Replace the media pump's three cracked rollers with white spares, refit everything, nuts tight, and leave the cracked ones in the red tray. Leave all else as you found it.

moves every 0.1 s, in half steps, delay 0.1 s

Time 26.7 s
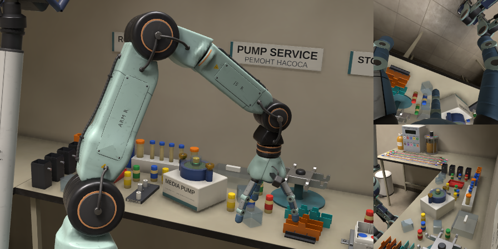C517 R556636526500600500408500539142t500418647i571541647m429541647e484529507

hold
B504503501
B513510505
B523518509
B529524511
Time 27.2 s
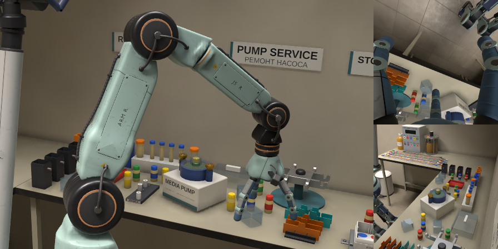C517 R554636533500600501408500538142t500418647i571541647m429541647e483529514

B530525512
B526520510
B515512506
hold
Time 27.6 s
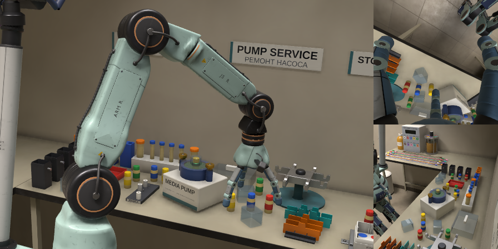C517 R549636551500600500406501535142t500418647i571541647m429541647e478529528

hold
hold
hold
hold
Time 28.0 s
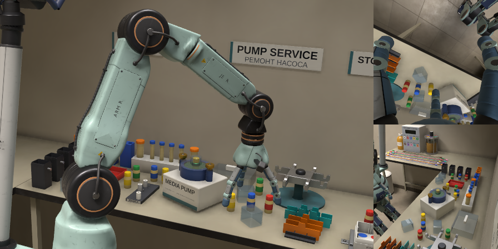C517 R549636549500600500406500535142t500418647i571541647m429541647e478529527

hold
hold
hold
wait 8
R495498511500508500500t500512500i490494500m510494500
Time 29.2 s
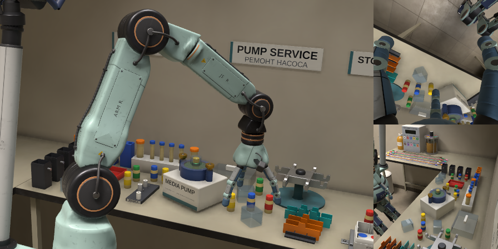C517 R549636549500600500406500535142t500418647i571541647m429541647e478529528

R489494523500518500500
R480486544500532500500t500511500i491495500m509495500
R473482564500546500500t500507499i491495499m509495499
R464476586500562500500t500506500i491495500m509495500
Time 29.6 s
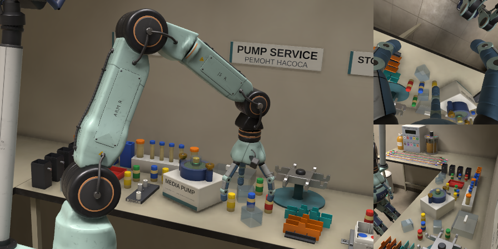C517 R545634558501600500417500556120t500432647i559534647m441534647e476529529

R459472600500576500500t500505500i491495500m509495500
R453470609500582500500t500506500i490494500m510494500
R454472610501582502500t500507500i490494500m510494500
R454470610501582502500t500508500i490494500m510494500
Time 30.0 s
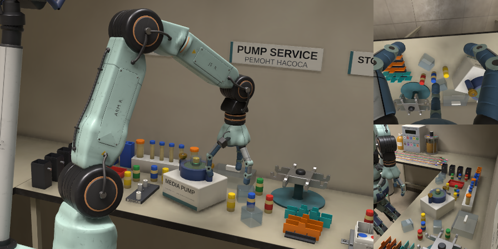C517 R537628578501600499455501589101t500438647i549528647m451528647e473530533

R454470610501582502500t500508500i490494500m510494500
R453470609502582499500t500508500i490494500m510494500
R453472609502584499500t500508500i490494500m510494500
R453472609503584500500t500508500i489494500m511494500
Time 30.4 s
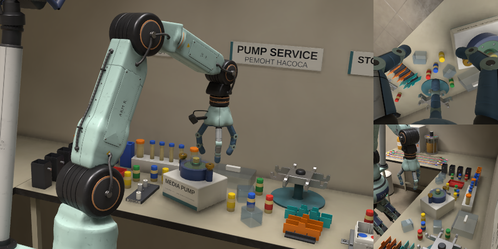C517 R527621602501600499515501599076t500448647i537521647m463521647e474533541

R455472607503580500500t500511500i489494500m511494500
R463476592501568502500t500512500i489494500m511494500
R468480575501558502500t500512500i495497500m505497500
R478488551503540500500t500512500i496497500m504497500
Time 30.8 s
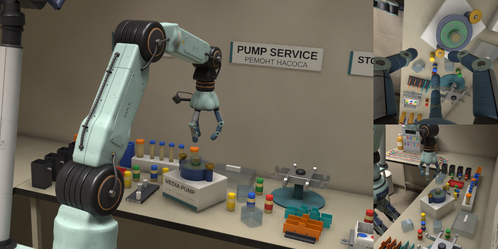C517 R518615623500600499565501576049t500461647i525514647m475514647e475539551

R488492531502524499500t500509500i499499500m502499500
R495496514t500511496i484491493m516491493
R498500504501504502500t500505500i499500500m501500500
R500500500t500511496i486492494m513492494
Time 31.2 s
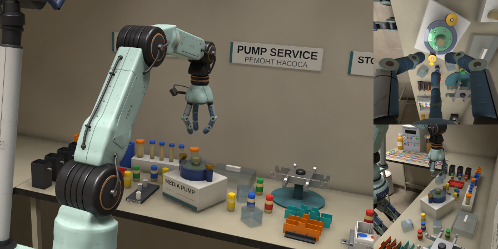C517 R516614629500600499576500565027t500474645i517510645m483510645e475540554

Rt500521491i478488486m521488486
Rt500498501i505503502m494503502
hold
R502502499500508500500t500487506
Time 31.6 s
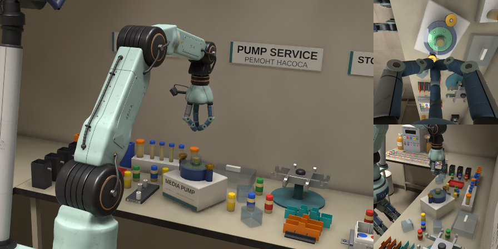C517 R516614629500600500576500565010t500484643i510505642m490505642e476540553

R505506496499524498500
R508512494499550498500
R512518493500578500500
R516522491502596499500
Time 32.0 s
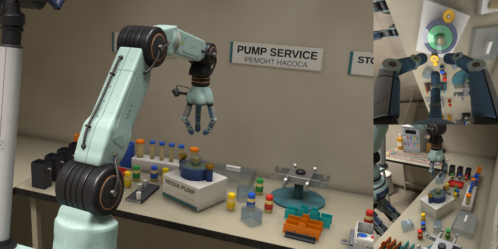C517 R517616628500600500591500542034t500475647i521512647m478512647e476540553

R515524489502606499500
R515522489500606500500
R517524490500608500500
R517524490499606498500
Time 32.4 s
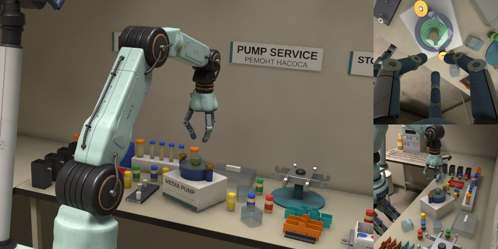C517 R520621626500600500594500466034t500475647i521512647m478512647e478541553

R515524489499608498500
R515524489500608500500
R516524488500606500500
R517524490499606498500
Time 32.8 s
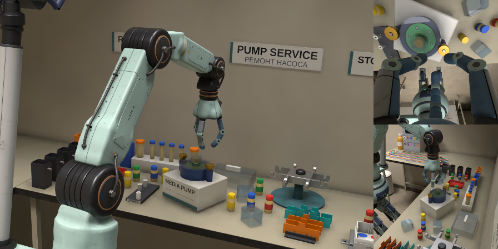C517 R524626623499600500540500408034t500475647i521512647m478512647e479542554

R516524491499604498500
R511520492502588499500
R508512494502564499500
R505506496500536500500
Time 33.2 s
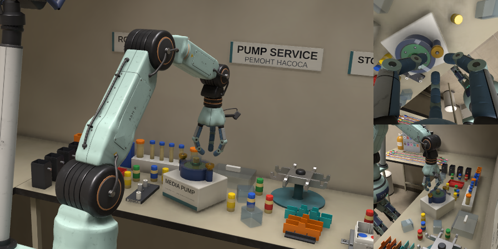C517 R527631622500600500472500404034t500475647i521512647m478512647e481542554

R502504499500514500500
R500500500500504500500
hold
R500500500
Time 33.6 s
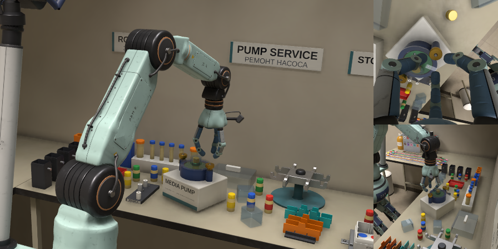C517 R527631621499600500461500408034t500475647i521512647m478512647e481542554

R500508500
R500518500499500498500
R500530500
R498538501
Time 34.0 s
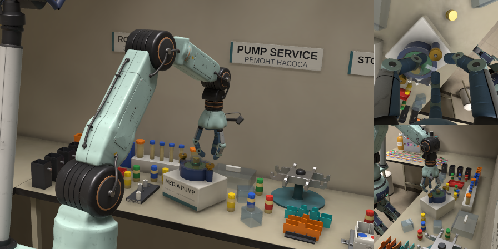C517 R527634621500600500461500408034t500475647i521512647m478512647e481543555

R500538500
R500528500
R500516500
hold
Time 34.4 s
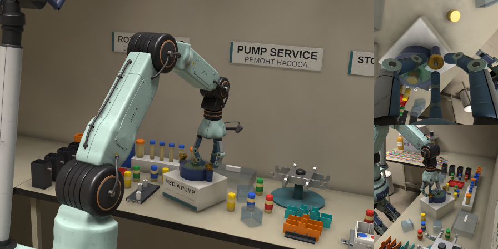C517 R527641621500600500461500408034t500475647i521512647m478512647e482545556

R500502500
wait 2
Rt500505500i496497500m505498500
hold
Rt500505500i495497500
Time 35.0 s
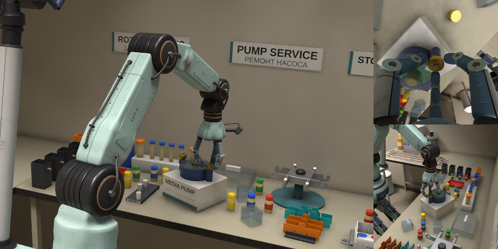C517 R527641621500600500461500408030t500477647i520511647m480512647e482545556

Rt500505500i499500500m505497500
Rt500504498i494497497m505497497
Rt500510495i486492493m513492493
Rt500514492i480488488m519489488
Rt500511495i484491492m515492492
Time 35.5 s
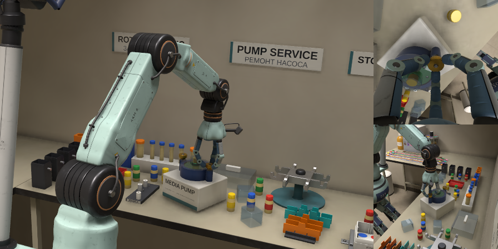C517 R527642621500600500461500408024t500480646i517510646m482510646e482545556

R500498500500476500500i485491492
R500498500500434500500
R500498500500406500500
R500498500501396502500t500512495i484490492m516492492
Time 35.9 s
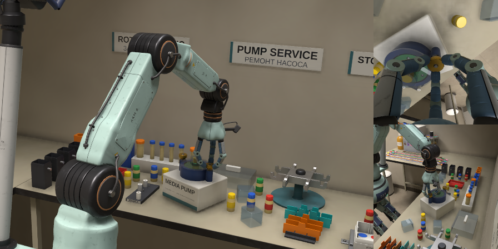C517 R527642621500600500501500400024t500480646i517510646m483510646e482545556

R500498500501396502500t500513494i482489490m518491490
R500498500500394500500t500515493i480488489m520489489
R500498500500394500500t500516492i480487488m521489488
R500498500500394500500
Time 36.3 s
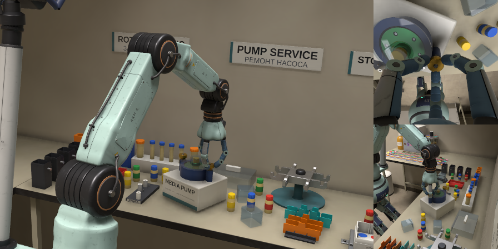C517 R527641621500600500572500430023t500480646i517510646m483510646e482545556

R500498500500396500500
R500498500500396500500
R500498500498396501500
R500498500498394501500
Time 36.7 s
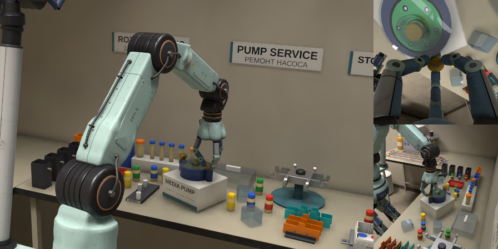C517 R527641621501600500600499501023t500480646i517509646m483510646e482544556

R500498500501394502500
R500498500501396502500
R500498500500398500500
R500498500500396500500
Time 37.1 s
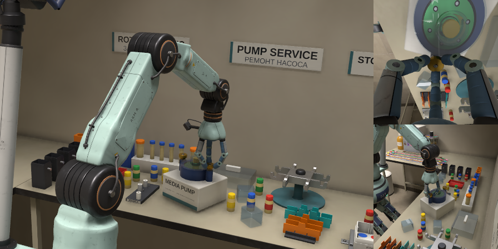C517 R527641621500600500570500571023t500480646i517509646m483510646e482544556

R500498500500396500500
R500498500500394500500
R500498500500396500500
R500500500500394500500
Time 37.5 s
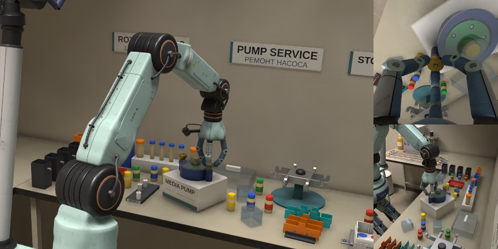C517 R527641621500600501499499600023t500480646i517509646m483510646e482544556

R500498500499396498500t500514493i482489489m519491490
R500498500499394498500t500516492i480488487m521490488
R500498500500394500500
R500498500498394501500m520489488
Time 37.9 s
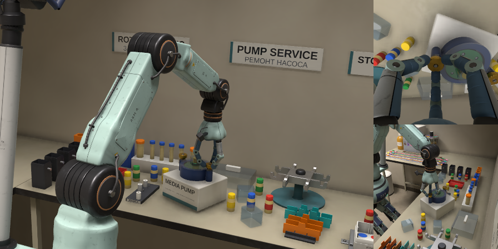C517 R527641621500600500429500571023t500480646i517509646m483510646e482544556

R500498500500394500500i480488488
R500498500500394500500
R500498500500396500500
R500498500500394500500
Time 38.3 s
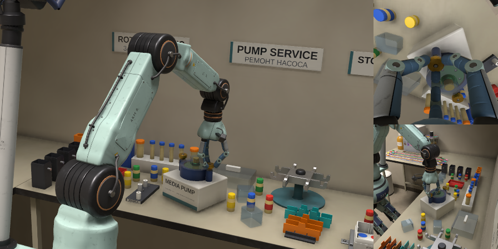C517 R527641621500600500400500499023t500481646i517510646m483510646e482545556

R500498500500396500500
R500498500500394500500
R500500500500416500500
R500498500500458500500
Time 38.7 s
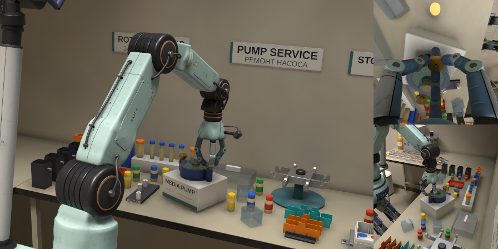C517 R527641621500600500425500434023t500481646i517510646m483510646e482545556

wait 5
R500496500
hold
hold
Rt500512495i485490492m516492492
Rt500504499i495496498m506497498
Rt500499500i501501500m499500500
Rt500497500i502502500m497501500
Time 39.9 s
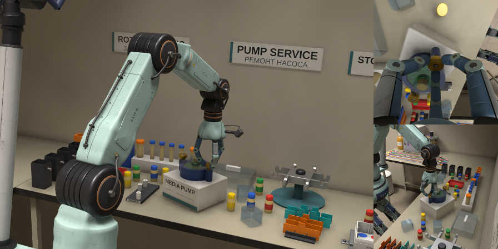C517 R527641621500600500428500431025t500480646i518510647m482510647e482544556

Ri502501499m498501499
hold
hold
Rt500499500i501501500m499501500
R499500498500502500500
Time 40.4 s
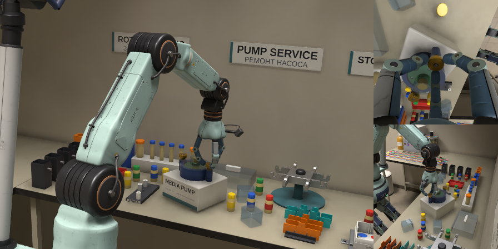C517 R527641621500600500428500431031t500477646i520511646m480511646e482544556

R499494498500514500500t500498500i501501501m499501501
R500486500500532500500m499501501
R501488502500566500500
R500496500500598500500
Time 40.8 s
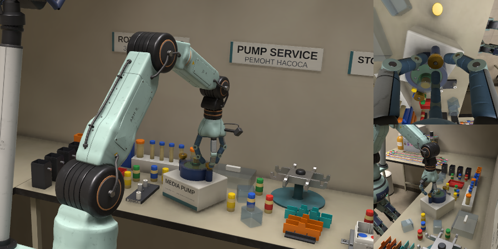C517 R527639621500600500412500452034t500475646i521512647m479512647e482544556

R500500500500612500500
R500500500500616500500
R500500500500618500500
R500500500500616500500
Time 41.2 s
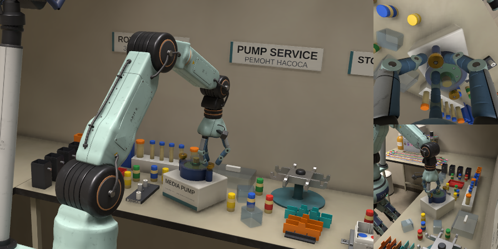C517 R527639621500600501406500535034t500475646i521512647m479512647e482544555

R500500500500614500500
R500500500500616500500
R500500500498614501500
R500500500498614501500
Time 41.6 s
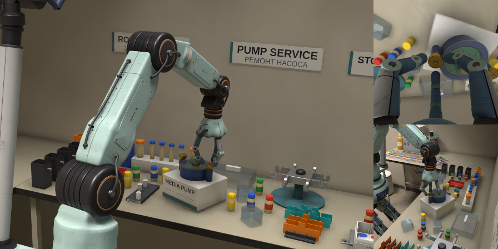C517 R527639621500600500466499594034t500475646i521512647m479512647e482544555

R500500500499616498500
R500500500499616498500
R500500500500616500500
R500502500502614499500
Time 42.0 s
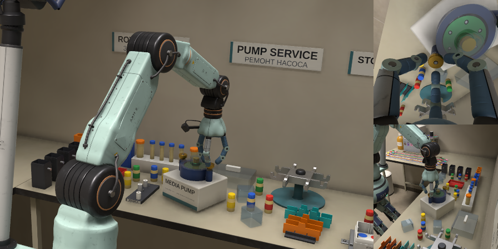C517 R527639621500600500549500587034t500475646i521512647m479512647e482544556

R500500500502616499500
R500500500500618500500
R500500500500616500500
R500500500500616500500
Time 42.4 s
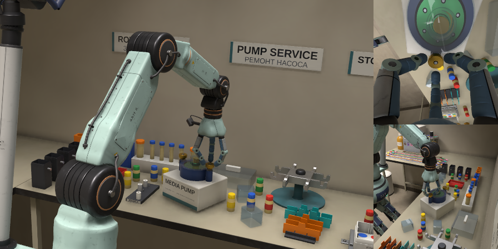C517 R527639621500600500598500518034t500475646i521512647m479512647e482544555

R500500500500616500500
R500500500500616500500
R500500500499614498500
R500500500499616498500
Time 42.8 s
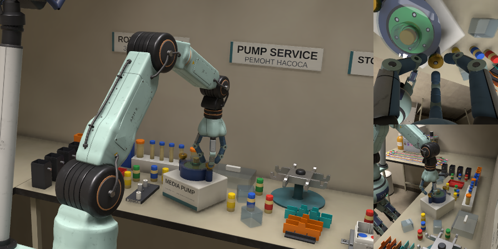C517 R527639621500600500577500437034t500475646i521512647m479512647e482544556

R500500500500614500500
R500500500500616500500
R500500500500616500500
R500502500499610498500
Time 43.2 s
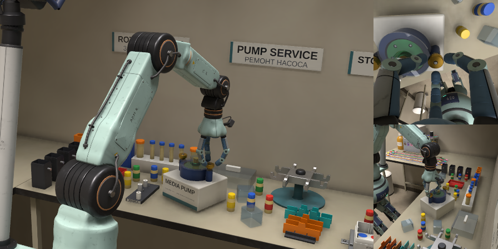C517 R527639621500600500502500400034t500475646i521512647m479512647e482544556

R500508500499580498500
R500514500500546500500
R500512500500522500500
hold
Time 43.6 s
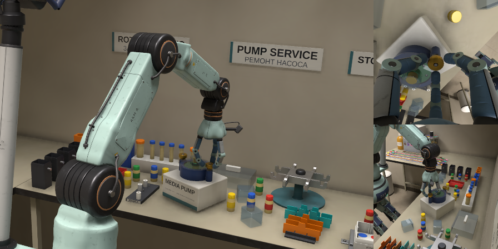C517 R527641621500600500461499408034t500475646i521512647m479512647e482545556

hold
hold
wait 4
R500502500t500504500i495497500m505497500
hold
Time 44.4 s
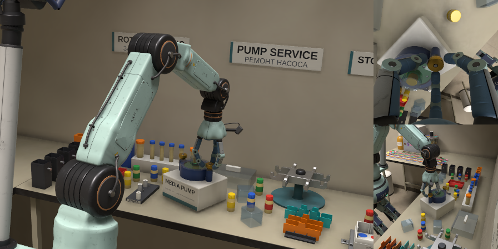C517 R527641621500600499461499408032t500476646i521512647m479512647e482545556

Rt500504501i495497500
Rt500504500i499499499m501500499
Rt500502499i495498498m505497498
R500500500t500506497i490495495m510494495
Rt500509495i485492492m515491492
Rt500510495i485491492
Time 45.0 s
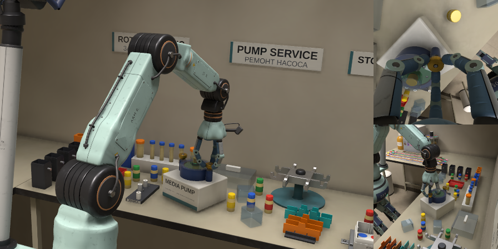C517 R527641621500600499461499408025t500479646i517510646m483510646e482545556

R500498500500476500500i486492493m514492493
R500498500500434500500
R500498500500406500500
R500498500501398502500
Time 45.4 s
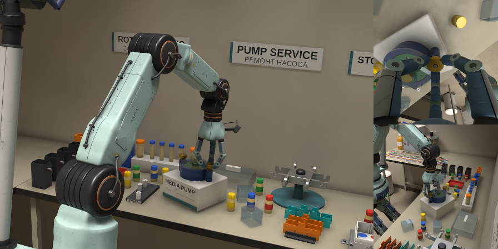C517 R527641621500600499502499400024t500480646i517510646m482509646e482545556

R500498500501396502500
R500498500500396500500
R500498500500396500500
R500498500501396502500
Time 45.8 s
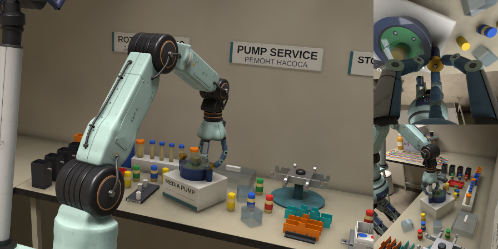C517 R527641621500600499572499430024t500480646i517510646m482509646e482545556

R500498500501396502500
R499498498500394500500m515494493
R499498498500394500500
R500498500500396500500
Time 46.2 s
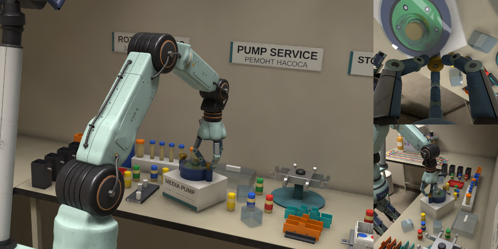C517 R527641621501600500600499501024t500480646i517510646m483510646e482544556

R500498500500396500500
R499498498498394501500
R499498498500396503500
R500498500501396502500
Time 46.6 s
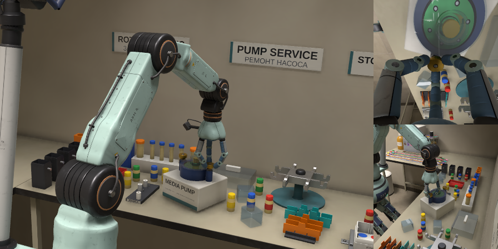C517 R527641621500600500570500572024t500480646i517510646m483510646e482544556

R500498500500396500500
R500498500500396500500
R500498500500396500500
R500498500500396500500i489489493
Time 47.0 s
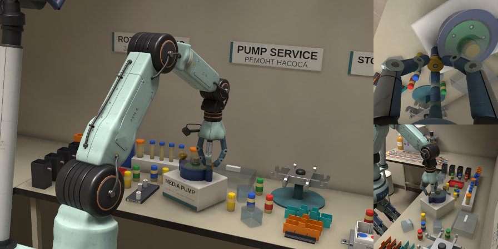C517 R527641621500600501499499600024t500480646i517510646m483510646e482544556

R500498500500396500500
R502498499500394500500
R502498499500396500500
R500498500500394500500i486492493
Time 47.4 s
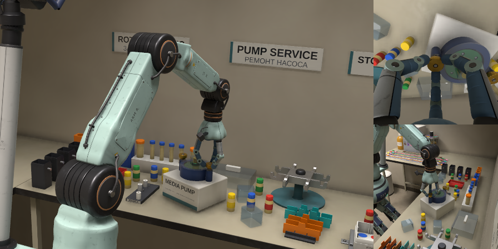C517 R527641621499600500423499563024t500480646i517509646m483510646e482544556

R500498500500394500500
R500498500500394500500
R500498500500394500500
R502498499500394500500
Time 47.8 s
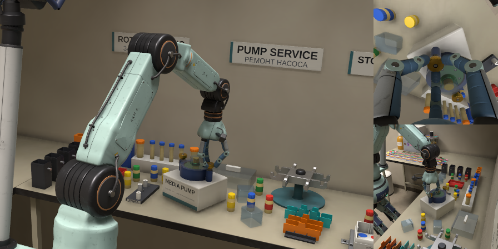C517 R527641621499600500400499500024t500480646i517510646m483510646e482545556

R502498499500396500500
R500498500500396500500
R500500500500418500500
R500498500500458500500
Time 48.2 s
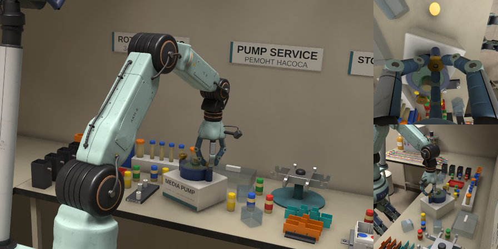C517 R527641621500600500425499434024t500480646i517510646m483510646e482545556

hold
hold
hold
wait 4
Rt500505498i493495497m508497497
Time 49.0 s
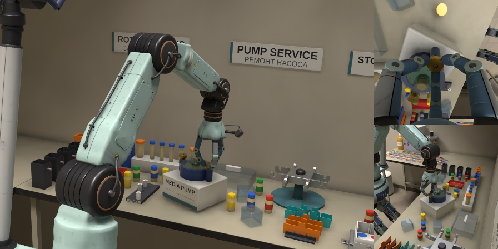C517 R527641621500600500428499431027t500479646i518511647m481511647e482545556

Rt500501500i499500500m501500500
Rt500498500i502501500m498501500
R500498500t500497500i503501500m497502500
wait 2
Ri502501500m499501500
hold
R500496500500508500500t500499501
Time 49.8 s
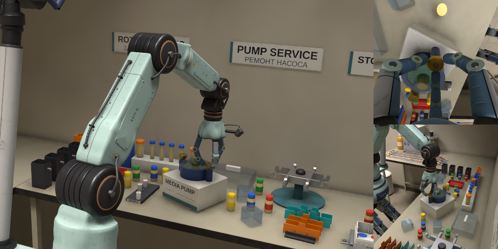C517 R527641621500600500428499431032t500476646i521512647m479512647e482545556

R500490500500520500500m499500500
R500488500500548500500
R500492500500584500500
R500498500499606498500
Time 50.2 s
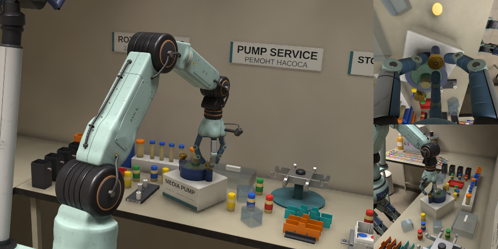C517 R527639621499600500412499452034t500475647i522512647m478512647e482544556

R500500500499614498500
R500500500502616499500
R500500500502618499500
R500500500500616500500
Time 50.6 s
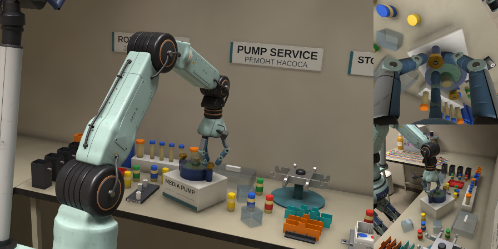C517 R527639621500600501406500535034t500475647i522512647m478512647e482544555

R500500500498614501500
R500500500500616500500
R500500500499616498500
R500500500500614500500
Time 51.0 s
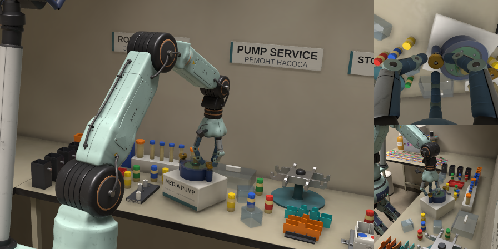C517 R527639621500600500466500594034t500475647i522512647m478512647e482544555

R500500500500614500500
R500500500500616500500
R500500500500616500500
R500500500500616500500
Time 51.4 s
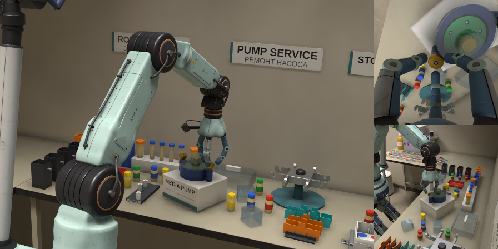C517 R527639621500600500558500581034t500475647i522512647m478512647e482544555

R500500500499616498500
R500500500499618498500
R500500500500614500500
R500500500502614499500
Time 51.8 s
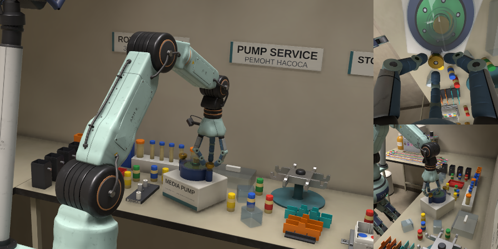C517 R527639621500600500598500519034t500475647i522512647m478512647e482544556

R500500500502616499500
R500500500500616500500
R500500500500616500500
R500500500499618498500
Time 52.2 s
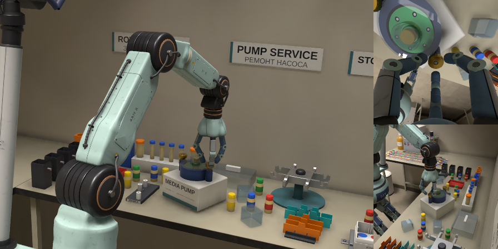C517 R527639621500600500578500437034t500475647i522512647m478512647e482544555

R500500500499616498500
R500500500500616500500
R500500500500616500500
R500504500500598500500
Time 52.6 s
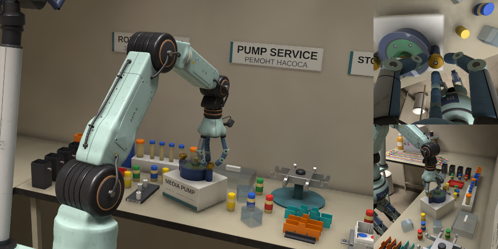C517 R527639621500600500502500400034t500475647i522512647m478512647e482544556

R500512500500562500500
R500514500499534498500
hold
R500502500500502500500
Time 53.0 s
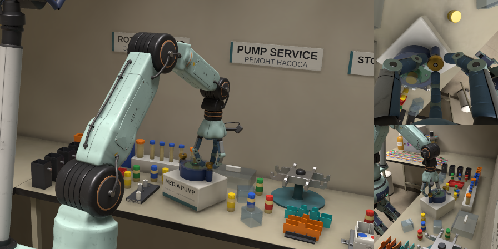C517 R527641621500600499461499408034t500475647i522512647m478512647e482545556

R500500500
hold
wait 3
R500502500
hold
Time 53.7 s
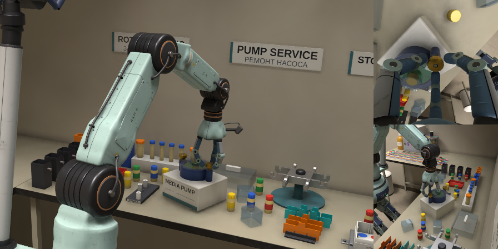C517 R527641621500600500461500408034t500475647i522512647m478512647e482545556

hold
hold
Rt500506500i495497500m505498500
hold
Rt500506500i495497500m505497500
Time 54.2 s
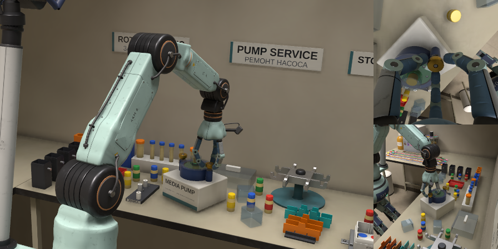C517 R527641621500600500461500408028t500479647i519511647m481511647e482545556

Rt500501499i499499499
Rt500506497i493496497m506496497
Rt500510495i488494494m511494494
Rt500513494i485492492m514492492
hold
R500498500500476500500t500512495
R500498500500434500500i486492493m513492493
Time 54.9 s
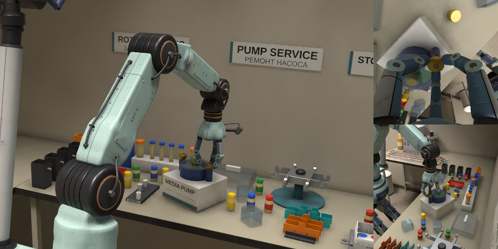C517 R527641621500600500467499406024t500480646i517510646m482510646e482545556

R500498500500406500500
R499498498500398500500
R499498498501394502500
R500498500501396502500
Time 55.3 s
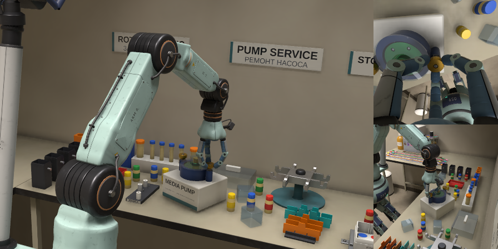C517 R527641621500600500539500408024t500480646i517510646m482510646e482545556

R500498500500396500500
R500498500500396500500
R500498500500396500500
R500498500500394500500i487490493m514494493
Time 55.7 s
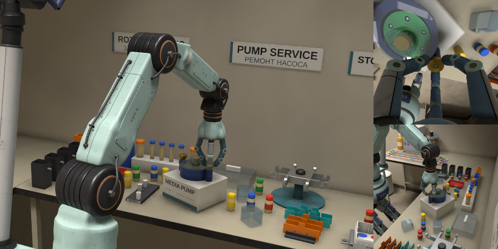C517 R527641621501600500593499462024t500480646i517510646m482509646e482544556

R500498500500394500500
R500498500500394503500
R500498500500394503500
R500498500500396500500
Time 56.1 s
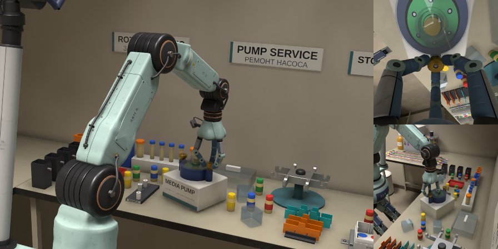C517 R527641621500600500592500539024t500480646i517510646m482510646e482545556

R500498500500396500500
R500498500500396500500
R500498500500396500500
R500498500500394500500
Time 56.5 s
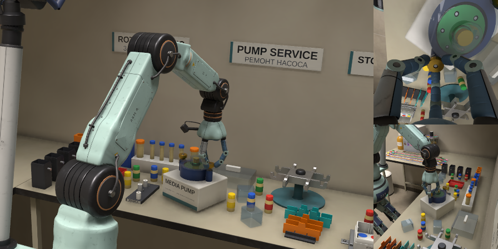C517 R527641621500600500537500593024t500480646i517510646m482510646e482544556

R500498500500396500500
R500498500500396500500i489489493m515494493
R500498500500396500500
R500498500498396501500
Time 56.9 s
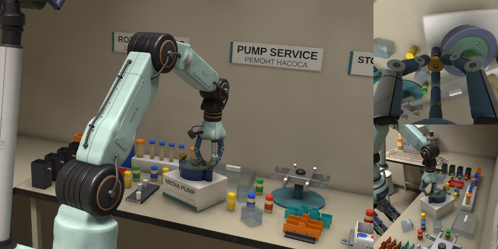C517 R527641621500600501461499592024t500480646i517509646m483510646e482544556

R500498500498396501500
R500498500500394500500
R500498500500394500500
R500498500500396500500
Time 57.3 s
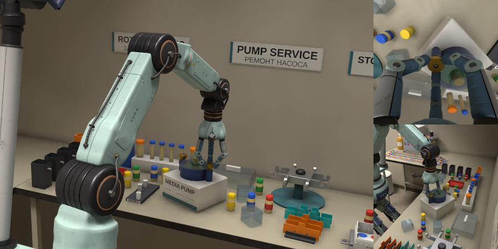C517 R527641621500600500407500538024t500480646i518509647m483510646e482545556

R500498500501396502500
R500498500501394502500i486491493m513492493
R500498500500394500500
R500498500500396500500
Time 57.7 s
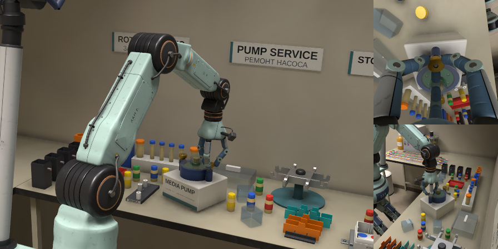C517 R527641621499600500407499462024t500480646i517510647m483510646e482545556

R500498500500416500500
R500498500500460500500
R500498500500490500500
hold
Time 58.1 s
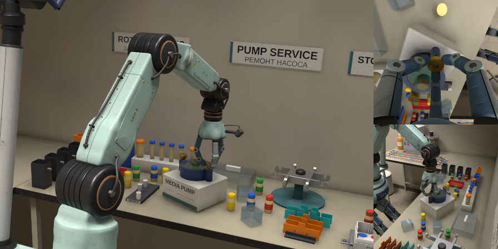C517 R527641621500600500428499431024t500480646i517510647m483510646e482545556

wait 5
Rt500506498i493495497m507496497
Rt500501500i499500500m501500500
Rt500498500i502501500m498501500
R500498500t500496500i504502500m497502500
hold
hold
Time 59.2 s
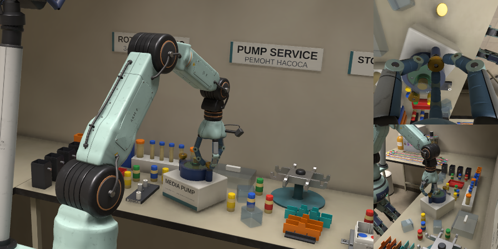C517 R527640621500600500428500431032t500476647i521512647m479512647e482545556

hold
Rt500499500
R499496498500506500500m499500500
R499490498500520500500
R500488500500548500500
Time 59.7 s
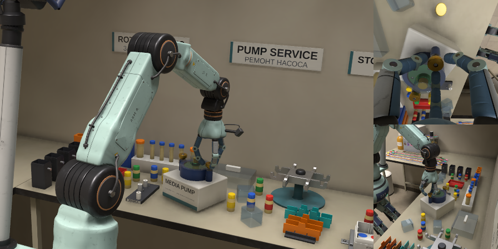C517 R527640621500600500423499436034t500475647i522512647m479512647e482544556

R501494502500584500500
R500500500499606498500
R500500500499612498500
R500500500500614500500
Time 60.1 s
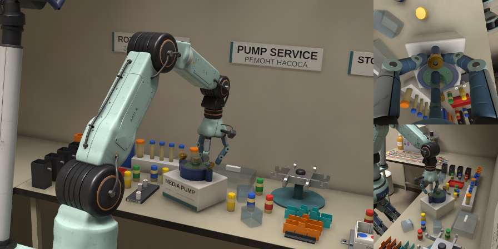C517 R527639621500600500401500513034t500475647i522512647m478512647e482544556

R500500500500616500500
R500500500500618500500
R500500500499616498500
R500500500499614498500
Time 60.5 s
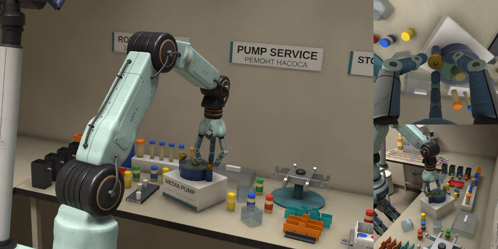C517 R527639621500600500438500579034t500475647i522512647m478512647e482544555

R500500500500614500500
R500500500500616500500
R500500500500618500500
R500500500500616500500
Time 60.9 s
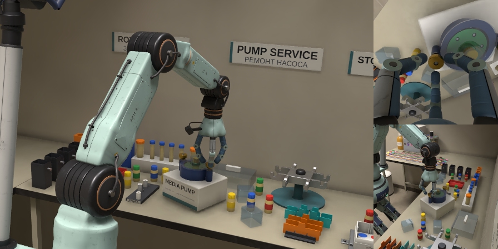C517 R527639621500600500518500598034t500475647i522512647m478512647e482544555

R500500500499618498500
R500500500499616498500
R500500500502614499500
R500500500502616499500
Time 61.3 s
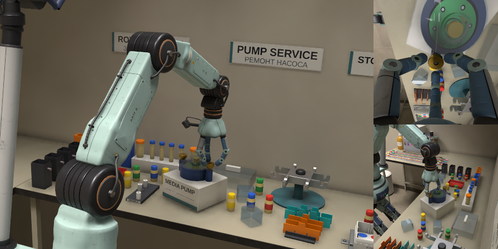C517 R527639621500600500587500549034t500475647i522512647m478512647e482544555

R500500500500616500500
R500500500500614500500
R500500500500616500500
R500500500500614500500
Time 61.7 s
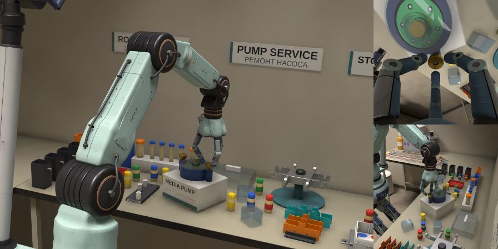C517 R527639621500600500594500466034t500475647i522512647m478512647e482544555

R500500500499616498500
R500500500499618498500
R500500500500616500500
R500500500500616500500
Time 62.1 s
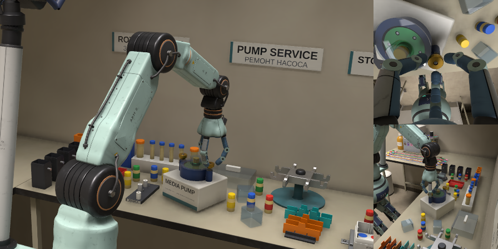C517 R527639621500600500535500406034t500475647i522512647m478512647e482544556

R500500500499618498500
R500504500499596498500
R500510500502564499500
R500510500502534499500
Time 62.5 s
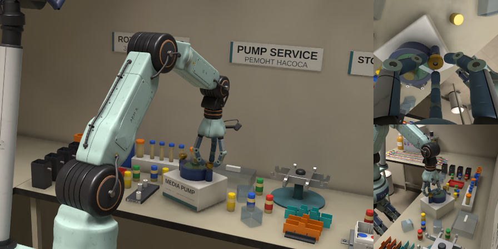C517 R527640621500600500463500407034t500475647i522512647m478512647e482544556

R500506500500512500500
hold
R500500500
hold
Rt500506500i495497500m505498500
hold
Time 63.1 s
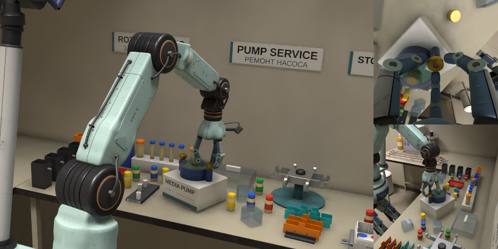C517 R527641621500600500461500408033t500476647i521512647m479512647e482544556

Rt500506500i495497500m505497500
Rt500502499i498499499m501499499
Rt500506497i493496496m506496497
Rt500510495i488493493m511493494
Rt500513494i485491492m515491492
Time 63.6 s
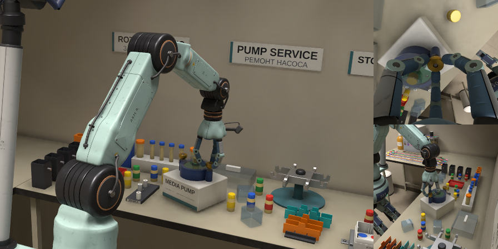C517 R527641621500600500461500408025t500479647i517510646m482510646e482544556

Rt500512495i486492493m514492493
R500498500500476500500
R500498500500436500500
R500498500500408500500
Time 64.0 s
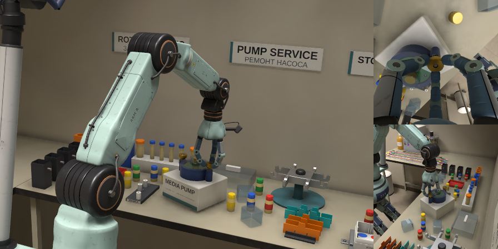C517 R527641621500600500482500402024t500480646i517511646m482510646e482544556

R500498500500396500500
R500498500500394500500
R499498498500396500500
R499498498500396500500
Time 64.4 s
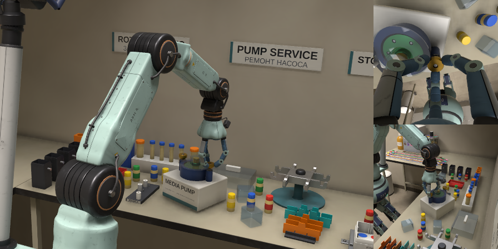C517 R527641621501600500557500418024t500480646i517511646m482510646e482544556

R500498500498396501500
R500498500500396503500i488490493
R499498498501394502500
R499498498500394500500
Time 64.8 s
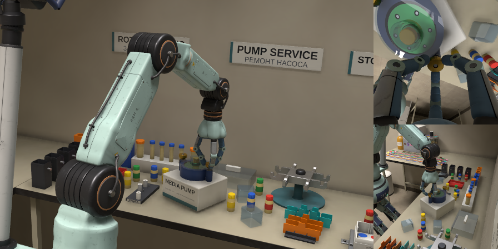C517 R527641621500600500598500481024t500480646i517510646m482510646e482544556

R500498500500394500500
R500498500500394500500
R502498499500396500500
R500498500500396500500
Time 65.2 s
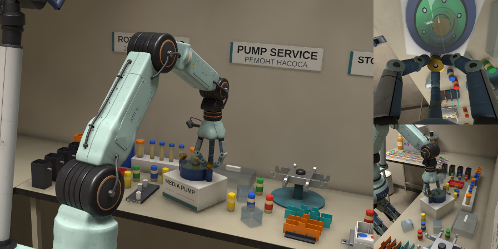C517 R527641621501600500582499557024t500480647i517510646m482510646e482544556

R500498500500396500500
R500498500498396501500
R500498500498396501500
R502498499501394502500
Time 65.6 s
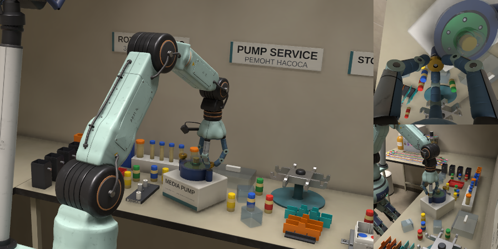C517 R527641621500600500519500598024t500480647i517510646m482510646e482544556

R502498499501396502500
R500498500500396500500
R500498500500396500500
R500498500500394500500
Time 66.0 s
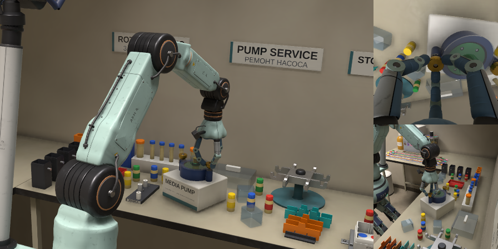C517 R527640621500600500444500583024t500480647i517510646m482510646e482544556

R500498500500394500500
R500498500500394500500
R500498500500396500500
R500498500500394500500
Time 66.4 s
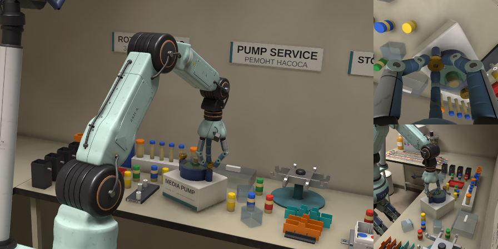C517 R527640621500600500400500509024t500480647i517510646m482510646e482544556

R500498500500394500500
R500498500500396500500
R500498500501396502500m514494493
R500498500501420502500
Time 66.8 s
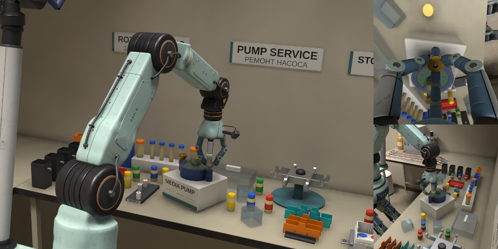C517 R527640621500600500417500444024t500480647i517510646m482510646e482544556

R500498500500460500500
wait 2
Rt500509496i491493495m511495495
Rt500503499i497497499m504498499
Rt500499500i501501500m499501500
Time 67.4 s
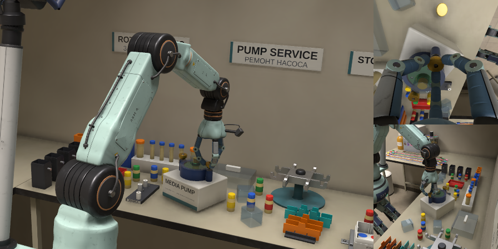C517 R527640621500600500428500431027t500478647i519511647m481511647e482544556

Rt500497500i503501500m497502500
Rt500496500i503502500
Rm498501500
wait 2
R500500500500502500500m499500500
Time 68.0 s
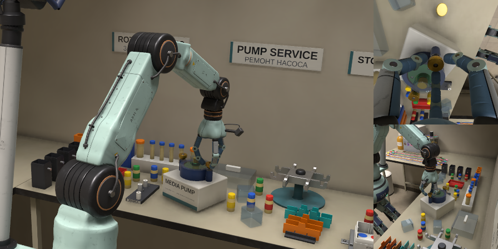C517 R527640621500600500428500431033t500475647i521512647m479512646e482544556

R500496500500514500500
R500490500500530500500
R500492500500560500500
R500498500500586500500
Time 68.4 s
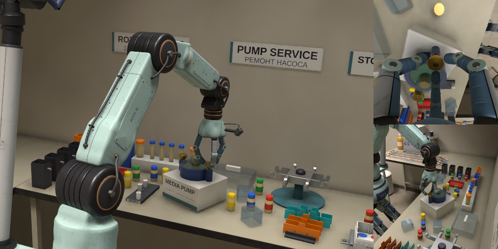C517 R527639621500600500417500444034t500475647i521512647m479512647e482544556

R500500500500598500500
R500500500499600498500
R500500500499600498500
R500500500500602500500
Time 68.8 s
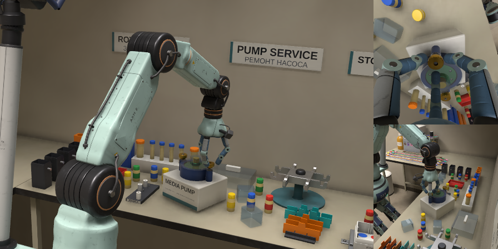C517 R527639621500600500401500513034t500475647i521512647m479512647e482544556

R500500500500602500500
R500500500500600500500
R500500500500600500500
R500500500500600500500
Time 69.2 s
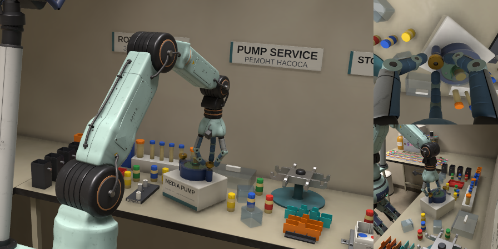C517 R527639621500600500437500578034t500475647i521512647m479512647e482544555

R500500500500600500500
R500500500500600500500
R500500500500602500500
R500500500500598500500
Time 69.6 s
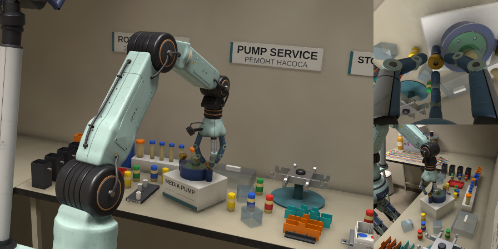C517 R527639621500600500507500600034t500475647i521512647m479512647e482544555

R500506500500572500500
R500510500500544500500
R500508500500522500500
hold
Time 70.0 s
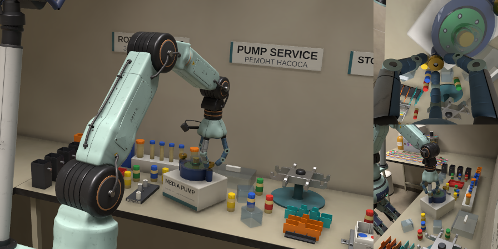C517 R527640621500600500552500585034t500475647i521512647m479512647e482544556

hold
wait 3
R500502500
hold
hold
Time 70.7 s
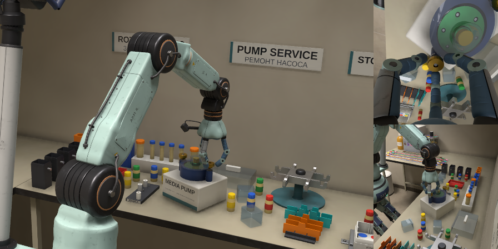C517 R527640621500600500553500585034t500475647i521512647m479512647e482544556

hold
Rt500506500i495497500m504498500
hold
Rt500506500m504498500
Rt500501499i499499499m504497500
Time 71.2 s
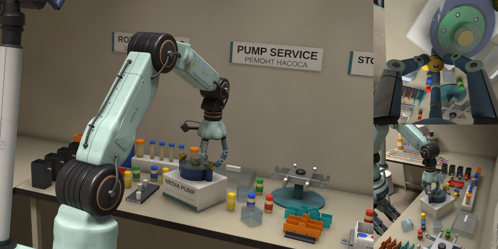C517 R527640621500600501552500585027t500479647i519511647m482511647e482544556

Rt500504498i495497497m504498498
Rt500509496i490494495m509495495
Ri489493495m510495495
hold
R500498500500476500500m509495496
R500498500500434500500
R500498500500404500500
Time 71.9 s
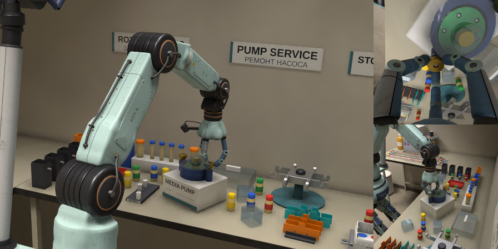C517 R527641621500600500540500592025t500480647i517510647m482510646e482544556

R500498500500394500500
R500500500500392500500t500510496i488492494m511494495
R500500500500394500500t500511495i487491493m513493494
R500498500500392500500t500512495i486491493m513493493
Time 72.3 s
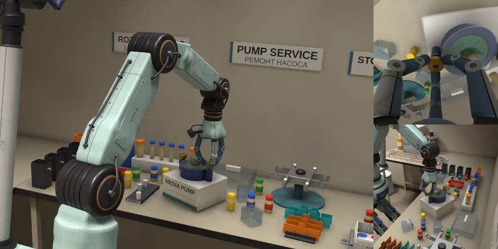C517 R527641621500600500464500593024t500480647i517510646m482510646e482544556

R500498500500392500500
R500498500500392500500
R500498500500392500500
R500498500500394500500
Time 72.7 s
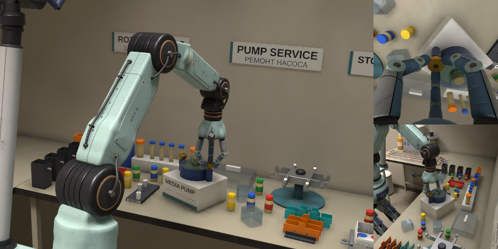C517 R527640621500600500407500538024t500480647i517510646m482510646e482544556

R500500500500396500500
R500498500500418500500
R500496500500460500500
R500494500500490500500
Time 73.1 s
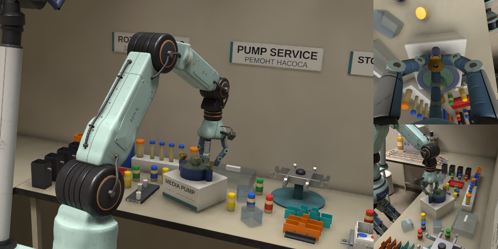C517 R527640621500600500404500473024t500480647i517510647m483510646e482544556

R500494500t500508496i490494495m508495496
hold
R500498500
Rt500508497m509495496
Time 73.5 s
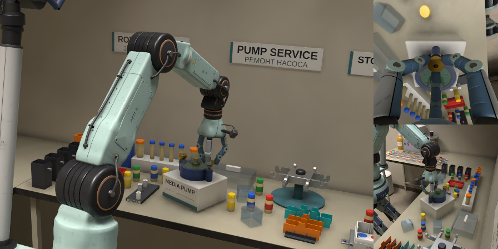C517 R527639621500600500404500471024t500480646i517510647m482510646e482544556

hold
Rt500509496i489493494m510494495
R500494500t500511495i487491493m512493494
R500484500t500512495i486491493m513492494
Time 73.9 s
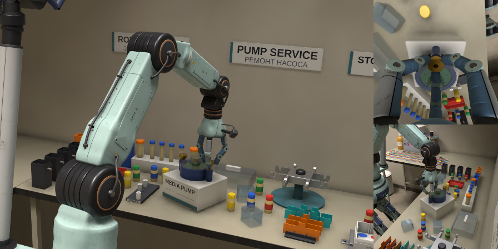C517 R527639621500600500404500472024t500480646i517510646m482510646e482544556

R500472497500512500500
R502462496500534500500
R507456485500558500500
R513458471500572500500
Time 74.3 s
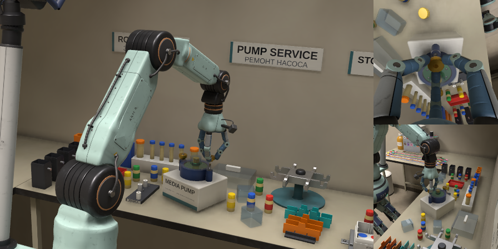C517 R528632621500600500401500489024t500480646i517510646m483510646e481542553

R521466455500586500500
R528482440500596500500
R531496430498602501500
R533498426498606501500
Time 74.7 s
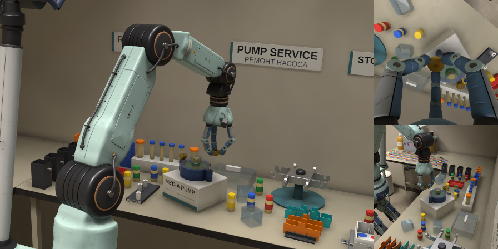C517 R532627610500600500415500553024t500480646i517510646m483510646e480537546

R532502429500604500500
R532508429499604498500
R530516436499596498500
R525526442498592501500
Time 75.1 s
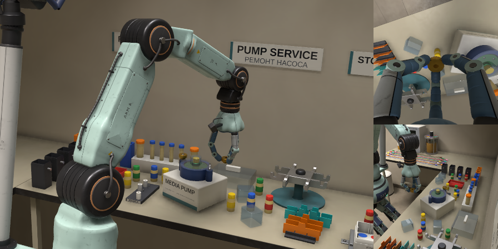C517 R539628594500600501477499597024t500480646i517510646m483510646e480534540

R521536450498588501500
R518546460499586498500
R513554471499588498500
R509562479500592500500
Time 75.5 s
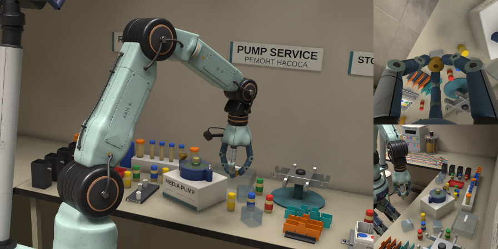C517 R544637584500600500542500591024t500480646i517510646m483510646e483535539

R507576485500584500500
R502592493499566498500
R500598497499542498500
R497598500
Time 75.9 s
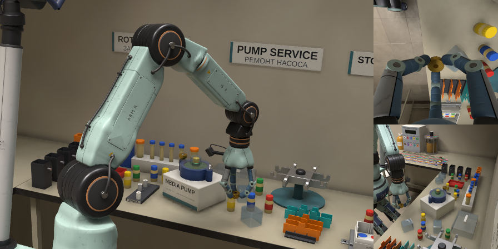C517 R545655582500600500584500555024t500480646i517510646m483510646e490540544

R500586500
R500564500
R500540500
R499528498
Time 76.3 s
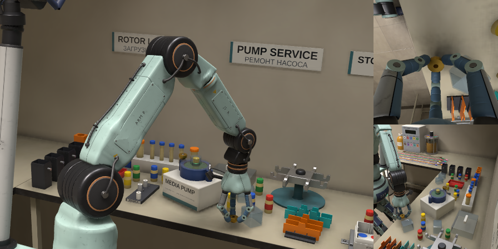C517 R545671582500600500586500551024t500480646i517510646m483510646e496547549

R499516498t500508497i490494496m509494496
R500506500
hold
hold
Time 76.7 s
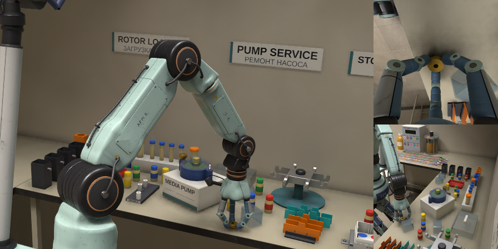C517 R545674582500600500586500551025t500480647i518510647m482510646e497548550

Rt500506498i492495497m507496497
Rt500502499i497498499m502499499
Rt500499500i501501500m499501500
Rt500497500i503502500m497502500
Rt500496500i504502500m496502500
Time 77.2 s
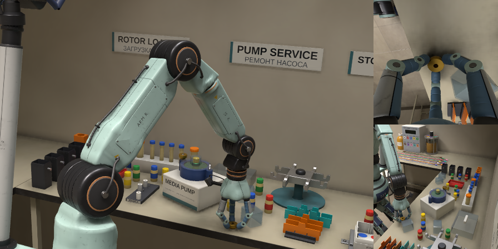C517 R545674581500600500586500551027t500479647i519511647m481511646e497548550

hold
Rm499501500
Ri501501499
R500498500i500500499
R500488500m499500500
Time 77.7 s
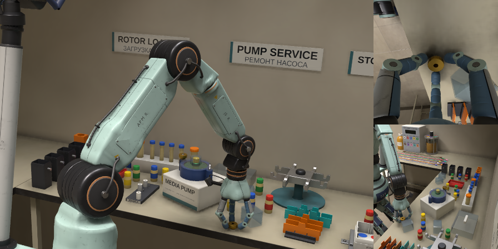C517 R545674581500600500586500551034t500475647i522513647m478513646e497548549

R500474500
R500448500
R501422502
R501400502
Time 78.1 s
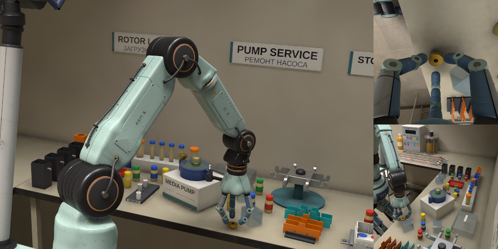C517 R545666582500600500586500551035t500475647i522513646m478513646e492543546

R501386502500504500500
R500392503500520500500
R496402508500536500500
R489416515498544501500
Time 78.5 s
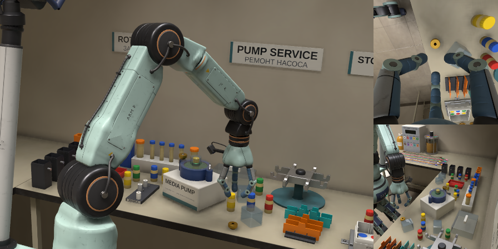C517 R545643582501600500591499543035t500475647i522513646m478513646e483535539

R485430523498546501500
R479444535500546500500
R471454546500544500500
R464466556500546500500
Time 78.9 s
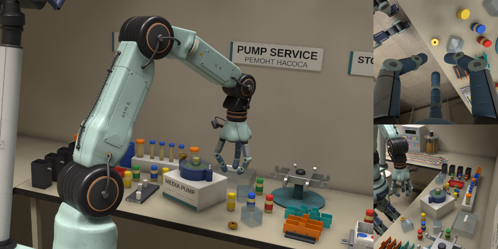C517 R541628588501600500600499510035t500475647i522513646m478513646e478533538

R458478565500550500500
R448488578501558502500
R442496590501566502500
R436500596500572500500
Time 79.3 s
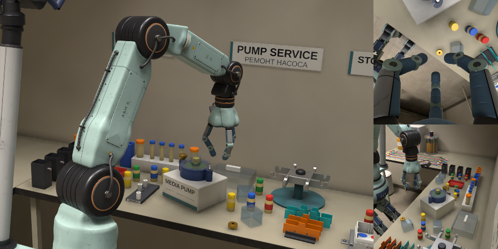C517 R531624603500600500595500470035t500475647i522513646m478513646e477535543

R434502600502574499500
R434500600502574499500
R434500600503574500500
R437502593501570502500
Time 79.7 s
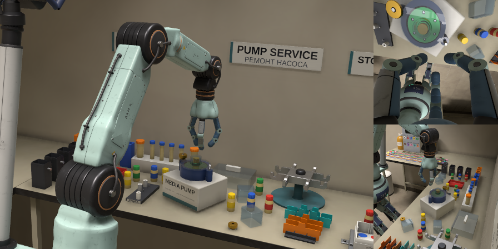C517 R516624625501600499565499424035t500475647i522513646m478513646e475540554

R444506583500564500500
R457520566502554499500
R470534544503542500500
R485534521501530502500
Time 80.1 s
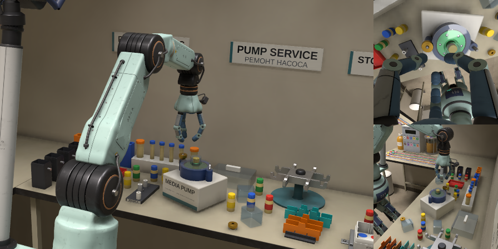C517 R506626641500600499527499404035t500475647i522513646m477513646e474547564

R495528506500520500500
R498514501502510499500
R500504500
hold
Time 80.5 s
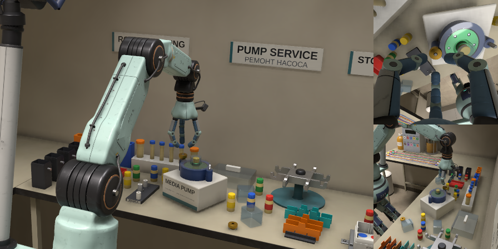C517 R504631643500600500514500401035t500475647i522513646m477513646e474548565

hold
R502512499
R503526500
R501536502
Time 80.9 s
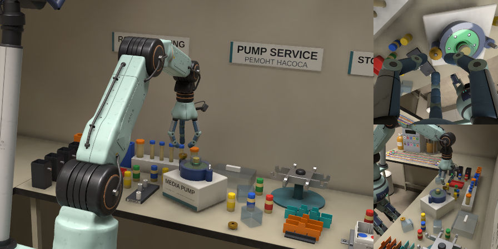C517 R505633643500600500514500401035t500475647i522513646m478513646e475549565

R500540500
R499532498
R500524500
R500512500
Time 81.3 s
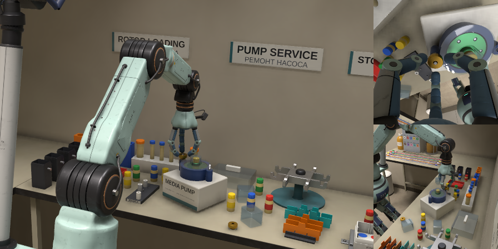C517 R505640643500600500515500401035t500475647i522513646m478513646e475551567

hold
hold
hold
Rt500506500i496498500m504498500
hold
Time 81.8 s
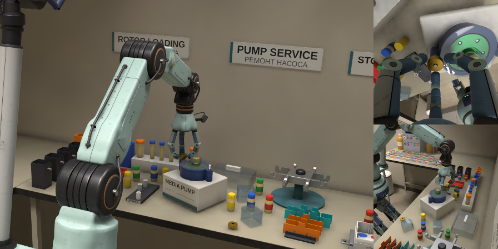C517 R505641643500600500515500401033t500476647i521512646m478513646e475551567

Rt500506500i496498500m504498500
Rt500500499i496498500m504498500
Ri499500500m504498500
Rt500504498i499499499m501499499
Rt500511497i491495496m508495496
Rt500516494i484491492m514492492
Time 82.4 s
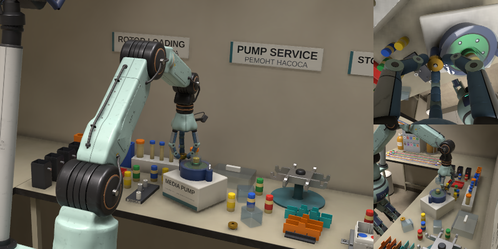C517 R505641643500600500515500401026t500479647i518510646m482510646e475551567

R500500500500476500500t500515494m515492492
R500500500498434501500t500516493i484489491m517491491
R500500500498404501500t500517492i482488489m519490490
R502500499501396502500t500518492i481487489m519489489
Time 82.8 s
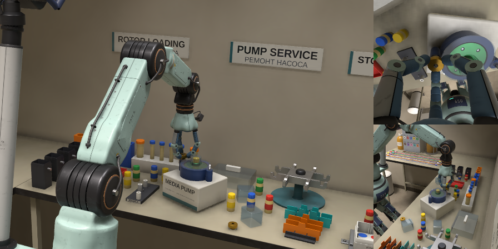C517 R505641643500600499554499416024t500481647i517510646m483510646e475551567

R500498497501396502500t500518491i480487488m520488488
R502498499500394500500
R500500500500392500500
R500498500500394500500
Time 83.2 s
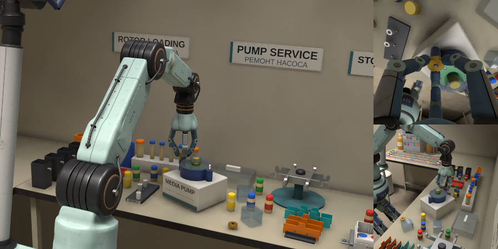C517 R505641643500600500598500479023t500481647i517510646m483510646e475551567

R502498499500396500500
R502500499500394500500
R502500499500396500500
R502500499498394501500i481485487m521492488
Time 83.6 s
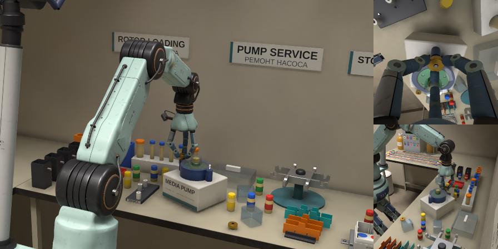C517 R505641643501600500584499554023t500481647i517511646m483509646e475551567

R502498499498394501500
R500498500500394500500
R500498500501396502500
R500498500501394502500
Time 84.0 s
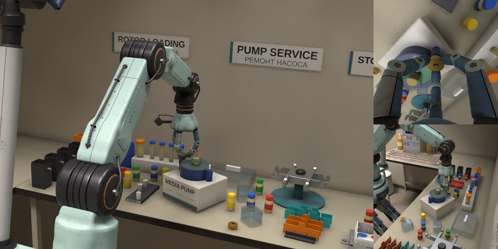C517 R505641643500600500521500598023t500481647i518510646m484510646e475551567

R500500500500394500500
R500498500500394500500m519488489
R500498500500396500500
R500500500500396500500
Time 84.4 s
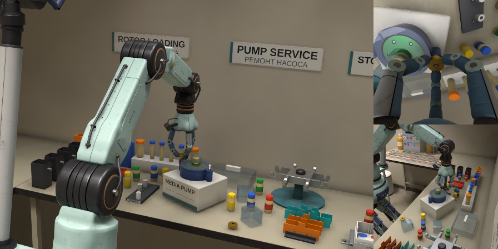C517 R505641643500600501446499584023t500481646i518510646m483510646e476551567

R499498498500392500500
R499498498500394500500
R500500500500396500500
R500498500500396500500
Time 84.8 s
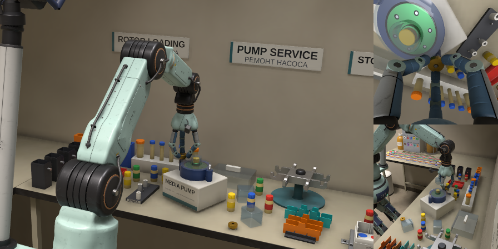C517 R505641643500600500402500520023t500481647i517510646m483509646e476551567

R499498498500394500500
R499500498500396500500
R500498500500394500500
R500498500500394500500
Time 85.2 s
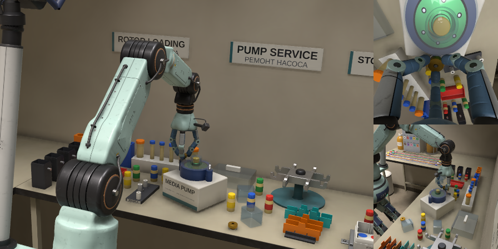C517 R505641643500600500417500444023t500481647i517510646m483509646e476551567

R500500497500416500500
R500500497500460500500
hold
Ri480487488m521490489
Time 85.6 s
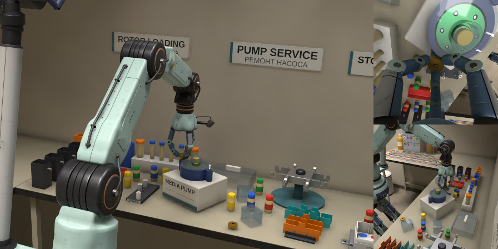C517 R505641643500600500444500417023t500481647i517510646m483509646e475551567

hold
Rt500509496i490493495m511495495
Rt500499500i499500500m500499500
Rt500498500i502501500m498501500
R500500500t500496500i503502500m497502500
hold
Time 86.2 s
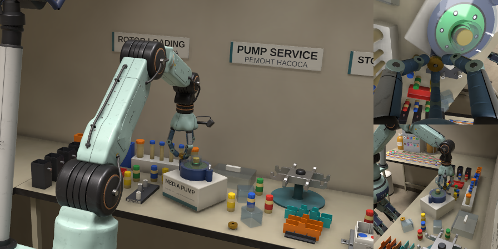C517 R505641643500600500443500418028t500478647i519510646m481510646e475551567

R500500500i502501500
Rt500499500
Rm499501500
R500496500500506500500i501501500
R500488500500520500500
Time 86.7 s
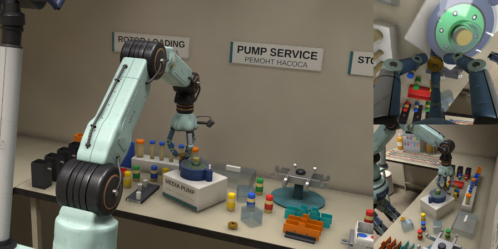C517 R505641643500600500443500418032t500475647i521512646m479512646e475551567

R500486500500546500500
R500492500500580500500
R501498502500602500500
R501500502500608500500
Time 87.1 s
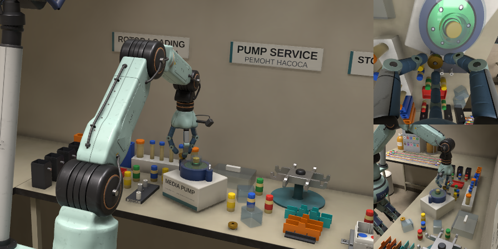C517 R505639643500600500413500451034t500475647i521513646m479512646e475550566

R500500500500608500500
R500500500499608498500
R500500500499608498500
R500500500500610500500
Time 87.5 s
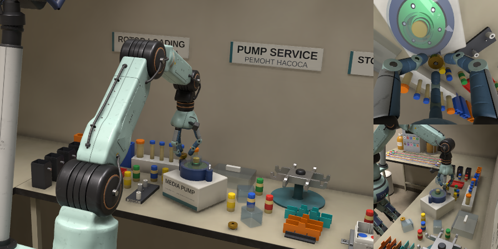C517 R505639643500600500404500529034t500475647i521513646m479512646e475550566

R500500500500610500500
R500500500500610500500
R498500501500610500500
R500500500500608500500
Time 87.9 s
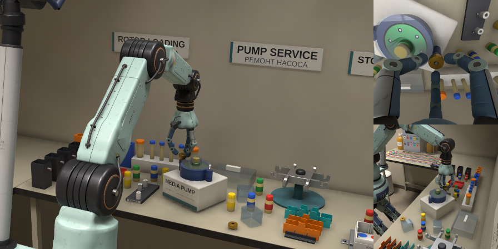C517 R505639643500600500455500590034t500475647i521513646m479512646e475550566

R500500500500610500500
R500500500500608500500
R500500500500608500500
R500500500499608498500
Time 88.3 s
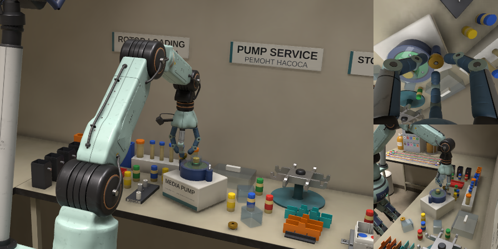C517 R505639643500600500535500593034t500475647i521513646m479512646e475550566

R500500500499608498500
R500500500502610499500
R500500500502608499500
R500500500500608500500
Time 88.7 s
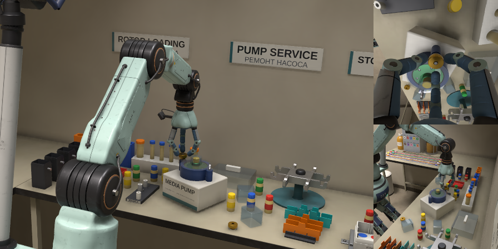C517 R505639643500600500592500538034t500475647i521513646m479512646e475550566

R500500500500608500500
R500500500500610500500
R500500500500610500500
R500500500499606498500
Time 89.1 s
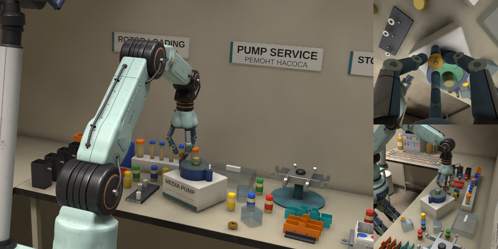C517 R505639643500600500591500459034t500475647i521513646m479512646e475550567

R500500500499608498500
R500500500502610499500
R500504500502590499500
R500512500500560500500
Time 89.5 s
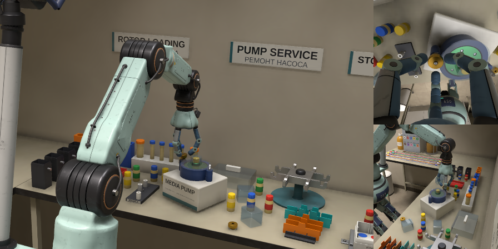C517 R505639643500600500535500406034t500475647i521513646m479512646e475550566

R500514500500532500500
R500508500500512500500
hold
hold
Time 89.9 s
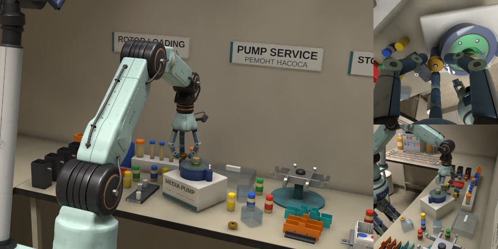C517 R505641643500600500514500401034t500475647i521513646m479512646e475551567

hold
Rt500506500i496498501m504498501
hold
Rt500506500i496497500m504498500
Rt500500499i495497499m505497499
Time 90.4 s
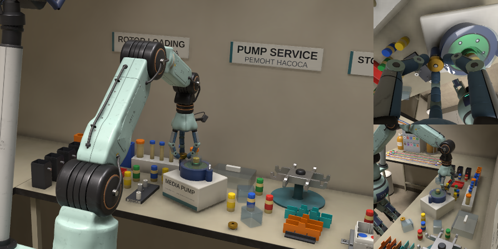C517 R505641643500600500514500401027t500479647i518511647m482510647e475551567

Rt500505498i495497498m505497498
Rt500509496i490494495m510494495
Rt500514494i486492492m514492492
hold
R500500500500478500500i486492493
R502498499500436500500t500512495m513492493
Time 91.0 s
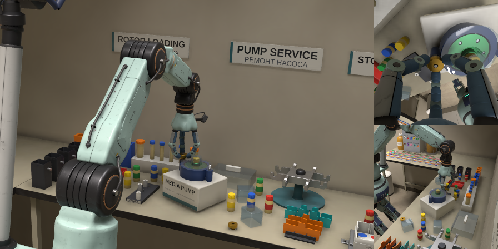C517 R505641643500600500520500402024t500480646i517511646m482510646e475551567

R500498500500404500500
R500498500500394500500
R499498498500396500500
R499498498500394500500i488490493m515493493
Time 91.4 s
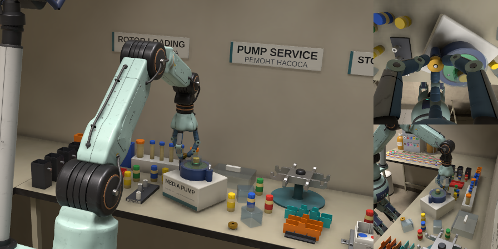C517 R505641643500600500581500442024t500480647i517511646m482509646e475551567

R502500499498394501500
R502498499498394501500
R500498500500394500500
R499500498500394500500
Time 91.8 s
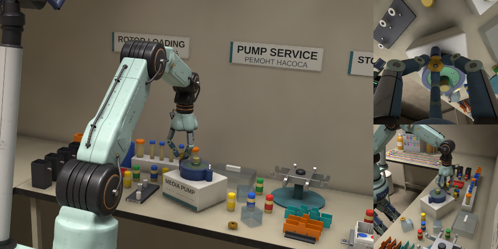C517 R505641643500600500598500517024t500480647i517510646m482509646e475551567

R500498497500394500500
R502500499500392503500i489489493m515495493
R502500499500394503500
R500498500500392500500
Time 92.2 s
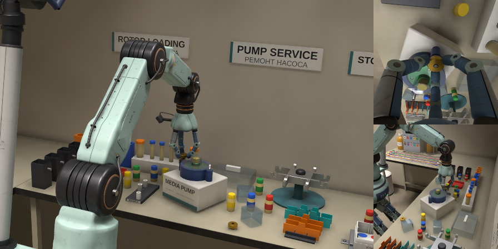C517 R505641643500600500556500583024t500480646i518511646m483510646e475551567

R500498500500396500500
R500500500500396500500
R500500500500394500500
R500498500500394500500
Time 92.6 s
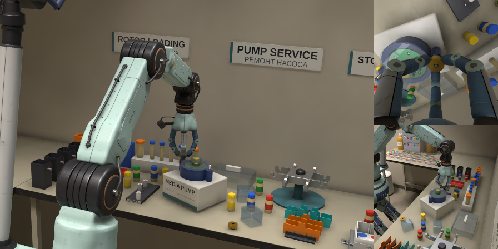C517 R505641643500600500481500598024t500480646i518511646m483510646e475551567

R500498500498394501500
R500500500498394501500
R499500498500394500500
R499498498501394502500
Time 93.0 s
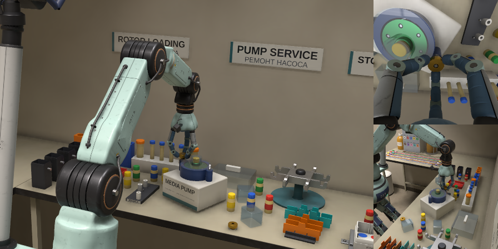C517 R505641643500600500417500555024t500480646i517511646m483510646e475551567

R500498500500394500500
R500500500500394500500
R499500498500394500500
R500500497498396501500
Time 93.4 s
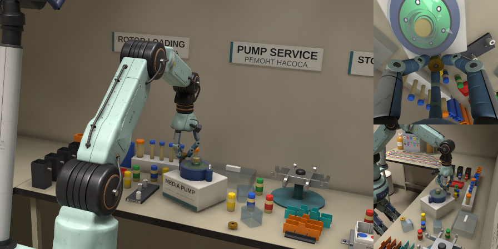C517 R505641643500600500402500479024t500480646i517511646m483510646e475551567

R499498498498396501500
R500498500500394500500
R502500499500418500500
R500500497500458500500
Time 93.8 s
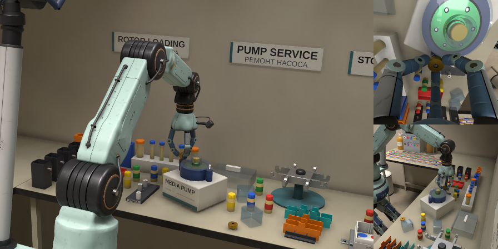C517 R505641643500600500440500420024t500480647i517511646m483510646e475551567

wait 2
Rt500509496i491491495m511496495
Rt500503499i497497499m504498499
Rt500499500i501501500m499501500
Rt500497500i503502500m497502500
R500500500t500497500i503502500m497502500
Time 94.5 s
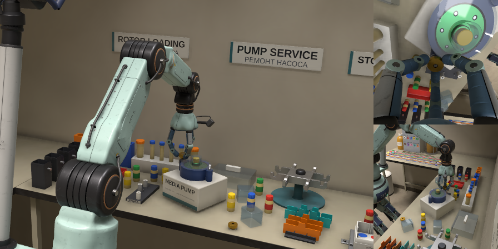C517 R505641643500600500444500417028t500478647i519511647m481510647e475551567

hold
Rm499501500
Rt500499500i501500500
R500498500500502500500
R500492500500512500500
R500488500500530500500
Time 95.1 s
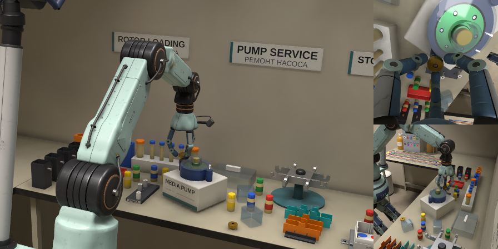C517 R505641643500600500443500418033t500475647i521512647m479512647e475551567

R500490500500564500500
R501496502500594500500
R501498502500606500500
R500500500500608500500
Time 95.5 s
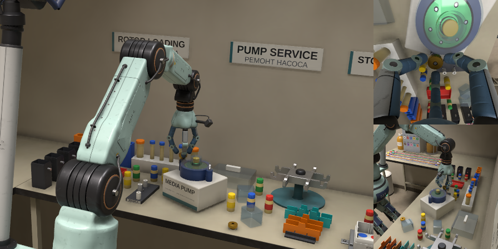C517 R505639643500600500409500459033t500475647i521512647m479512647e475550567

R499500498500608500500
R500500500499608498500
R500500500499610498500
R500500500500608500500
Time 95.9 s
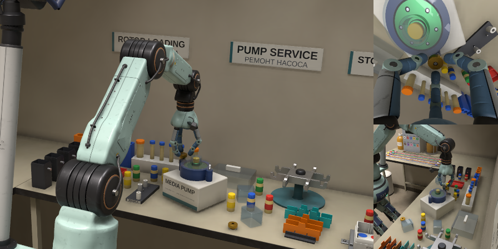C517 R505639643500600500408500538033t500475647i521512647m479512647e475550567

R500500500502608499500
R500500500500610500500
R500500500500610500500
R500500500500608500500
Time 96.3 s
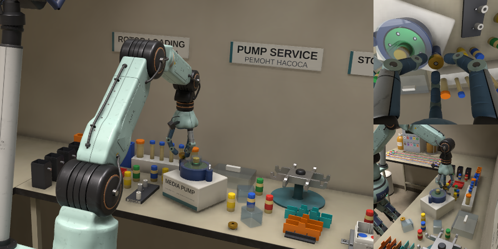C517 R505639643500600500464500593033t500475647i521512647m479512647e475550566

R500500500500610500500
R500500500499610498500
R500500500499608498500
R500500500500608500500
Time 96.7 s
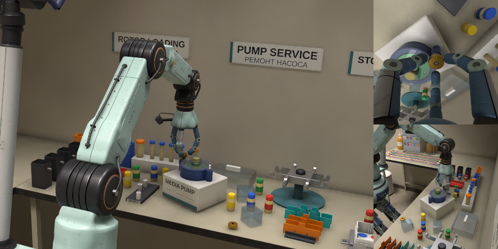C517 R505639643500600500544500590033t500475647i521512647m479512647e475550567

R500500500502610499500
R500500500502610499500
R500500500500610500500
R500500500500612500500
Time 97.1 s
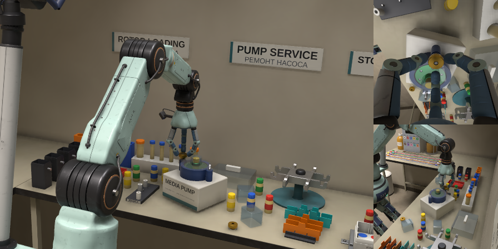C517 R505639643500600500596500529033t500475647i521512647m479512647e475550566

R500500500500610500500
R500500500500608500500
R500500500500608500500
R500500500499608498500
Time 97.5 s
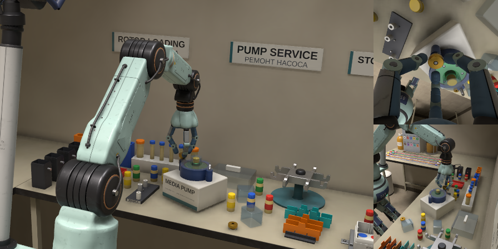C517 R505639643500600500587500450033t500475647i521512647m479512647e475550566

R500500500499610498500
R500502500502604499500
R500508500502576499500
R500512500500548500500
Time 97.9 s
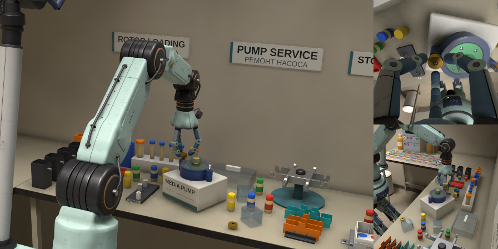C517 R505639643500600500527500404033t500475647i521512647m479512647e475550567

R500510500500522500500
hold
hold
Rt500506500i496497500m505498500
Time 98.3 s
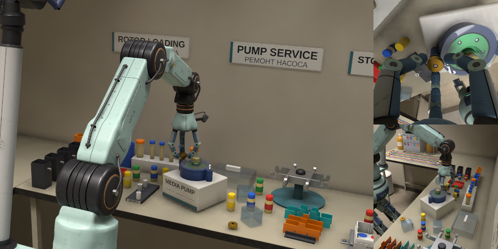C517 R505641643500600500513500401033t500475647i521512647m479512647e475551567

hold
Rt500506500i496497500m505498500
R500502500t500501499i495498500m501500500
Rt500505498i496498498m504497498
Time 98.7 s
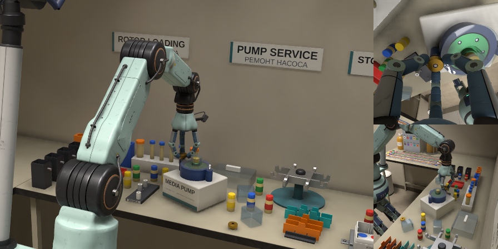C517 R505641643500600500513500401026t500479647i518510647m482511647e475551567

Rt500509496i491495495m509494495
Rt500512495i488493493m513492493
Rt500510496i491495495m511494495
R500500500500492500500
R500500500498456501500
R500500500498416501500i491494496
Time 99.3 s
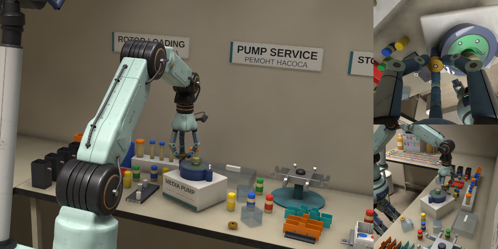C517 R505641643500600500527500404024t500480647i517510646m482510646e476551567

R500500500500398500500
R499498498500394500500t500510496i490493495m511493495
R499500498500392500500t500511496i489492495m513492494
R500500500500394500500t500512495i487492493m514492493
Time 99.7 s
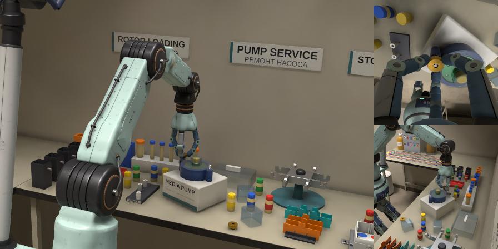C517 R505641643500600500587500450024t500480647i518510646m483510646e475551567

R502498499500394500500
R502500499500394500500
R502500499498394501500m513491493
R500498500498394501500
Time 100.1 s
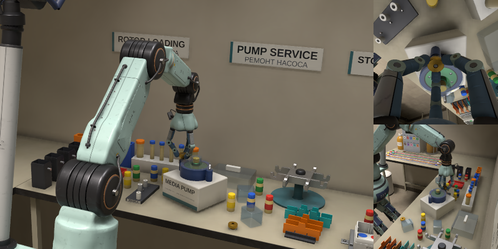C517 R505641643501600500596499527024t500480647i517510646m483510646e475551567

R500500500501396502500
R502500499501392502500
R502500499500394500500
R500500500500396500500
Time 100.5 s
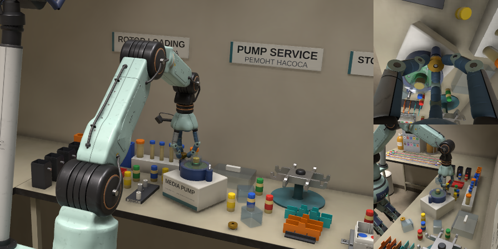C517 R505641643500600500548500587024t500480647i517510646m483510646e475551567

R500498500500394500500
R500500500500394500500
R500500500500394500500
R502498499498394501500
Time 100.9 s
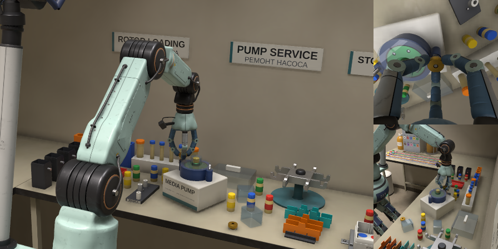C517 R505641643500600501471499596024t500480647i517510646m483510646e475551567

R500500500498394501500
R500500500500394500500
R500498500500394500500
R500500500500394500500
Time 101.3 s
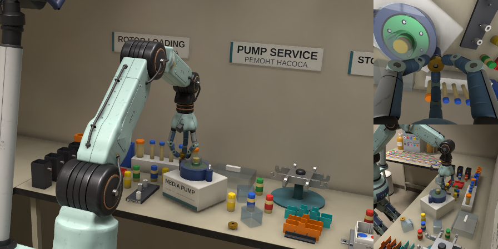C517 R505641643500600500412500547024t500480647i517510646m483510646e475551567

R500500500500392500500
R500498500500394500500
R500500500500394500500i488491494m514492493
R500500500500394503500
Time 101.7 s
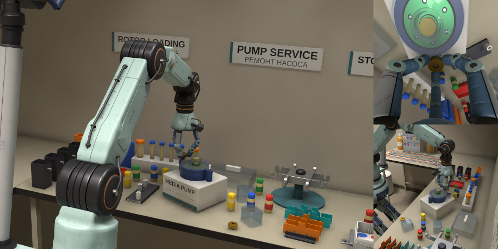C517 R505641643500600500405500469024t500480647i517510646m483510646e475551567

R500500500498396501500
R500500500500402500500
R499500498500438500500
R502500499500476500500
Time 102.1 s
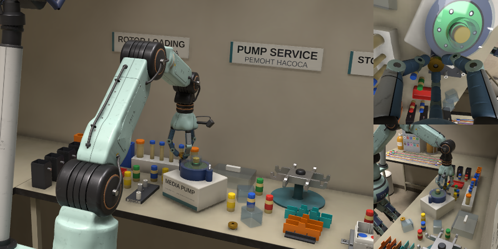C517 R505641643500600500443500418024t500480647i517510646m483510646e475551567

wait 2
Rt500509496i490493495m511494495
Rt500503499i497498499m504498499
Rt500499500i501501500m499500500
Rt500497500i503502500m497501500
R500500500t500496500i504502500m497502500
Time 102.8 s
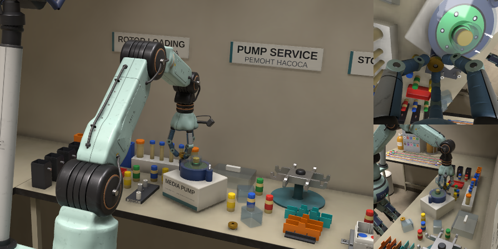C517 R505641643500600500445500416028t500478647i519511646m481511647e475551567

hold
Ri501501500
hold
R500498500500502500500i501500500
R500494500500514500500i501500500
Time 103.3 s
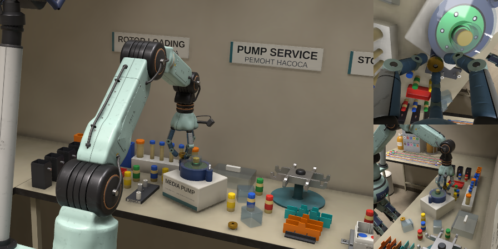C517 R505641643500600500445500417033t500475647i521512646m479513647e475551567

R500488500500532500500
R500490500500562500500
R500496500500592500500
R500500500500606500500
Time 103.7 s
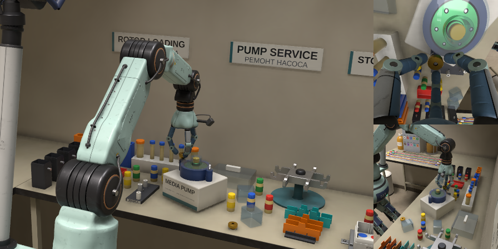C517 R505639643500600500420500440034t500475647i522512647m479513647e475550567

R500500500500610500500
R500500500500608500500
R500500500499612498500
R500500500499610498500
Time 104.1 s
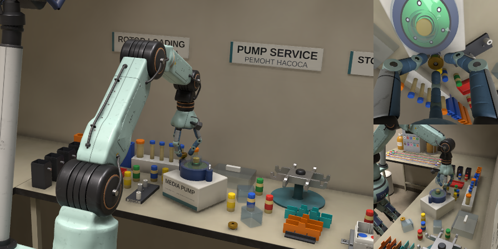C517 R505639643499600500402499519034t500475647i522512647m479513647e475550567

R500500500500608500500
R500500500502608499500
R500500500500610500500
R498500501500612500500
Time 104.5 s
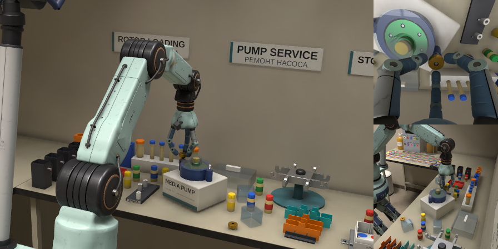C517 R505639643500600500446500584034t500475647i522512647m479513647e475550566

R500500500500610500500
R500500500499610498500
R500500500499610498500
R500500500500612500500
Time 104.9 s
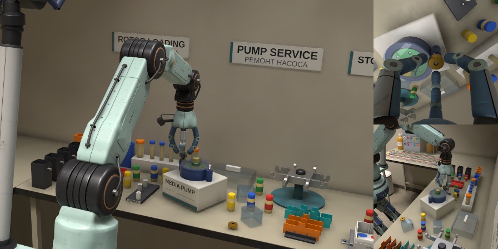C517 R505639643500600500536500593034t500475647i522512647m479513647e475550567

R500500500502608499500
R500500500502610499500
R500500500500610500500
R502500499500610500500
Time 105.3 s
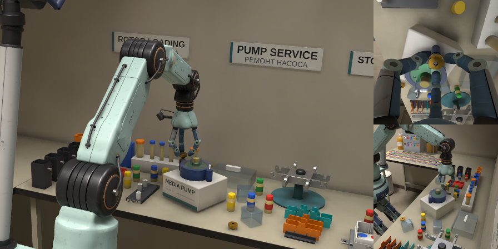C517 R505639643500600500588500548034t500475647i522512647m479513647e475550566

R500500500500612500500
R500500500500610500500
R500500500500608500500
R500500500499610498500
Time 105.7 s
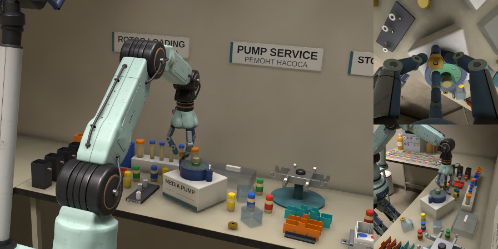C517 R505639643500600500595500467034t500475647i522512647m479513647e475550567

R500500500499610498500
R500500500502612499500
R500502500502604499500
R500506500500578500500
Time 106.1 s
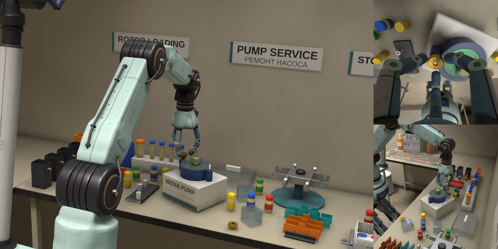C517 R505639643500600500540500408034t500475647i522512647m479513647e475550566

R500512500500546500500
R500510500500522500500
hold
hold
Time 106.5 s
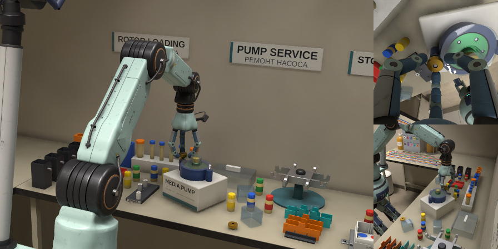C517 R505641643500600500511500401034t500475647i522512647m479513647e476551567

hold
Rt500506499i496498500m505496499
hold
Rt500506500i496498500m505497500
Rt500500499i496498500m499500500
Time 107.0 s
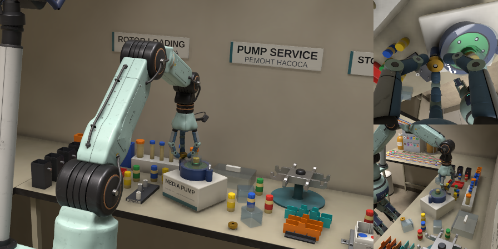C517 R505641643500600500511500401028t500478647i519511647m481511647e475551567

Rt500503499i498499499m503498499
Rt500507497i493496497m508495496
Rt500510496i491495495m511493494
hold
R500500500500476500500m510494495
R500498500500434500500
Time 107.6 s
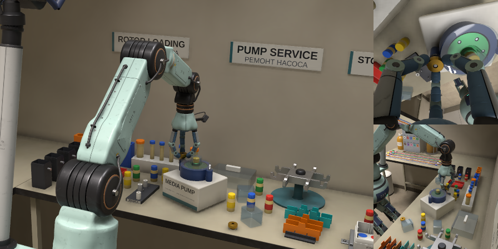C517 R505641643500600500513500401025t500479647i517510646m482510646e476551567

R500498500500404500500
R500498500500394500500i491494496m511494495
R500498500500394500500t500510496i490493495m512493494
R500500500500392500500t500511495i489492494m513492493
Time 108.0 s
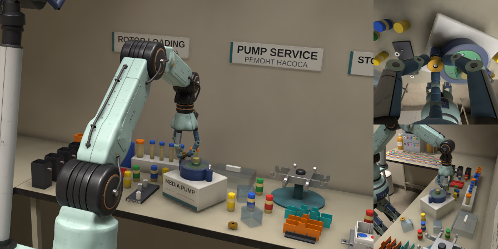C517 R505641643500600500574500433025t500479647i517511646m482510646e475551567

R500500500500394500500t500512495i488491494m514492493
R499498498498392501500
R500498500498392501500
R500498500501394502500
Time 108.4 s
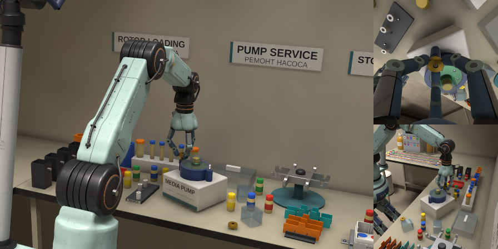C517 R505641643500600500600500506025t500480646i518510646m483511646e475551567

R502498499501392502500
R502500499500392500500t500510496i490492494m513494494
R500498500500392500500t500511495i488491493m514492493
R499498498500394500500
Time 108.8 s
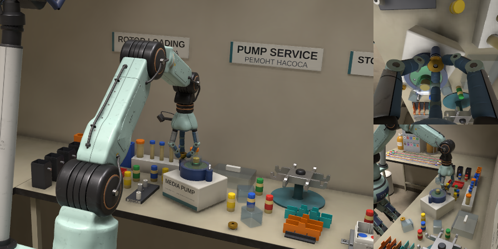C517 R505641643500600500565499576025t500479646i518510646m483510646e475551567

R502500499498392501500
R500498500498392501500
R500498500500392500500
R500498500500392500500
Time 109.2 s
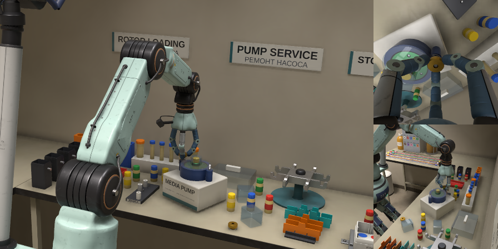C517 R505641643500600500490500600025t500480646i517510646m483510646e475551567

R502498499500394500500
R502500499500394500500
R500498500500394500500
R500498500498392501500
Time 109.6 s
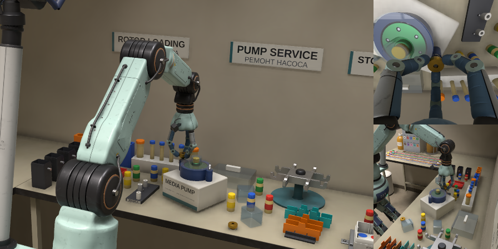C517 R505641643500600500422500563025t500480646i518511646m482510646e475551567

R500498500498394501500
R502498499500394500500
R502498499501390502500
R500498500500392500500
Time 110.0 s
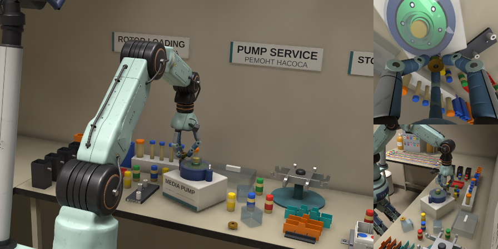C517 R505641643500600500401500488025t500480646i517511646m482510646e476551567

R500500500500394500500i489490494
R500498500500392500500
R500498500500418500500
R500500500500458500500
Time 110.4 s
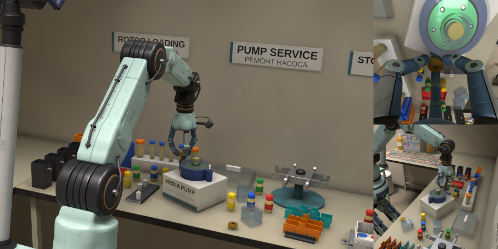C517 R505641643500600500438500421025t500480646i518510646m482510646e475551567

Rt500509496i491492495m512494494
Rt500508497i493493496m510495495
hold
Rt500504499i496496498m505497498
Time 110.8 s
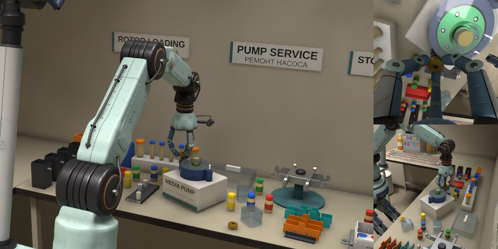C517 R505641643500600500447500415025t500479646i518510646m482511646e475551567

Rt500501500i499500500m500499500
Rt500498500i502501500m498501500
Rt500497500i503502500m497501500
R500500500
hold
Rm499501500
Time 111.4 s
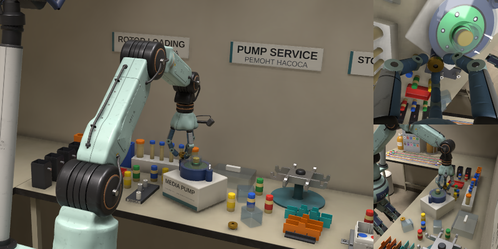C517 R505641643500600500447500416033t500476647i521512646m479512647e475551567

hold
R500496500500506500500t500499500
R500490500500520500500
R500490500500548500500
R500496500500584500500
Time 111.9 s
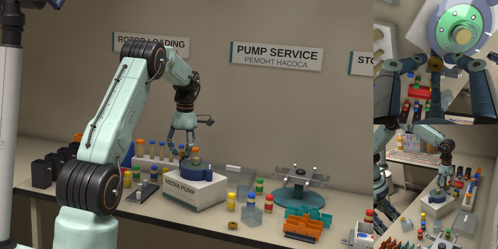C517 R505639643500600500437500422034t500475647i521512646m479512647e475550567

R500500500500608500500
R500500500500616500500
R500498500500616500500
R500500500500618500500
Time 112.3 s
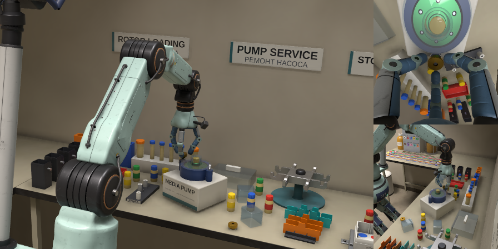C517 R505639643500600500400500490034t500475647i521512646m479512647e475550566

R500500500499616498500
R500500500499616498500
R500500500500616500500
R500500500500618500500
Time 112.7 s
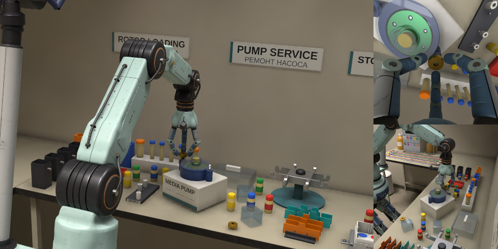C517 R505639643500600500429500570034t500475647i521512646m479512647e475550566

R500500500500616500500
R500500500500614500500
R500500500500618500500
R500500500499618498500
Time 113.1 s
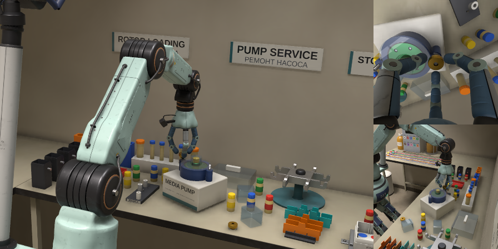C517 R505639643500600500508500600034t500475647i521512646m479512647e475550566

R500500500499616498500
R500500500502618499500
R500500500502616499500
R500500500500616500500
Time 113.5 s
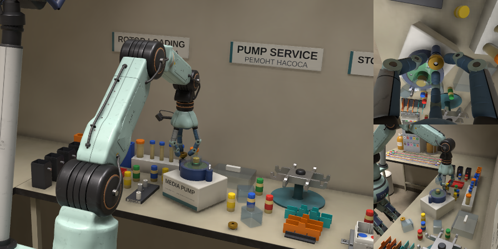C517 R505639643500600500582500557034t500475647i521512646m479512647e475550566

R500504500500596500500
R500508500500564500500
R500510500500534500500
R500506500500512500500
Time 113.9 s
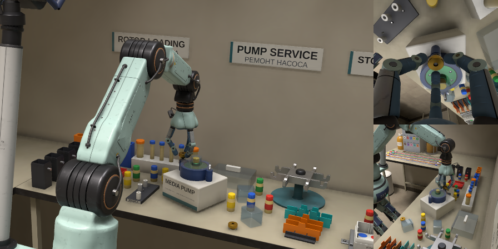C517 R505640643500600500600500500034t500475647i521512646m479512647e475551567

hold
hold
Rt500506500i496498500m504498500
hold
Rt500506500i496498500m504498500
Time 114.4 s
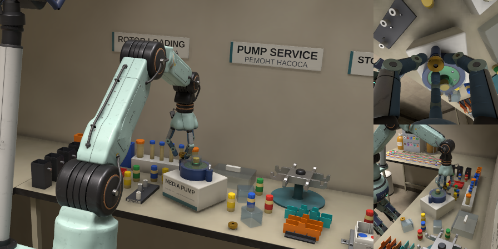C517 R505641643500600500600500497030t500477647i520512646m480512647e475551567

Rt500501499i501500500m504497500
Rt500504498i496498498m504498498
Rt500508497i491494496m508495496
Rt500510496i489494495m509494495
hold
R500500500500476500500
R500500500500434500500m509495496
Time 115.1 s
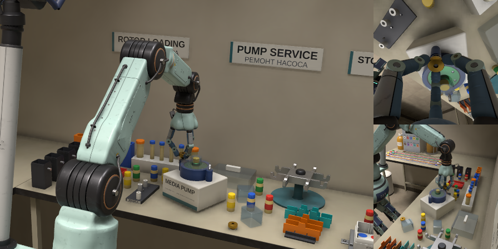C517 R505641643500600500600500499025t500480647i518511646m482510646e475551567

R500498500500402500500i491493495m510495495
R502498499500390500500t500509496i491492495m511495495
R502500499500392500500
R500498500500394500500t500511496i489491495m513495494
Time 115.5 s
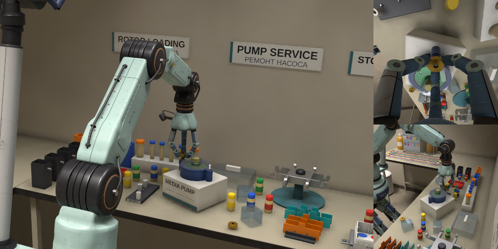C517 R505641643500600500576500565025t500480647i518511646m482509646e475550567

R500498500498390501500t500512495i488491494m514494493
R500498500498390501500
R500500500501390502500t500511495i488490493
R500498500501390502500
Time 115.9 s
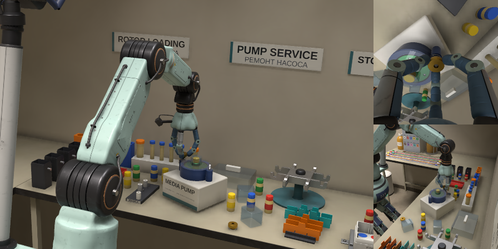C517 R505641643500600500506500600024t500481647i518511646m482510646e475551567

R500498500500390500500
R500500500500390500500
R500498500500390500500
R500498500500390500500
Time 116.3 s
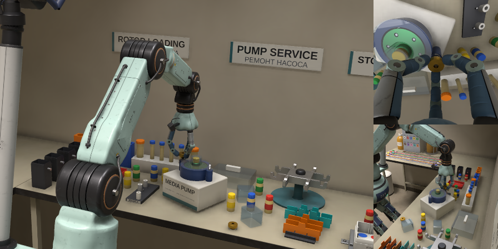C517 R505641643500600500431500572024t500481647i518511646m483510646e475551567

R499498498500390500500
R499498498500390500500
R499500498500392500500
R499498498500394500500
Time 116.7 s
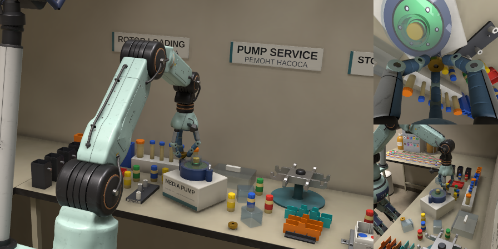C517 R505641643500600500400500499024t500480647i518511646m483510646e475550567

R500498500500414500500
R500496500498458501500
R500494500
R502494499500500500500
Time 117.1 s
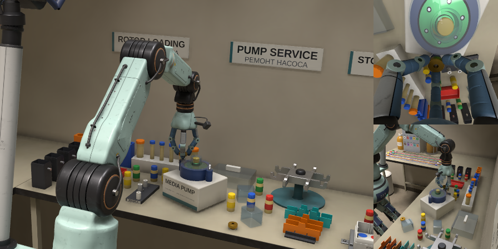C517 R505640643500600500412499452024t500480647i518510646m483510646e475551567

hold
R500498500
hold
hold
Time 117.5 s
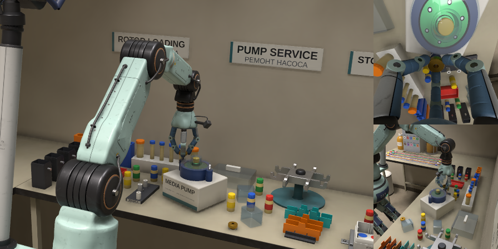C517 R505639643500600500412500452024t500480647i518510646m483510646e475551567

hold
R499490498
R499478498500502500500
R497462500500516500500
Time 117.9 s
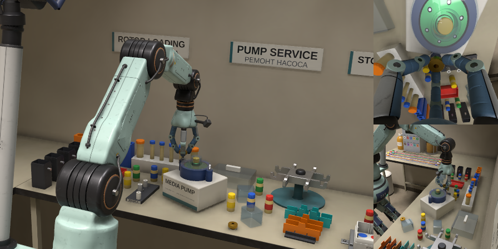C517 R505637643500600500412500453024t500480647i518510646m483510646e475550566

R492454499500532500500
R472454496500546500500
R452460495500556500500
R427476492500568500500
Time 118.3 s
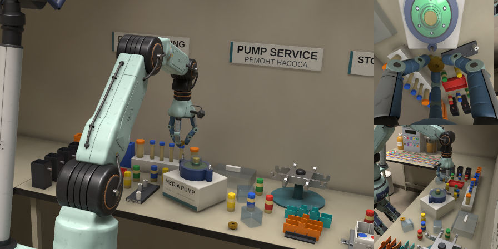C517 R499628642500600500401500483024t500480647i518510646m483510646e472546563

R407492489500580500500
R392498488500592500500
R383500486500600500500
R389502487498594501500
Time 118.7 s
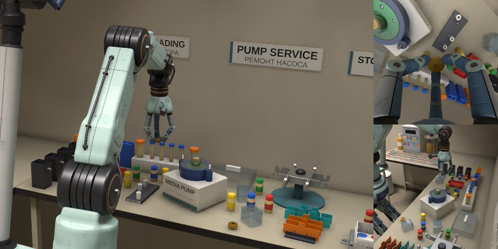C517 R473627639500600501416500555024t500480647i518510646m483510646e463540558

R399506487498588501500
R415514488500578500500
R427524492500570500500
R440540492501566502500
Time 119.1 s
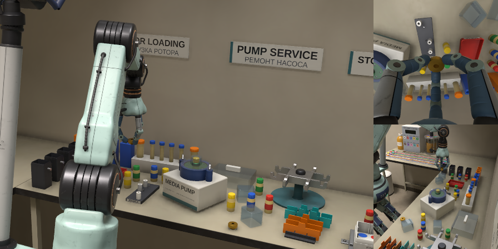C517 R457630637501600500453500589024t500480647i518510646m483510646e457538556

R448554493501564502500
R464562494501564502500
R475572496498562501500
R487588499498552501500
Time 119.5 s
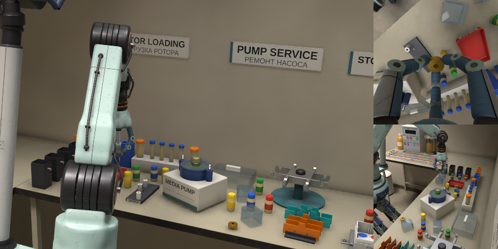C517 R448643636500600500499500600024t500480647i518510646m483510646e455541560

R496602501500540500500
R499606498503522500500
R500596497
R502572499500500500500
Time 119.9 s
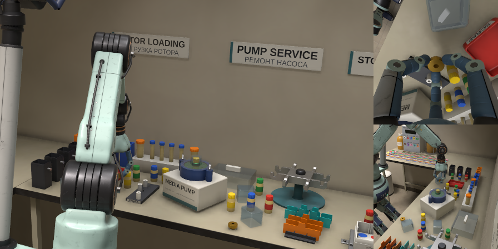C517 R448665636500600500518500598024t500480647i518510646m483510646e454549569

R502552499
R500534500
R499522498
hold
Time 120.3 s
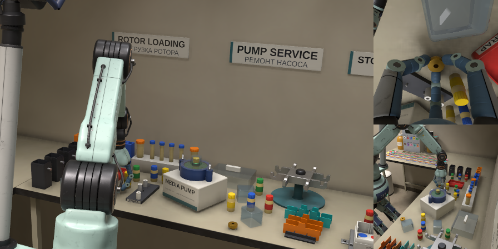C517 R448674636500600500518500598024t500480647i518510646m483510646e454553573

R500502500
hold
R500500500
Rt500508497i490493496m510495496
Rt500503499i497498499m503498499
R500496500t500499500i501500500m499501500
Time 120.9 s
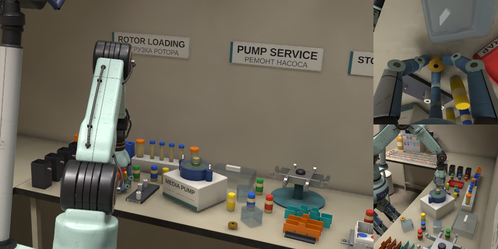C517 R448674636500600500518500598025t500480647i518511646m483510646e454553574

R500492500t500497500i502501500m497502500
R500486500t500495500i504502500m496502500
R500468500t500482499i515509499m485508499
R500446500t500473500i524514500m476513500
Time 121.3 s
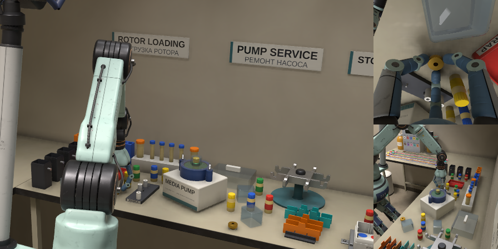C517 R448672636500600500518500598033t500476647i521512647m479512646e454551572

R500418500t500466500i531518500m469518500
R501396502t500470500i527515500m472516500
R501386502500502500500
R501390502500506500500i508505499
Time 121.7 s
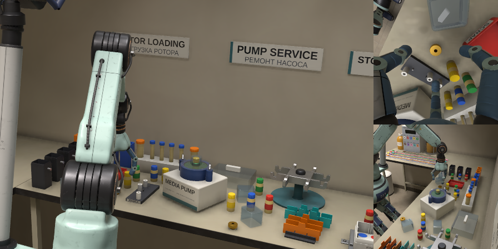C517 R448653636500600500518500598107t500438647i553530647m448530647e454543563

R508398501500510500500
R517412500500514500500
R529426499498516501500
R540438498498516501500
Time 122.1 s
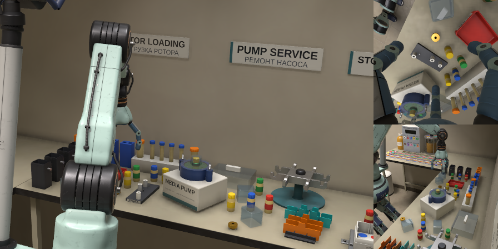C517 R450632636500600501526499597118t500433647i558533646m442533646e456537555

R553454498499514498500
R568466498499514498500
R579480497500516500500
R589488497500518500500
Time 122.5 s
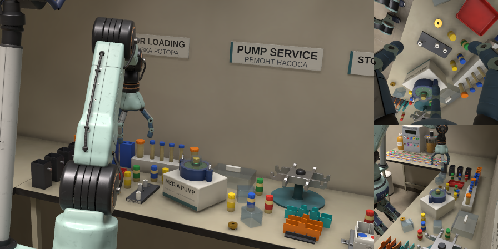C517 R465622635500600500538500592118t500433647i558533646m442533646e460536552

R604496493499520498500
R616500492499522498500
R621500493500522500500
R620500494500522500500
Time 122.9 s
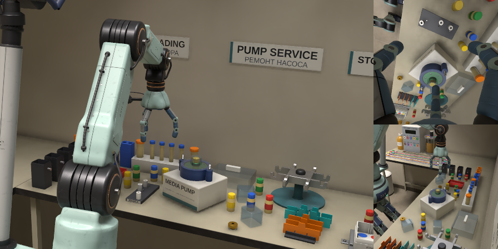C517 R487621634499600500551500586118t500433647i558533646m442533646e467538553

R614502493500522497500
R605504495500520497500
R581518495500516497500
R558532497499514498500
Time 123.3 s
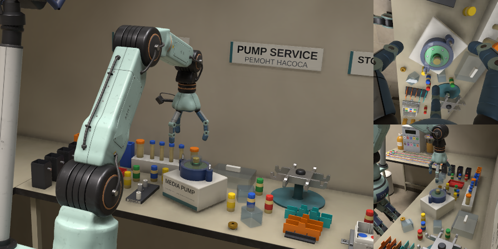C517 R510622633500600500564500577118t500433647i558534646m442533646e475542557

R529534499500510500500
R510528500502506499500
R502516499
hold
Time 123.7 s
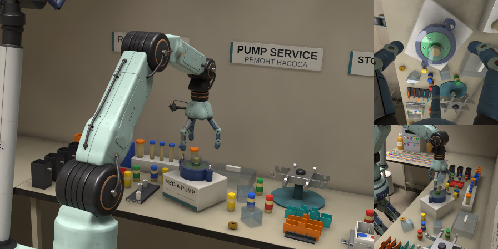C517 R516629632500600500569500573118t500433647i558534646m442533646e478544558

hold
hold
R500510500
R500522500
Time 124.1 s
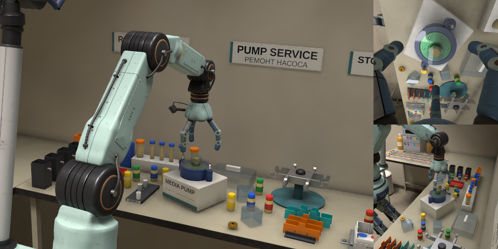C517 R516630632500600500569500573118t500433647i558534646m442533646e478544558

R500538500
R498550501
R497558500
R499558498
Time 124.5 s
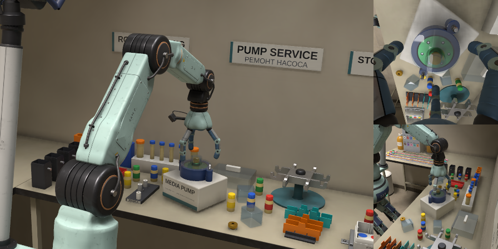C517 R516640632500600500569500573118t500433647i558534646m442533646e479547561

R499546498
R500534500
R500524500
R500518500
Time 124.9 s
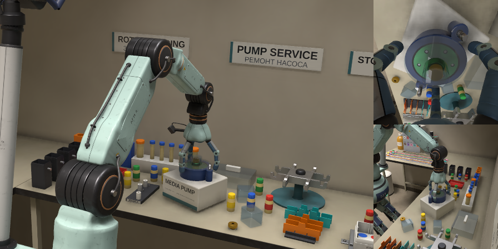C517 R516648632500600500569500573118t500433647i558534646m442533646e480549563

R500510500
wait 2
Rt500506500i495497500m505497500
hold
Ri495497500m505497500
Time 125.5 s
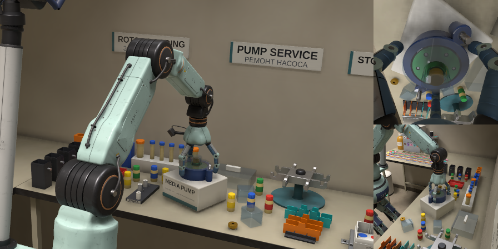C517 R516649632500600500569500573113t500436647i556532646m444532646e480549563

Ri495497500m505497500
Ri495497500m505497500
Rt500501499i499499500m505497500
Rt500503499m501500500
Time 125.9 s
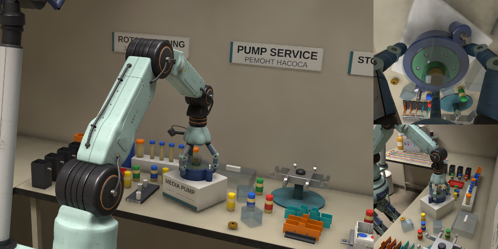C517 R516649632500600500569500573103t500440646i552530646m449529646e480549563

Rt500504500
Rt500501501i497499501m503499501
Rt500507501i488493501m512493501
Rt500514500i480488499m520488499
Rt500518499i475485497m525485497
Rt500518499i475486497
R500490500
R500478500
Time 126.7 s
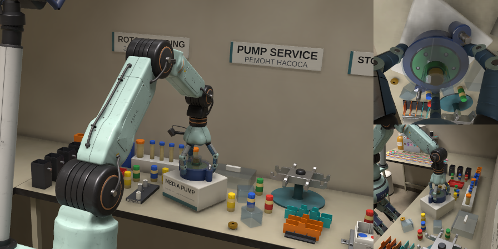C517 R516649632500600500569500573099t500442647i550529647m451528647e480549563

R500460500500502500500
R500440500m524487497
R500420500
R496410498
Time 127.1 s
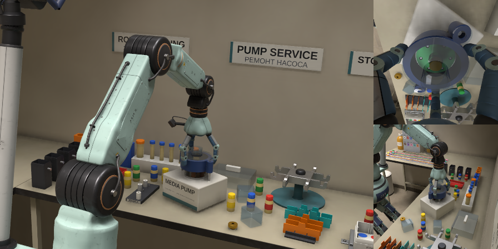C517 R516637632500600500569500572099t500442647i550529647m451528647e478546560

R487418489500504500500
R475440476498506501500
R456468460498506501500
R441486447500506500500
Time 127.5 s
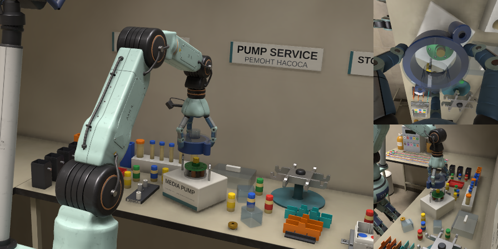C517 R510624627500600500571500570099t500441647i550529647m451528647e473539552

R437500442500508500500
R439508443500508500500
R447518452498506501500
R455526459498506501500
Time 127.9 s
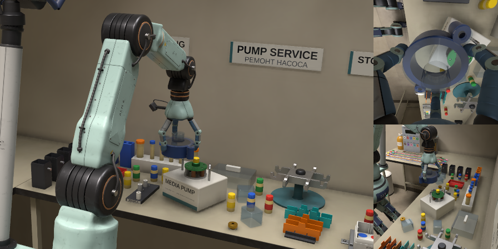C517 R497626615500600500575500566099t500441647i550529647m451528647e466531541

R462538466500506500500
R469548471500506500500
R476560478498506501500
R484570485498506501500
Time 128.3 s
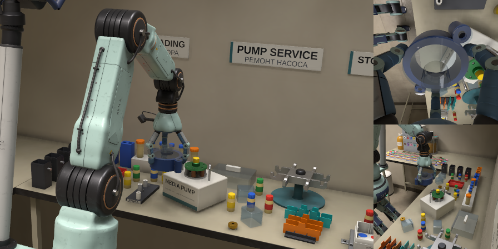C517 R490637609500600500578500562099t500441647i550529647m451528647e465530539

R491586491500506500500
R498594497
R499596498
R499596498
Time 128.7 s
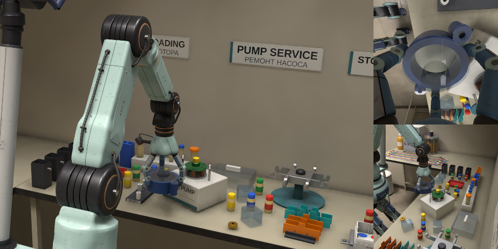C517 R489657608500600500580500560099t500441647i550529647m451528647e468535549

R500574500
R500548500
R499532498
R499522498
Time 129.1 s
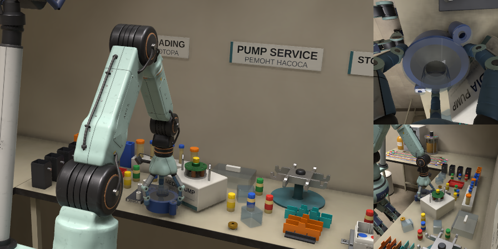C517 R489670608500600500580500560099t500441647i550529647m451528647e471541556

R500510500
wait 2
R500500500t500513500i481490499m519491499
Rt500504500i494497500m506497500
Rt500499500i501501500m499500500
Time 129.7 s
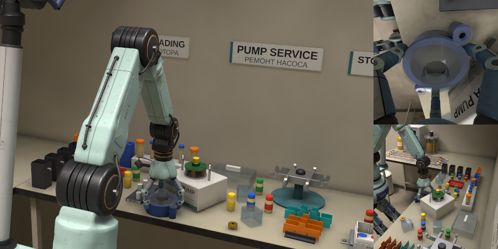C517 R489671608500600500580500560103t500440647i552530647m449529647e471541557

Rt500497500i503502500m497501500
Rt500495500i504502500m496502500
Rt500491500i508504500m492505500
Rt500494500i505503500
Rt500497500m496503500
hold
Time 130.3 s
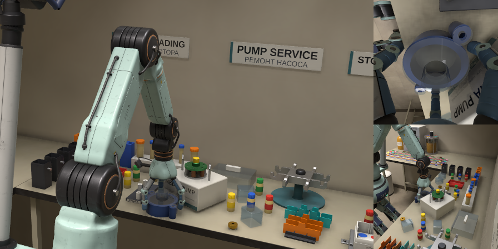C517 R489671608500600500580500560118t500432647i558533647m442533647e471541557

Rt500501500
R500498500
R500488500
R500476500
R500458500
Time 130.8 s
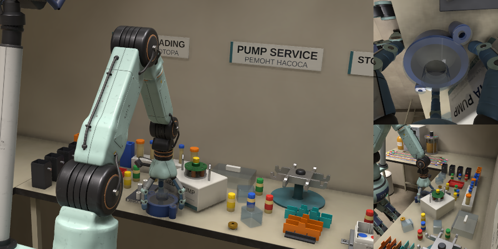C517 R489670608500600500580500560118t500433647i558533647m442533647e470540556

R500446500
R500454500
R500470500
R501486502
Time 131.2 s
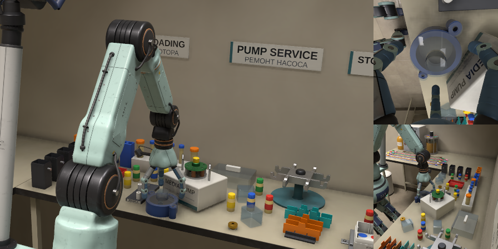C517 R489659608500600500580500560118t500433647i558533647m442533647e468536550

hold
R500500500
hold
R500498500t500506500i495497500m504498500
R500486500t500512500i490494500m510495500
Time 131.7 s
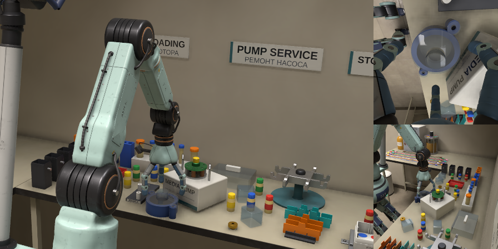C517 R489659608500600500580500560116t500434647i557533647m443533647e468536550

R500470500i490494500m510495500
R500444500t500507500i490494500m510494500
R500420500t500504500i490494500m510494500
R502412503t500503500i490494500m510494500
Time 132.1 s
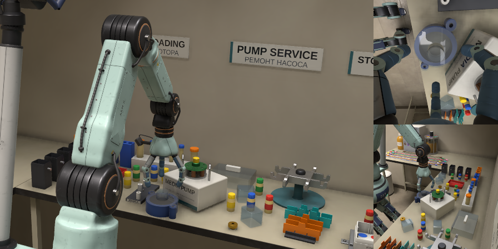C517 R489647608500600500580499560090t500445647i545526647m455526647e466532543

R506416505t500505500i490494500m510494500
R510428510t500507500i490494500m510494500
R516440515t500509500i489494500m511494500
R523450521t500511500i489494500m511494500
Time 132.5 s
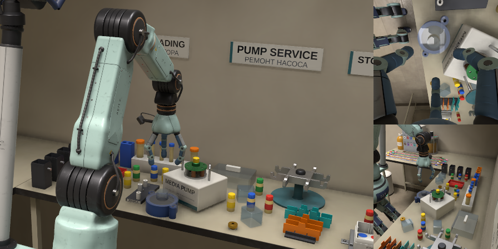C517 R491631610500600500580500560067t500453647i533519647m466519647e464530538

R529456526t500512500i489494500m511494500
R536464533t500512500i494497500m510494500
R540474538500502500500t500513500i495497500m505497500
R547482545t500512500i496498500m504498500
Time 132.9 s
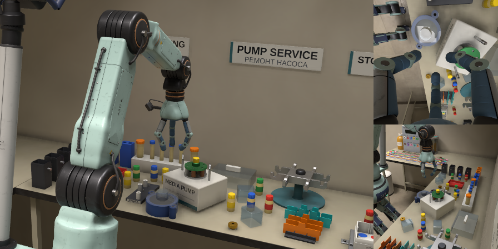C517 R499623616500600500580500560041t500468647i524514647m478513647e467532542

R553490548t500504499i492496498m507496498
R559496553t500504500i498499500m501499500
R560504555
R549518546t500503500
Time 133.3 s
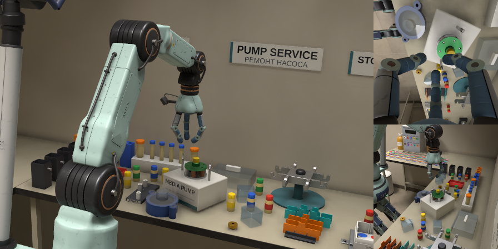C517 R511622628500600500580500560031t500475647i520511646m481511647e474539553

R535530531
R519532519
R508530507
R501518502
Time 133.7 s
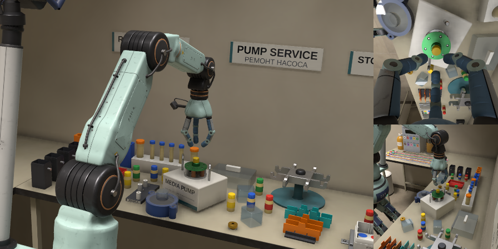C517 R516628632500600500580500560032t500476647i520512647m479512647e477544558

R500506500
hold
hold
R500508500
R500518500
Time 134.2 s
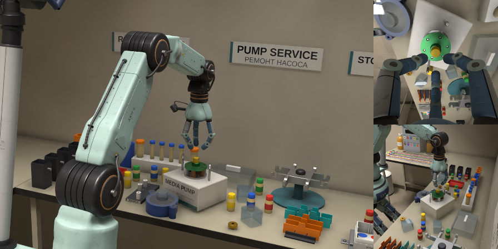C517 R516629632500600500580500560032t500476647i520512647m479512647e478544558

R499534498
R499542498
R500540500
R500530500
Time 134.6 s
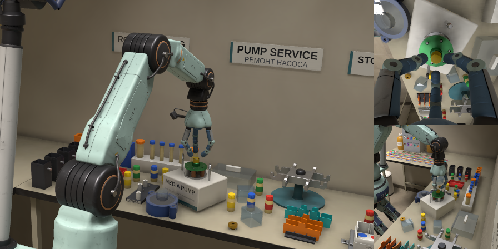C517 R516637632500600500580500560032t500476647i520512647m479512647e478546560

R500522500
R500516500
R500510500
hold
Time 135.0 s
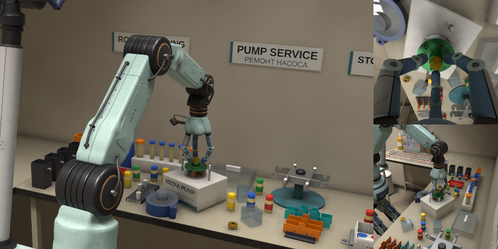C517 R516641632500600500580500560032t500476647i520512647m479512647e479547561

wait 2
Rt500505500i495497500m505497500
hold
Rt500505500m505497500
Rt500505500i495497500m505497500
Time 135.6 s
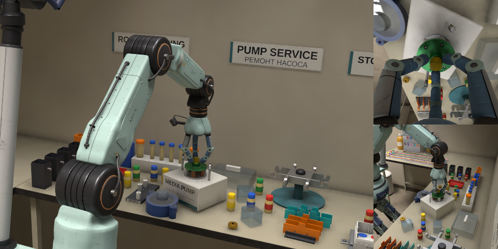C517 R516641632500600500580500560023t500480647i517510647m483510647e479547561

Rt500505500i495497500m505497500
Rt500505500i499499499m506497499
Rt500513493i483490489m518490489
Rt500525483i468481473m532482473
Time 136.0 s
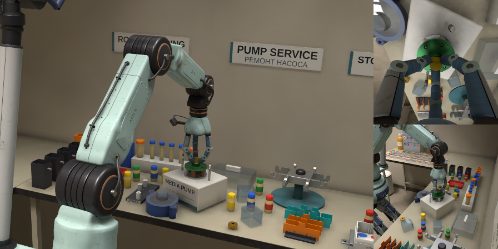C517 R516641632500600500580500560017t500484647i515509647m486508648e479547561

Rt500528481i465479470m535480469
Rt500524485i469481476m530482475
hold
hold
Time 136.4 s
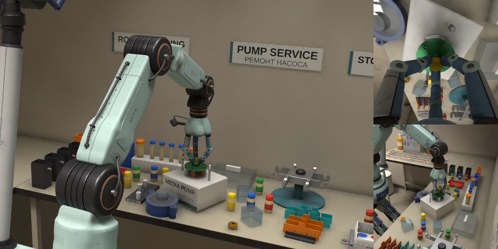C517 R516641632500600500580500560014t500485646i514508646m487507646e479547561

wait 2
R498494501
hold
Rt500525484i468480474m532482473
Rt500529481i465478469m535480468
Rt500531478i462477464m538479463
R498492501t500533476i461476461m539478460
R498486501
R498478501
R498470501
R497476500i461475462m538479462
R500482500t500528481i465477469m534481470
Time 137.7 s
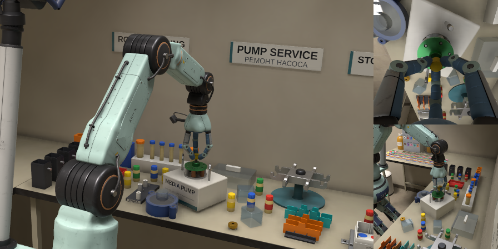C517 R516637632501600500580499560014t500485645i513509646m488507645e478546560

R500484500t500523486i470480476m529484477
R500490500
hold
hold
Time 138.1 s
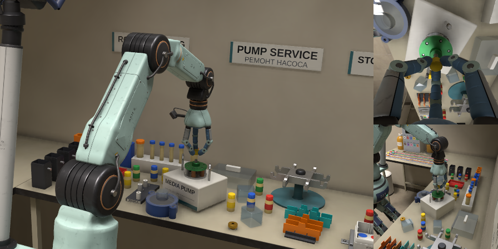C517 R516634632500600500580500560014t500485645i514508646m488507646e478545559

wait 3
R502502499
R502504499
hold
hold
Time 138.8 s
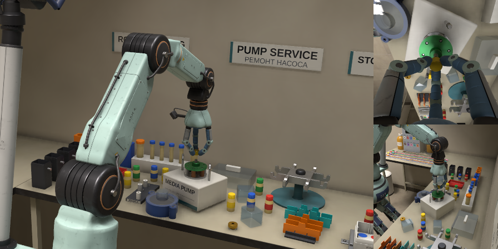C517 R516635632500600500580500560014t500485645i514508646m488507646e478545560

hold
R500490500t500519489i476483482m523486483
R499480496t500516492i480486487m519489488
R498470487t501513494i483488490m515491491
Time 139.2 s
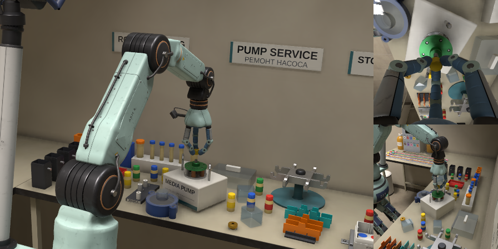C517 R516633632500600500580500560015t500484646i514508646m488507646e478545559

R496466474t501512494i485490491m513492492
R493472450t501511495i486491492m511493494
R490486428t501510496i487492493m510494495
R486494413t501509496i488492494m509494495
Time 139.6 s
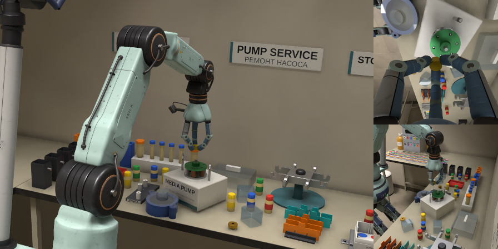C517 R514628622501600500580499560016t500483646i515508646m488507646e474538550

R486500406t501510495i487492493m510494494
R486508413t501511494i486491492m511493493
R490516428498500501500t501512494i485490491m512493493
R491528440t501512494
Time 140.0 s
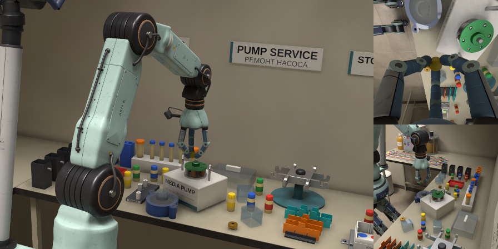C517 R511630603500600501580499560016t500483646i515508646m488507646e469530538

R492536449t501509496i488492493m509494495
R493542460t501508497i490493495m506496497
R495550469t501508497
R496560478
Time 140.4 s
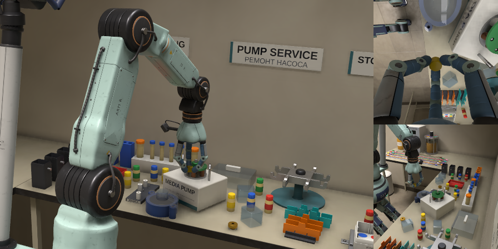C517 R510639594500600500580500560017t500483646i515508646m487507646e468529535

R498570484t501508496
R499582491
R500592497
R500594500t501510495i488492493m509495495
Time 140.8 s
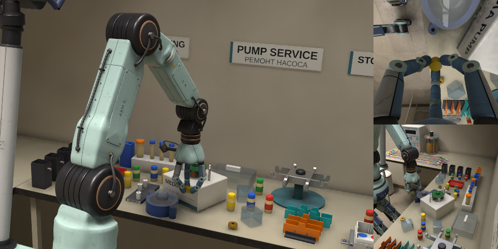C517 R510656592500600500580500560017t500483646i515508647m487507646e473533543

R500590500t501511495i487491493m510494495
R499570498t501511495i486491492m511493494
R497550500t501511495
R498532501t501510496i488492494m508495496
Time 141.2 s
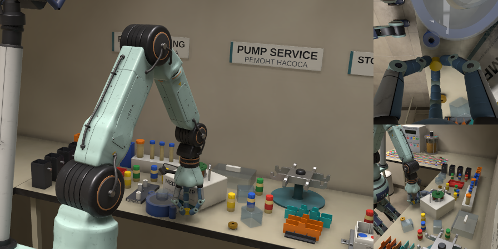C517 R510672592500600500580500560016t500483646i515508646m487507646e479540551

R500522500t501508496i490493494m506496497
R502510499t501508496
Rt501508496
R500500500t501508497i490493495
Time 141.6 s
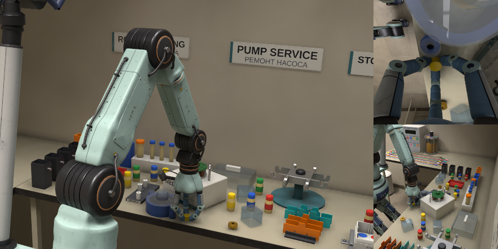C517 R510675592500600500580500560017t500483646i514508646m486507646e480541553

hold
Rt501506498i493495497m505497498
Rt500502499i497498499m502499499
Rt500499500i501500500m499501500
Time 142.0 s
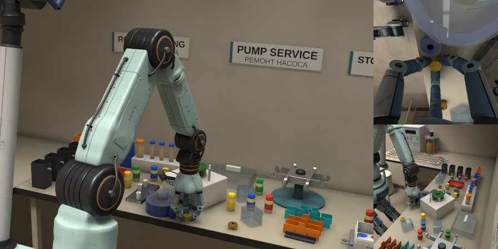C517 R510675592500600500580500560018t500482646i515508647m486507647e480542553

Rt500497500i503501500m497502500
Rt500495500i504502500m496502500
Rt500491500i508505500m491505500
Rt500494500i506504500m493505500
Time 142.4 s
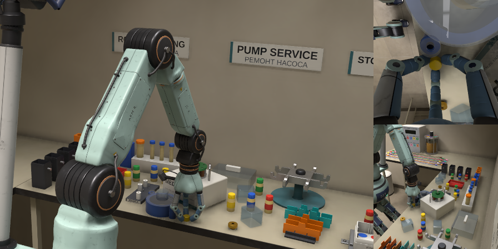C517 R510675592500600500580500560027t500477647i519510647m482510647e480541553

hold
hold
hold
R500498500
R500488500
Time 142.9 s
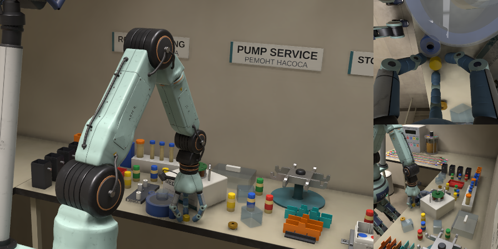C517 R510675592500600500580500560037t500474646i523513647m477514647e480541553

R500472500
R500446500
R500422500
R500400500
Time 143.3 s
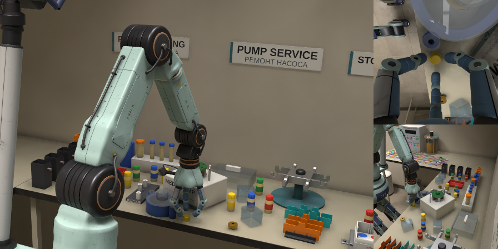C517 R510666592500600500580500560037t500474646i523513647m477514647e476536547

R501388502
R501392504500498500500
R502410506498496501500
R503422515498494501500
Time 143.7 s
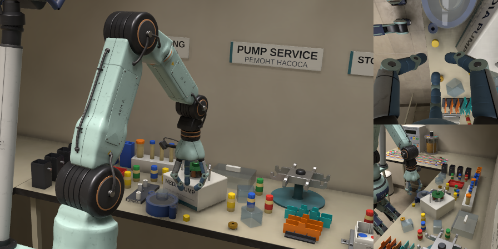C517 R509644592500600501579499561037t500474646i523513647m477514647e468529535

R505430524500494500500
R505442534500494500500
R506454542498494501500
R507464554498494501500
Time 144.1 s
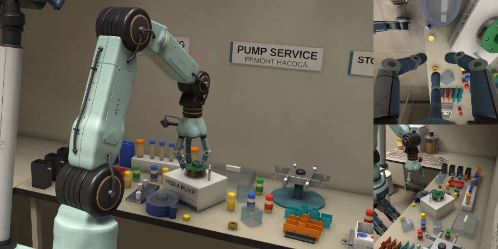C517 R510629598500600500577500564037t500474646i523513647m477514647e467529535

R510474565500496500500
R513484575502494499500
R514492584502492499500
R513498589500492500500
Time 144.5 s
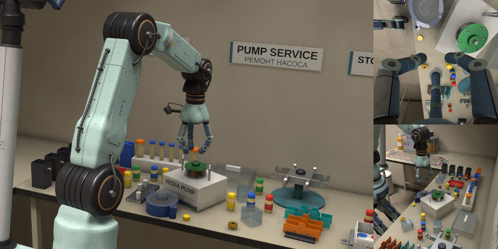C517 R513624612500600500574500568037t500474646i523513647m477514647e472534544

R512504591500494500500
R510520575502494499500
R508532551503494500500
R506534528
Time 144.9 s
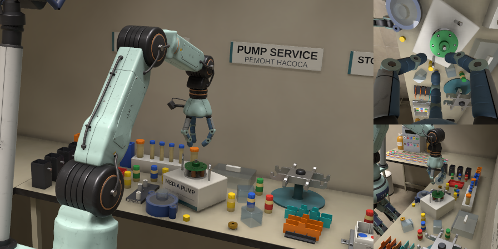C517 R515627630500600499570500571037t500474646i523513647m477514647e477543557

R503528510502498499500
R501516502
hold
hold
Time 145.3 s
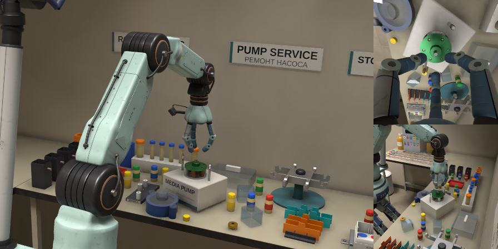C517 R516631632500600500569500572037t500474646i523513647m477514647e478545559

R500500500
R500502500
R499508498
R499520498
R500534500
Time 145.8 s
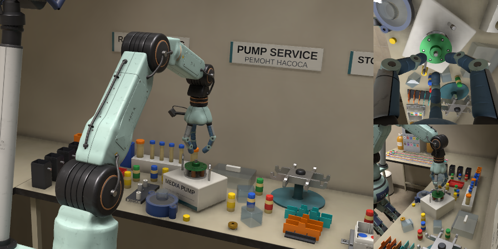C517 R516633632501600500569499572037t500474646i523513647m477514647e478545559

R498546501
R498542501
R500530500
R502522499
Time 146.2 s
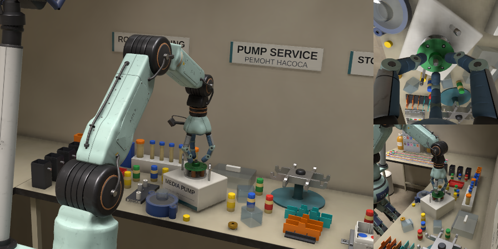C517 R516642632500600500569500572037t500474646i523513647m477514647e479547561

R500518500
hold
hold
hold
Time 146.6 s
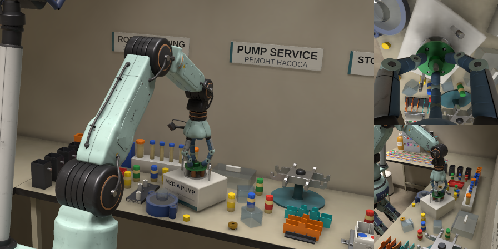C517 R516644632501600500569500572037t500474646i523513647m477514647e479548562

Rt500505500i496497500m504497500
hold
Rt500505500i495497500m504497500
Rt500505500i495498500m505497500
Rt500505500i495498500
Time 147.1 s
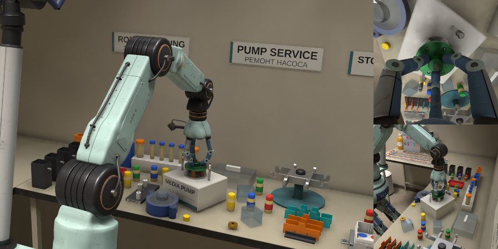C517 R516644632501600500569499572026t500480647i518510647m481511647e479548562

Rt500501500i499500500m501500500
R500502500t500503498i495497497m505497497
Rt500506497i491494495m509495495
Rt500509496i488493494m512493494
Ri489494495
R500494500
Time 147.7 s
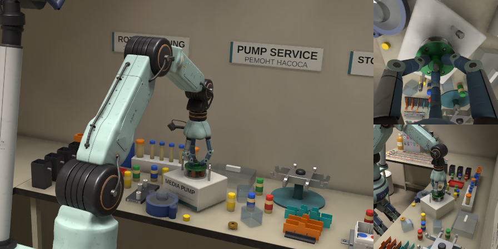C517 R516644632501600500569499572023t500481646i517509646m482510646e479548562

R500486500
R500470500
R500454500
R504440495498502501500
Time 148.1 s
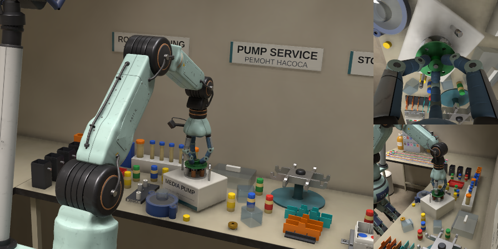C517 R516640632501600500569500572023t500481646i517509646m482510646e478546560

R508436487498506501500
R514446472500508500500
R520464453500510500500
R527480436500510500500
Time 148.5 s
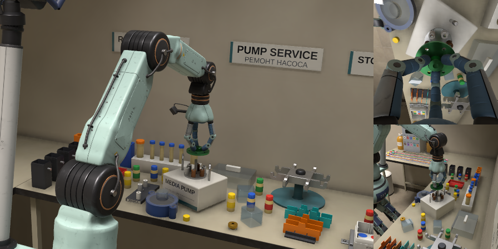C517 R518628628500600500572500569023t500481646i517509646m482510646e477541554

R534492425500510500500
R538502420500512500500
R534508425498512501500
R530516433498510501500
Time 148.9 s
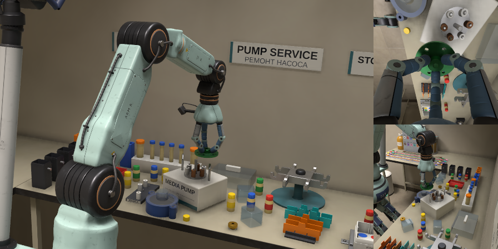C517 R525627612500600501578500563023t500481646i517509646m482510646e477536545

R526524444499508498500
R522534452499508498500
R518544460500510500500
R514556468500510500500
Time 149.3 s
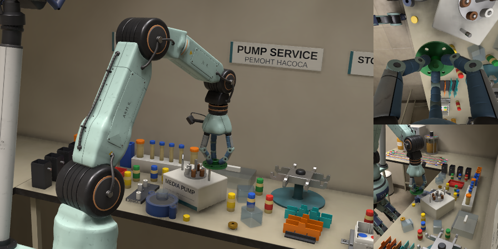C517 R530633600500600500582500557023t500481646i517509646m482510646e478535542

R509566479499510498500
R507578485499508498500
R502590493500506500500
R500598497
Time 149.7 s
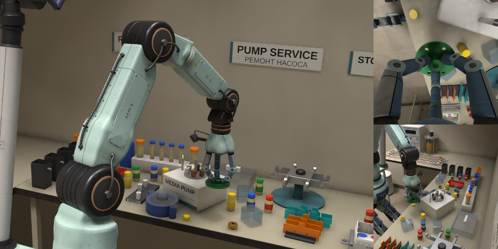C517 R532649595500600500586500552023t500481646i517509646m482510646e483538546

R499598498500502500500
R498584501
R498562501
R499540498
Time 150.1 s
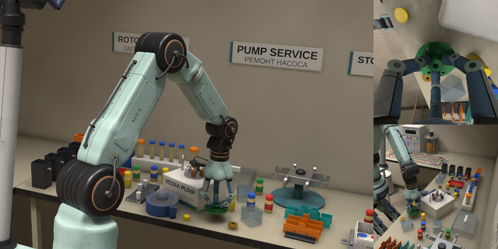C517 R532668595500600500586500550023t500481646i517509646m482510646e489546553

R499526498
R500516500
hold
hold
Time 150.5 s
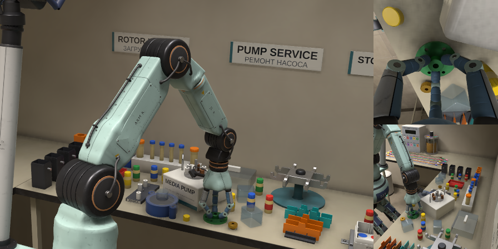C517 R532674595500600500586500550023t500481646i517509646m482510646e491548555

hold
hold
Rt500506497i492496496m508495496
Rt500502499i497499499m503498499
Rt500499500i501501500m499501500
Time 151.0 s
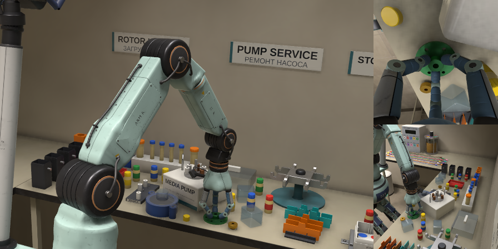C517 R532674595500600500586500550024t500481646i517509646m482510646e490548555

Rt500497500i503502500m497502500
Rt500497500m497502500
Ri502501500
Rt500498500i502501500
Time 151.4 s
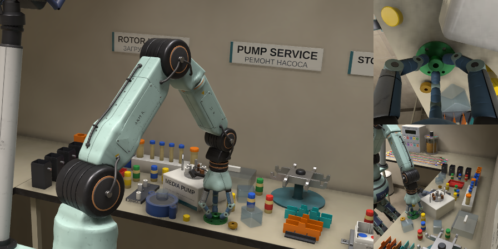C517 R532674595500600500586500550032t500477646i521512646m479512647e490548555

hold
R500498500
R500488500t500499500
R500472500
R500446500
R500420500
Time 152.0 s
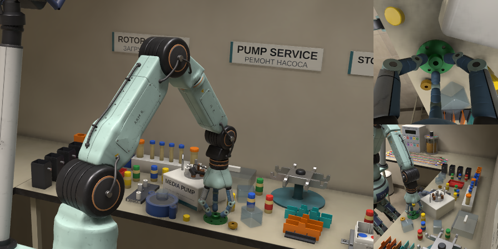C517 R532667595500600500586500550033t500476646i521512646m479512647e488544552

R500398500
R500384500
R500394503500496500500
R499406506498492501500
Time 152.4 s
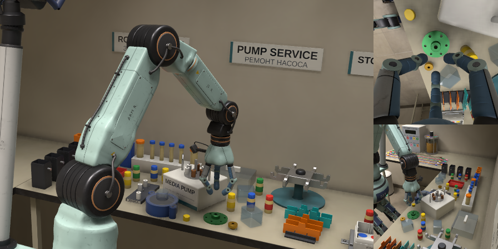C517 R532647595500600500586499551033t500476646i521512646m479512647e480536543

R497420512498492501500
R493432520500492500500
R487444529500490500500
R483454537498490501500
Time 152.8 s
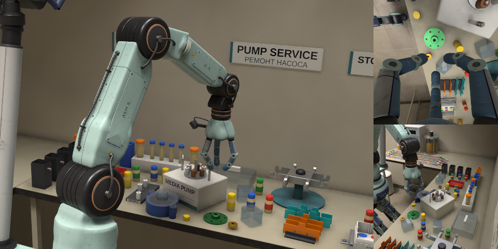C517 R531630598500600500583499556033t500476646i521512646m479512647e476533541

R478464551498490501500
R474472559500490500500
R468482568500490500500
R466490575500490500500
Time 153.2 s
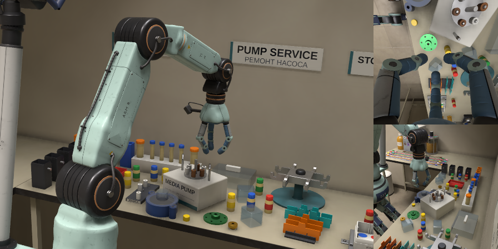C517 R526622610500600500578500562033t500476646i521512646m479512647e476535545

R464498583501488502500
R463504584501488502500
R468518571501488502500
R477532549502490499500
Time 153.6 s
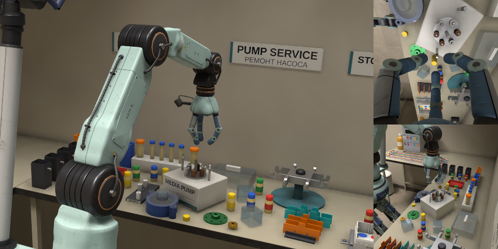C517 R518622627500600499572501569033t500476646i521512646m479512647e477542555

R488536524502494499500
R497528510503496500500
R500516503
R500506500500498500500
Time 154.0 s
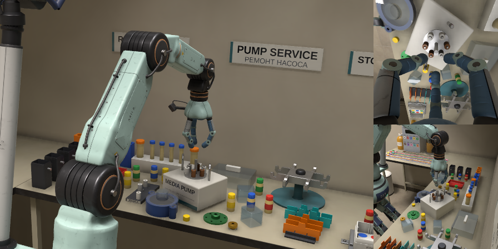C517 R516629632500600500569500572033t500476646i521512646m479512647e477544558

hold
hold
R505506494t500504500i496498500m504497500
R512516489500498500500
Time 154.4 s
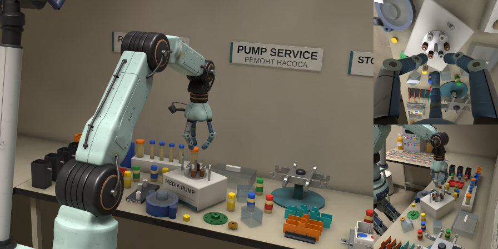C517 R516629632500600500569500573033t500476646i521512646m479512647e478544558

R520526480500494500500t500504500i496498500m504498500
R525534477500492500500t500503499i496498498m504498498
R520530480500494500500t500499500i499500500m501500500
R512522489500496500500t500503499i496498498m505498498
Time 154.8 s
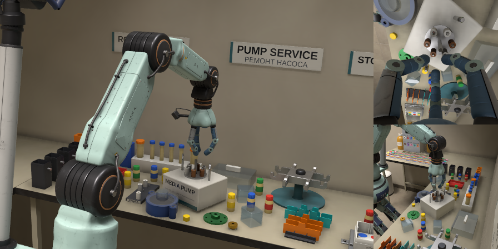C517 R520635628500600500566500575023t500480646i516509646m483509646e480544558

R505512494t500506498i493496497m508496497
Rt500508497i490494495m510494495
Rt500497501i503502501m497501501
Rt500495502i506503503m493503503
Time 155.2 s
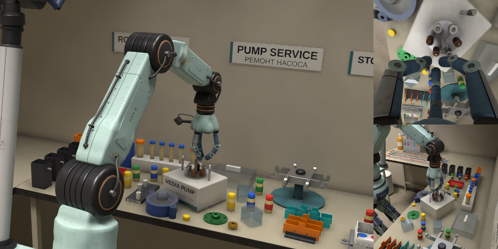C517 R521637627500600500565500576008t500486644i509505643m491505643e480545558

Ri507504504
R498508501t500499501
R500520500m499501501
R500534500
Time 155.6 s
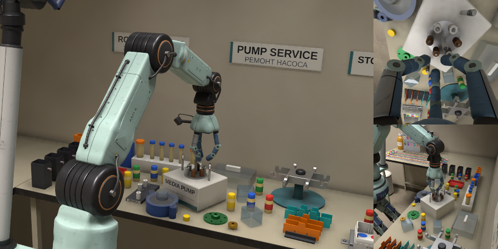C517 R521638627500600500565500576022t500481646i516509646m483509646e480545558

R500546500
R500542500
R500532500
R500524500
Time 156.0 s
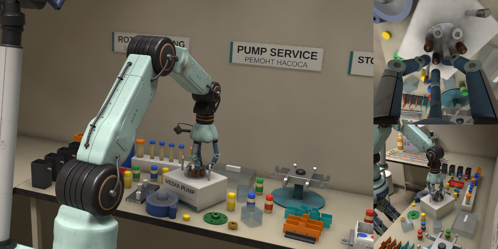C517 R521647627500600500565500576022t500481646i516509646m483510647e482548561

R500516500
R500508500
hold
hold
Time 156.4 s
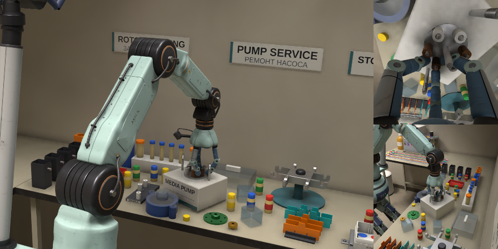C517 R521650627500600500565500576022t500481646i516509646m483510647e482548561

R500500500t500505500i496498500m505497500
hold
Rt500505500i496497500m505497500
Rt500505500i496497500m505497500
Rt500503500i499500500m501500499
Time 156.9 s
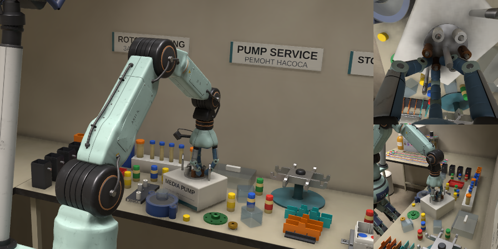C517 R521650627500600500565500576014t500486647i513508647m487507647e482548561

Rt500503498i495498497m505497497
Rt500505496i491495494m509495494
Rm510494495
R500498500i492495496
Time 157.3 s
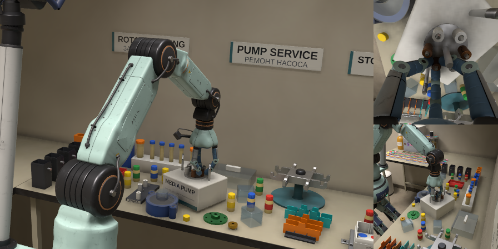C517 R521650627500600500565500576011t500487646i512507646m488506646e482548561

R500490500t500505498m509496496
R500478500
R500460500i492496496
R500440500
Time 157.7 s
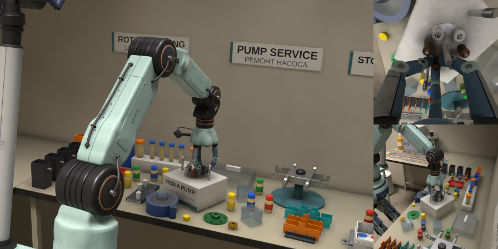C517 R521647627500600500565500576011t500487646i512507646m488506647e481547560

R496424501500504500500
R489414505500508500500
R469430512500510500500
R448454521500514500500
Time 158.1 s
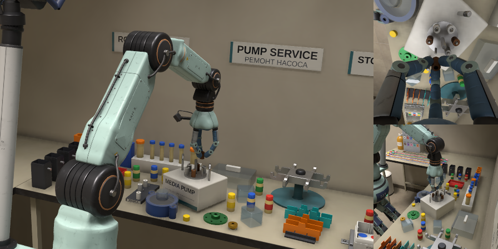C517 R519630628500600500568499574011t500487646i512507646m488506647e478542556

R419478532500518500500
R398492540500520500500
R389500544498522501500
R384500545498522501500
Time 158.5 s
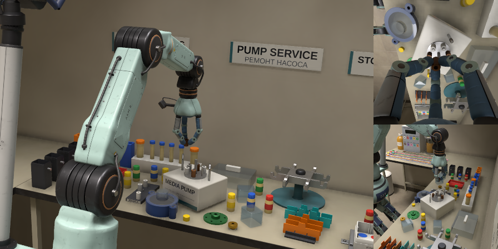C517 R501626635501600500577500564011t500487646i512507646m488506647e470541558

R383502546500522500500
R383502543501522502500
R383500543501522502500
R383500546501524502500
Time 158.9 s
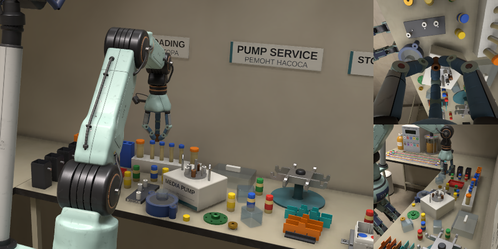C517 R472626646500600499588500548011t500487646i512507646m488506647e462544563

R384500548501524502500
R386504544500522500500
R397512538500520500500
R416522531501516502500
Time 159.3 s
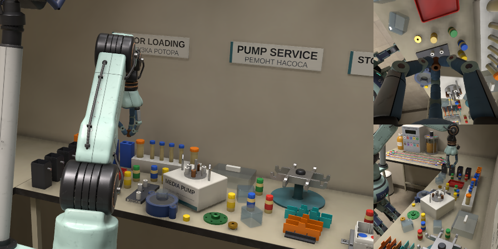C517 R450626655501600499594500534011t500487646i512507646m488506647e453551571

R432536525501516502500
R444550521501516502500
R456566517503514500500
R471576511502514499500
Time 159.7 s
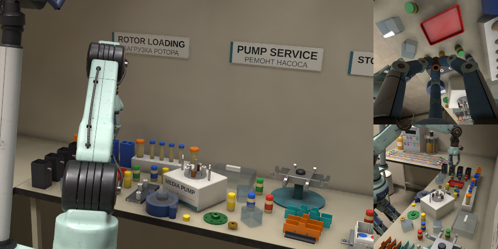C517 R436635660500600500597500523011t500487646i512507646m488506647e447557577

R484584505500512500500
R494582502501510502500
R500562500
R502538499
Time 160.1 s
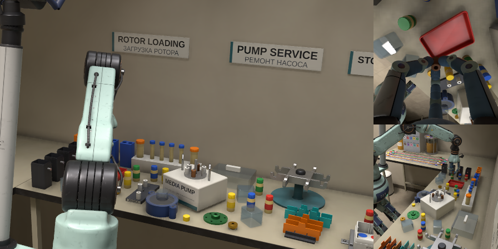C517 R433653661500600500599500514011t500487646i512507646m488506647e446563581

R502518499500500500500
hold
hold
hold
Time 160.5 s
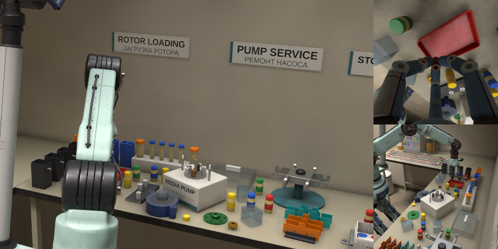C517 R433656661500600500599500514011t500487646i512507646m488506647e446564582

R500510500
R501524502i491497496
R503544500
R503556500
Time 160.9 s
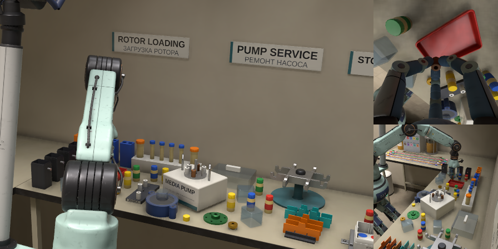C517 R433661662500600500599500514011t500487646i512507646m488506647e446566583

R500554500
R500542500
R500530500
R500520500
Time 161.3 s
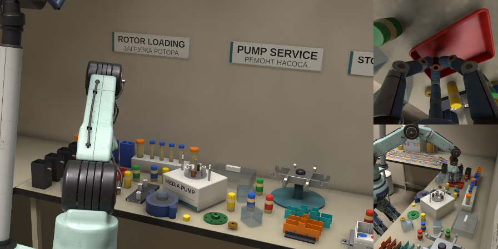C517 R434671662500600500599500514011t500487646i512507646m488506647e446570586

R500510500
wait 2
R500500500t500504498i494497497m507497496
Rt500501499i498499499m502499499
Rt500499500i501501500m499501500
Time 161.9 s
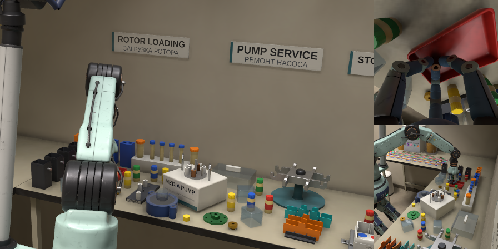C517 R434672662500600500599500514011t500487646i512507646m488506647e446570586

Rt500497500i503502500m497502500
Rt500496500i503502500m497502500
hold
Rm497502500
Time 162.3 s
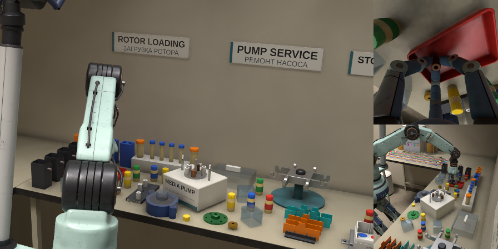C517 R434672662500600500599500514018t500483646i515509646m485508647e446570586

Rt500499500m498501500
R500498500t500499501i501500500
R500486500
R500470500
R500442500
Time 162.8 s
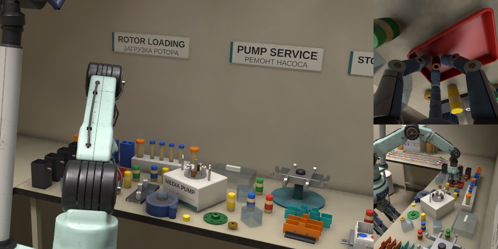C517 R434670662500600500599500514022t500481647i516509646m483509647e446569585

R500416500
R500396500
R500390500
R506400498
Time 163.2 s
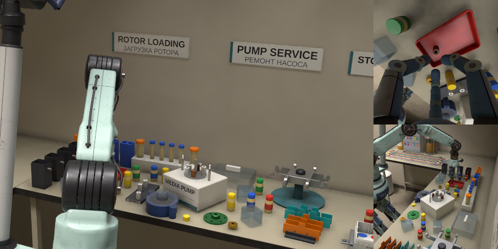C517 R434648662500600500599500514022t500481647i517509646m483509647e446561580

R515416497500498500500
R528432492
R539444486498498501500
R550456481497498500500
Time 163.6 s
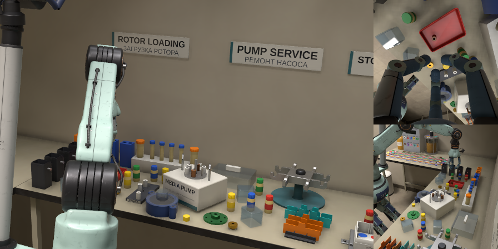C517 R438634660500600501599500516022t500481647i517509646m483509647e449555575

R561466478499498498500
R571480475500496500500
R579494472
R579508472499498498500
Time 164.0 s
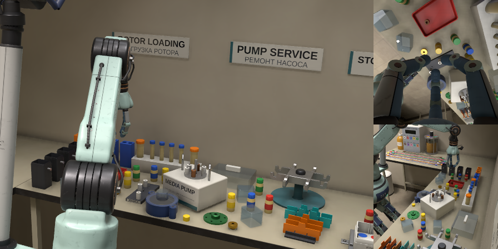C517 R452628655500600500598500518022t500481647i517509646m483509647e456549569

R576520472499498498500
R562534477500498500500
R550546481500498500500
R537562486
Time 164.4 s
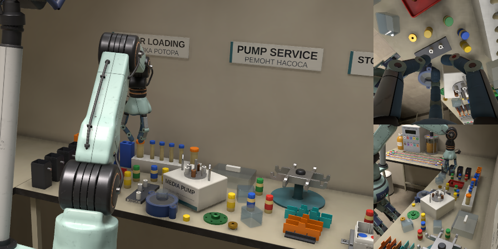C517 R467633649500600500598500519022t500481647i517509646m483509647e461547567

R525574489500498500500
R514582495
R504578499500498500500
R500562500
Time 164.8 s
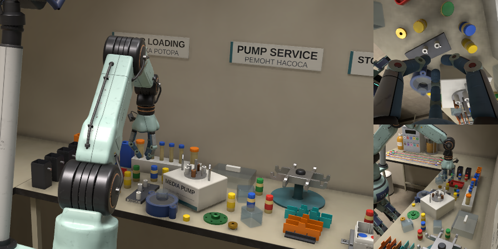C517 R471650647499600500598501520022t500481647i517509646m483509647e463551571

R500542500
R500518500
hold
R500500500
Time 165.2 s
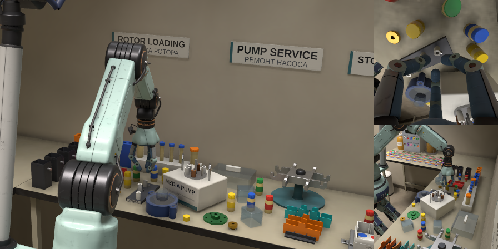C517 R471657648500600500598501521022t500481647i517509646m483509647e463553573

hold
R500502500
R500508500
R501520502
R502536503
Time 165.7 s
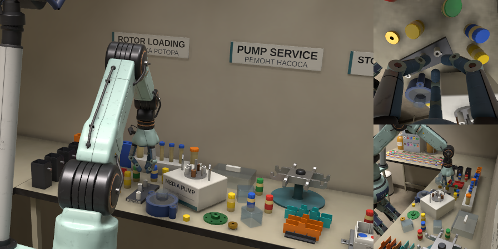C517 R471659648500600500598500521022t500481647i517509646m483509647e463554573

R504546502
R503544500
R500534500
R499524498
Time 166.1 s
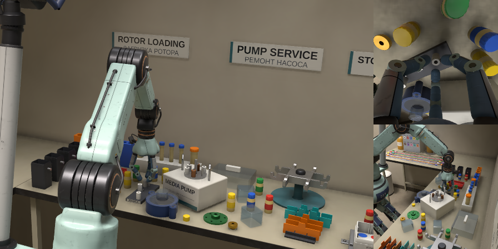C517 R472669648500600500598501521022t500481647i517509646m483509647e464558577

R499518498
R500510500
hold
hold
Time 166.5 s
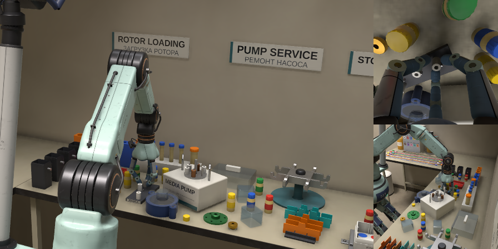C517 R472670648500600500598500521022t500481647i517509646m483509647e464559578

hold
Rt500506500i496498500m505498500
hold
Rt500506500i496498500m505498500
Rt500506500i496498500m505497500
Rt500502499i498499499m502498499
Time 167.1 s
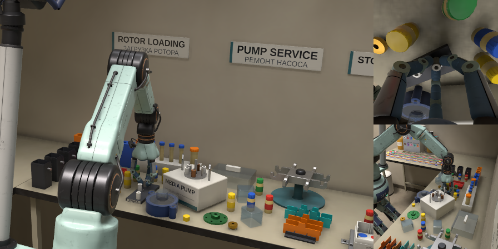C517 R472670648500600500598500521013t500487647i514508647m487508647e464559577

Rt500505497i494496496m506496496
Rt500506496i491494495m509494494
Ri492495495m509495495
R500494500m508496496
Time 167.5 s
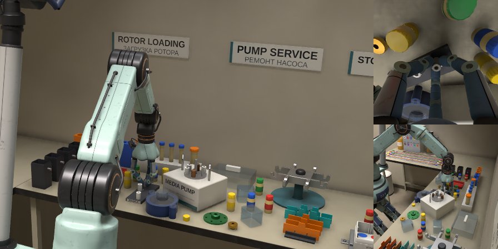C517 R472670648500600500598500521011t500488646i513507646m488507646e464559577

R500486500i492496496
R500470500
R500454500
R500432500
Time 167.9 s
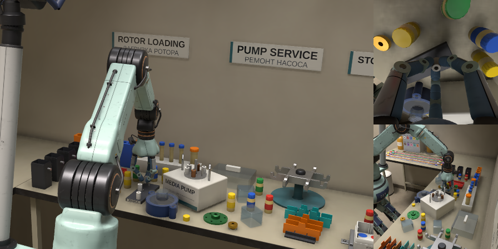C517 R472664648500600500598500521011t500488646i512507646m488507646e464556575

R501406502
R503398500499494498500
R506404498499486498500
R512416496500482500500
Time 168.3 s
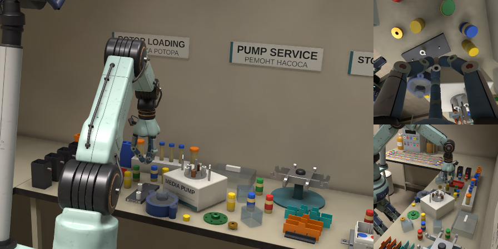C517 R473644648500600500597500526011t500488646i512507646m488507646e463549568

R521428492500482500500i493495497m509497496
R531440488500482500500
R540452483498484501500
R550462481498484501500
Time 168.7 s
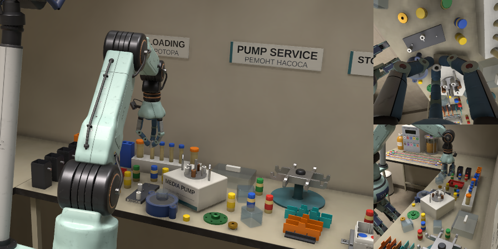C517 R479630645500600500592500538011t500488646i513507647m488507646e465544563

R559472476500482500500
R570482471500480500500
R581492465499478498500
R593498461499474498500
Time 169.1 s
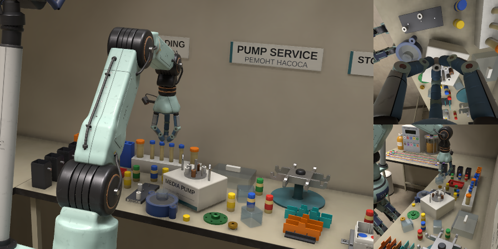C517 R494626639500600500585500552011t500488646i513507647m488507646e469542559

R603500457500472500500
R601504458500472500500i491495495m508496496
R587510463500476500500
R564522473499480498500
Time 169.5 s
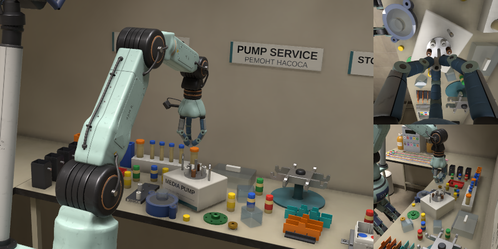C517 R514627630499600501573500568011t500488646i513507646m488507646e476542556

R543538481499482498500
R525544489499486498500
R511538495500490500500
R503524498500494500500
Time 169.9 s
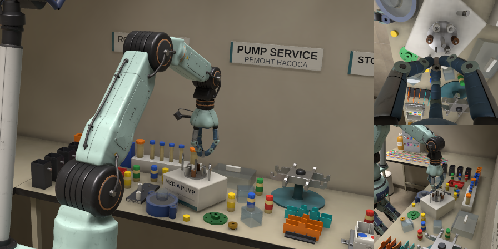C517 R521635627500600500566500576011t500488646i513507646m488507646e480544557

R500510500
hold
hold
hold
R499512498500502500500
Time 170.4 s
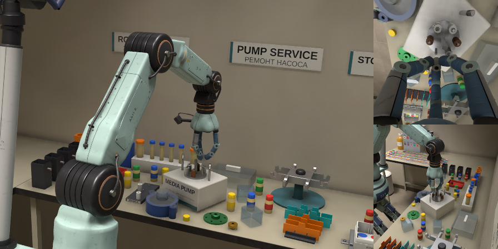C517 R521636627500600500565500576011t500488646i513507646m488507646e480544557

R499524498500504500500
R497530500
R497528500
R499522498
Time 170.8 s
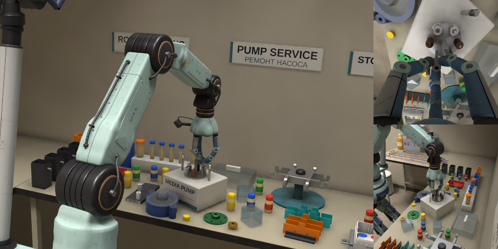C517 R521642627500600500566500575011t500488646i513507646m488507646e480546559

R502516499
R500510500
hold
hold
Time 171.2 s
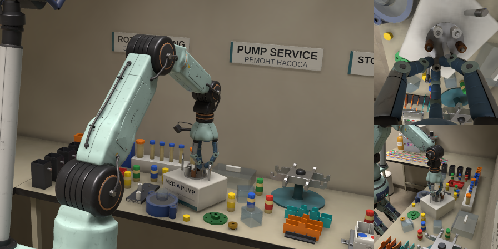C517 R521644627500600500566500575011t500488646i512507646m488507646e481546559

hold
R500506500
R500514500
R500520500
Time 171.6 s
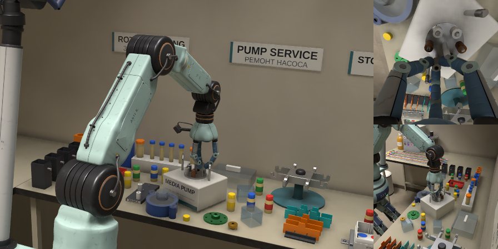C517 R521645627500600500566500575011t500488646i512507646m488507646e481547560

R500520500
R497518500
R497514500
R500510500
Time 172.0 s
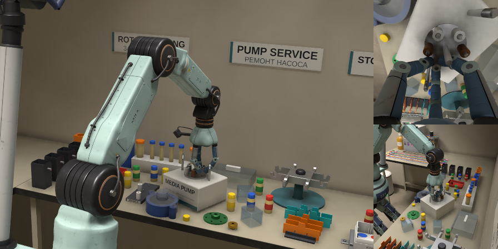C517 R521649627500600500566500575011t500488646i512508646m488507646e482548561

R500504500
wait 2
Rt500503499i496497498m505498498
Rt500499500i499500500m501500500
Rt500498500i502501500m498501500
Rt500496500i504502500m496502500
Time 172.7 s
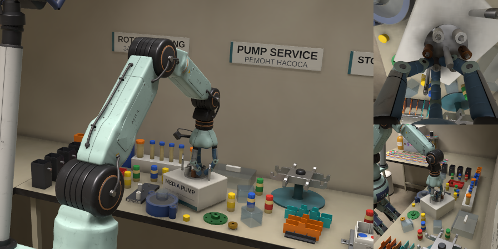C517 R521650627500600500566500575013t500487647i513508647m487508647e482548561

Rt500496500
hold
Ri502501500
Ri502501500
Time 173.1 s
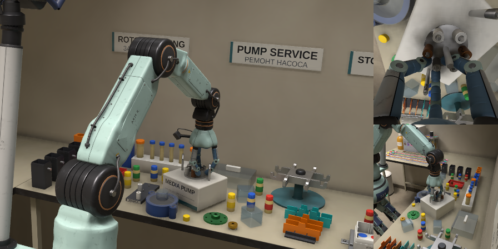C517 R521650627500600500566500575021t500483647i516510646m484509647e482548561

R500494500
R500484500i501500500
R500466500
R500444500i500499500
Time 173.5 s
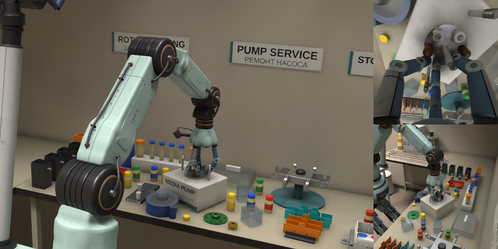C517 R521647627500600500566500575022t500483647i517511646m484510647e481547560

R498436501500486500500
R497444500500460500500
R490460497500434500500t500498500i499499500
R479478495500416500500
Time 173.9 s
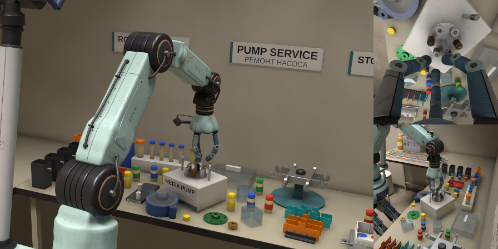C517 R520635627500600500550500587022t500483647i517510646m484510647e479543556

R472494493500410500500
R474502492500408500500
R480506493498422501500
R489508498498446501500
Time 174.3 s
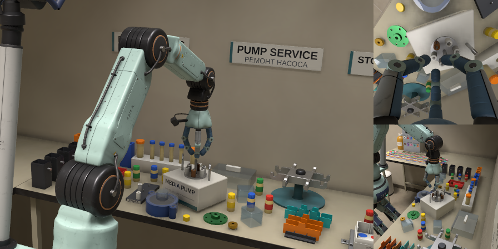C517 R515634625500600501485500599022t500481647i517510646m483510647e476541554

R496508501500470500500
R500504500500488500500
hold
hold
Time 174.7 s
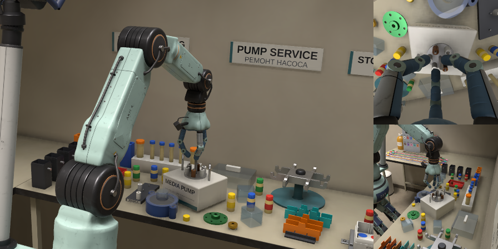C517 R514635625500600500466500594022t500481647i517510646m483510647e476541554

hold
R500512500
R500524500
R500540500
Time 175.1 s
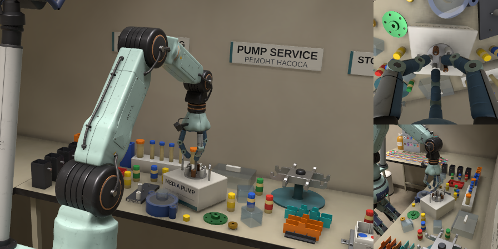C517 R514637625500600500466500594022t500481647i517510646m483510647e476541555

R499552498
R500550500
R500538500
R499528498
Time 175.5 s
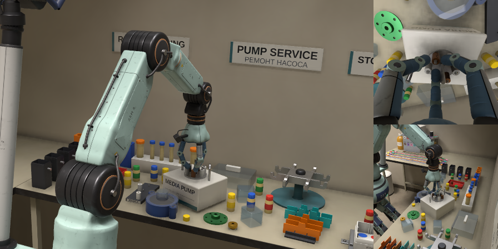C517 R514647625500600500466500594022t500481647i517510646m483510647e478544558

R500518500
R500510500
R500504500
hold
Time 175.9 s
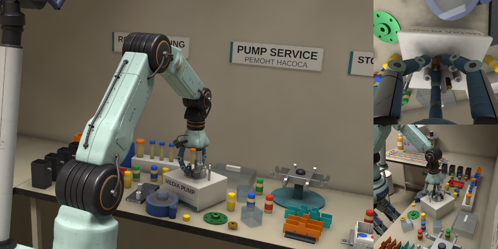C517 R514650625500600500466500594022t500481647i517510646m483510647e478545559

hold
Rt500505500i496498501m505497500
hold
Rt500505500i496498500m505497500
Rt500505500i495497500m505497500
Rt500501500i495497500m501499500
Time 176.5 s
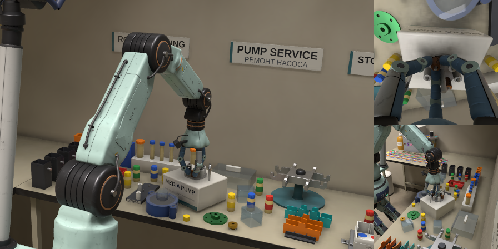C517 R514650625500600500466500594014t500485647i513508647m487507647e478545559

Rt500502499i497498498m504498498
Rt500505497i493496495m508495495
hold
R500494500i494497497m507496496
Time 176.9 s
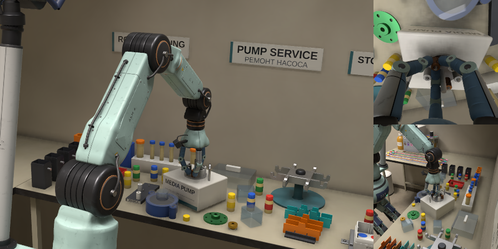C517 R514650625500600500466500594012t500486647i512507647m488507647e478545559

R500486500
R500470500
R500452500i494496497
R498434501
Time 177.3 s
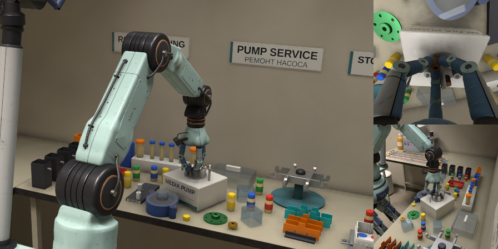C517 R514645625500600500466500594012t500486647i512507647m488506647e477543557

R497418502500498500500
R484418509500496500500
R466440518498494501500
R444466531498492501500
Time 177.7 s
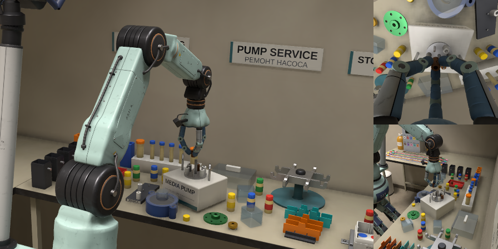C517 R511629626500600500465500594012t500486647i512507647m488506647e474539553

R421484545500490500500
R403496554500490500500m505498498
R395500557500490500500
R394502558501490502500t500506497i494494496
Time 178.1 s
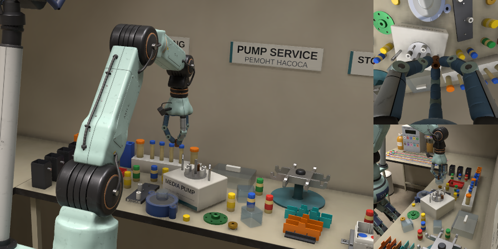C517 R494626636500600500458501591011t500486647i512508647m489506646e468541558

R391502558501490502500i495494497
R391502558501490502500
R392500559500490500500t500505498i495493497
R395500557500490500500t500506498i494493496m505497498
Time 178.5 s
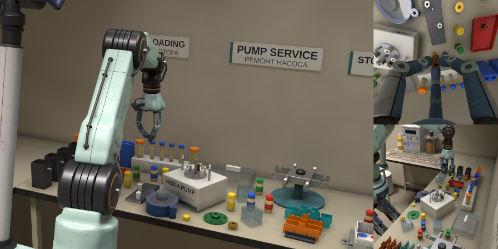C517 R470626649500600500451500587011t500486646i512508647m490506646e460547566

R399502554501490502500t500507497i493492495m506497497
R405508550501490502500i492492495m506496497
R419518545501490502500t500508496
R433532537501492502500t500506497i493493496m504497498
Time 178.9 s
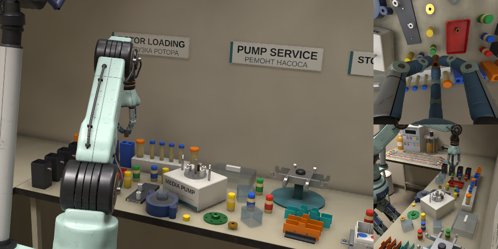C517 R449627660500600500445501583011t500486647i512507647m490506646e452556576

R447544529501494502500i494494496m503498498
R458558524501494502500m503498499
R467570516500492500500i495494496
R480580510500492500500m503498499
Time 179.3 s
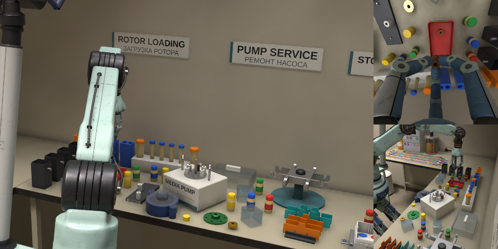C517 R438638666500600500441500580011t500486647i512507647m490506646e447564582

R491584504
R498574501501498502500
R500550500
R502528499
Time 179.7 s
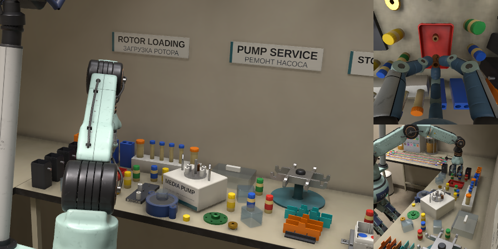C517 R436654668500600500438500578011t500486647i513507646m490506647e447569585

hold
R500500500
hold
hold
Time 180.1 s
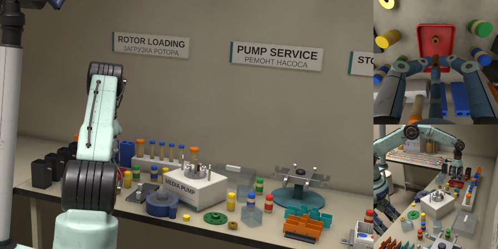C517 R436656667499600500438500578011t500486647i513507646m490506647e447569585

R500512500
R500526500
R500544500
R500556500t500507497i494494497m502498499
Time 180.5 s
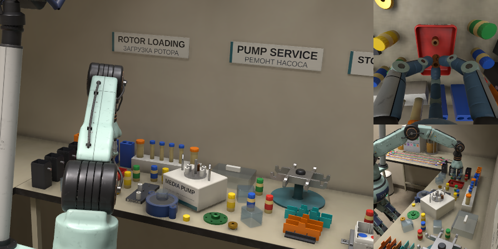C517 R436661668500600500438500578011t500486647i513507646m490506647e447571587

R499554498
R500540500
R502530499
R500522500
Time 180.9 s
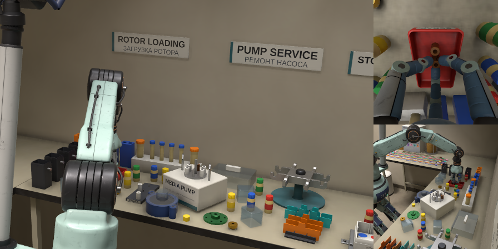C517 R436671668500600500438500578012t500486646i513507647m489506647e447575589

hold
R499508498i492494496m505497497
Ri491494495m506496496
Rt501507497m508496496
Rt500505498i493496497m506497498
Rt500502499i498499499m502499499
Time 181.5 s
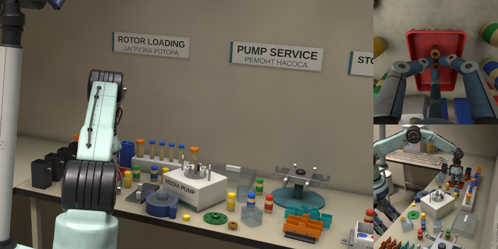C517 R436672667499600500438500578011t500487646i513506647m488506647e447576589

Rt500499500i501501500m499500500
Rt500496500i503501500m497502500
Rt500495500i504502500m496502500
hold
Ri502502500m497502500
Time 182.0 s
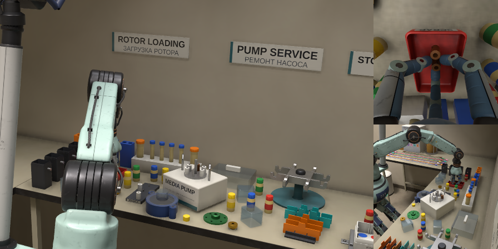C517 R436672667500600500438500578020t500483646i517508647m485508647e447576589

Rt500499500i500501500
R500498500
R500488500t500499501
R500474500
R500448500t500499500
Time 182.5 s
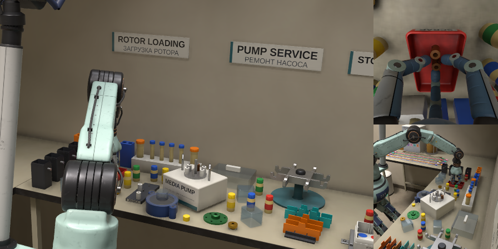C517 R436671667500600500438500578023t500481647i517509647m483509647e447575588

R500424500
R501404502
R501398502500504500500
R503402498500512500500
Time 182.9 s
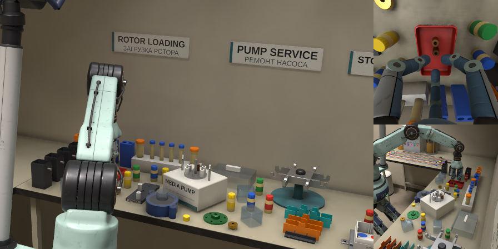C517 R436653667499600500438499579023t500481646i517509647m483510647e447567584

R507418492499516498500
R517430485499518498500
R525440479500518500500
R533450471500516500500
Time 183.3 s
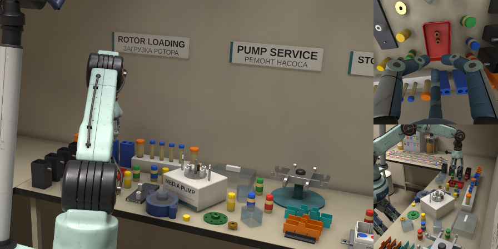C517 R438636665500600500448500586023t500481646i517509647m483510647e449560579

R538462464500516500500
R548472457500518500500
R553482451500518500500
R558492447497518500500
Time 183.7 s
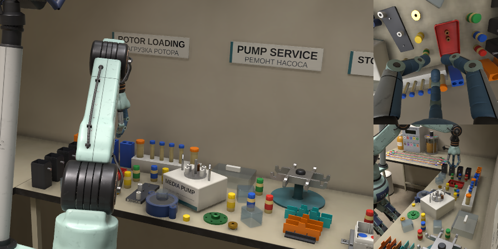C517 R448628657500600501460499592023t500481646i517509647m483510647e454549570

R558502447497518500500
R555516450500518500500
R550526453500518500500
R542538459499518498500
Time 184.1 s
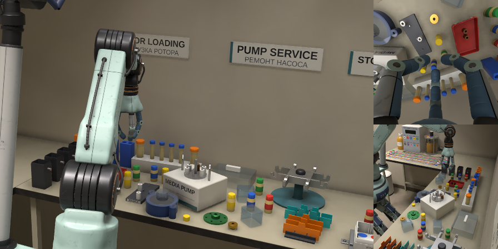C517 R460630645500600501473499596023t500481646i517509647m483510647e459542562

R535550467499518498500
R525562477500518500500
R518572484500518500500
R509576491500516500500
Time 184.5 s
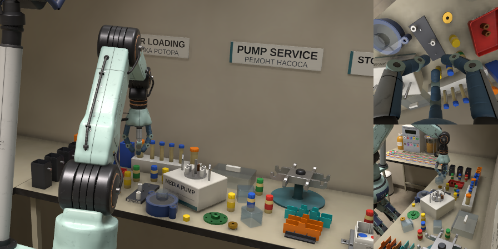C517 R467642639500600500486499599023t500481646i517509647m483510647e461543562

R502574496500512500500
R502558499
R500536500
R500516500
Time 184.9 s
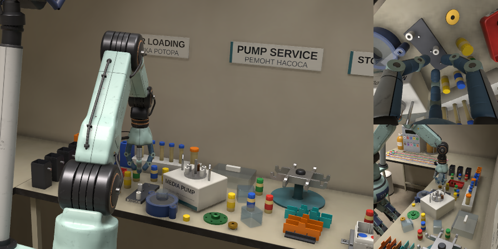C517 R467656638500600500493500600023t500480646i517509647m483510647e462547566

hold
hold
hold
R500510500
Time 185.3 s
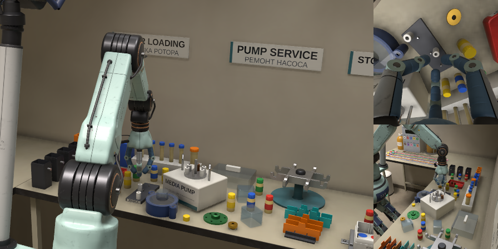C517 R467657638500600500493499600023t500480646i517509647m483510647e462547566

R501522502
R502536503
R502546503
R501544502
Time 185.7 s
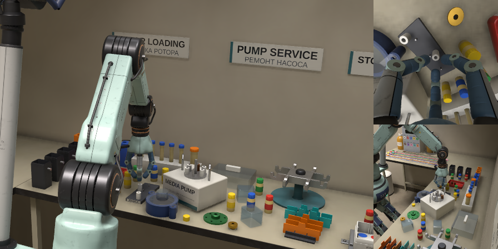C517 R468664639500600500493500600023t500480646i517509647m483510647e462550570

R500532500
R500522500
R500518500
R500510500
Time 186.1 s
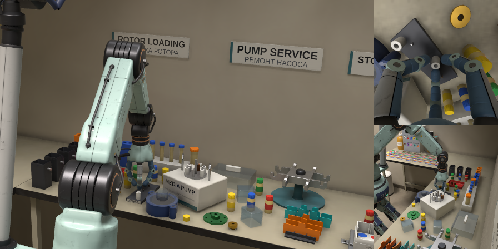C517 R468670639500600500493500600023t500480646i517509647m483510647e462553572

hold
hold
Rt500504500i495498500m506497499
hold
Rt500504501i495498500
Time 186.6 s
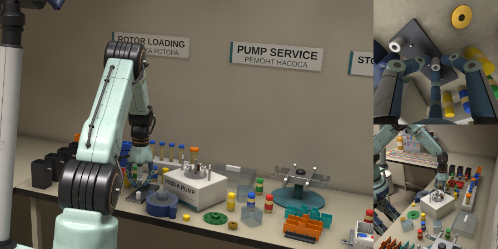C517 R468670639500600500493500600017t500483646i514508647m486508647e462553572

Rt500504500i495497500m504498500
Rt500505500i499499500m500500501
Rt500502499i496498498m503498499
Rt500505497i492495495m508496495
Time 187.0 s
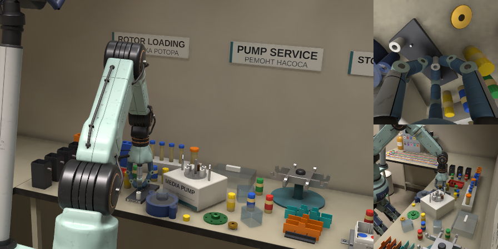C517 R468670639500600501493499600013t500486647i512508647m487507647e462553572

Rt500506496i490494494m510494494
R500500500i492495495m509495495
R500490500m507496496
R500478500
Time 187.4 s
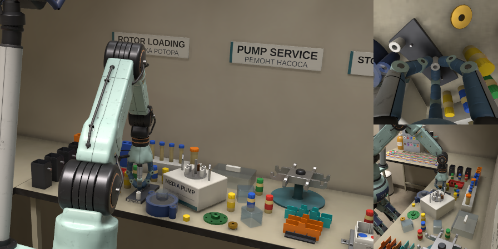C517 R468670639500600500493500600011t500486646i511507646m489506646e462552572

R500460500
R500442500
R501420502
R501402502
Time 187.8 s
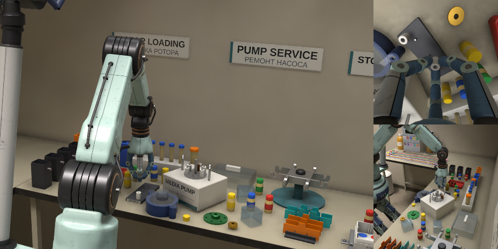C517 R468657639500600501493499600011t500486646i512507646m489506646e462547567

R503404500497498500500
R506416498497494500500
R515426497500492500500
R524436492500492500500
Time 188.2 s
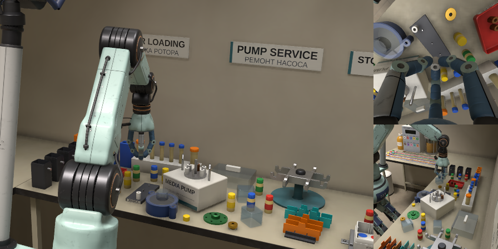C517 R469638638500600500489500599011t500486646i512507646m489506646e462541559

R533448491500492500500
R540456490500492500500
R549468486498492501500
R557474483500492500500
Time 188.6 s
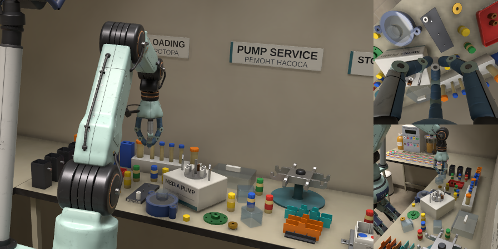C517 R478628636500600500483500599011t500486646i512507646m489506646e464538555

R567482480499492498500
R578490478499492498500
R590498474500490500500
R599502470500488500500
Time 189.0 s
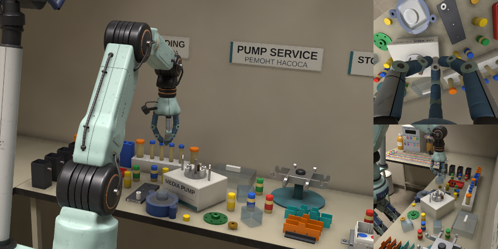C517 R495626631500600500476500597011t500486646i512507646m489506646e469538553

R592506473499488498500
R575514477499490498500
R554532485500492500500
R535544490500494500500
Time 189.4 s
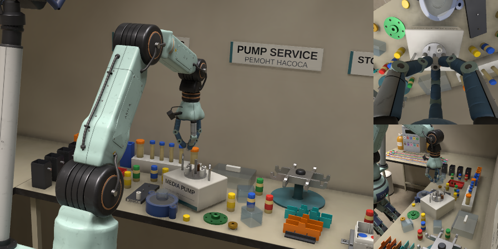C517 R511629626499600500469500595011t500486646i511507646m489506646e474539553

R518542494499494498500
R508532497
R502516499
hold
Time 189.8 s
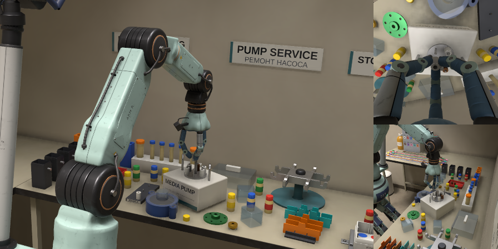C517 R514636625500600500466500594011t500486646i511507646m489506646e476541555

R500500500
hold
R500502500
R500512503
R500524503
R500530500
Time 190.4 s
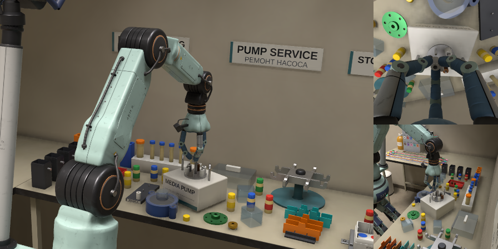C517 R514638625500600500467500594011t500486646i511507646m489506646e477542556

R500528500
R500522500
R500516500
R500510500
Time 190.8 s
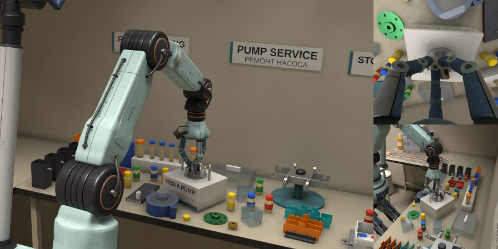C517 R514644625500600500467500594011t500486646i511507646m489506646e477543557

hold
Rt500505498i494495497m506497497
Rt500504499i495496498m505498498
hold
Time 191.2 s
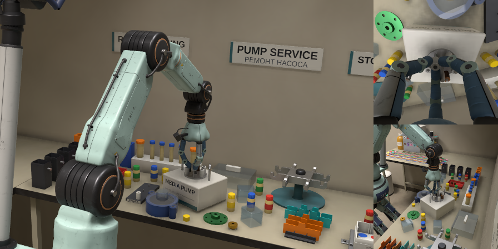C517 R514644625500600500467500594011t500486646i512507646m489506646e477544557

R500506500t500504498
R500514500
R500518500
R500520500
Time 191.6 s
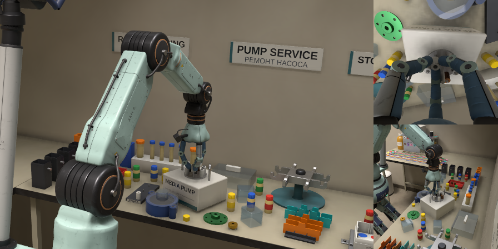C517 R514646625500600500467500594012t500485646i512507647m489507646e478544558

R499518498
R499514498
R500508500
R500504500t500505498i494496497m506496497
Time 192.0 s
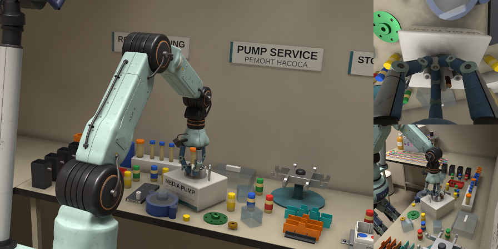C517 R514650625500600500467500594012t500485646i512507647m489507646e478545559

Rt500504498i495496497m505497497
hold
Rt500503499i496497498m504498498
Rt500501500i499499500m501499500
Rt500499500i501501500m499501500
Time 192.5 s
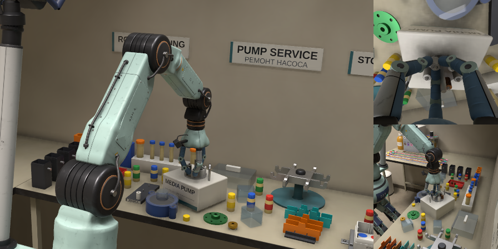C517 R514650625500600500467500594012t500485646i512507647m488507646e478545559

Rt500497500i503502500m497502500
Rt500496500i504502500m497502500
hold
Rt500499500i503501500m497501500
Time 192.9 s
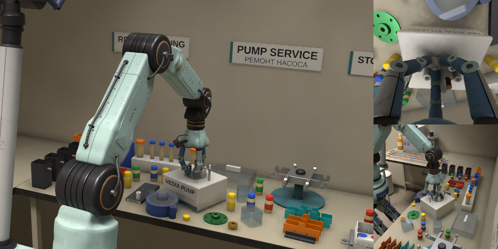C517 R514650625500600500467500594019t500482647i515509647m486508646e478545559

Rm498501500
R500498500
R500488500t500499500
R500476500
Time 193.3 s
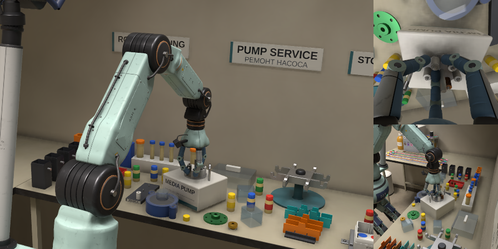C517 R514649625500600500467500594022t500481647i517509647m483509647e478545559

R500452500
R500434500500496500500
R501434504500480500500
R501448509500462500500
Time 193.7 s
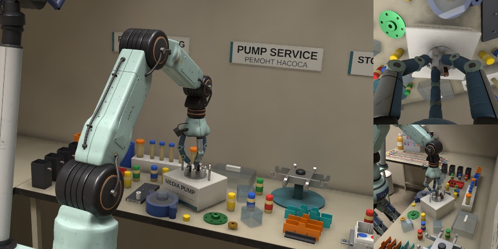C517 R514637625500600500461500592023t500480647i517509647m483509647e476542555

R504464519500450500500
R507480530500442500500
R512492543500430500500
R512498551500420500500
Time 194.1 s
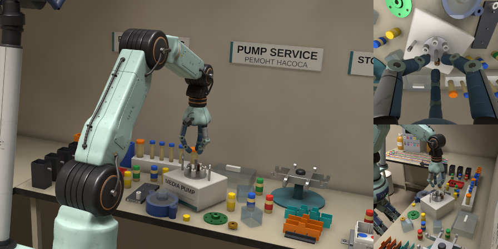C517 R516631632500600500425500566023t500480647i517509647m483509647e477544558

R510508545498426501500
R509514536500436500500
R505518521501452502500
R501518509501468502500
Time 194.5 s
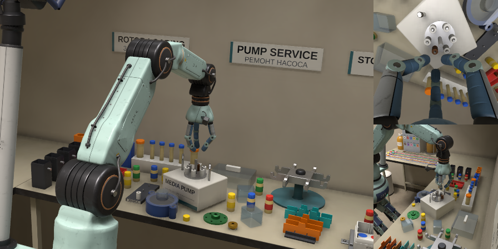C517 R517634639500600500403500525023t500480647i517509647m483509647e480550565

R501510502502484499500
hold
hold
R500510500500500500500
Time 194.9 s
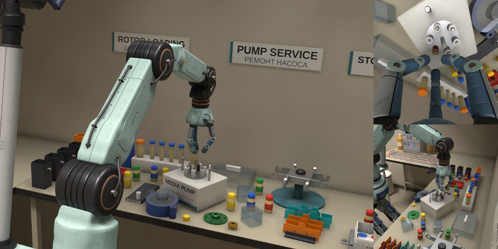C517 R518635640500600500402500518023t500480647i517509647m483509647e480551565

R500524500
R500540500
R500552500
R500548500
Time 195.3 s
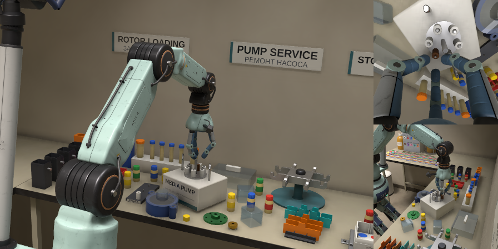C517 R518643640500600500402500517023t500480647i517509647m483509647e481553567

R500538500
R500528500
R500520500
R500510500
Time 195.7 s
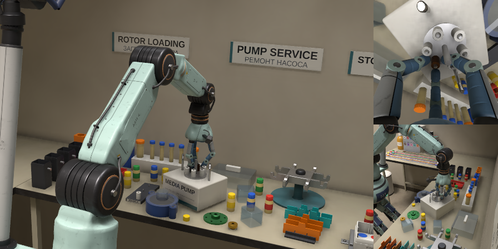C517 R518650640500600500402500517023t500480647i517509647m483509647e482555568

hold
hold
Rt500505500i495497500m504498500
hold
Rt500505500i495497500m505498500
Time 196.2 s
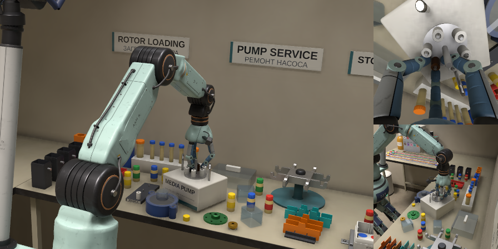C517 R518650640500600500402500517017t500484647i514508647m486508647e482555568

Rt500505500i494497499m505498500
Rt500501500i497498500m505497500
Rt500502499i496498498m503498499
Rt500506497i492496496m507496496
Rt500508496i490495494m508495494
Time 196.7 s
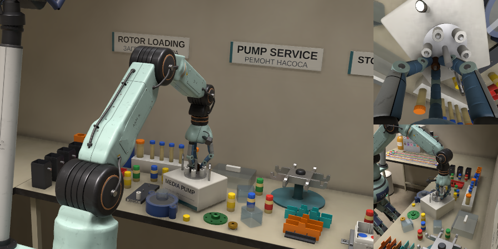C517 R518650640500600500402500517013t500485647i512507648m488507648e482555568

R502498499t500506497i492496496m507496496
R500490500
R500480500i493496496
R500462500m507496496
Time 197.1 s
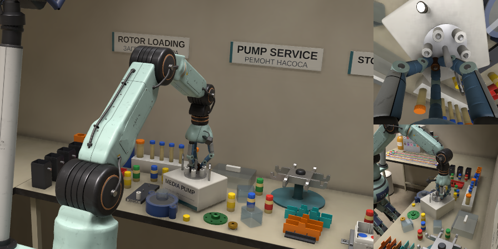C517 R518648640500600500402500517011t500486647i511507647m488507647e481554568

R500442500
R498424501500504500500
R492416503498508501500
R475428511498510501500
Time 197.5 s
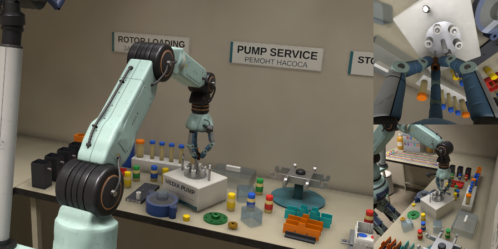C517 R517635640500600500402500519011t500486647i511507647m488507646e480550564

R455452520500512500500t500507497i492494496m508495496
R429474532500518500500
R410492539500520500500
R396500544500522500500
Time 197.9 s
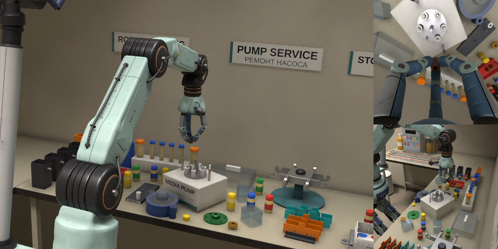C517 R505626645500600500405500530011t500486647i511506647m488507646e474549566

R391500545500524500500
R388502547500524500500
R387502548501524502500
R388502547501524502500
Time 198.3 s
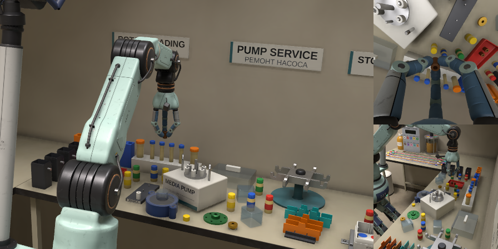C517 R482626655501600500412501547011t500486647i511506647m488507646e465552572

R388500547501524502500
R393502544500522500500
R401504540500522500500
R416514534501520502500
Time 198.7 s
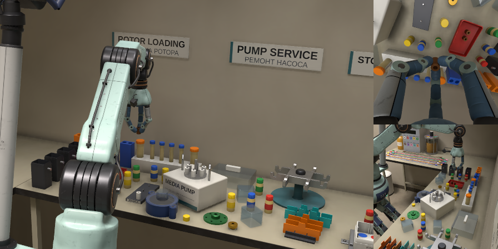C517 R456626666501600500422501563011t500486647i511506647m488507646e455560580

R428524530501516502500
R440538527501514502500
R449552522500516500500
R463566514500516500500
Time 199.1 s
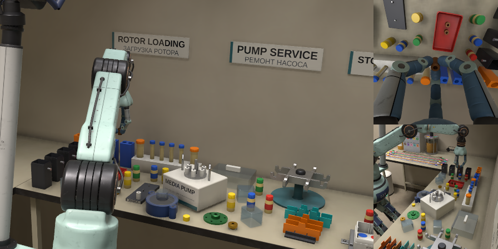C517 R443632671500600500429500571011t500486647i511506647m488507646e449570586

R473578510501516502500
R485584506501514502500
R494578502500508500500
R500560500500504500500
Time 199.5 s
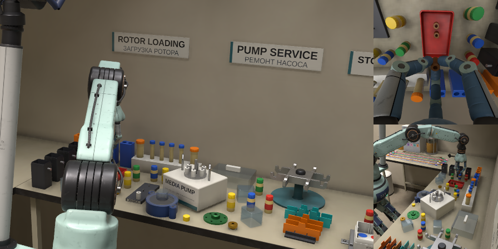C517 R438649673500600500438500578011t500486647i511506647m488507646e447575589

R502536499
R502516499m507494496
hold
hold
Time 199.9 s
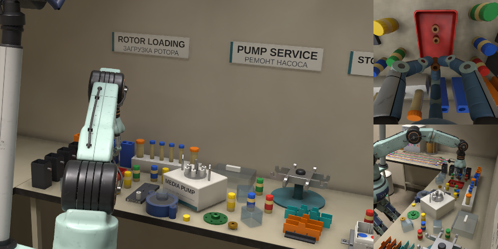C517 R438656673500600500439500579011t500486647i511506647m488506646e447576589

R500510500
R500526500
R500544500
R500556500
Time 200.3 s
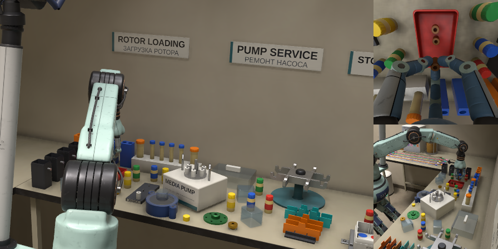C517 R438660673500600500439500579011t500486647i511506647m488506646e447578590

R500552500
R500542500
R500530500
R500522500
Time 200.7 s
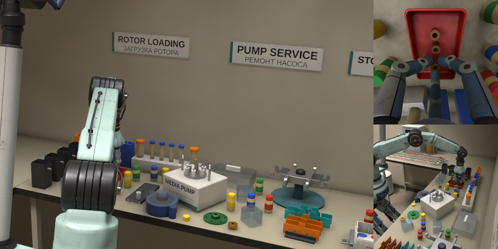C517 R438670673500600500439500579011t500486647i511506647m488506646e447582592

R500512500
hold
hold
Rt500503498i496498498m504497498
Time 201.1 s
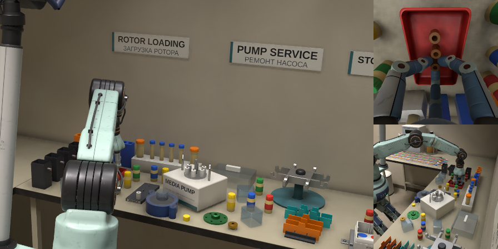C517 R438672673500600500439500579011t500486647i511506647m488506646e447583592

Rt500501500i499500500m501500500
Rt500498500i502501500m498501500
Rt500496500i504502500m496502500
Rt500495500i504502500m496502500
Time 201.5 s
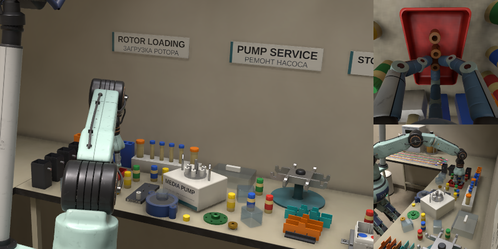C517 R438672673500600500439500579017t500483647i514507647m486508647e447583592

Rt500497500i504502500
Ri503502500
hold
R500492500m500501500
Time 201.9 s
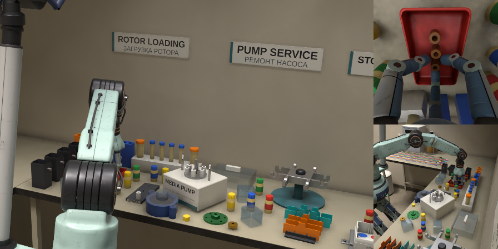C517 R438672673500600500439500579023t500480647i517509647m483509647e447583592

R500480500
R500456500
R500428500
R500406500
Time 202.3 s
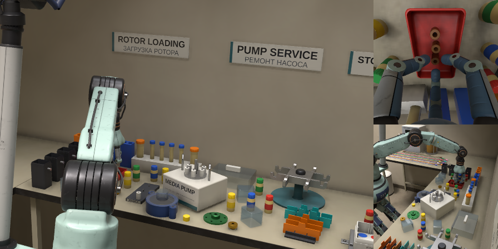C517 R438663673500600500439500579023t500480647i517510647m483510647e447579590

R500392500500502500500
R504392495
R508404487500502500500
R514418475500504500500
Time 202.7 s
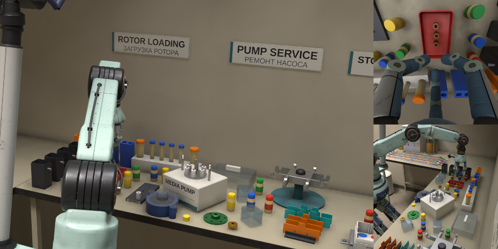C517 R439641672500600501440499580023t500480647i517510647m483510647e448570586

R520436463
R527452453499504498500
R535462442
R542474429498504501500
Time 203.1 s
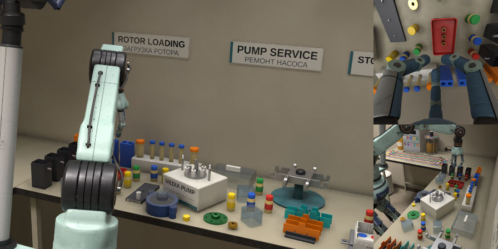C517 R446629660500600501442500582023t500480647i517510647m483510647e451556576

R549486417498506501500
R553494407
R557498401499504498500
R554504404500506500500
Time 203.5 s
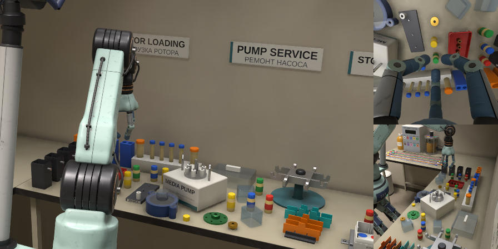C517 R456628642500600501445499583023t500480647i517510647m483510647e457540559

R547514416
R541528430497504500500
R533540444497504500500
R524552455497504500500
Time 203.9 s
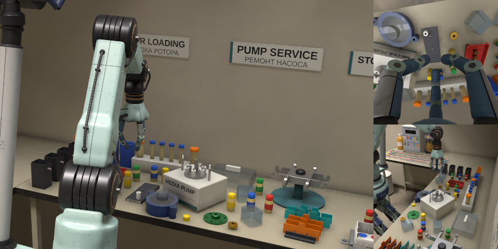C517 R465633626500600501448499585023t500480647i517510647m483510647e460534548

R520566466
R513580478500504500500
R506584488500504500500
R501572494
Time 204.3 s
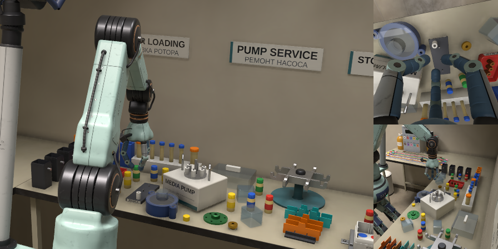C517 R468650621500600500450500587023t500480647i517510647m483510647e461536552

R500550500
R500528500
hold
R500502500
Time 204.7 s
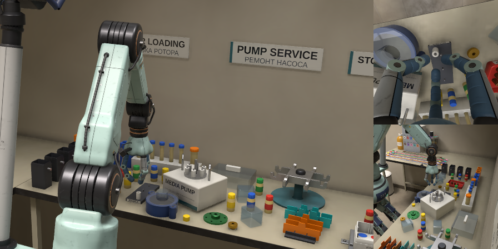C517 R468657621500600500450500587023t500480647i517510647m483510647e462538556

hold
hold
R501508502
R501520502
R501536502
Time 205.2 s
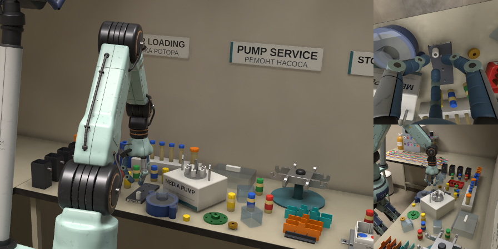C517 R468659621500600500450500587023t500480647i517510647m483510647e462539557

R501546502
R503544500
R502534499
R500524500
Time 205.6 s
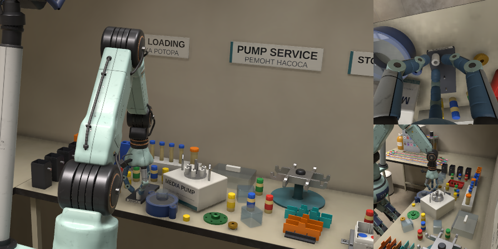C517 R468668621500600500450500587023t500480647i517510647m483510647e463543562

R500518500
R500510500
hold
hold
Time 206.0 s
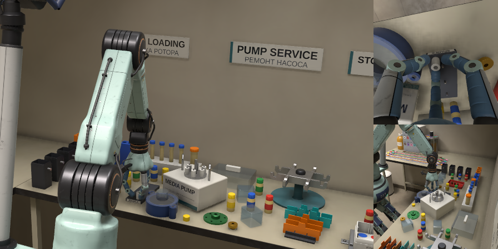C517 R468670621500600500450500587023t500480647i517510647m483510647e463544563

hold
Rt500506500i495497500m505497500
hold
Rt500506500i494497500m505497500
Rt500506499i494497499m505497499
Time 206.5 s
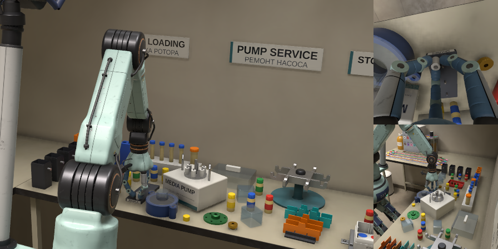C517 R468670621500600500450500587014t500486647i513507647m487507647e463544563

Rt500502499i497498498m503498498
Rt500505497i493496496m507496496
Rt500507496i490494494m510494494
Ri491495495
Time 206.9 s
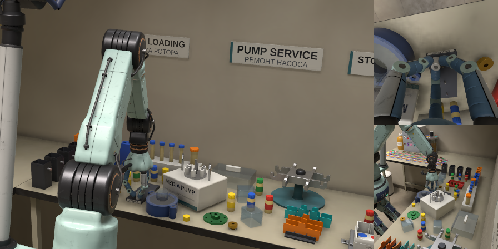C517 R468670621500600500450500587011t500487646i512507647m488507647e463544563

R500494500t500506497m509495495
R500486500
R500470500
R500452500
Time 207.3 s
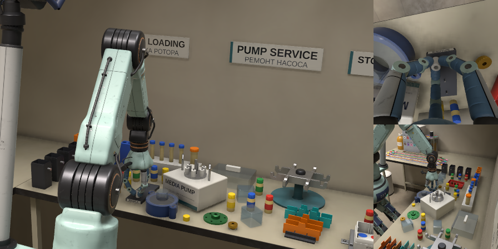C517 R468667621500600500450500587011t500487646i512506647m488507646e463543561

R500430500
R500406503
R502400503500494500500
R507406502500484500500
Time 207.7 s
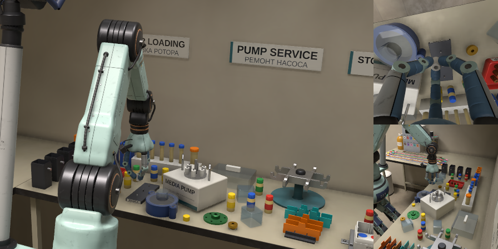C517 R469648621500600501449499586011t500487646i512506647m488507646e461536551

R514420505500476500500
R521430509497474500500
R531440512497476500500
R539452516500478500500
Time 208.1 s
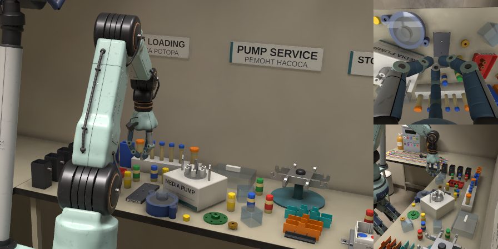C517 R473633623500600500434500575011t500487646i512506647m488507646e462533546

R550462521500476500500
R562474524500474500500
R572484527500474500500
R580492531500472500500
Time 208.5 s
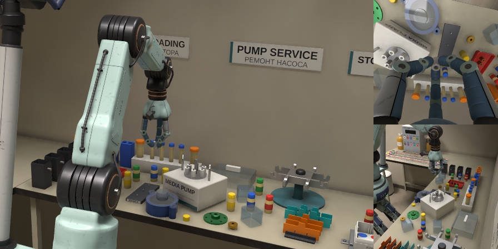C517 R486626628499600500421500561011t500487646i512506647m488507646e465535549

R589498534500466500500
R602500537500462500500
R602504537502464499500
R584512533502470499500
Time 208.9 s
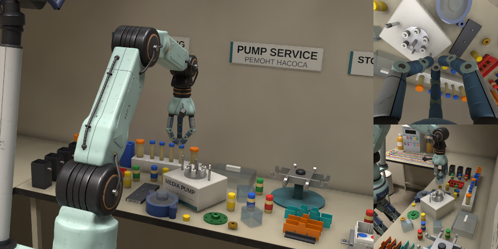C517 R507626635499600500408499539011t500487646i512506647m488507646e474543558

R562524524500474497500
R543540515500476497500i490496495m509496495
R526544508502480499500
R514538505502486499500
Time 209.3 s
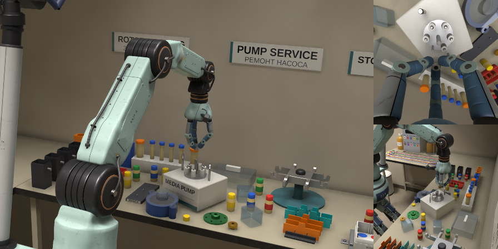C517 R517633639500600500402500521011t500487646i512507647m488507646e480550564

R504524502500492500500
hold
hold
R499500498
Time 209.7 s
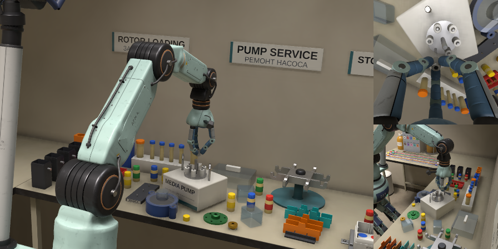C517 R518636640500600500402500518011t500487646i512507647m488507646e481551565

hold
hold
R500512500
R500526500500502500500
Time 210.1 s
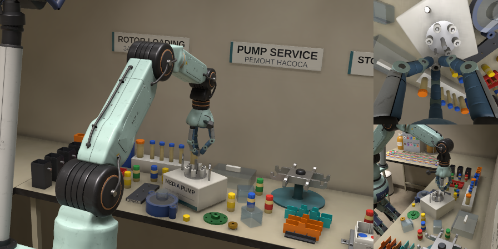C517 R518638639500600500402500518011t500487646i512507647m488507646e481551565

R500530500
R500528500
R500522500
R500516500
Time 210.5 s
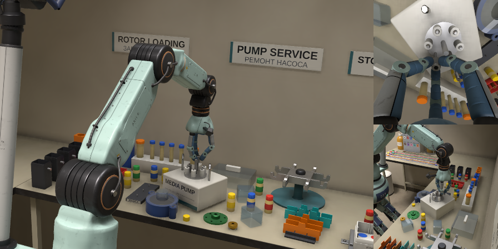C517 R518643640500600500402500519011t500487646i512507647m488507646e481553567

R500508500
hold
Rm509497496
hold
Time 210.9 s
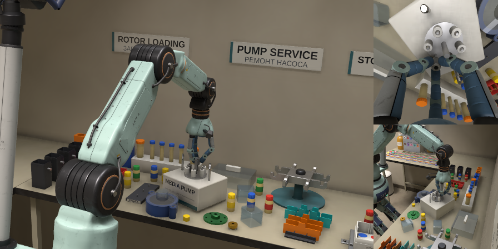C517 R518644640500600500402500519011t500487646i512507647m488507646e481553567

R500502500
R500508500
R500514500
R500518500
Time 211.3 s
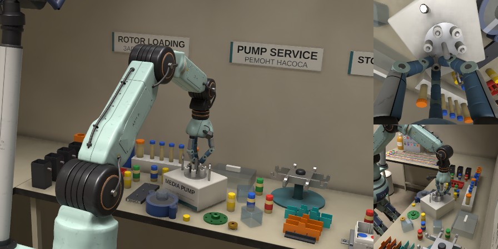C517 R518646640500600500402500519011t500487646i512507647m488507646e482554567

R500520500
R500518500
R500514500
R500508500
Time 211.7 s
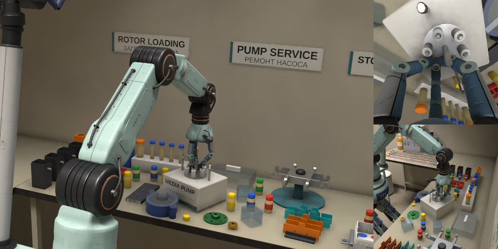C517 R518650640500600500402500519011t500487646i512507647m488507646e482555568

hold
hold
Rt500504498i493497496m507497497
Rt500501499i497499499m502499499
Rt500499500i501501500m499501500
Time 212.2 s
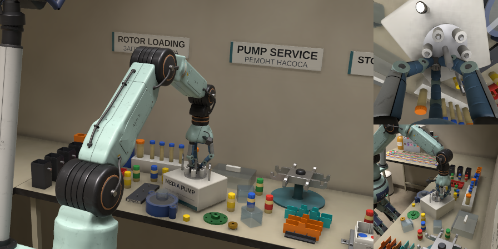C517 R518650640500600500402500519012t500487646i512507647m488507647e482555568

Rt500497500i503502500m497502500
Rt500496500i504502500m496502500
Rt500496500
hold
Rt500498500
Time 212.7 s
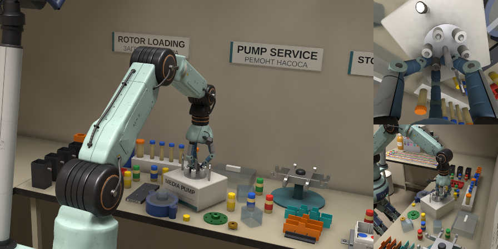C517 R518650640500600500402500519021t500482646i516509647m484509647e482555568

R500498500
R500492500
R500482500
R500462500
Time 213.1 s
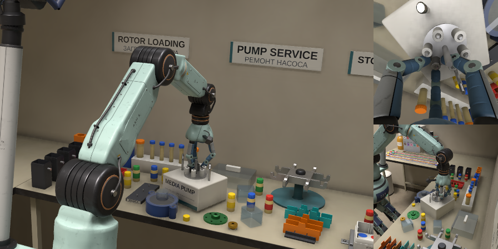C517 R518648640500600500402500519022t500481646i517509647m483510647e482554568

R500446500
R500440500
R500444500
R500456500
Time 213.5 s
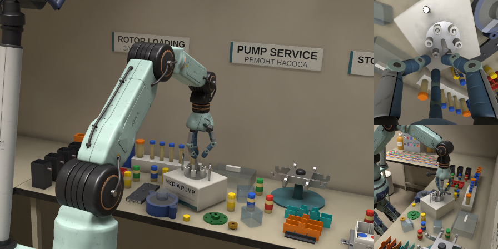C517 R518636640500600500402500519022t500481646i517509647m483510647e480551565

R500474500
R501488502
hold
hold
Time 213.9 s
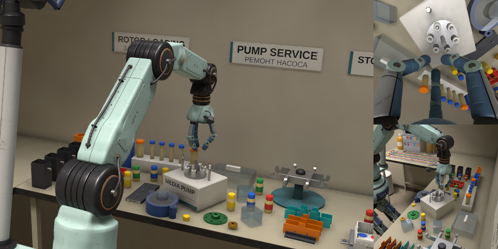C517 R518632640500600500402500519022t500481646i517509647m483510647e480550565

R499490498500510500500t500494501i505503500m495503500
R500480497500524500500t500492501i506504500m494504500
R505468486500540500500
R510464470499554498500t500497500
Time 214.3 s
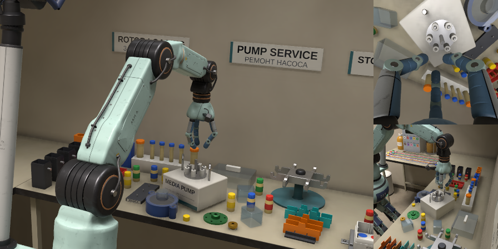C517 R519627637500600500408500540035t500474647i522513647m478513647e480549563

R517474448499570498500
R524488431500580500500m499500500
R527496418500592500500
R531500413500600500500
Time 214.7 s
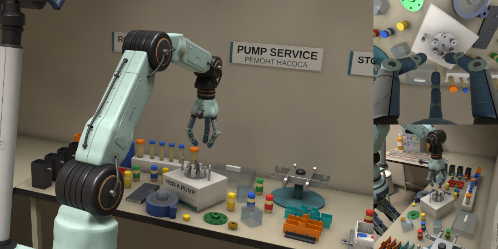C517 R523625624500600500443500582037t500474647i522513647m477513647e478541553

R529502417500594500500
R527506421497588500500
R524514431497580500500
R520522443500572500500
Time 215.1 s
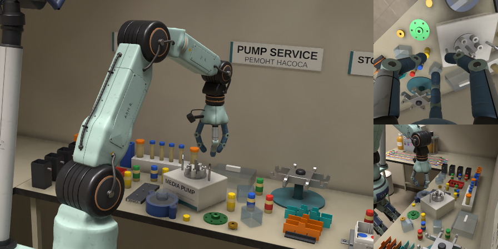C517 R528627607500600500506500600037t500474647i523513647m477513647e477535544

R515530452500566500500
R512538459499564498500
R511548465497566500500
R508556474500568500500
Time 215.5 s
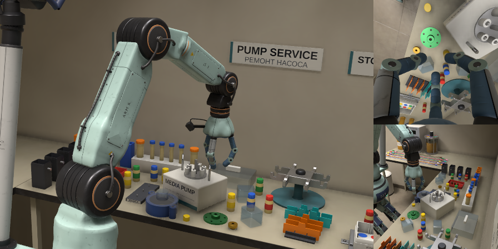C517 R532636597500600500558500581037t500474647i523513647m477513647e478535542

R507566482500574500500
R505570489500572500500
R501578494500546500500
R499580498500516500500
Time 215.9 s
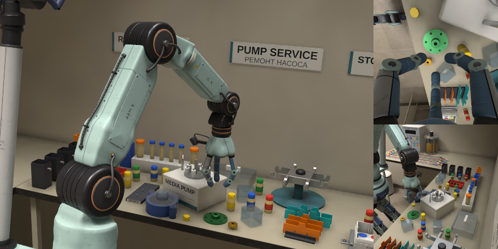C517 R532650595500600500586500552037t500474647i523513647m477513647e482538546

R498562501
R498540501
R500516500
R500504500
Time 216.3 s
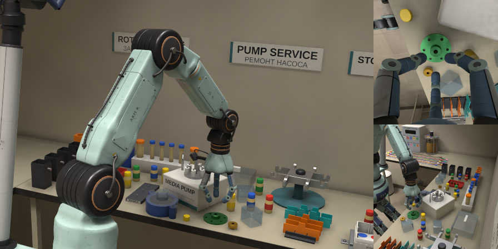C517 R532660595499600500586500551037t500474647i523513647m477513647e486542549

hold
hold
R500510500
R500522500500498500500
R502536499
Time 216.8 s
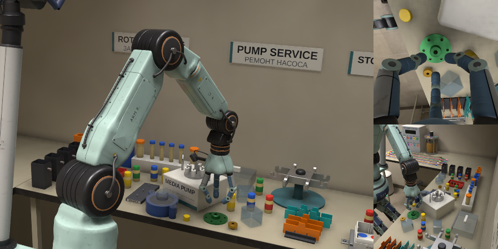C517 R532661595500600500586500551037t500474647i523513647m477513647e486542550

R500548497500496500500
R499546498
R500534500
R500524500
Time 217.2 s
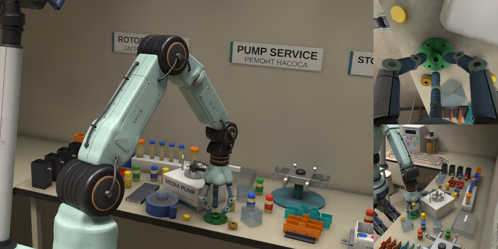C517 R532670595499600500585501553037t500474647i523513647m477513647e490546554

R500518500
R500510500
hold
hold
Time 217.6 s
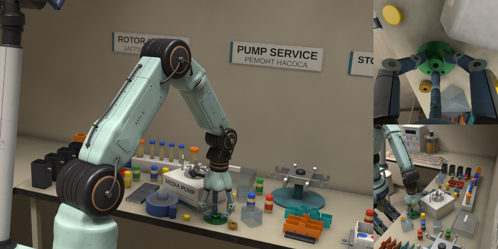C517 R532674595500600500585500553037t500474647i522513647m477513647e491548555

Rt500506500i495497500m505497500
hold
Rt500506500m505497500
Rt500506500i495497500m505497500
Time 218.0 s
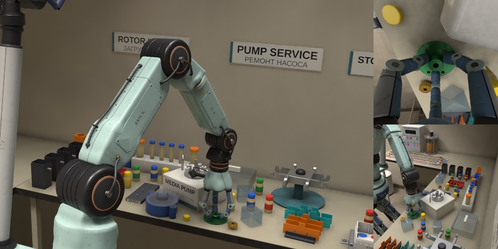C517 R532674595500600500585500553027t500479647i519511647m481511647e491548555

Rt500504500i495497500m505497500
Rt500503498i496498498m504498498
Rt500506496i492495495m508496495
Rt500509495i488493493m512493493
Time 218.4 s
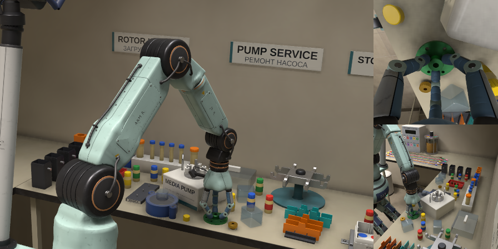C517 R532674595500600500585500553024t500480647i517510647m482510647e491548555

R500498500
R500488500
R500476500
R500458500
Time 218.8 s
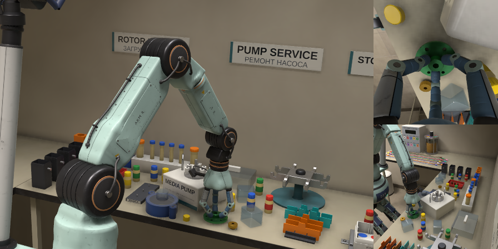C517 R532671595500600500585500553023t500481646i517510646m483510646e490546554

R500438500
R501410502
R500394500
R498400501500498500500
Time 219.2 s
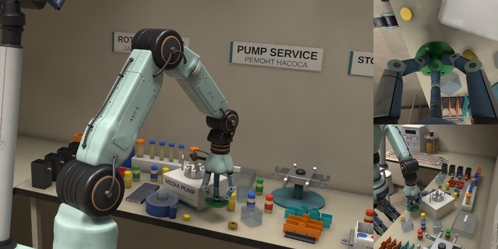C517 R532653595500600500585500553023t500481646i517510646m483510646e483539547

R498412507500494500500
R495426514498492501500
R493434520498492501500
R488442531500492500500
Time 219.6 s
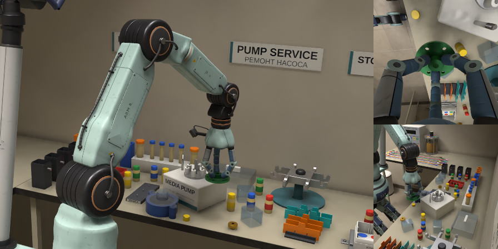C517 R531636598500600500582500557023t500481646i517510646m483510646e478535542

R484450539500492500500
R478462548500490500500
R474472559500490500500
R469482572500490500500
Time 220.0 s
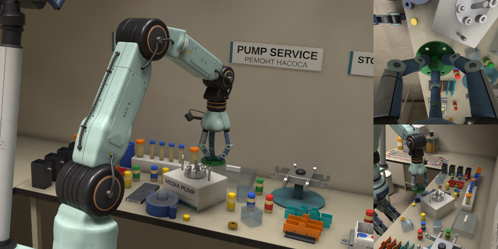C517 R527627608500600500578500562023t500481646i517510646m483510646e477535544

R465492580500490500500
R461500583500488500500
R463504582500488500500
R471518566503490500500
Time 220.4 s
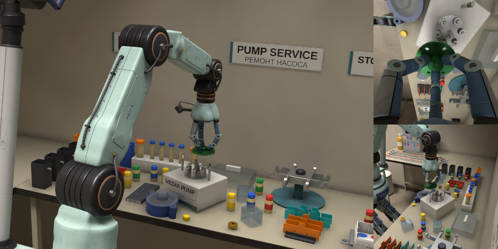C517 R519627626500600499572500569023t500481646i517510646m483510646e477541554

R479534545503492500500
R488538524500494500500
R497530510500496500500
R500516503
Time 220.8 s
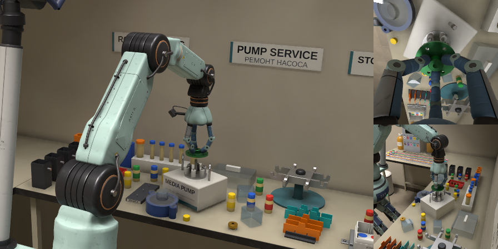C517 R516634632500600499569500572023t500481646i517510646m483510646e478545560

hold
hold
R500500500
R500502500
R500508500
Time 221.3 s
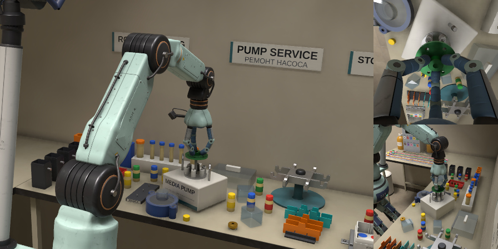C517 R516634632500600500569500572023t500481646i517510646m483510646e478545560

R500514500
R500518500
R500516500
hold
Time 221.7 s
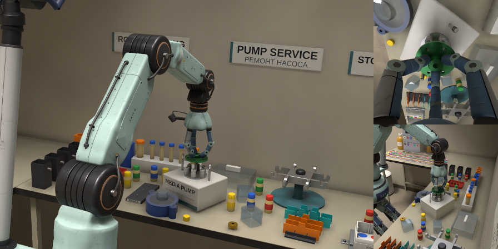C517 R516638632500600500569500572023t500481646i517510646m483510646e479546560

R500502500
hold
hold
R500506500
R500514500
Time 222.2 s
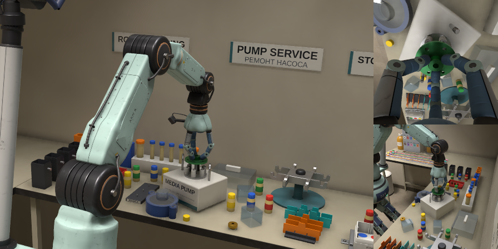C517 R516639632500600500569500572023t500481646i517510646m483510646e479546561

R500518500
R499520498
R499520498
R500516500
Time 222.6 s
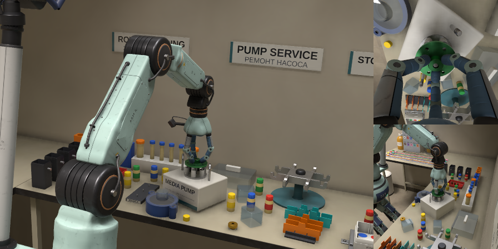C517 R516643632500600500569500572023t500481646i517510646m483510646e479547562

hold
hold
hold
R500500500t500504499i494497498m506497498
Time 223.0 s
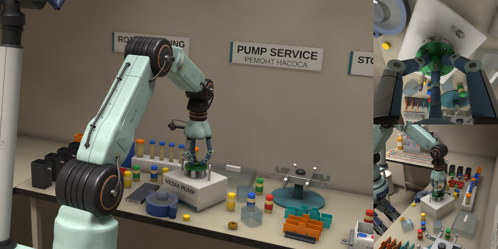C517 R516644632500600500569500572024t500480647i517510647m482510647e479548562

Rt500499500i499500500m501500500
Rt500498500i502501500m498501500
Rt500496500i504502500m496502500
hold
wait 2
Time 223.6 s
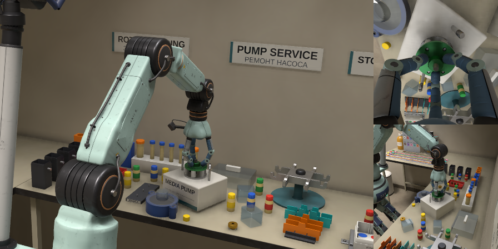C517 R516644632500600500569500572032t500476647i521512647m479512647e479548562

hold
R500494500
R500482500
R500462500500502500500t500499500
R500442497i501501500
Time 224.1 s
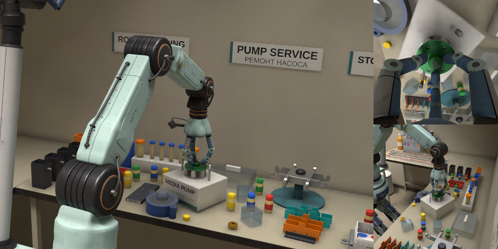C517 R516640632500600500569500572033t500476647i521512647m478512647e479547561

R499436488500502500500
R497446475500504500500
R494462455500506500500
R490480433500506500500
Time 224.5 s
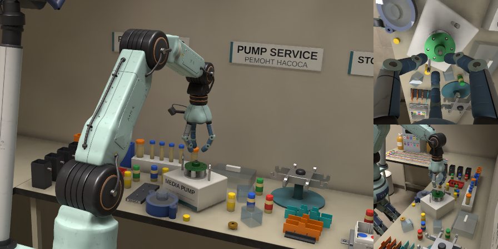C517 R515629627500600500571500570034t500475647i522513647m478512647e476541554

R488492419500506500500
R486500416498506501500
R487506418498508501500
R487514425498506501500
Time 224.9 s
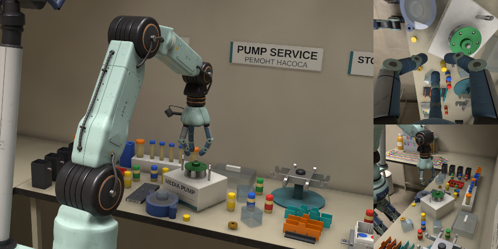C517 R512628609500600501575500566034t500475647i522513647m478512647e470532541

R490522435498506501500
R491530444
R494538458499504498500
R496548464499506498500
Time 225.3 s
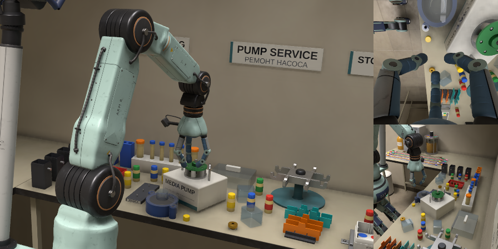C517 R510635597500600500577500564034t500475647i522513647m478512647e468529535

R496560471500506500500
R496568481500506500500
R497576490
R499582496500502500500
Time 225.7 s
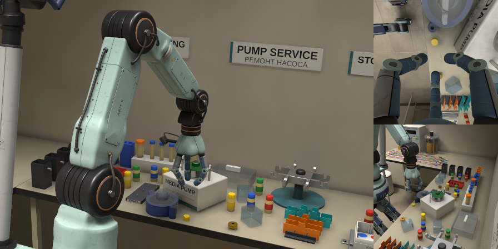C517 R510649592500600500580500560034t500475647i522513647m478512647e470531539

R499572498
R500550500
R500528500
hold
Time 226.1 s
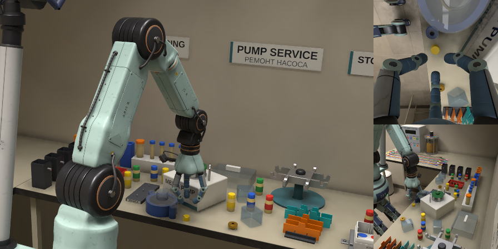C517 R510661592500600500580500560034t500475647i522513647m478512647e475535545

R500502500
hold
hold
R498508501
R497520500
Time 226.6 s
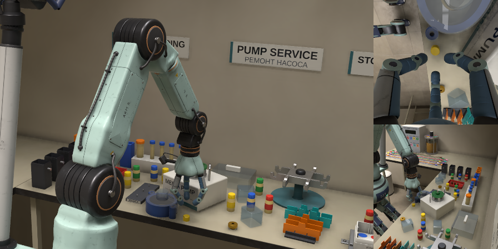C517 R509662592500600500580500560034t500475647i522513647m478512647e475535545

R497538500
R497550500
R497546500
R499534498
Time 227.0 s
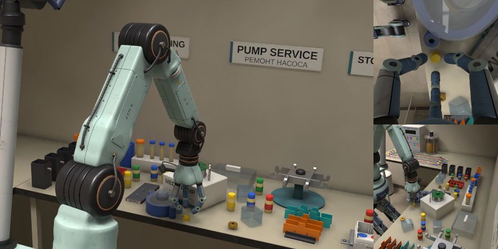C517 R509671592500600500580500560034t500475647i522513647m478512647e478539551

R500524500
R500518500
R500510500
hold
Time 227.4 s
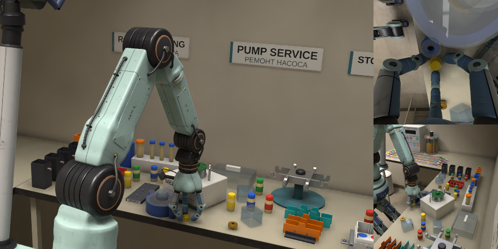C517 R509675592500600500580500560034t500475647i522513647m478512647e480541553

hold
hold
Rt500505500i496497500m505498500
hold
Rt500505500i496497500m505498500
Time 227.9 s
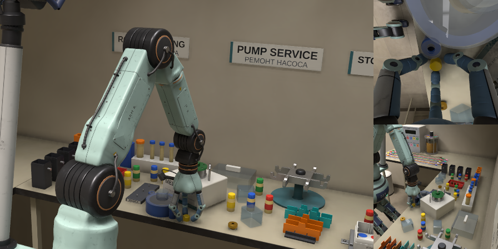C517 R509675592500600500580500560028t500479647i520511647m481511647e480541553

Rt500505500i495498500m505497500
Rt500505500i495498500m505497500
Rt500505500i495498500m505497500
Rt500501499i499499499m502499499
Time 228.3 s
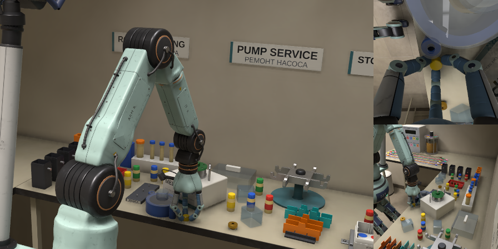C517 R509675592500600500580500560019t500483647i516509647m485509648e480541553

Rt500504498i495497497m506496497
Rt500507496i490494494m510494494
Rt500509496i488493494m512493493
R500494500t500509496
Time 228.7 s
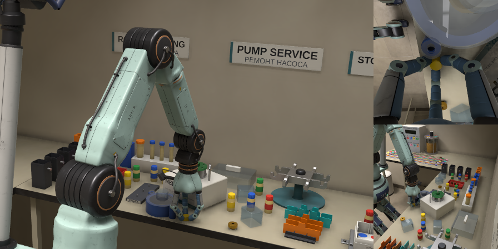C517 R509675592500600500580500560017t500484646i515508646m486508647e480541553

R500484500i489494495
R500468500m510494495
R500448500
R500426500
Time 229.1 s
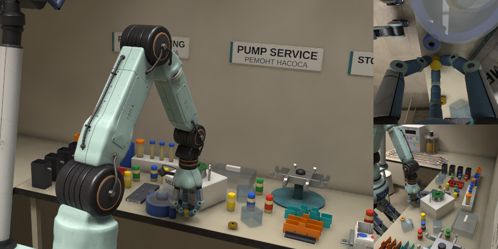C517 R509668592500600500580499560017t500484646i515508646m486508646e477538549

R501400502
R501394502
R501404504
R503418510
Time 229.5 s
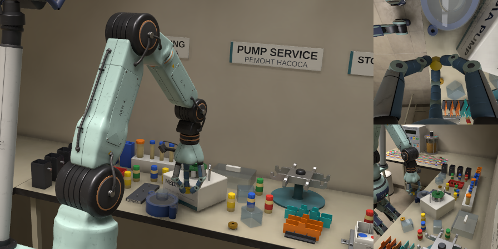C517 R509647592501600501580499560017t500484646i515508646m486508646e469530537

R505428521
R506436532498500501500
R505448541
R508460548
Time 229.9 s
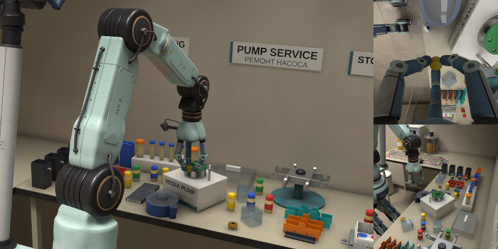C517 R510633598500600500580500560017t500484646i515508646m486508646e468529536

R511470559
R511480569
R513490579
R515498585
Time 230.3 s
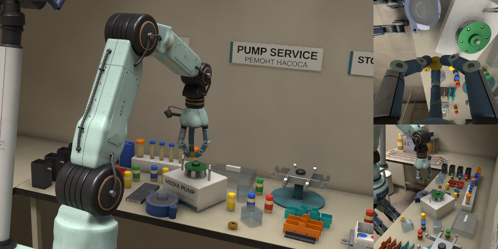C517 R513627613500600500580500560017t500484646i515508646m486508646e472534544

R515502591
R513512579
R509528560
R507538540
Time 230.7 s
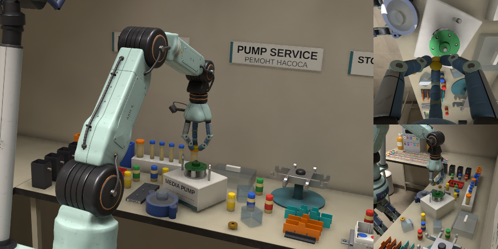C517 R515630630500600499580501560017t500484646i515508646m486508646e477543557

R503536518
R501524504
R500510500
hold
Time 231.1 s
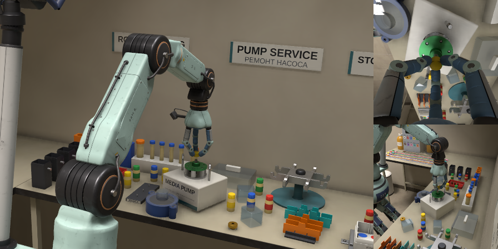C517 R516636632500600500580500560017t500484646i515508646m486508646e478546560

R500500500
hold
R500504500500502500500
R502512499
R502518499
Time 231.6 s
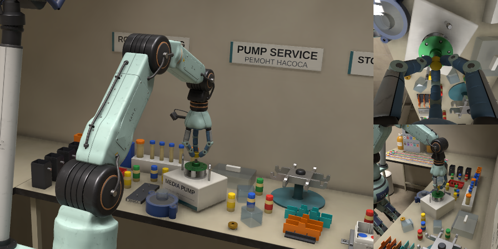C517 R516637632500600500580500559017t500484646i515508646m486508646e478546560

R502516499
R500512500
hold
hold
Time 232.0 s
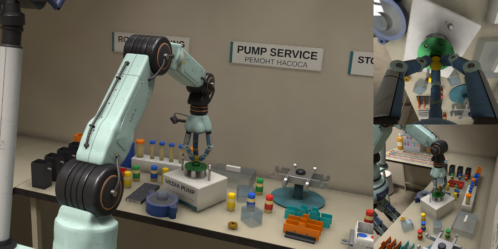C517 R516639632500600500580500559017t500484646i515508646m486508646e479547561

hold
R500504500
R500508500
hold
hold
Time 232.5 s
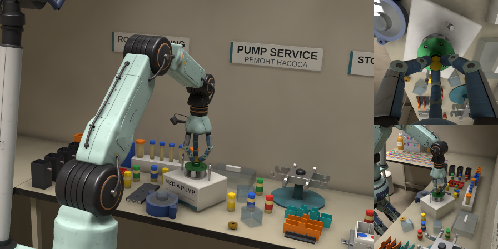C517 R516640632500600500580500559017t500484646i515508646m486508646e479547561

hold
Rt500505498i495497497m505497497
Rt500499500i499500500m501500500
Rt500498500i502501500m498501500
Rt500496500i503502500m496502500
Ri503502500
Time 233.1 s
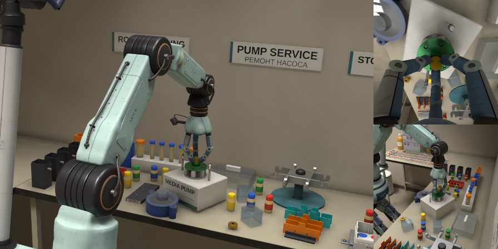C517 R516640632500600500580500559022t500481647i517509647m484509647e479547561

hold
Rt500499500m498501500
Rt500499500
R500496500
R500488500
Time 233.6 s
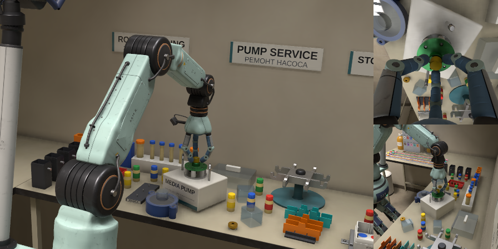C517 R516640632500600500580500559027t500479647i519511647m481511647e479547561

R500482500
R498480501
R498484501
hold
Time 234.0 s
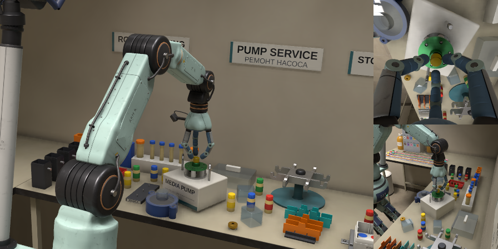C517 R516636632500600500580500559028t500478647i519511647m481511647e478546560

hold
hold
Rt500505500i495497500m504498500
hold
Rt500505500m504498500
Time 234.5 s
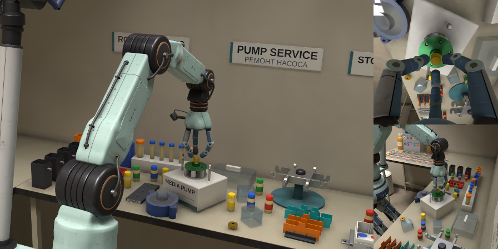C517 R516636632500600500580500559021t500482647i516509647m483510647e478546560

Rt500505500i495497500m505497500
Rt500505500i495497500
Rt500505500i495497500m505497500
Rt500504500i496498500m505497500
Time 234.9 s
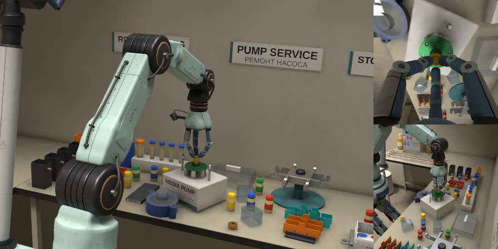C517 R516636632500600500580500559009t500488647i510506647m489507647e478546560

Rt500503499i496498498m504497498
Rt500502500i499499500m502499500
hold
R500504500
R500508500
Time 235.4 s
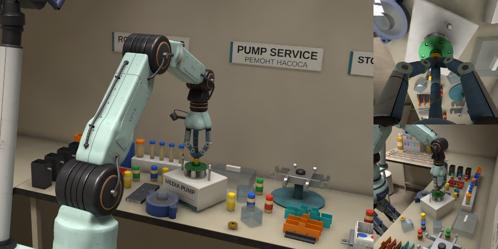C517 R516636632500600500580500559004t500491647i509505647m491505647e478546560

R500514500
R500518500m501500500
R500524500
R500530500i499501500m501500500
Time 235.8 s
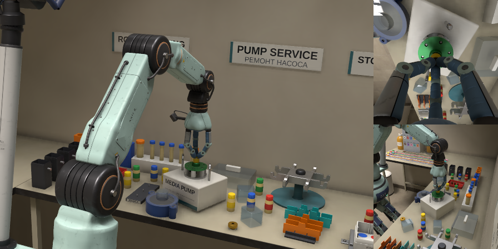C517 R516637632500600500580500559003t500491647i509504647m491505647e478546560

R500534500
hold
R500526500
R500518500t500499501
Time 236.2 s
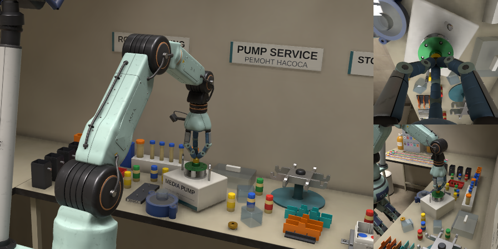C517 R516637632500600501580499559004t500491646i509505646m491505646e478546560

R500510500
R500500500
R500494500m502499500
hold
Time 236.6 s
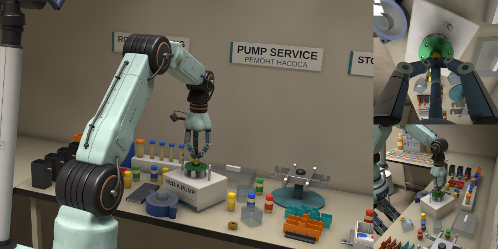C517 R516637632500600500580500559003t500490647i508505647m492505647e478546560

Rm501500500
Ri500499500m499500500
hold
Rt500489500i510505500m489506500
Rt500488500i511506500
hold
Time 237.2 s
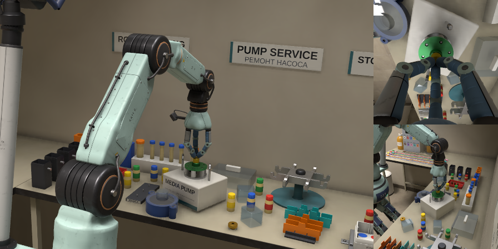C517 R516637632500600500580500559012t500485647i511507646m488507646e478546560

Rm495503500
hold
hold
R500504500
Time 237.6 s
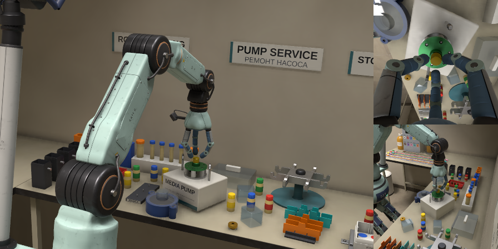C517 R516637632500600500580500559028t500478647i519511647m481511646e478546560

R500512500
R500520500
R500520500
R500516500
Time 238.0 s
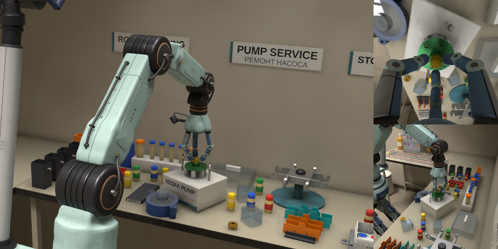C517 R516640632500600500580500559028t500478647i519511647m481511646e479547561

hold
hold
hold
Rt500506500i495497500m504498500
hold
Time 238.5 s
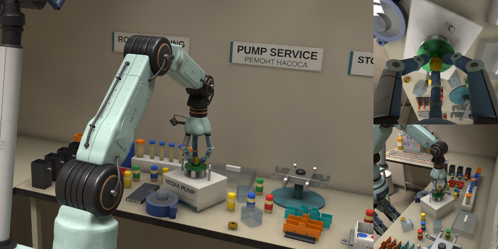C517 R516641632500600500580500559024t500481647i517510647m482510647e479547561

Rt500506500m504498500
Rt500504500i495497500m504498500
Rt500503499i497498499m502499499
Rt500506497i493496496m506497497
hold
R500498500
R500494500
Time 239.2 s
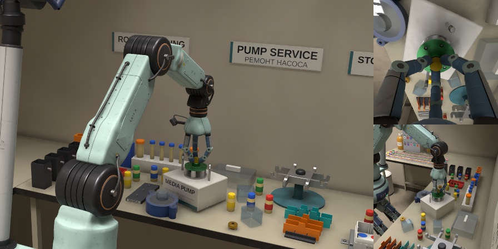C517 R516641632500600500580500559018t500484647i515509647m485509646e479547561

R501492502
hold
hold
hold
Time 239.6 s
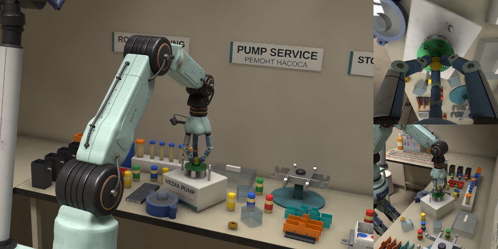C517 R516640632500600500580500559018t500483647i515508647m485509647e479547561

R500494500t500503499i497498499m503499499
R500490500t500501500i500500501m501500500
R502484499t500498500i502501500m498501500
R499478498t500496500i504502500m496502500
R498464497t500489499i509505499m491505500
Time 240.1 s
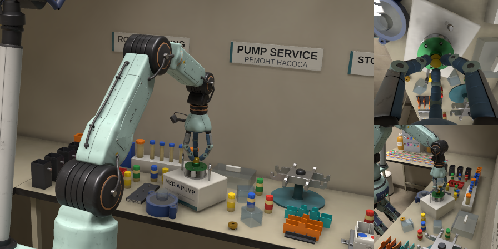C517 R516637632500600500580500559022t500481648i516509647m483510647e478546560

R492454493t500479499i518511500m481511500
R483456483t500470499i526515500m473515500
R470468472t500465500i532519500m468518500
R456482460t500471499i527515499m474515499
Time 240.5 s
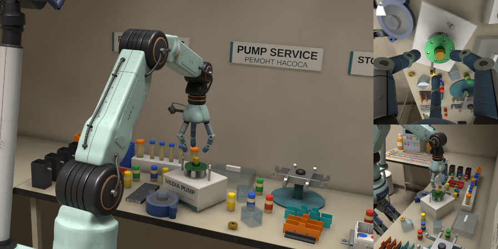C517 R512629629500600500580500559080t500451647i541524648m458524648e475541555

R445492451t500482499
R443500450
R447506452i503502500
R454514457
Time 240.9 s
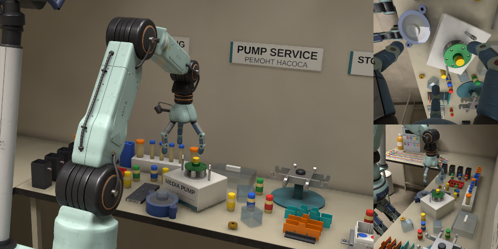C517 R500628618500600500580500559117t500433646i557533646m443533646e468534545

R460522462
R465530469500498500500
R470536472
R476542478
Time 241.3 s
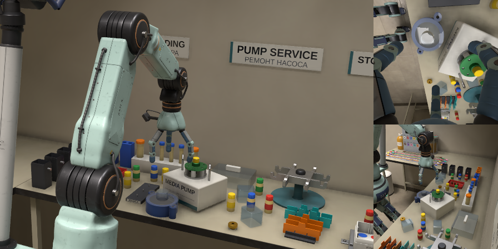C517 R493635611501600500580499560118t500433646i558534647m442533646e465531540

R481548481
R485556486
R489560491
R495550496
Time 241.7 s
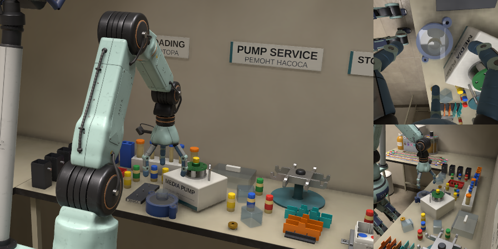C517 R489646608500600500580500560118t500433646i558534647m442533646e466532543

R499534498
R500518500
hold
R500500500
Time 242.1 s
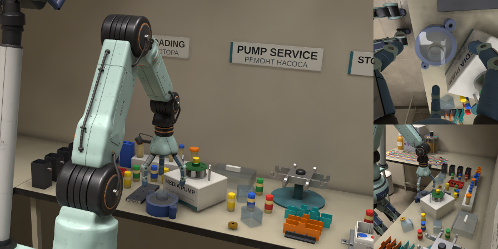C517 R489651608500600500580500560118t500433646i558534647m442533646e467533546

hold
R500502500
R500510500
R500520500
R500536500
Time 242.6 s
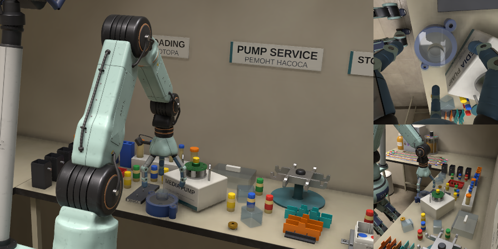C517 R489653608500600500580500560118t500433646i558534647m442533646e467534547

R498550501500502500500
R497558500
R499556498
R500546500
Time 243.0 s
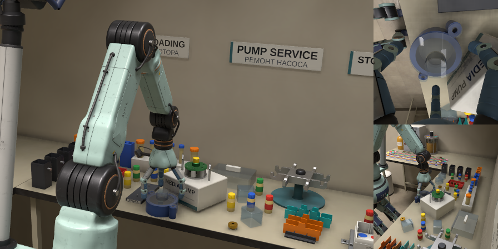C517 R489665608500600500581500559118t500433646i558534647m442533646e469539554

R500534500
R500524500
R500518500
R500508500
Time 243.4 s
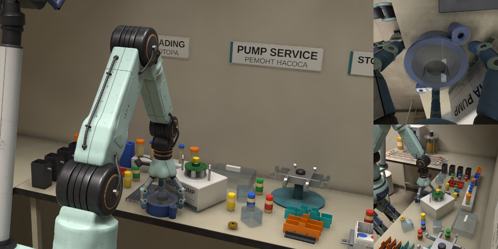C517 R489671608500600500581500559118t500433646i558534647m442533646e471541557

hold
hold
Rt500508500i496498500m505497500
hold
Rt500506500i496498500m505497500
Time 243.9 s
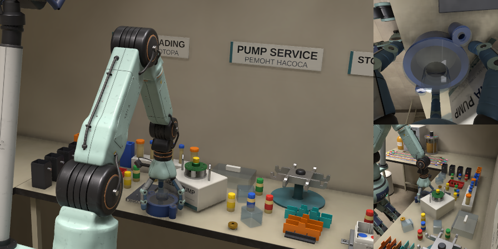C517 R489671608500600500581500559113t500437646i556533647m444532646e471541557

Rt500501500i496498500m505497500
Ri496498500m505497500
Rt500501500i496497500m501499500
Rt500503500i496497500
Rt500504500i501500500
Rt500505500i492496500m510495500
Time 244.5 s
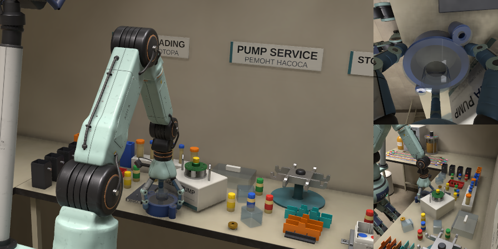C517 R489671608500600500581500559102t500441646i551530647m450529646e471541557

Rt500511500i483491499m519489499
Rt500517500i475486498m526485498
R500490500t500517500
R500478500
R500460500m524488497
R501438502
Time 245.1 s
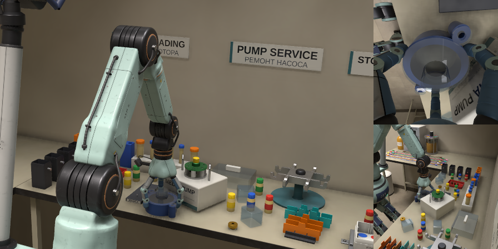C517 R489668608500600500581500559100t500441647i550529647m451528647e470539554

R501412502
R501392502
R500396500500498500500
R502408503500496500500
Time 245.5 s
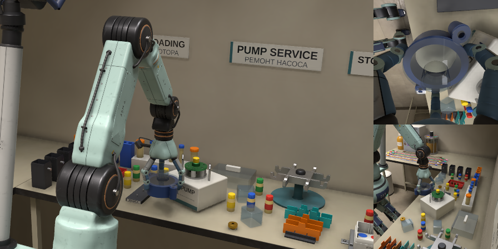C517 R489649608500600501580499559100t500441647i550529647m451528647e466532543

R509420509498494501500
R515430514498494501500
R521442519500494500500
R526450526500496500500
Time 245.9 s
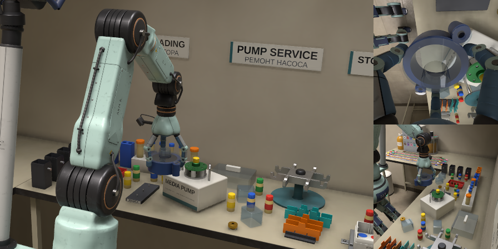C517 R491632610500600500578500563100t500441647i550529647m451528647e464530538

R535460531500496500500
R543470538500494500500
R550478545500492500500
R554486550500492500500
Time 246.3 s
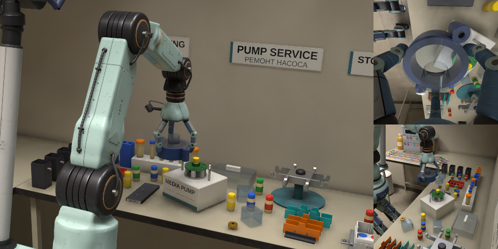C517 R499624617500600500575500566100t500441647i550529647m451528647e468533544

R559494553500494500500
R562502554500494500500
R551518547502492499500
R538530534500494497500
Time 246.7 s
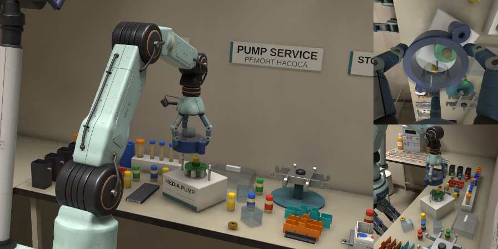C517 R513624630499600500571501571100t500441647i550529647m451528647e475541555

R520532517500496497500
R508528507502496499500
R501516502
hold
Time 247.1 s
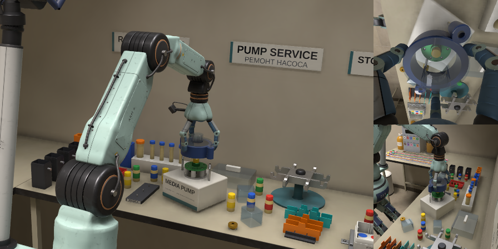C517 R516630632500600500569500573100t500442647i550529647m451528647e478544559

hold
hold
R502506499
R502514499
R502516499
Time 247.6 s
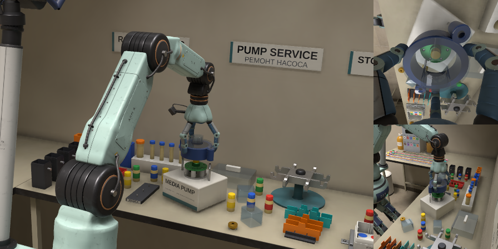C517 R516632632500600500569500573100t500442647i550529647m451528647e478545559

R500514500
R500514500
R500512500
hold
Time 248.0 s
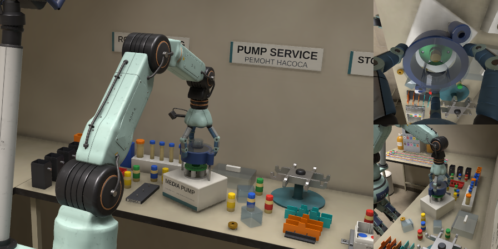C517 R516635632500600500569500573100t500441647i550529647m451528647e478546560

Ri476489498
hold
hold
R500510500
R499522498
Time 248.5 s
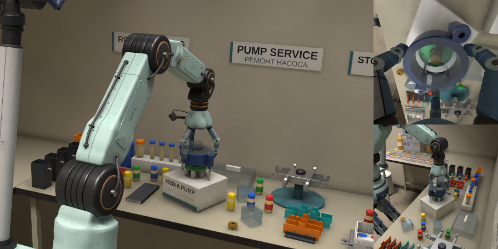C517 R516636632500600500569500572100t500442647i550529647m451528647e478546560

R500534500
R500538500
R499538498
R500536500
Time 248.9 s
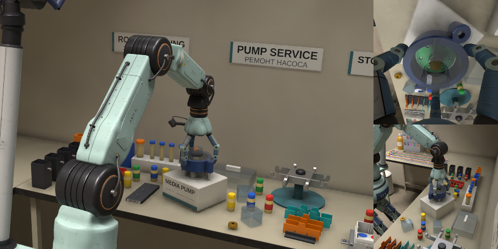C517 R516643632500600500569500572100t500442647i550529647m451528647e479548562

R500528500
R499520498
hold
hold
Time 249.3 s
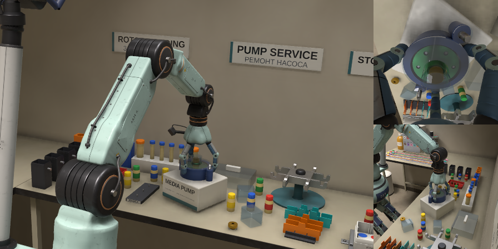C517 R516649632500600500569500573100t500442647i550529647m451528647e480549563

hold
R500502500t500513499i482490499m518491498
Rt500504500i494497500m506497500
Rt500499500i501501500m499500500
Rt500497500i503502500m498501500
Rt500495500i504502500m496502500
Rt500492500i507504500m493505500
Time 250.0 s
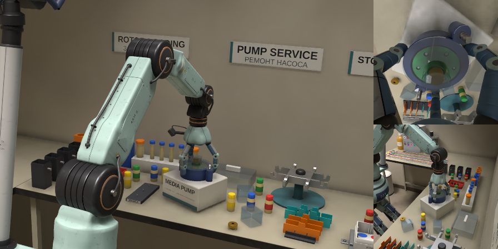C517 R516649632500600500569500573105t500439647i553531647m448529646e480549563

Rt500494500i504502500m494504500
Rt500498500
Rm499501500
hold
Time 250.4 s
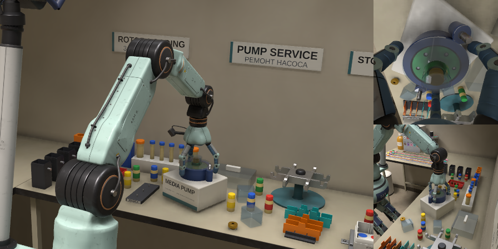C517 R516649632500600500569500573116t500434647i557533647m442533647e480549563

R500498500
R500492500
R500480500
R501462502
R501448502
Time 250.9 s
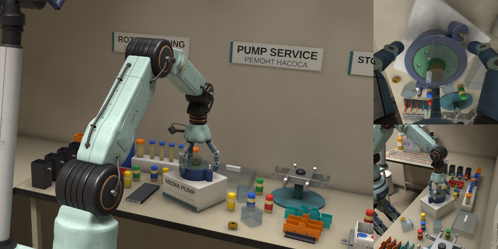C517 R516645632500600500569500573116t500434647i557533647m442533647e479548562

R500442500
R500442500
R500456500
R500474500
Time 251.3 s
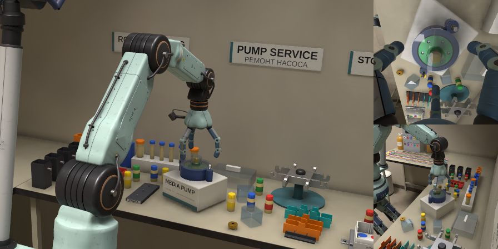C517 R516633632500600500569499573116t500434647i557533647m443533647e478545559

R500490500
hold
R500500500
hold
R500498500t500506500i495497500m505497500
R502488499500494500500t500512500i490494500m510494500
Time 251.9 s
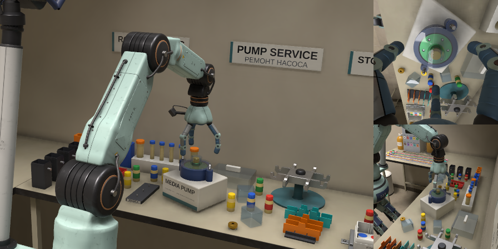C517 R516632632500600500569500573115t500435647i556533647m443533647e478545559

R504476495500484500500i490494500m510494500
R511468482500470500500t500508500i490494500m510494500
R521466465500460500500t500504500i490494500m511494500
R533476441498448501500t500503500i490494500m510494500
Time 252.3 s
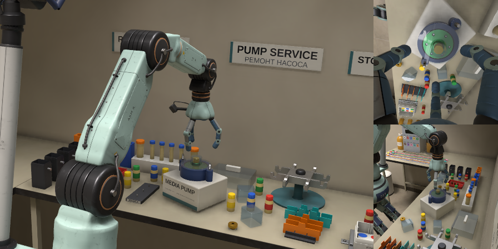C517 R519625628500600500553500585088t500447647i544525647m456526647e477542555

R545490423498436501500t500505500i490494500m510494500
R555498405500424500500t500507500i490494500m510494500
R558500396500418500500t500511500i489494500m510494500
R555500403500424500500t500512500i489494500m510494500
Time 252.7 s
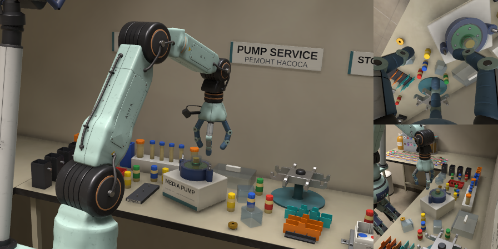C517 R529624609500600501501499600065t500454647i532518647m467519647e478536545

R551502413498432501500t500512500i490494500m510494500
R543510426497440500500t500512500i495497500m504497500
R536518434499444498500t500513500i496498500m505497500
R530528443499450498500t500503499i495497499m504498499
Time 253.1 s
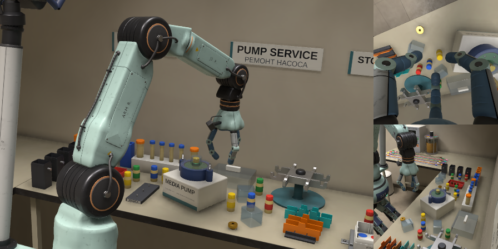C517 R539626592500600501456499590042t500470647i524514647m475514647e478533538

R526538451499452498500t500507498i488493496m513493496
R523550463500452500500t500504499i496498499m504498499
R517558473500452500500t500510497i492495496m509495496
R510572480499448498500t500500501i506504502m495503502
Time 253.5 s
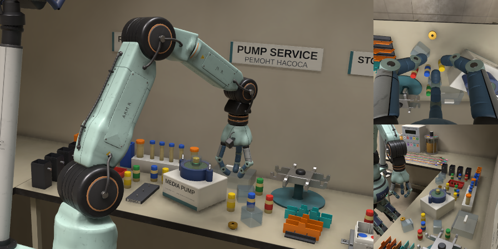C517 R544637583500600501427499569025t500477645i516509645m483510644e482534538

R505582489499450498500
R502586496500468500500i507504503
R502586499
R500566500
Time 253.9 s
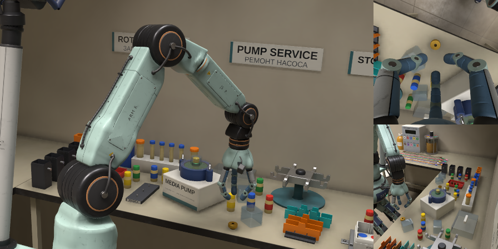C517 R545655582500600500413500549034t500475646i522512647m479512646e489540543

R497540500
R499518498
hold
hold
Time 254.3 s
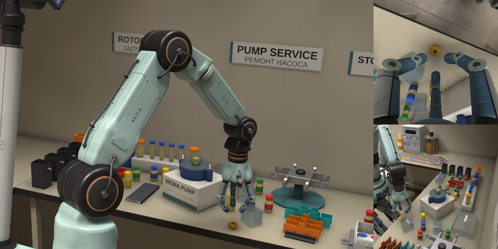C517 R545661582500600500413500549034t500475646i522512647m479512646e491542545

hold
R500508500
R500520500
R500538500
R500548500
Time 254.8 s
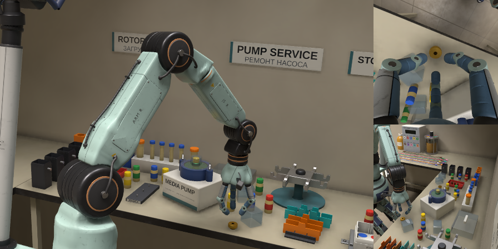C517 R545665582500600500413500549034t500475646i522512647m479512646e493543546

R502544499
R500536500
R500526500
R500518500
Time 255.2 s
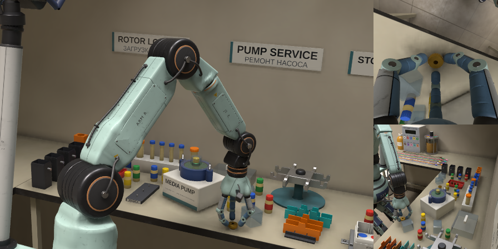C517 R545673582500600500413500549034t500475646i522512647m479512646e496547549

R500508500
hold
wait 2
Rt500505500i495497500m504498500
hold
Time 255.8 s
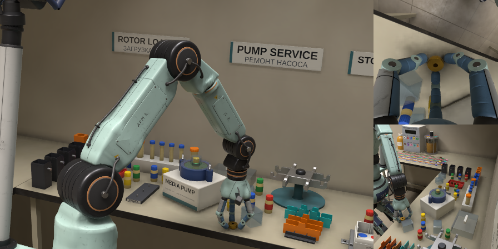C517 R545674582500600500413500549034t500475646i522512647m479512646e497548549

Rm504498500
Rt500502500i495497500m504498500
Rt500502499i496498498m503498499
Rt500507497i491495495m508495496
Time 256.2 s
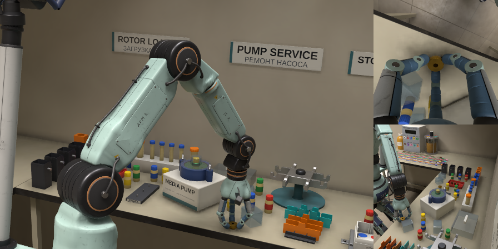C517 R545674582500600500413500549026t500478647i518510647m482510647e497548549

Rt500511495i487492492m513493493
Rt500511495i486492493m514493493
R500496500m513493493
R500486500
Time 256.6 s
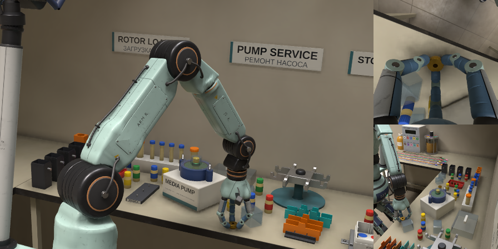C517 R545674582500600500413500549024t500480646i517510646m483510646e497548549

R500472500
R500456500t500509497i489494495m510494495
R501434502t500507497i490495495m509495496
R503410500t500509497i489494495m510494495
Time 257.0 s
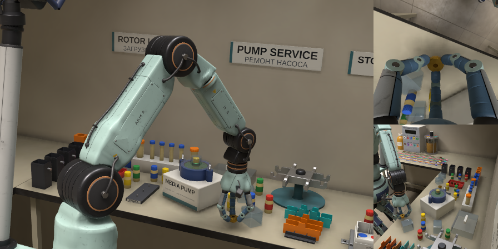C517 R545664582500600500413500549024t500479646i517510646m483510646e492543546

R500402500498494501500t500510496i487493494m511493494
R498406501498484501500i487492493m512492494
R498414507500474500500
R497424512500464500500
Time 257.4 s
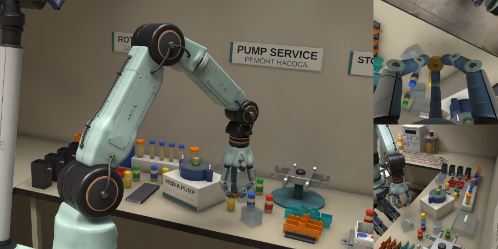C517 R545644582500600500408500539024t500480646i517509646m483510646e484536540

R493434520500460500500
R488444528498460501500
R484454536498462501500
R480464544500464500500
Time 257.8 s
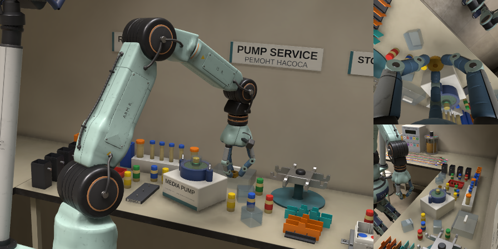C517 R542631588500600499401500511024t500480646i517509646m483510646e480534539

R477472554500464500500
R472480560501460502500
R471490568501456502500
R466496579500450500500
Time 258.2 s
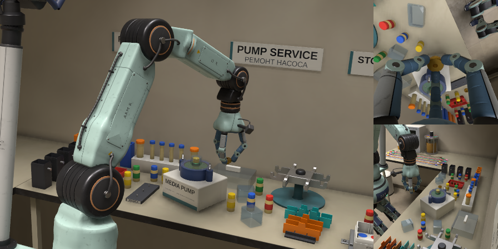C517 R536627601500600500402500480024t500480646i517509646m483510646e480536543

R461500583500448500500
R460504581501448502500
R470514567501454502500
R480530547503460500500
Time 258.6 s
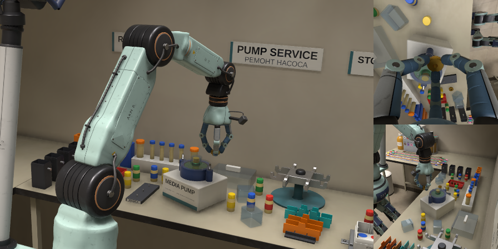C517 R529628617500600499416499445024t500480646i517509646m483510646e480540551

R488536528503470500500
R494532512500480500500
R498520504500488500500t500509496i489494495m510494495
Rt500507497i492495496m508495496
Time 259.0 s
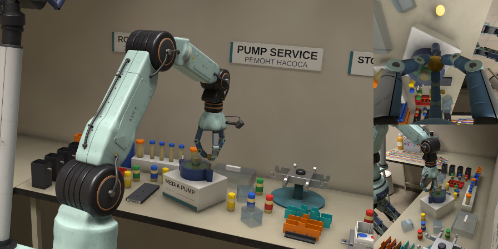C517 R527635622500600499427500431024t500480646i517509646m483510646e481543555

hold
hold
R500508500
R499516498
R499516498
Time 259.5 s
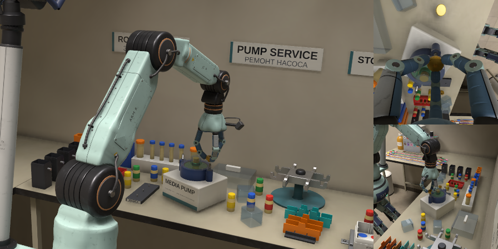C517 R527636621500600500427500431025t500479646i517510646m482510646e482543555

R500514500
hold
R500502500
hold
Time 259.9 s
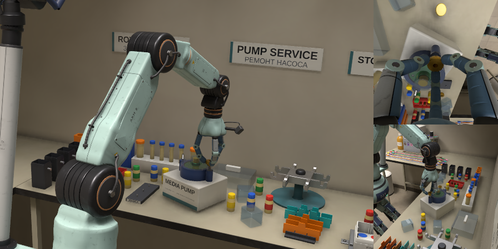C517 R527638621500600500427500431025t500479646i517510646m482510646e482544556

hold
R500504500
R500508500
R500512500
R500510500500506500500
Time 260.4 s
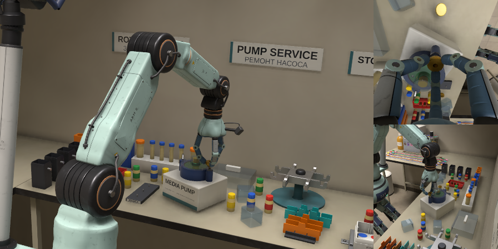C517 R527640621500600500427500431025t500479646i517510646m482510646e482544556

R500506500500542500500t500509496i490494495m510494495
R500504500500582500500t500510496i488493495m511493495
R500502500500602500500i487493494m512492494
R500502500500606500500
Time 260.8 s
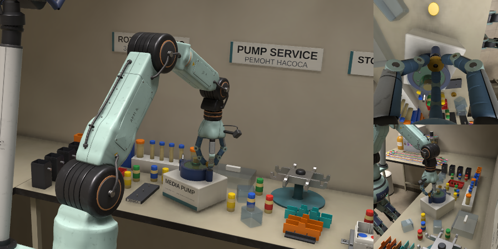C517 R527640621500600500406500465024t500480646i518509646m483510646e482544556

R500504500499606498500
R500502500499604498500
R500502500500606500500
R502502499500604500500
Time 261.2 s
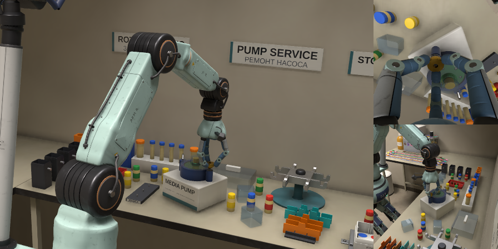C517 R527640621500600500409500542024t500480646i518509646m483510646e482544556

R502502499500606500500
R500502500500606500500
R499502498500606500500
R499502498500606500500
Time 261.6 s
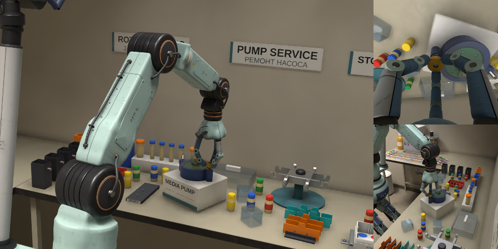C517 R527640621500600500465500594024t500480646i518509646m483511646e482544556

R500502500500604500500t500510496i486494494m511491494
R500502500500604500500
R500502500500606500500
R500502500500604500500
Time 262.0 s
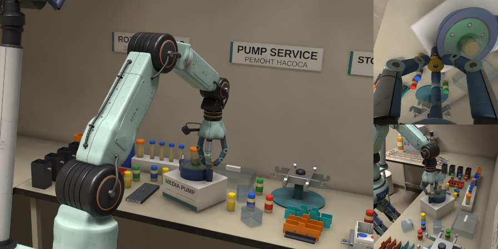C517 R527641621500600500542500591024t500480646i517510646m483510646e482544556

R500502500500606500500
R500502500500606500500
R500502500500604500500
R500502500499604498500
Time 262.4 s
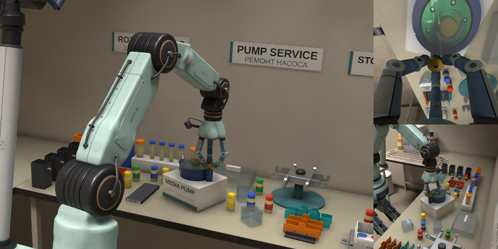C517 R527641621500600500594500534024t500480646i517510646m483510646e482544556

R500502500499604498500
R500502500500604500500
R499502498500604500500
R499502498500604500500
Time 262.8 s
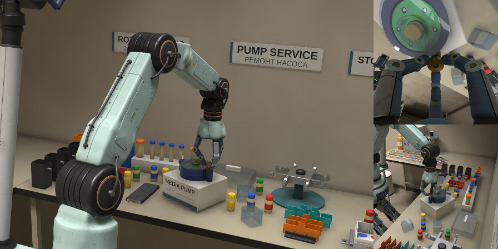C517 R527641621500600500591500459024t500480646i517510646m483510646e482544556

R500502500500606500500
R500502500500604500500
R500502500499604498500
R500502500499604498500
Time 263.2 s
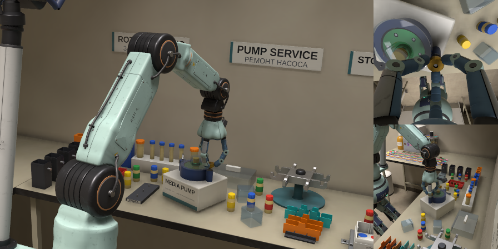C517 R527641621500600500535500406024t500480646i517510646m483510646e482544556

R500502500500604500500
R500502500500598500500
R500502500500560500500
R500502500500522500500
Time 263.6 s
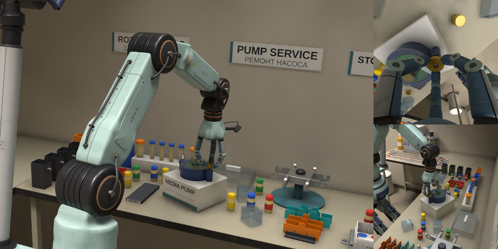C517 R527641621500600500464500407024t500480646i517510646m483510646e482544556

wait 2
Rt500505498i493496497m506496497
Rt500499500i499500500m501500500
Rt500498500i502501500m498501500
Rt500497500i503502500m497502500
R500504500m498501500
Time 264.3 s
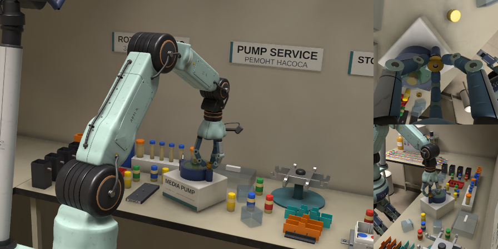C517 R527641621500600500460500408028t500477646i519511647m481511646e482544556

R500502500
Rt500499500i502501500m499500500
Rm499501500
R500494500500494500500t500499500
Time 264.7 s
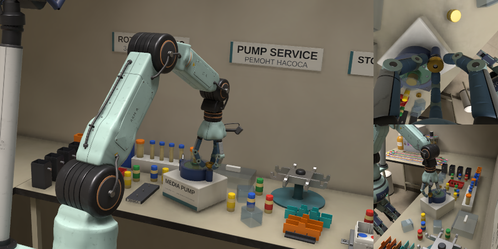C517 R527641621500600500461500408032t500476646i521512647m479512646e482544556

R501488502500480500500
R501486502500452500500m499500500
R500494500500416500500
R500498500500392500500
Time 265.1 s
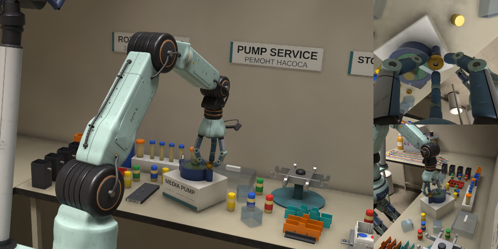C517 R527639621500600500507500400034t500475646i522512647m478512646e482544556

R500500500500384500500
R500500500500386500500
R500500500501384502500
R500500500500386503500
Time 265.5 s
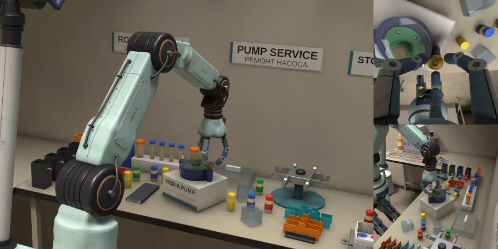C517 R527639621500600500573500432034t500475646i522512647m478512646e482544556

R500500500500384500500
R500500500500384500500
R500500500500384500500
R500500500500384500500
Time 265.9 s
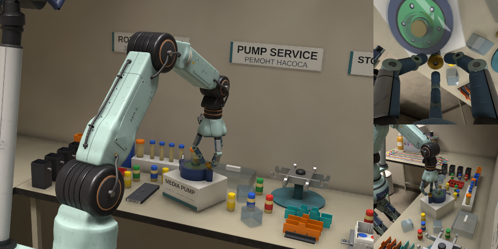C517 R527639621500600500597500523034t500475646i522512647m478512646e482544556

R500500500500384500500
R500500500498386501500
R500500500498384501500
R500500500501384502500
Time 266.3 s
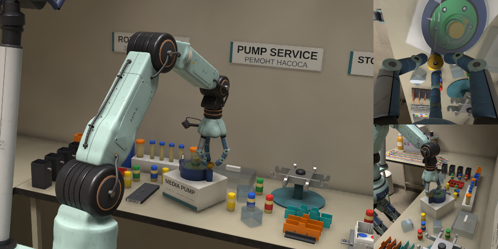C517 R527639621500600500556500583034t500475646i522512647m478512646e482544556

R500500500501382502500
R500500500500384500500
R500500500500386500500
R500500500500386500500
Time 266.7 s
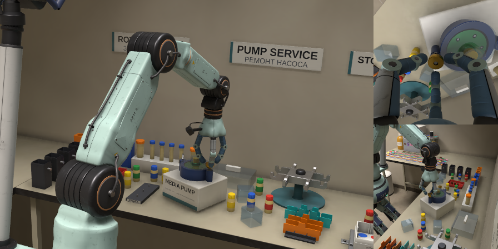C517 R527639621500600500473500596034t500475646i522512647m478512646e482544556

R500500500500382500500
R500500500500386500500
R500500500500386500500
R500500500500386500500
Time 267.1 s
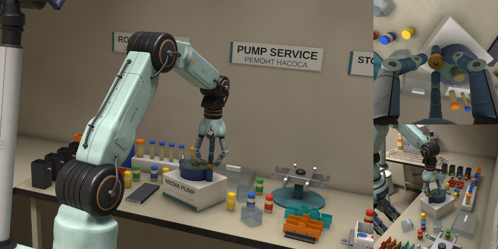C517 R527639621500600500409500542034t500475646i522512647m478512646e482544555

R500500500500382500500
R500500500500384500500
R500500500500384500500
R500504500500404500500
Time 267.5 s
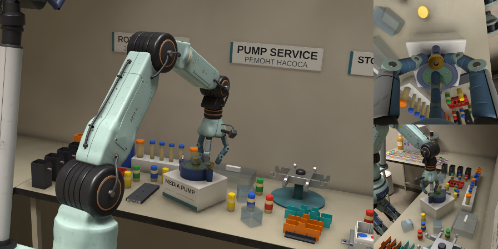C517 R527639621500600500410500457034t500475646i522512647m478512646e482544555

R500510500500436500500
R500512500500466500500
hold
R500500500500498500500
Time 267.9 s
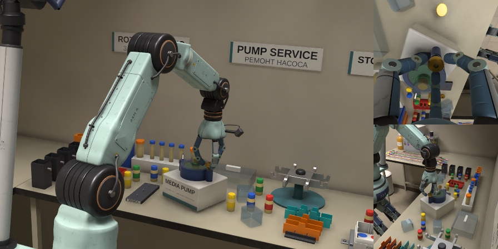C517 R527641621500600500428500431034t500475646i522512647m478512646e482544556

hold
R500500500
Rt500504500i496498500m504498500
hold
Rt500504500i496498500
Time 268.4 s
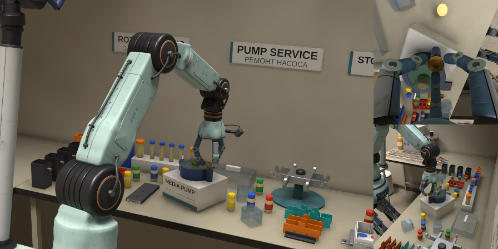C517 R527641621500600500428500431029t500478646i519511647m480511646e482544556

Rt500504500i495497500m504498500
Rt500502500i497498499m503499499
Rt500505498i492495496m508496497
Rt500509495i487492492m513493493
Rt500510495i486492492m514492493
R500500500500524500500
R500500500500564500500i487493494m513493494
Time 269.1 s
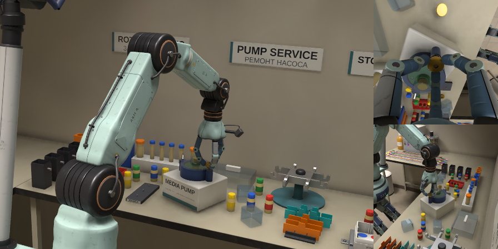C517 R527641621500600500426500433024t500480646i517510646m482510646e482544556

R500500500500594500500
R500500500500602500500m512492494
R500500500499604498500
R500500500499606498500
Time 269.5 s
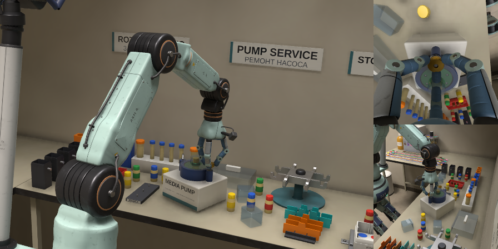C517 R527641621500600500400500494024t500480646i518509646m483511646e482544556

R500498500500606500500
R500498500500606500500
R500500500500604500500
R500500500500604500500i485495493m511491494
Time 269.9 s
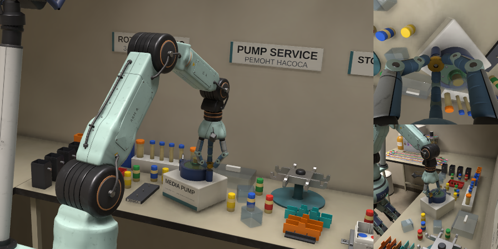C517 R527641621500600500426500567024t500480646i518509646m483511646e482544556

R500500500500604500500
R500500500499604498500
R500498500499604498500
R500500500500606500500
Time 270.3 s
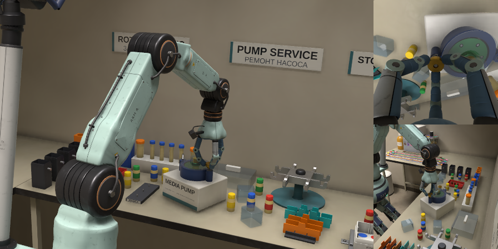C517 R527641621500600500494500600024t500480646i518510646m483510646e482544556

R500500500500604500500
R500500500500604500500
R500500500500606500500
R500500500500604500500
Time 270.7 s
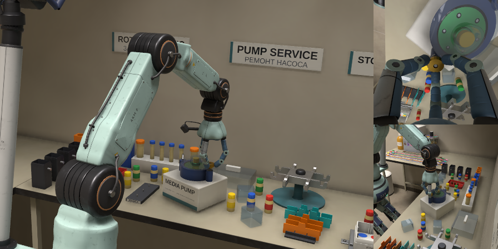C517 R527641621500600500566500575024t500480646i517510646m482510646e482544556

R500500500499604498500
R500500500499606498500
R500500500500604500500
R500500500500606500500
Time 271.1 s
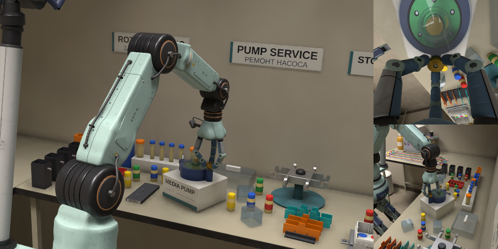C517 R527641621500600500600500506024t500480646i517510646m482510646e482545556

R500500500500606500500
R500498500499604498500
R500498500499604498500
R500500500502604499500
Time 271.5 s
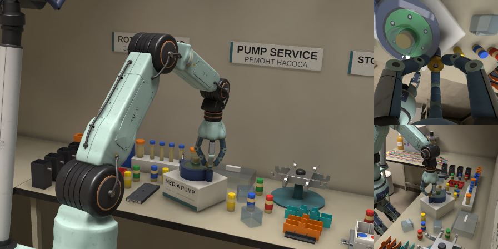C517 R527641621500600500575500434024t500480646i517510646m482510646e482545556

R500500500502606499500
R500500500500606500500
R500500500500604500500
R500500500499604498500
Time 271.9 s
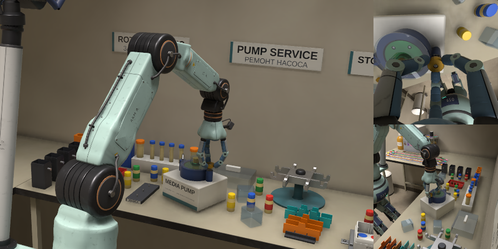C517 R527641621500600500507500400024t500480646i517510646m482510646e482544556

R500498500499582498500
R500500500500540500500
R500500500500510500500
Ri487494494
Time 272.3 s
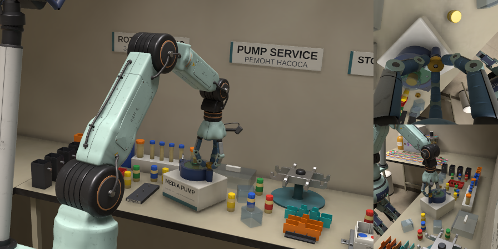C517 R527641621500600500461500408024t500480646i517510646m482510646e482544556

hold
Rt500505498i493497497m506496497
Rt500499500i499500500m501500500
Rt500498500i502501500m498501500
Rt500497500i502502500m497501500
hold
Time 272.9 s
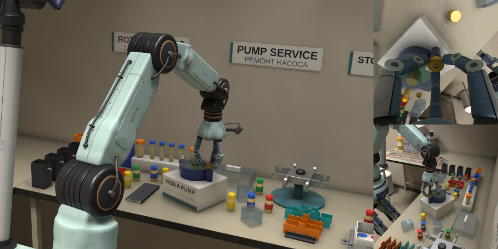C517 R527641621500600500461500408030t500477646i519511646m480511646e482544556

Ri501501500
R500496500500494500500i502501500m499501500
R500488500500480500500t500499500
R500486500500452500500
R500492500500416500500
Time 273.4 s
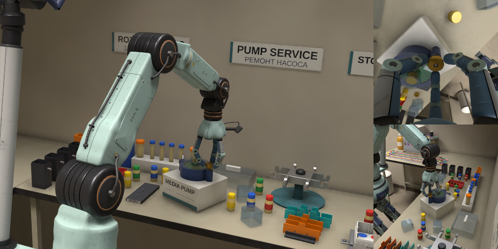C517 R527639621500600500472500404033t500476646i521513646m479512646e482544556

R500498500501394502500
R500500500501386502500
R500502500500384500500
R500500500500384500500
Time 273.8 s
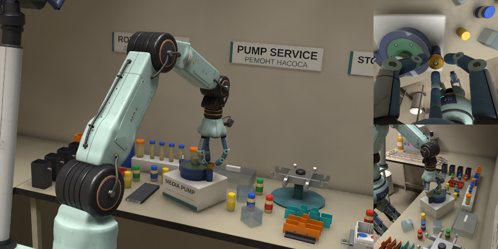C517 R527639621500600501547500412033t500476646i521513646m479512646e482544555

R500500500498384501500
R500500500500384500500
R500500500500386500500
R500500500500384500500
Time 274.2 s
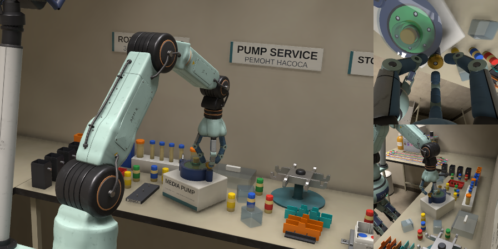C517 R527639621500600500598500479033t500476646i521513646m479512646e482544556

R500500500500386503500
R500500500500384503500
R500500500500386500500
R500500500500386500500
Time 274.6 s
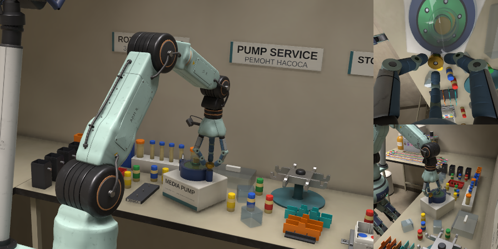C517 R527639621500600500579500561033t500476646i521513646m479512646e482544556

R500500500500384500500
R500500500500384500500
R500500500500384500500
R500500500500386500500
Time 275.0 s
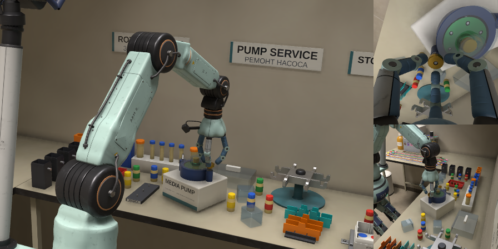C517 R527639621500600500504500600033t500476646i521513646m479512646e482544556

R500500500498386501500
R500500500498384501500
R500500500501386502500
R500500500501384502500
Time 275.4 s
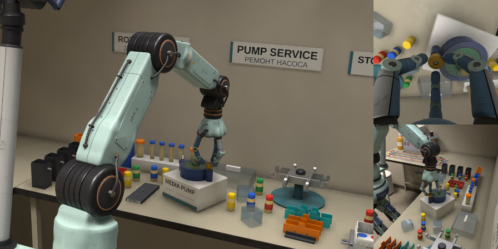C517 R527639621500600500427500569033t500476646i521513646m479512646e482544556

R500500500500382500500
R500500500500384500500
R500500500500384500500
R500500500500386500500
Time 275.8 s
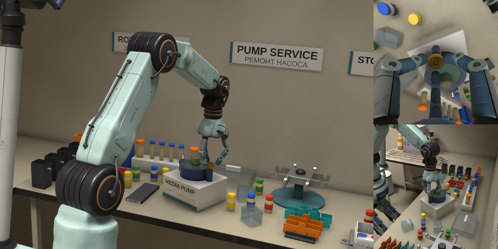C517 R527639621500600500401500489033t500476646i521513646m479512646e482544556

R500504500500402500500
R500512500500436500500
R500512500500466500500
R500506500
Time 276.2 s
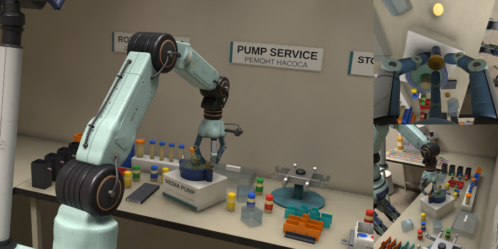C517 R527641621500600500425500434033t500476646i521513646m479512646e482544556

hold
hold
Rt500504500i496497500m504498500
hold
Rm504498500
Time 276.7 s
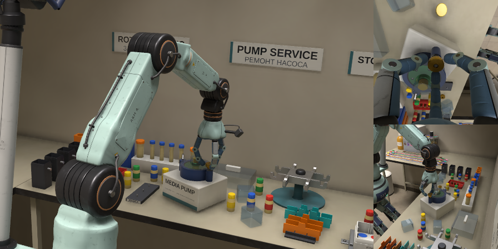C517 R527641621500600500427500432030t500477646i520512647m480511646e482544556

Rt500499501i499500500m501500500
Rt500503499i494497498m506497498
Rt500508497i489494495m511494495
Rt500511495i486492492m514492492
Rt500509496m514493493
R500500500500522500500i487492493
R500500500500564500500
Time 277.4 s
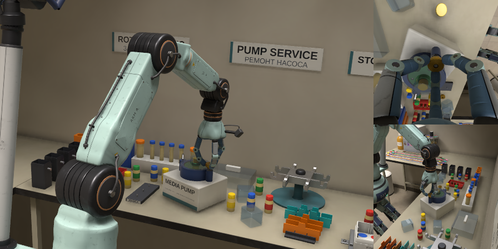C517 R527641621500600500425500433025t500480646i518510646m482510646e482544556

R500500500500594500500i487493494m512493494
R500500500500604500500i486494494m511492494
R500500500500604500500
R500500500499604498500i485497494m510489494
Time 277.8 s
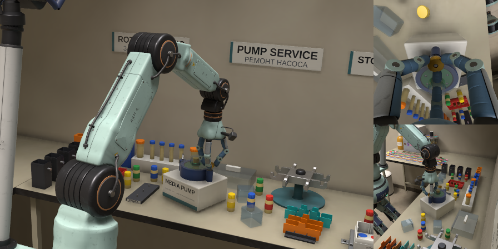C517 R527641621500600500400500495024t500480646i519508646m484512646e482544556

R500498500499604498500
R500500500500604500500
R500500500500604500500
R500500500500604500500
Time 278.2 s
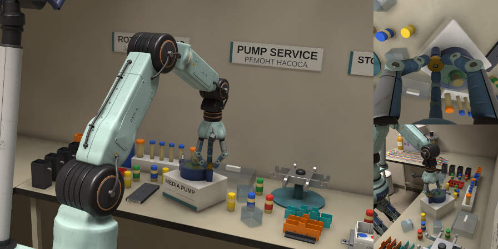C517 R527641621500600500426500567024t500480646i518509646m483510646e482544556

R501500502500604500500
R503500500500604500500
R502500499500606500500
R500500500500604500500
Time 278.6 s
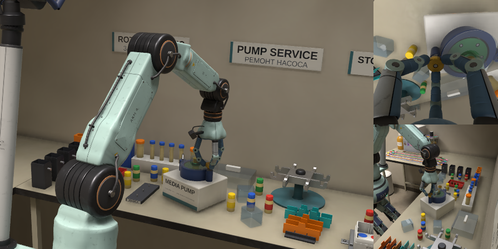C517 R527641621500600500494500600024t500480646i518509646m483510646e482544556

R500500500499606498500
R500500500499604498500i486499494m511490493
R500500500500606500500
R502500499500606500500
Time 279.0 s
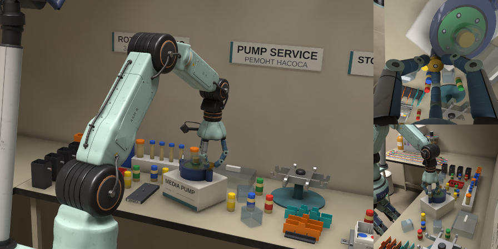C517 R527641622500600500567500574024t500480646i517510646m482510646e482544556

R502500499500604500500
R502500499500604500500
R502500499500602500500
R500500500499604498500
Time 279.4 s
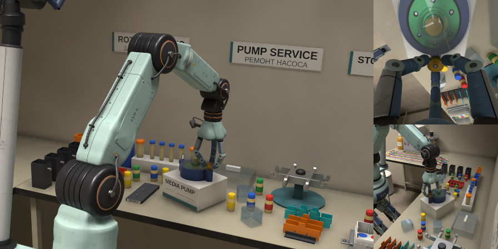C517 R527641622500600500600500496024t500480646i517510646m482510646e483545556

R500500500499606498500
R499500498500604500500
R499498498500602500500
R500500500500604500500
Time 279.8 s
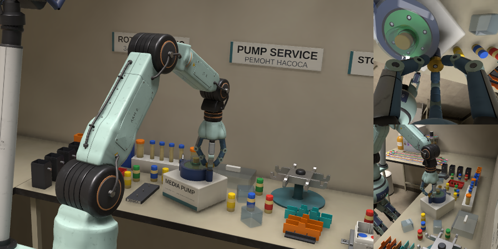C517 R527641621500600500575500434024t500480646i516510646m482510646e482545556

R500500500499606498500t500509496i488495495
R499498498499604498500
R500500500500604500500
R500500500500606500500
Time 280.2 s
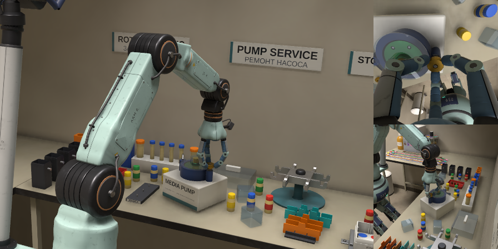C517 R527641621500600500506500400024t500480646i516510646m482510646e483545556

R498498501499580498500
R498500501499538498500
hold
hold
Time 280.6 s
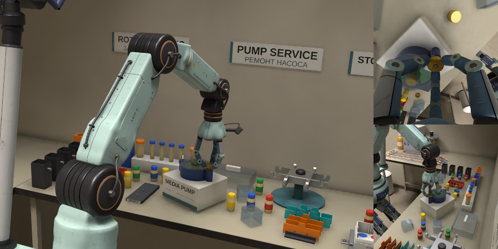C517 R527641621500600500460500408024t500480646i517510646m482510646e482545556

Rt500506498i491496496m509493496
Rt500502499i497499499m503498499
Rt500499500i501501500m499501500
Rt500497500i502502500m498501500
R500500500
hold
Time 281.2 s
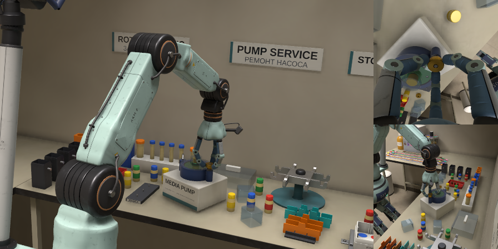C517 R527641621500600500461500408030t500477646i519512646m480511646e482545556

R500498500
R500492500500488500500i502500500m499501500
R500486500500468500500t500499500
R500488500501434502500i502500500m499501500
R500494500501402502500
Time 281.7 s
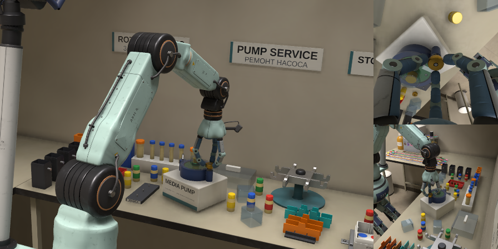C517 R527639621500600500486500401032t500476646i521512646m479512646e482544556

R500500500500388500500i501500500
R500502500500386500500
R500500500500384500500
R502500499501384502500
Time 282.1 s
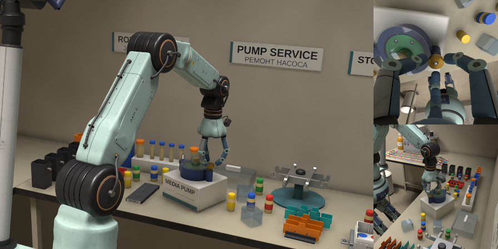C517 R527639621500600500556500417033t500476646i521512646m479512646e482544556

R500500500501382502500
R500500500500384500500
R500500500500384500500
R500500500498382501500
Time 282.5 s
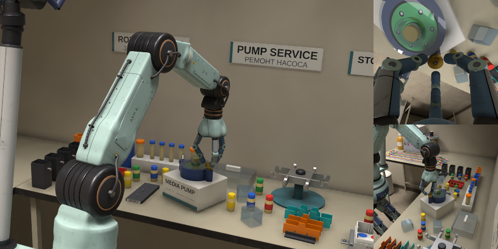C517 R527639621500600500600500501033t500476646i521512646m479512646e482544556

R500500500498384501500
R500500500500384500500
R500500500501384502500
R500500500501384502500
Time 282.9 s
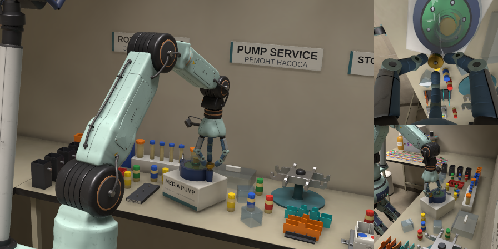C517 R527639621500600500572500569033t500476646i521512646m479512646e482544556

R500500500500384500500
R500500500500386500500
R500500500500382500500
R500500500500384500500
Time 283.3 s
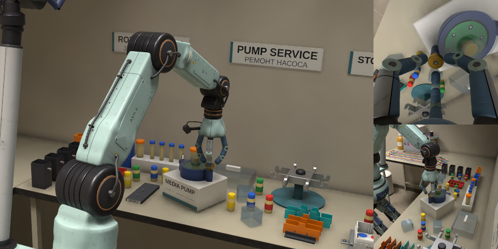C517 R527639621500600500494500600033t500476646i521512646m479512646e482544556

R500500500500382500500
R500500500500382500500
R500500500500386500500
R500500500500386500500
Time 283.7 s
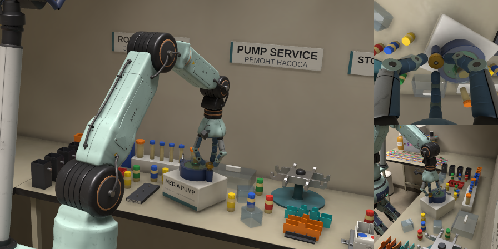C517 R527639621500600500419500559033t500476646i521512646m479512646e482544555

R500500500500384500500
R500500500500384500500
R500500500500386500500
R500500500500390500500
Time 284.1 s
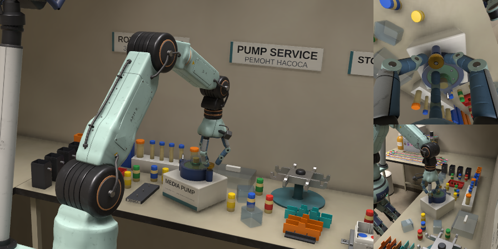C517 R527639621500600500403500477033t500476646i521512646m479512646e482544555

R500508500500418500500
R500514500500450500500
R500510500500478500500
R500504500500494500500
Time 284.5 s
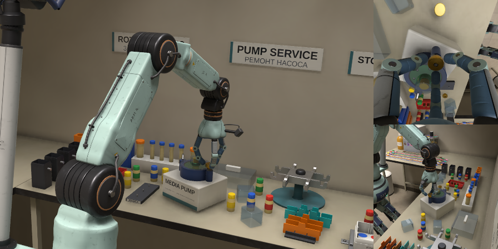C517 R527641621500600500427500432033t500476646i521512646m479512646e482544556

hold
R500500500
Rt500503500i496498500m504498500
hold
Rt500503500
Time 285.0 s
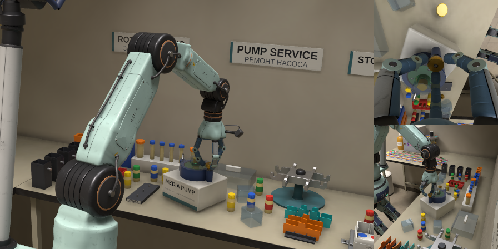C517 R527641621500600500428500431029t500478646i519511646m481511647e482544556

Rt500503501m499500500
Rt500501500i497498499m503498499
Rt500505498i492495496m509495496
Rt500506497i490494495m511494495
hold
R500500500500508500500i491495496
R500500500500544500500
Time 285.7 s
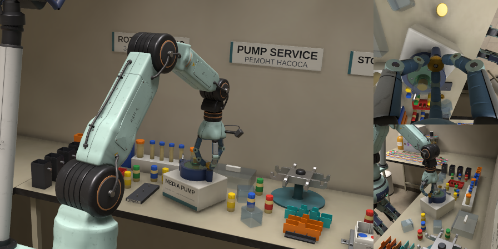C517 R527641621500600500427500432026t500479646i518510646m482510646e482544556

R500500500500582500500
R500500500500600500500i490497496
R500500500500604500500
R501500502499604498500t500507496i488497495m507489495
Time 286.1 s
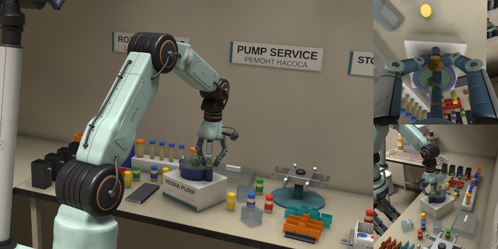C517 R527641621500600501401500485025t500479646i518508646m485513646e482544556

R501500502499604498500m508489495
R500500500500606500500t500509496i486496494m510488494
R501500502500606500500
R503500500500606500500
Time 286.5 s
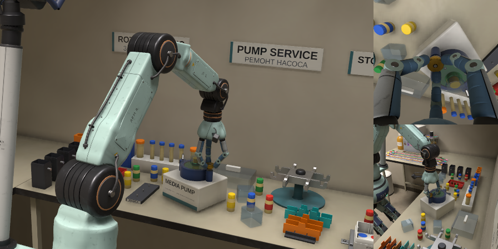C517 R527641621500600500419500559024t500480645i517509646m483511646e482544556

R503498500500604500500
R503500500499604498500
R503500500499606498500
R502498499500604500500
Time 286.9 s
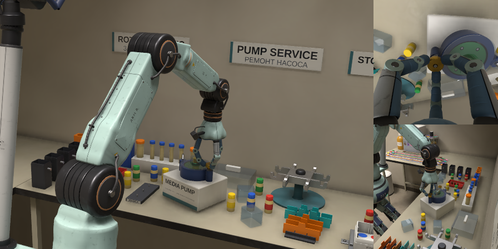C517 R527641621500600500485500599024t500480645i517509646m483511646e482545556

R502500499500604500500
R502500499500604500500
R500500500499604498500i486498494m510488493
R502500499499606498500
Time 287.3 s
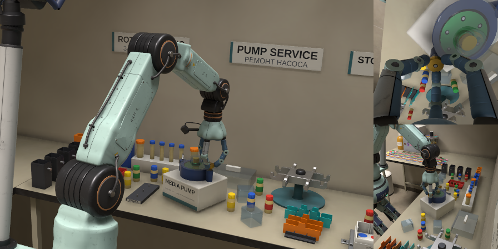C517 R527641622500600500559500581024t500480646i517509646m483510646e482545556

R502500499500604500500
R502500499500604500500
R502500499500606500500
R499500498500606500500
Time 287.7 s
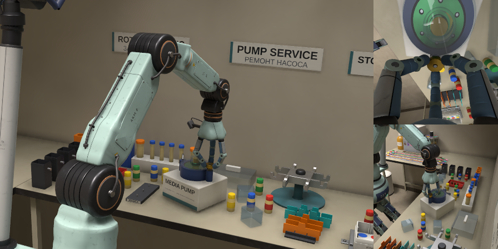C517 R527641622500600500599500516024t500480646i516510646m482509646e483545556

R499500498499604498500
R499500498499606498500i489495495
R499500498500606500500
R499500498500606500500
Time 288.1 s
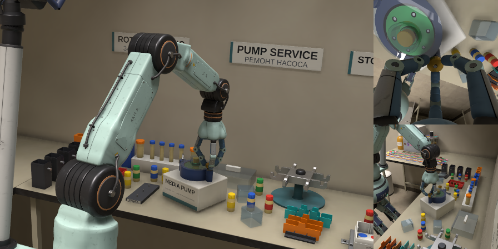C517 R527641621500600500581500441024t500480646i516510646m482509646e482545556

R499500498500604500500
R498500501500606500500
R498500501500604500500
R498500501499604498500
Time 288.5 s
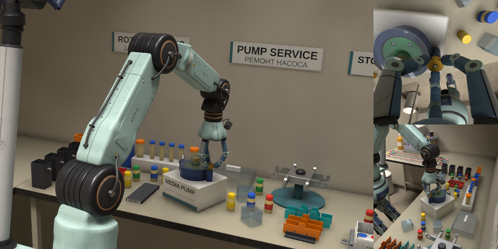C517 R527641621500600500515500401024t500480646i516510646m482509646e483545556

R498500501499596498500
R498500501500562500500
hold
Rm512491494
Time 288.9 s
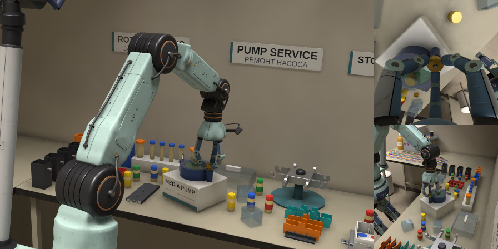C517 R527641621500600500460500408024t500480646i516510646m482509646e482545556

hold
Rt500507497i491497496m509493496
Rt500502499i497499499m503497499
Rt500499500i501500500m499500500
Rt500497500i502501500m498501500
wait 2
R500498500500498500500t500501500
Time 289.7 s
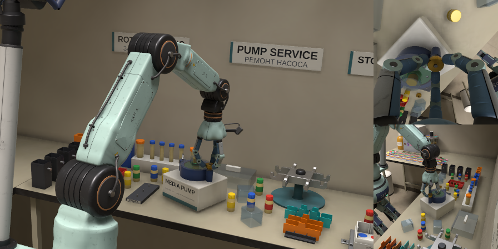C517 R527641621500600500461500408030t500477646i519511646m480511646e482545556

R500490500500488500500t500501500
R500484500500470500500
R500488500500438500500
R500496500500410500500t500499500i501501500m499500500
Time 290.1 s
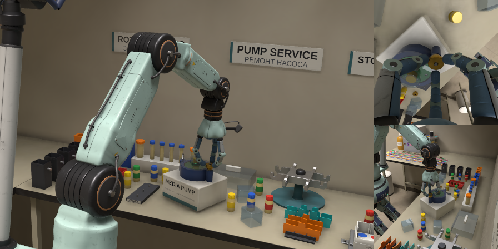C517 R527639621500600500476500403029t500478646i519511646m480511646e482544556

R500500500500398500500i502501500m499501500
R500500500500394500500t500498501
R500500500501396502500m499501500
R500500500501396502500i501501501
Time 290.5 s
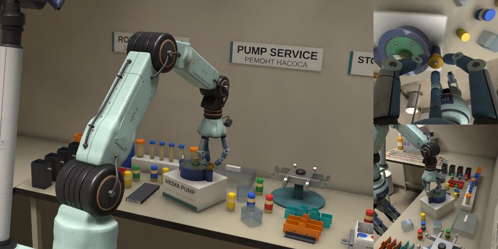C517 R527639621500600500550500413032t500476646i521512646m479512646e482544556

R502500499500394500500t500499500
R500500500500394500500
R500500500500396500500
R500500500500396500500
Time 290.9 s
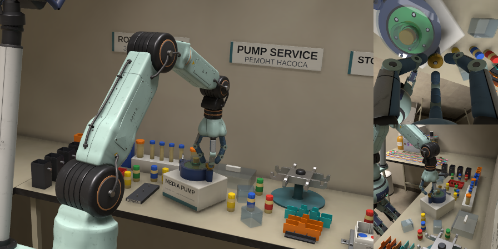C517 R527639621500600500599500483034t500475646i522513647m478512646e482544556

R500500500498394501500
R500500500498396501500
R500500500501396502500
R500500500501394502500
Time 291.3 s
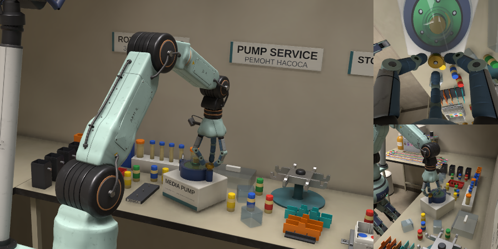C517 R527639621500600500587500550034t500475646i522513647m478512646e482544556

R500500500500396500500
R500500500500396500500
R500500500500396500500
R500502500500400500500
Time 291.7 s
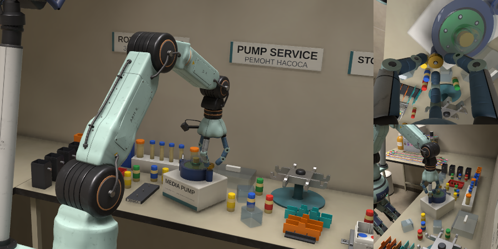C517 R527639621500600500526500596034t500475646i522513647m478512646e482544556

R500508500500426500500
R500514500500456500500
R500512500500480500500
hold
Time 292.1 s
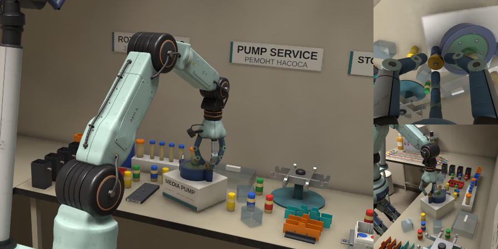C517 R527641621500600500479500598034t500475646i522513647m478512646e482544556

R500500500500498500500
hold
hold
Rt500505500i495497500m504498500
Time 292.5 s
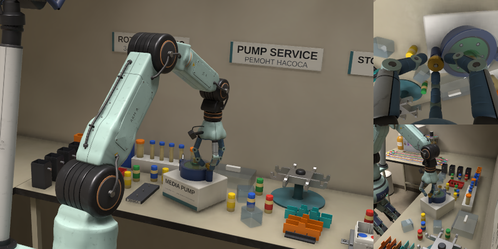C517 R527641621500600500477500597034t500475646i522513647m478512646e482544556

hold
Ri495497499m504498500
Rt500499500i499499499m504498500
Rt500503499i495497498m503498499
Rt500507497i490494495m508495496
R500500500500508500500t500509497i488493495m509495495
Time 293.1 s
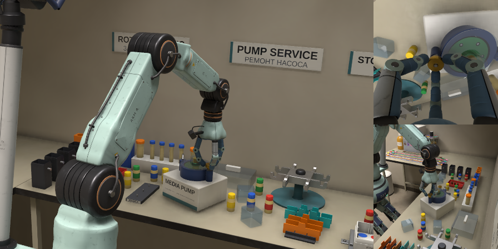C517 R527641621500600500478500597027t500478647i519511647m482510647e482544556

R500500500500542500500
R500500500500578500500i490494495
R500500500500596500500
R500500500500600500500i489495495m509494496
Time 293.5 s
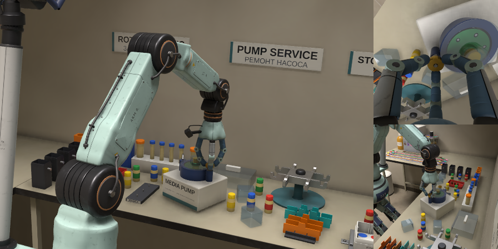C517 R527641621500600500517500599025t500480646i518508647m483511646e482544556

R500500500499602498500t500508496i486497494m509491495
R500500500499604498500t500507497i487498495m507491496
R500500500500602500500t500508496i486497494m509491495
R500500500500600500500t500509496i485495494m511491494
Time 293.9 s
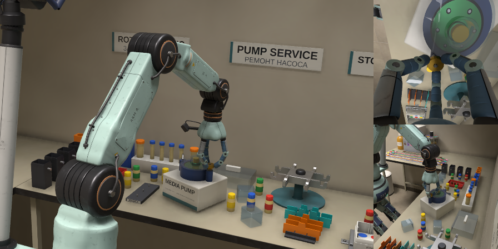C517 R527641621500600500580500560024t500480646i518509647m483511646e482545556

R502500499500600500500t500510496i485494493m512490493
R502500499500602500500i485495493
R500500500500602500500
R500500500499600498500
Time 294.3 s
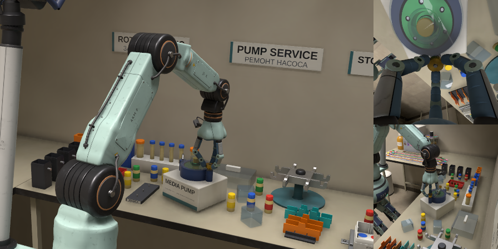C517 R527641621500600500599500489024t500480646i517509646m482510646e483545556

R500500500499602498500
R500500500500600500500
R500500500500600500500t500509496i487496494m511491494
R499500498500602500500t500510496i486495494m512491493
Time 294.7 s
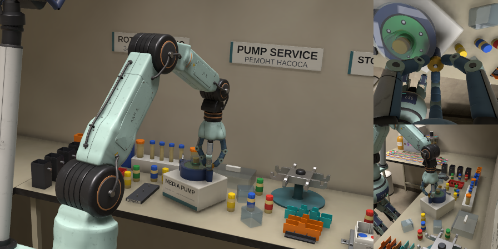C517 R527641621500600500564500424024t500480646i517509646m482510646e483545556

R499500498499600498500
R500500500499602498500t500506497i490498496m508493495
R500498500500600500500i489498496
R500498500502594499500m507492496
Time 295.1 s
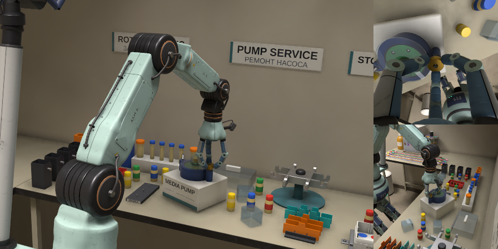C517 R527641621500600500495500400024t500480646i517509646m482511646e483545556

R500500500499560498500t500507497m508491495
Rt500509497i487498495m509489495
Rt500510496i485498494m510488494
Ri484497493m510487493
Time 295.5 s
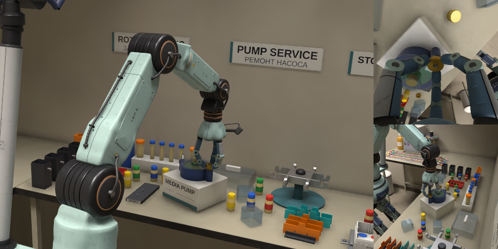C517 R527641621500600500461500408024t500480646i518509646m483511646e482545556

Rt500507497i488497495m508491495
Rt500502499i496499499m503497499
Rt500499500i501501500m499501500
Rt500497500i503502500m497501500
R500500500t500497500m497501500
hold
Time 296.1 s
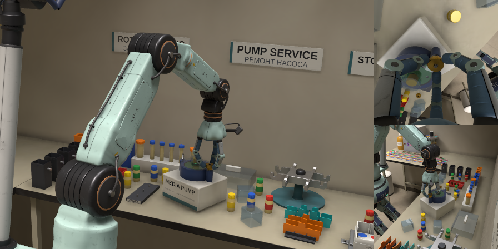C517 R527641621500600500461500408031t500477646i520510647m481513646e482545556

Ri502502500
Rt500499500m499500500
R500498500i501502500m498499500
R500488500
R500472500500496500500
R496454501500478500500t500499500
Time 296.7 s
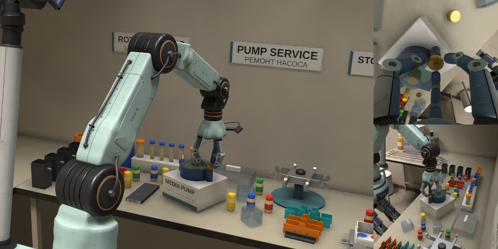C517 R527638621500600500462500408034t500475646i522512647m478512646e482544556

R485442503500458500500
R465448506501442502500
R444466511501432502500
R420484516500416500500
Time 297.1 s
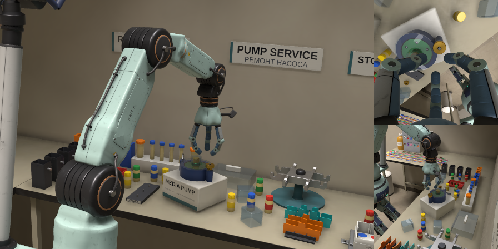C517 R520628623500600500502500400035t500475646i522512647m478512646e477540552

R403494519500404500500
R393500519498398501500
R391500520498394501500
R389500522500394503500
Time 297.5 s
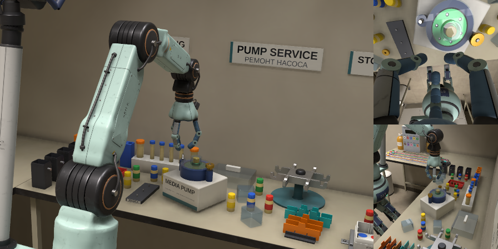C517 R498628627501600500569499428035t500475646i522512647m478512646e469537551

R388500520501392502500
R388500520501392502500
R391500520500394503500
R398504520500400503500
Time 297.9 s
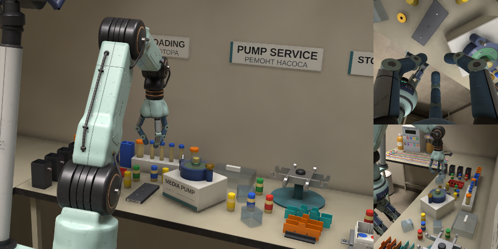C517 R474628631501600500600499500035t500475646i522512647m478512646e462536551

R409510517500408503500
R417520516500416503500
R428532513500422500500
R443544510500426500500
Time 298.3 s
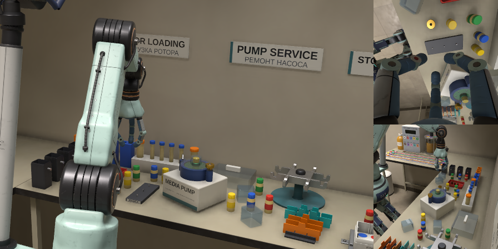C517 R456632635501600500580500560035t500475646i522512647m478512646e457538555

R454556509500426503500
R468570506500424503500
R480580503501426502500
R490584500501444502500
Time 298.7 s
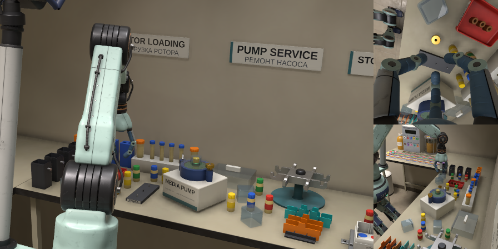C517 R448649636500600500530500595035t500475646i522512647m478512646e454542562

R497580500500470500500
R500562500500488500500
R502538499
R502516499
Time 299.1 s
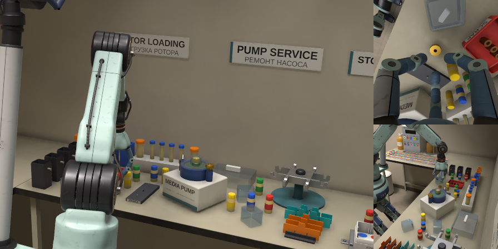C517 R448660637500600500521500598035t500475646i522512647m478512646e454547567

hold
hold
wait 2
R500510500
R500522500
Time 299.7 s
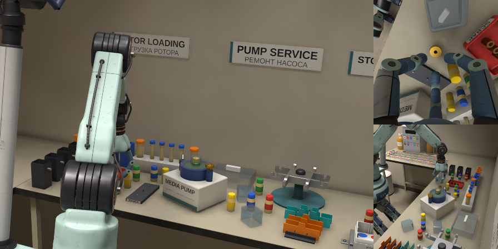C517 R448661636500600500522500598035t500475646i522512647m478512646e454547568

R500538500
R502548499
R502546499
R500536500
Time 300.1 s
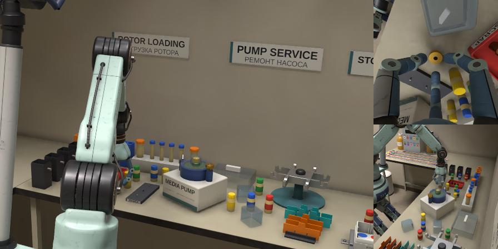C517 R448670636500600500522500598035t500475646i522512647m478512646e454551572

R499526498
R499518498
R500510500
hold
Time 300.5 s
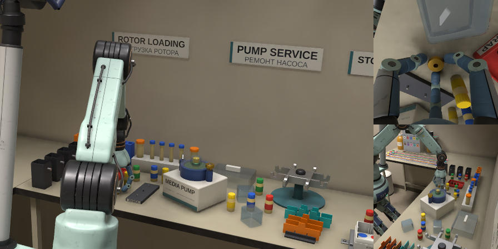C517 R448674636500600500522500598035t500475646i522512647m478512646e454553574

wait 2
Rt500504500i496498500m504498500
hold
Ri496498500
Rt500504500i495497500m504498500
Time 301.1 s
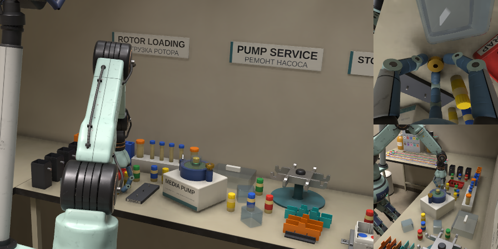C517 R448674636500600500522500598028t500478646i519511647m481511646e454553574

Rt500499500i499500500m501500500
Rt500503499i494497498m505497498
Rt500507497i490494495m510494495
Rt500511496i486492493m514492493
R500494500
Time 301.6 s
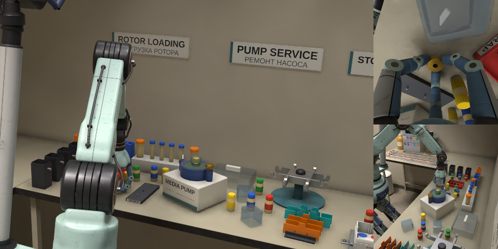C517 R448674636500600500522500598025t500479646i517510647m482510646e454553574

R500484500
R500466500t500509496
R500446500
R500422500
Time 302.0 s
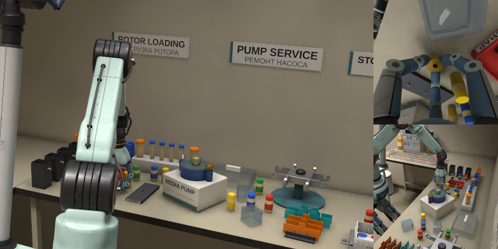C517 R448669636500600500522500598024t500479646i517510647m482510646e454550570

R500396500
R501388502500482500500
R507398502500448500500
R514414502498426501500
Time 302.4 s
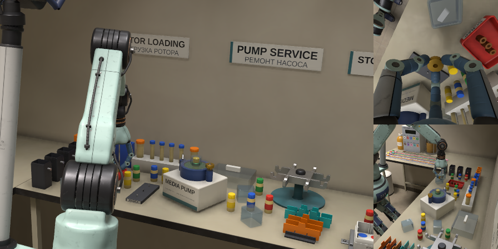C517 R448648636500600500511500599024t500479646i517510647m483510646e455541561

R524426505498422501500
R534438505500424500500
R546448506500424500500
R560460508499420498500
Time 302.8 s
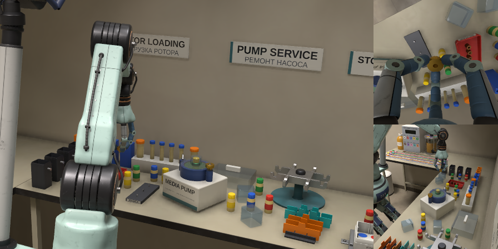C517 R454632637500600500455499589024t500479646i517510647m483510646e457538556

R571472510499416498500
R583484511500408500500
R595494512500398500500
R603498512500390500500
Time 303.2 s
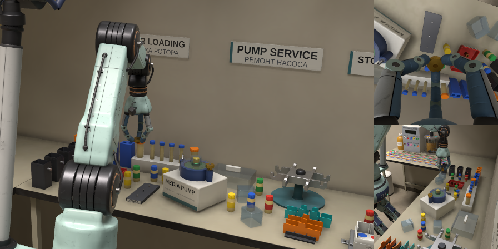C517 R470627639500600500410500543024t500479646i517510647m483510646e462540557

R602500514500390500500
R601500513500390500500
R597504511500394500500
R581514510502406499500
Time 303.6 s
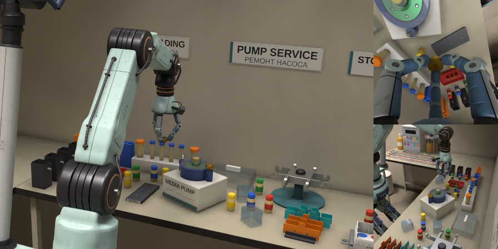C517 R493627642499600500407499463024t500479646i517510647m483510646e471545562

R560530508502420499500
R538536504502436499500
R517534503502454499500i488492493m512493494
R504522499500474500500
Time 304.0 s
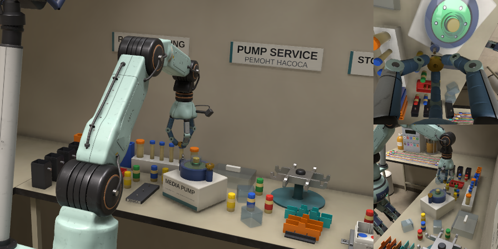C517 R504633643499600500440500420024t500479646i517510647m483510646e475549565

R499508498499490498500
hold
hold
R500500500
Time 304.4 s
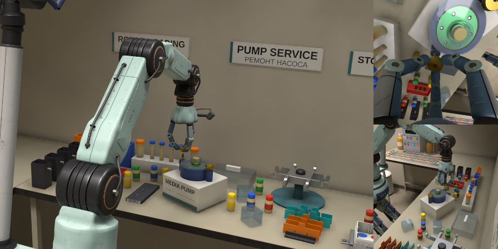C517 R504635643500600500446500416024t500479646i517509646m482510646e475549566

R500504500
R500512500
R502516499
R502516499
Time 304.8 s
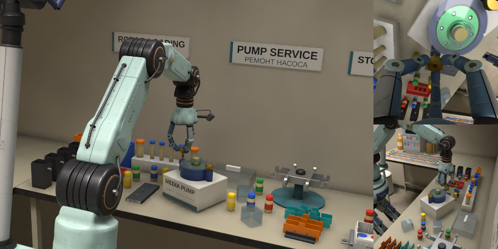C517 R505637643500600500446500416024t500479646i517509646m482509646e475550566

R500510500
R500504500
hold
R500500500
hold
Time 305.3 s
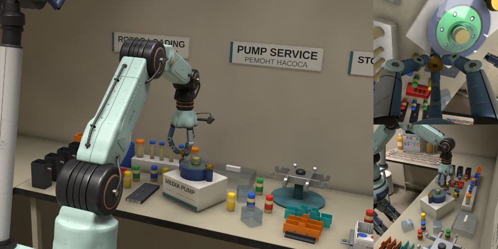C517 R505638643500600500446500416024t500479646i517509646m482509646e475550566

R500502500
R500506500
R500510500
R500510500
R500508500501524502500
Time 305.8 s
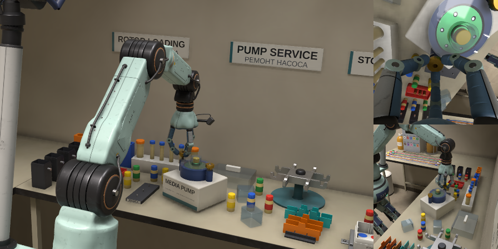C517 R505640643500600500446500416024t500479646i517509646m482509646e475551567

R500504500500566500500
R499502498500596500500
R500502500500608500500
R502502499500610500500
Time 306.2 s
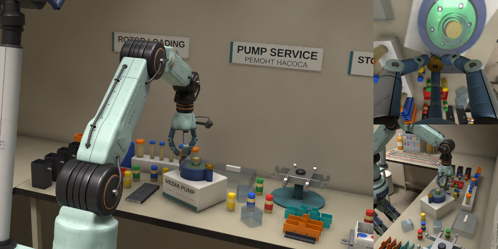C517 R504640643500600500412500453024t500479646i517509646m483510646e475550567

R502502499499608498500
R502502499499606498500
R500502497500608500500
R500502497500606500500
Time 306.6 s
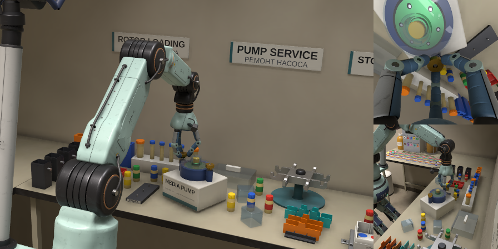C517 R504641643500600500405500531024t500480646i517509646m483510646e475550567

R500502497500608500500
R500502497500608500500
R500502497500608500500
R500502497498608501500
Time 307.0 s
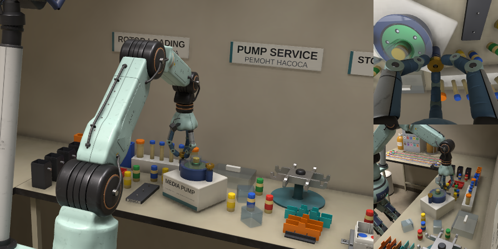C517 R504641643500600501457500590024t500480646i517509646m483510646e475550566

R500502497498606501500t500509496i488493494m511491494
R500502497500608500500
R500502497499606498500
R500502497500606500500
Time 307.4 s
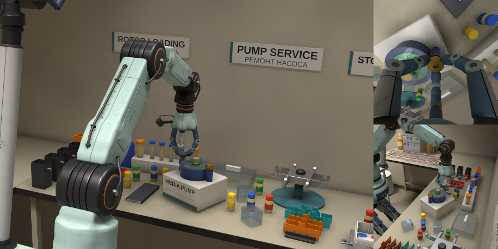C517 R505641643500600500544500590024t500480645i517510646m483511646e475551567

R499502498500606500500
R500502497500608500500
R500502497500606500500
R499502498500608500500
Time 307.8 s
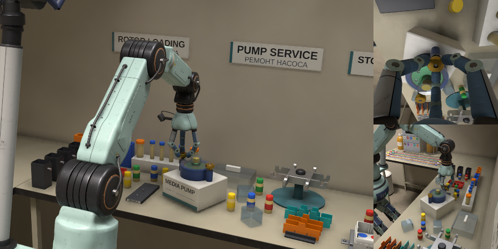C517 R505641643500600500591500541024t500480646i518509646m484510646e475550567

R499504498498610501500
R499502498500608500500i486494493m509490494
R499502498500608500500
R499502498500608500500
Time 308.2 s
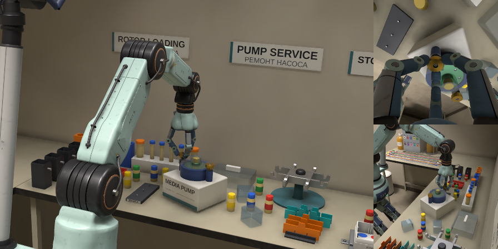C517 R505641643500600500593500462024t500480646i518509646m483510646e475551567

R499502498500608500500
R499502498500606500500
R499502498500608500500
R499502498500584500500
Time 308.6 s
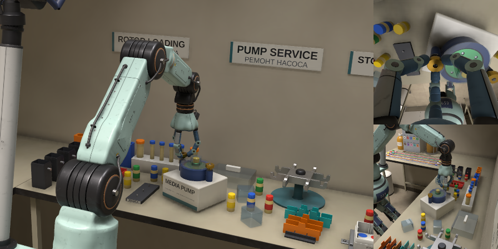C517 R505641643500600500527501404024t500479646i517509646m483509646e475550567

R499502498500540500500i488495495m510493495
hold
hold
Rt500508497i491496496m508495496
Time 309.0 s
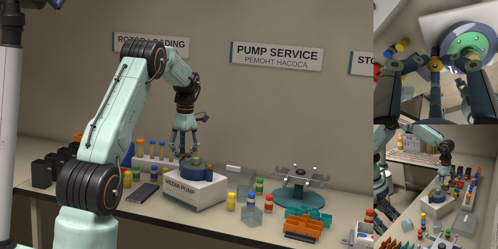C517 R505641643500600501509501400025t500478646i518509646m482509646e475550566

Rt500503499i497498499m503498499
Rt500499500i501500500m499500500
Rt500498500i502501500m498501500
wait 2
R501498502500498500500i500501500
R500492503500486500500
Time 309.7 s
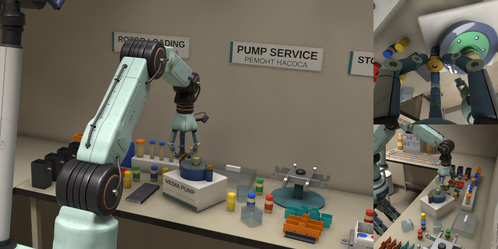C517 R505641643500600500510500400029t500476646i519510646m481510646e475550567

R500486503500470500500
R498490501500438500500t500501500
R500496500500406500500
R500498500500392500500
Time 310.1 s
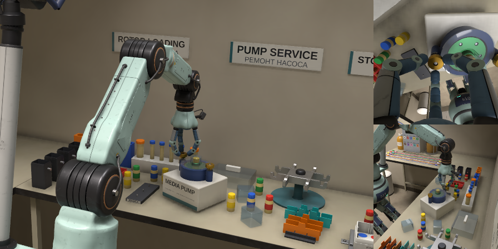C517 R504639643500600500543500410029t500477646i519511646m481510646e475550566

R500500500500390500500
R500500500500388500500
R500500500500390500500
R500500500498390501500
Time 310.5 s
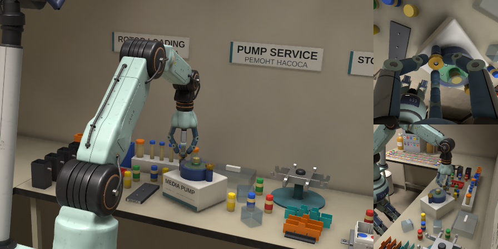C517 R504639643500600500595500470029t500477646i519511646m481510646e475550566

R500500500498388501500
R501500502501388502500
R500500500501390502500
R500500500500392500500
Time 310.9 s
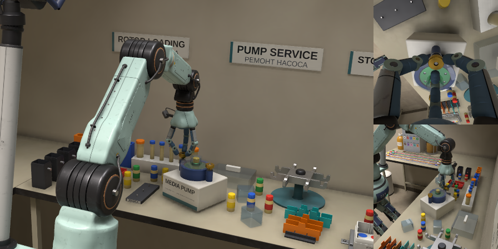C517 R505639643500600500586500550029t500477646i519511646m481510646e475550566

R500500500500390500500t500499500i501500500m499501500
R500500500500390500500
R500500500500390500500
R500500500498390501500t500499500i501501500m499501500
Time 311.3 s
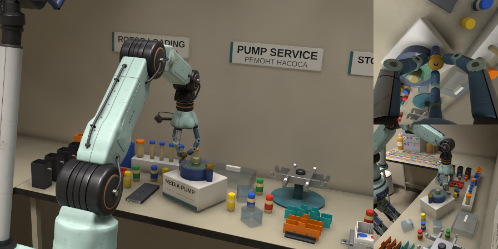C517 R505639643500600500522500598030t500477646i520511646m480511646e475550566

R500500500498388501500m499501501
R500500500500390500500m499501501
R500500500500390500500t500499501i501501501m499501501
R500500500500390500500
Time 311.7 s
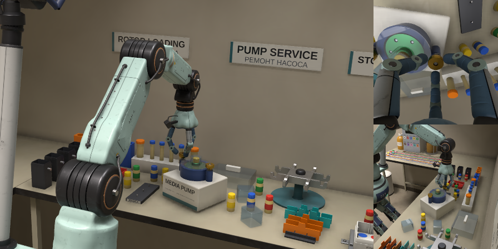C517 R505639643500600500443500582032t500476646i521512646m479512647e475550566

R500500500500390500500
R500500500500390500500
R500500500500390500500
R500500500500390500500
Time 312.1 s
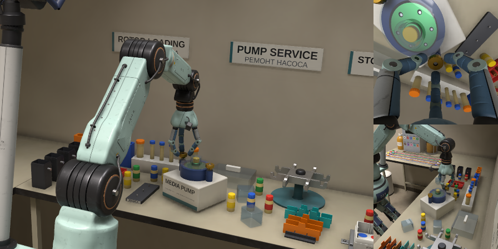C517 R505639643500600500401500513034t500475647i522512647m478512647e475550566

R500500500500390500500
R500500500498390501500
R500502500498396501500
R500508500501424502500
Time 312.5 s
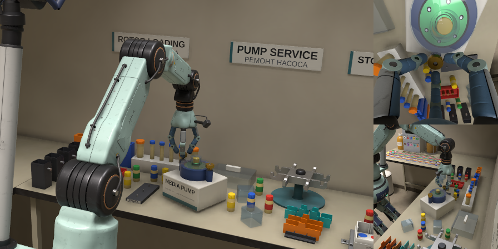C517 R504639643500600500423500437034t500475647i522512647m478512647e475550567

R500512500501454502500
R500508500500480500500
hold
hold
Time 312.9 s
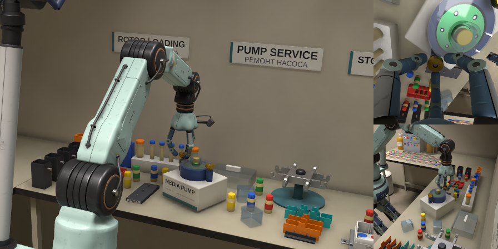C517 R505641643500600500445500416034t500475647i522512647m478512647e475551567

R500500500500500500500
Rt500506500i495497500m505498500
hold
Rt500506500i495497500m505497500
Rt500501499i499499499
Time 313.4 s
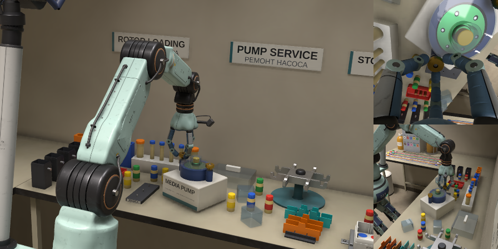C517 R505641643500600500445500416027t500478647i519511647m482511647e475551567

Rt500506497i493496496m506496497
Rt500510495i488493494m511494494
R500500500500508500500t500513494i485491492m514492492
R500498500500544500500i485492493
R500498500500584500500t500512495
R500498500500604500500
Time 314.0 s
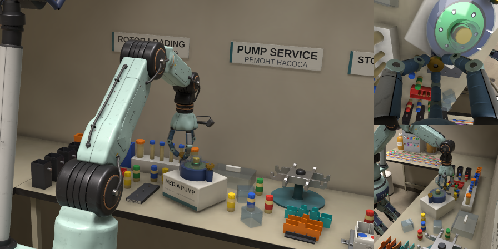C517 R505641643500600500428500430024t500480646i518510646m483510646e475551567

R499498498499606498500
R499498498499606498500
R500498500502606499500
R500498500502608499500
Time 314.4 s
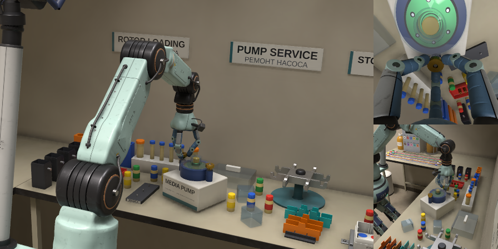C517 R505641643500600500400500502024t500480646i517510646m483510646e475551567

R499498498500606500500
R500498500500606500500
R500498500500608500500
R499498498500608500500
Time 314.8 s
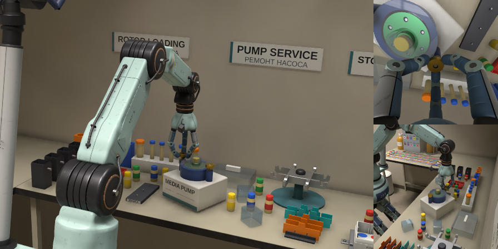C517 R505641643500600500432500573024t500480646i517510647m483510646e475551567

R499500498500608500500
R500498500500606500500
R500498500500604500500
R500500500500604500500
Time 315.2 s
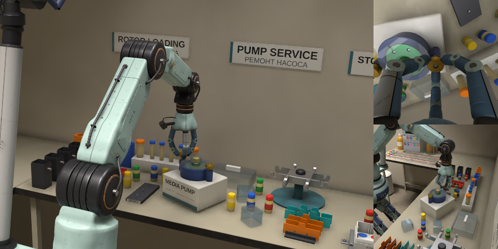C517 R505641643500600500505500600024t500480646i517510647m483510646e475551567

R499498498500608500500
R499498498500610500500
R500498500500608500500
R500498500500606500500
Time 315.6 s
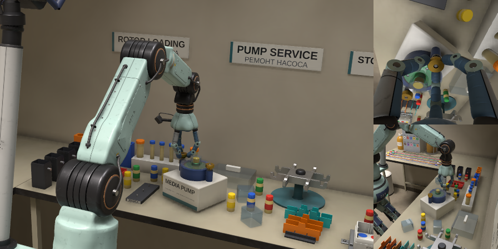C517 R505641643500600500575500566024t500480646i517510647m483510646e475551567

R500498500499608498500
R499500498499608498500i487491493m512490493
R499500498500606500500i486492493m510487493
R500500500503608500500
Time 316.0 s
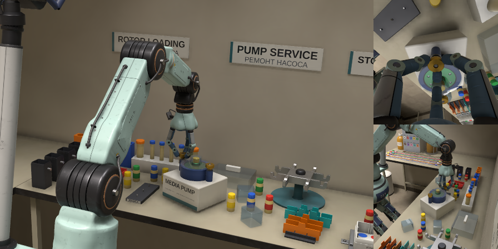C517 R505641643500600499600500493024t500480646i518510647m484511646e475551567

R500500500502608499500
R499498498500606500500
R500500500500606500500
R500500500500606500500
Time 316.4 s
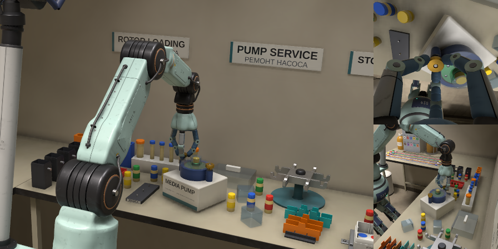C517 R505641643500600500564500424024t500480647i517510647m483510646e475551567

R499498498500600500500
R500498500500562500500
R500500500500524500500
hold
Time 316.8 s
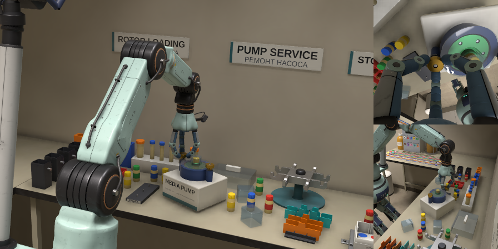C517 R505641643499600500512500401024t500480647i517510647m483510646e476551567

hold
Rt500509497i490493495m509492495
Rt500503499i497498499m503497499
Rt500499500i501501500m499501500
Rt500497500i503502500m497502500
R498500501t500496500i503502500m497502500
hold
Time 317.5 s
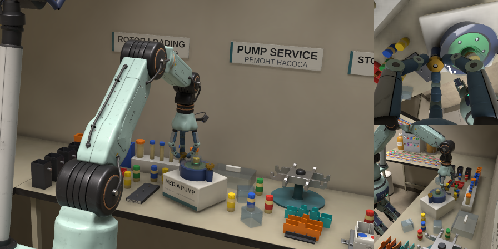C517 R505641643499600500511500401029t500477647i519511647m481511647e476551567

Rt500499500i502501500m498501500
hold
R500498500500498500500
R500492500500486500500
R500486500500468500500
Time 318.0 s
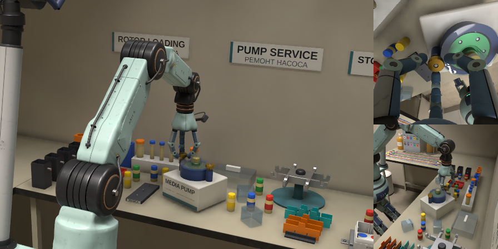C517 R504641643499600500513500401034t500475647i521513647m479513647e475551567

R500490500500438500500
R500496500500408500500
R500500500500392500500
R500500500500390500500
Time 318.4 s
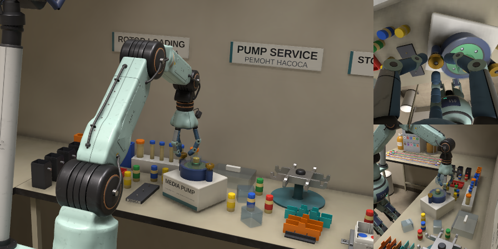C517 R504639643500600500562500421034t500475647i522513647m479513647e475550567

R500500500501390502500
R500500500501390502500
R502500499500392500500
R500500500500390500500
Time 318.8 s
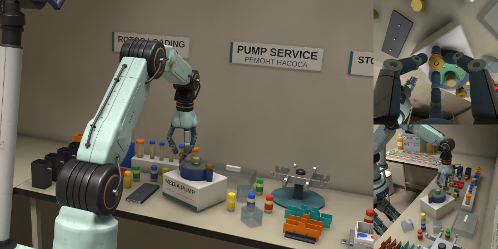C517 R504639643500600500600500492034t500475647i522513647m479513647e475550566

R500500500500390500500
R500500500500390500500
R500500500498390501500
R500500500498390501500
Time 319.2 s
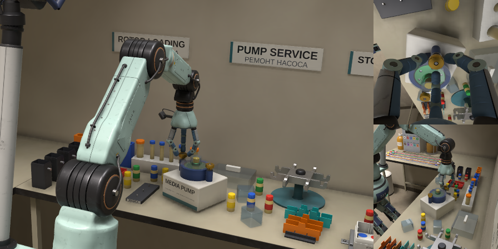C517 R504639643500600500574500567034t500475647i522513647m479513647e475550566

R501500502500390500500
R500500500500390500500
R500500500500390500500
R500500500500390500500
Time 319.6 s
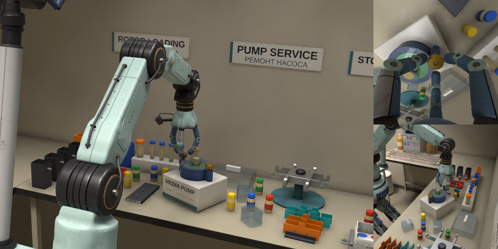C517 R504639643500600500501500600034t500475647i522513647m479513647e475550566

R500500500498390501500
R500500500498392501500
R500500500500390500500
R500500500501390502500
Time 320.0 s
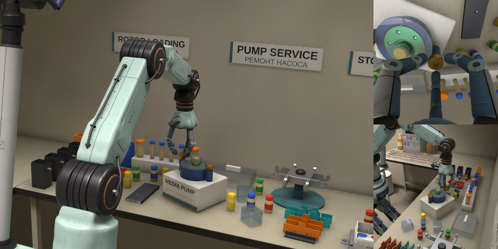C517 R505639643500600500428500569034t500475647i522513647m479513647e475550566

R500500500500390500500
R500500500500392500500
R500500500500392500500
R500500500500390500500
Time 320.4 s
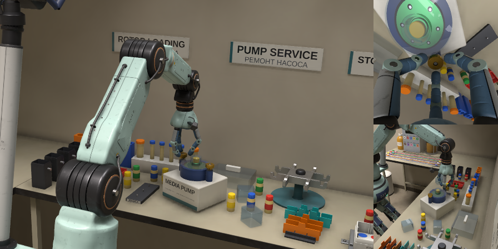C517 R504639643500600500400500494034t500475647i522513647m479513647e475550566

R500500500500390500500
R500500500500396500500
R500506500500422500500
R500512500500454500500
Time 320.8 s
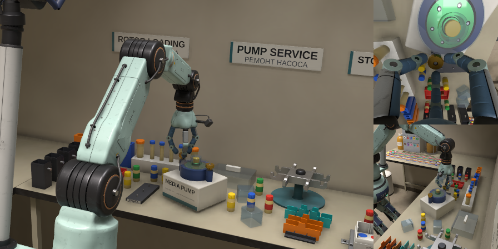C517 R505639643500600500433501425034t500475647i522513647m479513647e475550566

R500510500500480500500
hold
hold
R500500500498500501500
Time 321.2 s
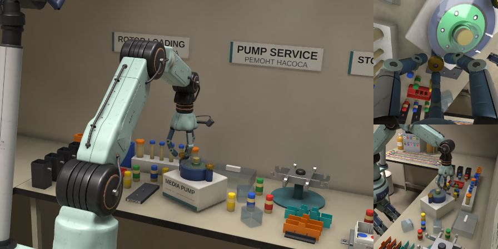C517 R505641643500600500444501417034t500475647i522513647m479513647e475550567

hold
R500500500500500500500
hold
Rt500506500i495497500m504497500
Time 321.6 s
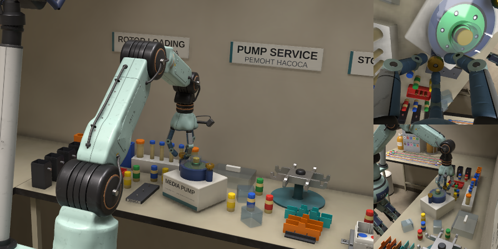C517 R505641643500600500445500417034t500475647i522513647m479513647e475551567

hold
Rt500506500i495497500m504497500
Rt500501499i499499500m505497500
Rt500506497i494496497m505497497
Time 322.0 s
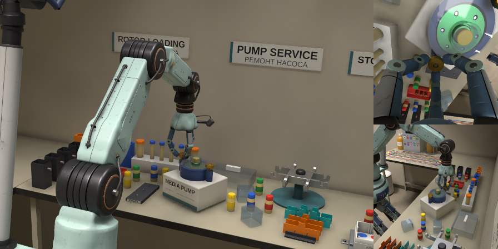C517 R504641643500600500445500417027t500478647i519511647m482510647e475551567

Rt500510495i489493494m510494494
R500502500500506500500t500511496m510495495
R500500500500544500500m509495496
R499500498500584500500
R499500498500600500500
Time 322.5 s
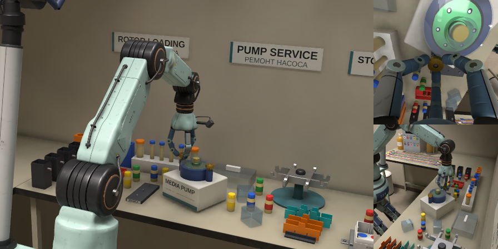C517 R505641643500600500422500438025t500480647i518510647m483511646e475551567

R499500498500606500500t500510496i489495495m509493495
R500500500500608500500t500511495i487494494m510492494
R500500500500606500500t500512495i486493493m512491494
R499500498499606498500i485493493
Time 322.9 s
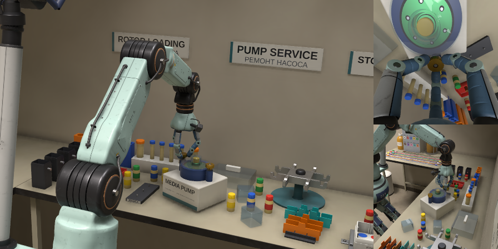C517 R505641643500600500401500513024t500480647i518510646m483510646e475551567

R499500498499606498500t500512495
R500500500500606500500m513491493
R500500500500606500500
R500500500500606500500
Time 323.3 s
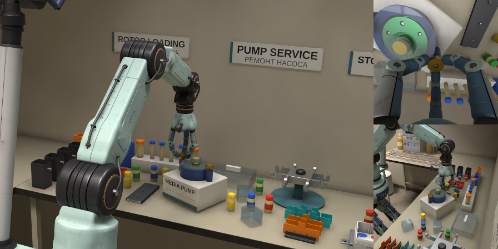C517 R505641643500600500440500580024t500480647i517510646m482510646e475551567

R500500500500606500500
R499500498500606500500
R500500500500606500500
R500500500500606500500
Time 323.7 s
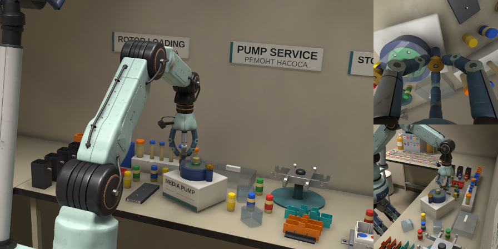C517 R505641643500600500515500599024t500480647i517511646m482510646e475551567

R500500500500606500500
R500500500500606497500
R500500500499606498500
R500500500500606500500
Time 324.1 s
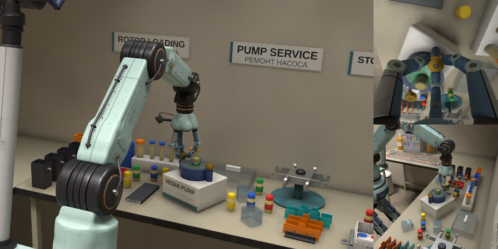C517 R505641643500600499581500559024t500480647i517510646m483510646e475551567

R500500500502606499500
R499500498502608499500
R499502498500606500500i485495493m509486493
R502500499501608502500
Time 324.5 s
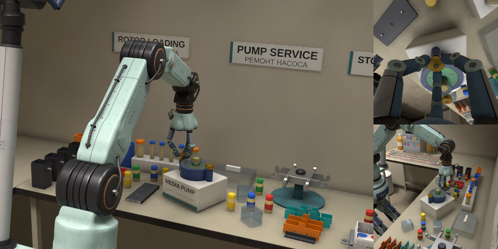C517 R504641643500600500599500484024t500481647i518509647m484512646e475551567

R500500500500606500500
R499500498500606500500
R499500498502606499500
R499500498502608499500i485495493
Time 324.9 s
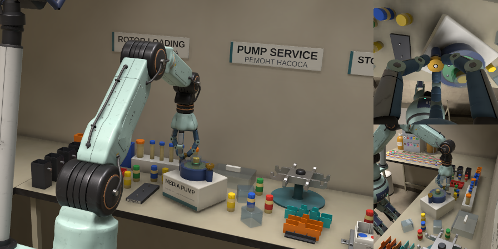C517 R505641643500600500558500418024t500480647i517509646m483511646e475551567

R499500498500600500500
R499500498498562501500
hold
R497500500500504500500
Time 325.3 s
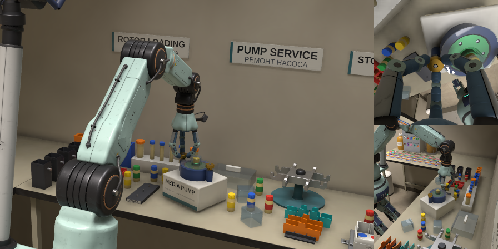C517 R505641643499600500514500401024t500480647i517509646m483511646e476551567

Ri485496493m511487493
hold
Rt500509496i488497495m509491495
Rt500503499i496498499m503497499
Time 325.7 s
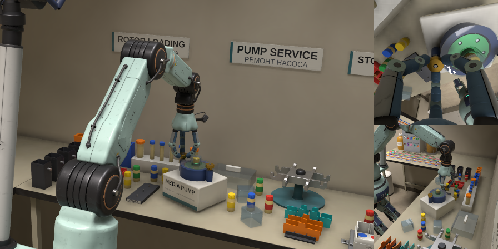C517 R505641643500600500513501401025t500480647i518510647m482511647e476551567

Rt500499500i501500500m500501500
Rt500497500i503501500m498502500
Rt500496500i504502500m497502500
hold
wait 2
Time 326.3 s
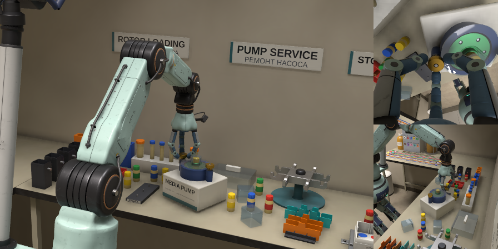C517 R504641643500600500513500401033t500475647i522512647m479513647e475551567

R502498499500498500500i500501500
R502492499500486500500
R500486500500468500500
R500488500500436500500m499499500
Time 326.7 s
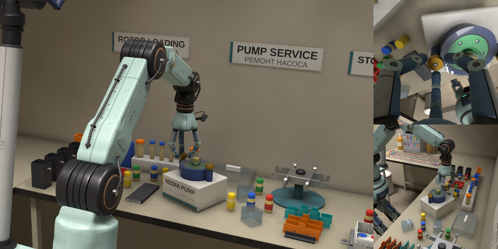C517 R504640643500600500525500403034t500475647i522512647m479513647e475550566

R500496500500408500500
R501500502500394500500
R500500503500392500500
R500500500500394500500
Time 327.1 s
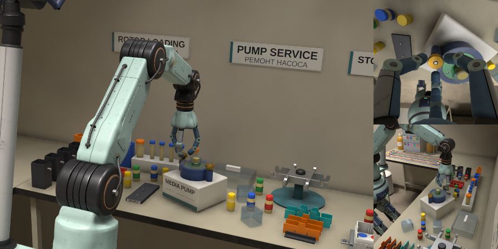C517 R505639643500600500584500445034t500475647i522512647m478512647e475550567

R500500500500390500500
R500500500500390500500
R500500500498390501500
R500500500498392501500
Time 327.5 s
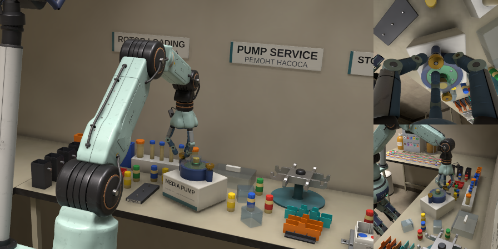C517 R504639643500600500597500524034t500475647i522512647m478512647e475550567

R500500500501392502500
R500500500501390502500
R500500500500392500500
R500500500500392500500
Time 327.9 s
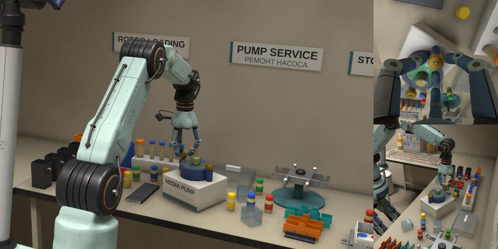C517 R504639643500600500541500591034t500475647i522512647m478512647e475550566

R500500500498392501500
R500500500498390501500
R500500500500390500500
R500500500500390500500
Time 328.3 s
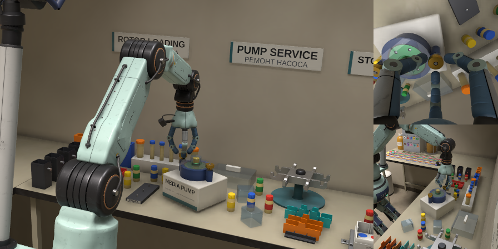C517 R504639643500600500471500596034t500475647i522512647m478512647e475550567

R500500500500390500500
R500500500500392500500
R500500500500392500500
R500500500500392500500
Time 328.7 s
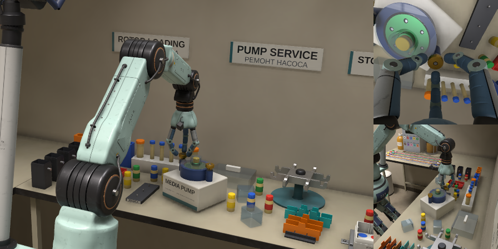C517 R504639643500600500411500545034t500475647i522512647m478512647e475550566

R500500500498390501500
R500500500498392501500
R500500500501390502500
R500500500501390502500
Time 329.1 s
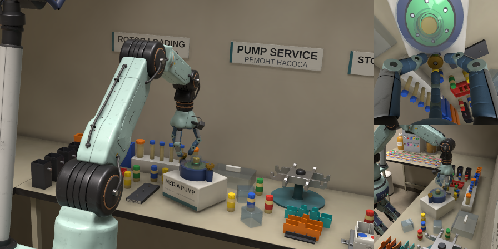C517 R504639643500600500406500465034t500475647i522512647m478512647e475550566

R500500500500396500500
R500508500500426500500
R500514500500454500500
R500510500500480500500
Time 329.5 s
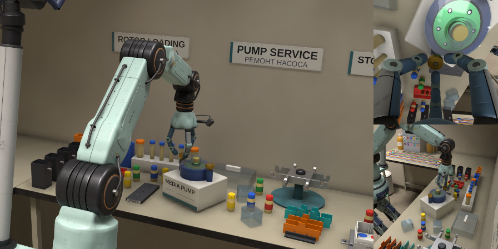C517 R505641643500600500441500420034t500475647i522512647m478512647e475551567

R500504500500494500500
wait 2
Rt500506500i495497500m505497500
hold
Rt500506500i495497500m505497500
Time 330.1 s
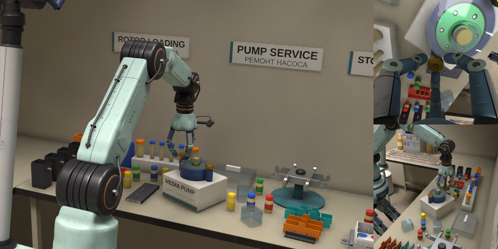C517 R505641643500600500443500418030t500478647i520511647m480511647e475551567

Rt500501499i499499499
Rt500506497i494496497m506497497
Rt500510495i489493494m511494494
Rt500514494i485492492m515492492
hold
R500498500500522500500m513492493
R499498498500564500500t500512495i486492493
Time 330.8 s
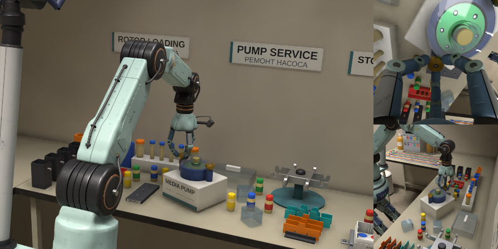C517 R505641643500600500441500419024t500480647i518510646m483510647e475551567

R499498498500596500500
R499498498500604500500
R499498498500606500500
R499498498499606498500
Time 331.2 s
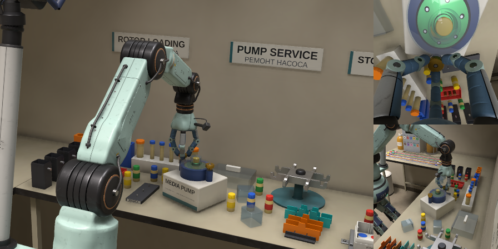C517 R505641643500600500403500475024t500480647i517510646m483510647e475551567

R500498500499606498500
R500498500500606500500
R499498498500604500500
R499498498500604500500
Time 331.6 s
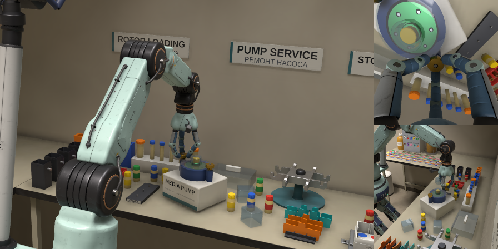C517 R505641643500600500414500551024t500480647i517510646m483510647e475551567

R500498500500606500500
R500498500500604500500
R499500498499604498500
R499500498499604498500
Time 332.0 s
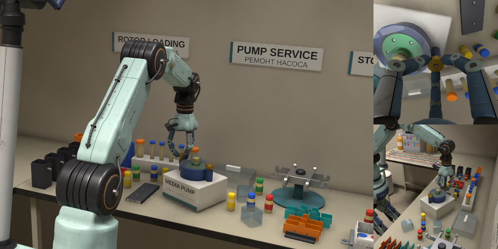C517 R505641643500600500486500599024t500480647i517510646m482510647e475551567

R500498500500604500500
R500498500502604499500m514491492
R500498500502608499500
R500498500500606500500
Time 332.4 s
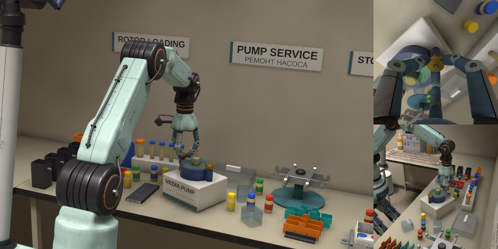C517 R505641643500600500560500580024t500480647i517510646m482510646e475551567

R500498500500606500500
R500498500500606500500
R499498498500604500500
R499500498500606500500m510487493
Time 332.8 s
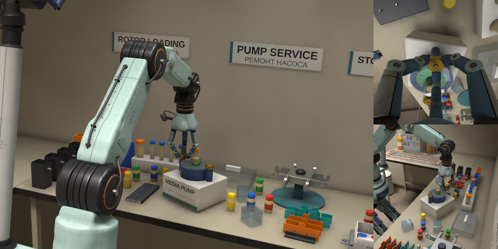C517 R505641643500600499597500524024t500480647i518509646m486513646e475551567

R500500500502608499500
R500500500502606499500
R499500498502608499500
R499500498500606500500
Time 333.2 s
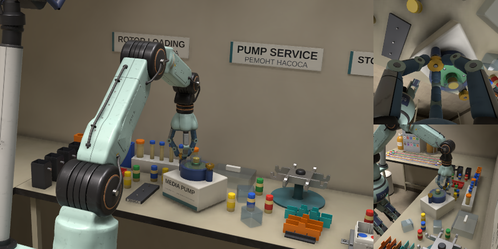C517 R505641643500600500585500447024t500480647i517510646m483511646e475551567

R500500500500604500500
R500500500500604500500
R499500498500582500500
R500500500500540500500
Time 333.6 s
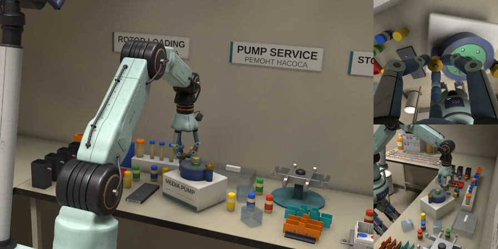C517 R505641643500600500519500402024t500480647i517510646m483510646e476551567

hold
hold
Rt500509496i490494495m509491495
Rt500503499i497498499m503497499
Rt500499500i501500500m499501500
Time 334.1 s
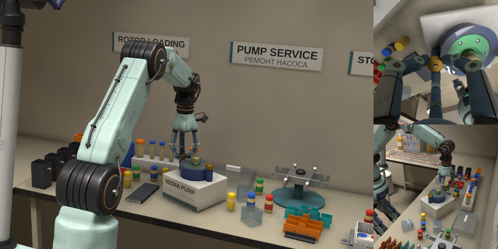C517 R505641643500600500514500401026t500479647i518510647m482511647e476551567

Rt500497500i503502500m497502500
R498500501t500496500i504502500m496502500
hold
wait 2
R500498500500498500500
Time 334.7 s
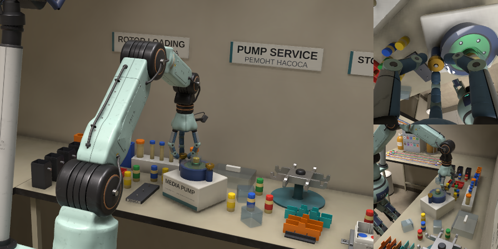C517 R504641643500600500514500401034t500475647i521512647m479513647e476551567

R500490500500486500500
R500484500500468500500
R500488500500434500500
R500496500500404500500t500500499
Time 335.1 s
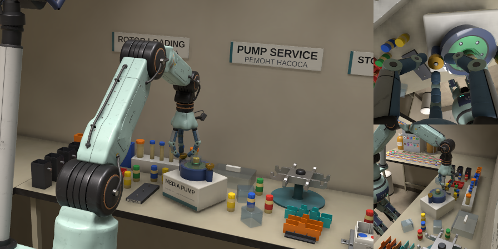C517 R504639643500600500532500405034t500475647i522512647m479513647e475550567

R500500500500388500500
R500500500501384502500
R500500500501386502500
R502500499500384500500
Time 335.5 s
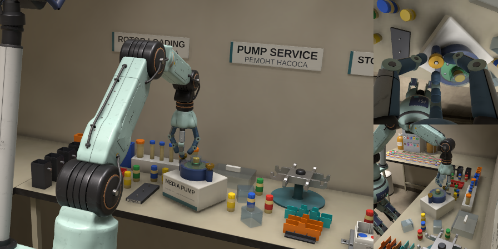C517 R504639643500600500591500459034t500475646i522512647m479513647e475550566

R500500500500384500500
R500500500500384500500
R500500500500384500500
R500500500498386501500
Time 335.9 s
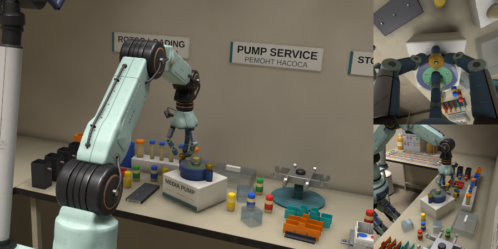C517 R504639643500600500590500543034t500475646i522512647m479513647e475550566

R500500500498388501500
R500500500500386500500
R500500500500386500500
R500500500500384500500
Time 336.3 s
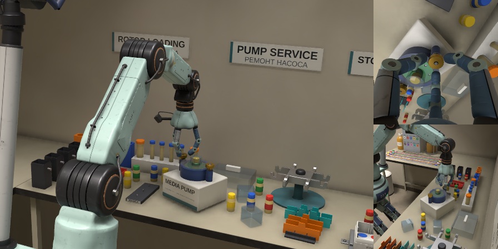C517 R504639643500600500526500596034t500475646i522512647m479513647e475550566

R500500500498384501500
R500500500498384501500
R500500500501386502500
R500500500501386502500
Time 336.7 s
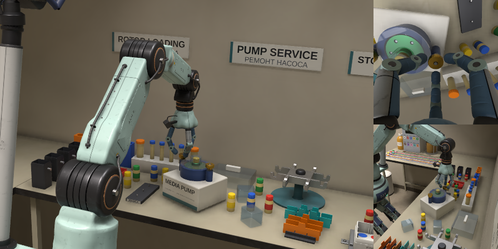C517 R504639643500600500444500583034t500475646i522512647m479513647e475550566

R500500500500384500500
R500500500500384500500
R500500500500386500500
R500500500500390500500
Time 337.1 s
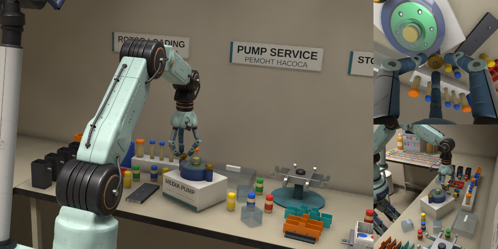C517 R504639643500600500401500511034t500475646i522512647m479513647e475550566

R500508500500420500500
R500514500500454500500
R500512500500478500500
hold
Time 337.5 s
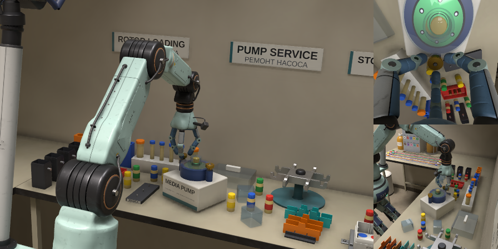C517 R505641643500600500408500461034t500475646i522512647m478513647e475551567

hold
hold
Rt500504500i495497500m505497500
hold
Rt500504500
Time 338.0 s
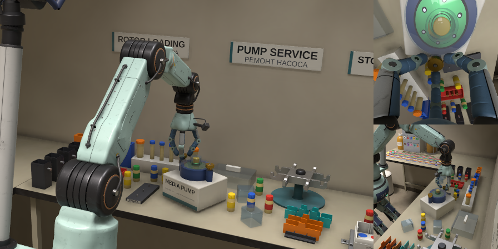C517 R504641643500600500408500460029t500477646i519511647m481511647e475551567

Rt500500501i495497500m501499500
Rt500503498i495497497m506496497
Rt500508497i490494495m511493495
Rm511494494
Rm510494495
R500500500500524500500
R500500500500568500500
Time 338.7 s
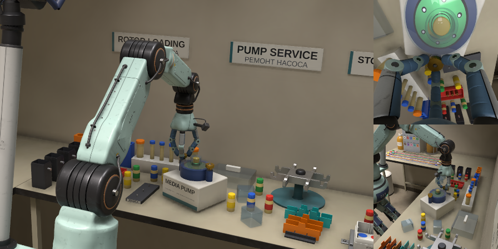C517 R504641643500600500407500462025t500479646i517510647m483510647e475551567

R500500500500600500500
R500500500500610500500t500507497i489495495m510493495
R502500499500610500500t500508496i488495494m511492494
R502500499500612500500t500509496i487494494m512491494
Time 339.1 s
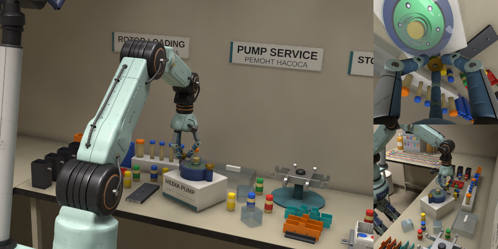C517 R504641643500600500405500532025t500479646i517509647m483511646e475551567

R500500500499612498500t500509496i486493493m513491493
R500500500499610498500
R502500499500610500500
R500498497500612500500
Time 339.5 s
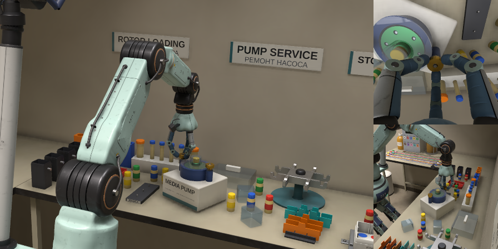C517 R504641643500600500460500592024t500479646i517509646m483511646e475551567

R499498498500612500500
R499500498500610500500
R499500498500610500500
R499498498500612500500
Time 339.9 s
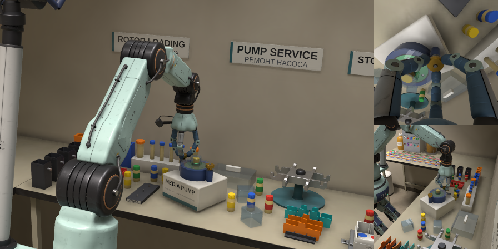C517 R505641643500600500541500591024t500479646i517509646m483511646e475551567

R499498498500612500500
R499500498500610500500
R499500498500610500500
R499500498500612500500i485495493m510488493
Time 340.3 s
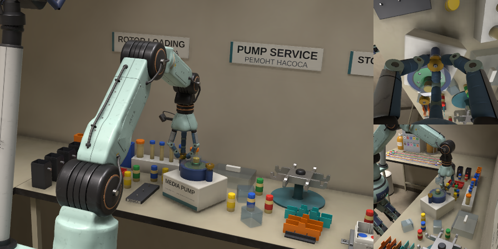C517 R505641643500600500595500532024t500479646i518508646m486513646e476551567

R499500498500614500500t500509496i484498493m507484493
R499500496500612500500i483501493m506481493
R498500497500610500500
R498500497500612500500i484502494m507482493
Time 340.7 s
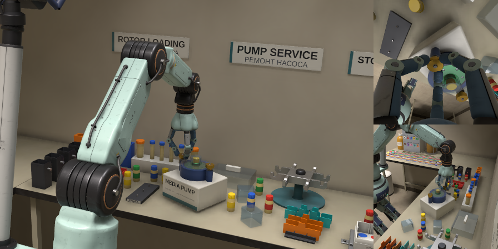C517 R505641644500600500587500451024t500479646i517506646m485514646e476551567

R498500497502610499500
R496500498502612499500
R494500499500590500500
R496500501498544501500i484502494m508482492
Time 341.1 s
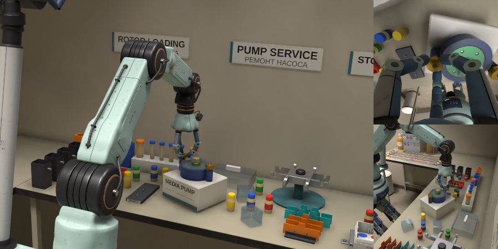C517 R505641643500600501525501403024t500479646i517507646m484513647e476551567

hold
R496500501500502500500
hold
hold
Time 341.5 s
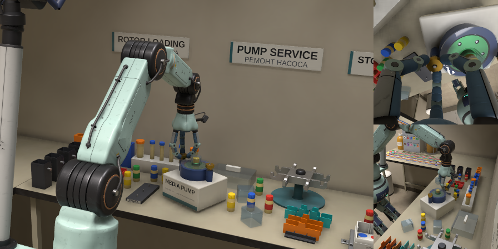C517 R505641643500600500515500401024t500479646i514512646m484512646e476551567

Rt500505498i495497497m505493497
Rt500501500i502497500m500501500
Rt500498500i504499500m498501500
Rt500497500i503499500m497501500
R498500501
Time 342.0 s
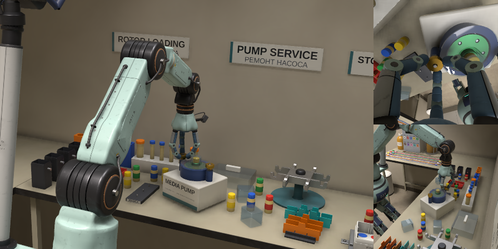C517 R505641643500600500514500401028t500477646i517513646m483513646e475551567

Rt500499500
R500494500500492500500t500501500
R500486500500480500500t500502500
R500486500500460500500
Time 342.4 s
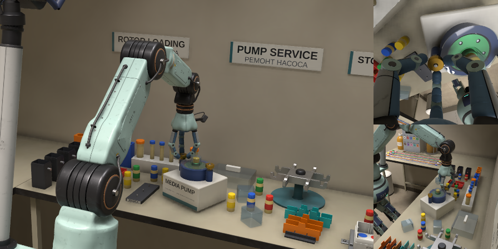C517 R505640643500600500521500402030t500476646i518512646m481514646e475550567

R500492500500434500500
R500498500500418500500t500499500i503501500m498500500
R500500500500414500500m498499500
R500504500500424500500t500498500m498499500
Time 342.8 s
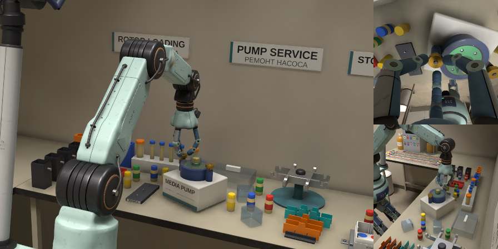C517 R504639643500600500563500423031t500477646i519512646m480514646e475550566

R500512500500446500500
R500516500500470500500m499500500
Ri501500500
hold
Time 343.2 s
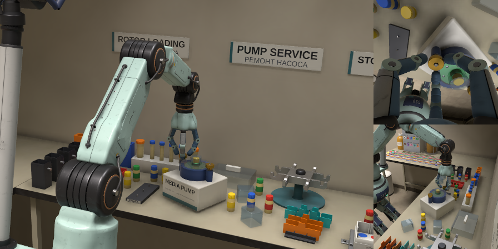C517 R504641643500600500586500449033t500475646i521513646m479513646e475551567

R500500500500500500500
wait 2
Rt500503500i497498500m504497500
hold
Rt500503500
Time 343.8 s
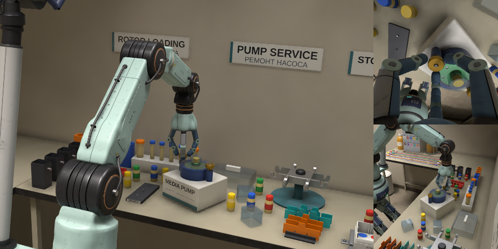C517 R504641643500600500586500449029t500477646i520512646m481511647e475551567

Rt500503501i497498501m504498500
Rt500503501i496498500m501500500
Rt500499501i500499500
Rt500503498i495497497m506496497
Rt500507496i491494495m511493495
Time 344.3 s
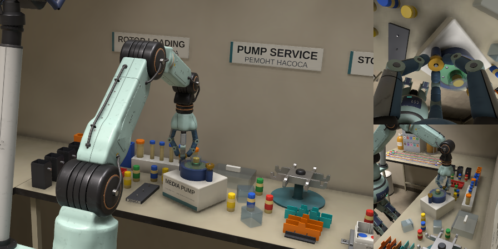C517 R504641643500600500586500449027t500479647i519511647m482511647e475551567

R500500500500518500500i490494495m510494495
R500500500500548500500
R500500500500570500500
R500498500500580500500i489497496m508492496
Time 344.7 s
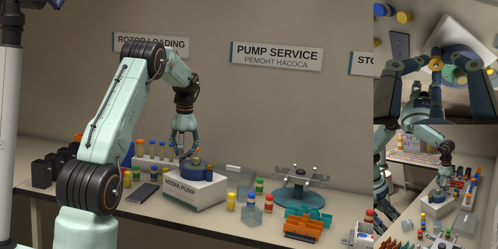C517 R504641643500600500561500421025t500479646i520507646m485513646e475551567

R500498500500580500500t500508497i486499495m508489495
R500500500500580500500t500509496i484501494m508486494
R498500501500562500500m508484493
R500500500500530500500i484500494
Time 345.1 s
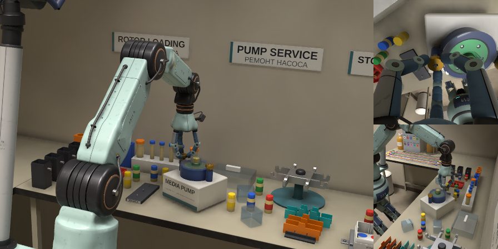C517 R505641643500600500518500402024t500479646i519507646m485513646e476551567

Rm508484493
R497500500500502500500i485502495
hold
Ri484503495m507482493
Rt500505498i493500498m505493497
Rt500501500i500499500m501500500
Rt500498500i502501500m498501500
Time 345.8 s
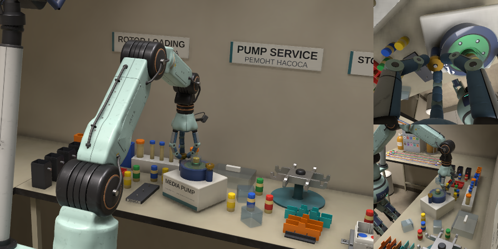C517 R505641643500600500515500401026t500479646i520506646m486514646e475551567

Rt500497500i502502500m497501500
R500500500m497500500
hold
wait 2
R500494500
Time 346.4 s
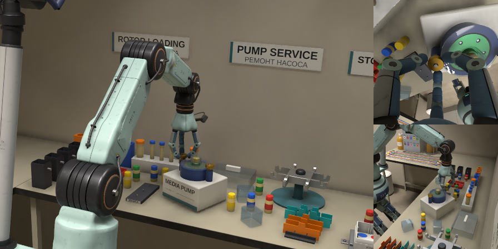C517 R504641643500600500515500401031t500476646i522508646m483515646e475551567

R500482500t500501500
R500474500
R500470500t500499500i500502500m497500500
R500476500i500503500m497499500
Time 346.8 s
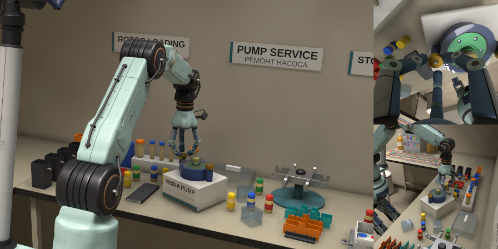C517 R504637643500600500515500401031t500477646i522508646m482515646e475550566

Ri500503500m497499500
Ri501503500m498499500
Rm498499500
R500500500
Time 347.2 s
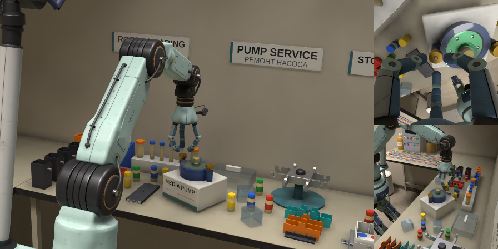C517 R504635643500600500515500401034t500475646i522512646m479513646e475549566

R500492500500498500500t500487500i511507500m489505500
R500480500500494500500t500476500i521512500m479512500
R500460500500488500500t500466500i529517500m470517500
R501436502500482500500t500463500i533519500m466519500
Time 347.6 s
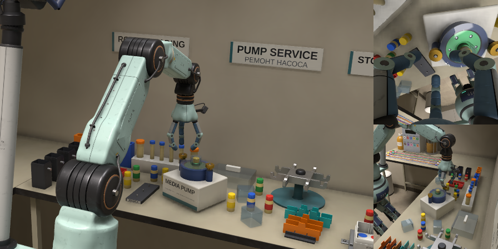C517 R504631643500600500519500402076t500453647i539522647m461523647e475548565

R500424500500478500500t500468501i532519500m468518500
R499424496500478500500t500481500
R496432491500478500500t500488499m489506499
R494438485500480500500t500495499
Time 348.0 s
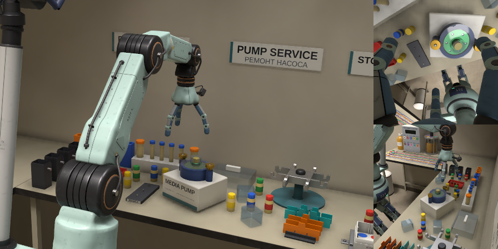C517 R504615642500600500535500406142t500421647i571541647m430541647e473545562

R491446477500482500500
R490456470500484500500
R486464461498484501500
R483470453498482501500
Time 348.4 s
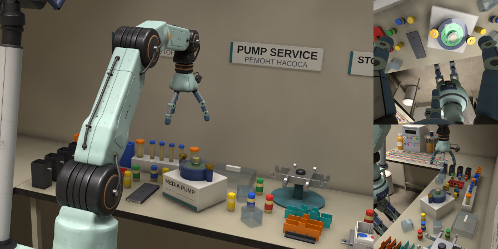C517 R502604636500600500547500412142t500418646i571541647m429541647e471540555

R479478444500480500500
R474488434500480500500
R473494426498478501500
R472496421498476501500
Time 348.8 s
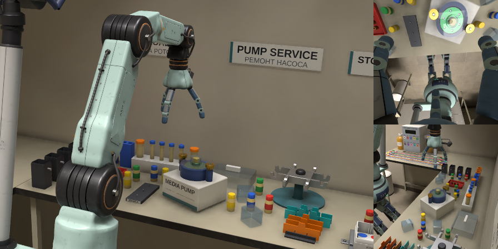C517 R496601622500600500561500421142t500418646i571541647m429541647e466531541

R475498432500478500500
R480500453500484500500
R489500475
R497500492498498501500
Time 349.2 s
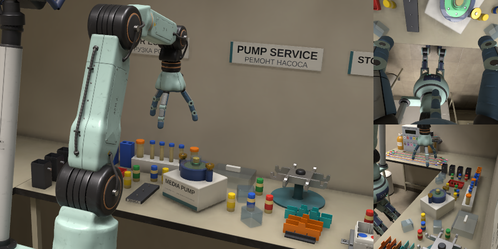C517 R492601611500600501570501428142t500418646i571541647m429541647e462527531

hold
hold
hold
hold
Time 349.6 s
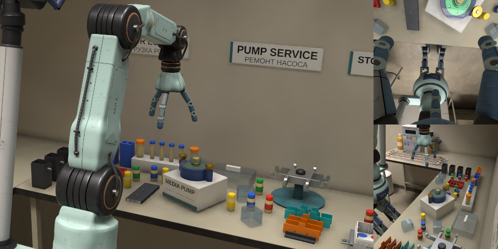C517 R492601611500600500570501428142t500418646i571541647m429541647e462527531

hold
hold
hold
hold
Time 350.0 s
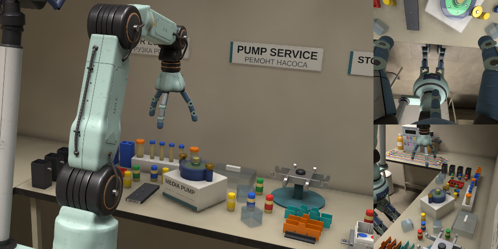C517 R492601611500600500570500428142t500418646i571541647m429541647e462527531

hold
hold
hold
hold
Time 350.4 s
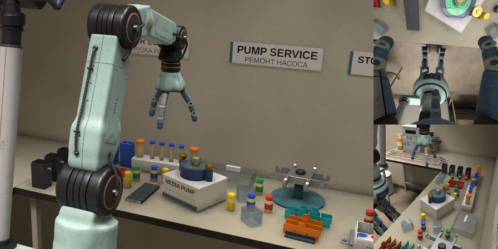C517 R492601611500600500570500428142t500418646i571541647m429541647e462527531

done
